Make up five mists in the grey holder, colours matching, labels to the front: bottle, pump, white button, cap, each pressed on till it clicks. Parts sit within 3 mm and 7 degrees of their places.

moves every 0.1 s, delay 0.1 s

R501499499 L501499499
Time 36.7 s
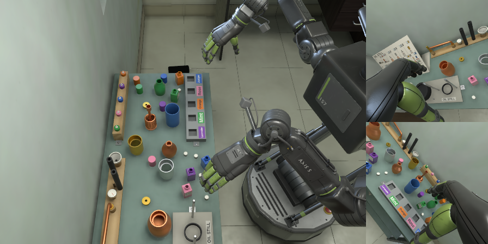C556 R538714463501600500408500461096t515488623i521606624m504606625r487607622l472604602e593685539 L530705344501600500592500539096t515512623i521394624m504394625r487393622l472396602e608695317

B503497496
B510489485
R500499501 L500499501 B519478471
B528468458
B534461448
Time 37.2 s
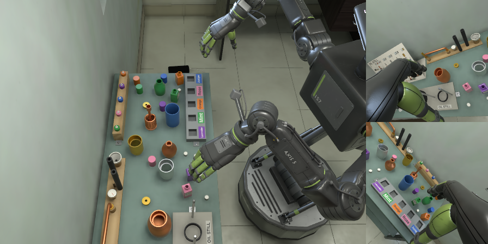C556 R532713476500600500405500468096t515488623i521606624m504606625r487607622l472604602e592686549 L515705358500600500595500531096t515512623i521394624m504394625r487393622l472396602e590695326

B538456441
B538455440
B537456442
B533460448
B528467457
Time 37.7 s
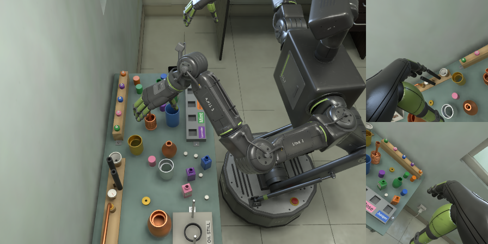C556 R519714518501600500401501490096t515488623i521606624m504606625r487607622l472604602e594686575 L476705407501600499600499510096t515512623i521394624m504394625r487393622l472396602e543694357

B520477469
B511488483
hold
hold
hold
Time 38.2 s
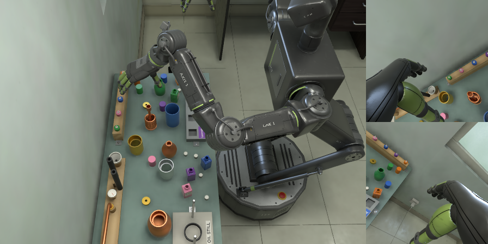C556 R518713529500600500400500495096t515488623i521606624m504606625r487607622l472604602e595685582 L469705420500600499600500504096t515512623i521394624m504394625r487393622l472396602e532695367

hold
hold
hold
hold
hold
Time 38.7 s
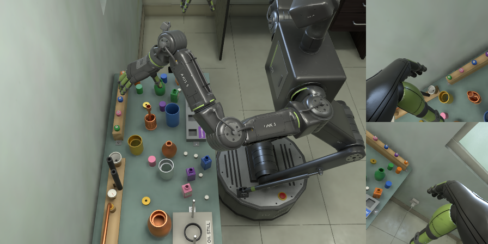C556 R517714530501600500400501496096t515488623i521606624m504606625r487607622l472604602e595686582 L468705421501600499600499504096t515512623i521394624m504394625r487393622l472396602e532695368

L502499498
R501499499 Lr500502500
Li501500500m501500500r500520501l501508504
Li502500500r501552487l503537506
L501499499m502500500r502563458l507561486
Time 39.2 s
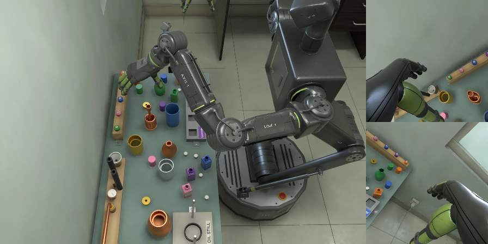C556 R517714530501600500400501496096t515488623i521606624m504606625r487607622l472604602e595686582 L468705421501600499600499504096t515512623i522395624m505394625r488430618l473418609e532695368

Li502500500r502544447l507556457
Lr502516459l505528452
Lr501502485l501504470
Lr500500498l500499493
L502498498t500495501i500507501m500506500r500500497l500500497
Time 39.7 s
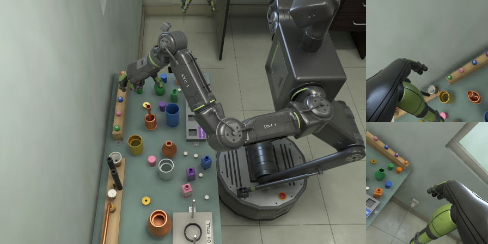C556 R517714530501600500400500496096t515488623i521606624m504606625r487607622l472604602e595686582 L468705421501600499600500504096t515512623i524395624m506394625r490460570l479461562e532695368

L505496495t500488501i500515501m500512500l500500498
L510496490500499500500t500488501i500514501m500512500
L518508482500497500500t500487500i500511500m500512500
L524523475500496500500t500488500i500511500m500512500
L526533472500496500500t500487500i500511500m500512500
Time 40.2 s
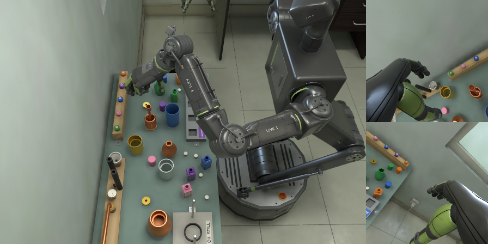C556 R517714530500600500400500496096t515488623i521606624m504606625r487607622l472604602e595686582 L475709414500600499600500508068t515495624i524413626m506411625r490460566l479461559e535698359

L527535472501496500500t500488500i500510500m500512500
L527536473501496500500t500486499i499505499m500506499r500500499l500500499
R501499500 L527536474500496499500t500498500i500503500m500504500l501500500
L526535474500497499500t500493499i500506499m500505499e526517471
L526536473500497500500t502478495i499513498m500514497r500500497l500500498e530515471
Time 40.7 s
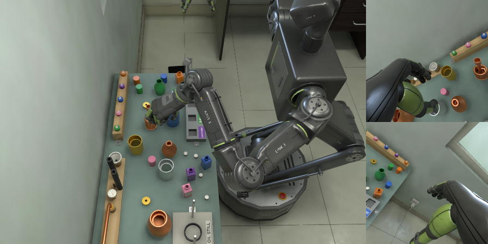C556 R517714530501600500400501496096t515488623i521606624m504606625r487607622l472604602e595686582 L489729400500600500599500515044t515482624i524424625m506422625r490460566l479461559e548711341

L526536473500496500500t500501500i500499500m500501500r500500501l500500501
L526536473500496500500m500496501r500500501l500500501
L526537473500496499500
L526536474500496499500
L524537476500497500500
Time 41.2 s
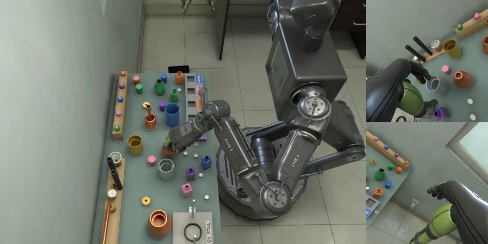C556 R517714529500600500400500496096t515488623i521606624m504606625r487607622l472604602e595686582 L503749386500600500598500522045t515483624i524423625m506423625r490460566l479461560e567719327

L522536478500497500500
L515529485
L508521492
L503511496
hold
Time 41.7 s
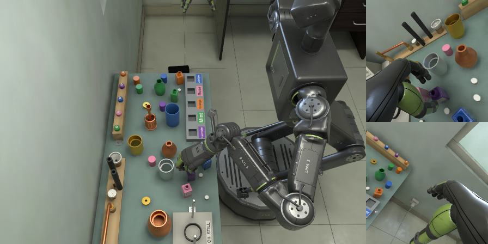C556 R517714529500600500400500496096t515488623i521606624m504606625r487607622l472604602e595686582 L510764379500600500597500525045t515483624i524423625m506423625r490460566l479461560e579721322

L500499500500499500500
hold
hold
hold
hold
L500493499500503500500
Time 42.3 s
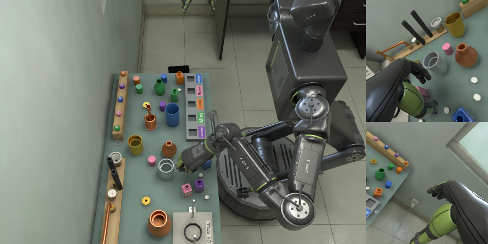C556 R517714529500600500400500496096t515488623i521606624m504606625r487607622l472604602e595685582 L510763379500600500597500525045t515483624i524423625m506423625r490460566l479461560e579721322

L501487498500507500500
L502487496500512500500
L503492495500516500500
L503495494500518500500
L503497494500519500500
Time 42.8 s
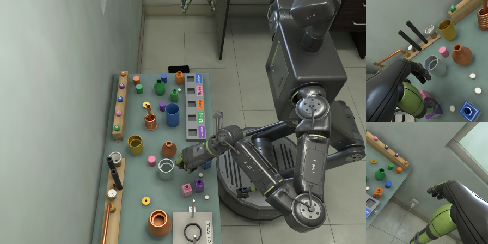C556 R517714529500600500400500496096t515488623i521606624m504606625r487607622l472604602e595685582 L511759377500600500600500502045t515483624i524423625m506423625r490460566l479461560e586717320

L502498494500519500500
L502500494500519500500
L503500494500519500500
L503500495500519500500
L503500495500519501500
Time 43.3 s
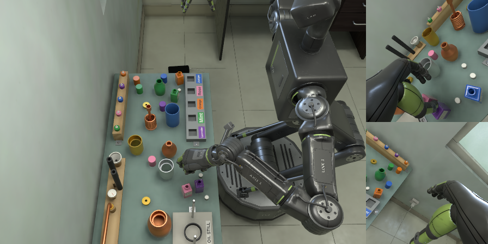C556 R518714529500600500400500496096t515488623i521606624m504606625r487607622l472604602e595686582 L513759374500600500593500463045t515483624i524423625m506423625r490460566l479461560e595713318

L503500494500519500500
L502500494500519500500
L502500495500519500500
L503501494500519500500
L503500494500519500500
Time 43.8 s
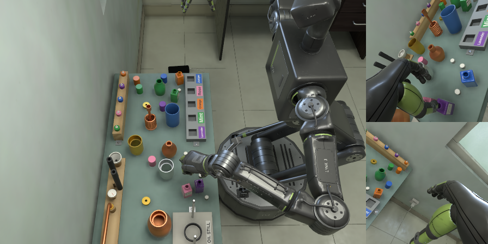C556 R517714529500600500400500496096t515488623i521606624m504606625r487607622l472604602e595686582 L514759371500600500577500436045t515483624i524423625m506423625r490460566l479461560e597712318

L503500494499519500500
L502500495499520500500
L502501495500520500500
L503501495500519500500
L503501495500519500500
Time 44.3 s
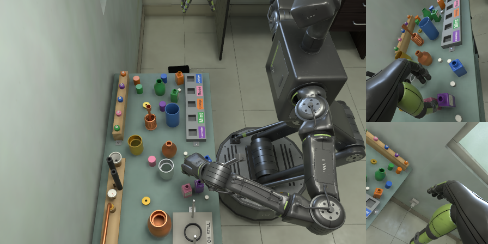C556 R517714529500600500400500496096t515488623i521606624m504606625r487607622l472604602e595686582 L516759368500600500549500413045t515483624i524423625m506423625r490460566l479461560e594714318

L502501495500519500500
L502502495500519500500
L503504495499518500500
L502508496499514500500
L502509498500509500500
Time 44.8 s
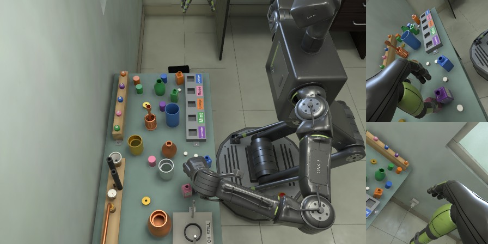C556 R517714529500600500400500496096t515488623i521606624m504606625r487607622l472604602e595686582 L517762365500600500516500401045t515483624i524423625m506423625r490460566l479461560e589717319

L501507498
L500502499
hold
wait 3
L500498500
hold
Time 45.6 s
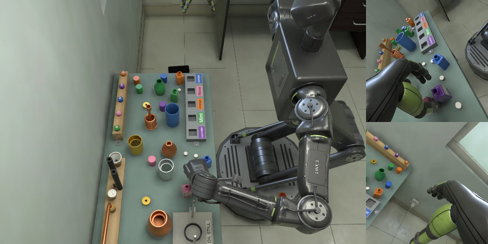C556 R517714529500600500400500496096t515488623i521606624m504606625r487607622l472604602e595685582 L517763365500600500515500401045t515483624i524423625m506423625r490460566l479461560e588717319

hold
hold
L500504501
L501508502
L501513503e498499500
L501517502
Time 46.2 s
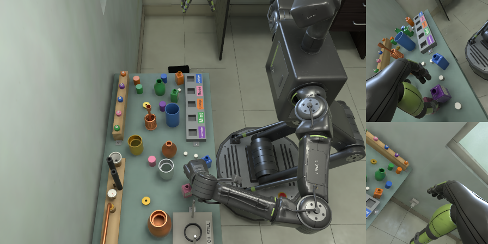C556 R517714529500600500400500496096t515488623i521606624m504606625r487607622l472604602e595686582 L517766366500600500514500401045t515483624i524423625m506423625r490460566l479461560e588717319

L500517501
L500516500t500495500i500505500m500505500
L500512500
L500508500t500495500i500505500
Lt500496500i500505500m500505500
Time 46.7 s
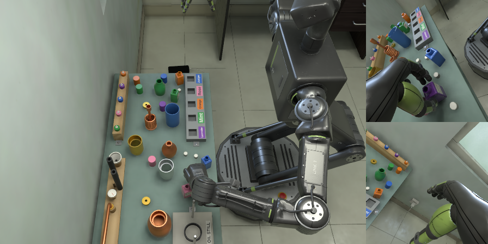C556 R517714529500600500400500496096t515488623i521606624m504606625r487607622l472604602e595686582 L517774366500600500515500401036t515479624i524428625m506427625r490460566l479461560e588719320

Li500505500m500505500
Lt500497500i500505500
L500499500t500497500i500505500m500505500
Lt500499500i501500500m500505500
Lt500501500i500499500m500502500
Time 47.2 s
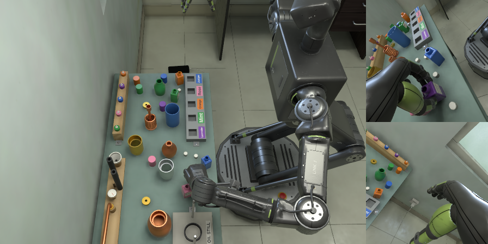C556 R517714529500600500400500496096t515488623i521606624m504606625r487607622l472604602e595686582 L517774366500600500515500401029t515477624i524433626m506433625r490460566l479461560e588719320

Lt500493499i499504499m500502499r500500499l500500499
Lt501484496i499508498m500505497r500500497l500500497
Lt501478494i499511497m500508496
Lm500508497r500500497
L500498501m500509497r500500497l501499498
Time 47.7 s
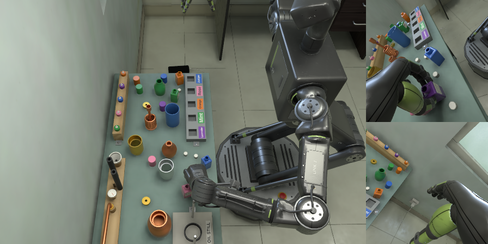C556 R517714529500600500400500496096t515488623i521606624m504606625r487607622l472604602e595686582 L517774366500600500515500401026t515474624i524434625m506433625r490460563l479461557e588719320

L500489502t502481495r500500497l501499498
L500479506r500500497l501499498
L499469519500501500500r500500497l500500498
L497464532500502499500
L496466543500503499500t503481495r500499497l500500498
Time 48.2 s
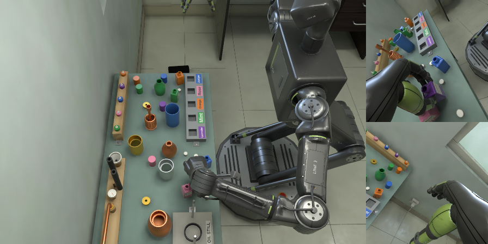C556 R518714529500600500400500496096t515488623i521606624m504606625r487607622l472604602e595686582 L516762373500600500513500401026t515474624i524434625m507433625r490460559l479460554e584718320

L496474549500503500500
L496486553500504500500e468503512
L496495555500504500500r499499499l500499498
L496502556501504500500
L496507555501504500500
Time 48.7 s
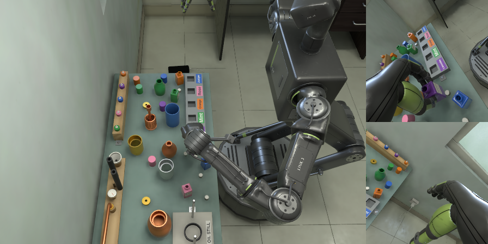C556 R517714529500600500400500496096t515488623i521606624m504606625r487607622l472604602e595686582 L514756402500600500506500400026t516475624i524434625m507434625r490459557l478459551e566721328

L496511553500503500500r500499499
L497513550500503501500e469508524
L498516537
L499515520501501500500
L500509507501501500500
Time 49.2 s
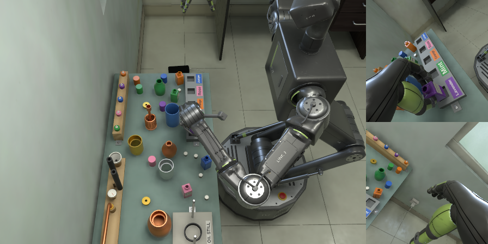C556 R517714530501600500400501496096t515488623i521606624m504606625r487607622l472604602e595686582 L512764424501600499502499400026t516475624i524434625m507434625r490458556l478459551e552726340

hold
hold
L501499499
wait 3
L501499499
hold
hold
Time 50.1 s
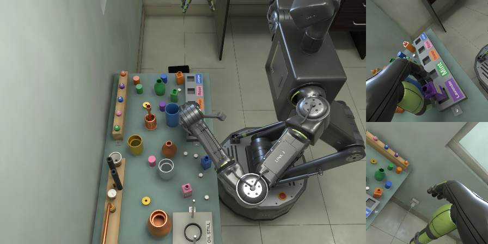C556 R517714530500600500400500496096t515488623i521606624m504606625r487607622l472604602e595686582 L512765424500600500501500400026t516475624i524434625m507434625r490458556l478459551e552727340

L500504499
L500509498
L500510498
L500509499
L500509500
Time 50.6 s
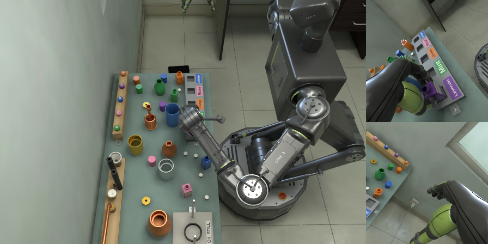C556 R517714530500600500400500496096t515488623i521606624m504606625r487607622l472604602e595686582 L512770424500600500501500400026t516475624i524434625m507434625r490458556l478459551e552729340

L501509500
L501507499
L501506499
L500504499
L500502500
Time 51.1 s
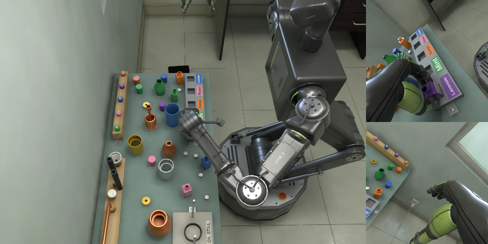C556 R517714530500600500400500496096t515488623i521606624m504606625r487607622l472604602e595686582 L512773424500600500501500400026t516475624i524434625m507434625r490458556l478459551e553730340

L501502500
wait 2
L500501499t501485496i499507498m499506498r500499500
L500499499t500495499i500503499m500502499
Lt500501500i500499500m500499500r500501500
L501498500t500503500i500497500m500497500r500501500
Lt500505500i500495500m500495500
Lt500507500i500491500m500491500r500500503l500500503
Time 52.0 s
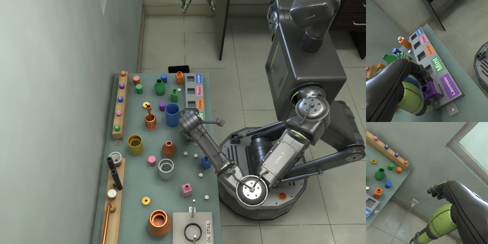C556 R517714530500600500400500496096t515488623i521606624m504606625r487607622l472604602e595686582 L512773424500600500501500400032t516478624i524431625m507431625r490458556l478459551e553730340

Lt500505500i499494500m500494500r500501504l500501503
L500499499r500501508l501502506
L500497499t500502500i500498500m500498500l500501504
L500490499i500498500l500500503
L501482498r500500502l500500502
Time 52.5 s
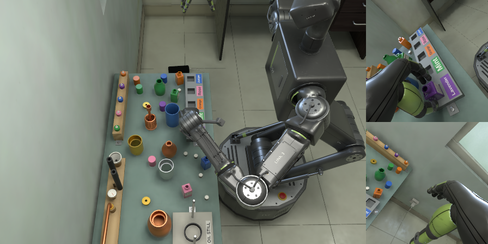C556 R517714530500600500400500496096t515488623i521606624m504606625r487607622l472604602e595686582 L512771424500600500501500400045t515483624i524424625m507424625r490460564l478460557e553730340

L500473491500499500500r500500502
L499469481499497500500l500500502
L497477466498495500500l500500501
L496489455498493500500e524488479
L495498449498492500500l501501501e528489478
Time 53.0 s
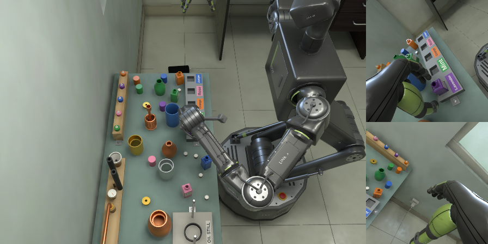C556 R517714530500600500400500496096t515488623i521606624m504606625r487607622l472604602e595686582 L511760413500600498507498400046t515484624i524423625m507423625r490460566l478460559e559723333

L495500448498492500500
L495501447497492499500
L495500448497492499500
L495501449497492499500
L495501448497492499500
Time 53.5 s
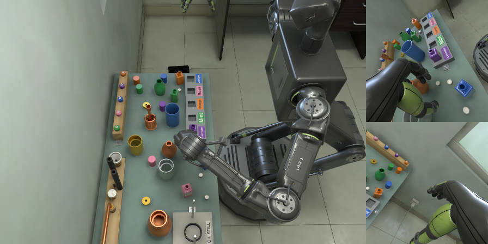C556 R517714529500600500400500496096t515488623i521606624m504606625r487607622l472604602e595686582 L508760385501600494522494403046t515484624i524423625m507423625r490460566l479461560e573720324

L495503451498493500500
L496505454498493500500
L497509466498495499500
L498511480498497499500
L499508493
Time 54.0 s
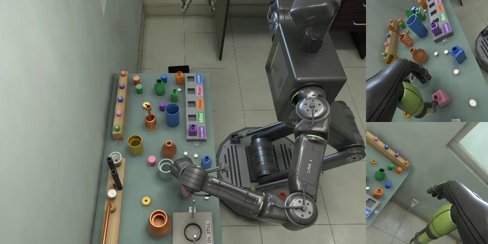C556 R517714529500600500400500496096t515488623i521606624m504606625r487607622l472604602e595686582 L506763362504600491533491406046t515484624i524423625m507423625r490460566l479461560e580719322

hold
hold
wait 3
L500499501
hold
hold
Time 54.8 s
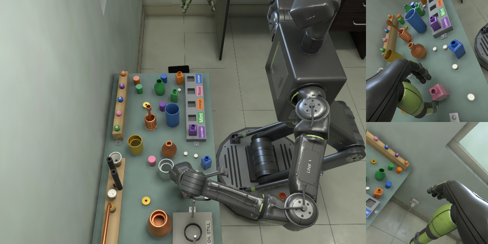C556 R517714529500600500400500496096t515488623i521606624m504606625r487607622l472604602e595686582 L506765362504599491533490406046t515484624i524423625m507423625r490460566l479461560e580719322

hold
L500503500500499501500
L500507500
L501511499
L500513499e500499500
L500515499
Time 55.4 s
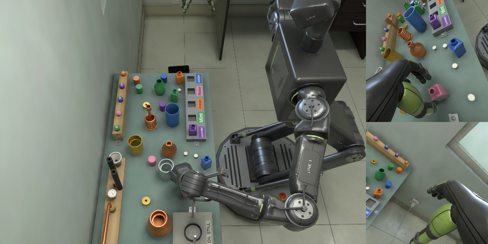C556 R517714529500600500400500496096t515488623i521606624m504606625r487607622l472604602e595686582 L506768361503599490534490407046t515484624i524423625m507423625r490460566l479461560e581719322

L500513500t500495500i500504500m500505500
L501510500
L501506500i500504500
Lt499496500i500504500m500505500
L500500501t499496500i500504500
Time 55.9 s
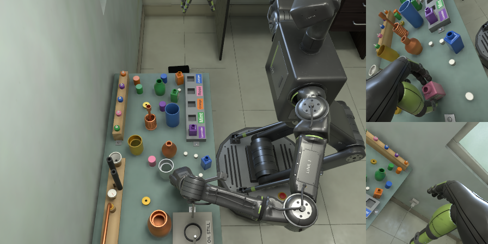C556 R517714529500600500400500496096t515488623i521606624m504606625r487607622l472604602e595686582 L506774361503600491534490407037t516479624i524427625m507428625r490460566l479461560e581720322

Li500504500m500504500
L500499500t500496500i500504500m500505500
Lt500496500i500504500
Lt500501500i500504500m499500500
Lt500499500i500499500m500501500
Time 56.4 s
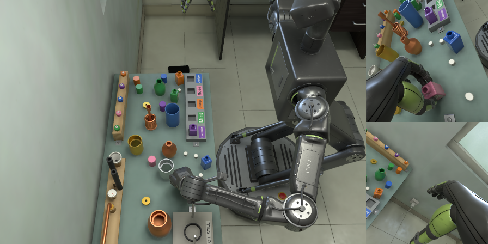C556 R517714529500600500400500496096t515488623i521606624m504606625r487607622l472604602e595686582 L506774361503600491534490407029t515476625i524432625m507433626r490460566l479461560e581720322

Lt501490498i500502499m500504498r500500499l500499499
Lt502482495i499506498m500508497r500500497l500500497
Lt502478494i499510498m499510497l501500497
L500498501m499510497r500500497l501500497
L500491504500499500500t501481495r500500497l501499497
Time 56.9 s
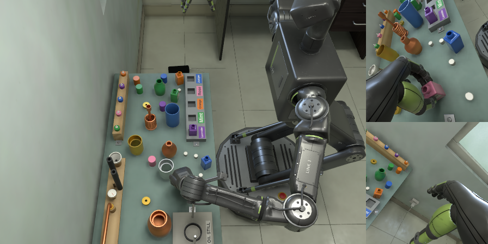C556 R517714529500600500400500496096t515488623i521606624m504606625r487607622l472604602e595686582 L506774361503600491534490407026t515474624i524433625m506433626r490460563l479461557e581720322

L501482510500497500500i499510497m500511496r500500497
L502476524500492500500r500500497l500500498
L502474538500488500500r500500497l500500498
L502475548500486500500
L502478551501485500500r500499497l500499498
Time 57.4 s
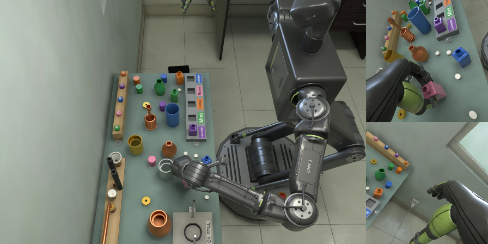C556 R517714529500600500400500496096t515488623i521606624m504606625r487607622l472604602e595686582 L506764374504599491546490412026t515474624i524433625m507433625r490460559l479460553e578719322

L502481552501484500500
L503483552501484500500
L503485553501484500500r499499499l500499499e468498516
L503485554501484499500e463496520
L503487553501484499500e460496525
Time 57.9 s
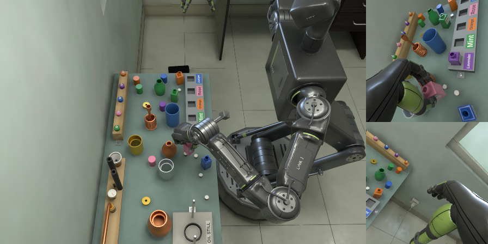C556 R517714529500600500400500496096t515488623i521606624m504606625r487607622l472604602e595686582 L508755402507600493570490429026t515474624i524433625m507433625r490459557l479459551e563718330

L503489554501483500500r500499499
L503491554500483500500
L504493553500484500500
L504497554501484500500
L503500554501483500500
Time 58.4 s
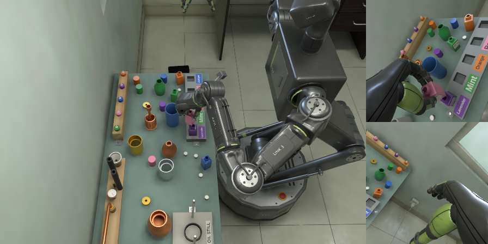C556 R517714530500600500400500496096t515488623i521606624m504606625r487607622l472604602e595686582 L509751431509599495588490453026t515474624i524433625m507433625r490458556l478459551e539717351

L503504553501483499500e468496558
L504507553501483500500
L504512552500484500500
L504516550500485500500
L504520548501485500500
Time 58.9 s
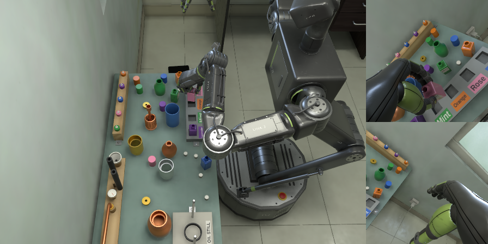C556 R517714530500600500400500496096t515488623i521606624m504606625r487607622l472604602e595685582 L510756464510599498598490485026t515474624i524433625m507433625r490458556l478459551e526717384

L504522543501486500500
L503521531500490500500e500507539
L502516517500495501500e501500523
L501508507501498501500e500496509
Lt503481495e500499503
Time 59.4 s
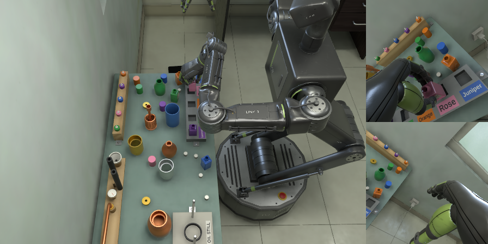C556 R517714530500600500400500496096t515488623i521606624m504606625r487607622l472604602e595685582 L511766478510600500600490501026t515474624i524433625m507433625r490458556l478459551e526720401

hold
L501498499500500500500
hold
L499500498
L498501496499500501500
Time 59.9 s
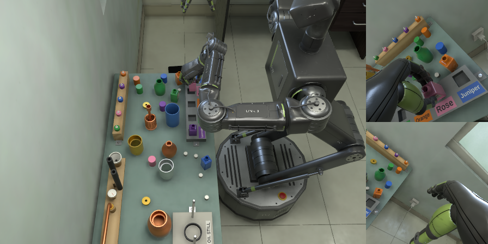C556 R517714530501600500400500496096t515488623i521606624m504606625r487607622l472604602e595685582 L511766479510600500600490501026t516474624i524433625m507434625r490458556l478459551e526720401

L498502496
L499502497500500501500
L500505498500500501500
L501507499
L501508499
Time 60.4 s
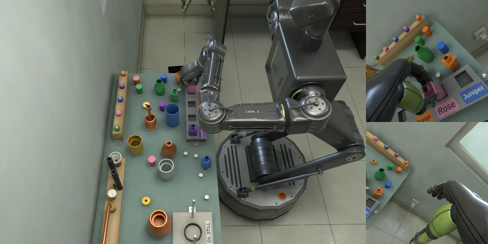C556 R517714530500600500400500496096t515488623i521606624m504606625r487607622l472604602e595685582 L510769477508600499600492501026t516474624i524433625m507434625r490458556l478459551e526722401

L501509499
L501508499
L500505499
L500503499
L501502499t501480495
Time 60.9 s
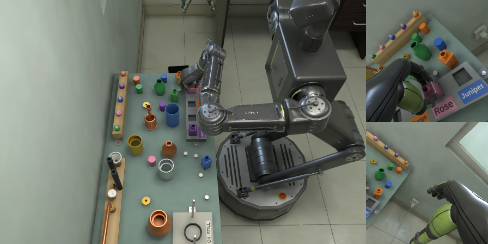C556 R517714530500600500400500496096t515488623i521606624m504606625r487607622l472604602e595685582 L510773477508600499600492501026t516475624i524433625m507434625r490458556l478459551e526724401

L501502499
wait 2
L501500499t500490497i499504499m500505498
L501499499t500499500i500500501m500500501
L501498499t500502500i500498500m500498500
L501497499t500504500i500496500m500496500
Lt500507499i500492499m500491499r500501502l500501501
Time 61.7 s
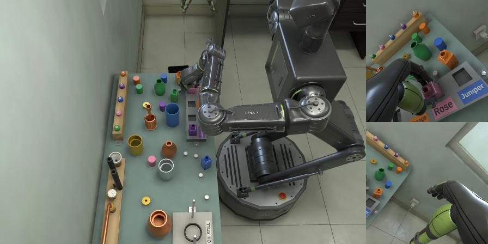C556 R517714530500600500400500496096t515488623i521606624m504606625r487607622l472604602e595685582 L510773477508600499600492501031t516478625i524432625m507432625r490458556l478459551e526724401

Lt500506500i500493500r500503503l501503503
Lt500503500r500502506l500502505
Lr500501504l500501503
Lr500500503l500500502
Lr500500502l501500502
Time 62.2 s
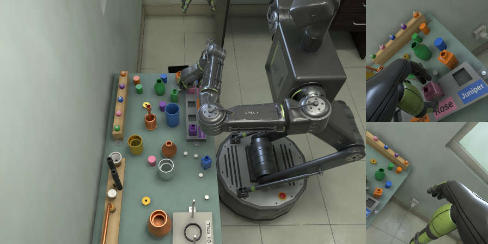C556 R517714530500600500400500496096t515488623i521606624m504606625r487607622l472604602e595685582 L510772477508600499600492501043t516482624i524425625m507424625r490460563l479461556e526724401

Lt499500500r500500502
L501499498r500500502
Lr500500502l500500502
Lr500500502
Lr500500502l500500502
hold
L501494499t500501500i500498500m499499500
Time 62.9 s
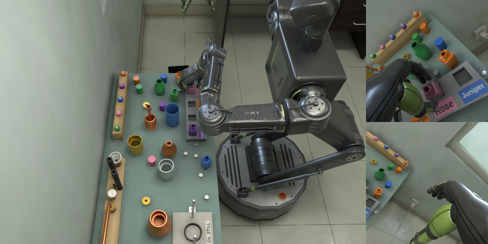C556 R517714530500600500400500496096t515488623i521606624m504606625r487607622l472604602e595685582 L510772477508600499600492501043t515483624i524425625m507424625r490460566l479461559e526724400

L501485499
L501476493500502500500e498485495
L503470483500506501500e497480481
L506473469500510501500
L508484456500515501500
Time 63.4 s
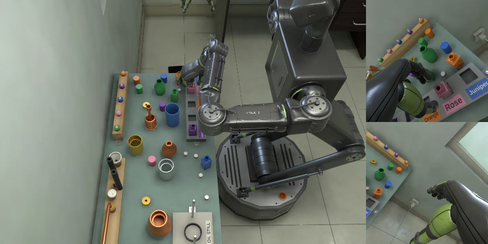C556 R517714530501600499400501496096t515488623i521606624m504606625r487607622l472604602e595685581 L511761470507600498599493493045t515483624i524423625m506423625r490460566l479461559e525717392

L508493450501518501500
L509498447501518501500
L510500448500518501500e524500434
L510500448500518501500e531498435
L509500448500518501500e539499435
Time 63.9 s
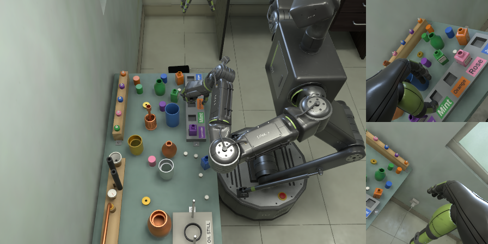C556 R517714530501600500400500496096t515488623i521606624m504606625r487607622l472604602e595685582 L517760440504600497590495457045t515483624i524423625m506423625r490460566l479461559e536717357

L509500447501518501500e548500437
L508499447501518502500e554495444
L509501446500518501500
L509500447500518501500
L508500447501518501500
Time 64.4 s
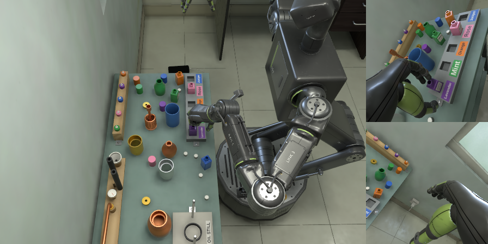C556 R517714530500600500400500496096t515488623i521606624m504606625r487607622l472604602e595686582 L521760414501600498573498431045t515483624i524423625m506423625r490460566l479461559e566715327

L507502448501518501500
L507504448501518501500
L507507457500515500500
L505511471500510500500
L502510485500506500500
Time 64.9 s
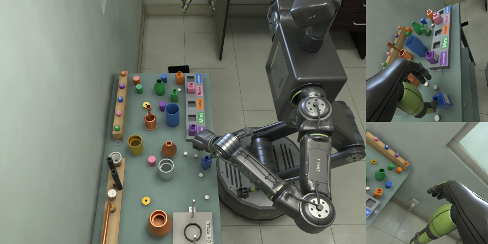C556 R518714529500600500400500496096t515488623i521606624m504606625r487607622l472604602e595686582 L525763391500600500551500414045t515483624i524423625m506423625r490460566l479461559e590713319

L501505494
L500501499
hold
hold
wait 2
L499500501
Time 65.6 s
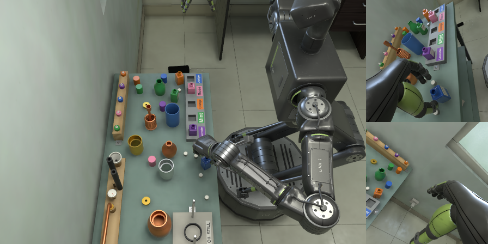C556 R518714529500600500400500496096t515488623i521606624m504606625r487607622l472604602e595686582 L525765389500600500549500413045t515483624i524423625m506423625r490460566l479461559e591713318

hold
hold
hold
L500503500
L500506500
L500511500500499500500
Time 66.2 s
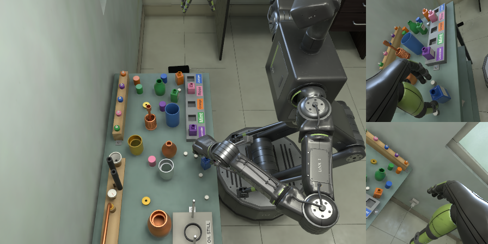C556 R518714529500600500400500496096t515488623i521606624m504606625r487607622l472604602e595686582 L525767390500600500550500413045t515483624i524423625m506423625r490460566l479461559e591714319

L499514500
L500515500
L500514500t500495500i500505500m500504500
L500510500
L500506500t500495500m500504500
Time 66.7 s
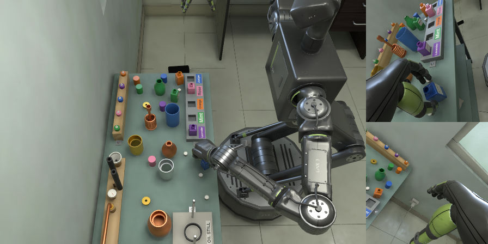C556 R517714529500600500400500496096t515488623i521606624m504606625r487607622l472604602e595686582 L525774390500600500550500413039t515480624i524426625m506426625r490460566l479461559e590715319

L500503499t500496500i500505500m500504500
Lt500496500m500504500
Lt500496500i500504500m500504500
Lt500496500i500505500m500504500
Lt500496500m501504500
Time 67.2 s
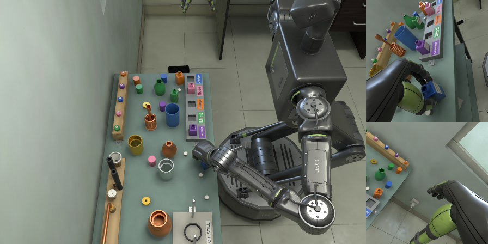C556 R517714529500600500400500496096t515488623i521606624m504606625r487607622l472604602e595686582 L525774389500600500550500413029t515476625i524432626m506432625r490460566l479461559e590715319

Lt500499500i499500500m501500500
Lt501491498i499503499m500502499r500500499l500500499
Lt502484496i499506498m499505498r500500497l501500497
Lt502479494i499510498m499509497
Lt502481494i499510497r500500497
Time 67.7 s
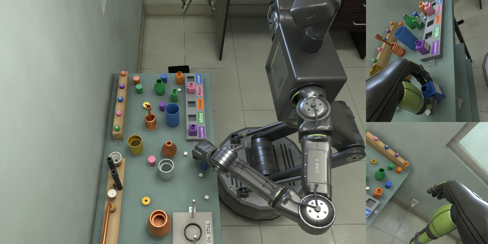C556 R517714529500600500400500496096t515488623i521606624m504606625r487607622l472604602e595686582 L525774389500600500550500413026t515473624i524432625m506432625r490460564l479461557e590715319

L500498501t502481494i499511497m500510497r500500497l501499497
L500491503
L499482507500501500500r500500497
L497473519500503500500r500500497l500500498
L496468532500504500500
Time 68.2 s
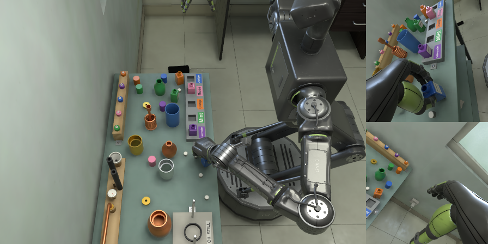C556 R518714529500600500400500496096t515488623i521606624m504606625r487607622l472604602e595686582 L524766395500600500548500412026t515473624i524433625m506432625r491460559l479460553e587715319

L495468542500506500500e461497511
L494472546500506500500r500499498l500499498e455494515
L494476548500507500500
L494480549500507500500
L493483550501507500500r499499499l500499499
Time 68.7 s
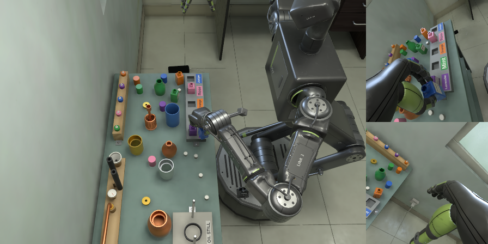C556 R517714530500600500400500496096t515488623i521606624m504606625r487607622l472604602e595686582 L520753421500600500537500407026t515473624i524433625m506432625r491459557l479459551e563713329

L494487551501507500500
L494490552501507500500
L494493552500507500500r500498499e460494540
L494496552500507500500
L494498553501507501500
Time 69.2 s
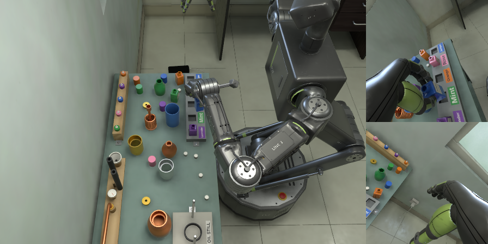C556 R517714530500600500400500496096t515488623i521606624m504606625r487607622l472604602e595686582 L517749446501600499525499403026t515473624i524433625m506432625r490458556l478458551e540711350

L494501552501507501500
L494501551501507500500
L495502551501508500500e480499549
L495503551501507501500
L494506550500507501500
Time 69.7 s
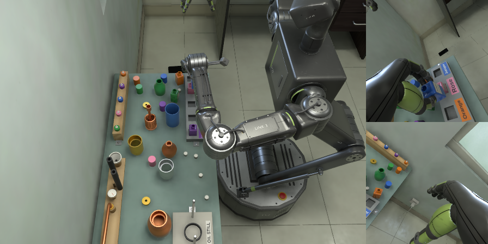C556 R517714530501600500400500496096t515488623i521606624m504606625r487607622l472604602e595685582 L513751478500600500510500401026t515473624i524433625m506432625r490457556l478458551e527711377

L494512548500507500500
L495522541501506500500
L497530532501504501500
L499529518501502501500
L500522506501501501500
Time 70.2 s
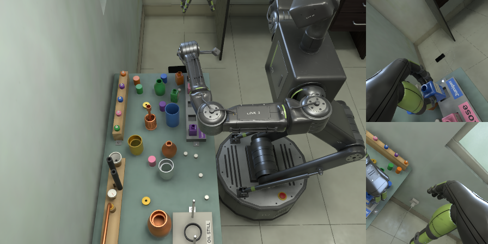C556 R517714530501600500400501496096t515488623i521606624m504606625r487607622l472604602e595685581 L511763496501600499502499400026t515473624i524433625m506432625r490457556l478458551e525719398

L500512500
hold
hold
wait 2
L501498498
hold
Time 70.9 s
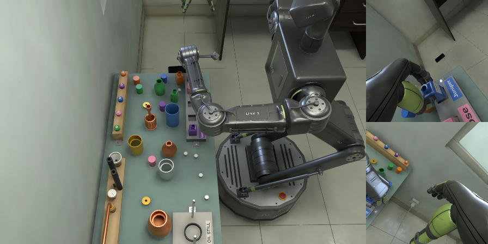C556 R517714530501600500400500496096t515488623i521606624m504606625r487607622l472604602e595685581 L511767496500600500501500400026t515473624i524433625m506432625r490457556l478458551e526721398

L501498498
hold
L501498499
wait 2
L501501499
L500504500
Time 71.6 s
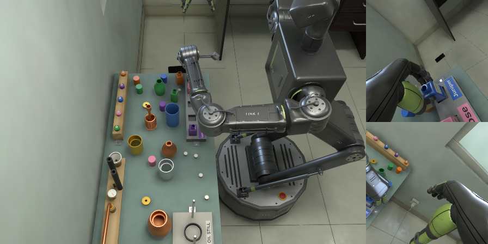C556 R517714530501600500400500496096t515488623i521606624m504606625r487607622l472604602e595685581 L511767496500600500501500400026t515473624i524433625m506432625r490457556l478458551e526721398

L500506500e500500502
L501507499
L501508499
L501509499
L501508499
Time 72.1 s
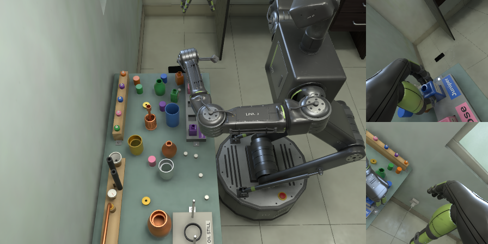C556 R517714530501600500400500496096t515488623i521606624m504606625r487607622l472604602e595685581 L510771496500600500501500400026t515473624i524433625m506432625r490457556l478458551e526723398

L501505499
L501503499
L501502499t502481495m499510496
L501501499
hold
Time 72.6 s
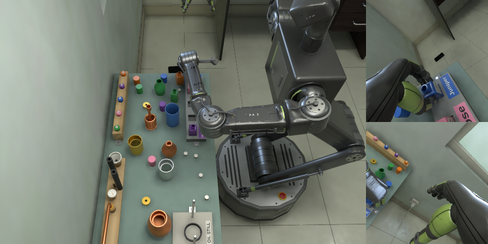C556 R517714530500600500400500496096t515488623i521606624m504606625r487607622l472604602e595685581 L510773496500600500501500400026t515474624i524433625m506433625r490457556l478458551e526724398

hold
L500500499t501490498i499505499m500505499
L500499499t500499500i500499500m500500501
L500498499t500502500i500498500m500498500
L501497499t500504500i500496500m500496500
Lt500508500i500493500m500492500r500501502l500501501
Lm500493500r500503503l500502505
Lt500504500m500496500r500502506l500501504
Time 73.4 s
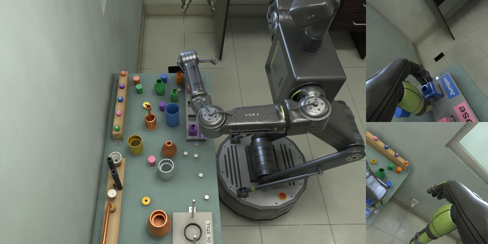C556 R517714530501600500400500496096t515488623i521606624m504606625r487607622l472604602e595685581 L510773496500600500501500400038t515480625i524427625m506427625r490458557l478459551e526724398

Lr500501504l501502504
L501497499t500501500i499498500m500499500l501501505
L501489499r500499504
L500480498
L495472492501502500500t500501500
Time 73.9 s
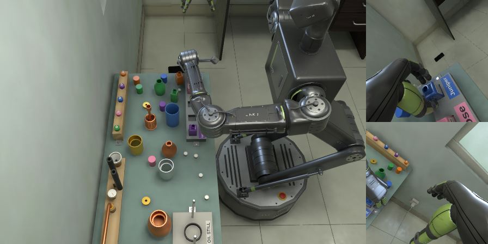C556 R517714530501600500400501496096t515488623i521606624m504606625r487607622l472604602e595685581 L510769496500600500501500400045t515483625i523423625m506423625r490459564l479461559e526722398

L490470483500504500500r500500502
L481480470500508500500r500501501
L474494460500512500500
L471502455500513500500r500501501e502503480
L474504458499512500500e502501485
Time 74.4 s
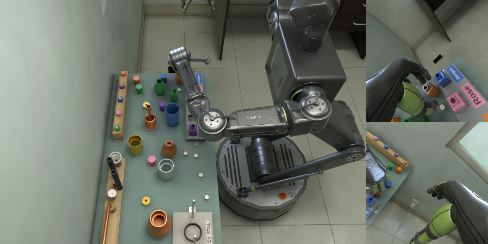C556 R517714530500600500400500496096t515488623i521606624m504606625r487607622l472604602e595685581 L501761481500600501487501401045t515483624i523423625m506423625r490460566l479461559e526720389

L481507470499509500500
L490511483500505500500
L496508492
hold
L501499499
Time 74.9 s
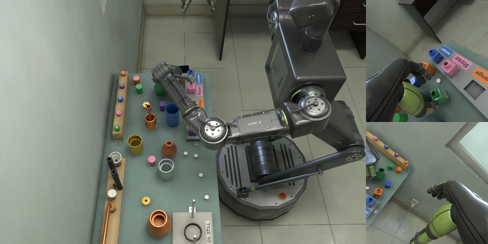C556 R517714530500600500400500496096t515488623i521606624m504606625r487607622l472604602e595685582 L493765470500600500476501403045t515484624i523423625m506423625r490460566l479461559e527723386

hold
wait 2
L500502499500502500500
L499506499500504500500
L499510499
L500513499500502500500
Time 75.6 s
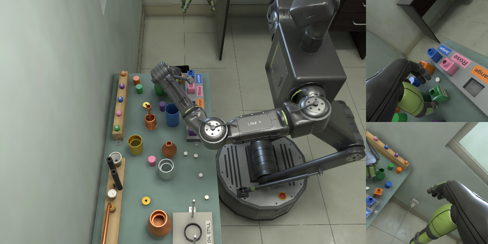C556 R517714530500600500400500496096t515488623i521606624m504606625r487607622l472604602e595685582 L493767470500600500473500404045t515484624i523423625m506423625r490460566l479461559e527724387

L501514499
L501513499t500495500i500505500m500505500
L501510499
L501506499t500495500m500505500
Lt500495500i500505500m500505500
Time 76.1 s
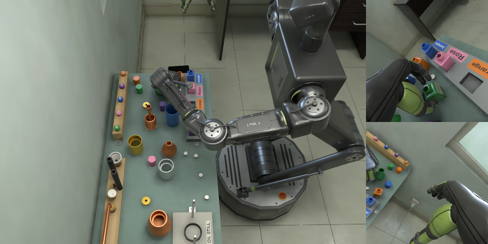C556 R517714530501600500400501496096t515488623i521606624m504606625r487607622l472604602e595685582 L493774470501600500472500404037t515479625i523427625m506428625r490460566l479461559e527728388

Lt500496500i500505500m500505500
Lt500496500m500505500
Lt500495500i500505500m500505500
L500499499t500500499i500505500m501500500
Lt500496499i500501500m500502499
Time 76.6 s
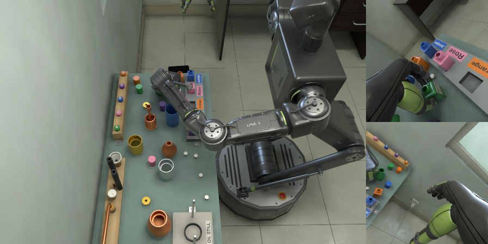C556 R517714530500600500400500496096t515488623i521606624m504606625r487607622l472604602e595685582 L493774470500600500472500404028t515476625i524433626m506433626r490460566l479461559e527728388

Lt501488497i500504499m500505498r500499498l500499499
Lt502479495i499506498m499509497r500500497l500500497
Lt502479494i499509497m500510496l501500497
Lt502479494i499510497r500500497l501500497
L502498500m500511496r500500497l501499498
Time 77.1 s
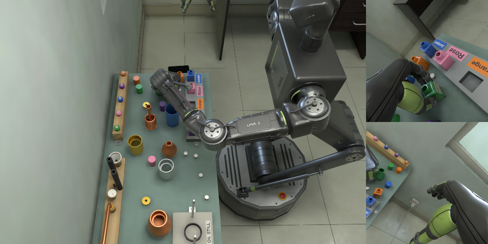C556 R517714530501600500400501496096t515488623i521606624m504606625r487607622l472604602e595685582 L493774470501600500472500404026t515474624i524433625m506433625r491460563l479461557e527728388

L502490498l500500498
L504481494500499501500r500500497l500500498
L511476482500495501500
L519475470500491500500r500500497l500499498e507487456
L525478461500488500500
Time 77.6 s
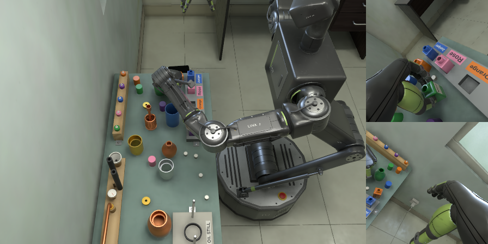C556 R517714530501600500400501496096t515488623i521606624m504606625r487607622l472604602e595685582 L497765463500600500479500402026t515474624i524433625m507433625r491460559l479460553e529723377

L527484458500487500500
L528493458500488499500r499499498l500499499
L526501461500489499500
L519509472500492499500
L511513485500496499500
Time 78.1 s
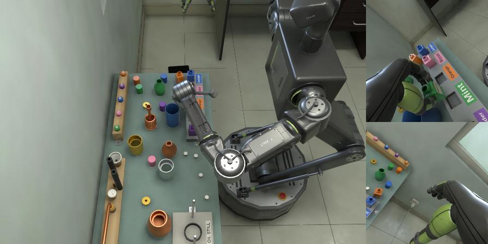C556 R517714530500600500400500496096t515488623i521606624m504606625r487607622l472604602e595686582 L510763444500600500499500400026t515474624i524433625m507433625r490459557l478459552e540723352

L504509494500499500500i498510497r500498499l500499499
hold
L500499499500500500500
hold
L501499500
L501501501
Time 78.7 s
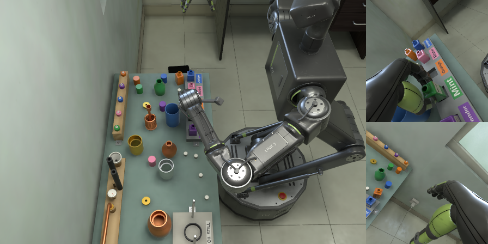C556 R517714530500600500400500496096t515488623i521606624m504606625r487607622l472604602e595686582 L511766442500600500501500400026t515474624i523433625m507433625r490457556l478458551e541724350

L502504501
L501506500e500500500
L501508500
L501508499
L501509499
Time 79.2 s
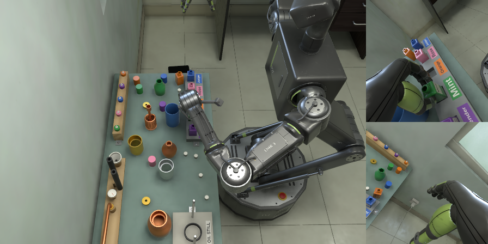C556 R517714530500600500400500496096t515488623i521606624m504606625r487607622l472604602e595686582 L512770442500600500501500400026t515474624i523433625m507433625r490457556l478458551e541725351

L501507499
L501506499
L501504499
L500502499
hold
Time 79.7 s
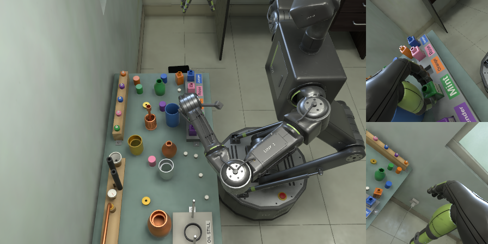C556 R517714530500600500400500496096t515488623i521606624m504606625r487607622l472604602e595686582 L512773442500600500501500400026t516474624i523433625m507434625r490457556l478458551e542727351

hold
L501500499t501485496i499507498m499507498
L501499499t500495499i500502499m500503499
L500498499t500501500i500499500m500499500
L500497499t500503500i500497500m500497500
Lt500505500i500495500m500495500
Lt500507500i500492500m500491500r500500503l500502504
Lt500505500i500494500m500493500r500501504l500501503
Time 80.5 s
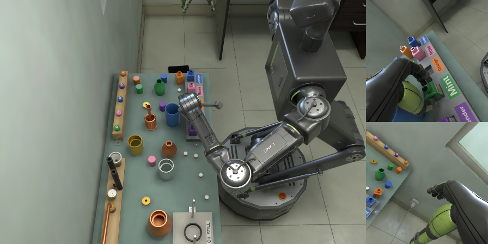C556 R517714530500600500400500496096t515488623i521606624m504606625r487607622l472604602e595686582 L511772442500600500501500400034t515478624i523429625m506430625r490457556l478458551e542726351

Lm500496500r500502507l501502506
L501497499t500502500i500498500m500498500r500501504l500500503
L501490499r500500504l500500503
L500480501r500500502l500500502
L498472509500498500500r500500502
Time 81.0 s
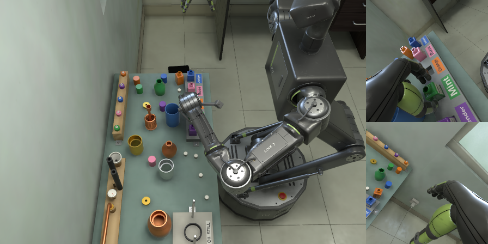C556 R517714530500600500400500496096t515488623i521606624m504606625r487607622l472604602e595686582 L511768442500600500501500400045t515483624i523423625m507423625r490459563l478460557e541724351

L496469520500496500500r500500502
L492478535500493500500r500500502l501500501e480484528
L489490547501491500500
L487498551501490500500r500501501
L487500552500490500500l500501501
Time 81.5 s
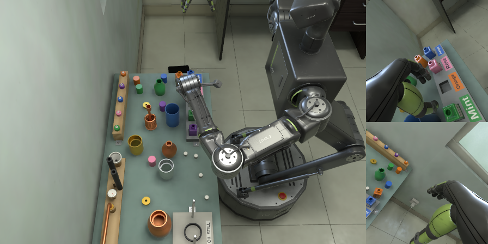C556 R517714530500600500400500496096t515488623i521606624m504606625r487607622l472604602e595686582 L507759459500600500513500401045t515484624i523423625m507423625r490459566l479460559e531719367

L488500551500490500500
L488501551501490501500
L488502551501490501500e491495551
L489504547500490501500e495495548
L492508534500493501500e498499537
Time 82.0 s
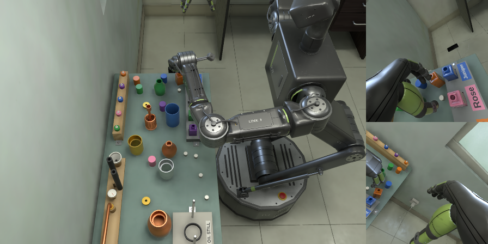C556 R517714530501600500400501496096t515488623i521606624m504606625r487607622l472604602e595685582 L500760487501600500531500405046t515484624i523423625m507423625r490460566l478461560e525716394

L496513519501496500500
L498509507501498500500
hold
hold
hold
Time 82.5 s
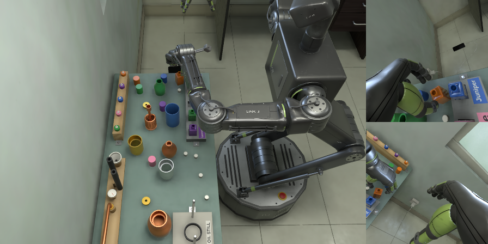C556 R517714530501600500400501496096t515488623i521606624m504606625r487607622l472604602e595685582 L498765495501600500536500407046t515484624i523423625m507423625r490460566l478461560e525718399

L501502499500499501500
L500506499
L500511498500499500500
L500514499
L501515499
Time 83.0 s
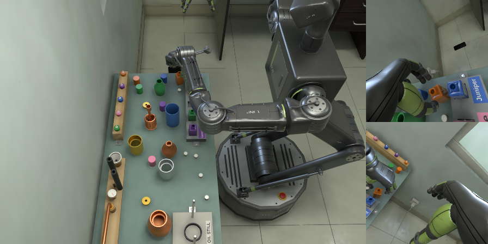C556 R517714530500600500400500496096t515488623i521606624m504606625r487607622l472604602e595685582 L497768495500600500537500407046t515484624i523423625m507423625r490460566l478461560e526720399

L502514499t500495500i500504500m500505500
L501510499
L500506499t500495500i500504500m500505500
Lt500496500i500504500m500505500
Lt500496500i500504500m500505500
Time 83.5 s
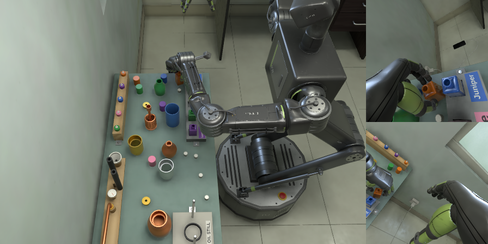C556 R517714530501600500400500496096t515488623i521606624m504606625r487607622l472604602e595685582 L497774495500600500537500407035t515478624i523428625m506429625r490460566l478461560e526723399

Lt500496500i500504500m500505500
Lt500496500i500504500m500505500
Lt500499500i500504500m500501500
Lt499500500i500504500
Lt500492498i500502499m500504498r500500499
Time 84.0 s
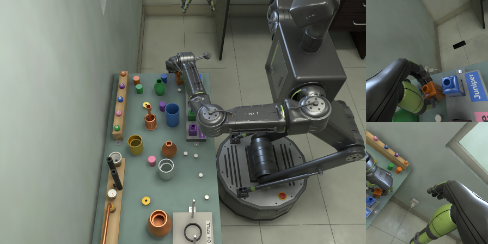C556 R517714530500600500400500496096t515488623i521606624m504606625r487607622l472604602e595685582 L497774495500600500537500407029t515476625i524432625m507433626r490460566l478461560e526723399

Lt501484496i499504499m499508497r500500497l501500497
Lt502477494i499507498m499510497
Lt502480495i499508498m499510497r500500497
L501497499t502480494i499510497m500511496r500500497l501500497
L502490499r500500497
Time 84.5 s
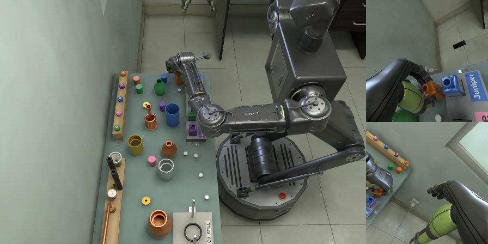C556 R517714530501600500400500496096t515488623i521606624m504606625r487607622l472604602e595685582 L497774495500600500537500407026t515473624i523432625m506433626r490460563l479461557e526723399

L502480498500502500500r500500497
L502472494500508500500i499509498r500500497l500500498
L504469490500514500500
L505473489501517500500
L505480488501518500500r500499498l500499498
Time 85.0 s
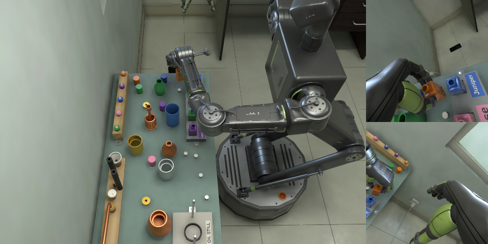C556 R517714530501600500400500496096t515488623i521606624m504606625r487607622l472604602e595685582 L499762492500600500524500403026t516474624i523432625m507433625r490460559l479461553e525719396

L504485488500518500500
L504488488500518500500
L505490488500518500500r499499499l500499499e500497498
L505491488500518500500
L505491488500518500500
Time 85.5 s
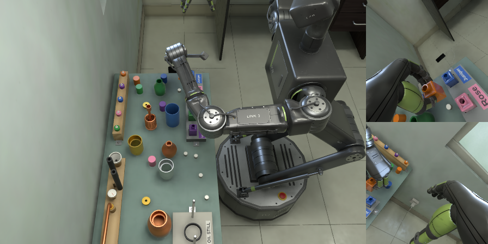C556 R517714530501600500400501496096t515488623i521606624m504606625r487607622l472604602e595685582 L501756486500600500490500401026t516473624i523432625m507433625r490459557l479459551e525718394

L505492488500518500500r500498499l500499500
L505493488499518501500
L505493488499517501500
L505493488500517500500
L505494488500518500500
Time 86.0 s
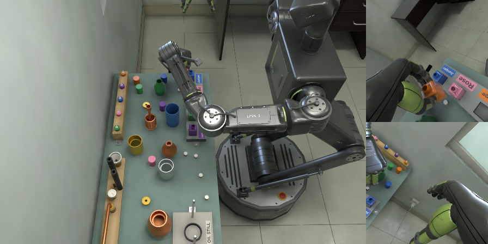C556 R517714530501600500400500496096t515488623i521606624m504606625r487607622l472604602e595685582 L503752480500600500458500409026t516473624i523432625m507433625r490457556l478458551e525718396

L506496488500518500500
L506497488500518500500
L505498488500518500500
L505499488500518500500
L505501488499518500500e500495507
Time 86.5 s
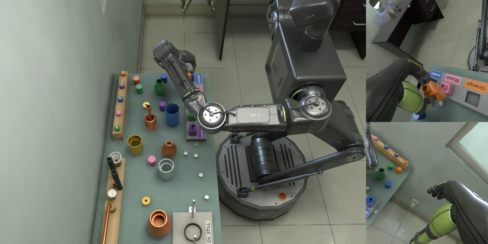C556 R517714530501600500400500496096t515488623i521606624m504606625r487607622l472604602e595685582 L505751474500600501430500429026t516473624i523432625m507433625r490457556l478458551e525718398

L505503488499518500500
L505503488500518500500
L505505488500517500500t501481494e500498505
L505507488500518500500e500493504
L506508488500518500500e499490504
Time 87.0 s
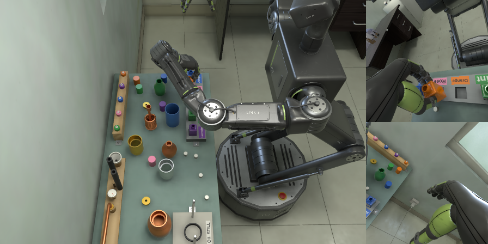C556 R517714530500600500400500496096t515488623i521606624m504606625r487607622l472604602e595685582 L508754468500600500410500456026t516474624i523432625m507433625r490457556l478458551e525716401

L506510489500518500500e500491503
L505512488500518501500e500496503
L505515488500517501500e499496504
L505517489500516500500
L504517492500512500500
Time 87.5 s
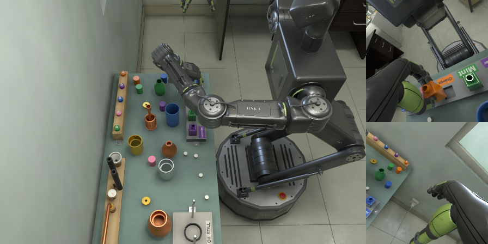C556 R517714530500600500400500496096t515488623i521606624m504606625r487607622l472604602e595685582 L510761462500600500401500488026t516474624i523433625m507433625r490457556l478458551e525714401

L503515495500508500500
L502508496499504500500
L501502498
hold
hold
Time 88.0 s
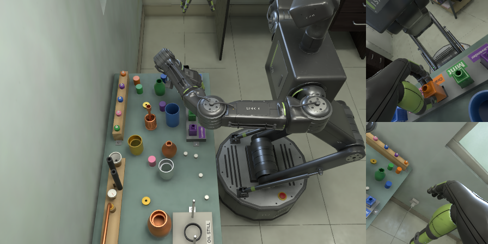C556 R517714530501600500400501496096t515488623i521606624m504606625r487607622l472604602e595685582 L511766460500600500400500499026t516474624i523433625m507433625r490457556l478458551e525716402

L502499499500501500500
L503501498500502499500
L503504498
L502507499
L501509499
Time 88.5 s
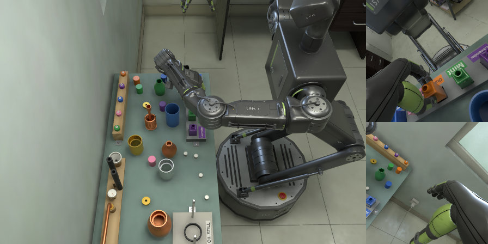C556 R517714530500600500400500496096t515488623i521606624m504606625r487607622l472604602e595685582 L511768460501600500400501501026t516474624i523433625m507433625r490457556l478458551e525717402

L500509499
L501507499
L501505500
L501503499
L501502499
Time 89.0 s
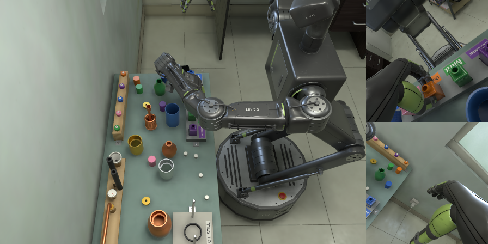C556 R517714530501600500400501496096t515488623i521606624m504606625r487607622l472604602e595685582 L511773460501600499400501501026t516474624i523433625m507433625r490457556l478458551e526720403

L501501499
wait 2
L501500499t500490498i500505499m500505499
L501499499t500499500i500501500m500501500
L501498499t500502500i500498500m500498500
L501497499t500504500i500495500m500496500
Lt500507500i500492500m500491500r500501502l500501501
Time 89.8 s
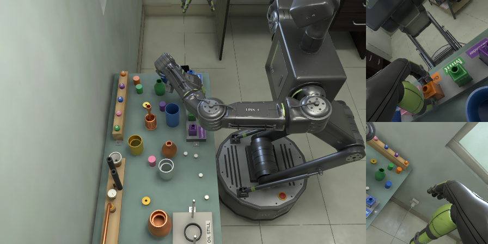C556 R517714530501600500400501496096t515488623i521606624m504606625r487607622l472604602e595685582 L511772460501600499400501501032t515477624i524430625m507430625r490457556l478458551e526720403

Lt500507500m500492500r500503503l500500503
Lt500504500m500495500r500502506l500501503
Lr500501504l501502506
L501497499r500500503
L501489499r500500502l500500503
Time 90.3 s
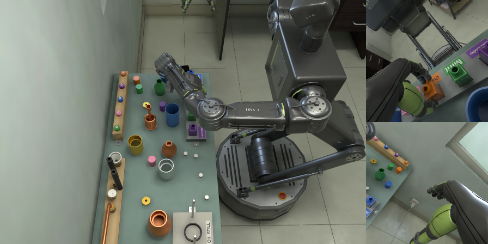C556 R517714530501600500400500496096t515488623i521606624m504606625r487607622l472604602e595685582 L511772460501600499400501501043t515483624i524424625m507424626r490460562l479461557e526719403

L500479499500499500500r500500502l500500502e499486499
L496472497500494500500r500500502
L491470495500489501500r500500502
L488476492500485500500r500500502l501500501
L486484491500482500500t500495500i500505500m500505500r500500502
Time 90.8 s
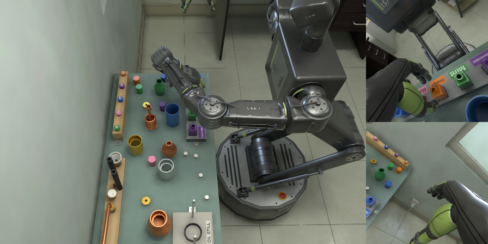C556 R517714530500600500400500496096t515488623i521606624m504606625r487607622l472604602e595685582 L507758458501600500402501483043t515482624i524424625m507424626r490460565l479461559e525713399

L485489491500481500500
L486491492500481500500i500505500m500505500
L486492492500481500500t500496500i500504500m500504500e500494487
L485492491500481500500i500502500
L485493491500481500500t500491498i500505499m499505498r500500498l500500498
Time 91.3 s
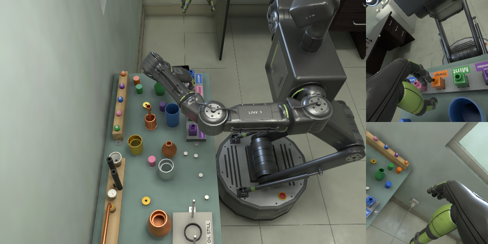C556 R517714530500600500400500496096t515488623i521606624m504606625r487607622l472604602e595685582 L499755454501600499412501452031t515476624i524431625m507431626r490460566l479461560e525710392

L486493491500481500500t500497499i500502499m500502499r499500500l500501500
L486493492500482501500t499500500i500500501m500499500r500500501
L486493492500482501500i500498501m500498501r500500501l500500501
L485494491500481500500
L485494491501481500500
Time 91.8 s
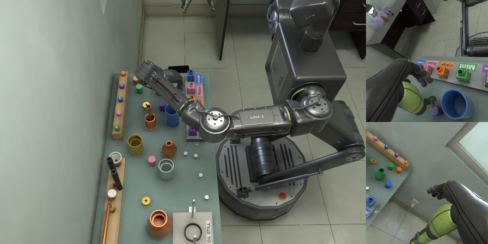C556 R517714530500600500400500496096t515488623i521606624m504606625r487607622l472604602e595685582 L491751450501600500435501424028t515474624i524431626m506431625r490460566l479461560e526710384

Re500501500 L486494491501481501500t500501500e503494486
L486494491500481501500
L486493492500481500500
L486493492500482500500
L486494491500481500500
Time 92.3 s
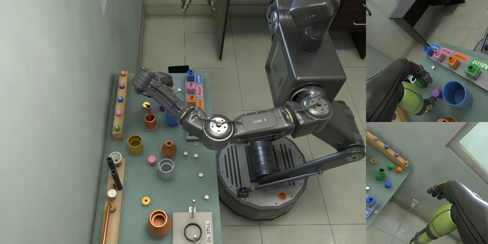C556 R517714530500600500400500496096t515488623i521606624m504606625r487607622l472604602e595686582 L483748446501600500465501406029t515475624i524431626m506431625r490460566l479461560e527707377

L485495491500481501500
L486495491500481501500
L486495491500481500500e503493490
L486496491500481500500e503493491
L485496492500482500500e503495493
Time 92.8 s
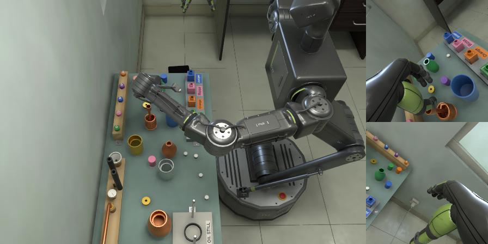C556 R517714530500600500400500496096t515488623i521606624m504606625r487607622l472604602e595685582 L474746441501600500501500400029t515475624i524431626m506431625r490460566l479461560e529705371

L486498492500482500500e503495494
L485496492501481501500
L486498491500481501500
L486496491500481501500
L486499491500481500500
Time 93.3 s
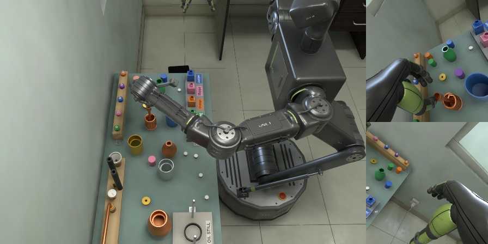C556 R517714530500600500400500496096t515488623i521606624m504606625r487607622l472604602e595686582 L465745436500600500539500408029t515475624i524431626m506431625r490460566l479461560e531702368

L486500492500482500500
L486501492500482500500
L486501492500481500500
L486502491500481501500e501491500
L486503492500481501500e499492503
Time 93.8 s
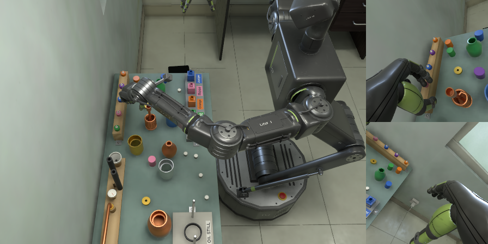C556 R517714530501600500400501496096t515488623i521606624m504606625r487607622l472604602e595686582 L458747433500600500566500425029t515475624i524431626m506431625r490460566l479461560e532699367

L486504492500481500500e499493505
L486506492500481500500e498494507
L485506491500481500500e498495508
L486507491500481500500e497495510
L486508492500481501500
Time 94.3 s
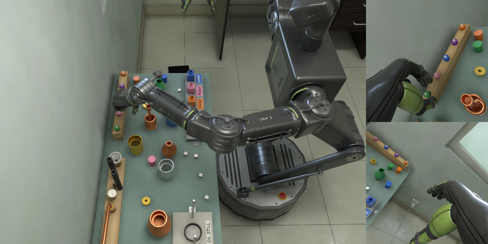C556 R517714530501600500400500496096t515488623i521606624m504606625r487607622l472604602e595686582 L449750429501600500588500453029t515475624i524431626m506431625r490460566l479461560e531696371

L486509492500481501500
L486510492500482500500
L486511491500481500500
L486514492500481500500
L487515492500482500500
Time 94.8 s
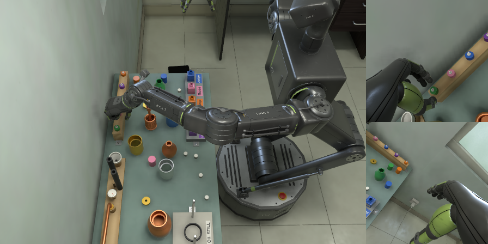C556 R517714530500600500400500496096t515488623i521606624m504606625r487607622l472604602e595686582 L441757424500600500599500486029t515475624i524431626m506431625r490460566l479461560e528697378

L490515494500486500500
L493513495499491500500
L497508498
L500502499500499501500
hold
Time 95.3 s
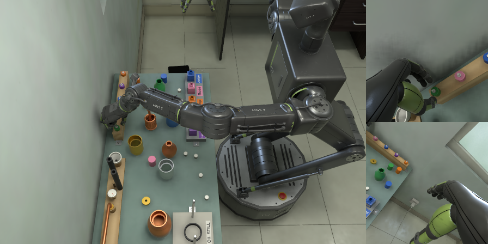C556 R517714530501600500400501496096t515488623i521606624m504606625r487607622l472604602e595686582 L437763423500600500600500501029t515475624i524431626m506431625r490460566l479461560e527701383

hold
L501501499
L500504498
L499507498
L500509499
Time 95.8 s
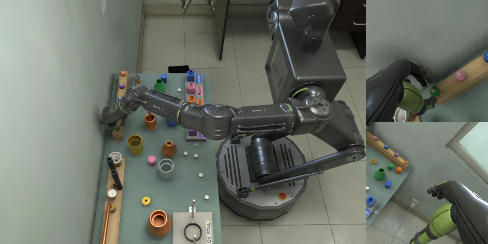C556 R517714530500600500400500496096t515488623i521606624m504606625r487607622l472604602e595686582 L437765422500600500600500501029t515475624i524431626m506431625r490460566l479461560e526702384

L501510499
L501510499t500496500i500506499m500505500
L501507499500500500500e499501504
L501504499i500506500m500505500
Lt500497500i500504500m500505500
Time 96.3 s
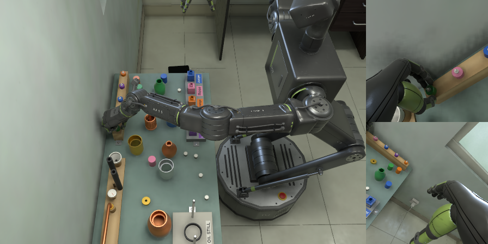C556 R517714530500600500400500496096t515488623i521606624m504606625r487607622l472604602e595685582 L437769422500600500600500501020t515472624i524437625m506436625r490460566l479461560e526704385

R501499499 L501500499t500497500i500504500m500505500
Lt500497500i499500500m500505500
Li499502499m500501499
Lt501491498i499505499m500503498r500500498l500500498
Lt501487496i499507498m500505497r500500497l501500497
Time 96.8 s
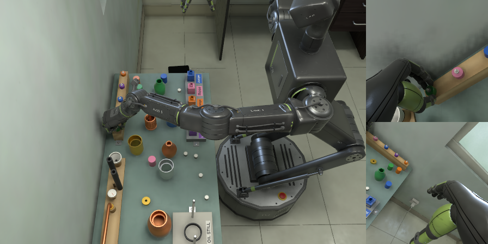C556 R517714530500600500400500496096t515488623i521606624m504606625r487607622l472604602e595685582 L437769422500600500600500501017t515471624i523438625m506438625r490460566l479461559e526704385

Lt501490497i500505499m500504498
Lt501489497i499507498m500506498r500500497l501499497
Lr500500497
Ll500500498
L501497499t501488497m500507498r500500497l500500498
L501489499l500500498
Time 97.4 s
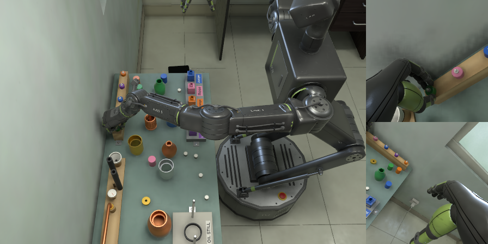C556 R517714530501600500400500496096t515488623i521606624m504606625r487607622l472604602e595685582 L437769422500600500600500501016t515469624i524439625m506439625r490460561l479460555e526704385

L501477499i499507498r500499497l500499498
L502461500t501487496m499507497l500499498
L505450501500501500500r500499498
L516449503500505500500r500499498l500499498
L529453506500509500500e513467477
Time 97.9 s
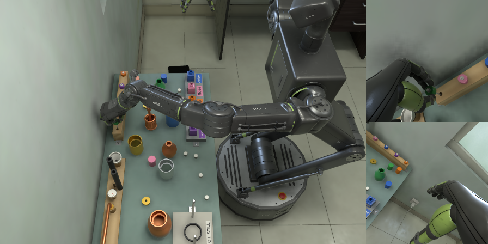C556 R517714530501600500400501496096t515488623i521606624m504606625r487607622l472604602e595686582 L438752423500600500600500500015t515469624i524440625m506439626r490459557l478459552e528693380

L538459508500511500500t501486496i499507498r499499499e517467473
L545465510500513500500t501485496m500508497r499498499e518472472
L549475512501515499500e519478472
L552483513501516499500
L553493513500516499500
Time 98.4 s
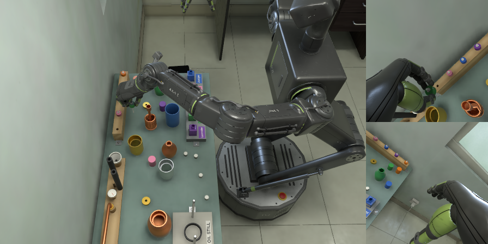C556 R517714530501600500400501496096t515488623i521606624m504606625r487607622l472604602e595686582 L461734428500600500597500477014t515469624i525440625m506439626r490457556l478458551e538679365

L555501513500516499500
L555508513501516500500e513498479
L554513513501516500500e512499482
L554517513500516499500e509501486
L553518513500516499500
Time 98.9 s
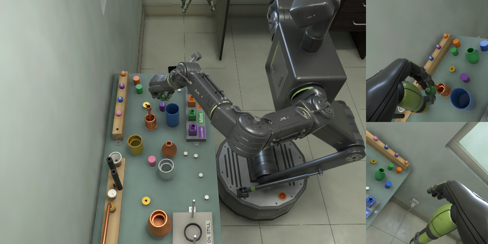C556 R517714530501600500400501496096t515488623i521606624m504606625r487607622l472604602e595686582 L489737436499600500586501449014t515469624i525440625m506439626r490457556l478458551e545678355

L551520512500516499500
L546522510500514499500
L531522507501509499500
L516520503501505499500e497506500
L506512501e498502501
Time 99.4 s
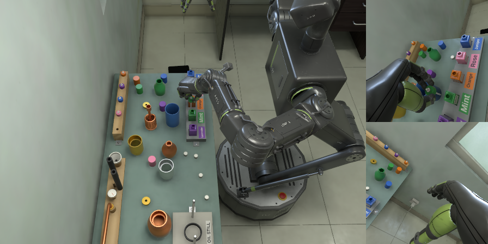C556 R517714530500600500400500496096t515488623i521606624m504606625r487607622l472604602e595686582 L511749441500600500572500431014t515469624i525440625m506439626r490457556l478458551e545682352

L502503499500500500500e499501501
hold
L500499499
hold
hold
L500500499i498508497m500508496
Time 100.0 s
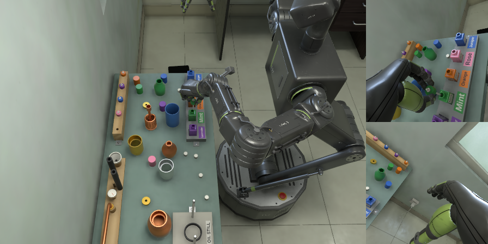C556 R517714530500600500400500496096t515488623i521606624m504606625r487607622l472604602e595686582 L512751442500600500572500430014t515469624i525440625m506439626r490457556l478458551e545683352

hold
hold
hold
L500503499t503476491i497511496m500512495r500500501l500500501
L499507500t504466485i497516494m499516492
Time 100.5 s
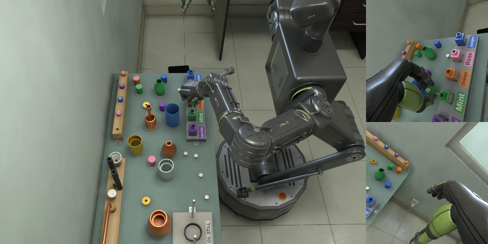C556 R517714530500600500400500496096t515488623i521606624m504606625r487607622l472604602e595686582 L512752442500600500572500430014t515469624i524440625m506440625r490457556l478458551e545683352

L500509500t505465483i497517493m499517491
L500510499500500501500i497518493m499518491
L501514498m500519491r500500499
L501518499t504467485m499519490l501500499
L501519499
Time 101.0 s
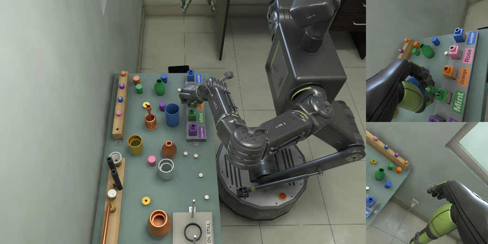C556 R517714530500600500400500496096t515488623i521606624m504606625r487607622l472604602e595686582 L511759442499600500572500430013t515468624i526441625m509439626r490457556l478458551e542688353

L500517499
L501513499
L501510499500500500500
L501508499
L500507499e498502502
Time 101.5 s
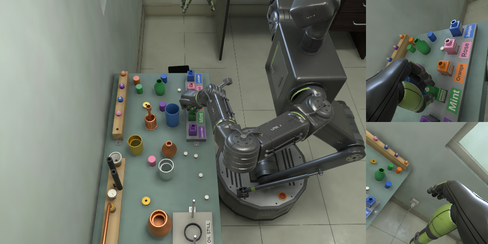C556 R517714530500600500400500496096t515488623i521606624m504606625r487607622l472604602e595686582 L511767442500600500572500430011t515467624i525442625m504439625r490457556l478458551e540693353

L500507499
L500507499
L501508499
L500510499
L500511499
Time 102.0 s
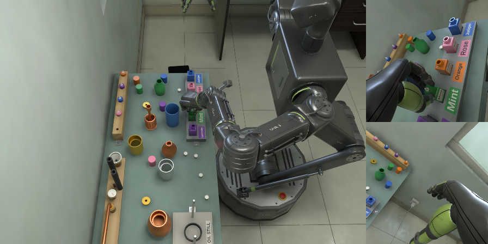C556 R518714530500600500400500496096t515488623i521606624m504606625r487607622l472604602e595686582 L511769442499600500572501430011t515468624i525443625m504440624r490457556l478458551e540694353

L500512498m502517492
L500512498
hold
hold
hold
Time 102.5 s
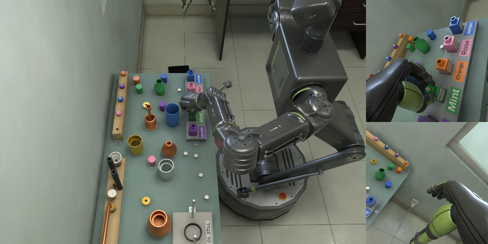C556 R518714529500600500400500496096t515488623i521606624m504606625r487607622l472604602e595686582 L511769442498600500572502431012t517468624i526442625m507440625r490457556l478458551e540694353

L502505499t501482494i497508497m499509496
L502499499t501500500i499500500m500501500
L501498499t501503500i500498500m500499500
L501498499t501504500i500496500m500497500
L501498499t500509500i501488500m500490500r500501502l500501501
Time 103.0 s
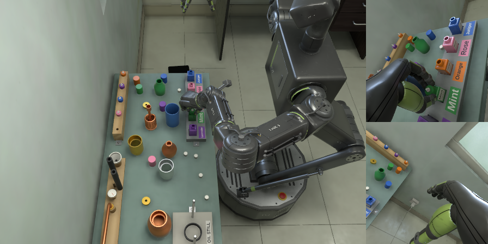C556 R517714530501600500400501496096t515488623i521606624m504606625r487607622l472604602e595686582 L511768442500600500572500430019t517472624i526439625m508437625r490457556l478458551e540694353

Lt499509500i500487500m499489500r500503503l500502505
Lt498505500i498491500m499493500r500502506l500501504
Li497498500m499498500r500501504l501502504
L500497499t499498500m500501500l501501504
L501489499m500501500r500499504l501501504
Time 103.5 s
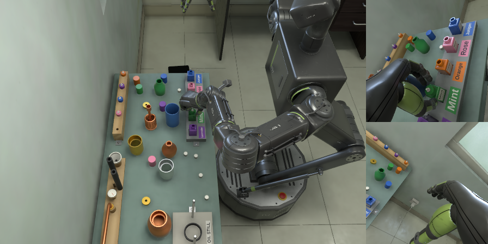C556 R517714530500600500400500496096t515488623i521606624m504606625r487607622l472604602e595686582 L511768442500600500572500430034t515478624i524429625m506428625r490460561l479461556e540693353

L501481497
L502476486e515482488
L504476472r500500502l500500501e525484476
L506487458e533494465
L506500450t500501500r500501501
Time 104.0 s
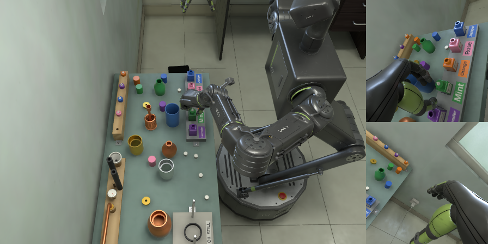C556 R517714530500600500400500496096t515488623i521606624m504606625r487607622l472604602e595685582 L513758431499600500572500430033t515477624i524429625m507429625r490459565l479461559e550687343

L506509447t500492499i500504499m500504499r500501500l500500499
L506512447t500498500i500502500m500502500r500501500l501500500
L506514449t501488498i499506499m499506499r500500499l501500499
L506515448t500502500i500499500m500499500r500500501l500500501e545525473
L506516448499500500500t500503501i500499501m500499501e546527477
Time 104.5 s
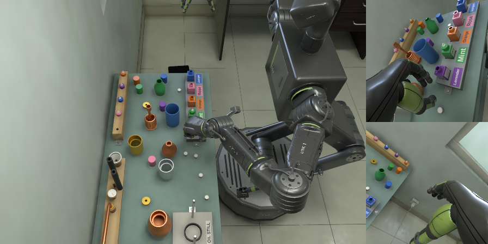C556 R517714530500600500400500496096t515488623i521606624m504606625r487607622l472604602e595686582 L516765400500600501572501430023t516470623i523433625m506433624r490460566l479461559e574698324

L506517449t499506501m500498501r500500501e546528481
L505518450
L504519454
L503519468
L502517482
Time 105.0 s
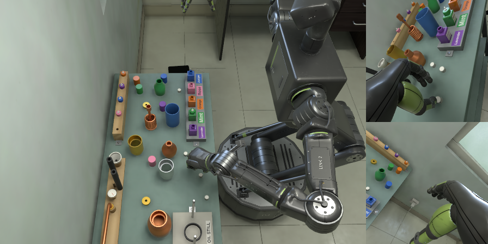C556 R518714529500600500400500496096t515488623i521606624m504606625r487607622l472604602e595686582 L519776378500600501572500430029t515475624i524431626m506431625r490460566l478461560e594709318

L500510492
L500503498
hold
hold
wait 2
L499499501
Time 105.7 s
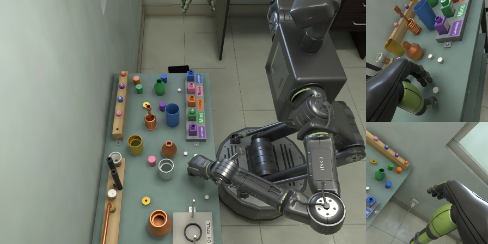C556 R517714529500600500400500496096t515488623i521606624m504606625r487607622l472604602e595686582 L519777377500600500571500430029t515475624i524431626m506431625r490460566l478461560e595710318

hold
L500499501
hold
hold
L500502501
L501505502
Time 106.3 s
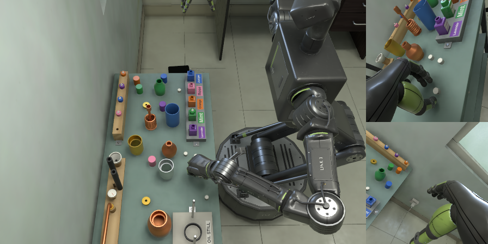C556 R517714529500600500400500496096t515488623i521606624m504606625r487607622l472604602e595686582 L519777377500600500571500430029t515475624i524431626m506431625r490460566l478461560e594709318

L501507503
L501509502
L501510501
L500509500t500495500i500507499m500505500
L500507500
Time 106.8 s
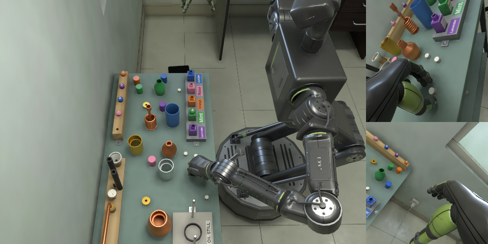C556 R517714529500600500400500496096t515488623i521606624m504606625r487607622l472604602e595686582 L519782378500600500571500430029t515475624i524431626m506431625r490460566l478461560e593710318

L500505500i500507500m500505500
Lt500496500i500505500m500505500
Lt500497500i500504500m500505500
Lt500497500i500506500m500505500
Lt500496500i500505500m500505500
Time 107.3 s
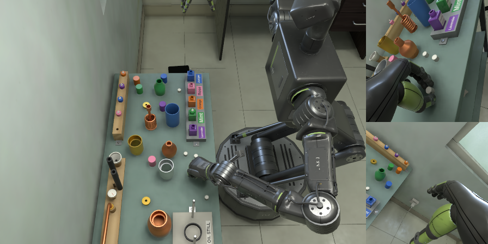C556 R517714529500600500400500496096t515488623i521606624m504606625r487607622l472604602e595686582 L520784378500600500571500430013t515468624i524441625m506440626r490460566l478461560e592710318

Lt500496500i500505500m500505500
Lt500501500i500506500m500506500
Lt500497499i499502499m500502499r500500499l501500499
Lt500491497i499504498m500503497r500500497l501499498
Lt501484495i499503497m500503497l501500497
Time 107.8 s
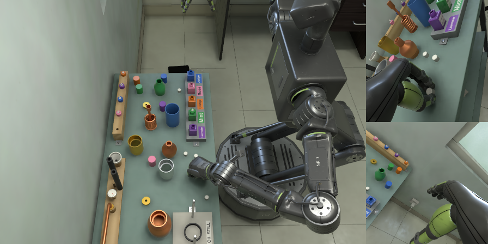C556 R517714529500600500400500496096t515488623i521606624m504606625r487607622l472604602e595686582 L519784378500600500571500430008t515469625i524446626m506444626r490460566l479461559e592710318

Li499504498r500500497
L500498500t501487496i499506498m500506497r500500497l501500497
L499492502t501489497i498507498r500500497
L499484506r500500497l501499498
L498476519m499507497r500500497l500500498
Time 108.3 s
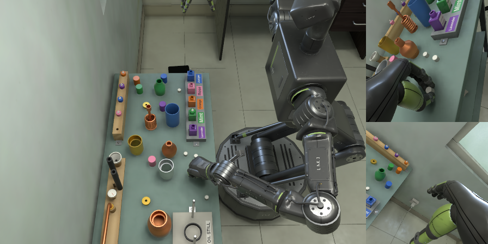C556 R517714529500600500400500496096t515488623i521606624m504606625r487607622l472604602e595686582 L519780379500600500572500430006t515466624i524445626m507443625r490460561l479460555e592710318

L497473532
L495474541r500499497l500500498
L494477545
L494479547
L495480547m500506498r499499499l500499499
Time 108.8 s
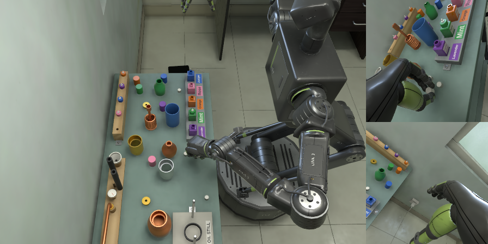C556 R517714529500600500400500496096t515488623i521606624m504606625r487607622l472604602e595686582 L517769398500600500571500430006t515466624i524445626m506444625r491459558l479460553e576704323

L495481547501500500500
L495483548
L495485548t501488496r500499499l500499499
L495486549e458485535
L495490548e461487537
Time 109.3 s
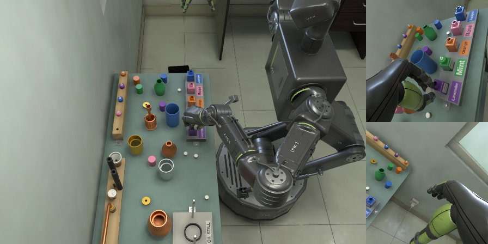C556 R517714530500600500400500496096t515488623i521606624m504606625r487607622l472604602e595685582 L514760424500600500572500430006t515466624i524445626m506444626r490458557l478459551e553696338

L495496544e466492537
L497504531
L498507518501500500500
L499506507
L501502501
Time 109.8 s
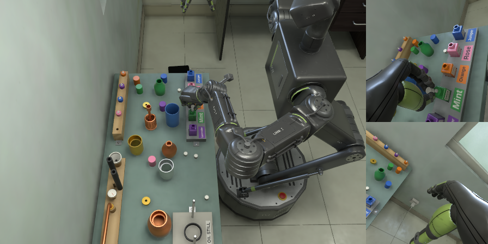C556 R517714530500600500400500496096t515488623i521606624m504606625r487607622l472604602e595685582 L511760442500600500572500430006t515465624i524445626m506444626r490458556l478459551e541695351

hold
hold
hold
hold
L501499498
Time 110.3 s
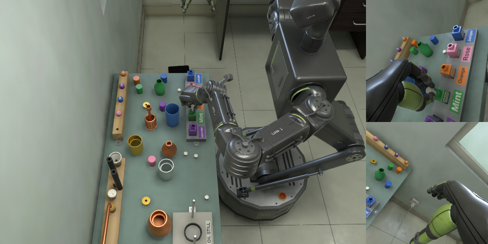C556 R517714530500600500400500496096t515488623i521606624m504606625r487607622l472604602e595686582 L512760442500600500572500430006t515465624i524445626m506444626r490458556l478459551e541695351

L501499497
hold
hold
hold
L500501500
L500503501
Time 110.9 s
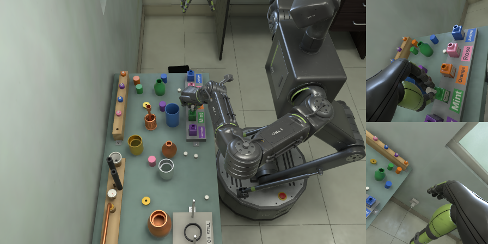C556 R517714530500600500400500496096t515488623i521606624m504606625r487607622l472604602e595686582 L512761441500600500572500430006t515465624i524445626m506444626r490458556l478459551e542696350

L500504501
L500504500
L501503499
L501502499
hold
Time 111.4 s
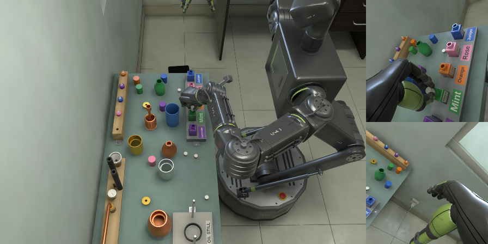C556 R517714530500600500400500496096t515488623i521606624m504606625r487607622l472604602e595686582 L511762442500600500572500430006t515465624i524445626m506444626r490458556l478459551e541697351

hold
Lt500491498i499505498m500505498r500499500
L501499499t500497499i500502499m500502499
Lt500501500i500499500m500499500r500501500
L500499499t500503500i500496500m500497500r500501500
Lt500504500i500495500m500495500
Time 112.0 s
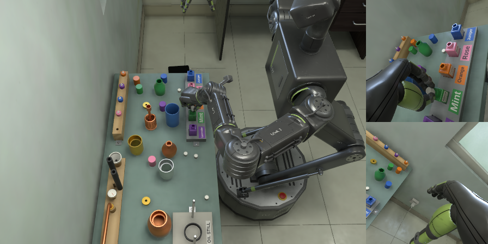C556 R517714530500600500400500496096t515488623i521606624m504606625r487607622l472604602e595686582 L512762442500600500572500430009t515467624i524444626m506443626r490458556l478459551e541697351

Lt500509500i500487500m500489500r500501504l500500503
L501499499t500506500i500490500m500491500l500501503
Lt500502500i500494500m500495500r500501507l501502506
L501497499
L501489499m500501500r500500504l500500503
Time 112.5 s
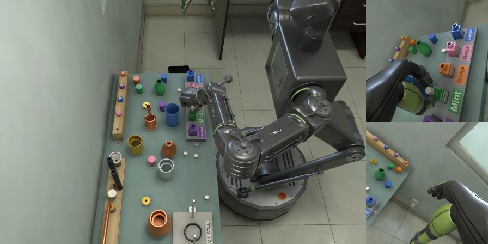C556 R517714530500600500400500496096t515488623i521606624m504606625r487607622l472604602e595686582 L512762442500600500572500430026t515474624i524433625m506432626r490460562l479460556e541697351

L500481499r500500502l500500502
L500485499r500500502l500500502
hold
hold
hold
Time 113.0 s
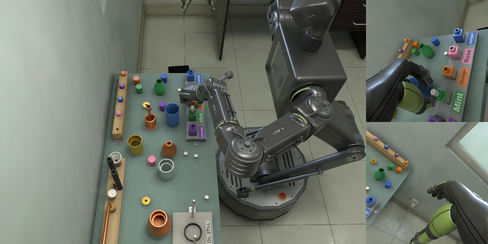C556 R517714530500600500400500496096t515488623i521606624m504606625r487607622l472604602e595686582 L511757442500600500572500430025t515473624i524433625m506433626r490460566l479460559e542694350

L501499499t504498500i500496501m500499500
Lt527487498i502477501m500488503r500501507l500500501
Lt546468486i503451492m500455502r498493532l500500517
Lt547450469i502440480m499436493r494453553l492479541
Lt523441457i501447472m498430475r491408535l481436537
Lt495449460i500471480r490405502l480420511
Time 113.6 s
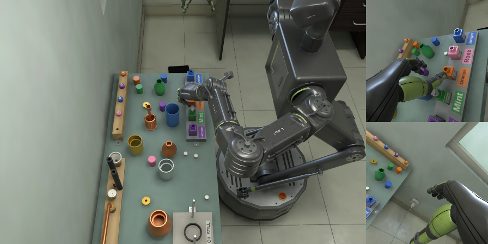C556 R517714530500600500400500496096t515488623i521606624m504606625r487607622l472604602e595686582 L512757442500600500572500430039t571417590i527365605m505360615r482397622l467424605e542694350

Lt486470476i500487488m499478483r499437478l487437487
Li500495494m500492492l496476486
Lt495497499r502492492l501492492
L500501500501501501500i500498498r501497497l501496496
L500504502502502502500
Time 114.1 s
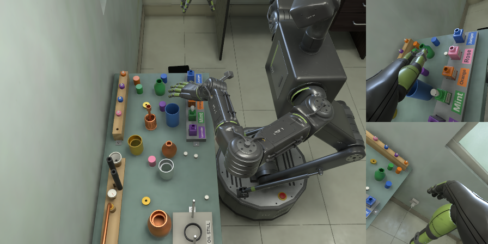C556 R517714530500600500400500496096t515488623i521606624m504606625r487607622l472604602e595686582 L511757442499600501571501430030t556396574i527357597m505346602r482355598l460379587e542694350

L500509504505503504500
L499515507508505506500t501500500
L499518509510506508500
L499520510511507509500
L498520510512507509500
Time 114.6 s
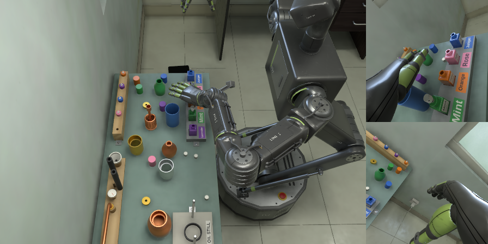C556 R517714530500600500400500496096t515488623i521606624m504606625r487607622l472604602e595686582 L510767448487598518561522424030t557397575i527356597m505346602r482355597l460377585e543707347

L498520510512507509500t498499500
L498520510511507508500
L499520510511507508500
L498516508509506507500t500500499
L499511505507504505500t501500500
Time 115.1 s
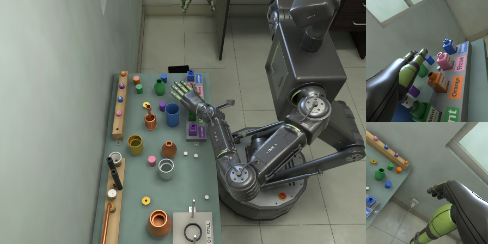C556 R517714530500600500400500496096t515488623i521606624m504606625r487607622l472604602e595686582 L508776454477590538547544424029t555396574i527357597m505346602r483355597l460377585e547727345

L500506503504502504500t501500500
L500503501502501502500
Lt499500500
hold
Lt496499500
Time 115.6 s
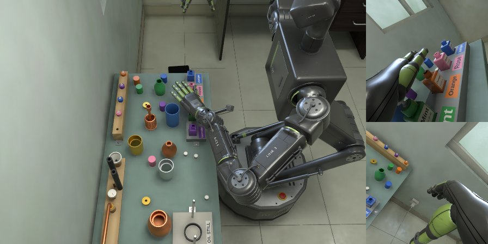C556 R517714530500600500400500496096t515488623i521606624m504606625r487607622l472604602e595686582 L508778455476588541545547424030t557397574i527357597m505346602r483355597l460377585e548731345

L501500499t494498500
L500503500499500499500t497499500
L500506500t498499500
L500506500t501500500
L500506499t503501500
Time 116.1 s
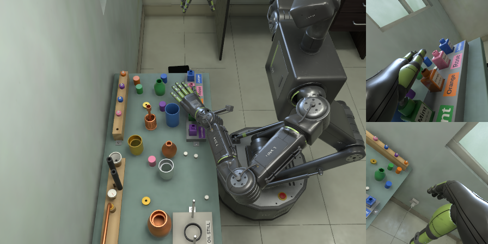C556 R517714530500600500400500496096t515488623i521606624m504606625r487607622l472604602e595686582 L508780455477589540545546424029t553395574i527357597m505346602r483355597l460377585e548732345

L500505499e500502501
L500505499e500502501
L500507499e501505501
L500509499e502507501
L500511499e502508501
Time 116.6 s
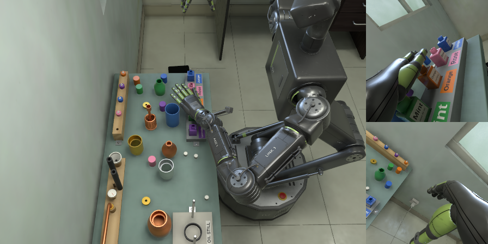C556 R518714530500600500400500496096t515488623i521606624m504606625r487607622l472604602e595686582 L508782455476589539545546423030t555396574i527357597m505346602r483355597l460377585e548733346

L500513498
L499514498
L499514498
L499513498
hold
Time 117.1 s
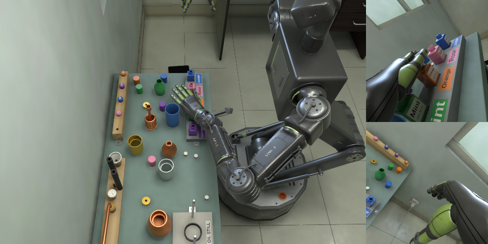C556 R518714530500600500400500496096t515488623i521606624m504606625r487607622l472604602e595686582 L508784455476589538545545423030t555396574i527357597m505346602r483355597l460377585e547733346

hold
hold
R499501497498500499500
R499502493496500499500
R499504490493501498500e501500500
R500505486490502497500e503498500
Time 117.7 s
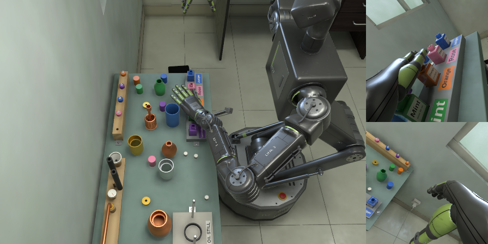C556 R518715527502600494400502496096t515488623i521606624m504606625r487607622l472604602e595686582 L508784455476590538545544422030t555396574i527357597m505346602r483355597l460377585e547732346

R501505482486502497500e503500500
R502506478483503496500e503502501
R502505475480504495500e503503501
R502504473476505493500e504503501
R502501471473507492500e504503501
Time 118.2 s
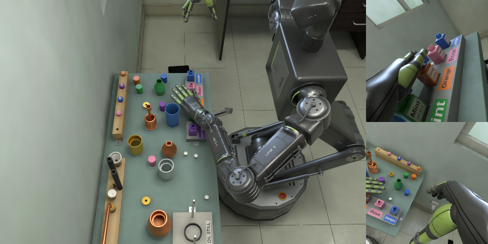C556 R520717516508593465400508500096t515488623i521606624m504606625r487607622l472604602e597686582 L508784455477590538545544422030t555396574i527357597m505346602r483355597l460377585e547732346

R501498471470510490500e505502501
R499493471466512488500e505505502
R496485472461515487500e506507502
R492475476457518485500e506508502
R486464483453520484500e505509502
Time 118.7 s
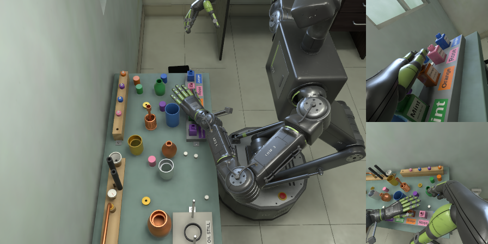C556 R519709497508543410408537509096t515488623i521606624m504606625r487607622l472604602e600689583 L508784455477590538545544422030t555396574i527357597m505346602r483355597l460377585e547732346

R479455492450521482500e503511503
R474450504446522480500e502514503
R471450517443522478500
R468455530441522476500
R465465542439521474500
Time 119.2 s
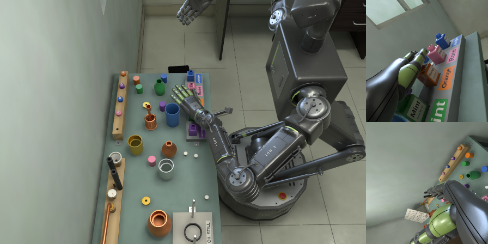C556 R504680503467451419431571485096t515488623i521606624m504606625r487607622l472604602e601696584 L508784455477590538545544422030t555396574i527357597m505346602r483355597l460377585e547732346

R464480551437521472500
R466497556436520471500
R469514557437520471500
R474531555437520470500
R481546549437521470500e491511501
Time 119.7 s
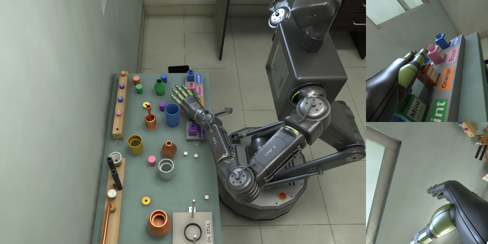C556 R487679533421439508450555432096t515488623i521606624m504606625r487607622l472604602e599703585 L508784455477590538545544422030t555396574i527357597m505346602r483355597l460377585e547732346

R489555540438522470500e489512501
R496557527440521472500e487511500
R502552516444521476500
R506543508449522480500
R508532502455522484500e486506499
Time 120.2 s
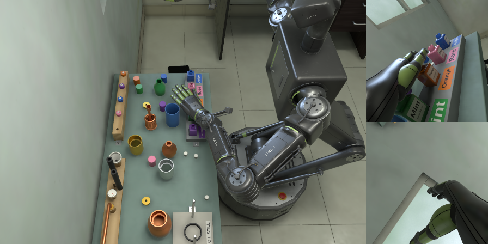C556 R484711552428529563434497425096t515488623i521606624m504606625r487607622l472604602e592709585 L508784455477590538545544422030t555396574i527357597m505346602r483355597l460377585e547732346

R508525500460522487500e488502499 Le508515499
R508521499464522489500e490500499 Le507515499
R509518498467523491500e491501499
R509515498471523492500e492499499 Le507515499
R509513497474522492500e492498499
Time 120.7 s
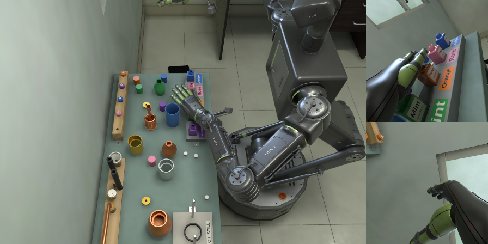C556 R491726552464582545408476470096t515488623i521606624m504606625r487607622l472604602e587709585 L508784455477590537545544422030t555396574i527357597m505346602r483355597l460377585e547732347

R509510497477522493500e492497499 Le507516499
R509508497480521493500e493498499
R508505497482520494500e493498498
R507505496484519495500e494497498
R507504497487517495500e496496498
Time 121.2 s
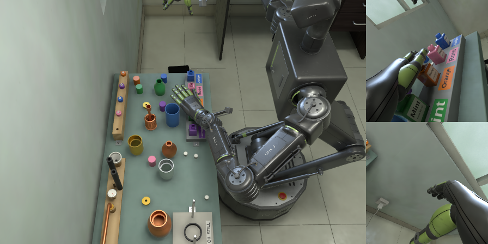C556 R497732550489598518402486517096t515488623i521606624m504606625r487607622l472604602e583708584 L508784455477590537545544422030t555396574i527357597m505346602r483355597l460377585e547731347

R506502498490515496500e496497498
R505502498492514496500e496498499
R505501498493512497500e497498499
R504500498495509498500e498498499
R503500499496507498500e499497499
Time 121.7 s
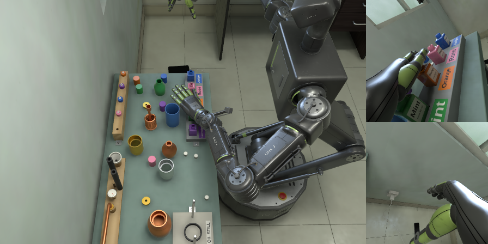C556 R501733549498600502411498545096t515488623i521606624m504606625r487607622l472604602e581707583 L508784455477590537545544422030t555396574i527357597m505346602r483355597l460377585e547732347

R501500499498505498500
R500499499499502499500
hold
R499500499
hold
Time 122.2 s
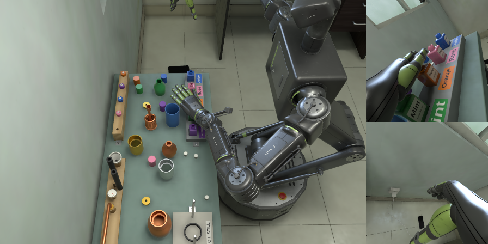C556 R502733549500600500413500549096t515488623i521606624m504606625r487607622l472604602e581706583 L508784455477590537545544422030t555396574i527357597m505346602r483355597l460377585e547732347

hold
hold
hold
R499499498
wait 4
Ri501500500r500487501l500497502
Ri502500500m501500500r500460494l502476507
Rm502500500r502439468l506444494
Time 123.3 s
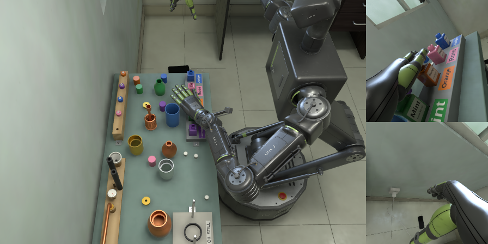C556 R502733548500600500413500549096t515488623i522606624m504606625r487600622l472603603e581706583 L508784455477590537545544422030t555396574i527357597m505346602r483355597l460377585e547732347

Ri502500500m502500500r503448451l507438465
Rr502474452l505460454
Rr501494472l502489463
Rl500500487
R498499499t500502501i500497501m500498500l500501494
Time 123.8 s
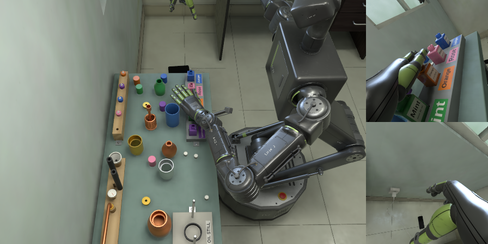C556 R502733548500600500413500549096t515488623i524605624m506606625r490540567l479538562e581706583 L508784455477590537545544422030t555396574i527357597m505346602r483355597l460377585e547732347

R495495496t500512501i500485501m500488500 L500505499
R491490492 L499496498
R480494483t500514501i500489500m500488500 L499482493503498500500
R469502473t500512500i500490500m500488500 L500467485502495499500
R463511467t500513500i500489500m500488500 L501465472500492498500
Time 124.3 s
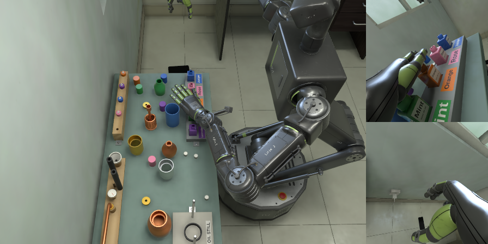C556 R495731543500600500413500549075t515502624i524590626m506593625r490540566l478539560e570704579 L508779453477590538547544424030t555396574i527357597m505346602r483355597l460377585e548727343

R461515467t500512500i500489500m500488500 L501473459498489496500
R462517468t500511500i500489500m500488500e461500477 L501480453497487494500
R462518467t500510500i500495500m500488500e462499474 L501481451497487494500
R462518467i500494500m500495500 L501483450497486494500
R462518467t500502500m500496500 L501484450497486494500
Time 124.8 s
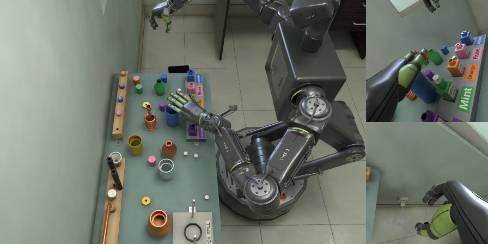C556 R474740526501600500413501549040t515519625i524575626m506574625r490540566l478539560e548704566 L508766430477593529567537435030t555396574i527357597m505346602r483355597l460377585e563713329

R461518468 L501485449496486494500
R461518468t500509498i499494498m500493498r500501499l501500499 L501484450496486494500
R462518468t500502500i500498500m500499500r500501500l501500500 L501484450496486494500
R462518469i500501500 L500484451496487494500
R463519470r500500501 L500484451496487494500
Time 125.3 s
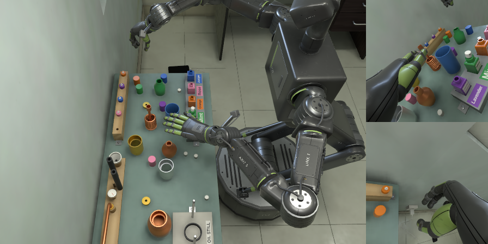C556 R453751508501600500413501549030t515525624i523569625m506570625r490541566l479539559e531708545 L508758402482597518585525454030t555396574i527357597m505346602r483355597l460377585e584707320

R464521471 L500485451496486494500
R472520478e484506461 L500485450496485494500
R483518487 L500484450496486494500
R492510495 L501483451496486494500
R498504500 L501484451496486494500
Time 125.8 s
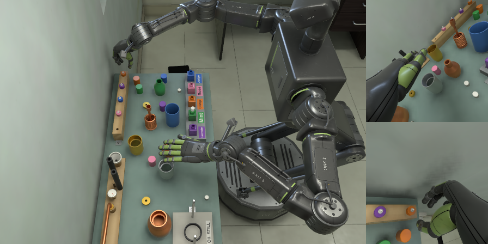C556 R438762495501600500413501548034t515522625i524572625m506571625r490540566l479539560e524712528 L508750374490599508596512476030t555396574i527357597m505346602r483355597l460377585e598709318

L500486452496486494500
L500488452496486494500
L500493461497489495500
L500500474498493497500
L500502487498496498500
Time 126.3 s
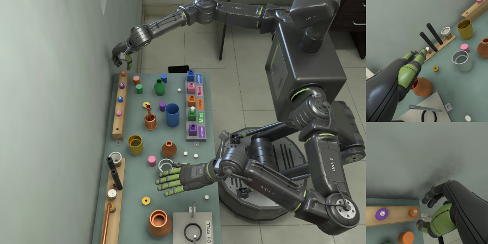C556 R438762495500600500413500548034t515522625i524572625m506571625r490540566l479539560e524712528 L509745350499600502600501499030t555396574i527357597m505346602r483355597l460377585e602709317

hold
hold
hold
hold
L501499501
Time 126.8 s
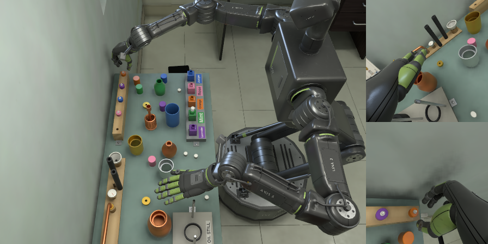C556 R438762495500600500413500549034t515522625i524572625m506571625r490540566l479539560e524712528 L509746348500600500600500501030t555396574i527357597m505346602r483355597l460377585e602709317

hold
R502498502 L501499503
hold
R502499502
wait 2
R499499499
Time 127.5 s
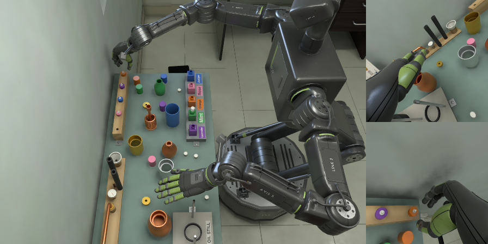C556 R438762496500600500413500548034t515522625i524572625m506571625r490540566l479539560e524712528 L509746348500600500600500501030t555396574i527357597m505346602r483355597l460377585e602709317

R498500497
R497502495
R497504496
R498508498
R500511500
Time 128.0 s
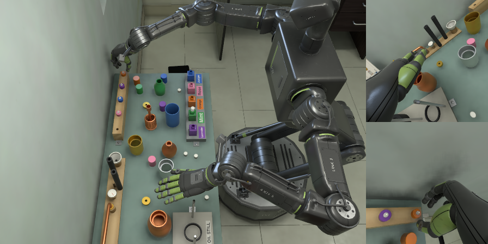C556 R436764494500600500413500548034t515522625i524572625m506571625r490540566l479539560e523713525 L509746348500600500600500501030t555396574i527357597m505346602r483355597l460377585e602709317

R501513501
R501512501t500506500i500495500m500495500
R501510501
R500506501t500506500i500495500m500495500
Rt500505500i500495500m500495500
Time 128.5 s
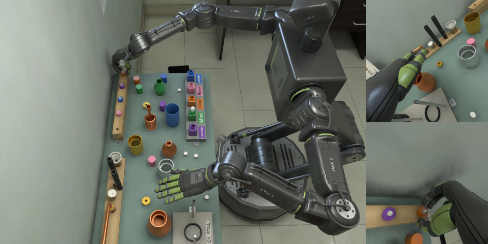C556 R436770494500600500413500549025t515527625i524568625m506567625r490540566l479539560e523717524 L509746348500600500600500501030t555396574i527357597m505346602r483355597l460377585e602709317

Rt500505500i500495500m500495500
Ri500495500m500495500
R501499501t499500500i500495500m500495500
Rt500503499i500498499m500499499
Rt501510497i499497499m500497498r500500498l500500499
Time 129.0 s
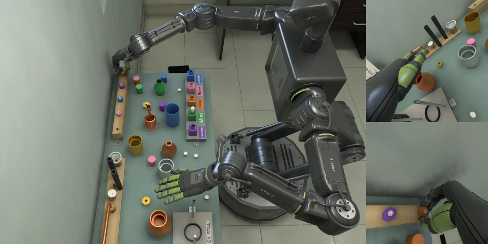C556 R436770493500600500413500548017t515529625i524562626m506561626r490540566l479539560e523717524 L509746348500600500600500501030t555396574i527357597m505346602r483355597l460377585e602709317

Rt502517495i499495498m500495497r500500497l500500497
Rt502518494i499493498m500493497l501500497
Rt501516495i499492497r500500497
Rr500500497l501501497
R501497501i498491497
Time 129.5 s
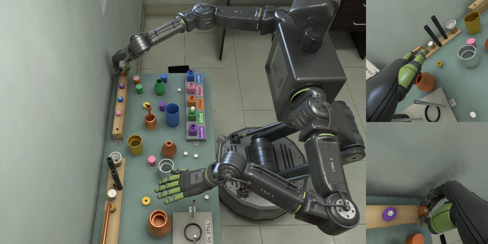C556 R436771493500600500413500548014t515533624i524563625m506562625r490540563l479539557e523717524 L509746348500600500600500501030t555396574i527357597m505346602r483355597l460377585e602709317

R501489501r500500497
R501478501t502515495r500500497l500500498
R503464500
R506455498i499492498r500501497l500500498
R521461491500498500500e503479513 Le500500499
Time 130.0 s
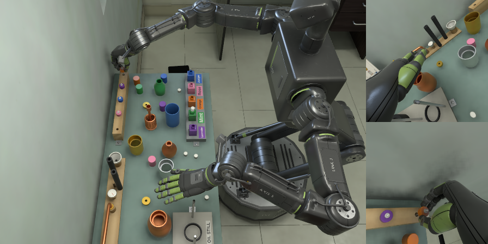C556 R437757493500600500413500549014t515533624i524563625m506562625r490540558l479540553e523711526 L509746348500600500600500501030t555396574i527357597m505346602r483355597l460377585e602709317

R536474483500496500500e507484522
R546485480500496500500r500501499l500501499
R549492479500496499500
R550495478500495499500
R551496477500495499500t503515495r499501499l500501499e505496511
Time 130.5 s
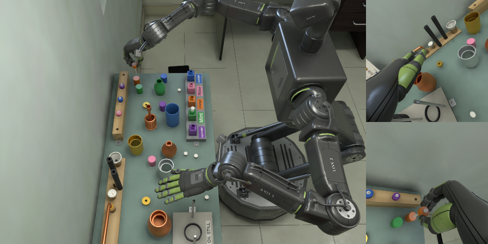C556 R458749484500600500410499543014t515533624i524563625m506562625r490542557l478541551e527706537 L509746348500600500600500501030t555396574i527357597m505346602r483355597l460377585e602709317

R550496477500495499500
R551496476500495499500
R551496477499495499500
R551497477499495499500
R550497477500495499500e497488491
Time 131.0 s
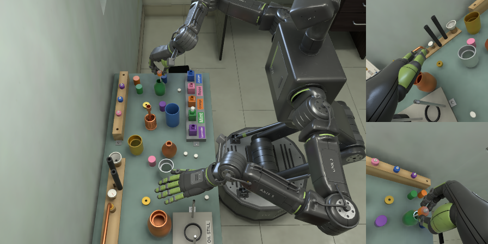C556 R485747471499600500406499534014t516533624i524563625m506562625r490542556l478542551e528705538 L509746348500600500600500501030t555396574i527357597m505346602r483355597l460377585e601709317

R550497476500495499500e498472488
R549499476500495500500e498467483
R547503478500495499500e499467479
R532509486e500475483
R516514494499499499500e499492491
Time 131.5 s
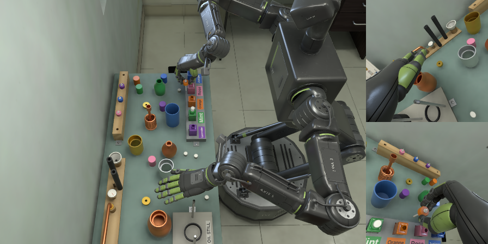C556 R511748459500600501403499525014t516533624i524563625m506562625r490542556l478542551e527690529 L509746348500600500600500501030t555396574i527357597m505346602r483355597l460377585e602709317

R506510498e498502497
Re499501498
R501500501
hold
Rt502518494i498489496m500491496r500501500
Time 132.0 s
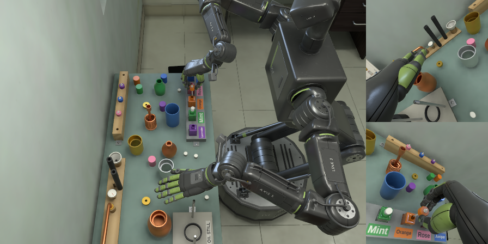C556 R512751459500600500403500525014t516533624i524563625m506562625r490542556l478542551e527690528 L509746348500600500600500501030t555396574i527357597m505346602r483355597l460377585e601709317

R501501503500500501500t504529488i497484494m499486493l500500501
R502503505499500503500t504533485i497481493m499483492
R503506505499500503500
R502508504499500502500t504533484l501500500
R501510503t504530487i496484494m500485493
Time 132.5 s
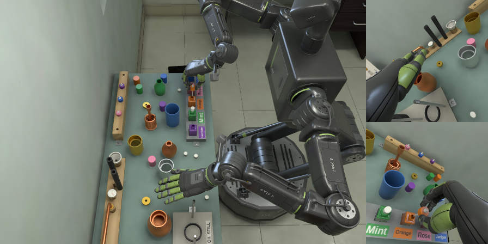C556 R513753460497600499403497525013t516534624i525562625m506561625r490543556l478542551e526692529 L509746348500600500600500501030t555396574i527357597m505346602r483355597l460377585e601709317

R501511502t503523491i497487495m500488495l500500499
R501515501
R501518500
R500519501
R500516501
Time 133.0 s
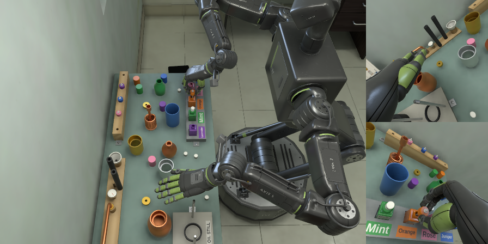C556 R513762460497600498403497525013t516533624i525562625m506561625r490543556l478542551e525697529 L509746348500600500600500501030t555396574i527357597m505346602r483355597l460377585e602709317

R501513501
R501510501
R501508501e499503497
R500507501e499501497
R500507501
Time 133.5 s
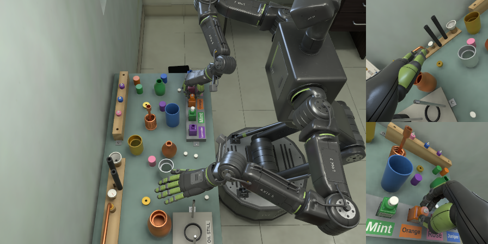C556 R513768460497600499403497525013t516533624i525562625m506561625r490543556l478542551e524700528 L509746348500600500600500501030t555396574i527357597m505346602r483355597l460377585e602709317

R501507501
R501508501t504526490i497486495m499487494
R501510501t504529487i497485494m499486493
R501512501t505532485i496483493m499485492 L500499501
R502513502501500499500t504534484m500484493
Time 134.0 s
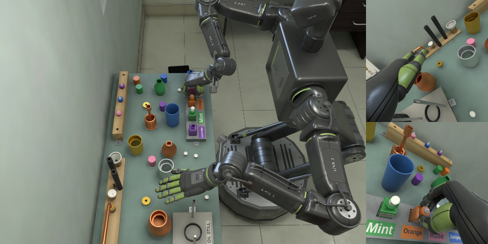C556 R513769460495600498403496525012t516533624i524561624m505561624r490543556l478542551e524702528 L509746348500600500600500501030t555396574i527357597m505346602r483355597l460377585e602709317

Ri497484494
hold
hold
hold
R501505501t501518494i497492498m499492497
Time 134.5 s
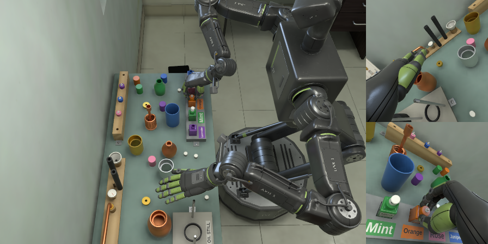C556 R513770460495600499403495525012t516534624i526561625m506561624r490543556l478542551e524702527 L509745348500600500600500501030t555396574i527357597m505346602r483355597l460377585e602709317

R501499501t500499500i499500500m500499500
R501498502t500498500i500502500m500502500
R501498502t500496500i501504500m500504500
Rt500493500i500507500m500508500r500499502l500499501
Rt499492500i499508500m500508500r500500504l501498505
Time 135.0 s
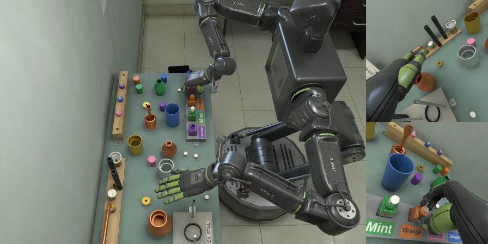C556 R513769460496600499403497525022t516529624i526566625m506565625r490543556l477542551e524701528 L509746348500600500600500501030t555396574i527357597m505346602r483355597l460377585e602709317

Rt499495500i498504500m500504500r500499504l501499504
Rr500497504l501498504
R501498501r500497504l501499504
R501494501r500499504l501499504
R501490501t500505500i500495500m500495500r500500504l501500504
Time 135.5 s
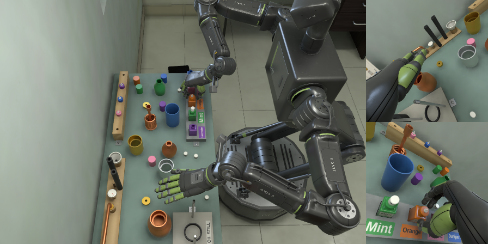C556 R513767460496600499403497525031t515524624i524570625m506569625r490540564l479539558e524701528 L509746348500600500600500501030t555396574i527357597m505346602r483355597l460377585e602709317

R500490500500500498500t500509500i500491500m500491500
R499492500501500496500t501508499i500497500m500498500r500500501l500500501
Rt500502500i500497500m500498500r500500501
Rt500502500i500497500m500497500
Rm500496501
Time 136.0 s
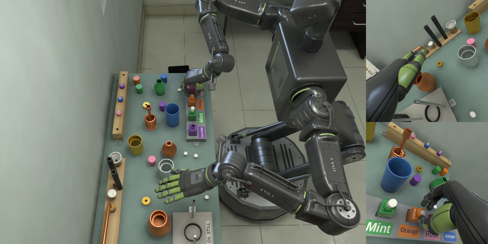C556 R513765460500600500403500525017t515531624i524563625m506564625r490540566l479539560e525699528 L509746348500600500600500501030t555396574i527357597m505346602r483355597l460377585e602709317

Rt500501500i500499500m500500501
R501501501t501515496i499493498m500494498r500500498l500501498
R501503501t500501500i500499500m500499500r500501500l501500500
R501504501t501508498i499496499m500494498r500500499l500500499
R500505500t499493502i501503501m500502501r500500501l500500501
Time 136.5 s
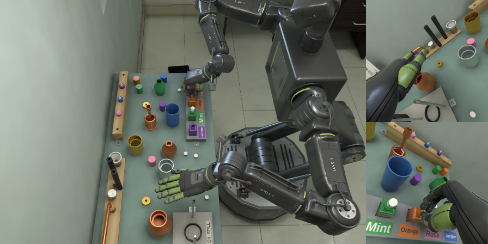C556 R513766460500600500403500525005t516538623i523557624m506558624r490541565l479539559e525700528 L509746348500600500600500501030t555396574i527357597m505346602r483355597l460377585e602709317

R501507500i501504502e499502498
R502509501t499494502i501505502m500505502e499503498
R502511501t499494502i501506503e499504498
R502514501t499493502i501507502m500506503
R501515502t500491502i502508502
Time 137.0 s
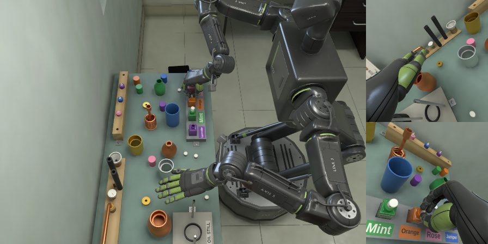C556 R512766460498600500403498525005t515537623i523556624m506558624r490540566l478539559e525699528 L509746348500600500600500501030t555396574i527357597m505346602r483355597l460377585e602709317

R502517501t500492502i502510503m501506503
R502517501t500491502
Rt500491503i503512504m501507504
Rt500490503m501508504
Rt500489503i503514504
R501516501t500482502i503521503m501514504
R501509501t500479502i503523503m500516504
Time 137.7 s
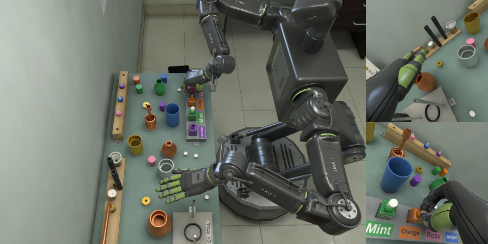C556 R512766460498600500403498525005t515537624i523556624m506559624r490540566l478539559e525699528 L510745348500600500600500501030t555396574i527357597m505346602r483355597l460377585e601709317

R501502501t500477502i503525503m500518504
R501499502t500497500i501509501m500515504
R501499502t500507499i499492499
Rt500510499i498488499m500499500
R501498501m500491498
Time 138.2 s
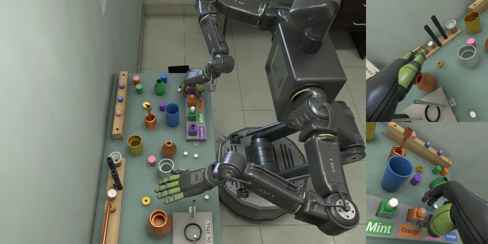C556 R513766460500600500403500525034t515524625i525571626m507577628r490540566l478539559e525699528 L509746348500600500600500501030t555396574i527357597m505346602r483355597l460377585e602709317

Ri499496499m500490497
hold
R500498501t500495499i500504499m500503499
R500491501t500495500i500505500
R497483501m500504500
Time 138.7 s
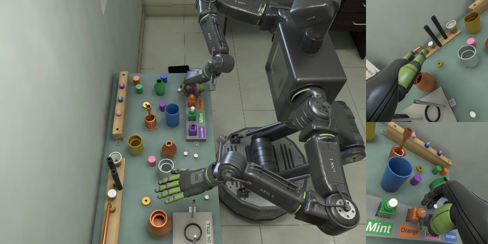C556 R512763460500600500403500525033t515523624i524571625m507571625r490540566l478539559e525698528 L509746348500600500600500501030t555396574i527357597m505346602r483355597l460377585e602709317

R483480504500502500500
R468482508500503500500e505489509
R457488511500504500500e504493509
R452495512500505500500e502499507
R452500512500505500500
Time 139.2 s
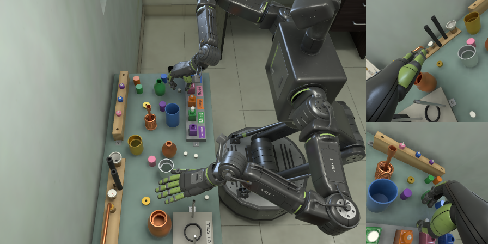C556 R495757464501600500405501530035t515522625i524572625m507572625r490540566l478539559e527695532 L509746348500600500600500501030t555396574i527357597m505346602r483355597l460377585e602709317

R452501512500505501500
R451500512500505501500
R451500512499505501500e496505491
R451500512499505501500e495504487
R452501511500505501500e494506483
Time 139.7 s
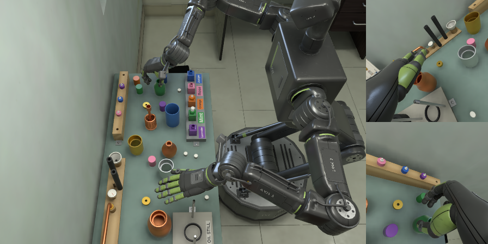C556 R468758469501600500408501539035t515522625i524572625m507572625r490540566l478539559e525698529 L509746348500600500600500501030t555396574i527357597m505346602r483355597l460377585e602709317

R451501511500505501500e493507478
R451502511500505501500
R453504511500505501500
R457506510500504501500
R469509508500503501500
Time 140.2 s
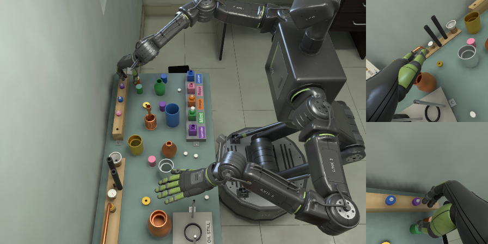C556 R441760475501600500412501547035t515522625i524572625m507572625r490540566l478539559e522704514 L509746348500600500600500501030t555396574i527357597m505346602r483355597l460377585e602709317

R483510504500502501500
R493507501
hold
hold
hold
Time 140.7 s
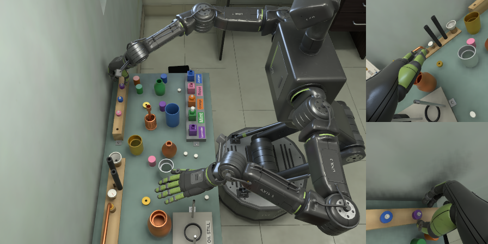C556 R437763475501600500413500549035t515522625i524572625m507572625r490540566l478539559e521707509 L509746348500600500600500501030t555396574i527357597m505346602r483355597l460377585e602709317

R501501501
R501505501
R502509501
R502510502
R501511502
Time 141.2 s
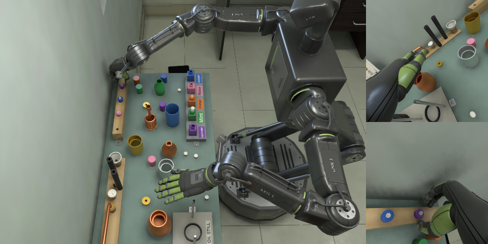C556 R437767476500600500413500549035t515522625i524572625m507572625r490540566l478539559e521709510 L509746348500600500600500501030t555396574i527357597m505346602r483355597l460377585e602709317

R501511501t500507500i500495500m500495500
R501508500
R501504501i500495500
Rt500505500i500495500m500495500
R501500501t500505500i500495500m500495500
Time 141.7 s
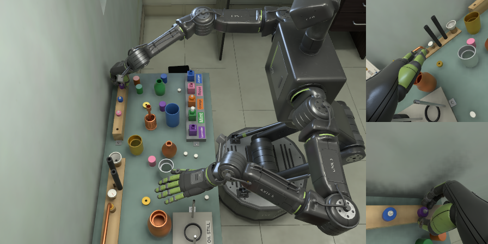C556 R437771476500600500413500549022t515529625i524566626m507566625r490540566l478539559e521711509 L509746348500600500600500501030t555396574i527357597m505346602r483355597l460377585e602709317

Ri500495500m500495500
Rt500501500i500499500m500495500
Rt500502499i500498499m500499500
Rt501509498i499496499m500498499r500500499l501500499
Rt501515496i499493498m499496498r500500497l501500497
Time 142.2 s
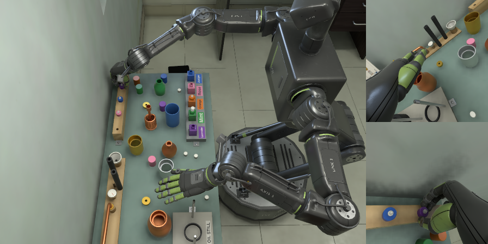C556 R437771476500600500413500549017t515530625i524563625m507562625r490540566l478539559e521711509 L509746348500600500600500501030t555396574i527357597m505346602r483355597l460377585e602709317

Rt501513496i499494498
Ri499493498m499495498r500500497
Rt502512497i499492498m500495498r500500497l501500498
R501497501t502512497l501501498
R501489501r500500497l500501498
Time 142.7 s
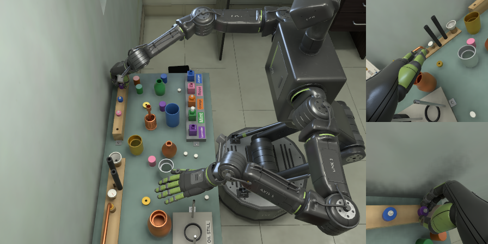C556 R437771476500600500413500549015t514532624i524563626m506562625r490540561l479540555e521711509 L509746348500600500600500501030t555396574i527357597m505346602r483355597l460377585e602709317

R501479501r500500497l500500498
R502464500l500500498e501479501
R506455498r500501497l500501498e502472502
R518459489500498500500e503475509
R532472479500497500500e504481514
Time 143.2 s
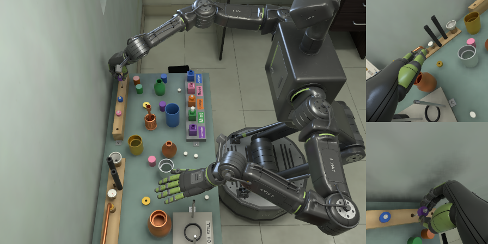C556 R440753473500600500412500548015t514532624i524563626m506562625r490541557l479541552e522701512 L509746348500600500600500501030t555396574i527357597m505346602r483355597l460377585e602709317

R540481473500496500500t503513496i498491497m500495498r500501499l500501499e504483512
R544488471500496500500t503515495m500494497
R545491470500496499500t503516495i498490497m500493497r499501499
R545492470500495499500r499501499l500500499
R545492470500495499500m500494498e502490496
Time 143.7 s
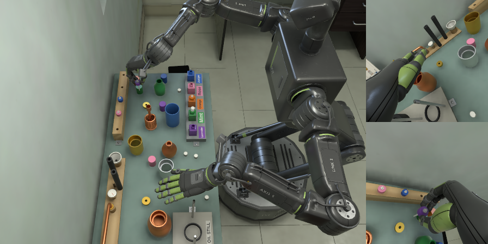C556 R465746457500600501408499540014t515533624i524563626m507561625r490542556l478542551e523693516 L509746348500600500600500501030t555396574i527357597m505346602r483355597l460377585e602709317

R546493470499496499500r500501499e502489493
R546494470499496500500
R545495470500496500500
R545496469500495499500
R545497470500495499500
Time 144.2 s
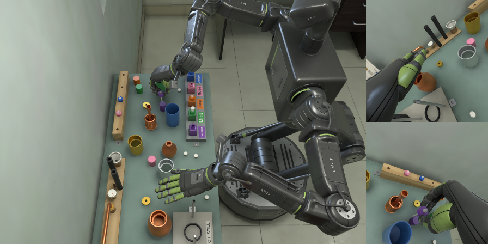C556 R487744442500600500406500533014t515533624i524563626m507561625r490543556l478542551e524689510 L509746348500600500600500501030t555396574i527357597m505346602r483355597l460377585e602709317

R545500471500496499500t502514496m499495498e501495475
R545503470500496500500t502511497i498492498m499496499e502495472
R543508471500496500500e502500470
R539514475500496499500e502504470
R525518484500497499500e500508480
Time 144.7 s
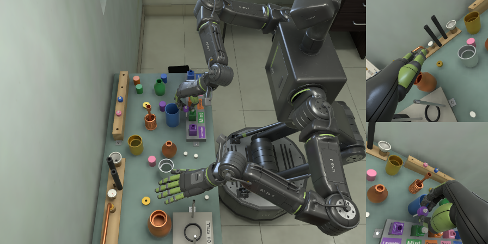C556 R510747426500600500403500526015t515532624i524563626m506561625r490543556l478542551e525688496 L509746348500600500600500501030t555396574i527357597m505346602r483355597l460377585e601709317

R512518493
R504511499
R501503501
hold
hold
R501502502498500502500t501518494i498488496m500494497r500500501l501500501
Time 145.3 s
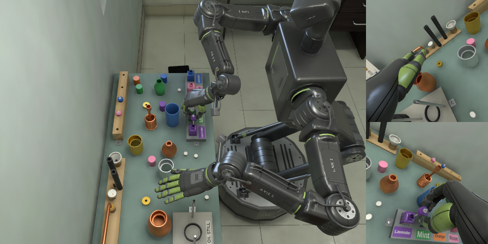C556 R513753424500600500403500525015t515532624i523563626m506561625r490543556l478542551e524691493 L509746348500600500600500501030t555396574i527357597m505346602r483355597l460377585e601709317

R502505504497500504500t502525490i498484494m500490495e497511504
R502508504e496516503
R501511502t504526490i498484494m500489495e497517499
R501514501r500501499l500500499e497520498
R501518501e497525498
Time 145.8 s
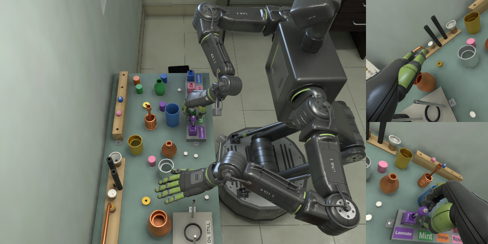C556 R513758425497600498403498525013t514533624i524562626m507560625r490543557l478542551e522699494 L509746348500600500600500501030t555396574i527357597m505346602r483355597l460377585e601709317

R501518501e498523498
R500517501e499520498
R500514501e499518500
R501510501e499516499
R501508501
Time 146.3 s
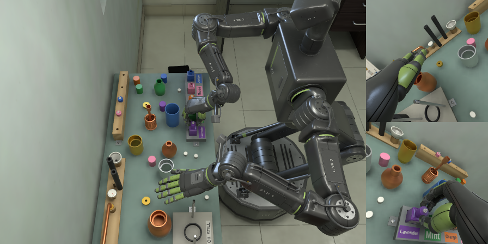C556 R513767425497600497403498525013t514533624i524562626m507560625r490543556l478542551e522710495 L509745348500600500600500501030t555396574i527357597m505346602r483355597l460377585e601709317

R501507501
R501507501
R501507501t506527489i497483494m499489495e501512498
R501509501t506531487i496482493m499487494e501517499
R501511501t507534484i496480492m499486493e501515499
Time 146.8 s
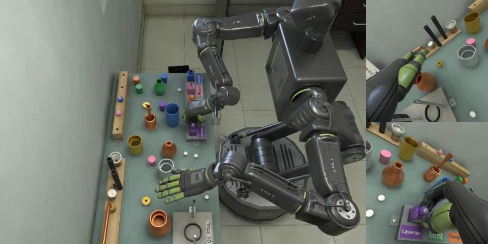C556 R513769425496600497403497525013t514533624i525562625m506560624r490543556l478542551e522714495 L509745348500600500600500501030t555396574i527357597m505346602r483355597l460377585e602708317

R501512501t507535483i496479491m499486493e501511498
R501512501t506535483i497481492m499486493
Ri496481493m499487494
R500512501
hold
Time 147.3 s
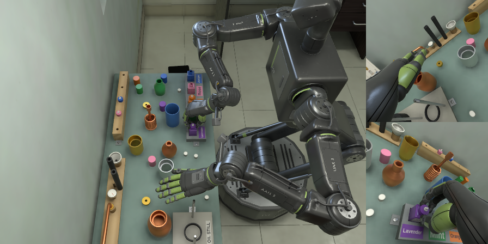C556 R514770424496600496403497525009t512536623i526563625m505557623r490543556l478542551e522716495 L509745348500600500600500501030t555396574i527357597m505346602r483355597l460377585e602709317

hold
R500505502t504517494i497490497m500494497
R500499502t501500500i500499500m500499500
R499497501t501497500i500502500m500502500
R500497501t501496500i500504500m500504500
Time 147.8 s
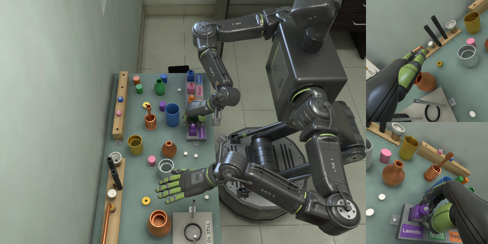C556 R513769424497600497403498525012t512534623i526564626m505558624r490543556l478542551e522716495 L509746348500600500600500501030t555396574i527357597m505346602r483355597l460377585e602709317

Rt501491500i500508499m500509500r500499502l500499501
Rt502490500i499507499m501512501r500498505l501498505
Rt502493501i498503500m501508502r500499504l500499504
Rt502497501r500498507l501498504
R500498501i499498501l500499504
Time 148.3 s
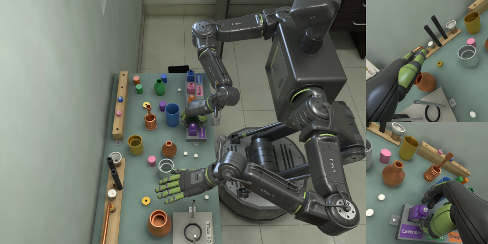C556 R514769425497600497403498525031t514524624i525571625m506570625r490542560l478540554e522716495 L509746348500600500600500501030t555396574i527357597m505346602r483355597l460377585e601709317

R501493501l501499504
R501489501t501506500i500494500m501495500r500500503l500500504
R500490499501500498500t501505500i500493500
R499492498503500497500t501505500i500493500m500495500l500500501
R500495498502500498500t500504500i500495500m500495500
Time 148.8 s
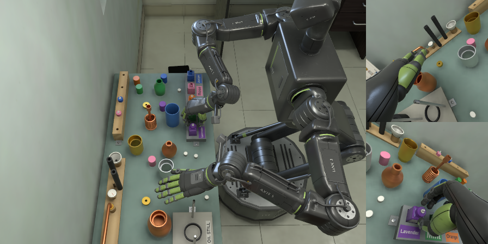C556 R513765424499600499403499525021t515529624i524564626m507565625r490541566l478539560e522714494 L509746348500600500600500501030t555396574i527357597m505346602r483355597l460377585e601709317

Rt500504500m500495500
Rt500501500m500499500
Rt500508498i499495498m500496498r500500499l501500499
R501501501t499500500i499499500m500499500r500499500l501500500
R500503501t500508498i499496499m500495499r500500499l500500499
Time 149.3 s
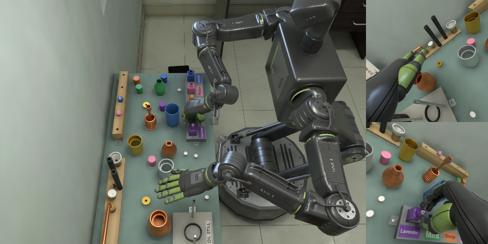C556 R513765424500600500403500525010t515534624i524559625m506561624r490540566l479539559e522714493 L509746348500600500600500501030t555396574i527357597m505346602r483355597l460377585e601709317

R500504501t501512496i499494498m499494498r500500497l500500498
R501505501t500499501i500502500m500501501r499500500l500500501
R502506501t500495502i501504501m500504502r500500501l500500501
R501508501t500494502m501506503
R501511501t500493502i501505501m501507503
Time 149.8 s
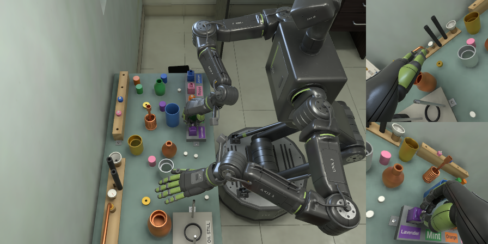C556 R513766424499600499403499525003t515538623i523557624m506556623r490540566l479539559e522714494 L509745348500600500600500501030t555396574i527357597m505346602r483355597l460377585e601709317

R501513501t500492502i501505502m501508504
R501514501t500491502i501506502m500509504
R500516501t500490502i501506502m500510504
Rt500489503i501507502m501511505
Rt501488503i501508502m501512505
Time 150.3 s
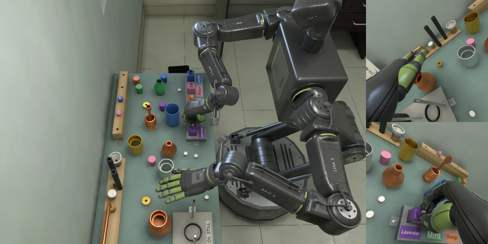C556 R513766424498600499403499525004t515538623i523558624m506556623r490540566l478539560e522715493 L510745348500600500600500501030t555396574i527357597m505346602r483355597l460377585e602709317

R501516501t501487503m501513506
Rt501486503i501509502m501514506
R500515501t501478503i501516503m501521506
R500508501t501476503i501517502m501523506
R501500501t502474503i500504500m501526506
R501498501t501490501i500496499m501523506
R500499502t499507499i500494499m500517504
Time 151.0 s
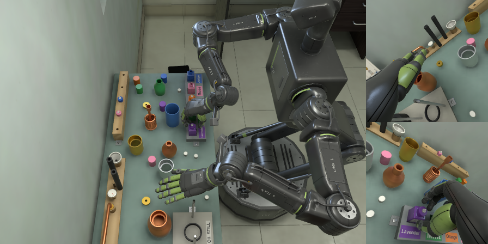C556 R513766424500600500403500525043t516515626i524572626m507575627r490540566l478539560e522715493 L509746348500600500600500501030t555396574i527357597m505346602r483355597l460377585e602709317

Rt499512499m500492499e500495499
Rm499486497
Rm500486497
Rm500493498
R501497501t500499500i500501500m500499499
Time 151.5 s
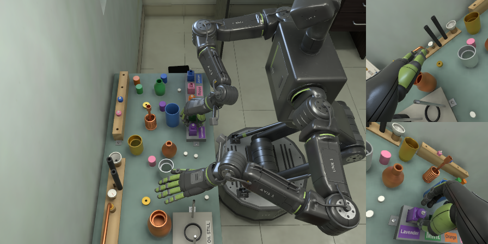C556 R513766424500600500403500525027t515526625i524567625m506569626r490540566l478539560e522713493 L509746348500600500600500501030t555396574i527357597m505346602r483355597l460377585e601709317

R500489501
R496480502500499500500e500481501 Le501501500
R483474505500498500500e499472508
R468471509500497500500e499474514 Le501501500
R456474511500496500500e500481518
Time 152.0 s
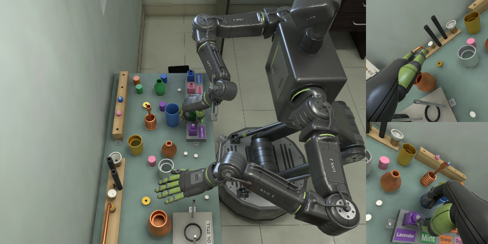C556 R508757425500600500403500523028t515525625i524568626m506569625r490540566l478539560e522704497 L509745348500600500600500501030t555396574i527357597m505346602r483355597l460377585e602708317

R453480512500495500500
R451481512499495500500
R450483513499495500500
R450487513500495501500
R450490513500495501500
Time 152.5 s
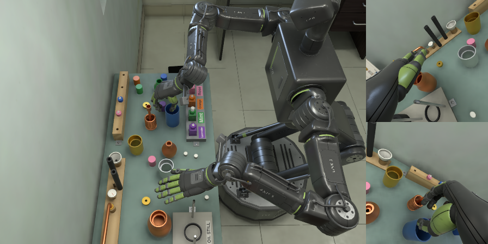C556 R481747431501600500401501514028t515525625i524568626m506569625r490540566l478539560e522700504 L509746348500600500600500501030t555396574i527357597m505346602r483355597l460377585e601710317

R450496513500495501500
R450504513500494501500
R451513512500495501500
R453521511499495501500
R458528510499496501500
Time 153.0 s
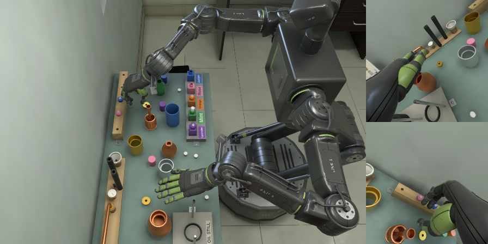C556 R451750437501600500400501503028t515525625i524568626m506569625r490540566l478539560e521706500 L509746348500600500600500501030t555396574i527357597m505346602r483355597l460377585e601710317

R464532509500496501500
R476528506
R487522504500499501500
R496512501
hold
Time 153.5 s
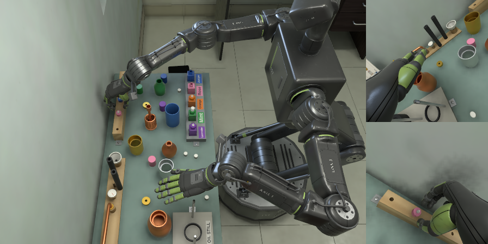C556 R439763440501600500400501499028t515525625i524568626m506569625r490540566l478539560e522713490 L509746348500600500600500501030t555396574i527357597m505346602r483355597l460377585e602710317

hold
R501500501
hold
hold
R501501500
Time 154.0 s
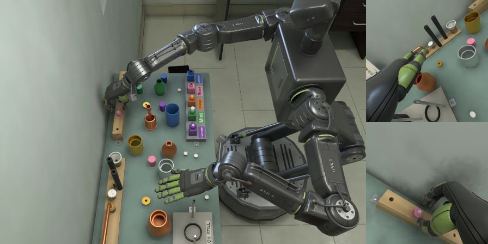C556 R438763440500600500400500499028t515525625i524568626m506569625r490540566l478539560e523714490 L509746348500600500600500501030t555396574i527357597m505346602r483355597l460377585e602710317

R500504500
R499508500
R499510501
R501510500
R501509501t500506500i500494500m500495500
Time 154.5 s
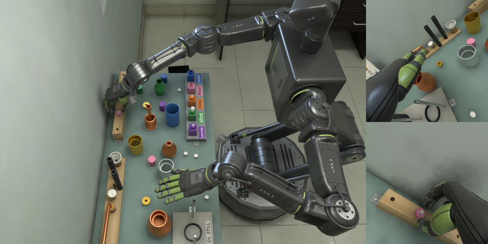C556 R438767439500600500400500499028t515525625i524568626m506569625r490540566l478539560e523716487 L509746348500600500600500501030t555396574i527357597m505346602r483355597l460377585e602710317

R501507501
R501504501t500506500i500494500m500495500
Rt500506500i499494500m500495500
Rt500501500i499494500m500498500
Rt500505498i499497499m500498499
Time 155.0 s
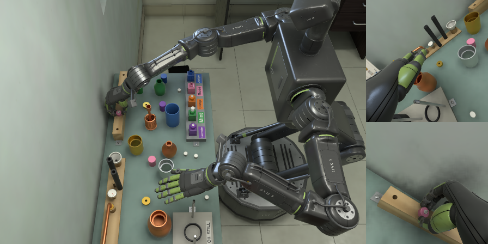C556 R438770439500600500400500499017t515530625i524562626m506563626r490540566l478539560e523717487 L509746348500600500600500501030t555396574i527357597m505346602r483355597l460377585e602710317

Rt501511496i499496498m500496498r500500498l501501498
Rt501516495i499495497m500494497r500500497
Rt501512496i499496498m500496498l501500497
Rt501511497i499495498m499495498r500500497l501500497
Rr500500497
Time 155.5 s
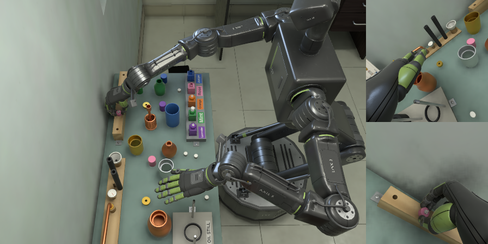C556 R438770439500600500400500499015t515532624i524561625m507563625r490540563l479539557e524717487 L509746348500600500600500501030t555396574i527357597m505346602r483355597l460377585e601710317

Rl500500498
Rm500494498r500500497l500500498
R501498502t500511497l500500498
R501489501t500512497r500500497l500501498
R502478501l500501498e499486502
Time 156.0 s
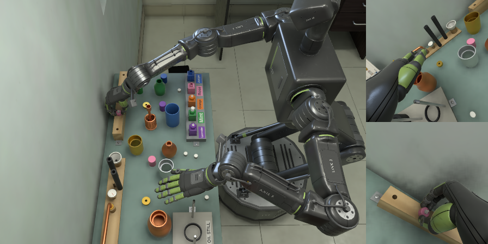C556 R437769439500600500400500499015t515532624i524561625m506563625r491540559l479540553e523717487 L509746348500600500600500501030t555396574i527357597m505346602r483355597l460377585e601710317

R503463501t501512496i499494498r499501498
R505455503t501513496m500493497l500501499
R515464507l500501499
R524478513r500501499
R529487517t501514495i499493498
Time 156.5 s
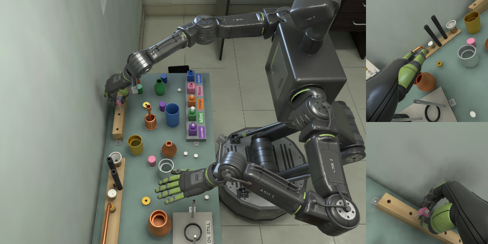C556 R443752442500600500400500499014t515532624i524561625m506563625r490541557l478541551e521707499 L509746348500600500600500501030t555396574i527357597m505346602r483355597l460377585e602709317

R537490520r500502499e501492550
R546494523e504491553
R551496525t501514496m500492497
R551497526
R550498526
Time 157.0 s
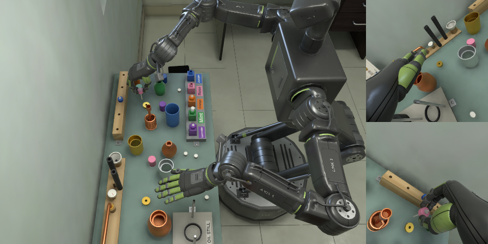C556 R466749454499600500400499499014t515533624i524561625m506563625r490543556l478542551e523704526 L509746348500600500600500501030t555396574i527357597m505346602r483355597l460377585e602709317

R550497525
R550497525e514498536
R550497526e515495532
R550497526
R550498525
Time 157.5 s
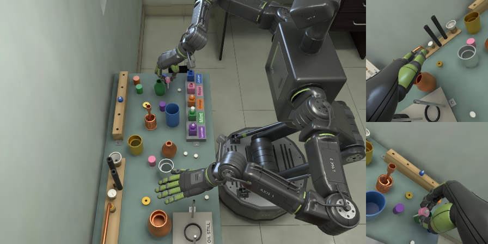C556 R495747470499600500400499499014t515532624i524561625m506563625r490543556l478542551e531703545 L509746348500600500600500501030t555396574i527357597m505346602r483355597l460377585e602709317

R549501524
R546504524
R533510517
R518515509e506505508
R507512503
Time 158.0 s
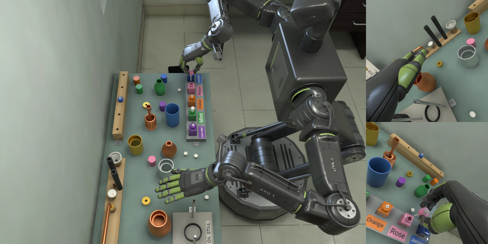C556 R512751478500600500400500499014t515532624i524561625m506563625r490543556l478542551e538705556 L509746348500600500600500501030t555396574i527357597m505346602r483355597l460377585e602709317

hold
R500500501
hold
hold
hold
R500500499501499501500
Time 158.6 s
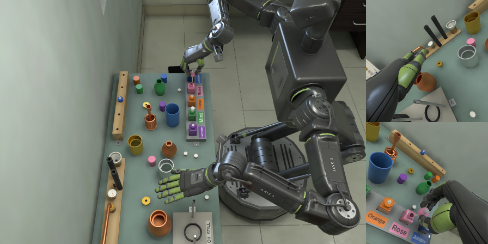C556 R513752478500600500400500499014t515532624i524561625m506563625r490543556l478542551e539706556 L509746348500600500600500501030t555396574i527357597m505346602r483355597l460377585e602709317

R500501498501499502500
R500502498501500502500
R500503499
R500506500
R501510501
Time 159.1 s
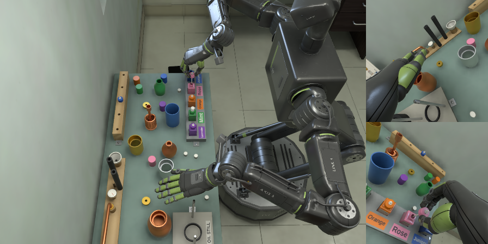C556 R512755477498600502400498499014t515532624i524561625m506563625r490543556l478542551e537707555 L509746348500600500600500501030t555396574i527357597m505346602r483355597l460377585e602709317

R501515501
R500518501500500501500
R500519501
R501517501
R501513501
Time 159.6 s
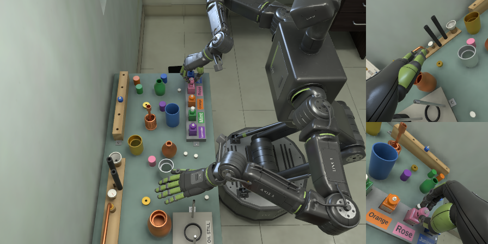C556 R512764477498600502400498499014t515532624i524561625m506563625r490543556l478542551e537712554 L509746348500600500600500501030t555396574i527357597m505346602r483355597l460377585e602709317

R501511501
R500508501500500500500e500501500
R500507501 Le500500500
R501505501
R501505501
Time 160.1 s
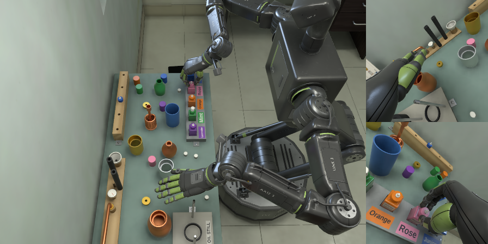C556 R512768477497600502400497499014t515533624i524561625m506563625r490543556l478542551e537715554 L509746348501600500600499501030t555396574i527357597m505346602r483355597l460377585e602709317

hold
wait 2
R501501501t501507498i499497499m500496498
R501499501t500501500i500500501m500499500
Rt500498500i500502500m500502500
R501498501t500496500i500504500m500504500
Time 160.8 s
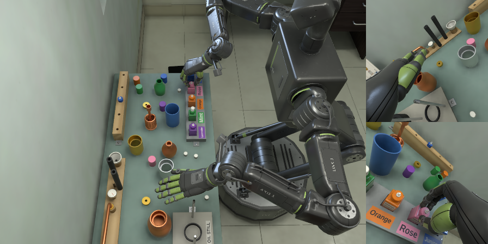C556 R512768477497600502400497499016t515531624i524562626m506564625r490543556l478542551e537715554 L509746348500600500600500501030t555396574i527357597m505346602r483355597l460377585e602709317

Rt500493500i500507499m500507500r500499502l500499501
Rt500493500i500508500m500507500r500497503l500499504
Rt500496500i500505500m500503500r500498506l500499503
Rl501499506
Rm500498500r500500503
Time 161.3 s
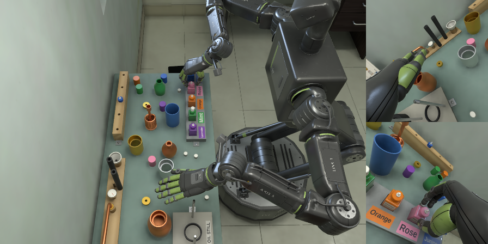C556 R512768477498600502400498499031t515524624i524570625m506571625r490540561l478540555e537715554 L509746348500600500600500501030t555396574i527357597m505346602r483355597l460377585e602709317

R500495501r500500502
R500492502t500505500i500496500m500495500r500500504l500499502
R500492502499500499500
R500494502498500498500i500496500m500496500
R500496502498500498500t500504500i500496500m500496500
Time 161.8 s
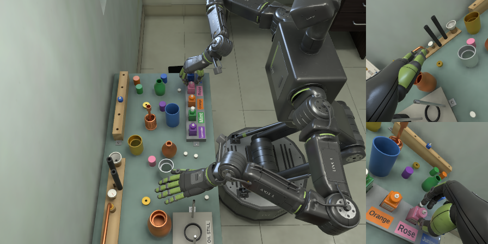C556 R512765477499600501400499499022t515529624i524566625m506566625r490540566l478539559e538713555 L509746348500600500600500501030t555396574i527357597m505346602r483355597l460377585e602709317

Rt500504500i500496500m500496500
Ri500496500m500496500
Ri499499500m500499500
R501501501t501507498i499496499m500497499r500500498l501501499
R501503501t500502500i499499500m500499500r500500499l501500500
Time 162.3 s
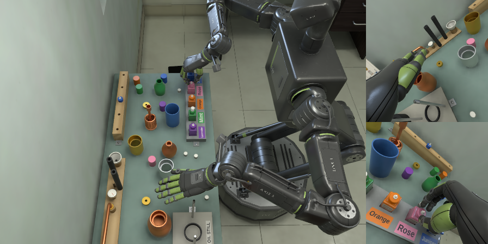C556 R512765477500600500400500499014t515532624i524562625m506562625r490540566l478539559e538713556 L509746348500600500600500501030t555396574i527357597m505346602r483355597l460377585e602709317

R501504501t501507498i500496499m500496499r500500498l500501499
R500505501t500496501i500502501m500501501r500500501l500500501
R501507501t500503499i500499500m500499500
R502509502t500506498i500497499m500498500r500500498l500500498
R502511502t501509497i499495498m500497499l501500497
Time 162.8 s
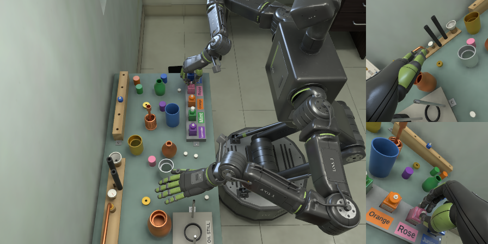C556 R512766477499600500400499499007t515537623i523560625m506558623r490540566l479539559e538714556 L509746348500600500600500501030t555396574i527357597m505346602r483355597l460377585e602709317

R502512501e499502498
R501513502r500500497l501501498
R500515502t502508498i500496499l500500498
Rt502509498m500499501r500500497l500500498
Rr500500497l500500498
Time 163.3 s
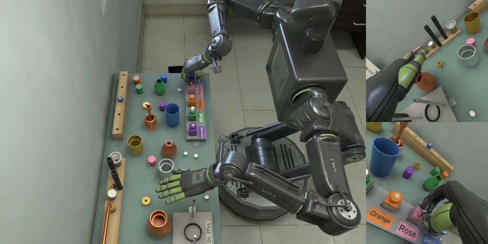C556 R512766477498600499400498498002t515539622i523558624m506555622r490540561l479540555e538714556 L510745348500600500600500501030t555396574i527357597m505346602r483355597l460377585e602709317

Rt502508498l500501498
Rt502506498i499497499m500500501r500501497l500501498
R500514503t501504499i499498499m500501501
R500507503t501501500i500501500m500503502r500500501l500500501
R501500503t501493502i500505501m500508503r500500504l501499504
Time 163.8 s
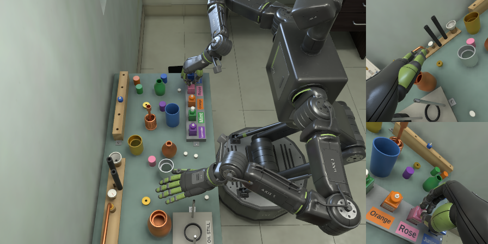C556 R512766477499600499400499498002t515540622i523559624m506556622r490541558l478541552e538713556 L509746348500600500600500501030t555396574i527357597m505346602r483355597l460377585e601709317

R500497502t500488502i500508501m500511503r500499504l501498504
R500496501t500487502i500508501m501511503r500500507l500499505
Rt500492501m501509502
Ri500501500m500503500l500500503
Rm499500500
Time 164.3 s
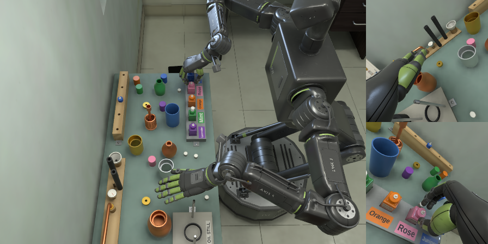C556 R512765478500600500400500498025t515527624i523567625m506568625r490540566l479539559e538713556 L509746348500600500600500501030t555396574i527357597m505346602r483355597l460377585e602709317

Rm500498500
R501498501t500495500i500505500m500504500
R501491501
R497483500t500496500
R483480497500502500500
R469482493500503500500
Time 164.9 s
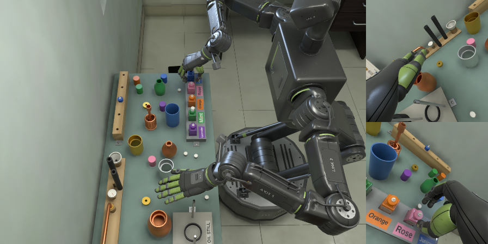C556 R509760477500600500400500500034t515522624i523571625m506572625r490540566l479539559e537710555 L509746348500600500600500501030t555396574i527357597m505346602r483355597l460377585e602709317

R458488489500504500500e487493482
R454495488500505500500e486494480
R452499488500505501500
R452501489500505501500
R451501489500505501500
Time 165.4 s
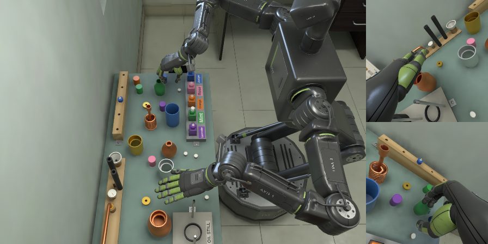C556 R484757470501600500400501508034t515522624i523572625m506572625r490540566l479539559e530708543 L509746348500600500600500501030t555396574i527357597m505346602r483355597l460377585e602709317

R452501488499505501500
R452501488499505501500e487499468
R452501488500505501500
R452501489500505501500
R453502488500505501500
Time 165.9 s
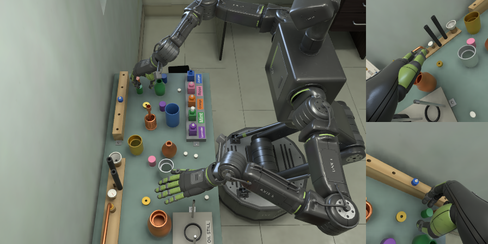C556 R455758462501600500402501518034t515522624i523572625m506572625r490540566l479539559e523709525 L509746348500600500600500501030t555396574i527357597m505346602r483355597l460377585e602709317

R454504489500505501500
R457505490500505501500
R469509493
R483511496500502502500
R493508500
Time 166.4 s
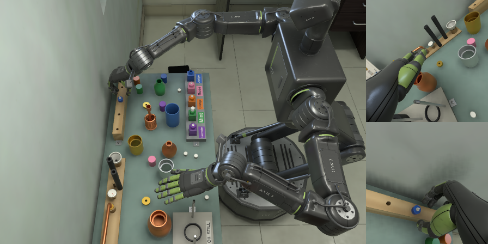C556 R438763457500600500403500524034t515522624i523572625m506572625r490540566l479539559e521712504 L509746348500600500600500501030t555396574i527357597m505346602r483355597l460377585e602709317

hold
hold
hold
R499502501
R498505501
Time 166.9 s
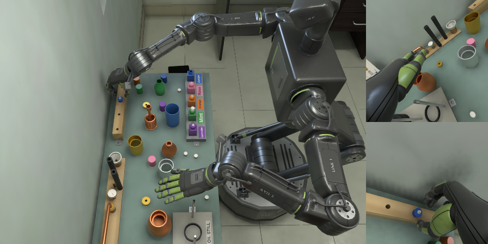C556 R438763458500600500403500524034t515522624i523572625m506572625r490540566l479539559e521713503 L509746348500600500600500501030t555396574i527357597m505346602r483355597l460377585e602709317

R498508501
R499510501500500500500
R500511501
R501510501t500506500i500495500m500495500
R501507501
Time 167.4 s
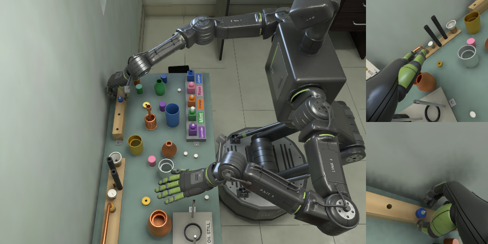C556 R437769457500600500403500524033t515523624i523571625m506571625r490540566l479539559e521716501 L509746348500600500600500501030t555396574i527357597m505346602r483355597l460377585e602709317

R501504501t500506500m500495500
R501502501t500505500i500495500m500495500
R501500501t500504500i500495500m500495500
Rt500504500i500495500m500495500
Rt500505500i500495500m500495500
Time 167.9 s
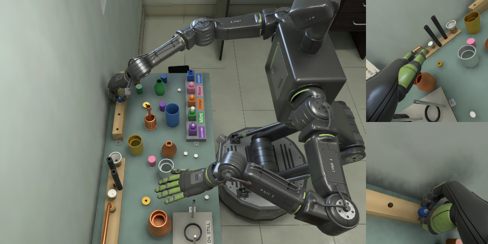C556 R437771458500600500403500524018t515530625i524563626m506563625r490540566l479539559e521717501 L509746348500600500600500501030t555396574i527357597m505346602r483355597l460377585e602709317

Rt500500499i501500500m500495500
Rt500505498i500498499m500498499
Rt501511496i499496498m500497497r500500498l500501498
Rt501516496i499493498m500495497r500500497l501500497
Rt501512497i499495499m500496498
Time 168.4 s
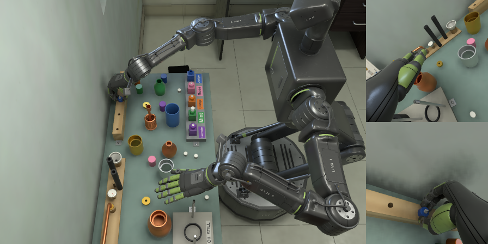C556 R437771458500600500403500524015t515532624i524562625m506562625r490541565l479539558e521717501 L509746348500600500600500501030t555396574i527357597m505346602r483355597l460377585e602709317

Rm500495498r500500497l501501497
R501497501i499494498r500500497l500500498
R501489501l500500498e500490500
R502478501r500500497l500500498e498484500
R502463502t501511497m499494498l500501498e499481502
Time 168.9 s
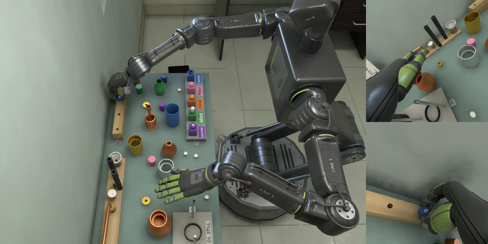C556 R437766458500600500403500525014t515532624i524562625m506562625r491540561l479539554e521713502 L509746348500600500600500501030t555396574i527357597m505346602r483355597l460377585e602709317

R506455503500499500500t501512497r499500497l500501498
R517463509500495500500i498493498l500501498
R529476515500491500500r500501498
R538486521500489499500t501513496m500494497
R545491524500487499500t501515495i499492498m500493497l500501499
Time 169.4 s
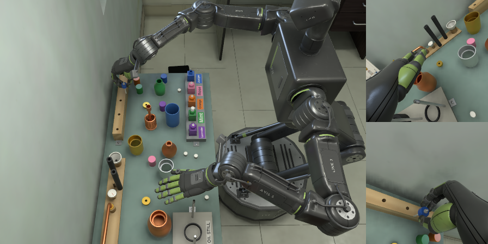C556 R448750463500600500401500514014t515532624i523562625m506561625r490541557l479541552e522706520 L509746348500600500600500501030t555396574i527357597m505346602r483355597l460377585e602709317

R550495525499485500500r500501499e516498559
R551497526499485500500e521497556
R550497526500485499500r499501499
R551498526500485499500
R550496525500485499500
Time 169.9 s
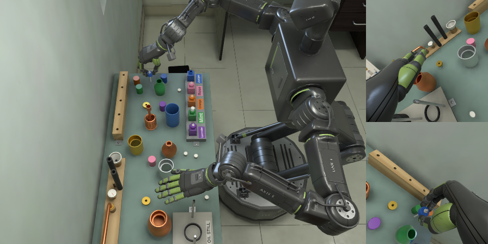C556 R474748477499600500401499486014t515532624i524562626m506561625r490542556l478542551e534706550 L509746348500600500600500501030t555396574i527357597m505346602r483355597l460377585e602710317

R550498525500485499500
R550498526500485499500
R550498526500485499500e540500538
R550499525500485499500e544499536
R549502525500485499500
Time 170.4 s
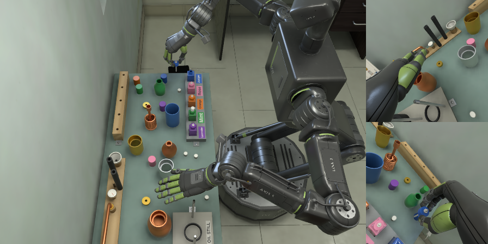C556 R503747492499600500409499457014t515532624i524562626m506561625r490542556l478542551e554707571 L509746348500600500600500501030t555396574i527357597m505346602r483355597l460377585e602709317

R540508520500488499500
R523513512500493499500
R510514505500496499500
hold
R500501501
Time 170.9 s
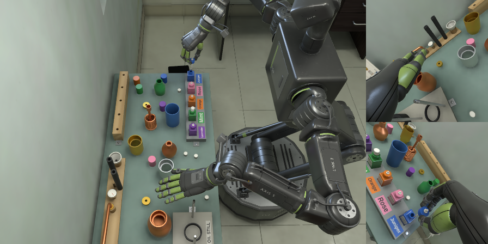C556 R512752496500600500414500449014t515532624i524562626m506561625r490542556l478542551e567709578 L509746349500600500600500501030t555396574i527357597m505346602r483355597l460377585e602709317

hold
hold
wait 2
R499500500t500514496i498492497m500494498r500501499
hold
hold
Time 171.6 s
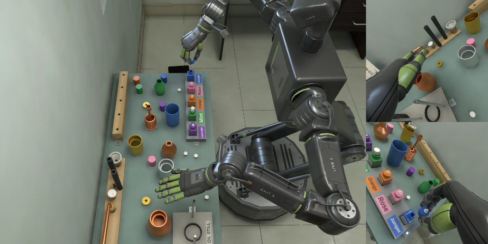C556 R512752496500600500414500449014t515532624i524562625m506561625r490543556l478542551e567709578 L509746348500600500600500501030t555396574i527357597m505346602r483355597l460377585e602709317

hold
R500502499499500501500
R500505499498500501500
R500509500
R500511500
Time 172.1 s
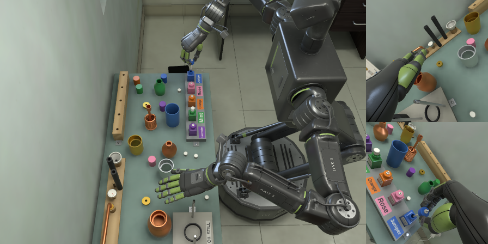C556 R512754496499600499414499449014t514532624i523561625m506562625r490543556l478542551e567710579 L509746348500600500600500501030t555396574i527357597m505346602r483355597l460377585e602709317

R500515500
R500518500
R500518501
R500517501
R500514501
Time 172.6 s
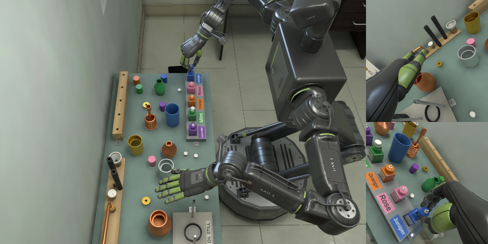C556 R512763496499600498414499449014t514532624i523561625m506562625r490543556l478542551e567714579 L509746348500600500600500501030t555396574i527357597m505346602r483355597l460377585e602709317

R500511501
R500509500
R500507500
R501505500
R501504501
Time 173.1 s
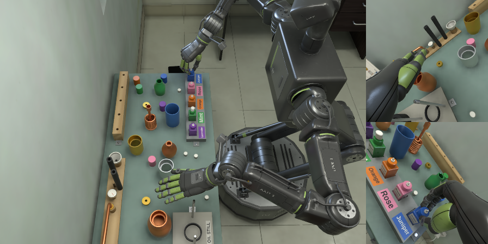C556 R512768496499600498414498449014t514532624i523561625m506561625r490543556l478542551e567715578 L509746348500600500600500501030t555396574i527357597m505346602r483355597l460377585e602709317

hold
hold
R500501501t502511497i499495499m500495498
R500500501t501504499i500498499m500498499
R501499501t500499500i500501500m500501500
Rt500497500i500503500m500503500
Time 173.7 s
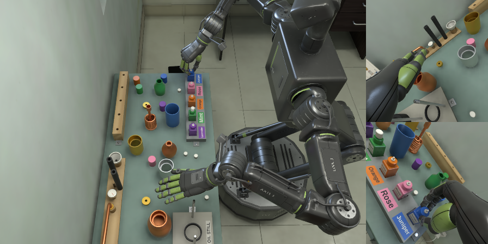C556 R512768496499600498414498449016t514531624i524562625m506562625r490543556l478542551e567715578 L509746348500600500600500501030t555396574i527357597m505346602r483355597l460377585e602709317

R500499500t500495500i500505500m500505500
Rt500492500i500508500m500508500r500498504l500498504
Rt501494500i500505500m500506500r500499504l500499503
Rt501497500m500503500r500498507l501498506
R501498501
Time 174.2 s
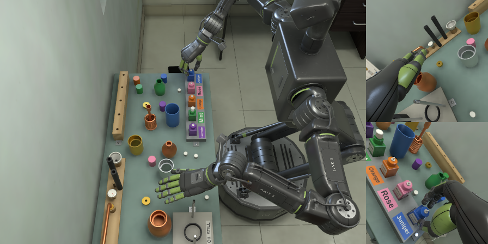C556 R512768496499600498414498449031t515524624i524570625m506570625r490541560l478540554e567715578 L509746348500600500600500501030t555396574i527357597m505346602r483355597l460377585e602709317

R501495501r500500504l500500503
R500491500t500506500i500495500m501495500r500500504l500500503
R500491500501500500500i500491500
R501493500502500499500i500496500m500495500
Rt500504500i500495500m500495500
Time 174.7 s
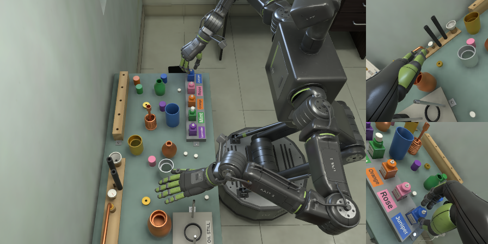C556 R512765496500600500414500449020t515529624i524563625m507565625r490541566l478539559e567714578 L509746348500600500600500501030t555396574i527357597m505346602r483355597l460377585e602709317

Rt500504500i500497500m500495500
Rt500502499i500498499m500499499
Rt501508498i499495499m500497499r500500498l501500498
R500501500t500503500i500499500r500499500l501500500
R500503500t500507498i500496499m500495499r500500498l501500499
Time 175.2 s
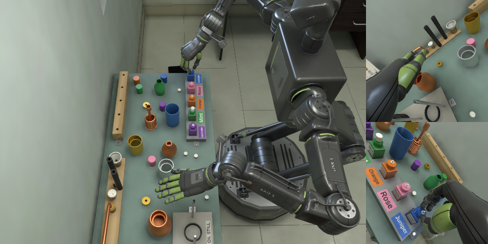C556 R512765496500600500414500449008t516536623i523559625m506560624r490540565l479539558e566714578 L509746349500600500600500501030t555396574i527357597m505346602r483355597l460377585e602709317

R500504500t501510497i499495499m499494498r500500497l500500497
R500505501t500497501i500502501m500501501r500500501l500500501
R501507501t500494502m500504502
R500509502t500493502i501504501m501506503r500500502l500500502
R500511502t500492502i501505501m501507503r500500501l500500501
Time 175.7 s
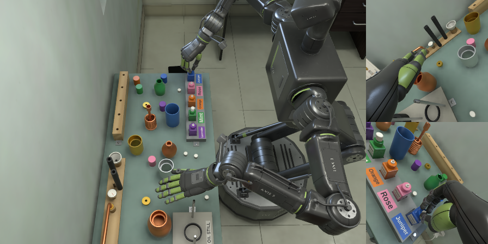C556 R512766495499600500414499449004t515538623i523557624m506556623r490540566l479539559e566715578 L509745348500600500600500501030t555396574i527357597m505346602r483355597l460377585e602709317

R501513502m501508504e499500499
R501515502t500491503i501506502
R501516502t500490503i500501501m500509505
Rt500489503i500499500m500510505
R501517502t500488503i500498499m500511505
Rt500487503m501512506
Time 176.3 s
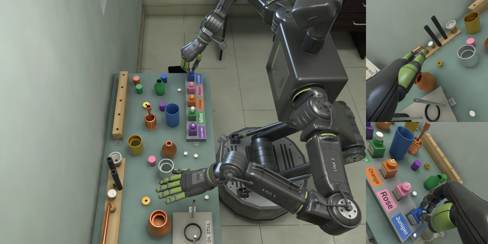C556 R512766495498600500414498449006t515537623i524561625m506556623r490540566l479539560e566714578 L510745348500600500600500501030t555396574i527357597m505346602r483355597l460377585e601709317

Rt500486504m501513506
R501515502t500479503i500506500m501521506
R501509502t500477503m501523506
R501502502t500475502m501525505
R501498502t500488501m501523506
R501499501t500506499m501517504
Rt500511499m500496499
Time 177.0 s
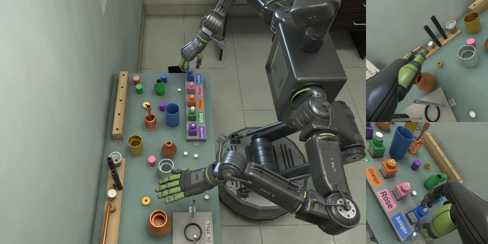C556 R512766496500600500414500449043t515516626i524567625m507582629r490540566l479539560e566714578 L509746349500600500600500501030t555396574i527357597m505346602r483355597l460377585e602709317

R500498500t500510499m499487497
Rt500506499m499486497
Rm500491498
R500498500t500499500i500502500m500498499
R501491499
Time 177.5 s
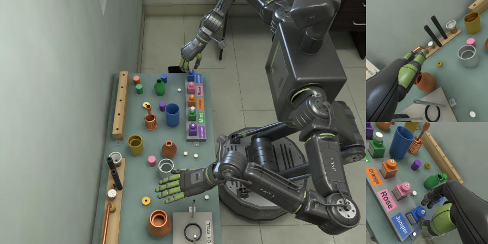C556 R512766496500600500414500449025t515527624i524567625m506567626r490540566l479539560e566714578 L509745348500600500600500501030t555396574i527357597m505346602r483355597l460377585e602709317

R501483496
R501479480500498500500
R501481463500497500500
R501487452500497500500
R501493449500496500500e454495466
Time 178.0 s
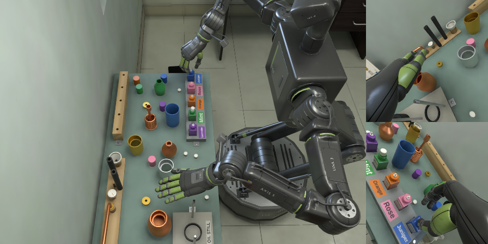C556 R512757482500600500416500446028t515525625i524569625m506568625r490540566l479539560e553712570 L509745349500600500600500501030t555396574i527357597m505346602r483355597l460377585e602709317

R502497447500496500500e454495460
R503498447500496500500e458497456
R503499448500496500500
R503499448499496500500
R502501448499496500500
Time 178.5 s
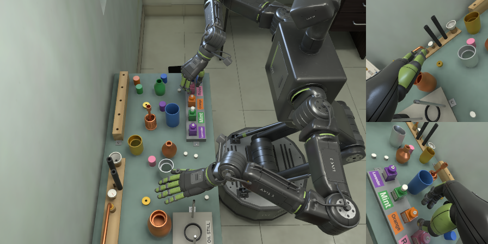C556 R513756456500600501420501440028t515525625i524569625m506568625r490540566l479539560e531710546 L509746348500600500600500501030t555396574i527357597m505346602r483355597l460377585e602709317

R502502449500496500500
R503504449500496500500e481501449
R503506449499496501500e485500451
R502509450499496501500
R502512451499496500500
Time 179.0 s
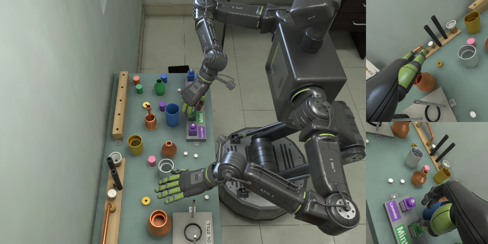C556 R514759425500600501425501434028t515525625i524569625m506568625r490540566l479539560e522712518 L509746348500600500600500501030t555396574i527357597m505346602r483355597l460377585e601710317

R502516452499496500500
R502521454500496501500
R502527459500497501500
R502531466499497501500
R502528479e507529480
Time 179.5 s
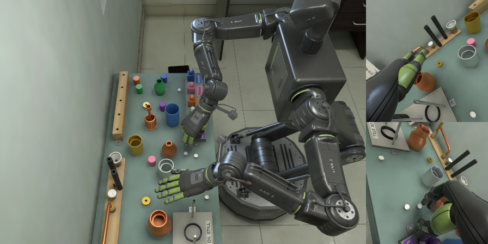C556 R515772401500600501430501429028t515525625i524569625m506568625r490540566l479539560e522720496 L509746348500600500600500501030t555396574i527357597m505346602r483355597l460377585e601710317

R501522492
R500512499
hold
R501499501500500500500
hold
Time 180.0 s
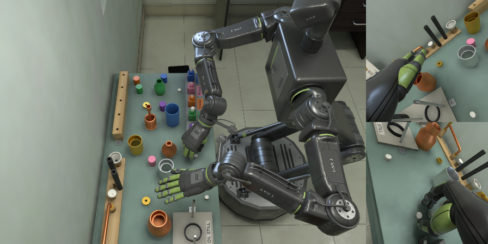C556 R516778398500600500430500428028t515525625i524569625m506568625r490540566l479539560e524727493 L509746348500600500600500501030t555396574i527357597m505346602r483355597l460377585e601709317

hold
R502501502
R503503503
R503506503
R503508502e503513500
R502508502e504516500
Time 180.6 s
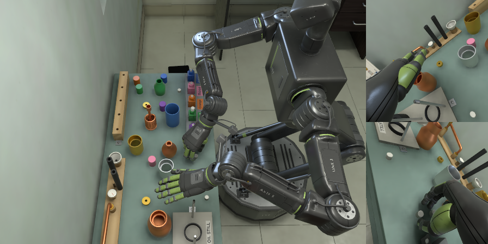C556 R517781399500600500430500428028t515525625i524569625m506568625r490540566l479539560e524730494 L509746348500600500600500501030t555396574i527357597m505346602r483355597l460377585e601709317

R501507502t500506500i500495500m500495500e504514500
R501505501
R501503501t500506500m500495500
Rt500505500i500495500m500495500
R500500501t500505500i500495500m500495500
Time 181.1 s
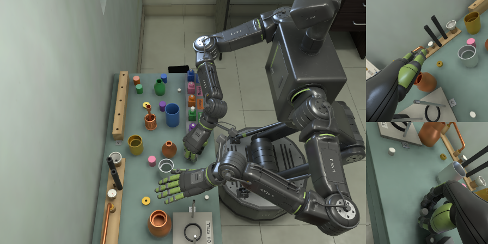C556 R517784399500600500430500428017t515531625i524564625m506563625r490540566l479539560e525733494 L509746348500600500600500501030t555396574i527357597m505346602r483355597l460377585e601709317

Rt500505500i500495500m500495500
Rt500505500i500495500m500495500
Rt500501500i500495500m500495500
Ri500494500m500500499
Rt500507498i499498499m500498499r500500499
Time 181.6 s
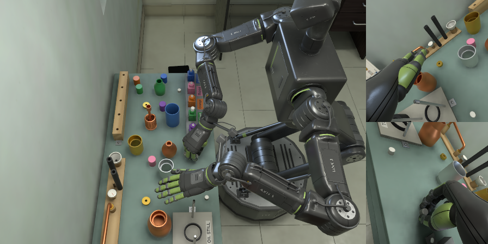C556 R517784399500600500430500428008t515534625i524557626m506558626r490540566l479539560e525733494 L509746348500600500600500501030t555396574i527357597m505346602r483355597l460377585e601709317

Rt501513496i499498499m500497498r500500497l500500498
Rm500496498l501500497
Ri499496498m500495498r500500497
Rt501509497r500500497l501501497
Rr500500497
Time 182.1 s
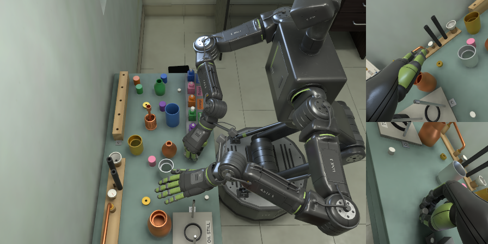C556 R517784399500600500430500428006t515537624i524558625m507558625r490540563l479539556e525734494 L509746348500600500600500501030t555396574i527357597m505346602r483355597l460377585e601709317

Rr500500497l500500498
R502498501r500500497l500500498
hold
Rr500501497l500501498
hold
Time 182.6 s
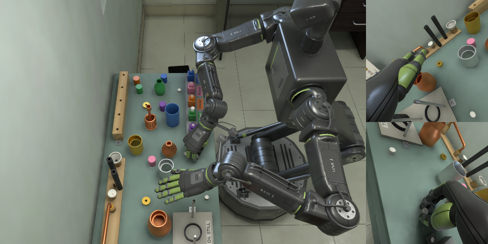C556 R517784399500600500430500428006t515536624i524558625m507558625r490540559l479540554e525733494 L509746348500600500600500501030t555396574i527357597m505346602r483355597l460377585e601709317

hold
R501490502r500501499l500501498
R500480505500499500500
R500468514500498500500
R500460524500497500500r499501499
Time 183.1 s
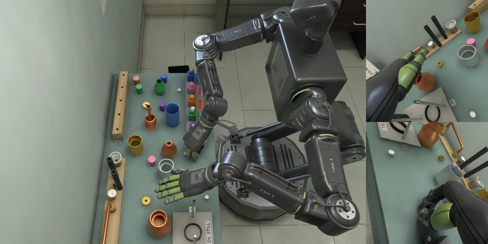C556 R517778400500600500431500428006t515536624i524558625m507558625r490541557l478542551e524730497 L509746348500600500600500501030t555396574i527357597m505346602r483355597l460377585e601709317

R499458532500496500500
R498461537500496500500t502511496i498495498m499494497r499502499e495478535
R498467542500495500500t502512496i498494498m499493497e498480541
R498473546500494499500t502513496
R498483549500494499500i499493498
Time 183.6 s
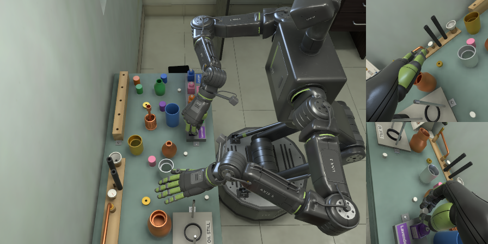C556 R515759419499600500437500423006t516537624i523558625m506558625r490543556l478542551e522720518 L509746348500600500600500501030t555396574i527357597m505346602r483355597l460377585e601709317

R497490552500494500500t501512496
R497497553500493500500
R497501553500493500500t500510497i499494498m500495498
R497505552501494500500t500509497i499495498e525500549
R498508548501495499500t500508497e527499545
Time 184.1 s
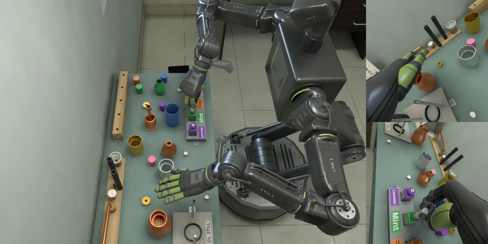C556 R513756447499600500447499415006t516537624i524558625m506558625r490543556l478542551e533720547 L509746348500600500600500501030t555396574i527357597m505346602r483355597l460377585e602709317

R499510535500496499500
R500512521500497500500
R500509509
hold
hold
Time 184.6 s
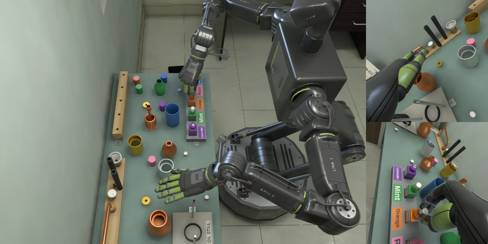C556 R512761460500600500451500413006t515536624i524557625m506557625r490543556l478542551e540722557 L509746348500600500600500501030t555396574i527357597m505346602r483355597l460377585e602709317

hold
R501501500
R501502500
R500503500
R500503501
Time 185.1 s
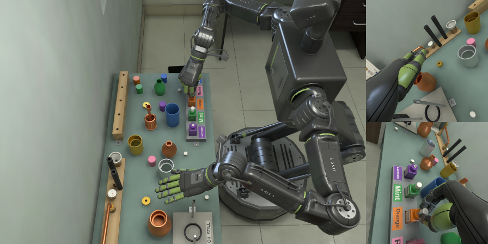C556 R512762460500600500451500413006t515536624i524557625m506557625r490543556l478542551e540722556 L509746348500600500600500501030t555396574i527357597m505346602r483355597l460377585e602709317

R501503501
R501502501
hold
hold
Rt500505499i499498499m500498499
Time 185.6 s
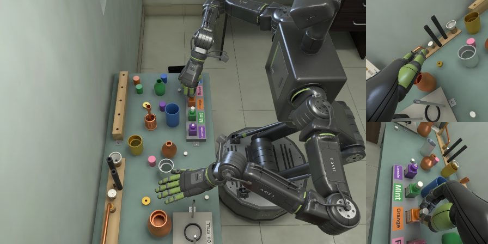C556 R512763460500600500451500413006t515536624i524557625m506557625r490543556l478542551e540723556 L509746348500600500600500501030t555396574i527357597m505346602r483355597l460377585e602709317

R501499501t500501500i500500501m500500501
Rt500498500i500502500m500502500
Rt500496500i500504500m500504500
R500499501t500492499i500508499m500508499r500499502l500499501
Rt500492500i500508500m500508500r501496504l501498505
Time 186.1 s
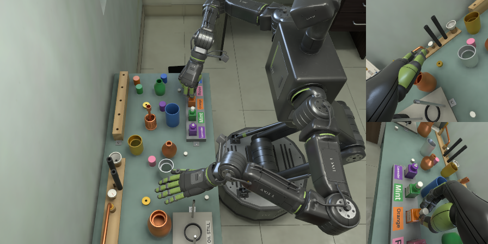C556 R512763460500600500451500413015t515532624i524561625m506562625r490543556l478542551e540723556 L509746348500600500600500501030t555396574i527357597m505346602r483355597l460377585e602709317

Rt500495500i500505500m500505500r500499505l500499504
Rr500499503l501498504
R501497501t500498500i500502500m500502500r500501505l501499505
R501490502l501499504
R499482504500499500500
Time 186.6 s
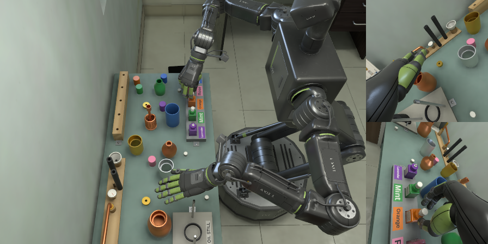C556 R512760460500600500451500413027t515526624i524568625m506568625r490541564l479539559e540722556 L509746348500600500600500501030t555396574i527357597m505346602r483355597l460377585e602709317

R493484515500495500500r500500502l500500501
R485493528500491500500l500500501
R481510536500489500500r500499501
R481525538500488500500r500499501
R482535534500489500500
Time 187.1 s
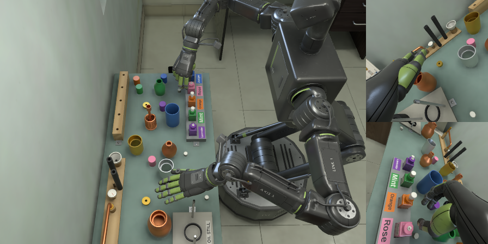C556 R504765476500600500468500405028t515525624i524568625m506568625r490540566l479539560e546722564 L509746349500600500600500501030t555396574i527357597m505346602r483355597l460377585e602709317

R486539527500491500500
R491534517500494501500
R496525510500497501500
R499511504
R500503502500499500500
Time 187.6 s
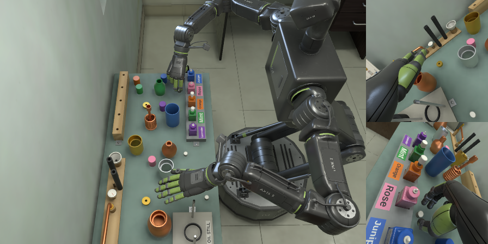C556 R500778482500600500475500403028t515525624i524568625m506568625r490540566l479539560e550728565 L509746348500600500600500501030t555396574i527357597m505346602r483355597l460377585e602709317

hold
R501499500
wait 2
R500501500
R499504499
R498507499
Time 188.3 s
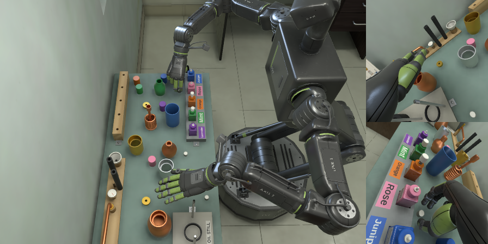C556 R500779482500600500476500403028t515525624i524568625m506568625r490540566l479539560e550729565 L509746348500600500600500501030t555396574i527357597m505346602r483355597l460377585e602709317

R499508499
R500509500e499500499
R501508500t500504500i500496500m500495500
R500505501
R501504501t500504500i500496500m500495500
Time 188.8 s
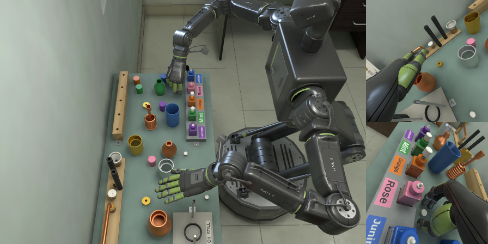C556 R499783481500600500476500403022t515528624i524566625m506565625r490540566l479539560e549729564 L509746348500600500600500501030t555396574i527357597m505346602r483355597l460377585e602709317

Rt500504500i500495500m500495500
Rm500495500
Rt500503500i500495500m500495500
Rt500503500i500495500m500495500
Rt500504500i500495500m500495500
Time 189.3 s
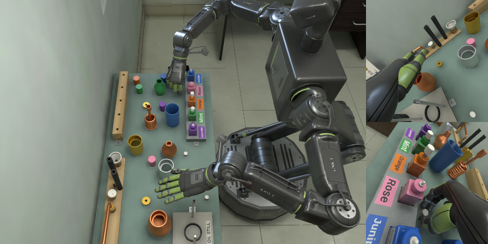C556 R499784481500600500476500403012t515532624i524560625m506559625r490540566l479539560e550730564 L509746348500600500600500501030t555396574i527357597m505346602r483355597l460377585e602709317

Rt500499500i500495500m501500500
Ri500495500
Ri500495500m500501499
Rt500504499i499499499m500497499
Rt501509498i499498498m499495498r500500498l500500499
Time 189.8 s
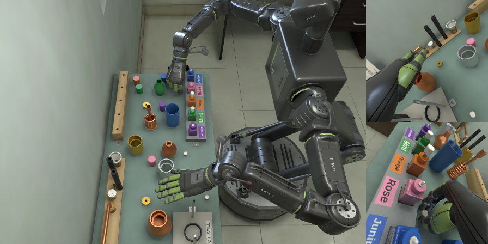C556 R499784481500600500476500403009t515531624i524553626m506558625r490540566l479539560e550730564 L509746348500600500600500501030t555396574i527357597m505346602r483355597l460377585e602709317

R500498500t501508499i499499499m500496499r500500497l501500497
R501490500t500508498i499498499
R502479502500501500500t500508498i499497499m500495498r500500497
R508466509500504500500i499496499r500500497l501500497
R515458516500508500500
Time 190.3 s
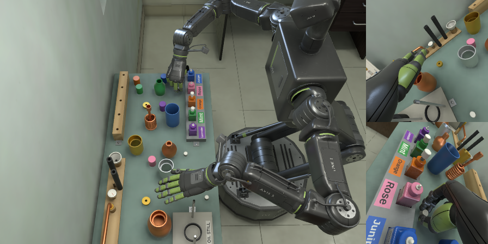C556 R500776483500600500473500404007t515533624i524554625m507557626r490540562l479539556e551726566 L509746348500600500600500501030t555396574i527357597m505346602r483355597l460377585e602709317

R521456522500512500500r500500497
R524460526500513500500t500509497i499496498m499493497r500500497l500500498
R523468525500512500500t500510497
R519479521500510500500t500512497i499495498m499492497r500501498l500501498
R511497512500506499500m500493497
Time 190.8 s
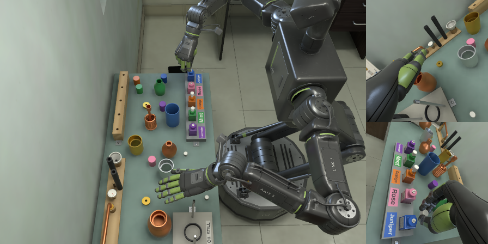C556 R511757495499600500453500412006t515534624i523553625m506557625r491540558l479539553e566717578 L509746349500600500600500501030t555396574i527357597m505346602r483355597l460377585e602709317

R504511504500502499500r499501499
R500512501t500510497i499497499m500494497r499501499l500501499
Rt499508497i499498499
R500500500r500501499l500501499
Rr500501499l500501499
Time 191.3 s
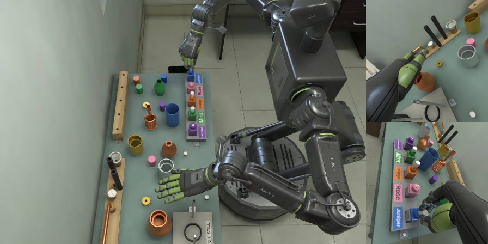C556 R512761496500600500451500413006t515533624i523553625m506557625r490541557l479541552e568718578 L509746349500600500600500501030t555396574i527357597m505346602r483355597l460377585e602709317

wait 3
R500499500
hold
hold
R500500499499500502500
R500501497498500504500
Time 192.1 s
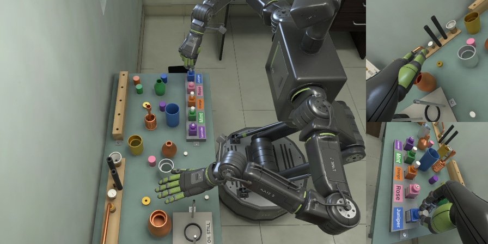C556 R512761495498600499451498413007t515533624i523553625m506557625r490542556l478542551e568718578 L509746348500600500600500501030t555396574i527357597m505346602r483355597l460377585e602709317

R500502498498500504500i500499500r500501499
R500502499499500503500
R500502500500500502500
R500503500
R500503500
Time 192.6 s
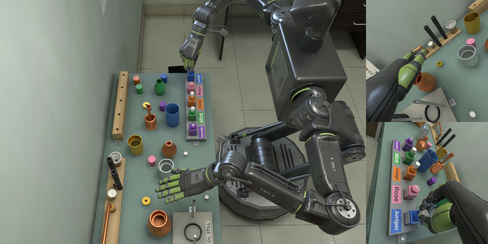C556 R512762495494600498451496413007t515533624i524554625m506557625r490543556l478542551e569718579 L509746349500600500600500501030t555396574i527357597m505346602r483355597l460377585e602709317

R501502500
hold
hold
Rt500510498i499497499m500493497
Rt500511497
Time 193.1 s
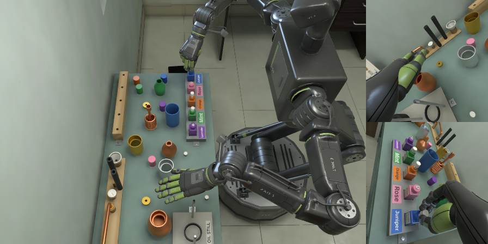C556 R512763495494600498452495413007t515533624i523553625m506557625r490543556l478542551e569718579 L509746348500600500600500501030t555396574i527357597m505346602r483355597l460377585e602709317

Rt500512496m499492496
R501500501
R501499501
Rt499509498m500493497
R500501501t499507498i500498499m500494497
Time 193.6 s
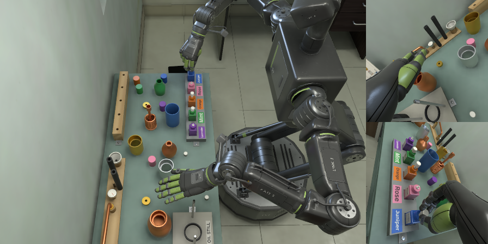C556 R512763495494600498452496413006t515534624i523553625m506557625r490543556l478542551e569718579 L509746348500600500600500501030t555396574i527357597m505346602r483355597l460377585e602709317

hold
Rt499509497
Rt499510497m500493497
Rt499511497
Rt500509497m500494497
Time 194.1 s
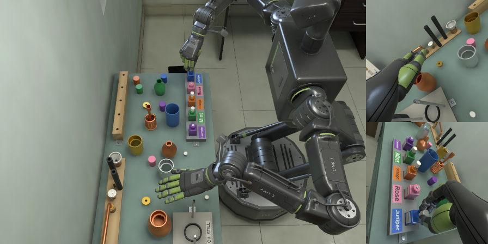C556 R512763495494600498452496413006t514534624i524553625m506557625r490543556l478542551e569718579 L509746348500600500600500501030t555396574i527357597m505346602r483355597l460377585e602709317

Rt500503499i500499500m500498499
R501499500t500499500i500501500m500501500
Rt500496500i500503500m500503500
Rt500495500i500505500m500505500
R500499501t500492500i501513500m500509500r500498504l500499504
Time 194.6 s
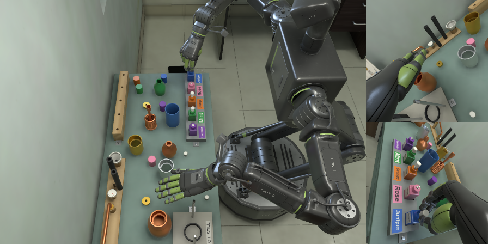C556 R512763495494600498451496413012t514530624i524556625m506560625r490543556l478542551e569718579 L509746349500600500600500501030t555396574i527357597m505346602r483355597l460377585e602709317

Rt500496500i500511500m500507500r500499503l500499503
Rt500499500m500504500r500498507l501498506
Rr500499504l500500503
R500498500l500500503
R500490500r500500502l500500502
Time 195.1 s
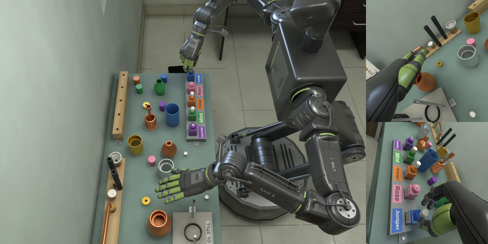C556 R512763495494600498451496413024t514527624i524567625m506567625r490540562l478540556e569718579 L509746349500600500600500501030t555396574i527357597m505346602r483355597l460377585e602709317

R500481497r500500502
R499477482r500500502e481495491
R498480465500500499500r500500502l500500501e465497482
R497489453500500498500r500500502e455500473
R496496447
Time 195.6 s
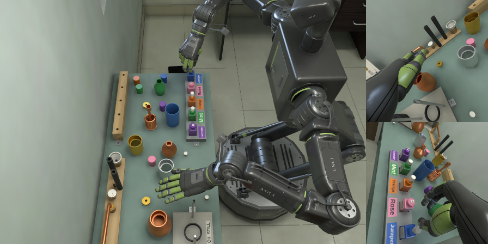C556 R511754482496600498451497413024t514527624i524567625m506567625r490540565l478540559e556717572 L509746349500600500600500501030t555396574i527357597m505346602r483355597l460377585e602709317

R497500446501500499500l501500501
R497501446501500498500
R497501446l501499501
R497501447500500499500
R497502448
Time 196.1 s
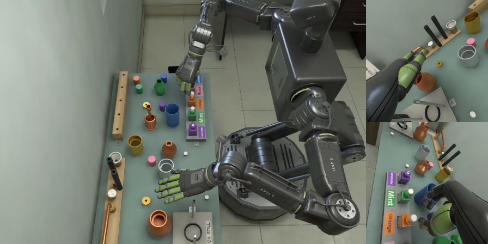C556 R509754452499600500451499413024t514527624i524567625m506567625r490540566l479539560e533719548 L509746348500600500600500501030t555396574i527357597m505346602r483355597l460377585e602709317

R498505452500500499500e476499454
R499509466
R499511481
R500507493
R501502499
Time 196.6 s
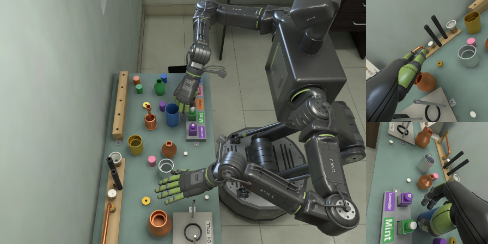C556 R508759436500600500451500413024t514527624i524567625m506567625r490540566l479539560e526721533 L509746348500600500600500501030t555396574i527357597m505346602r483355597l460377585e601709317

hold
hold
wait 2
R501499502
R501498502
hold
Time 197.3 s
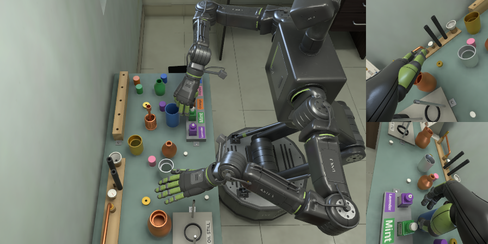C556 R509759436500600500451500413024t514527624i524567625m506567625r490540566l479539560e526721534 L509746348500600500600500501030t555396574i527357597m505346602r483355597l460377585e602709317

hold
hold
R502502502
R503504503
R502505503
R501505502
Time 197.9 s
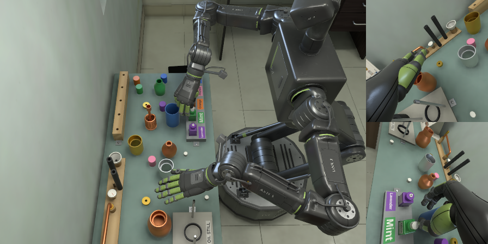C556 R509760436500600500452500413024t514527624i524567625m506567625r490540566l479539560e527722534 L509746348500600500600500501030t555396574i527357597m505346602r483355597l460377585e602709317

R501506501
R501506501
R500508501
R500510500t501498501
R499512500
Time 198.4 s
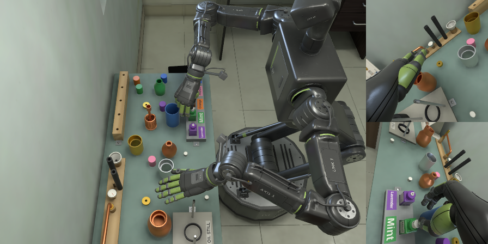C556 R509761436499600500451500413024t514528624i524567625m506567625r490540566l479539560e527722534 L509745348500600500600500501030t555396574i527357597m505346602r483355597l460377585e602709317

hold
R499513501t502499501
hold
hold
Rt502500501
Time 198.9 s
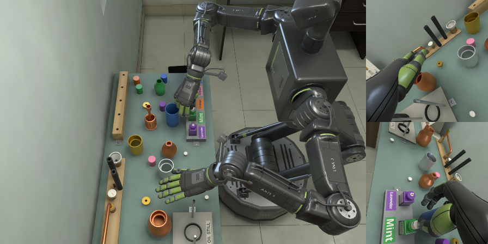C556 R509761436500600501452500413025t515526624i524567625m506567625r490540566l479539560e527722533 L509745348500600500600500501030t555396574i527357597m505346602r483355597l460377585e602709317

hold
R501510502t502500502
R501506502
R502502502
R502498502
R502494502
R501492502t501499500
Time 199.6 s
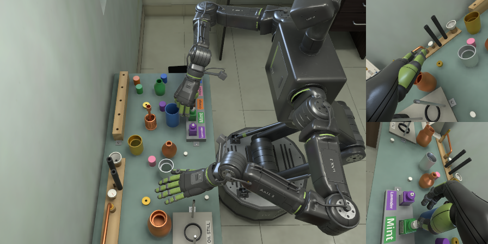C556 R509760436500600501452501413025t516527626i524567625m506567625r490540566l479539560e527722534 L509746348500600500600500501030t555396574i527357597m505346602r483355597l460377585e602709317

R501493501t499500499
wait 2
R501499501
hold
Lt511508505i500505506m500503503r500502502
Lt523533520i499514514m501513511r500520515l500508508
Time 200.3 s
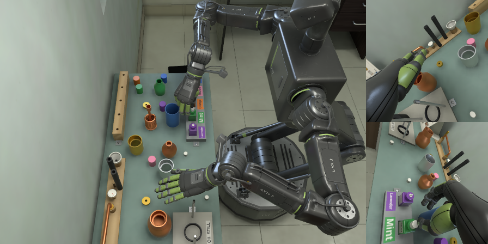C556 R509759436500600500452500413025t515527625i524567625m506567625r490540566l479539560e527721534 L509746348500600500600500501030t557397575i527357598m505347603r483355598l460377585e602709317

Lt515563539i498529523m501529519r504572519l505539519
Lt481586545i497530521m501536519r507599486l515575503
Lt442588531i498520512m501534512r507579457l517574470
Lt444559514i499513506r504537450l508546458
Lt464532499l505513471
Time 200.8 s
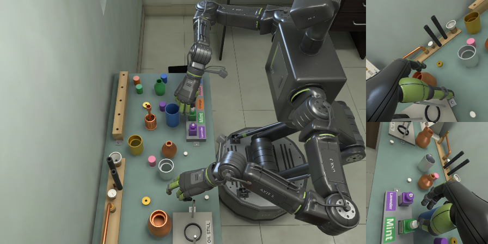C556 R509759436500600500451500413025t515527625i524567625m506567625r490540566l479539560e527721534 L509746348500600500600500501094t529501626i524392624m506391625r490459576l475461571e602709317

Lr500501491l504500489
R501498502500501500500 Lt495495499i500505500m500507500r500500497l502499496
R500492506500502500500 L503497503t497485501i500510500m500512500
R500485514500503500500 L506496504t498484501m500512500
R499482529500507500500 L508495505t500486500m500512500
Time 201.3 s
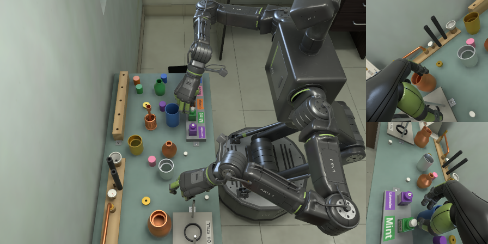C556 R509755441500600500448500415025t515527625i524567625m506567625r490540566l479539560e527720536 L510745349500600500600500501075t515496624i523408626m506405625r490460566l479461560e602709317

R499483544500512500500 L509497505t500488500i500507499m500512500
R498487552499514500500e522491540 L513503508t500489500i500511500m500512500
R497491554500514500500e526492541 L516510509t500489500i500512500m500512500
R497493555500514500500e530494540 L518514510t500490500i500511500m500512500
R498493554500514500500e533495538 L518516509t500491500i500512500m500512500
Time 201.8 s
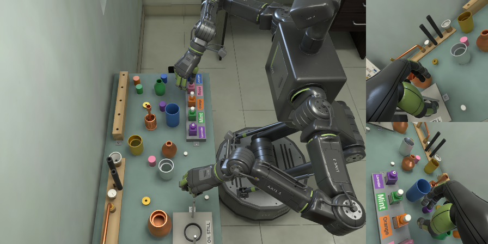C556 R507750469499600500428499431025t515527625i524567625m506567625r490540566l479539560e540715558 L518750353500600500600500501042t515480624i523422626m506424625r490460566l479461560e608711317

R498494554500515499500e535496536 L515519508t500501500i500505500m500504500
R497494554500515499500e537495533 L511521506t500497499i500503499m500502499r500500499l500500499
R496494555501515500500 L509524505t500498500i500504500m500504500r500500501
R496494555501514500500 L508524505t500497500r500500501
R497494554500514500500 L506525504t500497500r500500501
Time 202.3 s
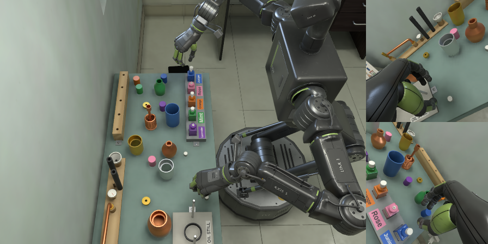C556 R505747495500600500413500451025t515527625i524567625m506567625r490540566l479539560e560713575 L523761356500600500600500501032t515477624i523429625m506430625r490460566l479461559e613712318

R497494554500514500500 L504524503t500497500m500501500r500500499
R497494554500515500500 L503524502t501492499i500503499m500503499r500500497l500500498
R497494555501515500500 L503524502t500499500i500502500m500501500r500500499l500500501
R496494554501514500500 L502519501t500501500i501500500m500499500r500500501l500500501e500504501
R496495554500514499500 L501513500
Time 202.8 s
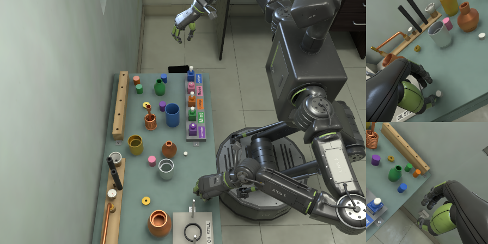C556 R503744525500600500403500477025t515527625i524567625m506567625r490540566l479539560e581711583 L525774357500600500600500501025t515473624i524432625m506433625r490460565l478461559e613712318

R497497553500515500500 L500510500i500499500r500500501
R497500551500514500500 L500510500
R497504537500510500500 L500505500
R498507524501506500500
R499506511501503500500 L500500500
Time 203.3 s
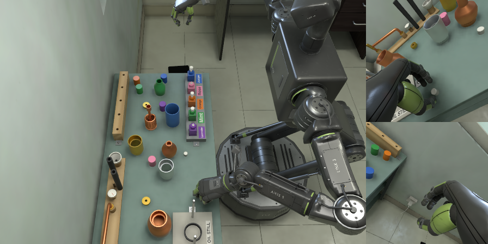C556 R501745547500600500400500498025t515527625i524567625m506567625r490540566l479539560e592709585 L525778357500600500600500502028t515474624i524431625m506431625r490460566l478461560e613713318

hold
hold
hold
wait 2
R499500498 L498500499
hold
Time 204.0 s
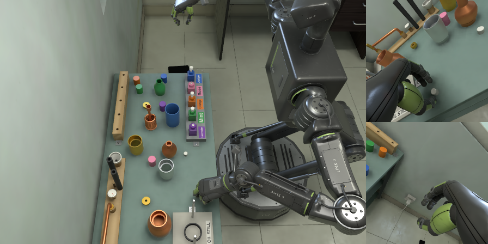C556 R501746548500600500400500499025t515527625i524567625m506567625r490540566l479539560e592709585 L524778357500600500600500502028t515474624i524431625m506431625r490460566l478461560e612713318

hold
hold
L500501499
L500504499
L500507499
L500509500
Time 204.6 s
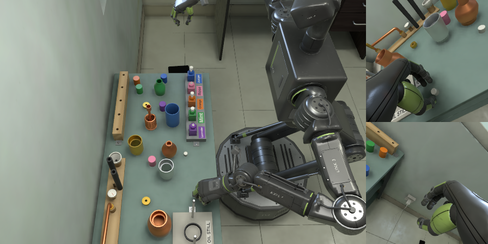C556 R501746548500600500400500499025t515527625i524567625m506567625r490540566l479539560e592709585 L524780357500600500600500502028t515474624i524431625m506431625r490460566l478461560e612713318

L500510500
L500509500t500496500i500505500m500504500
L500506500
L500504500i500505500m500504500
Lt500497500i500505500m500504500
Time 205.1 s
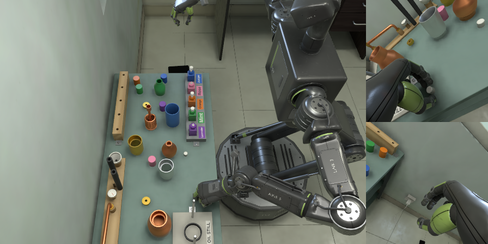C556 R501746548500600500400500499025t515527625i524567625m506567625r490540566l479539560e592709585 L524784357500600500600500502020t515471624i524437625m506435625r490460566l478461560e610713318

Lt500497500i500505500m500504500
Li500505500m500504500
Lt500497500i500506500m500505500
Lt500497500i500506500m500505500
Lt500497500i500506499m500505500
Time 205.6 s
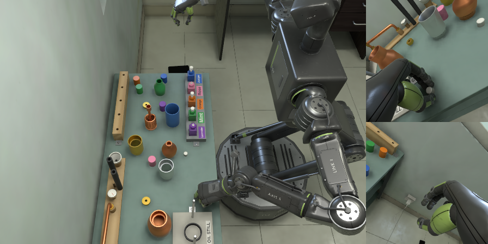C556 R501746548500600500400500499025t515527625i524567625m506567625r490540566l479539560e592709585 L524784357500600500600500502011t515468624i524443626m506441625r490460566l478461560e610713318

Lt500501500i500501499m500505500
Lt500499500i500502499m500501500
Lt501493498i499504499m500501499r500500499l501500499
Lt501488497i499506499m500502498r500500497l501500497
L500499500
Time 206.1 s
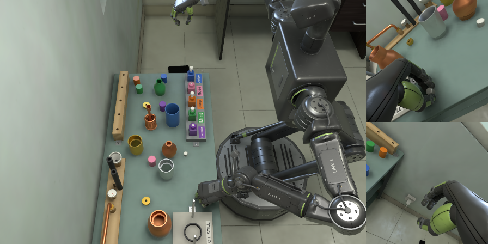C556 R501746548500600500400500499025t515527625i524567625m506567625r490540566l479539560e592709585 L524784357500600500600500502008t515467624i524445626m506443625r490460565l479461559e610713318

L500492502m500504498r500500497
L498483507500498500500m500505498r500500497l501500497
L496477521500493500500
L493476536500488500500r500500497
R499500500 L491478546500485500500i498506498r500500497l500500498
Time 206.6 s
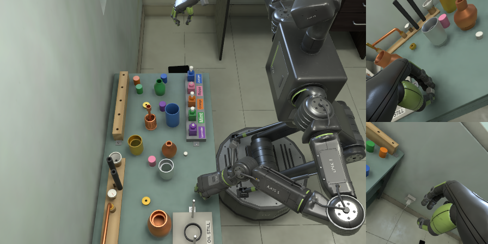C556 R501746547500600500400500499025t515527625i524567625m506567625r490540566l479539560e592709585 L523775365500600500599500511007t514467624i524446626m507443625r490460561l479461555e603712317

L490482549501484500500t502489497m499506498l500500498
L490484550501483500500t503488496i498507497m499506497r500499497l500500498e422488519
L491485550500483499500t503487496l500499498e417486530
L491484550500483499500e420485541
L491484550500483500500r499499499e427486548
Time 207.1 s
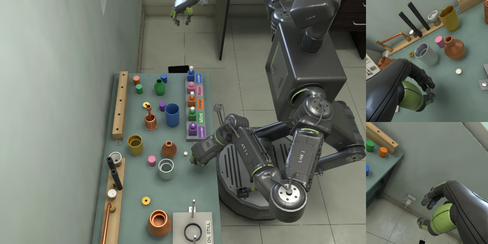C556 R501746547500600500400500499025t515527625i524567625m506567625r490540566l479539560e592710585 L518766392500600500591500541006t515466624i524446626m506444625r490459557l479460552e562705330

L492485550500483500500l500499499e435488555
L492485550501484500500e446484560
L492487550501484499500r500498499e456473564
L493489546500485499500e468466563
L495496535500488500500e480474551
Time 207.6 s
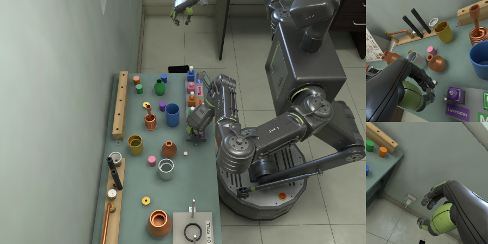C556 R501746548500600500400500499025t515527625i524567625m506567625r490540566l479539560e592709585 L513759419501600500575500567006t515466624i524446626m506444625r490458556l478459551e535693362

L497504521500493500500e489490531
L499505508501497500500
Lt502490497i498506498m500504498l500499500
Lt502492498i499505499
hold
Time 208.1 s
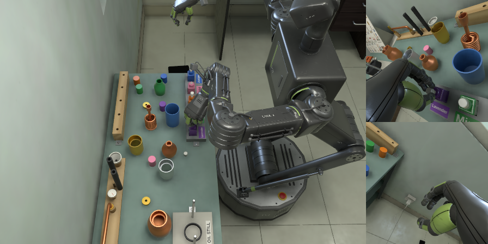C556 R501746547500600500400500499025t515527625i524567625m506567625r490540566l479539560e591710585 L512760424500600500570500572007t515466624i524446626m506443625r490457556l478458551e532691370

Li499506498
hold
hold
hold
L502499498
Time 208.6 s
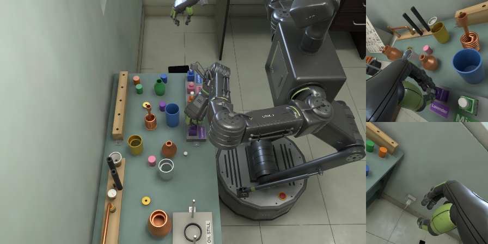C556 R501746548500600500400500499025t515527625i524567625m506567625r490540566l479539560e591710585 L512760424500600500570500571007t515467624i525446626m506443625r490457556l478458551e532691370

hold
L501499499
hold
L500500499500500501500
L500500498501500503500
L500501497502500504500
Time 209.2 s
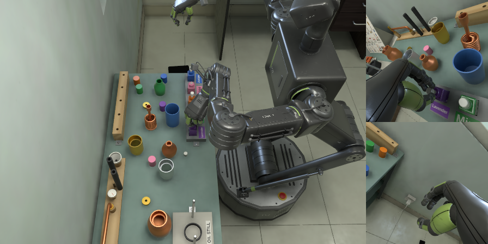C556 R501746548500600500400500499025t515527625i524567625m506567625r490540566l479539560e591710585 L512761424498600501570501571007t515467624i525446626m506443625r490457556l478458551e532691369

L500501497502500504500
L501502498
L501503499t502490497i498505498m500503499
L501503499
L501502499
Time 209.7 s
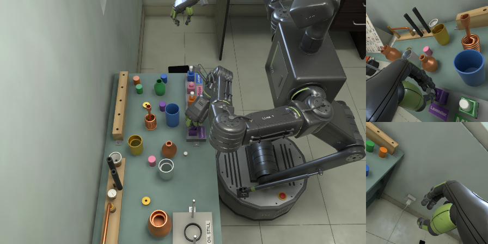C556 R501746548500600500400500499025t515527625i524567625m506567625r490540566l479539560e591710585 L511762424495600502570502571007t515466624i524446626m506443625r490457556l478458551e532692368

hold
L501501499
Li498507497m500504498
Lt503489497m500505498
Lt503487496i498508497m500506498
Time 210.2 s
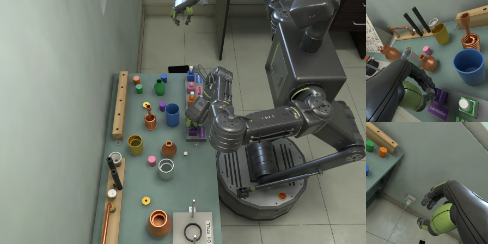C556 R501746548500600500400500499025t515527625i524567625m506567625r490540566l479539560e591710585 L512762423495600502570502571007t515466624i524446626m506443625r490457556l478458551e532693368

L500500499t501494498i499504499m500503499
L500499499t499500500i500500501m499500500
Lt500502500i500498500m500497500
Lt500504500i500496500m500495500
L501499499t500508500i500484500m500491500r500501502l500501501
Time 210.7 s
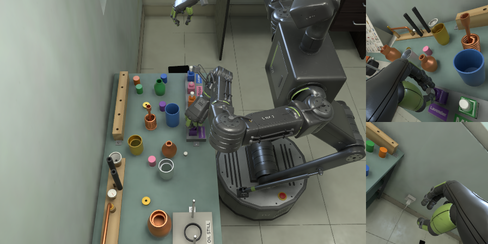C556 R501746548500600500400500499025t515527625i524567625m506567625r490540566l479539560e591710585 L511762423495600502570502571011t515469624i524444626m506441625r490457556l478458551e532693368

Lt500508500i500487499m500492500r500503503l501503503
Lt500502500i500492499m500495500r500502506l500502504
Li500500499r500501504l501502506
Lr500500503
L501494499t500501500i500499500m500498500r500500502l501500504
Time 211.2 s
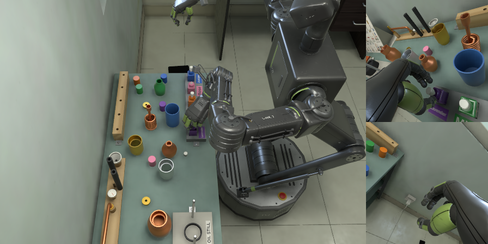C556 R501746548500600500400500499025t515527625i524567625m506567625r490540566l479539560e591710585 L511762423495600502570502571025t515473624i524433625m506433625r490459562l479461557e532693368

L501486499r500500502l500500502
L498483492500497500500r500500502l500500502
L494487478499492499500r500500502e510482488
L491501468499489498500r500500502e511486485
L490519464499488497500r500500502e507503483
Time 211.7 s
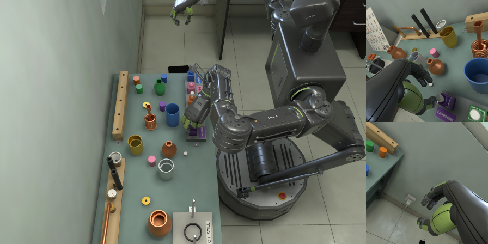C556 R501746548500600500400500499025t515527625i524567625m506567625r490540566l479539560e591710585 L509759414497600501561501579028t515475624i524431625m506431625r490460565l478461560e536687363

L491535466499488497500e501519486
L492541471500490498500e499524490
L495537479500493499500
L498528488500496500500
L499516494500498500500e498517499
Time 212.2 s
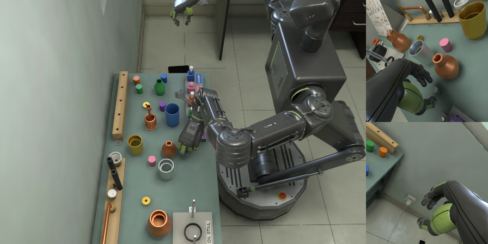C556 R501746548500600500400500499025t515527625i524567625m506567625r490540566l479539560e592709585 L505777402500600500549500587028t515475624i524431625m506431625r490460566l478461560e536697358

L500506498
hold
hold
L501501498
L501503498
L501506498
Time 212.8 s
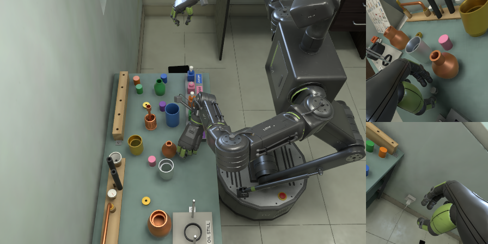C556 R501746548500600500400500499025t515527625i524567625m506567625r490540566l479539560e592709585 L505779402500600500549500587028t515475624i524431625m506431625r490460566l478461560e536700357

L500507498
L500507499
L501507499t500496500i500505500m500505500
L501505499
L501503499t500496500i500505500m500505500
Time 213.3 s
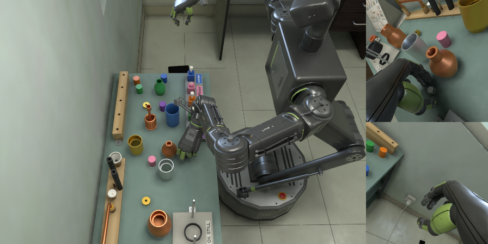C556 R501746548500600500400500499025t515527625i524567625m506567625r490540566l479539560e592709585 L505783401500600500549500587025t515473624i524434625m506434625r490460566l478461560e536703357

Lt500496500i500505500m500505500
Li500505500m500505500
Lt500497500i500505500m500505500
Lt500496500i500505500m500505500
Lt500496500i500505500m500505500
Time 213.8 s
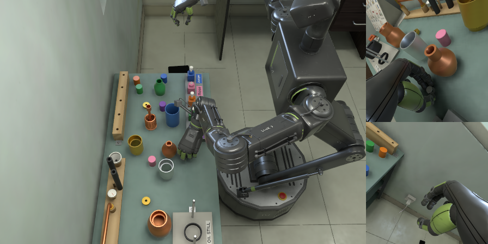C556 R501746548500600500400500499025t515527625i524567625m506567625r490540566l479539560e592709585 L505783401500600500549500587011t515468624i524442626m506442625r490460566l478461560e536703357

Lt500501500i500506500m500505500
Lt500497499i499502499m500501499
Lt501491497i499503498m500502498r500500498l501500498
Lt502485496i498503498m500503498r500500497
Lt502486496i499505498m500505498l501500497
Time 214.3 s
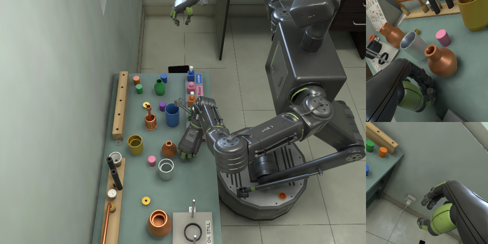C556 R501746548500600500400500499025t515527625i524567625m506567625r490540566l479539560e592709585 L505783401500600500549500587007t515466624i524443625m506444625r490460564l479461558e536703357

L501498500i498506498r500500497l501500497
L501489500t502490497i498507497m500506497r500500497
L500478501l500500498
L501464506500503500500r500500497l500500498e503478502
L502454512500505500500
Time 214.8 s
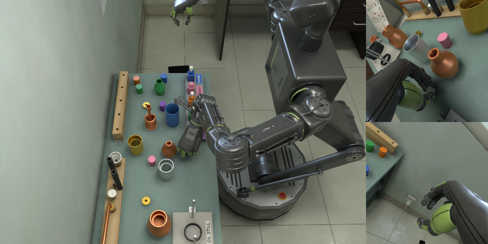C556 R501746548500600500400500499025t515527625i524567625m506567625r490540566l479539560e592709585 L505777402500600500549500587007t515465624i524443625m507444625r490460561l479461555e537698357

L503452523500509500500i499507498r500499497l500499498
L504457532500513500500
L504466540500516500500
L505474545500518500500t502489497r499499498l500499498e493481527
L505483546500519500500
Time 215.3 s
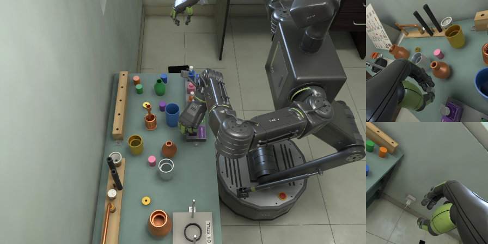C556 R501746548500600500400500499025t515527625i524567625m506567625r490540566l479539560e592710585 L507755419500600500568500574006t515465624i524444625m507444625r490459558l479460553e535686367

L505488546500519500500
L505494546501519500500
L505498546501519501500r500498499l500499500
L505501546501519501500e493500533
L505503547501518500500e494500533
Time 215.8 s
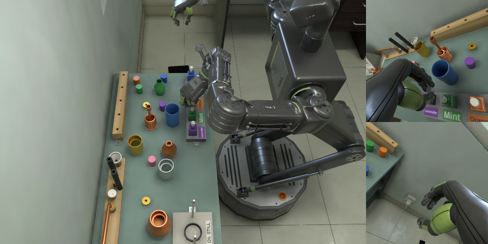C556 R501746548500600500400500499025t515527625i524567625m506567625r490540566l479539560e591710585 L509751447500600500591500542006t515465624i524444625m507444625r490457556l478458551e531684383

L506505547501519500500
L506507546501519500500
L505509545501519500500
L505511543501517501500
L504513532501513501500e495523521
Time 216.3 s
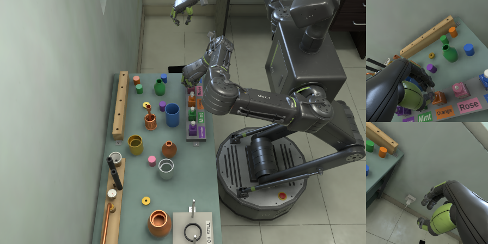C556 R501746548500600500400500499025t515527625i524567625m506567625r490540566l479539560e591709585 L511756470501600500599499512006t515465624i524444625m507444625r490457556l478458551e528689400

L503514519500508500500e494528511
L501509507e496520504
L501502501501501501500e499506502
hold
hold
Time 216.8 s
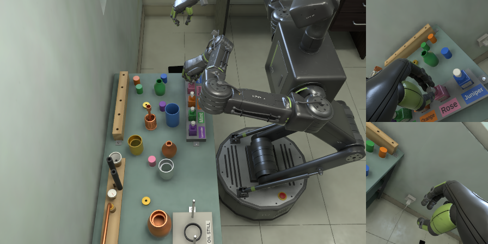C556 R501746548500600500400500499025t515527625i524567625m506567625r490540566l479539560e591709585 L512760478500600500600500501006t515465624i524444625m507444625r490457556l478458551e526696403

L499500498e499505499
L497500497e498510497
L497500497e498511497
L498501498e499509500
L500501499e499509500
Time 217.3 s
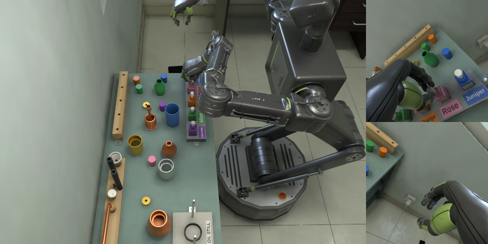C556 R501746548500600500400500499025t515527625i524567625m506567625r490540566l479539560e591709585 L510761477500600500600500501006t515465624i524444625m507444625r490457556l478458551e526700402

L501502499e499510501
L501502499e499511501
L501502499e499511500
hold
L501500499t503488496m499505498
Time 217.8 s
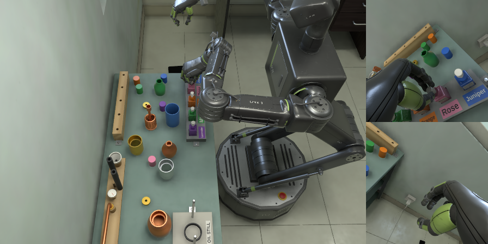C556 R501746548500600500400500499025t515527625i524567625m506567625r490540566l479539560e591709585 L510762477500600500600500501006t515465624i524444625m507444625r490457556l478458551e525705401

hold
hold
Lt501494499i499503499m500503499
L501499499t500501500i500501500m501500500e500506502
Lt500503500i500498500m501498500e500507502
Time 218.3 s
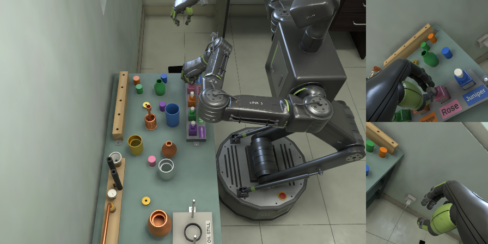C556 R501746548500600500400500499025t515527625i524567625m506567625r490540566l479539560e591710585 L510762477500600500600500501007t515465624i524443625m506444625r490457556l478458551e525706401

Lt500504500i500496500m500496500
Lt500508500i500490500m500490500r500501502l500501501
Li500490500m500489500r500504504l500500503
Lt500503500i500494500m500493500r500501505l500501504
Lm500498500r500501503l501503504
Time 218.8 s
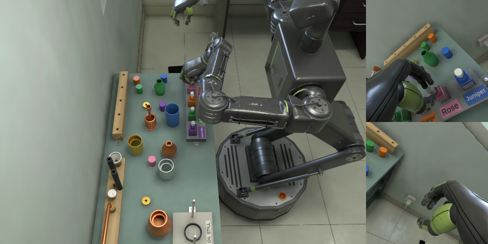C556 R501746548500600500400500499025t515527625i524567625m506567625r490540566l479539560e591710585 L511762477500600500600500501025t515474624i524434626m507434625r490459558l478459553e525707401

Lr500499505l501502505
L500498499i499501500e500506502
Le499510501
Lr500500502l501500502
hold
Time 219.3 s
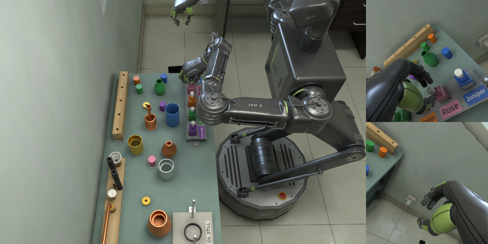C556 R501745548500600500400500499025t515527625i524567625m506567625r490540566l479539560e592708585 L510762477500600500600500501025t515473624i523434626m507433625r490459564l478461559e525709401

hold
Lr500501501
Rt504502500i500504501m500501501
Rt528515497i502520502m501514504r500499505l500500501
Rt547534484i503549493m500540504r498509535l499500514
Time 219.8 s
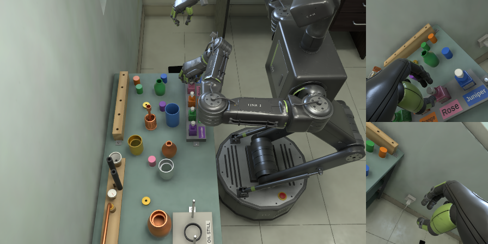C556 R501746548500600500400500499026t522529625i524572626m506570627r490540567l479539560e592709585 L510762477500600500600500501025t515473624i523434626m507433625r490460566l479461560e525709401

Rt547551468i503564478m499569489r494551554l492521540
Rt522558457i501552474m498565479r493595533l483564537
Rt496549461i500529479r494596498l482579514
Rt486529477i500512489m499516488l486560491
Ri500506494m499510490l495529483
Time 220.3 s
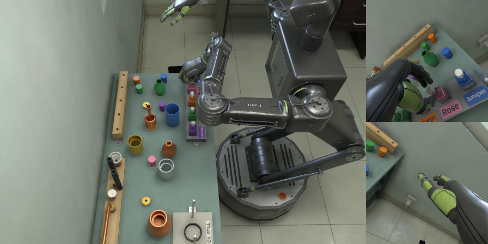C556 R501746548500600500400500499027t562601575i527640600m505646609r483639604l461612595e592709585 L510762477500600500600500501025t515473624i523434626m507433625r490460566l479461560e525709401

Rt494503499r500506494l499511490
Rm500506494 L501494499
L501485499
L501478489
L501476471
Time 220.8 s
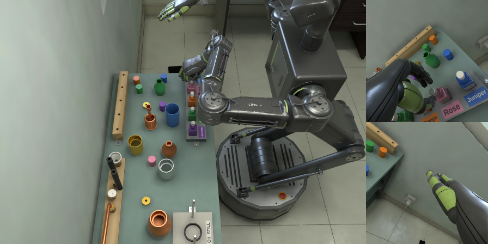C556 R501746548500600500400500499030t556604574i527643597m504654602r483645597l460623585e592709585 L510757476500600500600500501025t515473624i523434626m507433625r490460566l479461560e525707399

L500479457e502489458
L499486449e506490453
L499490447
L500492447
L500494447
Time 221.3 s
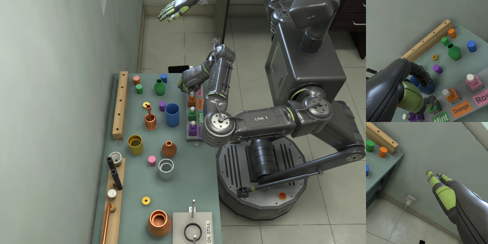C556 R501746548500600500400500499030t556604574i527643597m504654602r483645597l460623585e591710585 L510750450500600501600500501025t515473624i523434626m507433625r490460566l479461560e529703372

L499495446
L499495446e527498450
L500495446e532499450
L500495446e537500452
L500495446
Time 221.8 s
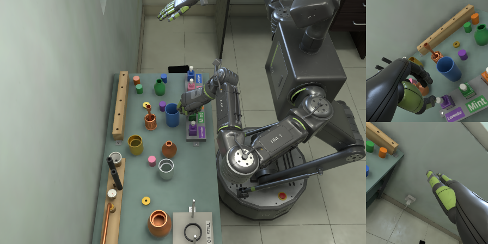C556 R501746548500600500400500499030t556604574i527643597m504654602r483645597l460623585e592710585 L510747418500600501600500501025t515473624i523434626m507433625r490460566l479461560e545704344

L499494446
L499495446
L499495446499499500500
L499495446
R500501495500500501500 L499495446
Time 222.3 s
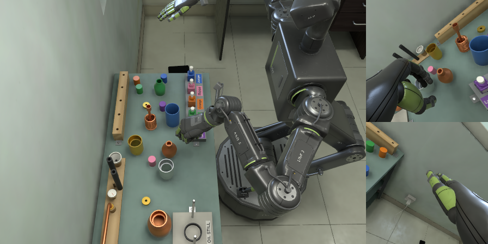C556 R501746547500600500400500499030t556604574i527643597m504654602r483645597l460623585e592710585 L509745389500600500600500502025t515473624i523434626m507433625r490460566l479461560e571707325

R500505488500501503500 L499495446
R500512478501502505500 L499495446
R500520467501503508500 L500496446
R499524460501504510500 L499497447
R499526456501504511500 L499499448
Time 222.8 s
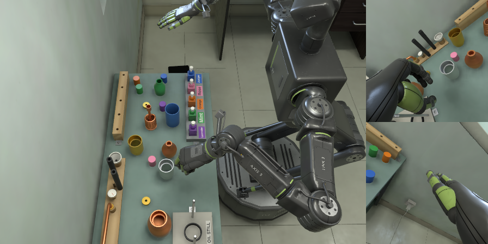C556 R500754534488599501401488503030t556604574i527643597m505654602r483645597l460623585e588712585 L509743363500600501600500502025t515473624i523434626m507433625r490460566l479461560e594709318

R499526456502504512500e469514493 L499503456
R498526456501504512500e462516489 L499507470499500500500
R498526456501504512500e457524484 L500507484
R498526457501504511500 L500504495
R498526457501504511500
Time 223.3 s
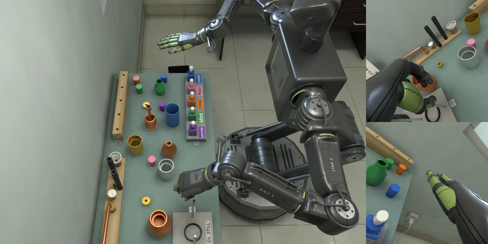C556 R499768510468595505406467510030t556604574i527643597m505654602r483645597l460623585e567723577 L508746348500600500600500501025t515473624i523434626m507433625r490460566l479461560e601709317

R498526457501503512500
R499522463501503510500
R500515474501502507500
R500509486501501504500
R501504495
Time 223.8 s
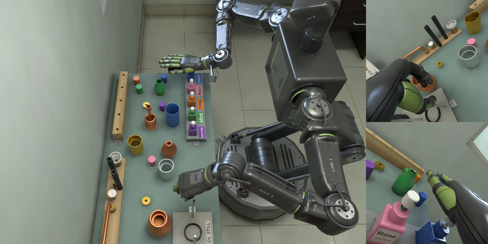C556 R498778493454588508413453514030t556604574i527643597m505654602r483645598l460623585e553740563 L508746348500600500600500502025t515473624i523434626m507433625r490460566l479461560e601709317

hold
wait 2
R500499501
R500499502 L500499502
hold
R500499502
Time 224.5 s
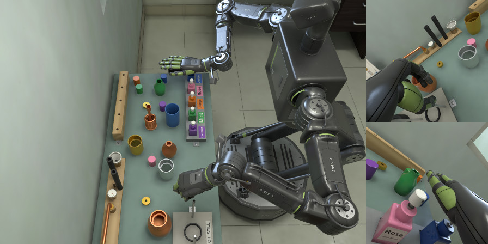C556 R498778493454588508413453514030t556604574i527643597m505654602r483645598l460623585e553740563 L508746349500600500600500501025t515473624i523434626m507433625r490460566l479461560e601709317

hold
hold
R500501501
R499504501
R499505501e499499499
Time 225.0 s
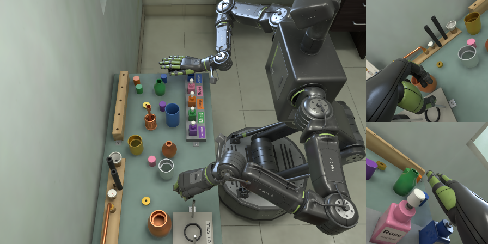C556 R498779494454588508413453514030t556604574i527643597m505654602r483645598l460623585e553740563 L508746349500600500600500502025t515473624i523434626m507433625r490460566l479461560e601709317

R500505501
R500505501
R501507501
R501507501
R501508501
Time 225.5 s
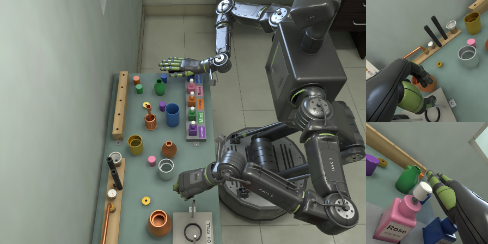C556 R498782494454588508413453514030t556604574i527643597m505654602r483645598l460623585e553741563 L508746349500600500600500501025t515473624i523434626m507433625r490460566l479461560e601709317

R500510502
R500512502
R501514503
R501515503
R500515504
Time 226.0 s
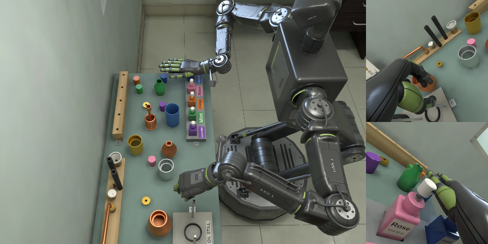C556 R498783493455589508412454514030t556604574i527643597m505654602r483645597l460623585e554742562 L509746348500600500600500502025t515473624i523434626m507433625r490460566l479461560e601709317

R500512503
hold
hold
R500503503
R500494502
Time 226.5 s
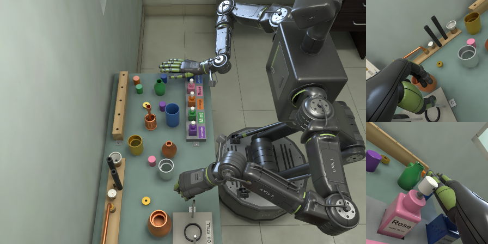C556 R498783494456589508412455514030t556604574i527643597m505654602r483645598l460623585e554741563 L509746348500600500600500502025t515473624i523434626m507433625r490460566l479461560e601709317

R499482494e492497495
R499474483500500504500e483498486
R499480468500500504500e475507471
R498491458500500504500e473515460
R498501465500500504500e480515464
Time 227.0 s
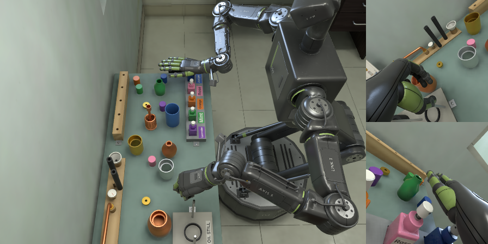C556 R498775484452587508414451514030t556604574i527643597m505654602r483645598l460623585e544744552 L508746349500600500600500502025t515473624i523434626m507433625r490460566l479461560e601709317

R500506479
R501505491 L501498502
hold
hold
hold
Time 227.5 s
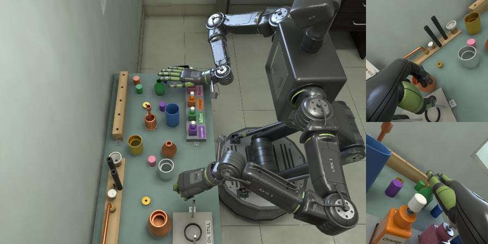C556 R497777475450586508415449514030t556604574i527643597m505654602r483645598l460623585e542747546 L508745349500600500600500502025t515473624i523434626m507433625r490460566l479461560e601709317

R501503501
R501506501
R501506502
R500505501
R500506501
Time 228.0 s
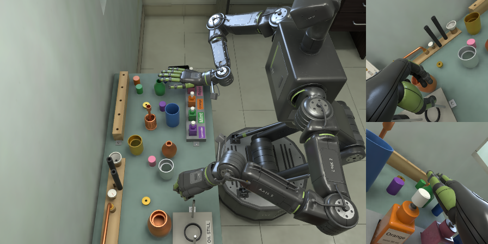C556 R497779476450586508415449514030t556604574i527643597m505654602r483645598l460623585e542748546 L508746349500600500600500502025t515473624i523434626m507433625r490460566l479461560e601709317

R501506501
R501507502
R501508502
R501510502
R501512502
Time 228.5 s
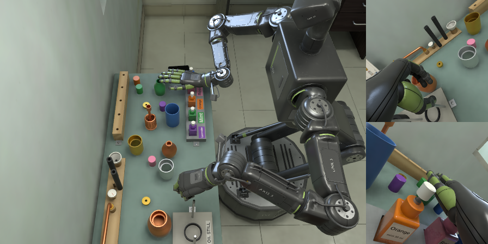C556 R497781476450586508415449514030t556604574i527643597m505654602r483645598l460623585e543749546 L509745348500600500600500502025t515473624i523434626m507433625r490460566l479461560e601709317

R501514503500500500500
R500515503
R500515503
hold
R500512503
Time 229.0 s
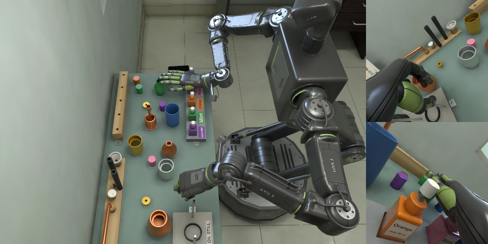C556 R498783475452587508414451514030t556604574i527643597m505654602r483645598l460623585e544749546 L509745349500600500600500502025t515473624i523434626m507433625r490460566l479461560e601709317

hold
R500511503
R500504503e500499500
R500495502
R499483498500503503500
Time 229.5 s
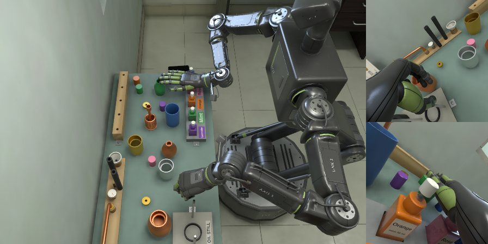C556 R498781476452587509414451514030t556604574i527643597m505654602r483645598l460623585e543748546 L508746349500600500600500501025t515473624i523434626m507433625r490460566l479461560e601709317

R500475492499506502500
R501481489499507501500
R501492490500507501500
R501496482499505501500e504526472
R501496481498504501500e530558465
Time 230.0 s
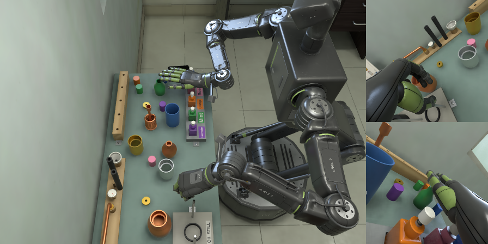C556 R498775469452587512416451524030t556604574i527643597m505654602r483645598l460623585e540753534 L508746349500600500600500502025t515473624i523434626m507433625r490460566l479461560e601709317

R502501493501509499500e546567460
R502504495502514498500e537549452
R501504488501515499500e526531447
R501506486500511499500e518519458
R501507491500507500500e510509477
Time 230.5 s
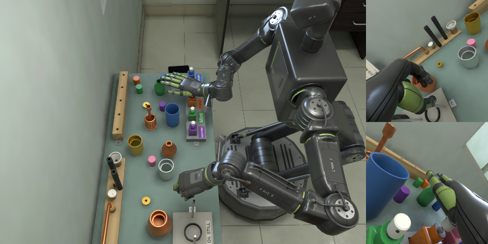C556 R499777463459588522422453542030t556604574i527643597m505654602r483645598l460623585e557777510 L508746348500600500600500502025t515473624i523434626m507433625r490460566l479461560e601709317

Re503503491
hold
hold
hold
R501502501
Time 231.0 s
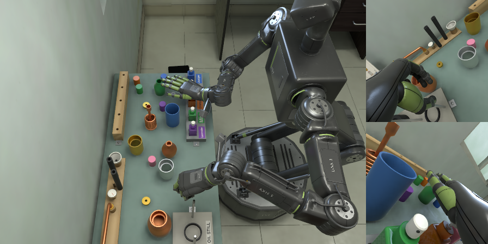C556 R498777462459588523423453543030t556604574i527643597m505654602r483645598l460623585e558778508 L508745349500600500600500501025t515473624i523434626m507433625r490460566l479461560e601709317

R501505501499500500500e508504498
R500506501e511506496
R500505501e510505496
R501505501e507504498
R501506501
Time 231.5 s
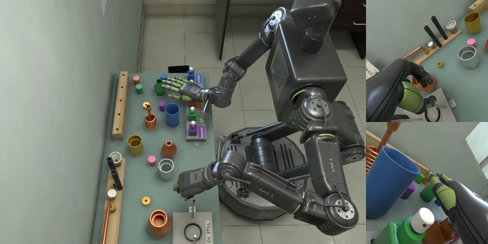C556 R499780463459588522423453544030t556604574i527643597m505654602r483645598l460623585e562780508 L508746349500600500600500502025t515473624i523434626m507433625r490460566l479461560e601709317

R501507501
R501508502
R500510502
R500512502
R501514503
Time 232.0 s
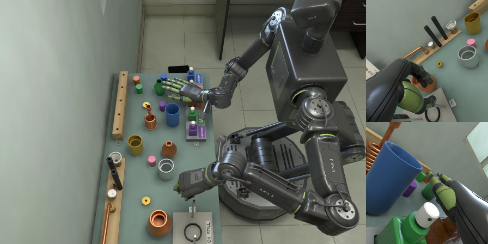C556 R499782462460589522423454544030t556604574i527643597m505654602r483645598l460623585e563780508 L509745349500600500600500502025t515473624i523434626m507433625r490460566l479461560e601709317

R501515503
R501515503501500501500
hold
hold
hold
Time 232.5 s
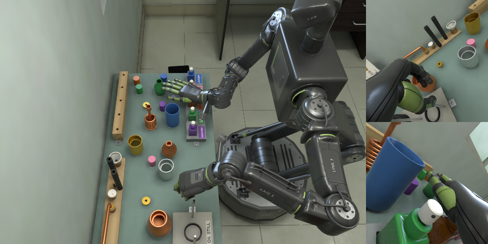C556 R499783462461590521422456544030t556604574i527643597m505654602r483645598l460623585e564781507 L509745349500600500600500501025t515473624i523434626m507433625r490460566l479461560e601709317

R500502503
R500491502502499503500
R500481493501495504500
R501475481500491503500e488493492
R501482470500486502500e489493490
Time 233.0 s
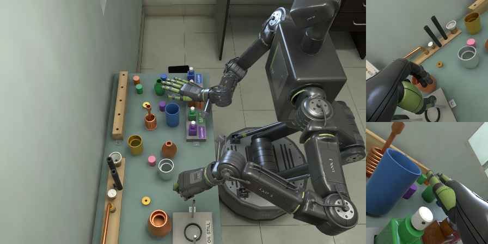C556 R499777459458589519420454538030t556604574i527643597m505654602r483645598l460623585e561779506 L508745349500600500600500501025t515473624i523434626m507433625r490460566l479461560e601709317

R502493463500483501500e493496490
R502499460500482500500e496497490
R502499459500481500500e496497490
R501499459500481500500e496496491
R501500460499481500500e495496491
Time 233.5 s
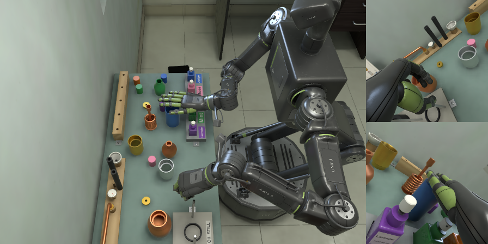C556 R500775436454588506412453509030t556604574i527643597m505654602r483645598l460623585e558777500 L508745349500600500600500502025t515473624i523434626m507433625r490460566l479461560e601709317

R502500460499481500500e494496492
R502501462499482500500e488492495
R501503472499486500500e485489499
R500506482499491500500e490492501
R500505492
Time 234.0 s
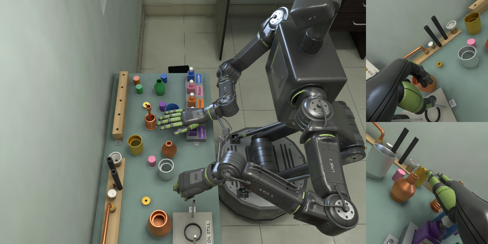C556 R500777418454588492413453484030t556604574i527643597m505654602r483645598l460623585e552773498 L508745349500600500600500502025t515473624i523434626m507433625r490460566l479461560e601709317

R500501499500499500500
hold
hold
R501502501499500500500
R502505500
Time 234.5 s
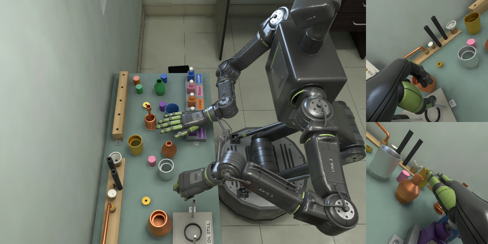C556 R501778417454588491413453484030t556604574i527643597m505654602r483645598l460623585e553773499 L508746349500600500600500501025t515473624i523434626m507433625r490460566l479461560e601709317

R502506500
R501505500
R500505501
R500506502
R500507502
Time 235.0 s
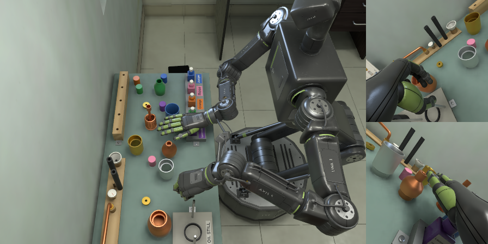C556 R501781417454588491413453484030t556604574i527643597m505654602r483645598l460623585e554774499 L508746349500600500600500502025t515473624i523434626m507433625r490460566l479461560e601709317

R500508502
R500510502
R500512502
R500513502
R500515503
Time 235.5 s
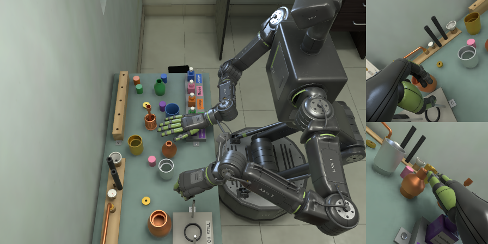C556 R501783417455589491413454484030t556604574i527643597m505654602r483645598l460623585e555775499 L509745349500600500600500502025t515473624i523434626m507433625r490460566l479461560e601709317

hold
hold
hold
R499503502
R499492503e496498502
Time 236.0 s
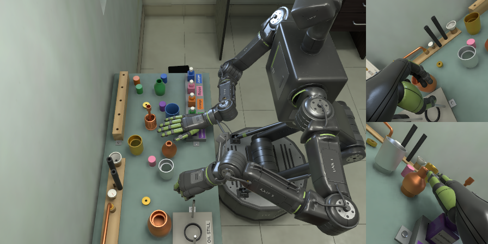C556 R501783417456589492412455483030t556604574i527643597m505654602r483645598l460623585e555775499 L509745349500600500600500502025t515473624i523434626m507433625r490460566l479461560e601709317

R498480509e493496506
R499472518e493495512
R500479534e497498526
R500490548e503502542
R501498555e507502550
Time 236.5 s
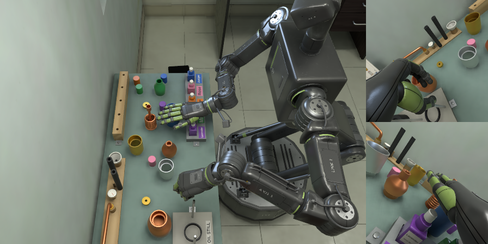C556 R500774431454588491413453484030t556604574i527643597m505654602r483645598l460623585e553774511 L508746349500600500600500501025t515473624i523434626m507433625r490460566l479461560e601709317

R500499555e510498552
R500499555e513494553
R500499554e515491553
R500500554e518487553
R500501551e520484551
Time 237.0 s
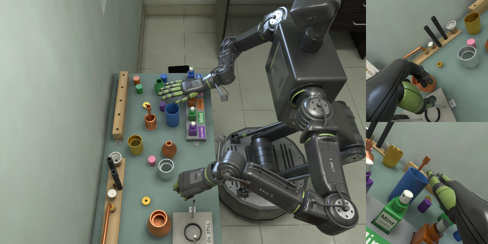C556 R500774461454588491413453484030t556604574i527643597m505654602r483645598l460623585e560770540 L508746349500600500600500502025t515473624i523434626m507433625r490460566l479461560e601709317

R500505536
R500509520
R500507509
hold
hold
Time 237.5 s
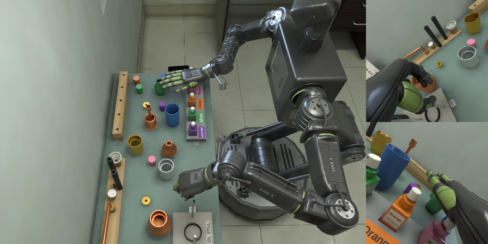C556 R500777471454588491413453484030t556604574i527643597m505654602r483645598l460623585e566766551 L508746349500600500600500502025t515473624i523434626m507433625r490460566l479461560e601709317

hold
R499505500
R498510500
R499511500
R500509501
R500508501
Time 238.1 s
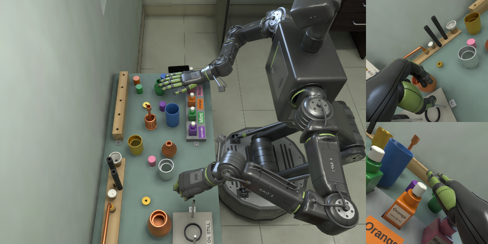C556 R499781471454588491413453484030t556604574i527643597m505654602r483645598l460623585e568767551 L508746349500600500600500502025t515473624i523434626m507433625r490460566l479461560e601709317

R500509502
R500509503
R500511504
R500514505
R499516506
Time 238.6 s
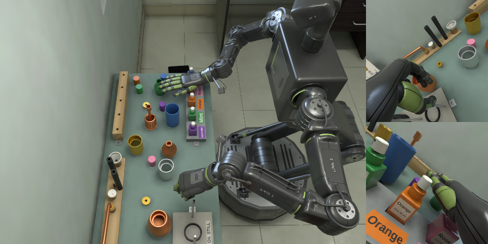C556 R500783471454588491413453483030t556604574i527643597m505654602r483645598l460623585e569768551 L509745348500600500600500502025t515473624i523434626m507433625r490460566l479461560e601709317

R499517506
R499518506
hold
hold
R498512503
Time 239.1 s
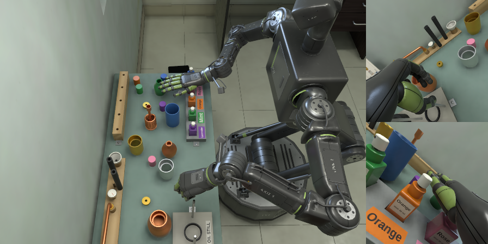C556 R500783472456589493412455483030t556604574i527643597m505654602r483645598l460623585e568767552 L509745348500600500600500502025t515473624i523434626m507433625r490460566l479461560e601709317

R499507501e505501503
R499502500
R499498499
R499498499
hold
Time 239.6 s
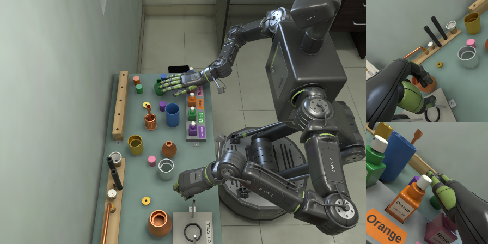C556 R500783471455589492412455483030t556604574i527643597m505654602r483645598l460623585e568767551 L508745349500600500600500501025t515473624i523434626m507433625r490460566l479461560e601709317

hold
hold
R500492501
R500485503
R499483514500503500500
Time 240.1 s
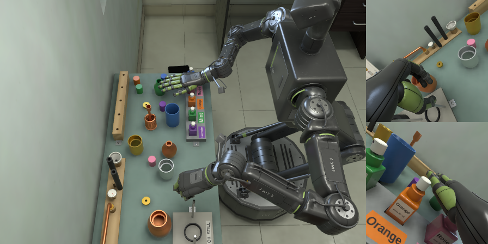C556 R500780471454588491413453484030t556604574i527643597m505654602r483645598l460623585e567767552 L508746349500600500600500502025t515473624i523434626m507433625r490460566l479461560e601709317

R499486527500507500500
R499491537500510501500
R498497541500510501500e513486522
R498502532500508500500e511488518
R499504520500505500500e508493510
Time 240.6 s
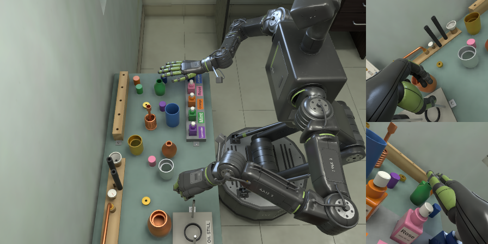C556 R498776488453588498412453496030t556604574i527643597m505654602r483645598l460623585e572761561 L508746349500600500600500501025t515473624i523434626m507433625r490460566l479461560e601709317

R500503510
hold
hold
hold
hold
R500504500
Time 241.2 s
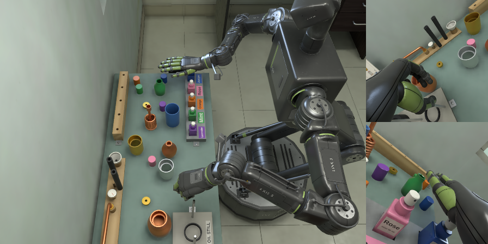C556 R498777491453588499412453499030t556604574i527643597m505654602r483645598l460623585e574760562 L508746349500600500600500502025t515473624i523434626m507433625r490460566l479461560e601709317

R500509500
R501511501
R501509501
R500509502
R500509502
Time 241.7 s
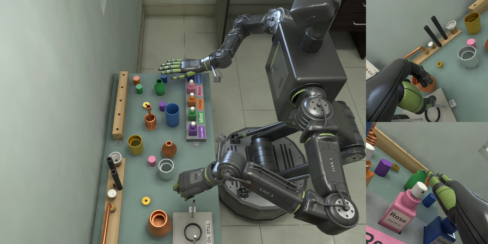C556 R499782491453588499412453498030t556604574i527643597m505654602r483645598l460623585e576761562 L508745349500600500600500502025t515473624i523434626m507433625r490460566l479461560e601709317

R500509502
R500511503500501499500
R501514504
R500516505
R500517506
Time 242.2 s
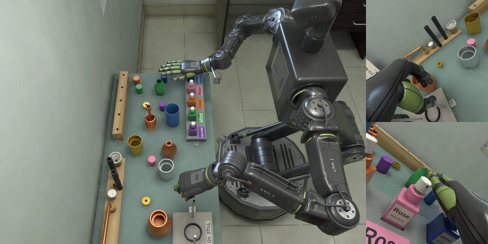C556 R499783492454589500411454499030t556604574i527643597m505654602r483645598l460623585e576761562 L509745348500600500600500502025t515473624i523434626m507433625r490460566l479461560e601709317

R500518507
hold
R499517505
R499512503
R499507501
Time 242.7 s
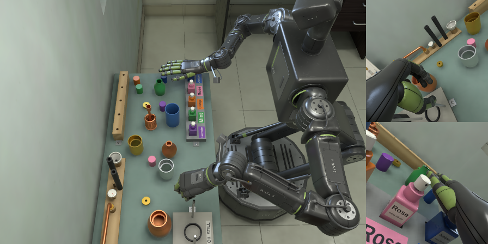C556 R499784492456590501410456498030t556604574i527643597m505654602r483645598l460623585e576761562 L509745348500600500600500502025t515473624i523434626m507433625r490460566l479461560e601709317

R498502499
R498498499
R499498499
hold
hold
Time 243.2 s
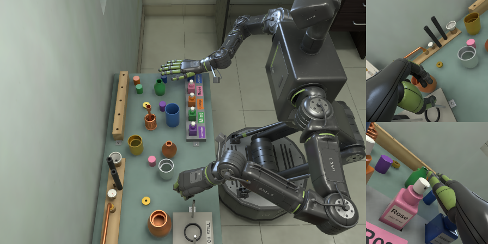C556 R499783492454589500411454499030t556604574i527643597m505654602r483645598l460623585e576762561 L508745349500600500600500501025t515473624i523434626m507433625r490460566l479461560e601709317

hold
R499490501e495495503
R498480501500500499500
R493475503500500492500
R488474504500500485500
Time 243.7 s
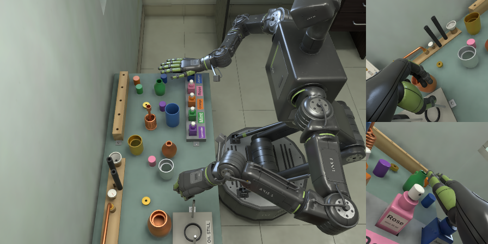C556 R498778492456590500410456499030t556604574i527643597m505654602r483645598l460623585e571759562 L508745349500600500600500502025t515473624i523434626m507433625r490460566l479461560e601709317

R486472505500500482500
R486472505500500481500
R486473505499500481500
R487474505499500482500
R491480504500500487500
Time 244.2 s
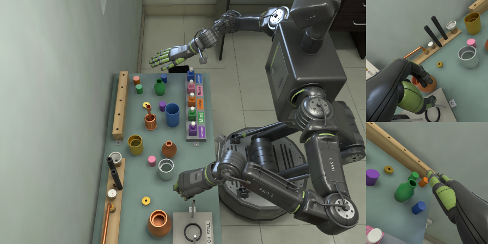C556 R491764494488599500401488499030t556604574i527643597m505654602r483645598l460623585e553750556 L508746349500600500600500502025t515473624i523434626m507433625r490460566l479461560e601709317

R494486502500500491500
R498492501500500495500
R500497501
hold
hold
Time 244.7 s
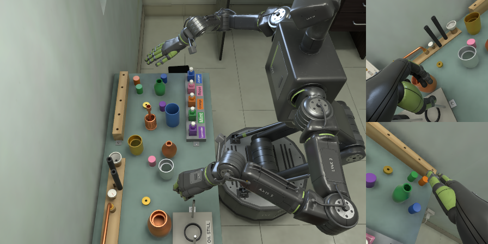C556 R490759495500600500400500498030t556604574i527643597m505654602r483645598l460623585e548747554 L508746349500600500600500501025t515473624i523434626m507433625r490460566l479461560e601709317

hold
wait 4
Rt503498501i500499502m500499501
Rt519481511i499491510m500493506r500493507l500499501
Rt521453530i498480518m501479516r502450523l502482513
Rt500424544i498472521m502464520r506407504l511440515
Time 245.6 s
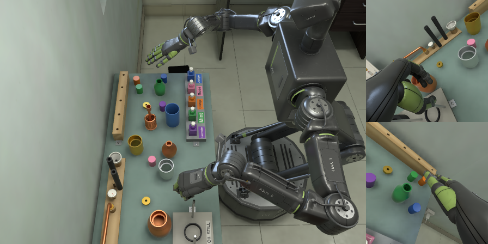C556 R489759495500600500400500499043t576577592i525630610m505640613r484617616l461613594e548747554 L508746349500600500600500502025t515473624i523434626m507433625r490460566l479461560e601709317

Rt457409541i498473517m502462517r507407465l518420486
Rt441425522i499480510m501473508r505444447l515437463
Rt457455505r502484461
Rt481479497l505497480
Rt492492498i500499501r500500496l502500494
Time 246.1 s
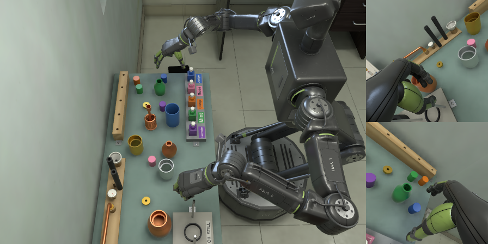C556 R490759495500600500400500499096t522490624i524606624m506607625r490540567l478539563e548747554 L508746349500600500600500502025t515473624i523434626m507433625r490460566l479461560e601709317

Rt494497499l501500497
Rt495500500
Rt497511501i500485501m500488500l500500499
R500498501500499500500t499512501i500488501m500487500
R498499501500497500500t500513501i500487500m500487500
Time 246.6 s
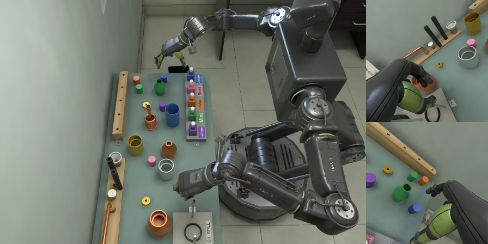C556 R489759495500600500400500497082t515498624i524594625m506596625r490540566l479539560e548747554 L508746349500600500600500502025t515473624i523434626m507433625r490460566l479461560e601709317

R497500501500497500500t500512500i500489500m500487500
R496504502500496500500t500513500i500488500m500488500
R494508502499494500500t500512500i500488500m500488500
R493512502499493500500t500502500i500499500m500497500
R493513502500492500500t500505500i500498500m500498500r500500499l500500499
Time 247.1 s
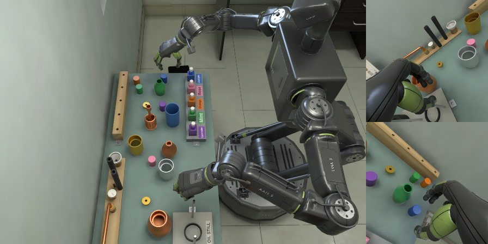C556 R486763495500600500401500487055t515511624i524581626m506582625r490540566l479539560e550748555 L508746349500600500600500502025t515473624i523434626m507433625r490460566l479461560e601709317

R493514503500492500500t500502500i500496500m500497500r500500501
R493514503500492501500t500504500i500495500m500495500r500500501
R494513502500494501500t500504500m500495500r500500501
R495511501500495500500t500504500i500499500m500499500r500500499
R496509501500496500500m500499500r500500499
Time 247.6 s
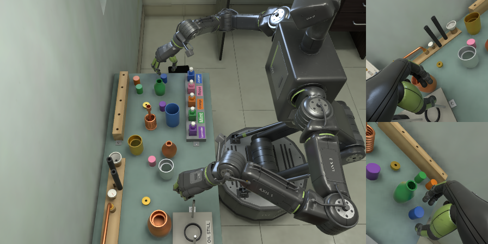C556 R482770496500600500403500476045t515516624i524577626m506577625r490540566l478539559e553749556 L508746349500600500600500502025t515473624i523434626m507433625r490460566l479461560e601709317

R498508501t500503500i500497500m500498500
R499506502500498500500t499500500i500499500m500499500l500500501
R500503501t500499500
Rt500499500i500501500
Ri500501500
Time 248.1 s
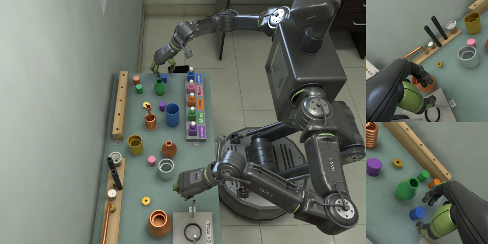C556 R482773496500600500404501473044t515517624i524576626m506576625r490540566l478539560e553750556 L508746349500600500600500502025t515473624i523434626m507433625r490460566l479461560e601709317

Rl501500500
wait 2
R500501501
R499503500
R499507500e501500501
R499509501
R500509502
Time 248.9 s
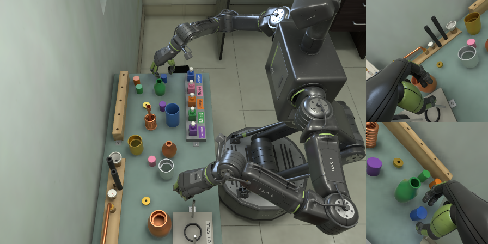C556 R481775496500600501404501472044t515517624i524576626m506576625r490540566l479539560e554750557 L508746349500600500600500502025t515473624i523434626m507433625r490460566l479461560e601709317

R501509501t500505500i500495500m500496500
R501507500
R500505500t500505500i500495500m500495500
Rt500504500i500494500m500496500
Rt500504500i500494500m500496500
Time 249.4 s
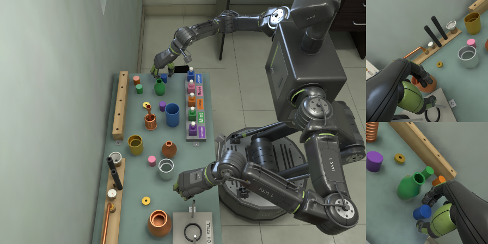C556 R481779496500600500404501473034t515522624i524571626m506572625r490540566l479539560e555752556 L508746349500600500600500502025t515473624i523434626m507433625r490460566l479461560e601709317

R501499501t500504500i500494500m500496500
Rt500504500i500494500m500496500
Rt500505500i500494500m500496500
Rt500500499i500499500m500496501
Rm500495500
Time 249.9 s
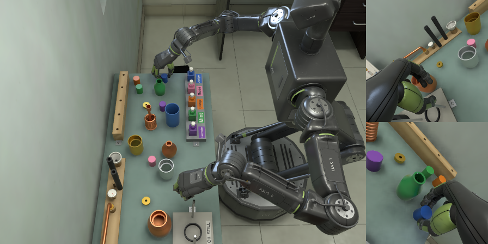C556 R481779496500600500404500473024t515525625i524564626m506566625r490540566l479539560e555752557 L508746349500600500600500502025t515473624i523434626m507433625r490460566l479461560e601709317

Rt500505499i499495499m500499500
Rt501513498i499492498m500498498r500500498l500500498
Rt501514498r500500497
R501498501t502515497i499492498m500496498l501500497
R503490500m500494498r500500497
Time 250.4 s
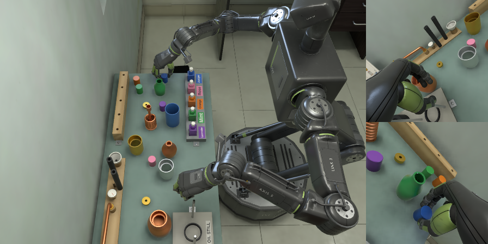C556 R481779496500600500404501473022t515527624i525563626m506566625r490540563l479539558e555752557 L508746349500600500600500502025t515473624i523434626m507433625r490460566l479461560e601709317

R506480500499499501500r500500497l501501497
R518470500500496500500t502514496i498491497
R532464500500493500500r500500497l500500498
R540462500500490500500t502516496i498491497l500500498
R544464500500489500500t502517495i498490497m499493497r500501497l500500498
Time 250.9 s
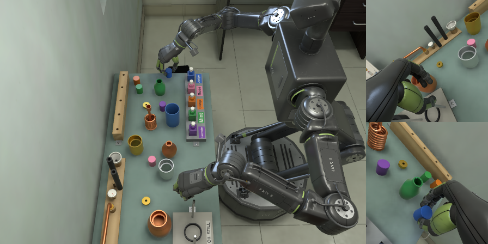C556 R490766496499600500406499465022t515527624i525562626m507565625r490540560l479540555e557746562 L508746349500600500600500501025t515473624i523434626m507433625r490460566l479461560e601709317

R545466500500489499500t502518495m499492497l500501498
R543470500500490499500l500501498
R533485500500492499500r499501498
R521501500500495499500l500501499
R509507500
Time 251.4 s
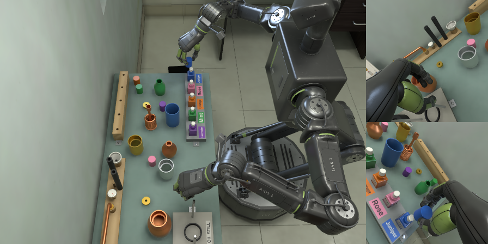C556 R511753496499600501413500450021t515527624i525562626m506565625r490541557l478541552e562740569 L508745349500600500600500502025t515473624i523434626m507433625r490460566l479461560e601709317

R502503500r500502499l500501499
hold
hold
R500500500499500500500t502522493i497488495m500491496
R499502499498500500500t504533487i496482493m500486493r500500501l500500501
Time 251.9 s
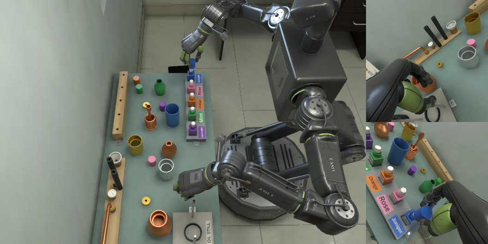C556 R512754495500600500414500449021t515527624i524562626m506565625r490543556l478542551e563740570 L508746349500600500600500502025t515473624i523434626m507433625r490460566l479461560e601709317

R498503500498500500500t505536485i496481492m500484493
R498504500
R499506500i497481493r500500499l501500500
R500509500
R501510501
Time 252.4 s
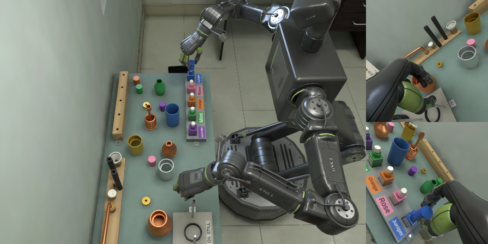C556 R511758495500600498414499449020t515528624i523562626m506565625r490543556l478542551e565742570 L508746349500600500600500502025t515473624i523434626m507433625r490460566l479461560e601709317

R501510501
R501509500
R500508500
R500509501
R500510501
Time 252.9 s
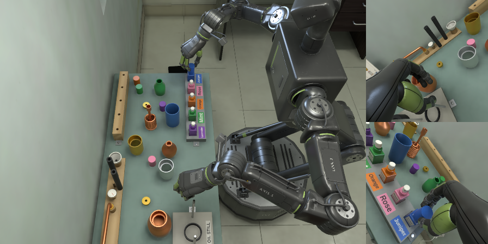C556 R512763495500600498414499449020t515528624i523562626m506565625r490543556l478542551e567743570 L508746349500600500600500502025t515473624i523434626m507433625r490460566l479461560e601709317

R500507501
R500506501
R500508501
R500511501
R500513501
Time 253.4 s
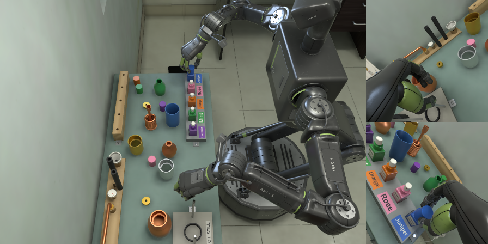C556 R512764495499600498414498449020t515528624i523562626m506564624r490543556l478542551e568744571 L509745349500600500600500502025t515473624i523434626m507433625r490460566l479461560e601709317

R500513501
hold
R500512502
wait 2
R500505502t501519494i499490497m500492498
R500500502t499500500i500500501m500499500
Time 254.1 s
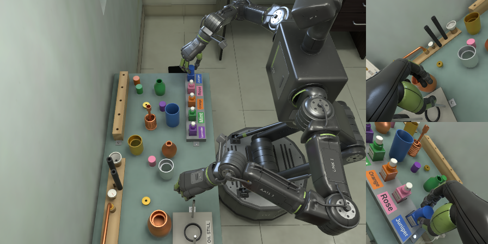C556 R512765495499600498414498449020t516528624i523561625m506564624r490543556l478542551e568744571 L509745349500600500600500502025t515473624i523434626m507433625r490460566l479461560e601709317

R500499501t500498500i500502500m500502500
R501498501t500496500i499504500m500504500
Rt500491499i500513499m500511500r500499502l500499501
Rt499491500i500515499m500514501r500497503l500500503
Rt499495500i501510500m500508501r500498506l500499503
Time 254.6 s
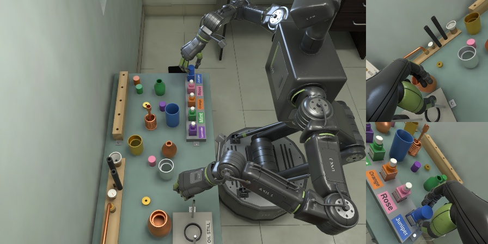C556 R512764495500600498414499449039t516519624i523573625m506574624r490542557l478541552e568744571 L508745349500600500600500501025t515473624i523434626m507433625r490460566l479461560e601709317

Ri501503500m500501501r500499504l501497504
R500498500r500500503l501498505
R500491500r500501504l500500503
R498483501499499500500t500501500i500499500l500500503
R488478500499497501500r500500502
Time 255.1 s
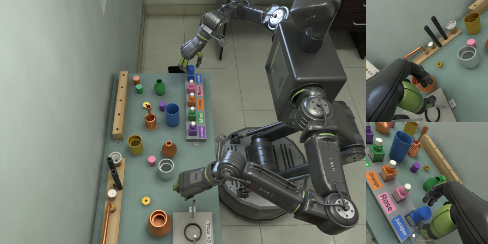C556 R511761495500600498414499449042t515518624i524576625m506575625r490541564l478540558e566743570 L508745349500600500600500502025t515473624i523434626m507433625r490460566l479461560e601709317

R477479500500494501500r500500502
R464491500500491501500r500499501
R455503500499489502500r500499501l500500501
R451510499498488502500t500508499i500496499m500496499l501500500
R451512500499488502500t500501500i500499500m500499500
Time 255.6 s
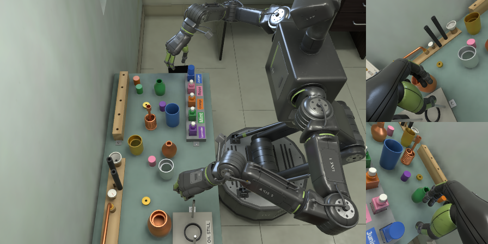C556 R489759494499600496426496433037t515521624i524573625m506573625r490540566l479539559e555743563 L508746349500600500600500502025t515473624i523434626m507433625r490460566l479461560e601709317

R452512500499488503500t500511498i500495499m500495499r500500499l500500499
R452512500499488503500t500498501i500500501m500500501r500500501l500500501
R452512500499488503500l500500501
R451513499498488502500r500500501
R453514499498489502500t500498500i500501500m500501500
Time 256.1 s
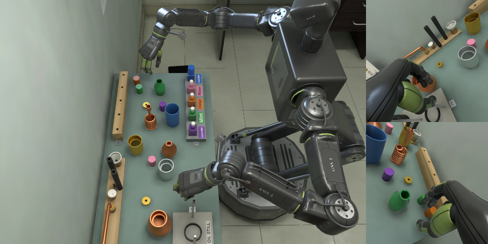C556 R462766493497600493443492418036t515521625i524573626m506573626r490540567l479539560e541743548 L508746349500600500600500502025t515473624i523434626m507433625r490460566l479461560e601709317

R458516500499490503500
R471516501499493502500
R485515501500496502500
R495509501
R499502501500500501500
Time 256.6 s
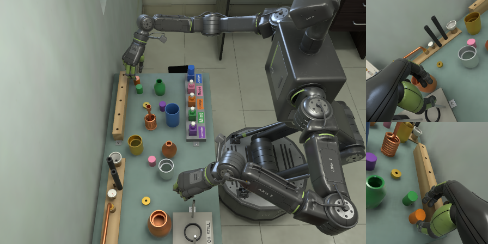C556 R450773493495600492452490413037t515521624i524573626m506573625r490540566l479539560e533740537 L508746349500600500600500501025t515473624i523434626m507433625r490460566l479461560e601709317

hold
R501499501
R501500501
R501502501
R501504500
R501507499
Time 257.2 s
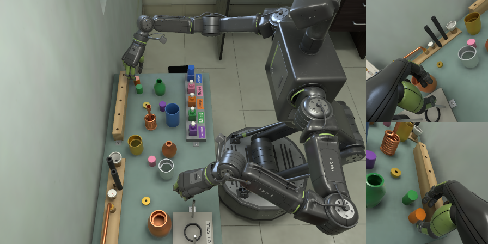C556 R450773493495599491451490413037t515521624i524573626m506573625r490540566l479539560e533741537 L508746349500600500600500502025t515473624i523434626m507433625r490460566l479461560e601709317

R501510499
R501511500
R501509501t500505500i500494500m500495500
R500506501
R500504501t500505500i500494500m500495500
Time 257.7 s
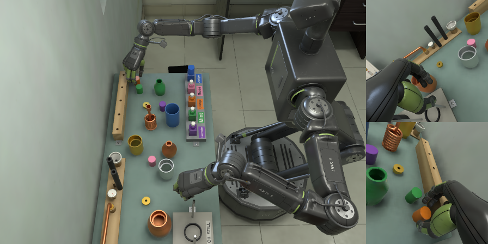C556 R450779492495599491451490413030t515524624i524569626m506570625r490540566l479539560e534743536 L508746349500600500600500502025t515473624i523434626m507433625r490460566l479461560e601709317

Rt500504500i500494500m500495500
Rt500504500i500494500m500495500
R501499501t499500500i500494500m500499500
Rt499501500i500498500m500499500
Rt500508498i499497499m500496498r500500499l500500499
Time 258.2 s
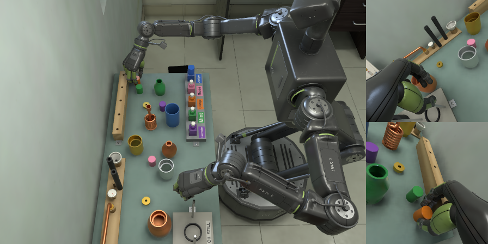C556 R450779492495599491451490413024t515525625i524563626m506567626r490540566l479539560e534743536 L508746349500600500600500502025t515473624i523434626m507433625r490460566l479461560e601709317

Rt502516496i499495498m500493497r500500497l500500497
Rt502520494i499492497m500491496l501500497
Rt502518495r500500497
Rt502518495i499492497m499491497r500500497l501501497
Rr500500497
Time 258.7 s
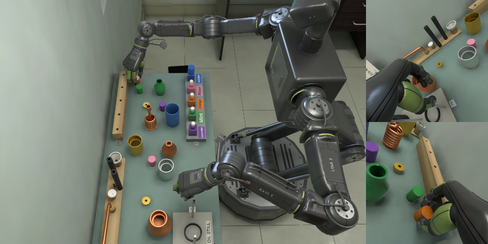C556 R450780492495599491451490413021t515528624i524562625m507566625r490540563l479539557e534743536 L508746349500600500600500502025t515473624i523434626m507433625r490460566l479461560e601709317

R501497501r500500497
R503489500r500500497l500500498
R507479497500501500500t501515496i499493499m500492498l500500498
R517467492500504500500t501513497i499495499m500494498r500501497l500500498
R527460486500507500500l500501498
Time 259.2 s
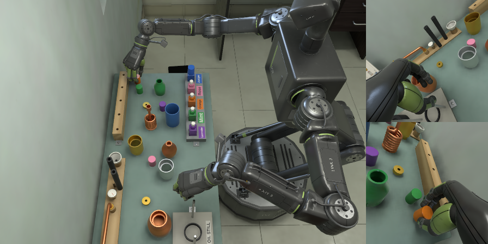C556 R454771490495600492449490415021t516527624i524562626m506565626r491540559l479540553e535742539 L508746349500600500600500502025t515473624i523434626m507433625r490460566l479461560e601709317

R535461483500508500500i498494498m500493497e512499522
R540466480500509500500t501516496i498493498m500492497r499501499
R543472477499510499500t501517495i498492497l500501499
R546477475499511499500t501518494m500492497r499501499
R548484475500511499500r500501499
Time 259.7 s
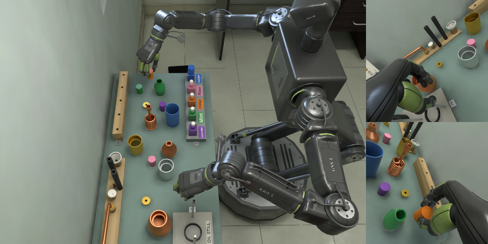C556 R475755479493599493434490425021t516528624i523562625m506565625r490541557l478542551e542743549 L508746349500600500600500502025t515473624i523434626m507433625r490460566l479461560e601709317

R550489474500512499500t501518495r500502499
R551493474500512499500
R551496473499512500500
R550498473499512500500
R547501475500511499500
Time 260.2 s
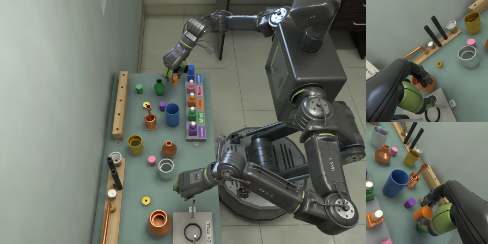C556 R502751465491599494419489442021t516528624i523562625m506565625r490543556l478542551e542747546 L508746349500600500600500502025t515473624i523434626m507433625r490460566l479461560e601709317

R535506482500508499500
R521510489500505499500
R510508496
Rt499512497i500494499m500494498
hold
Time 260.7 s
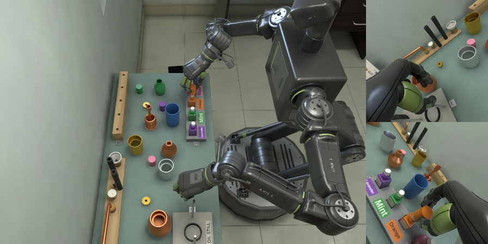C556 R513755460492600495414490449021t516527624i523562625m506565625r490543556l478542551e540750540 L508746349500600500600500502025t515473624i523434626m507433625r490460566l479461560e601709317

hold
Rt500513497
R501499501
R501500500t502520494i498492497m500490496
R500502499t502526491i498489496m500487495
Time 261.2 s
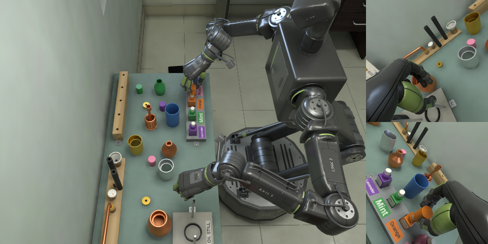C556 R513755460492600495415490449021t515527624i524562626m506565625r490543556l478542551e540750540 L508746349500600500600500501025t515473624i523434626m507433625r490460566l479461560e601709317

R500505499t503527491i498488496
R500507500i498488496m499486495
R500509501
R501510501
R501510501
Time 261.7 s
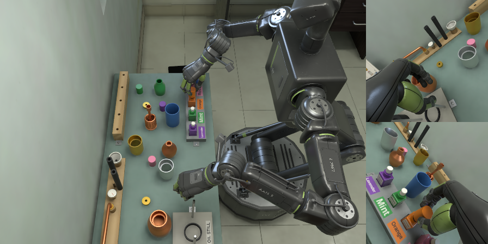C556 R512760459492600495415491449020t516528624i524561625m506565626r490543556l478542551e542752541 L508746349500600500600500502025t515473624i523434626m507433625r490460566l479461560e601709317

R501509501
R501508501
R500507501
R500506501
R501506501
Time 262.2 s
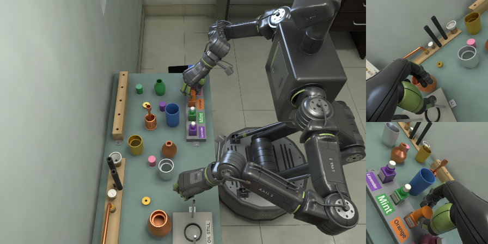C556 R512763459492600495415490449020t516528624i524561625m506565626r490543556l478542551e545754542 L508746349500600500600500502025t515473624i523434626m507433625r490460566l479461560e601709317

R501507501t502528489i497487495m500485494
R500509501t502531488i497485495m500484493
R500511501t503534485i497484494m500482492
R500513502t503536484i497483493
R500513502m499482492
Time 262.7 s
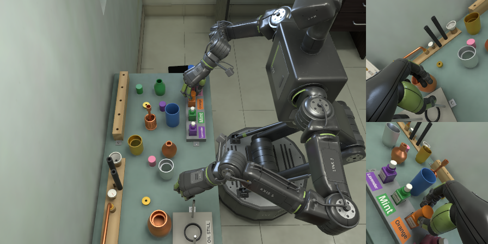C556 R513764459491599494415489449019t516529624i525560625m507565625r490543556l478542551e545755542 L509745349500600500600500501025t515473624i523434626m507433625r490460566l479461560e601709317

hold
hold
R499505502t501519494i498492497m499490497
R499499502t501500500i500500501m501500500
R499498501t500498500i500502500m501502500
R500498501t500496500i500504500m501504500
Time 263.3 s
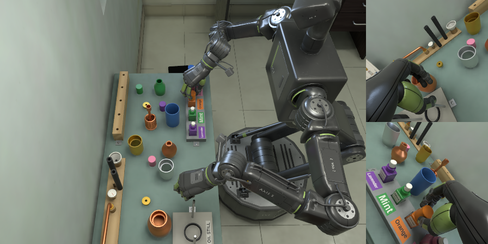C556 R512764459492600495415490449021t517527624i525562626m507566625r490543556l478542551e545755542 L508746349500600500600500502025t515473624i523434626m507433625r490460566l479461560e601709317

Rt499491500i500513500m500510500r500499502l500499501
Rt499489500i500515500m499510500r500497503l501497503
Rt499493500i499510500m499505500r500499505l501498505
Rt499498500i499503500r500499503l500499503
R500498501t499500500i499500500m499500500r500500502l500500502
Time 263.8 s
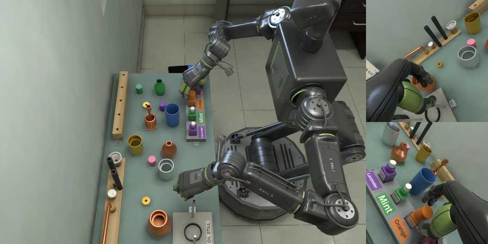C556 R512764459492600495415490449044t515517624i525576625m507576625r490541560l479539554e545754542 L508746349500600500600500502025t515473624i523434626m507433625r490460566l479461560e601709317

R501491501r500501504l500501503
R499484501m500501500r500500504
R492477500500500499500
R482475499l500500502
R469487498502500498500r500499501
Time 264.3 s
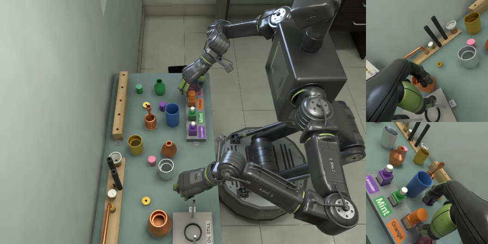C556 R510756459493600495415491449044t515517624i524576625m506577625r490541564l478540558e540750539 L508746349500600500600500502025t515473624i523434626m507433625r490460566l479461560e601709317

R460504497502500497500r500499501
R457518498502500497500r500499501l501499501
R460525499501500497500r500500501
R464528499501500498500
R468529499501500498500
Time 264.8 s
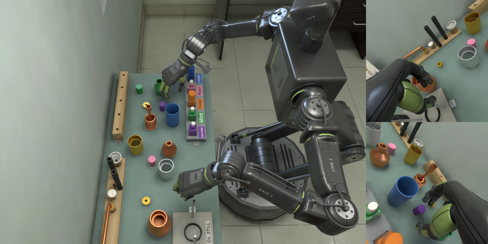C556 R489762457499600499414498449044t515517624i524576625m506577625r490540566l479539560e537749534 L508746349500600500600500502025t515473624i523434626m507433625r490460566l479461560e601709317

R478525499
R489519500501501500500
R497510501
hold
hold
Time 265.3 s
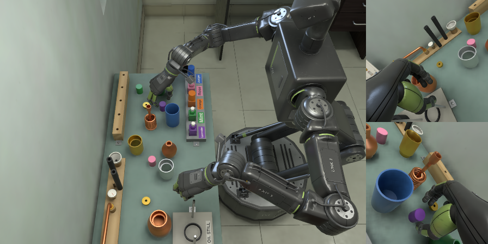C556 R481772456501600500414501449044t515517624i524576625m506577625r490540566l479539560e537751532 L508746349500600500600500501025t515473624i523434626m507433625r490460566l479461560e601709317

hold
R501501501
R502504501
R502508502
R502510502
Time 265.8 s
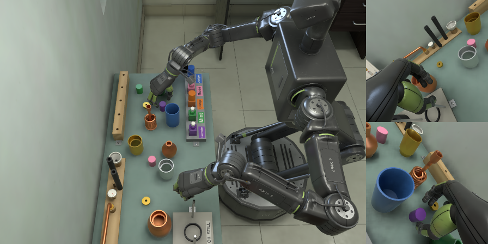C556 R481774457500600500414500449044t515517624i524576625m506577625r490540566l479539560e538752532 L508746349500600500600500502025t515473624i523434626m507433625r490460566l479461560e601709317

R501510501
R501509501t500505500i500495500m500495500
R501507501
R500504501i500495500m500495500
R500501501t500504500i500495500m500495500
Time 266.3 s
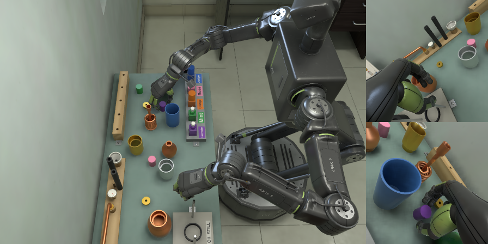C556 R481779457500600500414501449036t515521624i524572625m506572625r490540566l479539560e539754532 L508746349500600500600500502025t515473624i523434626m507433625r490460566l479461560e601709317

Rt500504500i500495500m500495500
Rt500504500i500495500m500495500
Rt500504500i500495500m500495500
Rt500504500i500495500m500495500
Rt500499500i500494500m500495500
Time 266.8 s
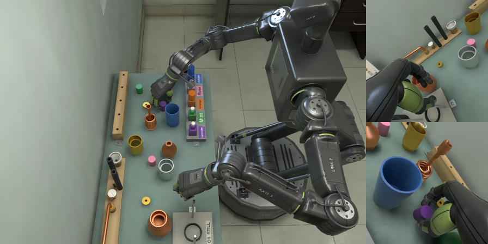C556 R481779457500600500414500449025t515525624i524565626m506566626r490540566l479539560e539754532 L508746349500600500600500502025t515473624i523434626m507433625r490460566l479461560e601709317

Rt501504499i499498499m500498499
Rt501512497i499496498m500496498r500500498l500500498
Rt502520495i499495498m500495497r500500497l500500497
Ri499493498m500493497l501500497
R501497501i498491498m499492497r500500497l501500497
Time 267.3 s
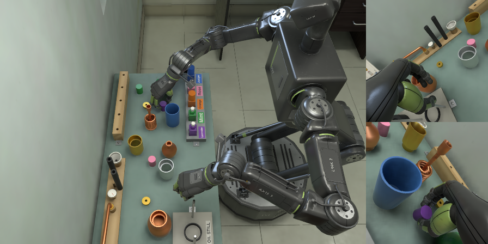C556 R481779457500600500414500449022t515527624i524564625m506565625r490540564l479539558e539754532 L508746349500600500600500502025t515473624i523434626m507433625r490460566l479461560e601709317

R501489501r500500497
R501477500l500500498
R502462498i499491497r500500497l500500498e487482498
R505451496
R511447490r500501497l500501498
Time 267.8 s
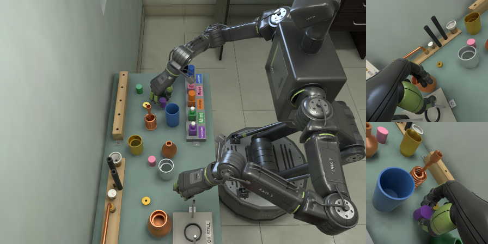C556 R482765456500600500414500449021t515527624i524563625m505564625r490540560l479539554e534747531 L508746349500600500600500502025t515473624i523434626m507433625r490460566l479461560e601709317

R517451483
R526466474
R534482465t501517495r499501498l500501498
R539493460e492497470
R539498460e491488474
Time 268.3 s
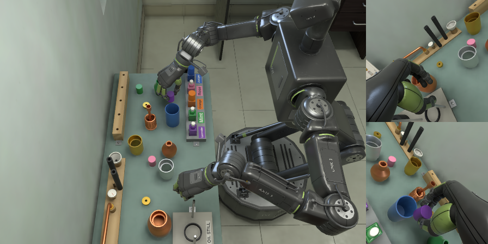C556 R495750443500600500414500449021t514527624i524563625m505564625r490541557l479541552e528741518 L508746349500600500600500502025t515473624i523434626m507433625r490460566l479461560e601709317

R539502460r500502499l500501499e489478478
R536504463e489474480
R527509474e493481485
R516512486e496489494
R507508495499500500500e498494500
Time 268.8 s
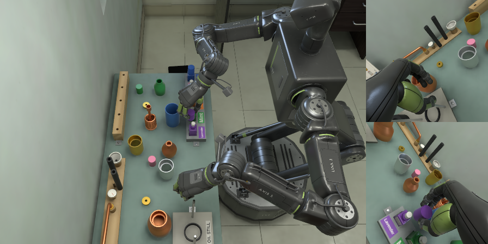C556 R512753425500600501414500449021t514527624i524563625m505564625r490543556l478542551e523730509 L508746348500600500600500502025t515473624i523434626m507433625r490460566l479461560e601709317

R502502499e500500499
Re500501500
hold
hold
hold
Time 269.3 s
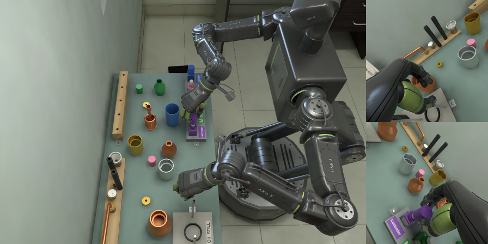C556 R513754424500600500414500449021t514527624i524563625m505564625r490543556l478542551e523730510 L508746349500600500600500502025t515473624i523434626m507433625r490460566l479461560e601709317

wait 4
R501501501t503526491i498487495m500487494l500500501
R501504501t505534486i497482493m500483492
R501507501t505535485
R501509501t505535485i496482493m500483492l501500500
R501510501t505535485
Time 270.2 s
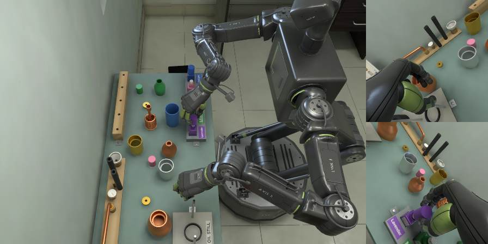C556 R513757424500600500414500449020t514528624i524563625m506564625r490543556l478542551e524732510 L508746349500600500600500502025t515473624i523434626m507433625r490460566l479461560e601709317

R501510501
R501509501
R501508501
R501507501
R501506501
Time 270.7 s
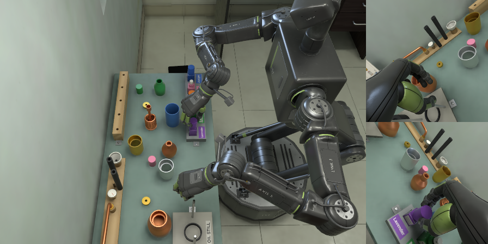C556 R513762424500600500414500449020t514528624i523563625m507564625r490543556l478542551e525735511 L508746349500600500600500502025t515473624i523434626m507433625r490460566l479461560e601709317

R501506501
R501506501
R501507501
R500510501
R500512501
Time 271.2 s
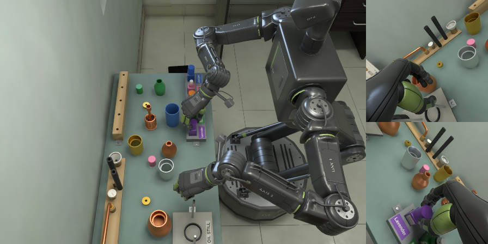C556 R513764423499600499414499449020t514528624i523563625m507564625r490543556l478542551e525736511 L508745349500600500600500501025t515473624i523434626m507433625r490460566l479461560e601709317

R500513502
hold
R501512502
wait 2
R501505502t502519494i499491497m499491497
R501499502t500501500i500499500m500499500
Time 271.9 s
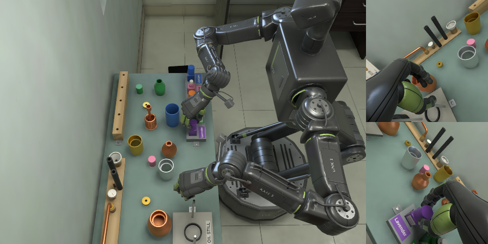C556 R513765423499600499414498449020t514527624i523562625m507563624r490543556l478542551e525736511 L509745349500600500600500502025t515473624i523434626m507433625r490460566l479461560e601710317

R501498502t500498500i500502500m500502500
R501498502t500496500i499504500m501504500
Rt500491500i500511500m500511500r500499502l500499501
R501498501t501491500i500512500m500512500r500500504l500500503
Rt501495500i501509500m499508500r500499504l500499503
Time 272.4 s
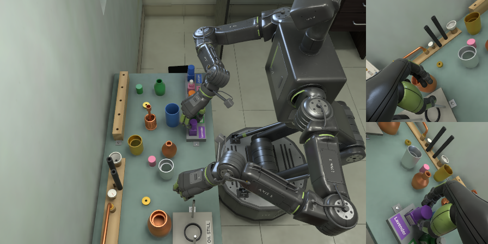C556 R513764424500600500414500449035t514520624i523570625m507571625r490542557l478541552e525736511 L508746349500600500600500502025t515473624i523434626m507433625r490460566l479461560e601709317

Ri500503500m499502500r500498506l501498506
R501497501t500501500r500498505
R501489501r500500503l500500503
R499480499499499500500r500500502l500500502
R490477491500495500500r500500502
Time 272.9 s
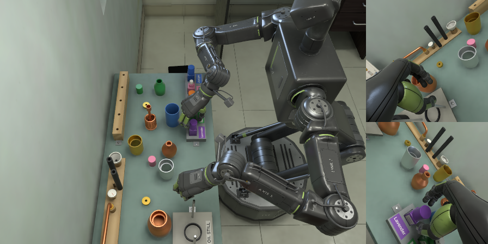C556 R513761424500600500414500449042t515518624i523575625m506575625r490541564l478540558e524734510 L508746349500600500600500501025t515473624i523434626m507433625r490460566l479461560e601709317

R478479483500491500500e495482487
R467491475500488500500e496485484
R461501470499486500500i500501500m500501500
R459508468499485501500t501510499i500496500m500497500
R459509468499484501500t500503500i500498500m500498500e500490471
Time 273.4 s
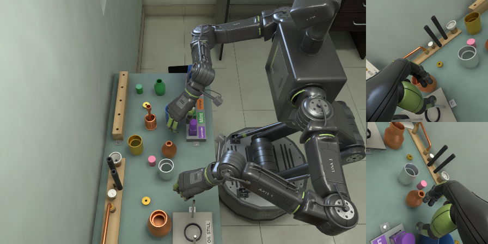C556 R498756411501600500426501433042t515518624i523576625m506576625r490541566l479539559e523728501 L508746349500600500600500502025t515473624i523434626m507433625r490460566l479461560e601709317

R461509469500485501500t501513498i500494499m500494499r500500499l500500499e500479469
R462508471499486501500t500497500i501500500m500500501r500499501l500500501e502476465
R467513475499488501500e506481463
R472519480499490501500i500502501m500502501e510490461
R478522485499492501500t500497501e513500461
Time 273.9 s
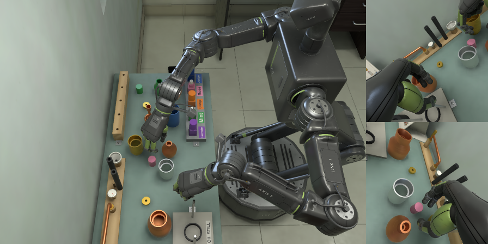C556 R478763395501600501446501416035t515522624i524573625m506573625r490540566l478539560e525718481 L508746349500600500600500502025t515473624i523434626m507433625r490460566l479461560e601709317

R488523492499495501500
R496520497
R499511500
hold
hold
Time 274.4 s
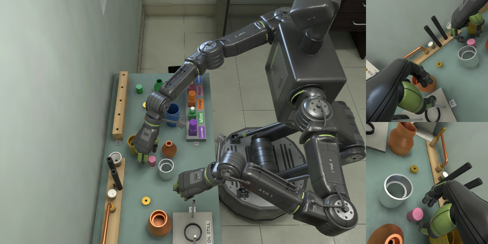C556 R473772391500600500451500413038t515520625i523573625m506573625r490540566l478539560e529721474 L508746349500600500600500502025t515473624i523434626m507433625r490460566l479461560e601709317

R503502501
R505504501
R505507501
R503509501
R502510502
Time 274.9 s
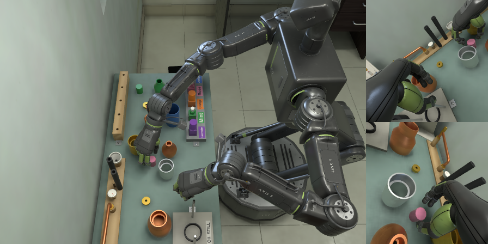C556 R474776391500600500451500413038t515520625i523573625m506573625r490540566l478539560e528723475 L508746349500600500600500502025t515473624i523434626m507433625r490460566l479461560e601709317

R502510501t500506500i500495500m500495500
R501507501
R501504501t500506500i500495500m500495500
Rt500505500i500495500m500495500
Rt500505500i500495500m500495500
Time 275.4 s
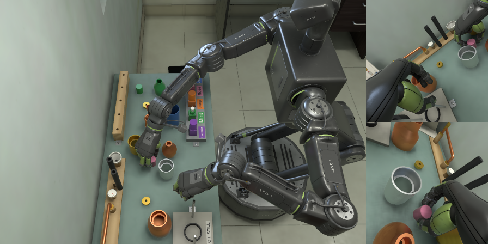C556 R474779391500600500451500413026t515526625i523568625m506568625r490540566l478539560e529725474 L508746349500600500600500502025t515473624i523434626m507433625r490460566l479461560e601709317

Rt500500499i500495500m500495500
Rt500504499i500498499m500498499
Rt501512497i499496499m500496498r500501498l501500498
Rt502519495i499495498m500495497r500500497
Rt502519494i499493498m500493497l501500497
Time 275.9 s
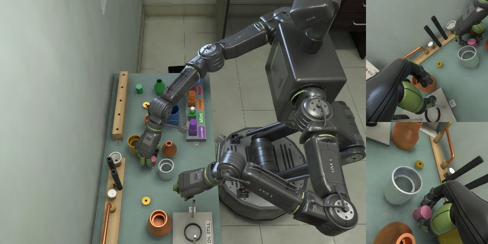C556 R474779391500600500451500413022t515528624i524565626m506566625r490540565l479540559e529725474 L508746349500600500600500502025t515473624i523434626m507433625r490460566l479461560e601709317

Rt501518495i499491498m500491497r500500497
Rt501516495i499490497r500500497l501500497
Rr500500497
R501497501r500500497l500500498
R502490502t501517495r500500497l500500498
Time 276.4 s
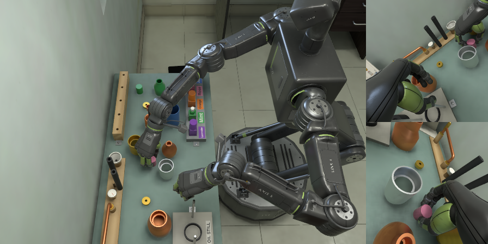C556 R474779391500600500451500413021t516529624i524565625m507566625r491540561l479540555e529725474 L508746349500600500600500502025t515473624i523434626m507433625r490460566l479461560e601709317

R503480504
R505468511500501500500i498492498r500501497l500501498
R508459519500502500500e486475532
R513459528500502500500e485470542
R517464536500503500500r499501499l500501498
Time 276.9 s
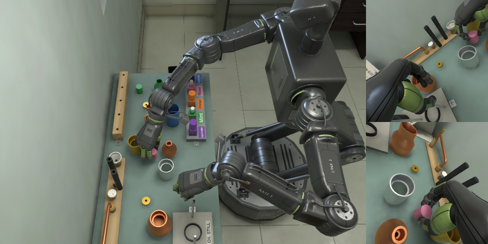C556 R477763398499600500449500414021t515529624i524565625m507566625r491541557l479541552e523716489 L508746349500600500600500501025t515473624i523434626m507433625r490460566l479461560e601709317

R520471541500504499500
R520475544500504499500
R521480545500503499500r500502499
R521484546500503499500
R522489548500504499500
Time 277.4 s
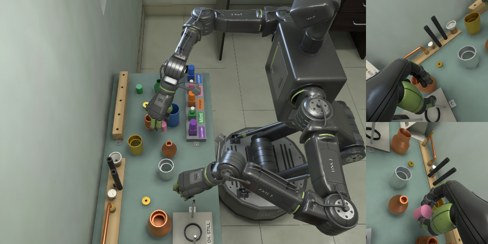C556 R487752419500600500444500417021t515529624i524565625m507566625r490542556l478541551e521709516 L508746349500600500600500501025t515473624i523434626m507433625r490460566l479461560e601709317

R522492548500504499500
R522495549500504500500
R522498549501504500500
R522500549501504499500
R522500549500504499500
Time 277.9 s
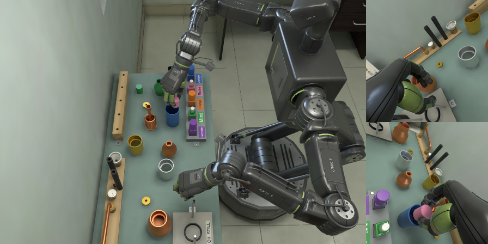C556 R499749448499600500437500422021t515529624i524565625m507566625r490543556l478541551e529709542 L508746349500600500600500502025t515473624i523434626m507433625r490460566l479461560e601709317

R522501549500504499500e527500543
R522502548500504499500e531499543
R521504547500504500500e534501540
R520506544501504500500e535503537
R515509532501503499500
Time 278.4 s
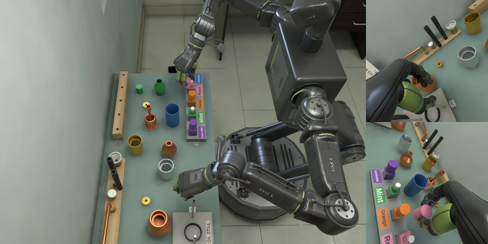C556 R509751471499600500432499427021t515529624i524565625m507566625r490543556l478541551e547710565 L508746349500600500600500501025t515473624i523434626m507433625r490460566l479461560e601709317

R509510519
R503507509
hold
hold
hold
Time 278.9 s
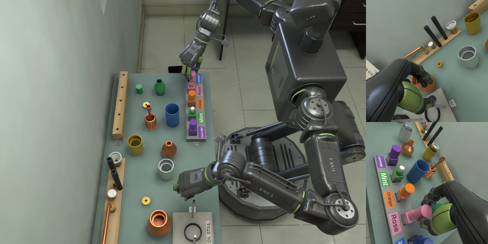C556 R512754478500600500430500428021t515529624i524565625m507566625r490543556l478541551e552712569 L508746349500600500600500502025t515473624i523434626m507433625r490460566l479461560e601709317

R500502500499500501500t502521494i499489497m499489496
R500506499498500502500t504531487i498483494m499484493l500500501
R500508500t504535485i498482493m499482492
R500509501t504535485i497481493
R500510501m499482492
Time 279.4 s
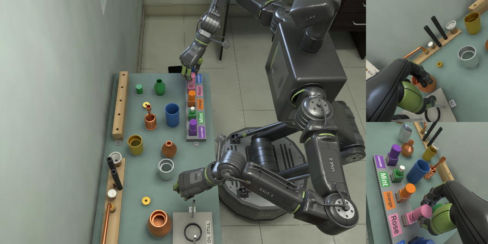C556 R512757478499600499430498428020t516530624i525564625m506565625r490543556l478541551e552714570 L508746349500600500600500501025t515473624i523434626m507433625r490460566l479461560e601709317

R501510501l500500499
R501509501
R500508501
R500508501
R501507501
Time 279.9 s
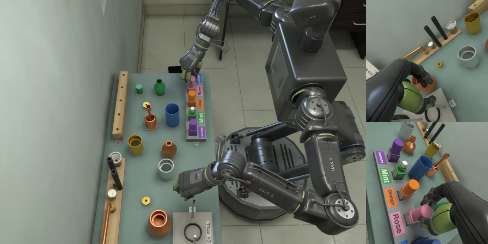C556 R512762478499600498430498428020t516529624i524564625m505565625r490543556l478541551e553716570 L508746349500600500600500501025t515473624i523434626m507433625r490460566l479461560e601709317

R501506501
R501506500
R500507501
R500509501
R500511501
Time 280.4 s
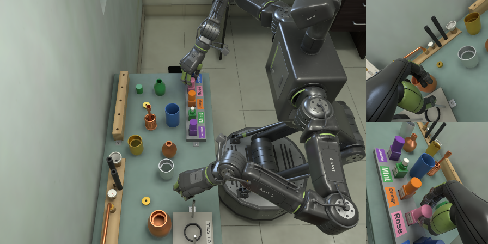C556 R512764477498600498431497428019t516529624i524564625m505564625r490543556l478541550e553717570 L509745349500600500600500501025t515473624i523434626m507433625r490460566l479461560e601709317

R500513501
Rt504536484
hold
hold
R501505502t502519494i498491497m500492497
R501499502t501500500i500499500m500499500
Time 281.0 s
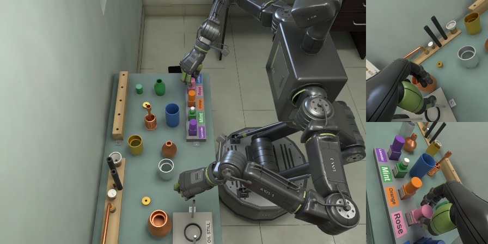C556 R512765477497600498431497428019t515529624i524563625m505564624r490543556l478541550e553717570 L509745349500600500600500501025t515473624i523434626m507433625r490460566l479461560e601709317

R500498501t500497500i500502500m500502500
R500498501t500496500i500504500m500503500
R501498501t499490500i500511500m500511500r500499502l500499501
Rt499490500i500511500m500511500r500497503l501498505
Rt500494500i500507500m501506500r500498506l501499504
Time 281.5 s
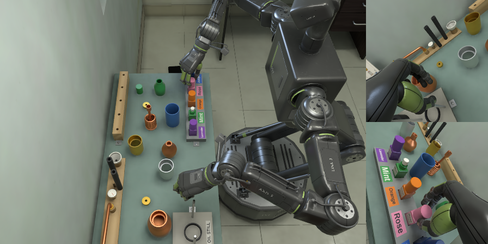C556 R512764478499600498430498428035t515522625i524571625m505571625r490542557l478541551e553717570 L508745349500600500600500502025t515473624i523434626m507433625r490460566l479461560e601709317

Rr500499504l501498504
R500497501t500499500i499500500m501500500r500500503l501499504
R501489501t500499500r500500502
R498481501r500500502l500501503
R484478501499498500500r500500502l500500502e495488497
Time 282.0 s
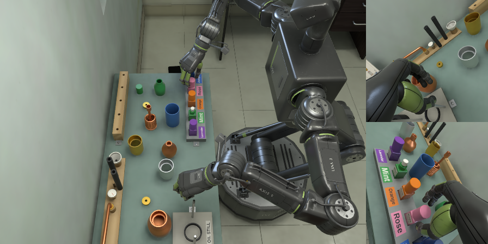C556 R512761478499600498430498428044t515517624i524576625m506576625r490540563l479539558e553715570 L508746349500600500600500502025t515473624i523434626m507433625r490460566l479461560e601709317

R469481502500496500500r500500502
R456492503500494500500r500500502
R449504504500493500500r500500502
R446510505500493500500
R446511504501493500500
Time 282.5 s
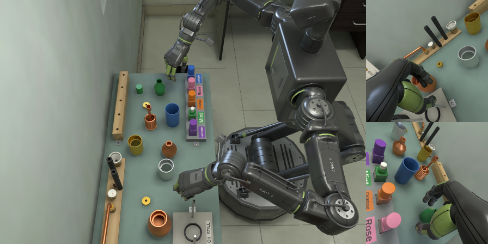C556 R491757479500600498438499422044t515517624i523576625m506576625r490540565l479539559e545714563 L508746349500600500600500502025t515473624i523434626m507433625r490460566l479461560e601709317

R446513504501493500500e477506474
R448515504501493501500e477507471
R449518505501493501500e477509467
R454521505501494501500
R467522504500496501500
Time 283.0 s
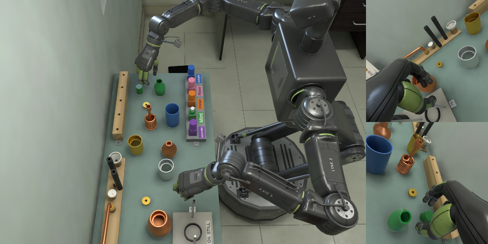C556 R462766480501600500449500414044t515517624i523576625m506576625r490540566l479539559e532719546 L508746349500600500600500502025t515473624i523434626m507433625r490460566l479461560e601709317

R482519503500498501500
R494510502
R499502501
hold
hold
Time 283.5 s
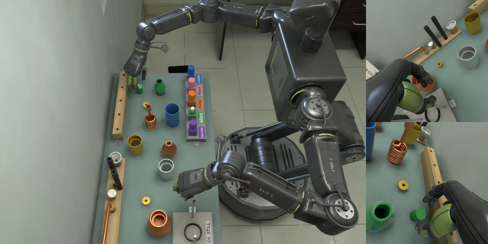C556 R455772481500600500451500413044t515517624i523576625m506576625r490540566l479539559e530722541 L508746349500600500600500501025t515473624i523434626m507433625r490460566l479461560e601709317

R500502501
R498505500
R498508500
R499510501
R500511501
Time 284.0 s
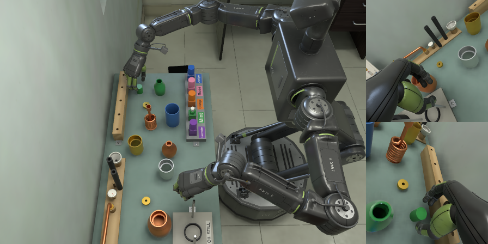C556 R454775480500600500451500413044t515517624i523576625m506576625r490540566l479539559e529724539 L508746349500600500600500502025t515473624i523434626m507433625r490460566l479461560e601709317

R501510500t500505500i500496500m500496500
R501507501
R501504501t500505500i500496500m500496500
Rt500505500i500496500m500496500
R501500501t500504500i500496500m500496500
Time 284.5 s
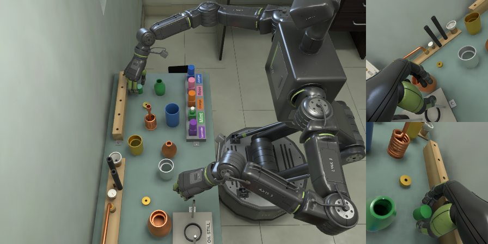C556 R454780480500600500451500413035t515522625i523572625m506572625r490540566l479539559e530726539 L508746349500600500600500501025t515473624i523434626m507433625r490460566l479461560e601709317

Rt500504500i500496500m500496500
Rt500505500i500496500m500496500
Rt500505500i500496500m500496500
Rt500505500i500496500m500496500
Rt500500499i500498500m500501500
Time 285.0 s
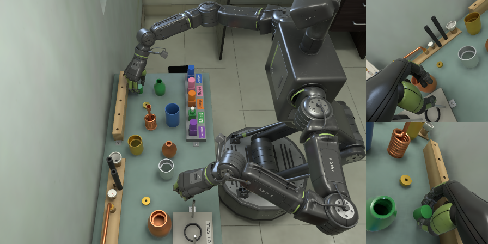C556 R454780480500600500451500413024t515527625i524566625m506567625r490540566l479539559e530726539 L508746349500600500600500502025t515473624i523434626m507433625r490460566l479461560e601709317

Rt500507498m500498499r500500499l500501500
Rt501514496i499496499m500495498r500500497l501501498
Rt501519495i499493498m499492497
R501497500i499492497r500500497l501501497
R503490499i499491497m500491497r500500497
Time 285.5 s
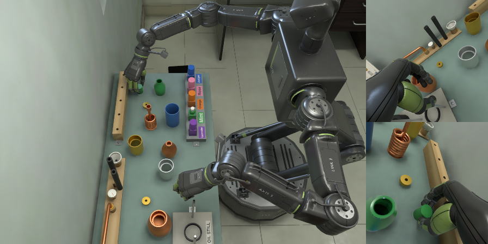C556 R454780480500600500451500413022t515529624i524566625m506567625r490540563l479539557e530726539 L508746349500600500600500502025t515473624i523434626m507433625r490460566l479461560e601709317

R507480497m500491497l500500498
R517471490500502500500r500500497l500500498
R528466482500504500500t502516495l500500498e505479517
R536466477500505500500
R540471474500505500500r500501497l500501498
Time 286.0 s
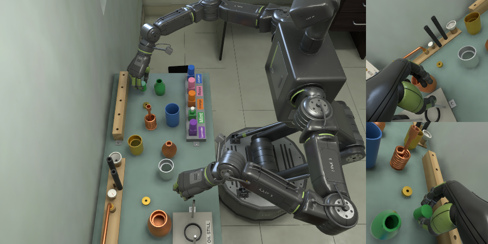C556 R463767475500600500448500415021t515529624i524565625m506566625r490540560l479540554e532717546 L508746349500600500600500501025t515473624i523434626m507433625r490460566l479461560e601710317

R542476473500505499500
R543479472499505499500
R543482471499505499500r499501499l500501498
R544485471500506499500
R546487470500506500500e495486492
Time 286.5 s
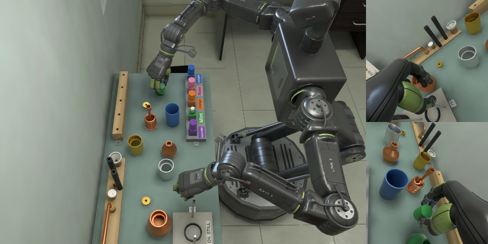C556 R486755460500600500439500420021t515529624i524565625m506566625r490542557l478541552e533711548 L508746349500600500600500502025t515473624i523434626m507433625r490460566l479461560e601710317

R546490470499506500500r500501499
R546492470499506499500
R543496472500505499500
R532502480500504499500
R520508488
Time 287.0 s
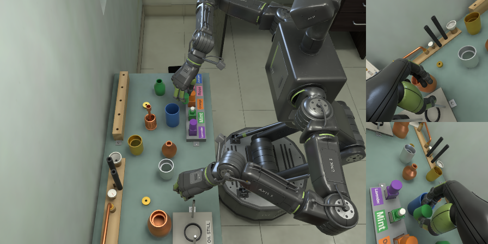C556 R510752443500600500431500428021t515529624i524565625m506566625r490543556l478542551e528707539 L508746348500600500600500502025t515473624i523434626m507433625r490460566l479461560e601709317

R510507496
hold
R501499501500501500500
hold
hold
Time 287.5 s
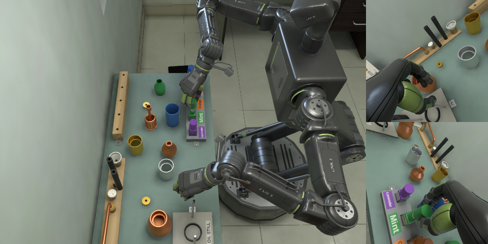C556 R513754442500600500430500429021t515529624i524565625m506566625r490543556l478542551e527708537 L508746349500600500600500501025t515473624i523434626m507433625r490460566l479461560e601709317

R501502501499500501500t503520494i498490497m500490496
R501506501498499503500t504531488i498484495m500484494
R502509502t505534486i497482494m499483493
R501509502t504534485m499482492
R501510501i497482494
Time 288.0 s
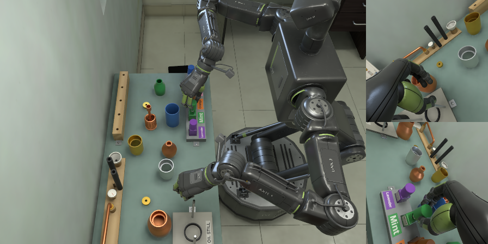C556 R513757442498600498431497428020t516530624i524565625m506565625r490543556l478542551e528711538 L508746349500600500600500502025t515473624i523434626m507433625r490460566l479461560e601709317

R500510501t504534485
R500509501
R501508501
R501507501500501500500e500502500
R501506501e499500499 Le501499500
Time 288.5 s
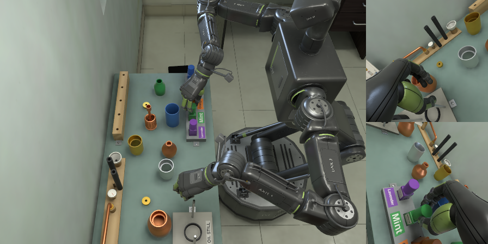C556 R513763442498600498431497428020t516530624i524565625m506565625r490543556l478542551e528714538 L508746349500600500600500502025t515473624i523434626m507433625r490460566l479461560e601709317

R500506501
R501507501
R501507501
R501510501
R501512501
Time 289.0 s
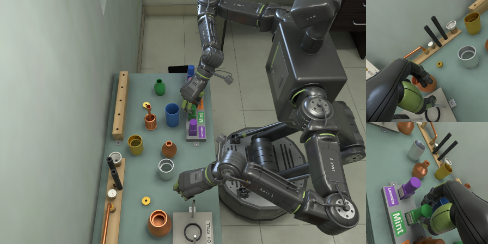C556 R513764442497600498430497429020t516530624i524565625m506565624r490543556l478542551e528715538 L509745349500600500600500502025t515473624i523434626m507433625r490460566l479461560e601709317

R501513502t504535484i498483494m500484493
hold
hold
R500512502
hold
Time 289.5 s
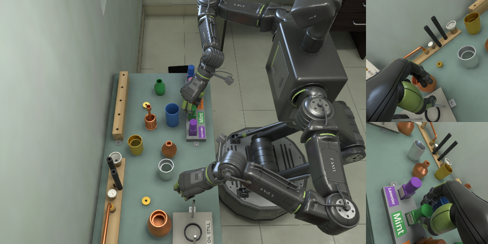C556 R513765442497600498430496429020t516530624i525564625m507565624r490543556l478542551e528715538 L509745349500600500600500502025t515473624i523434626m507433625r490460566l479461560e601709317

R501511502t502527490i497487496m499488496
R501505502t501510498i499496499m500496499
R501499502t500499500i500501500m500501500
R501498502t501497500i501503500m500503500
R501498501t501496500i500505500m500505500
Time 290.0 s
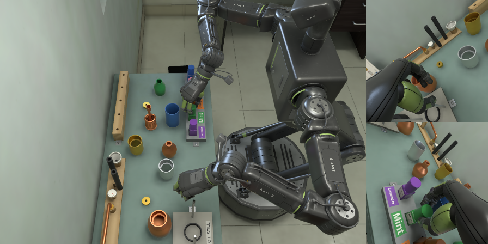C556 R513764442498600498430497429023t515528624i525566625m506567624r490543556l478542551e528714538 L508746349500600500600500502025t515473624i523434626m507433625r490460566l479461560e601709317

Rt500490500i500510500m500510501r500500503l500498504
R501496501i499508500r500499504l500499503
R501492501t499494500i499505500m500504500r500498507l501498506
R501487501i499501500r500499504
R501485501m500498500r500501504l500500503
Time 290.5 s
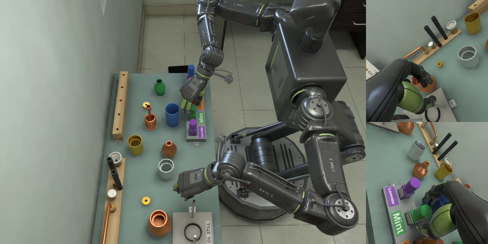C556 R513761442498600499430498429042t515518624i524575625m506576625r490541562l479539556e528713538 L508746349500600500600500502025t515473624i523434626m507433625r490460566l479461560e601709317

R501486501t500501500r500500502l500500502
R501491501r500500502l500500502
hold
Rr500499501
R500499501r500499501
R499499500
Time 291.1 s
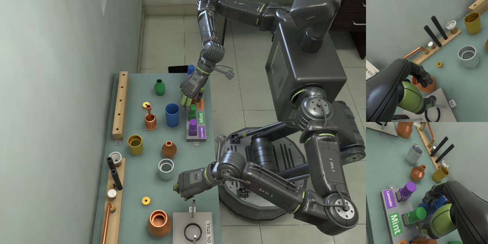C556 R513758442498600499430498429040t515519624i524575625m506574625r490541565l478539559e528711538 L508746349500600500600500502025t515473624i523434626m507433625r490460566l479461560e601709317

R495498496r500500501
R490498491501500499500
R487499488501500498500
R487500489
R493502494e497499492
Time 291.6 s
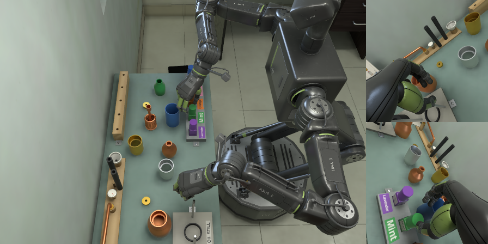C556 R507758437500600500430500429040t515519624i524575625m506574625r490540566l478539559e525710533 L508746349500600500600500502025t515473624i523434626m507433625r490460566l479461560e601709317

R499504499500500500500e499499497
R501505501
R501505501
R501506501
R501509501
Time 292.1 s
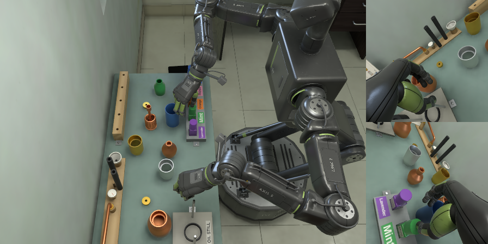C556 R507759437500600500430500429041t515519624i524575625m506574625r490540566l478539559e525711532 L508745349500600500600500502025t515473624i523434626m507433625r490460566l479461560e601709317

R500512502
R500514502
hold
hold
hold
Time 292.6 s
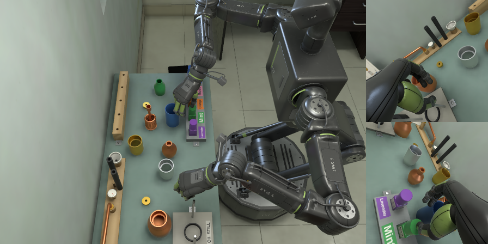C556 R507760436501600500430501428041t515519624i524575625m506574625r490540566l478539559e525711532 L509745349500600500600500501025t515473624i523434626m507433625r490460566l479461560e601709317

R500505503t501495501i500505500m500506500
R501496503t501494501
R500480507t501492501
R500465513m500501500
R502461521t500499500
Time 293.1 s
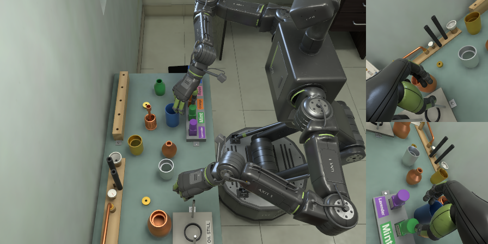C556 R507752439500600500430500429053t516512625i524580625m506580625r490540566l478539559e526707534 L508746348501600500600499502025t515473624i523434626m507433625r490460566l479461560e601709317

R502465525t500501500e511480523
R501476521
R500487514
R501495507t499501500
hold
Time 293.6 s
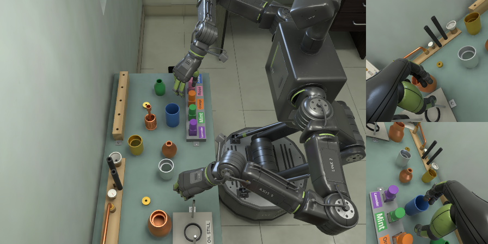C556 R507742448500600500430500429051t515513625i524580625m506580625r490540566l478539559e530701543 L508746349500600500600500501025t515473624i523434626m507433625r490460566l479461560e601709317

R501499501
hold
hold
hold
hold
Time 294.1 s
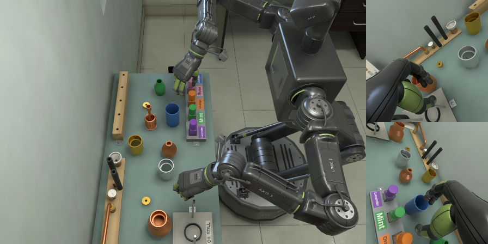C556 R507742448500600500430500429051t515514625i524580625m506580625r490540566l478539559e530701543 L508746349500600500600500502025t515473624i523434626m507433625r490460566l479461560e601709317

hold
hold
hold
hold
hold
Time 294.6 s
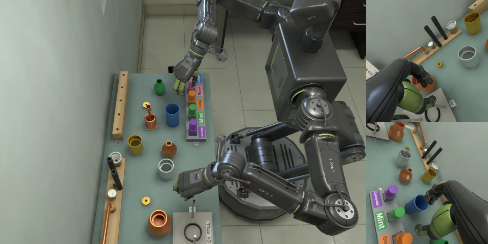C556 R507742448500600500430500429051t515514625i524580625m506580625r490540566l478539559e530701543 L508746349500600500600500502025t515473624i523434626m507433625r490460566l479461560e601709317

done
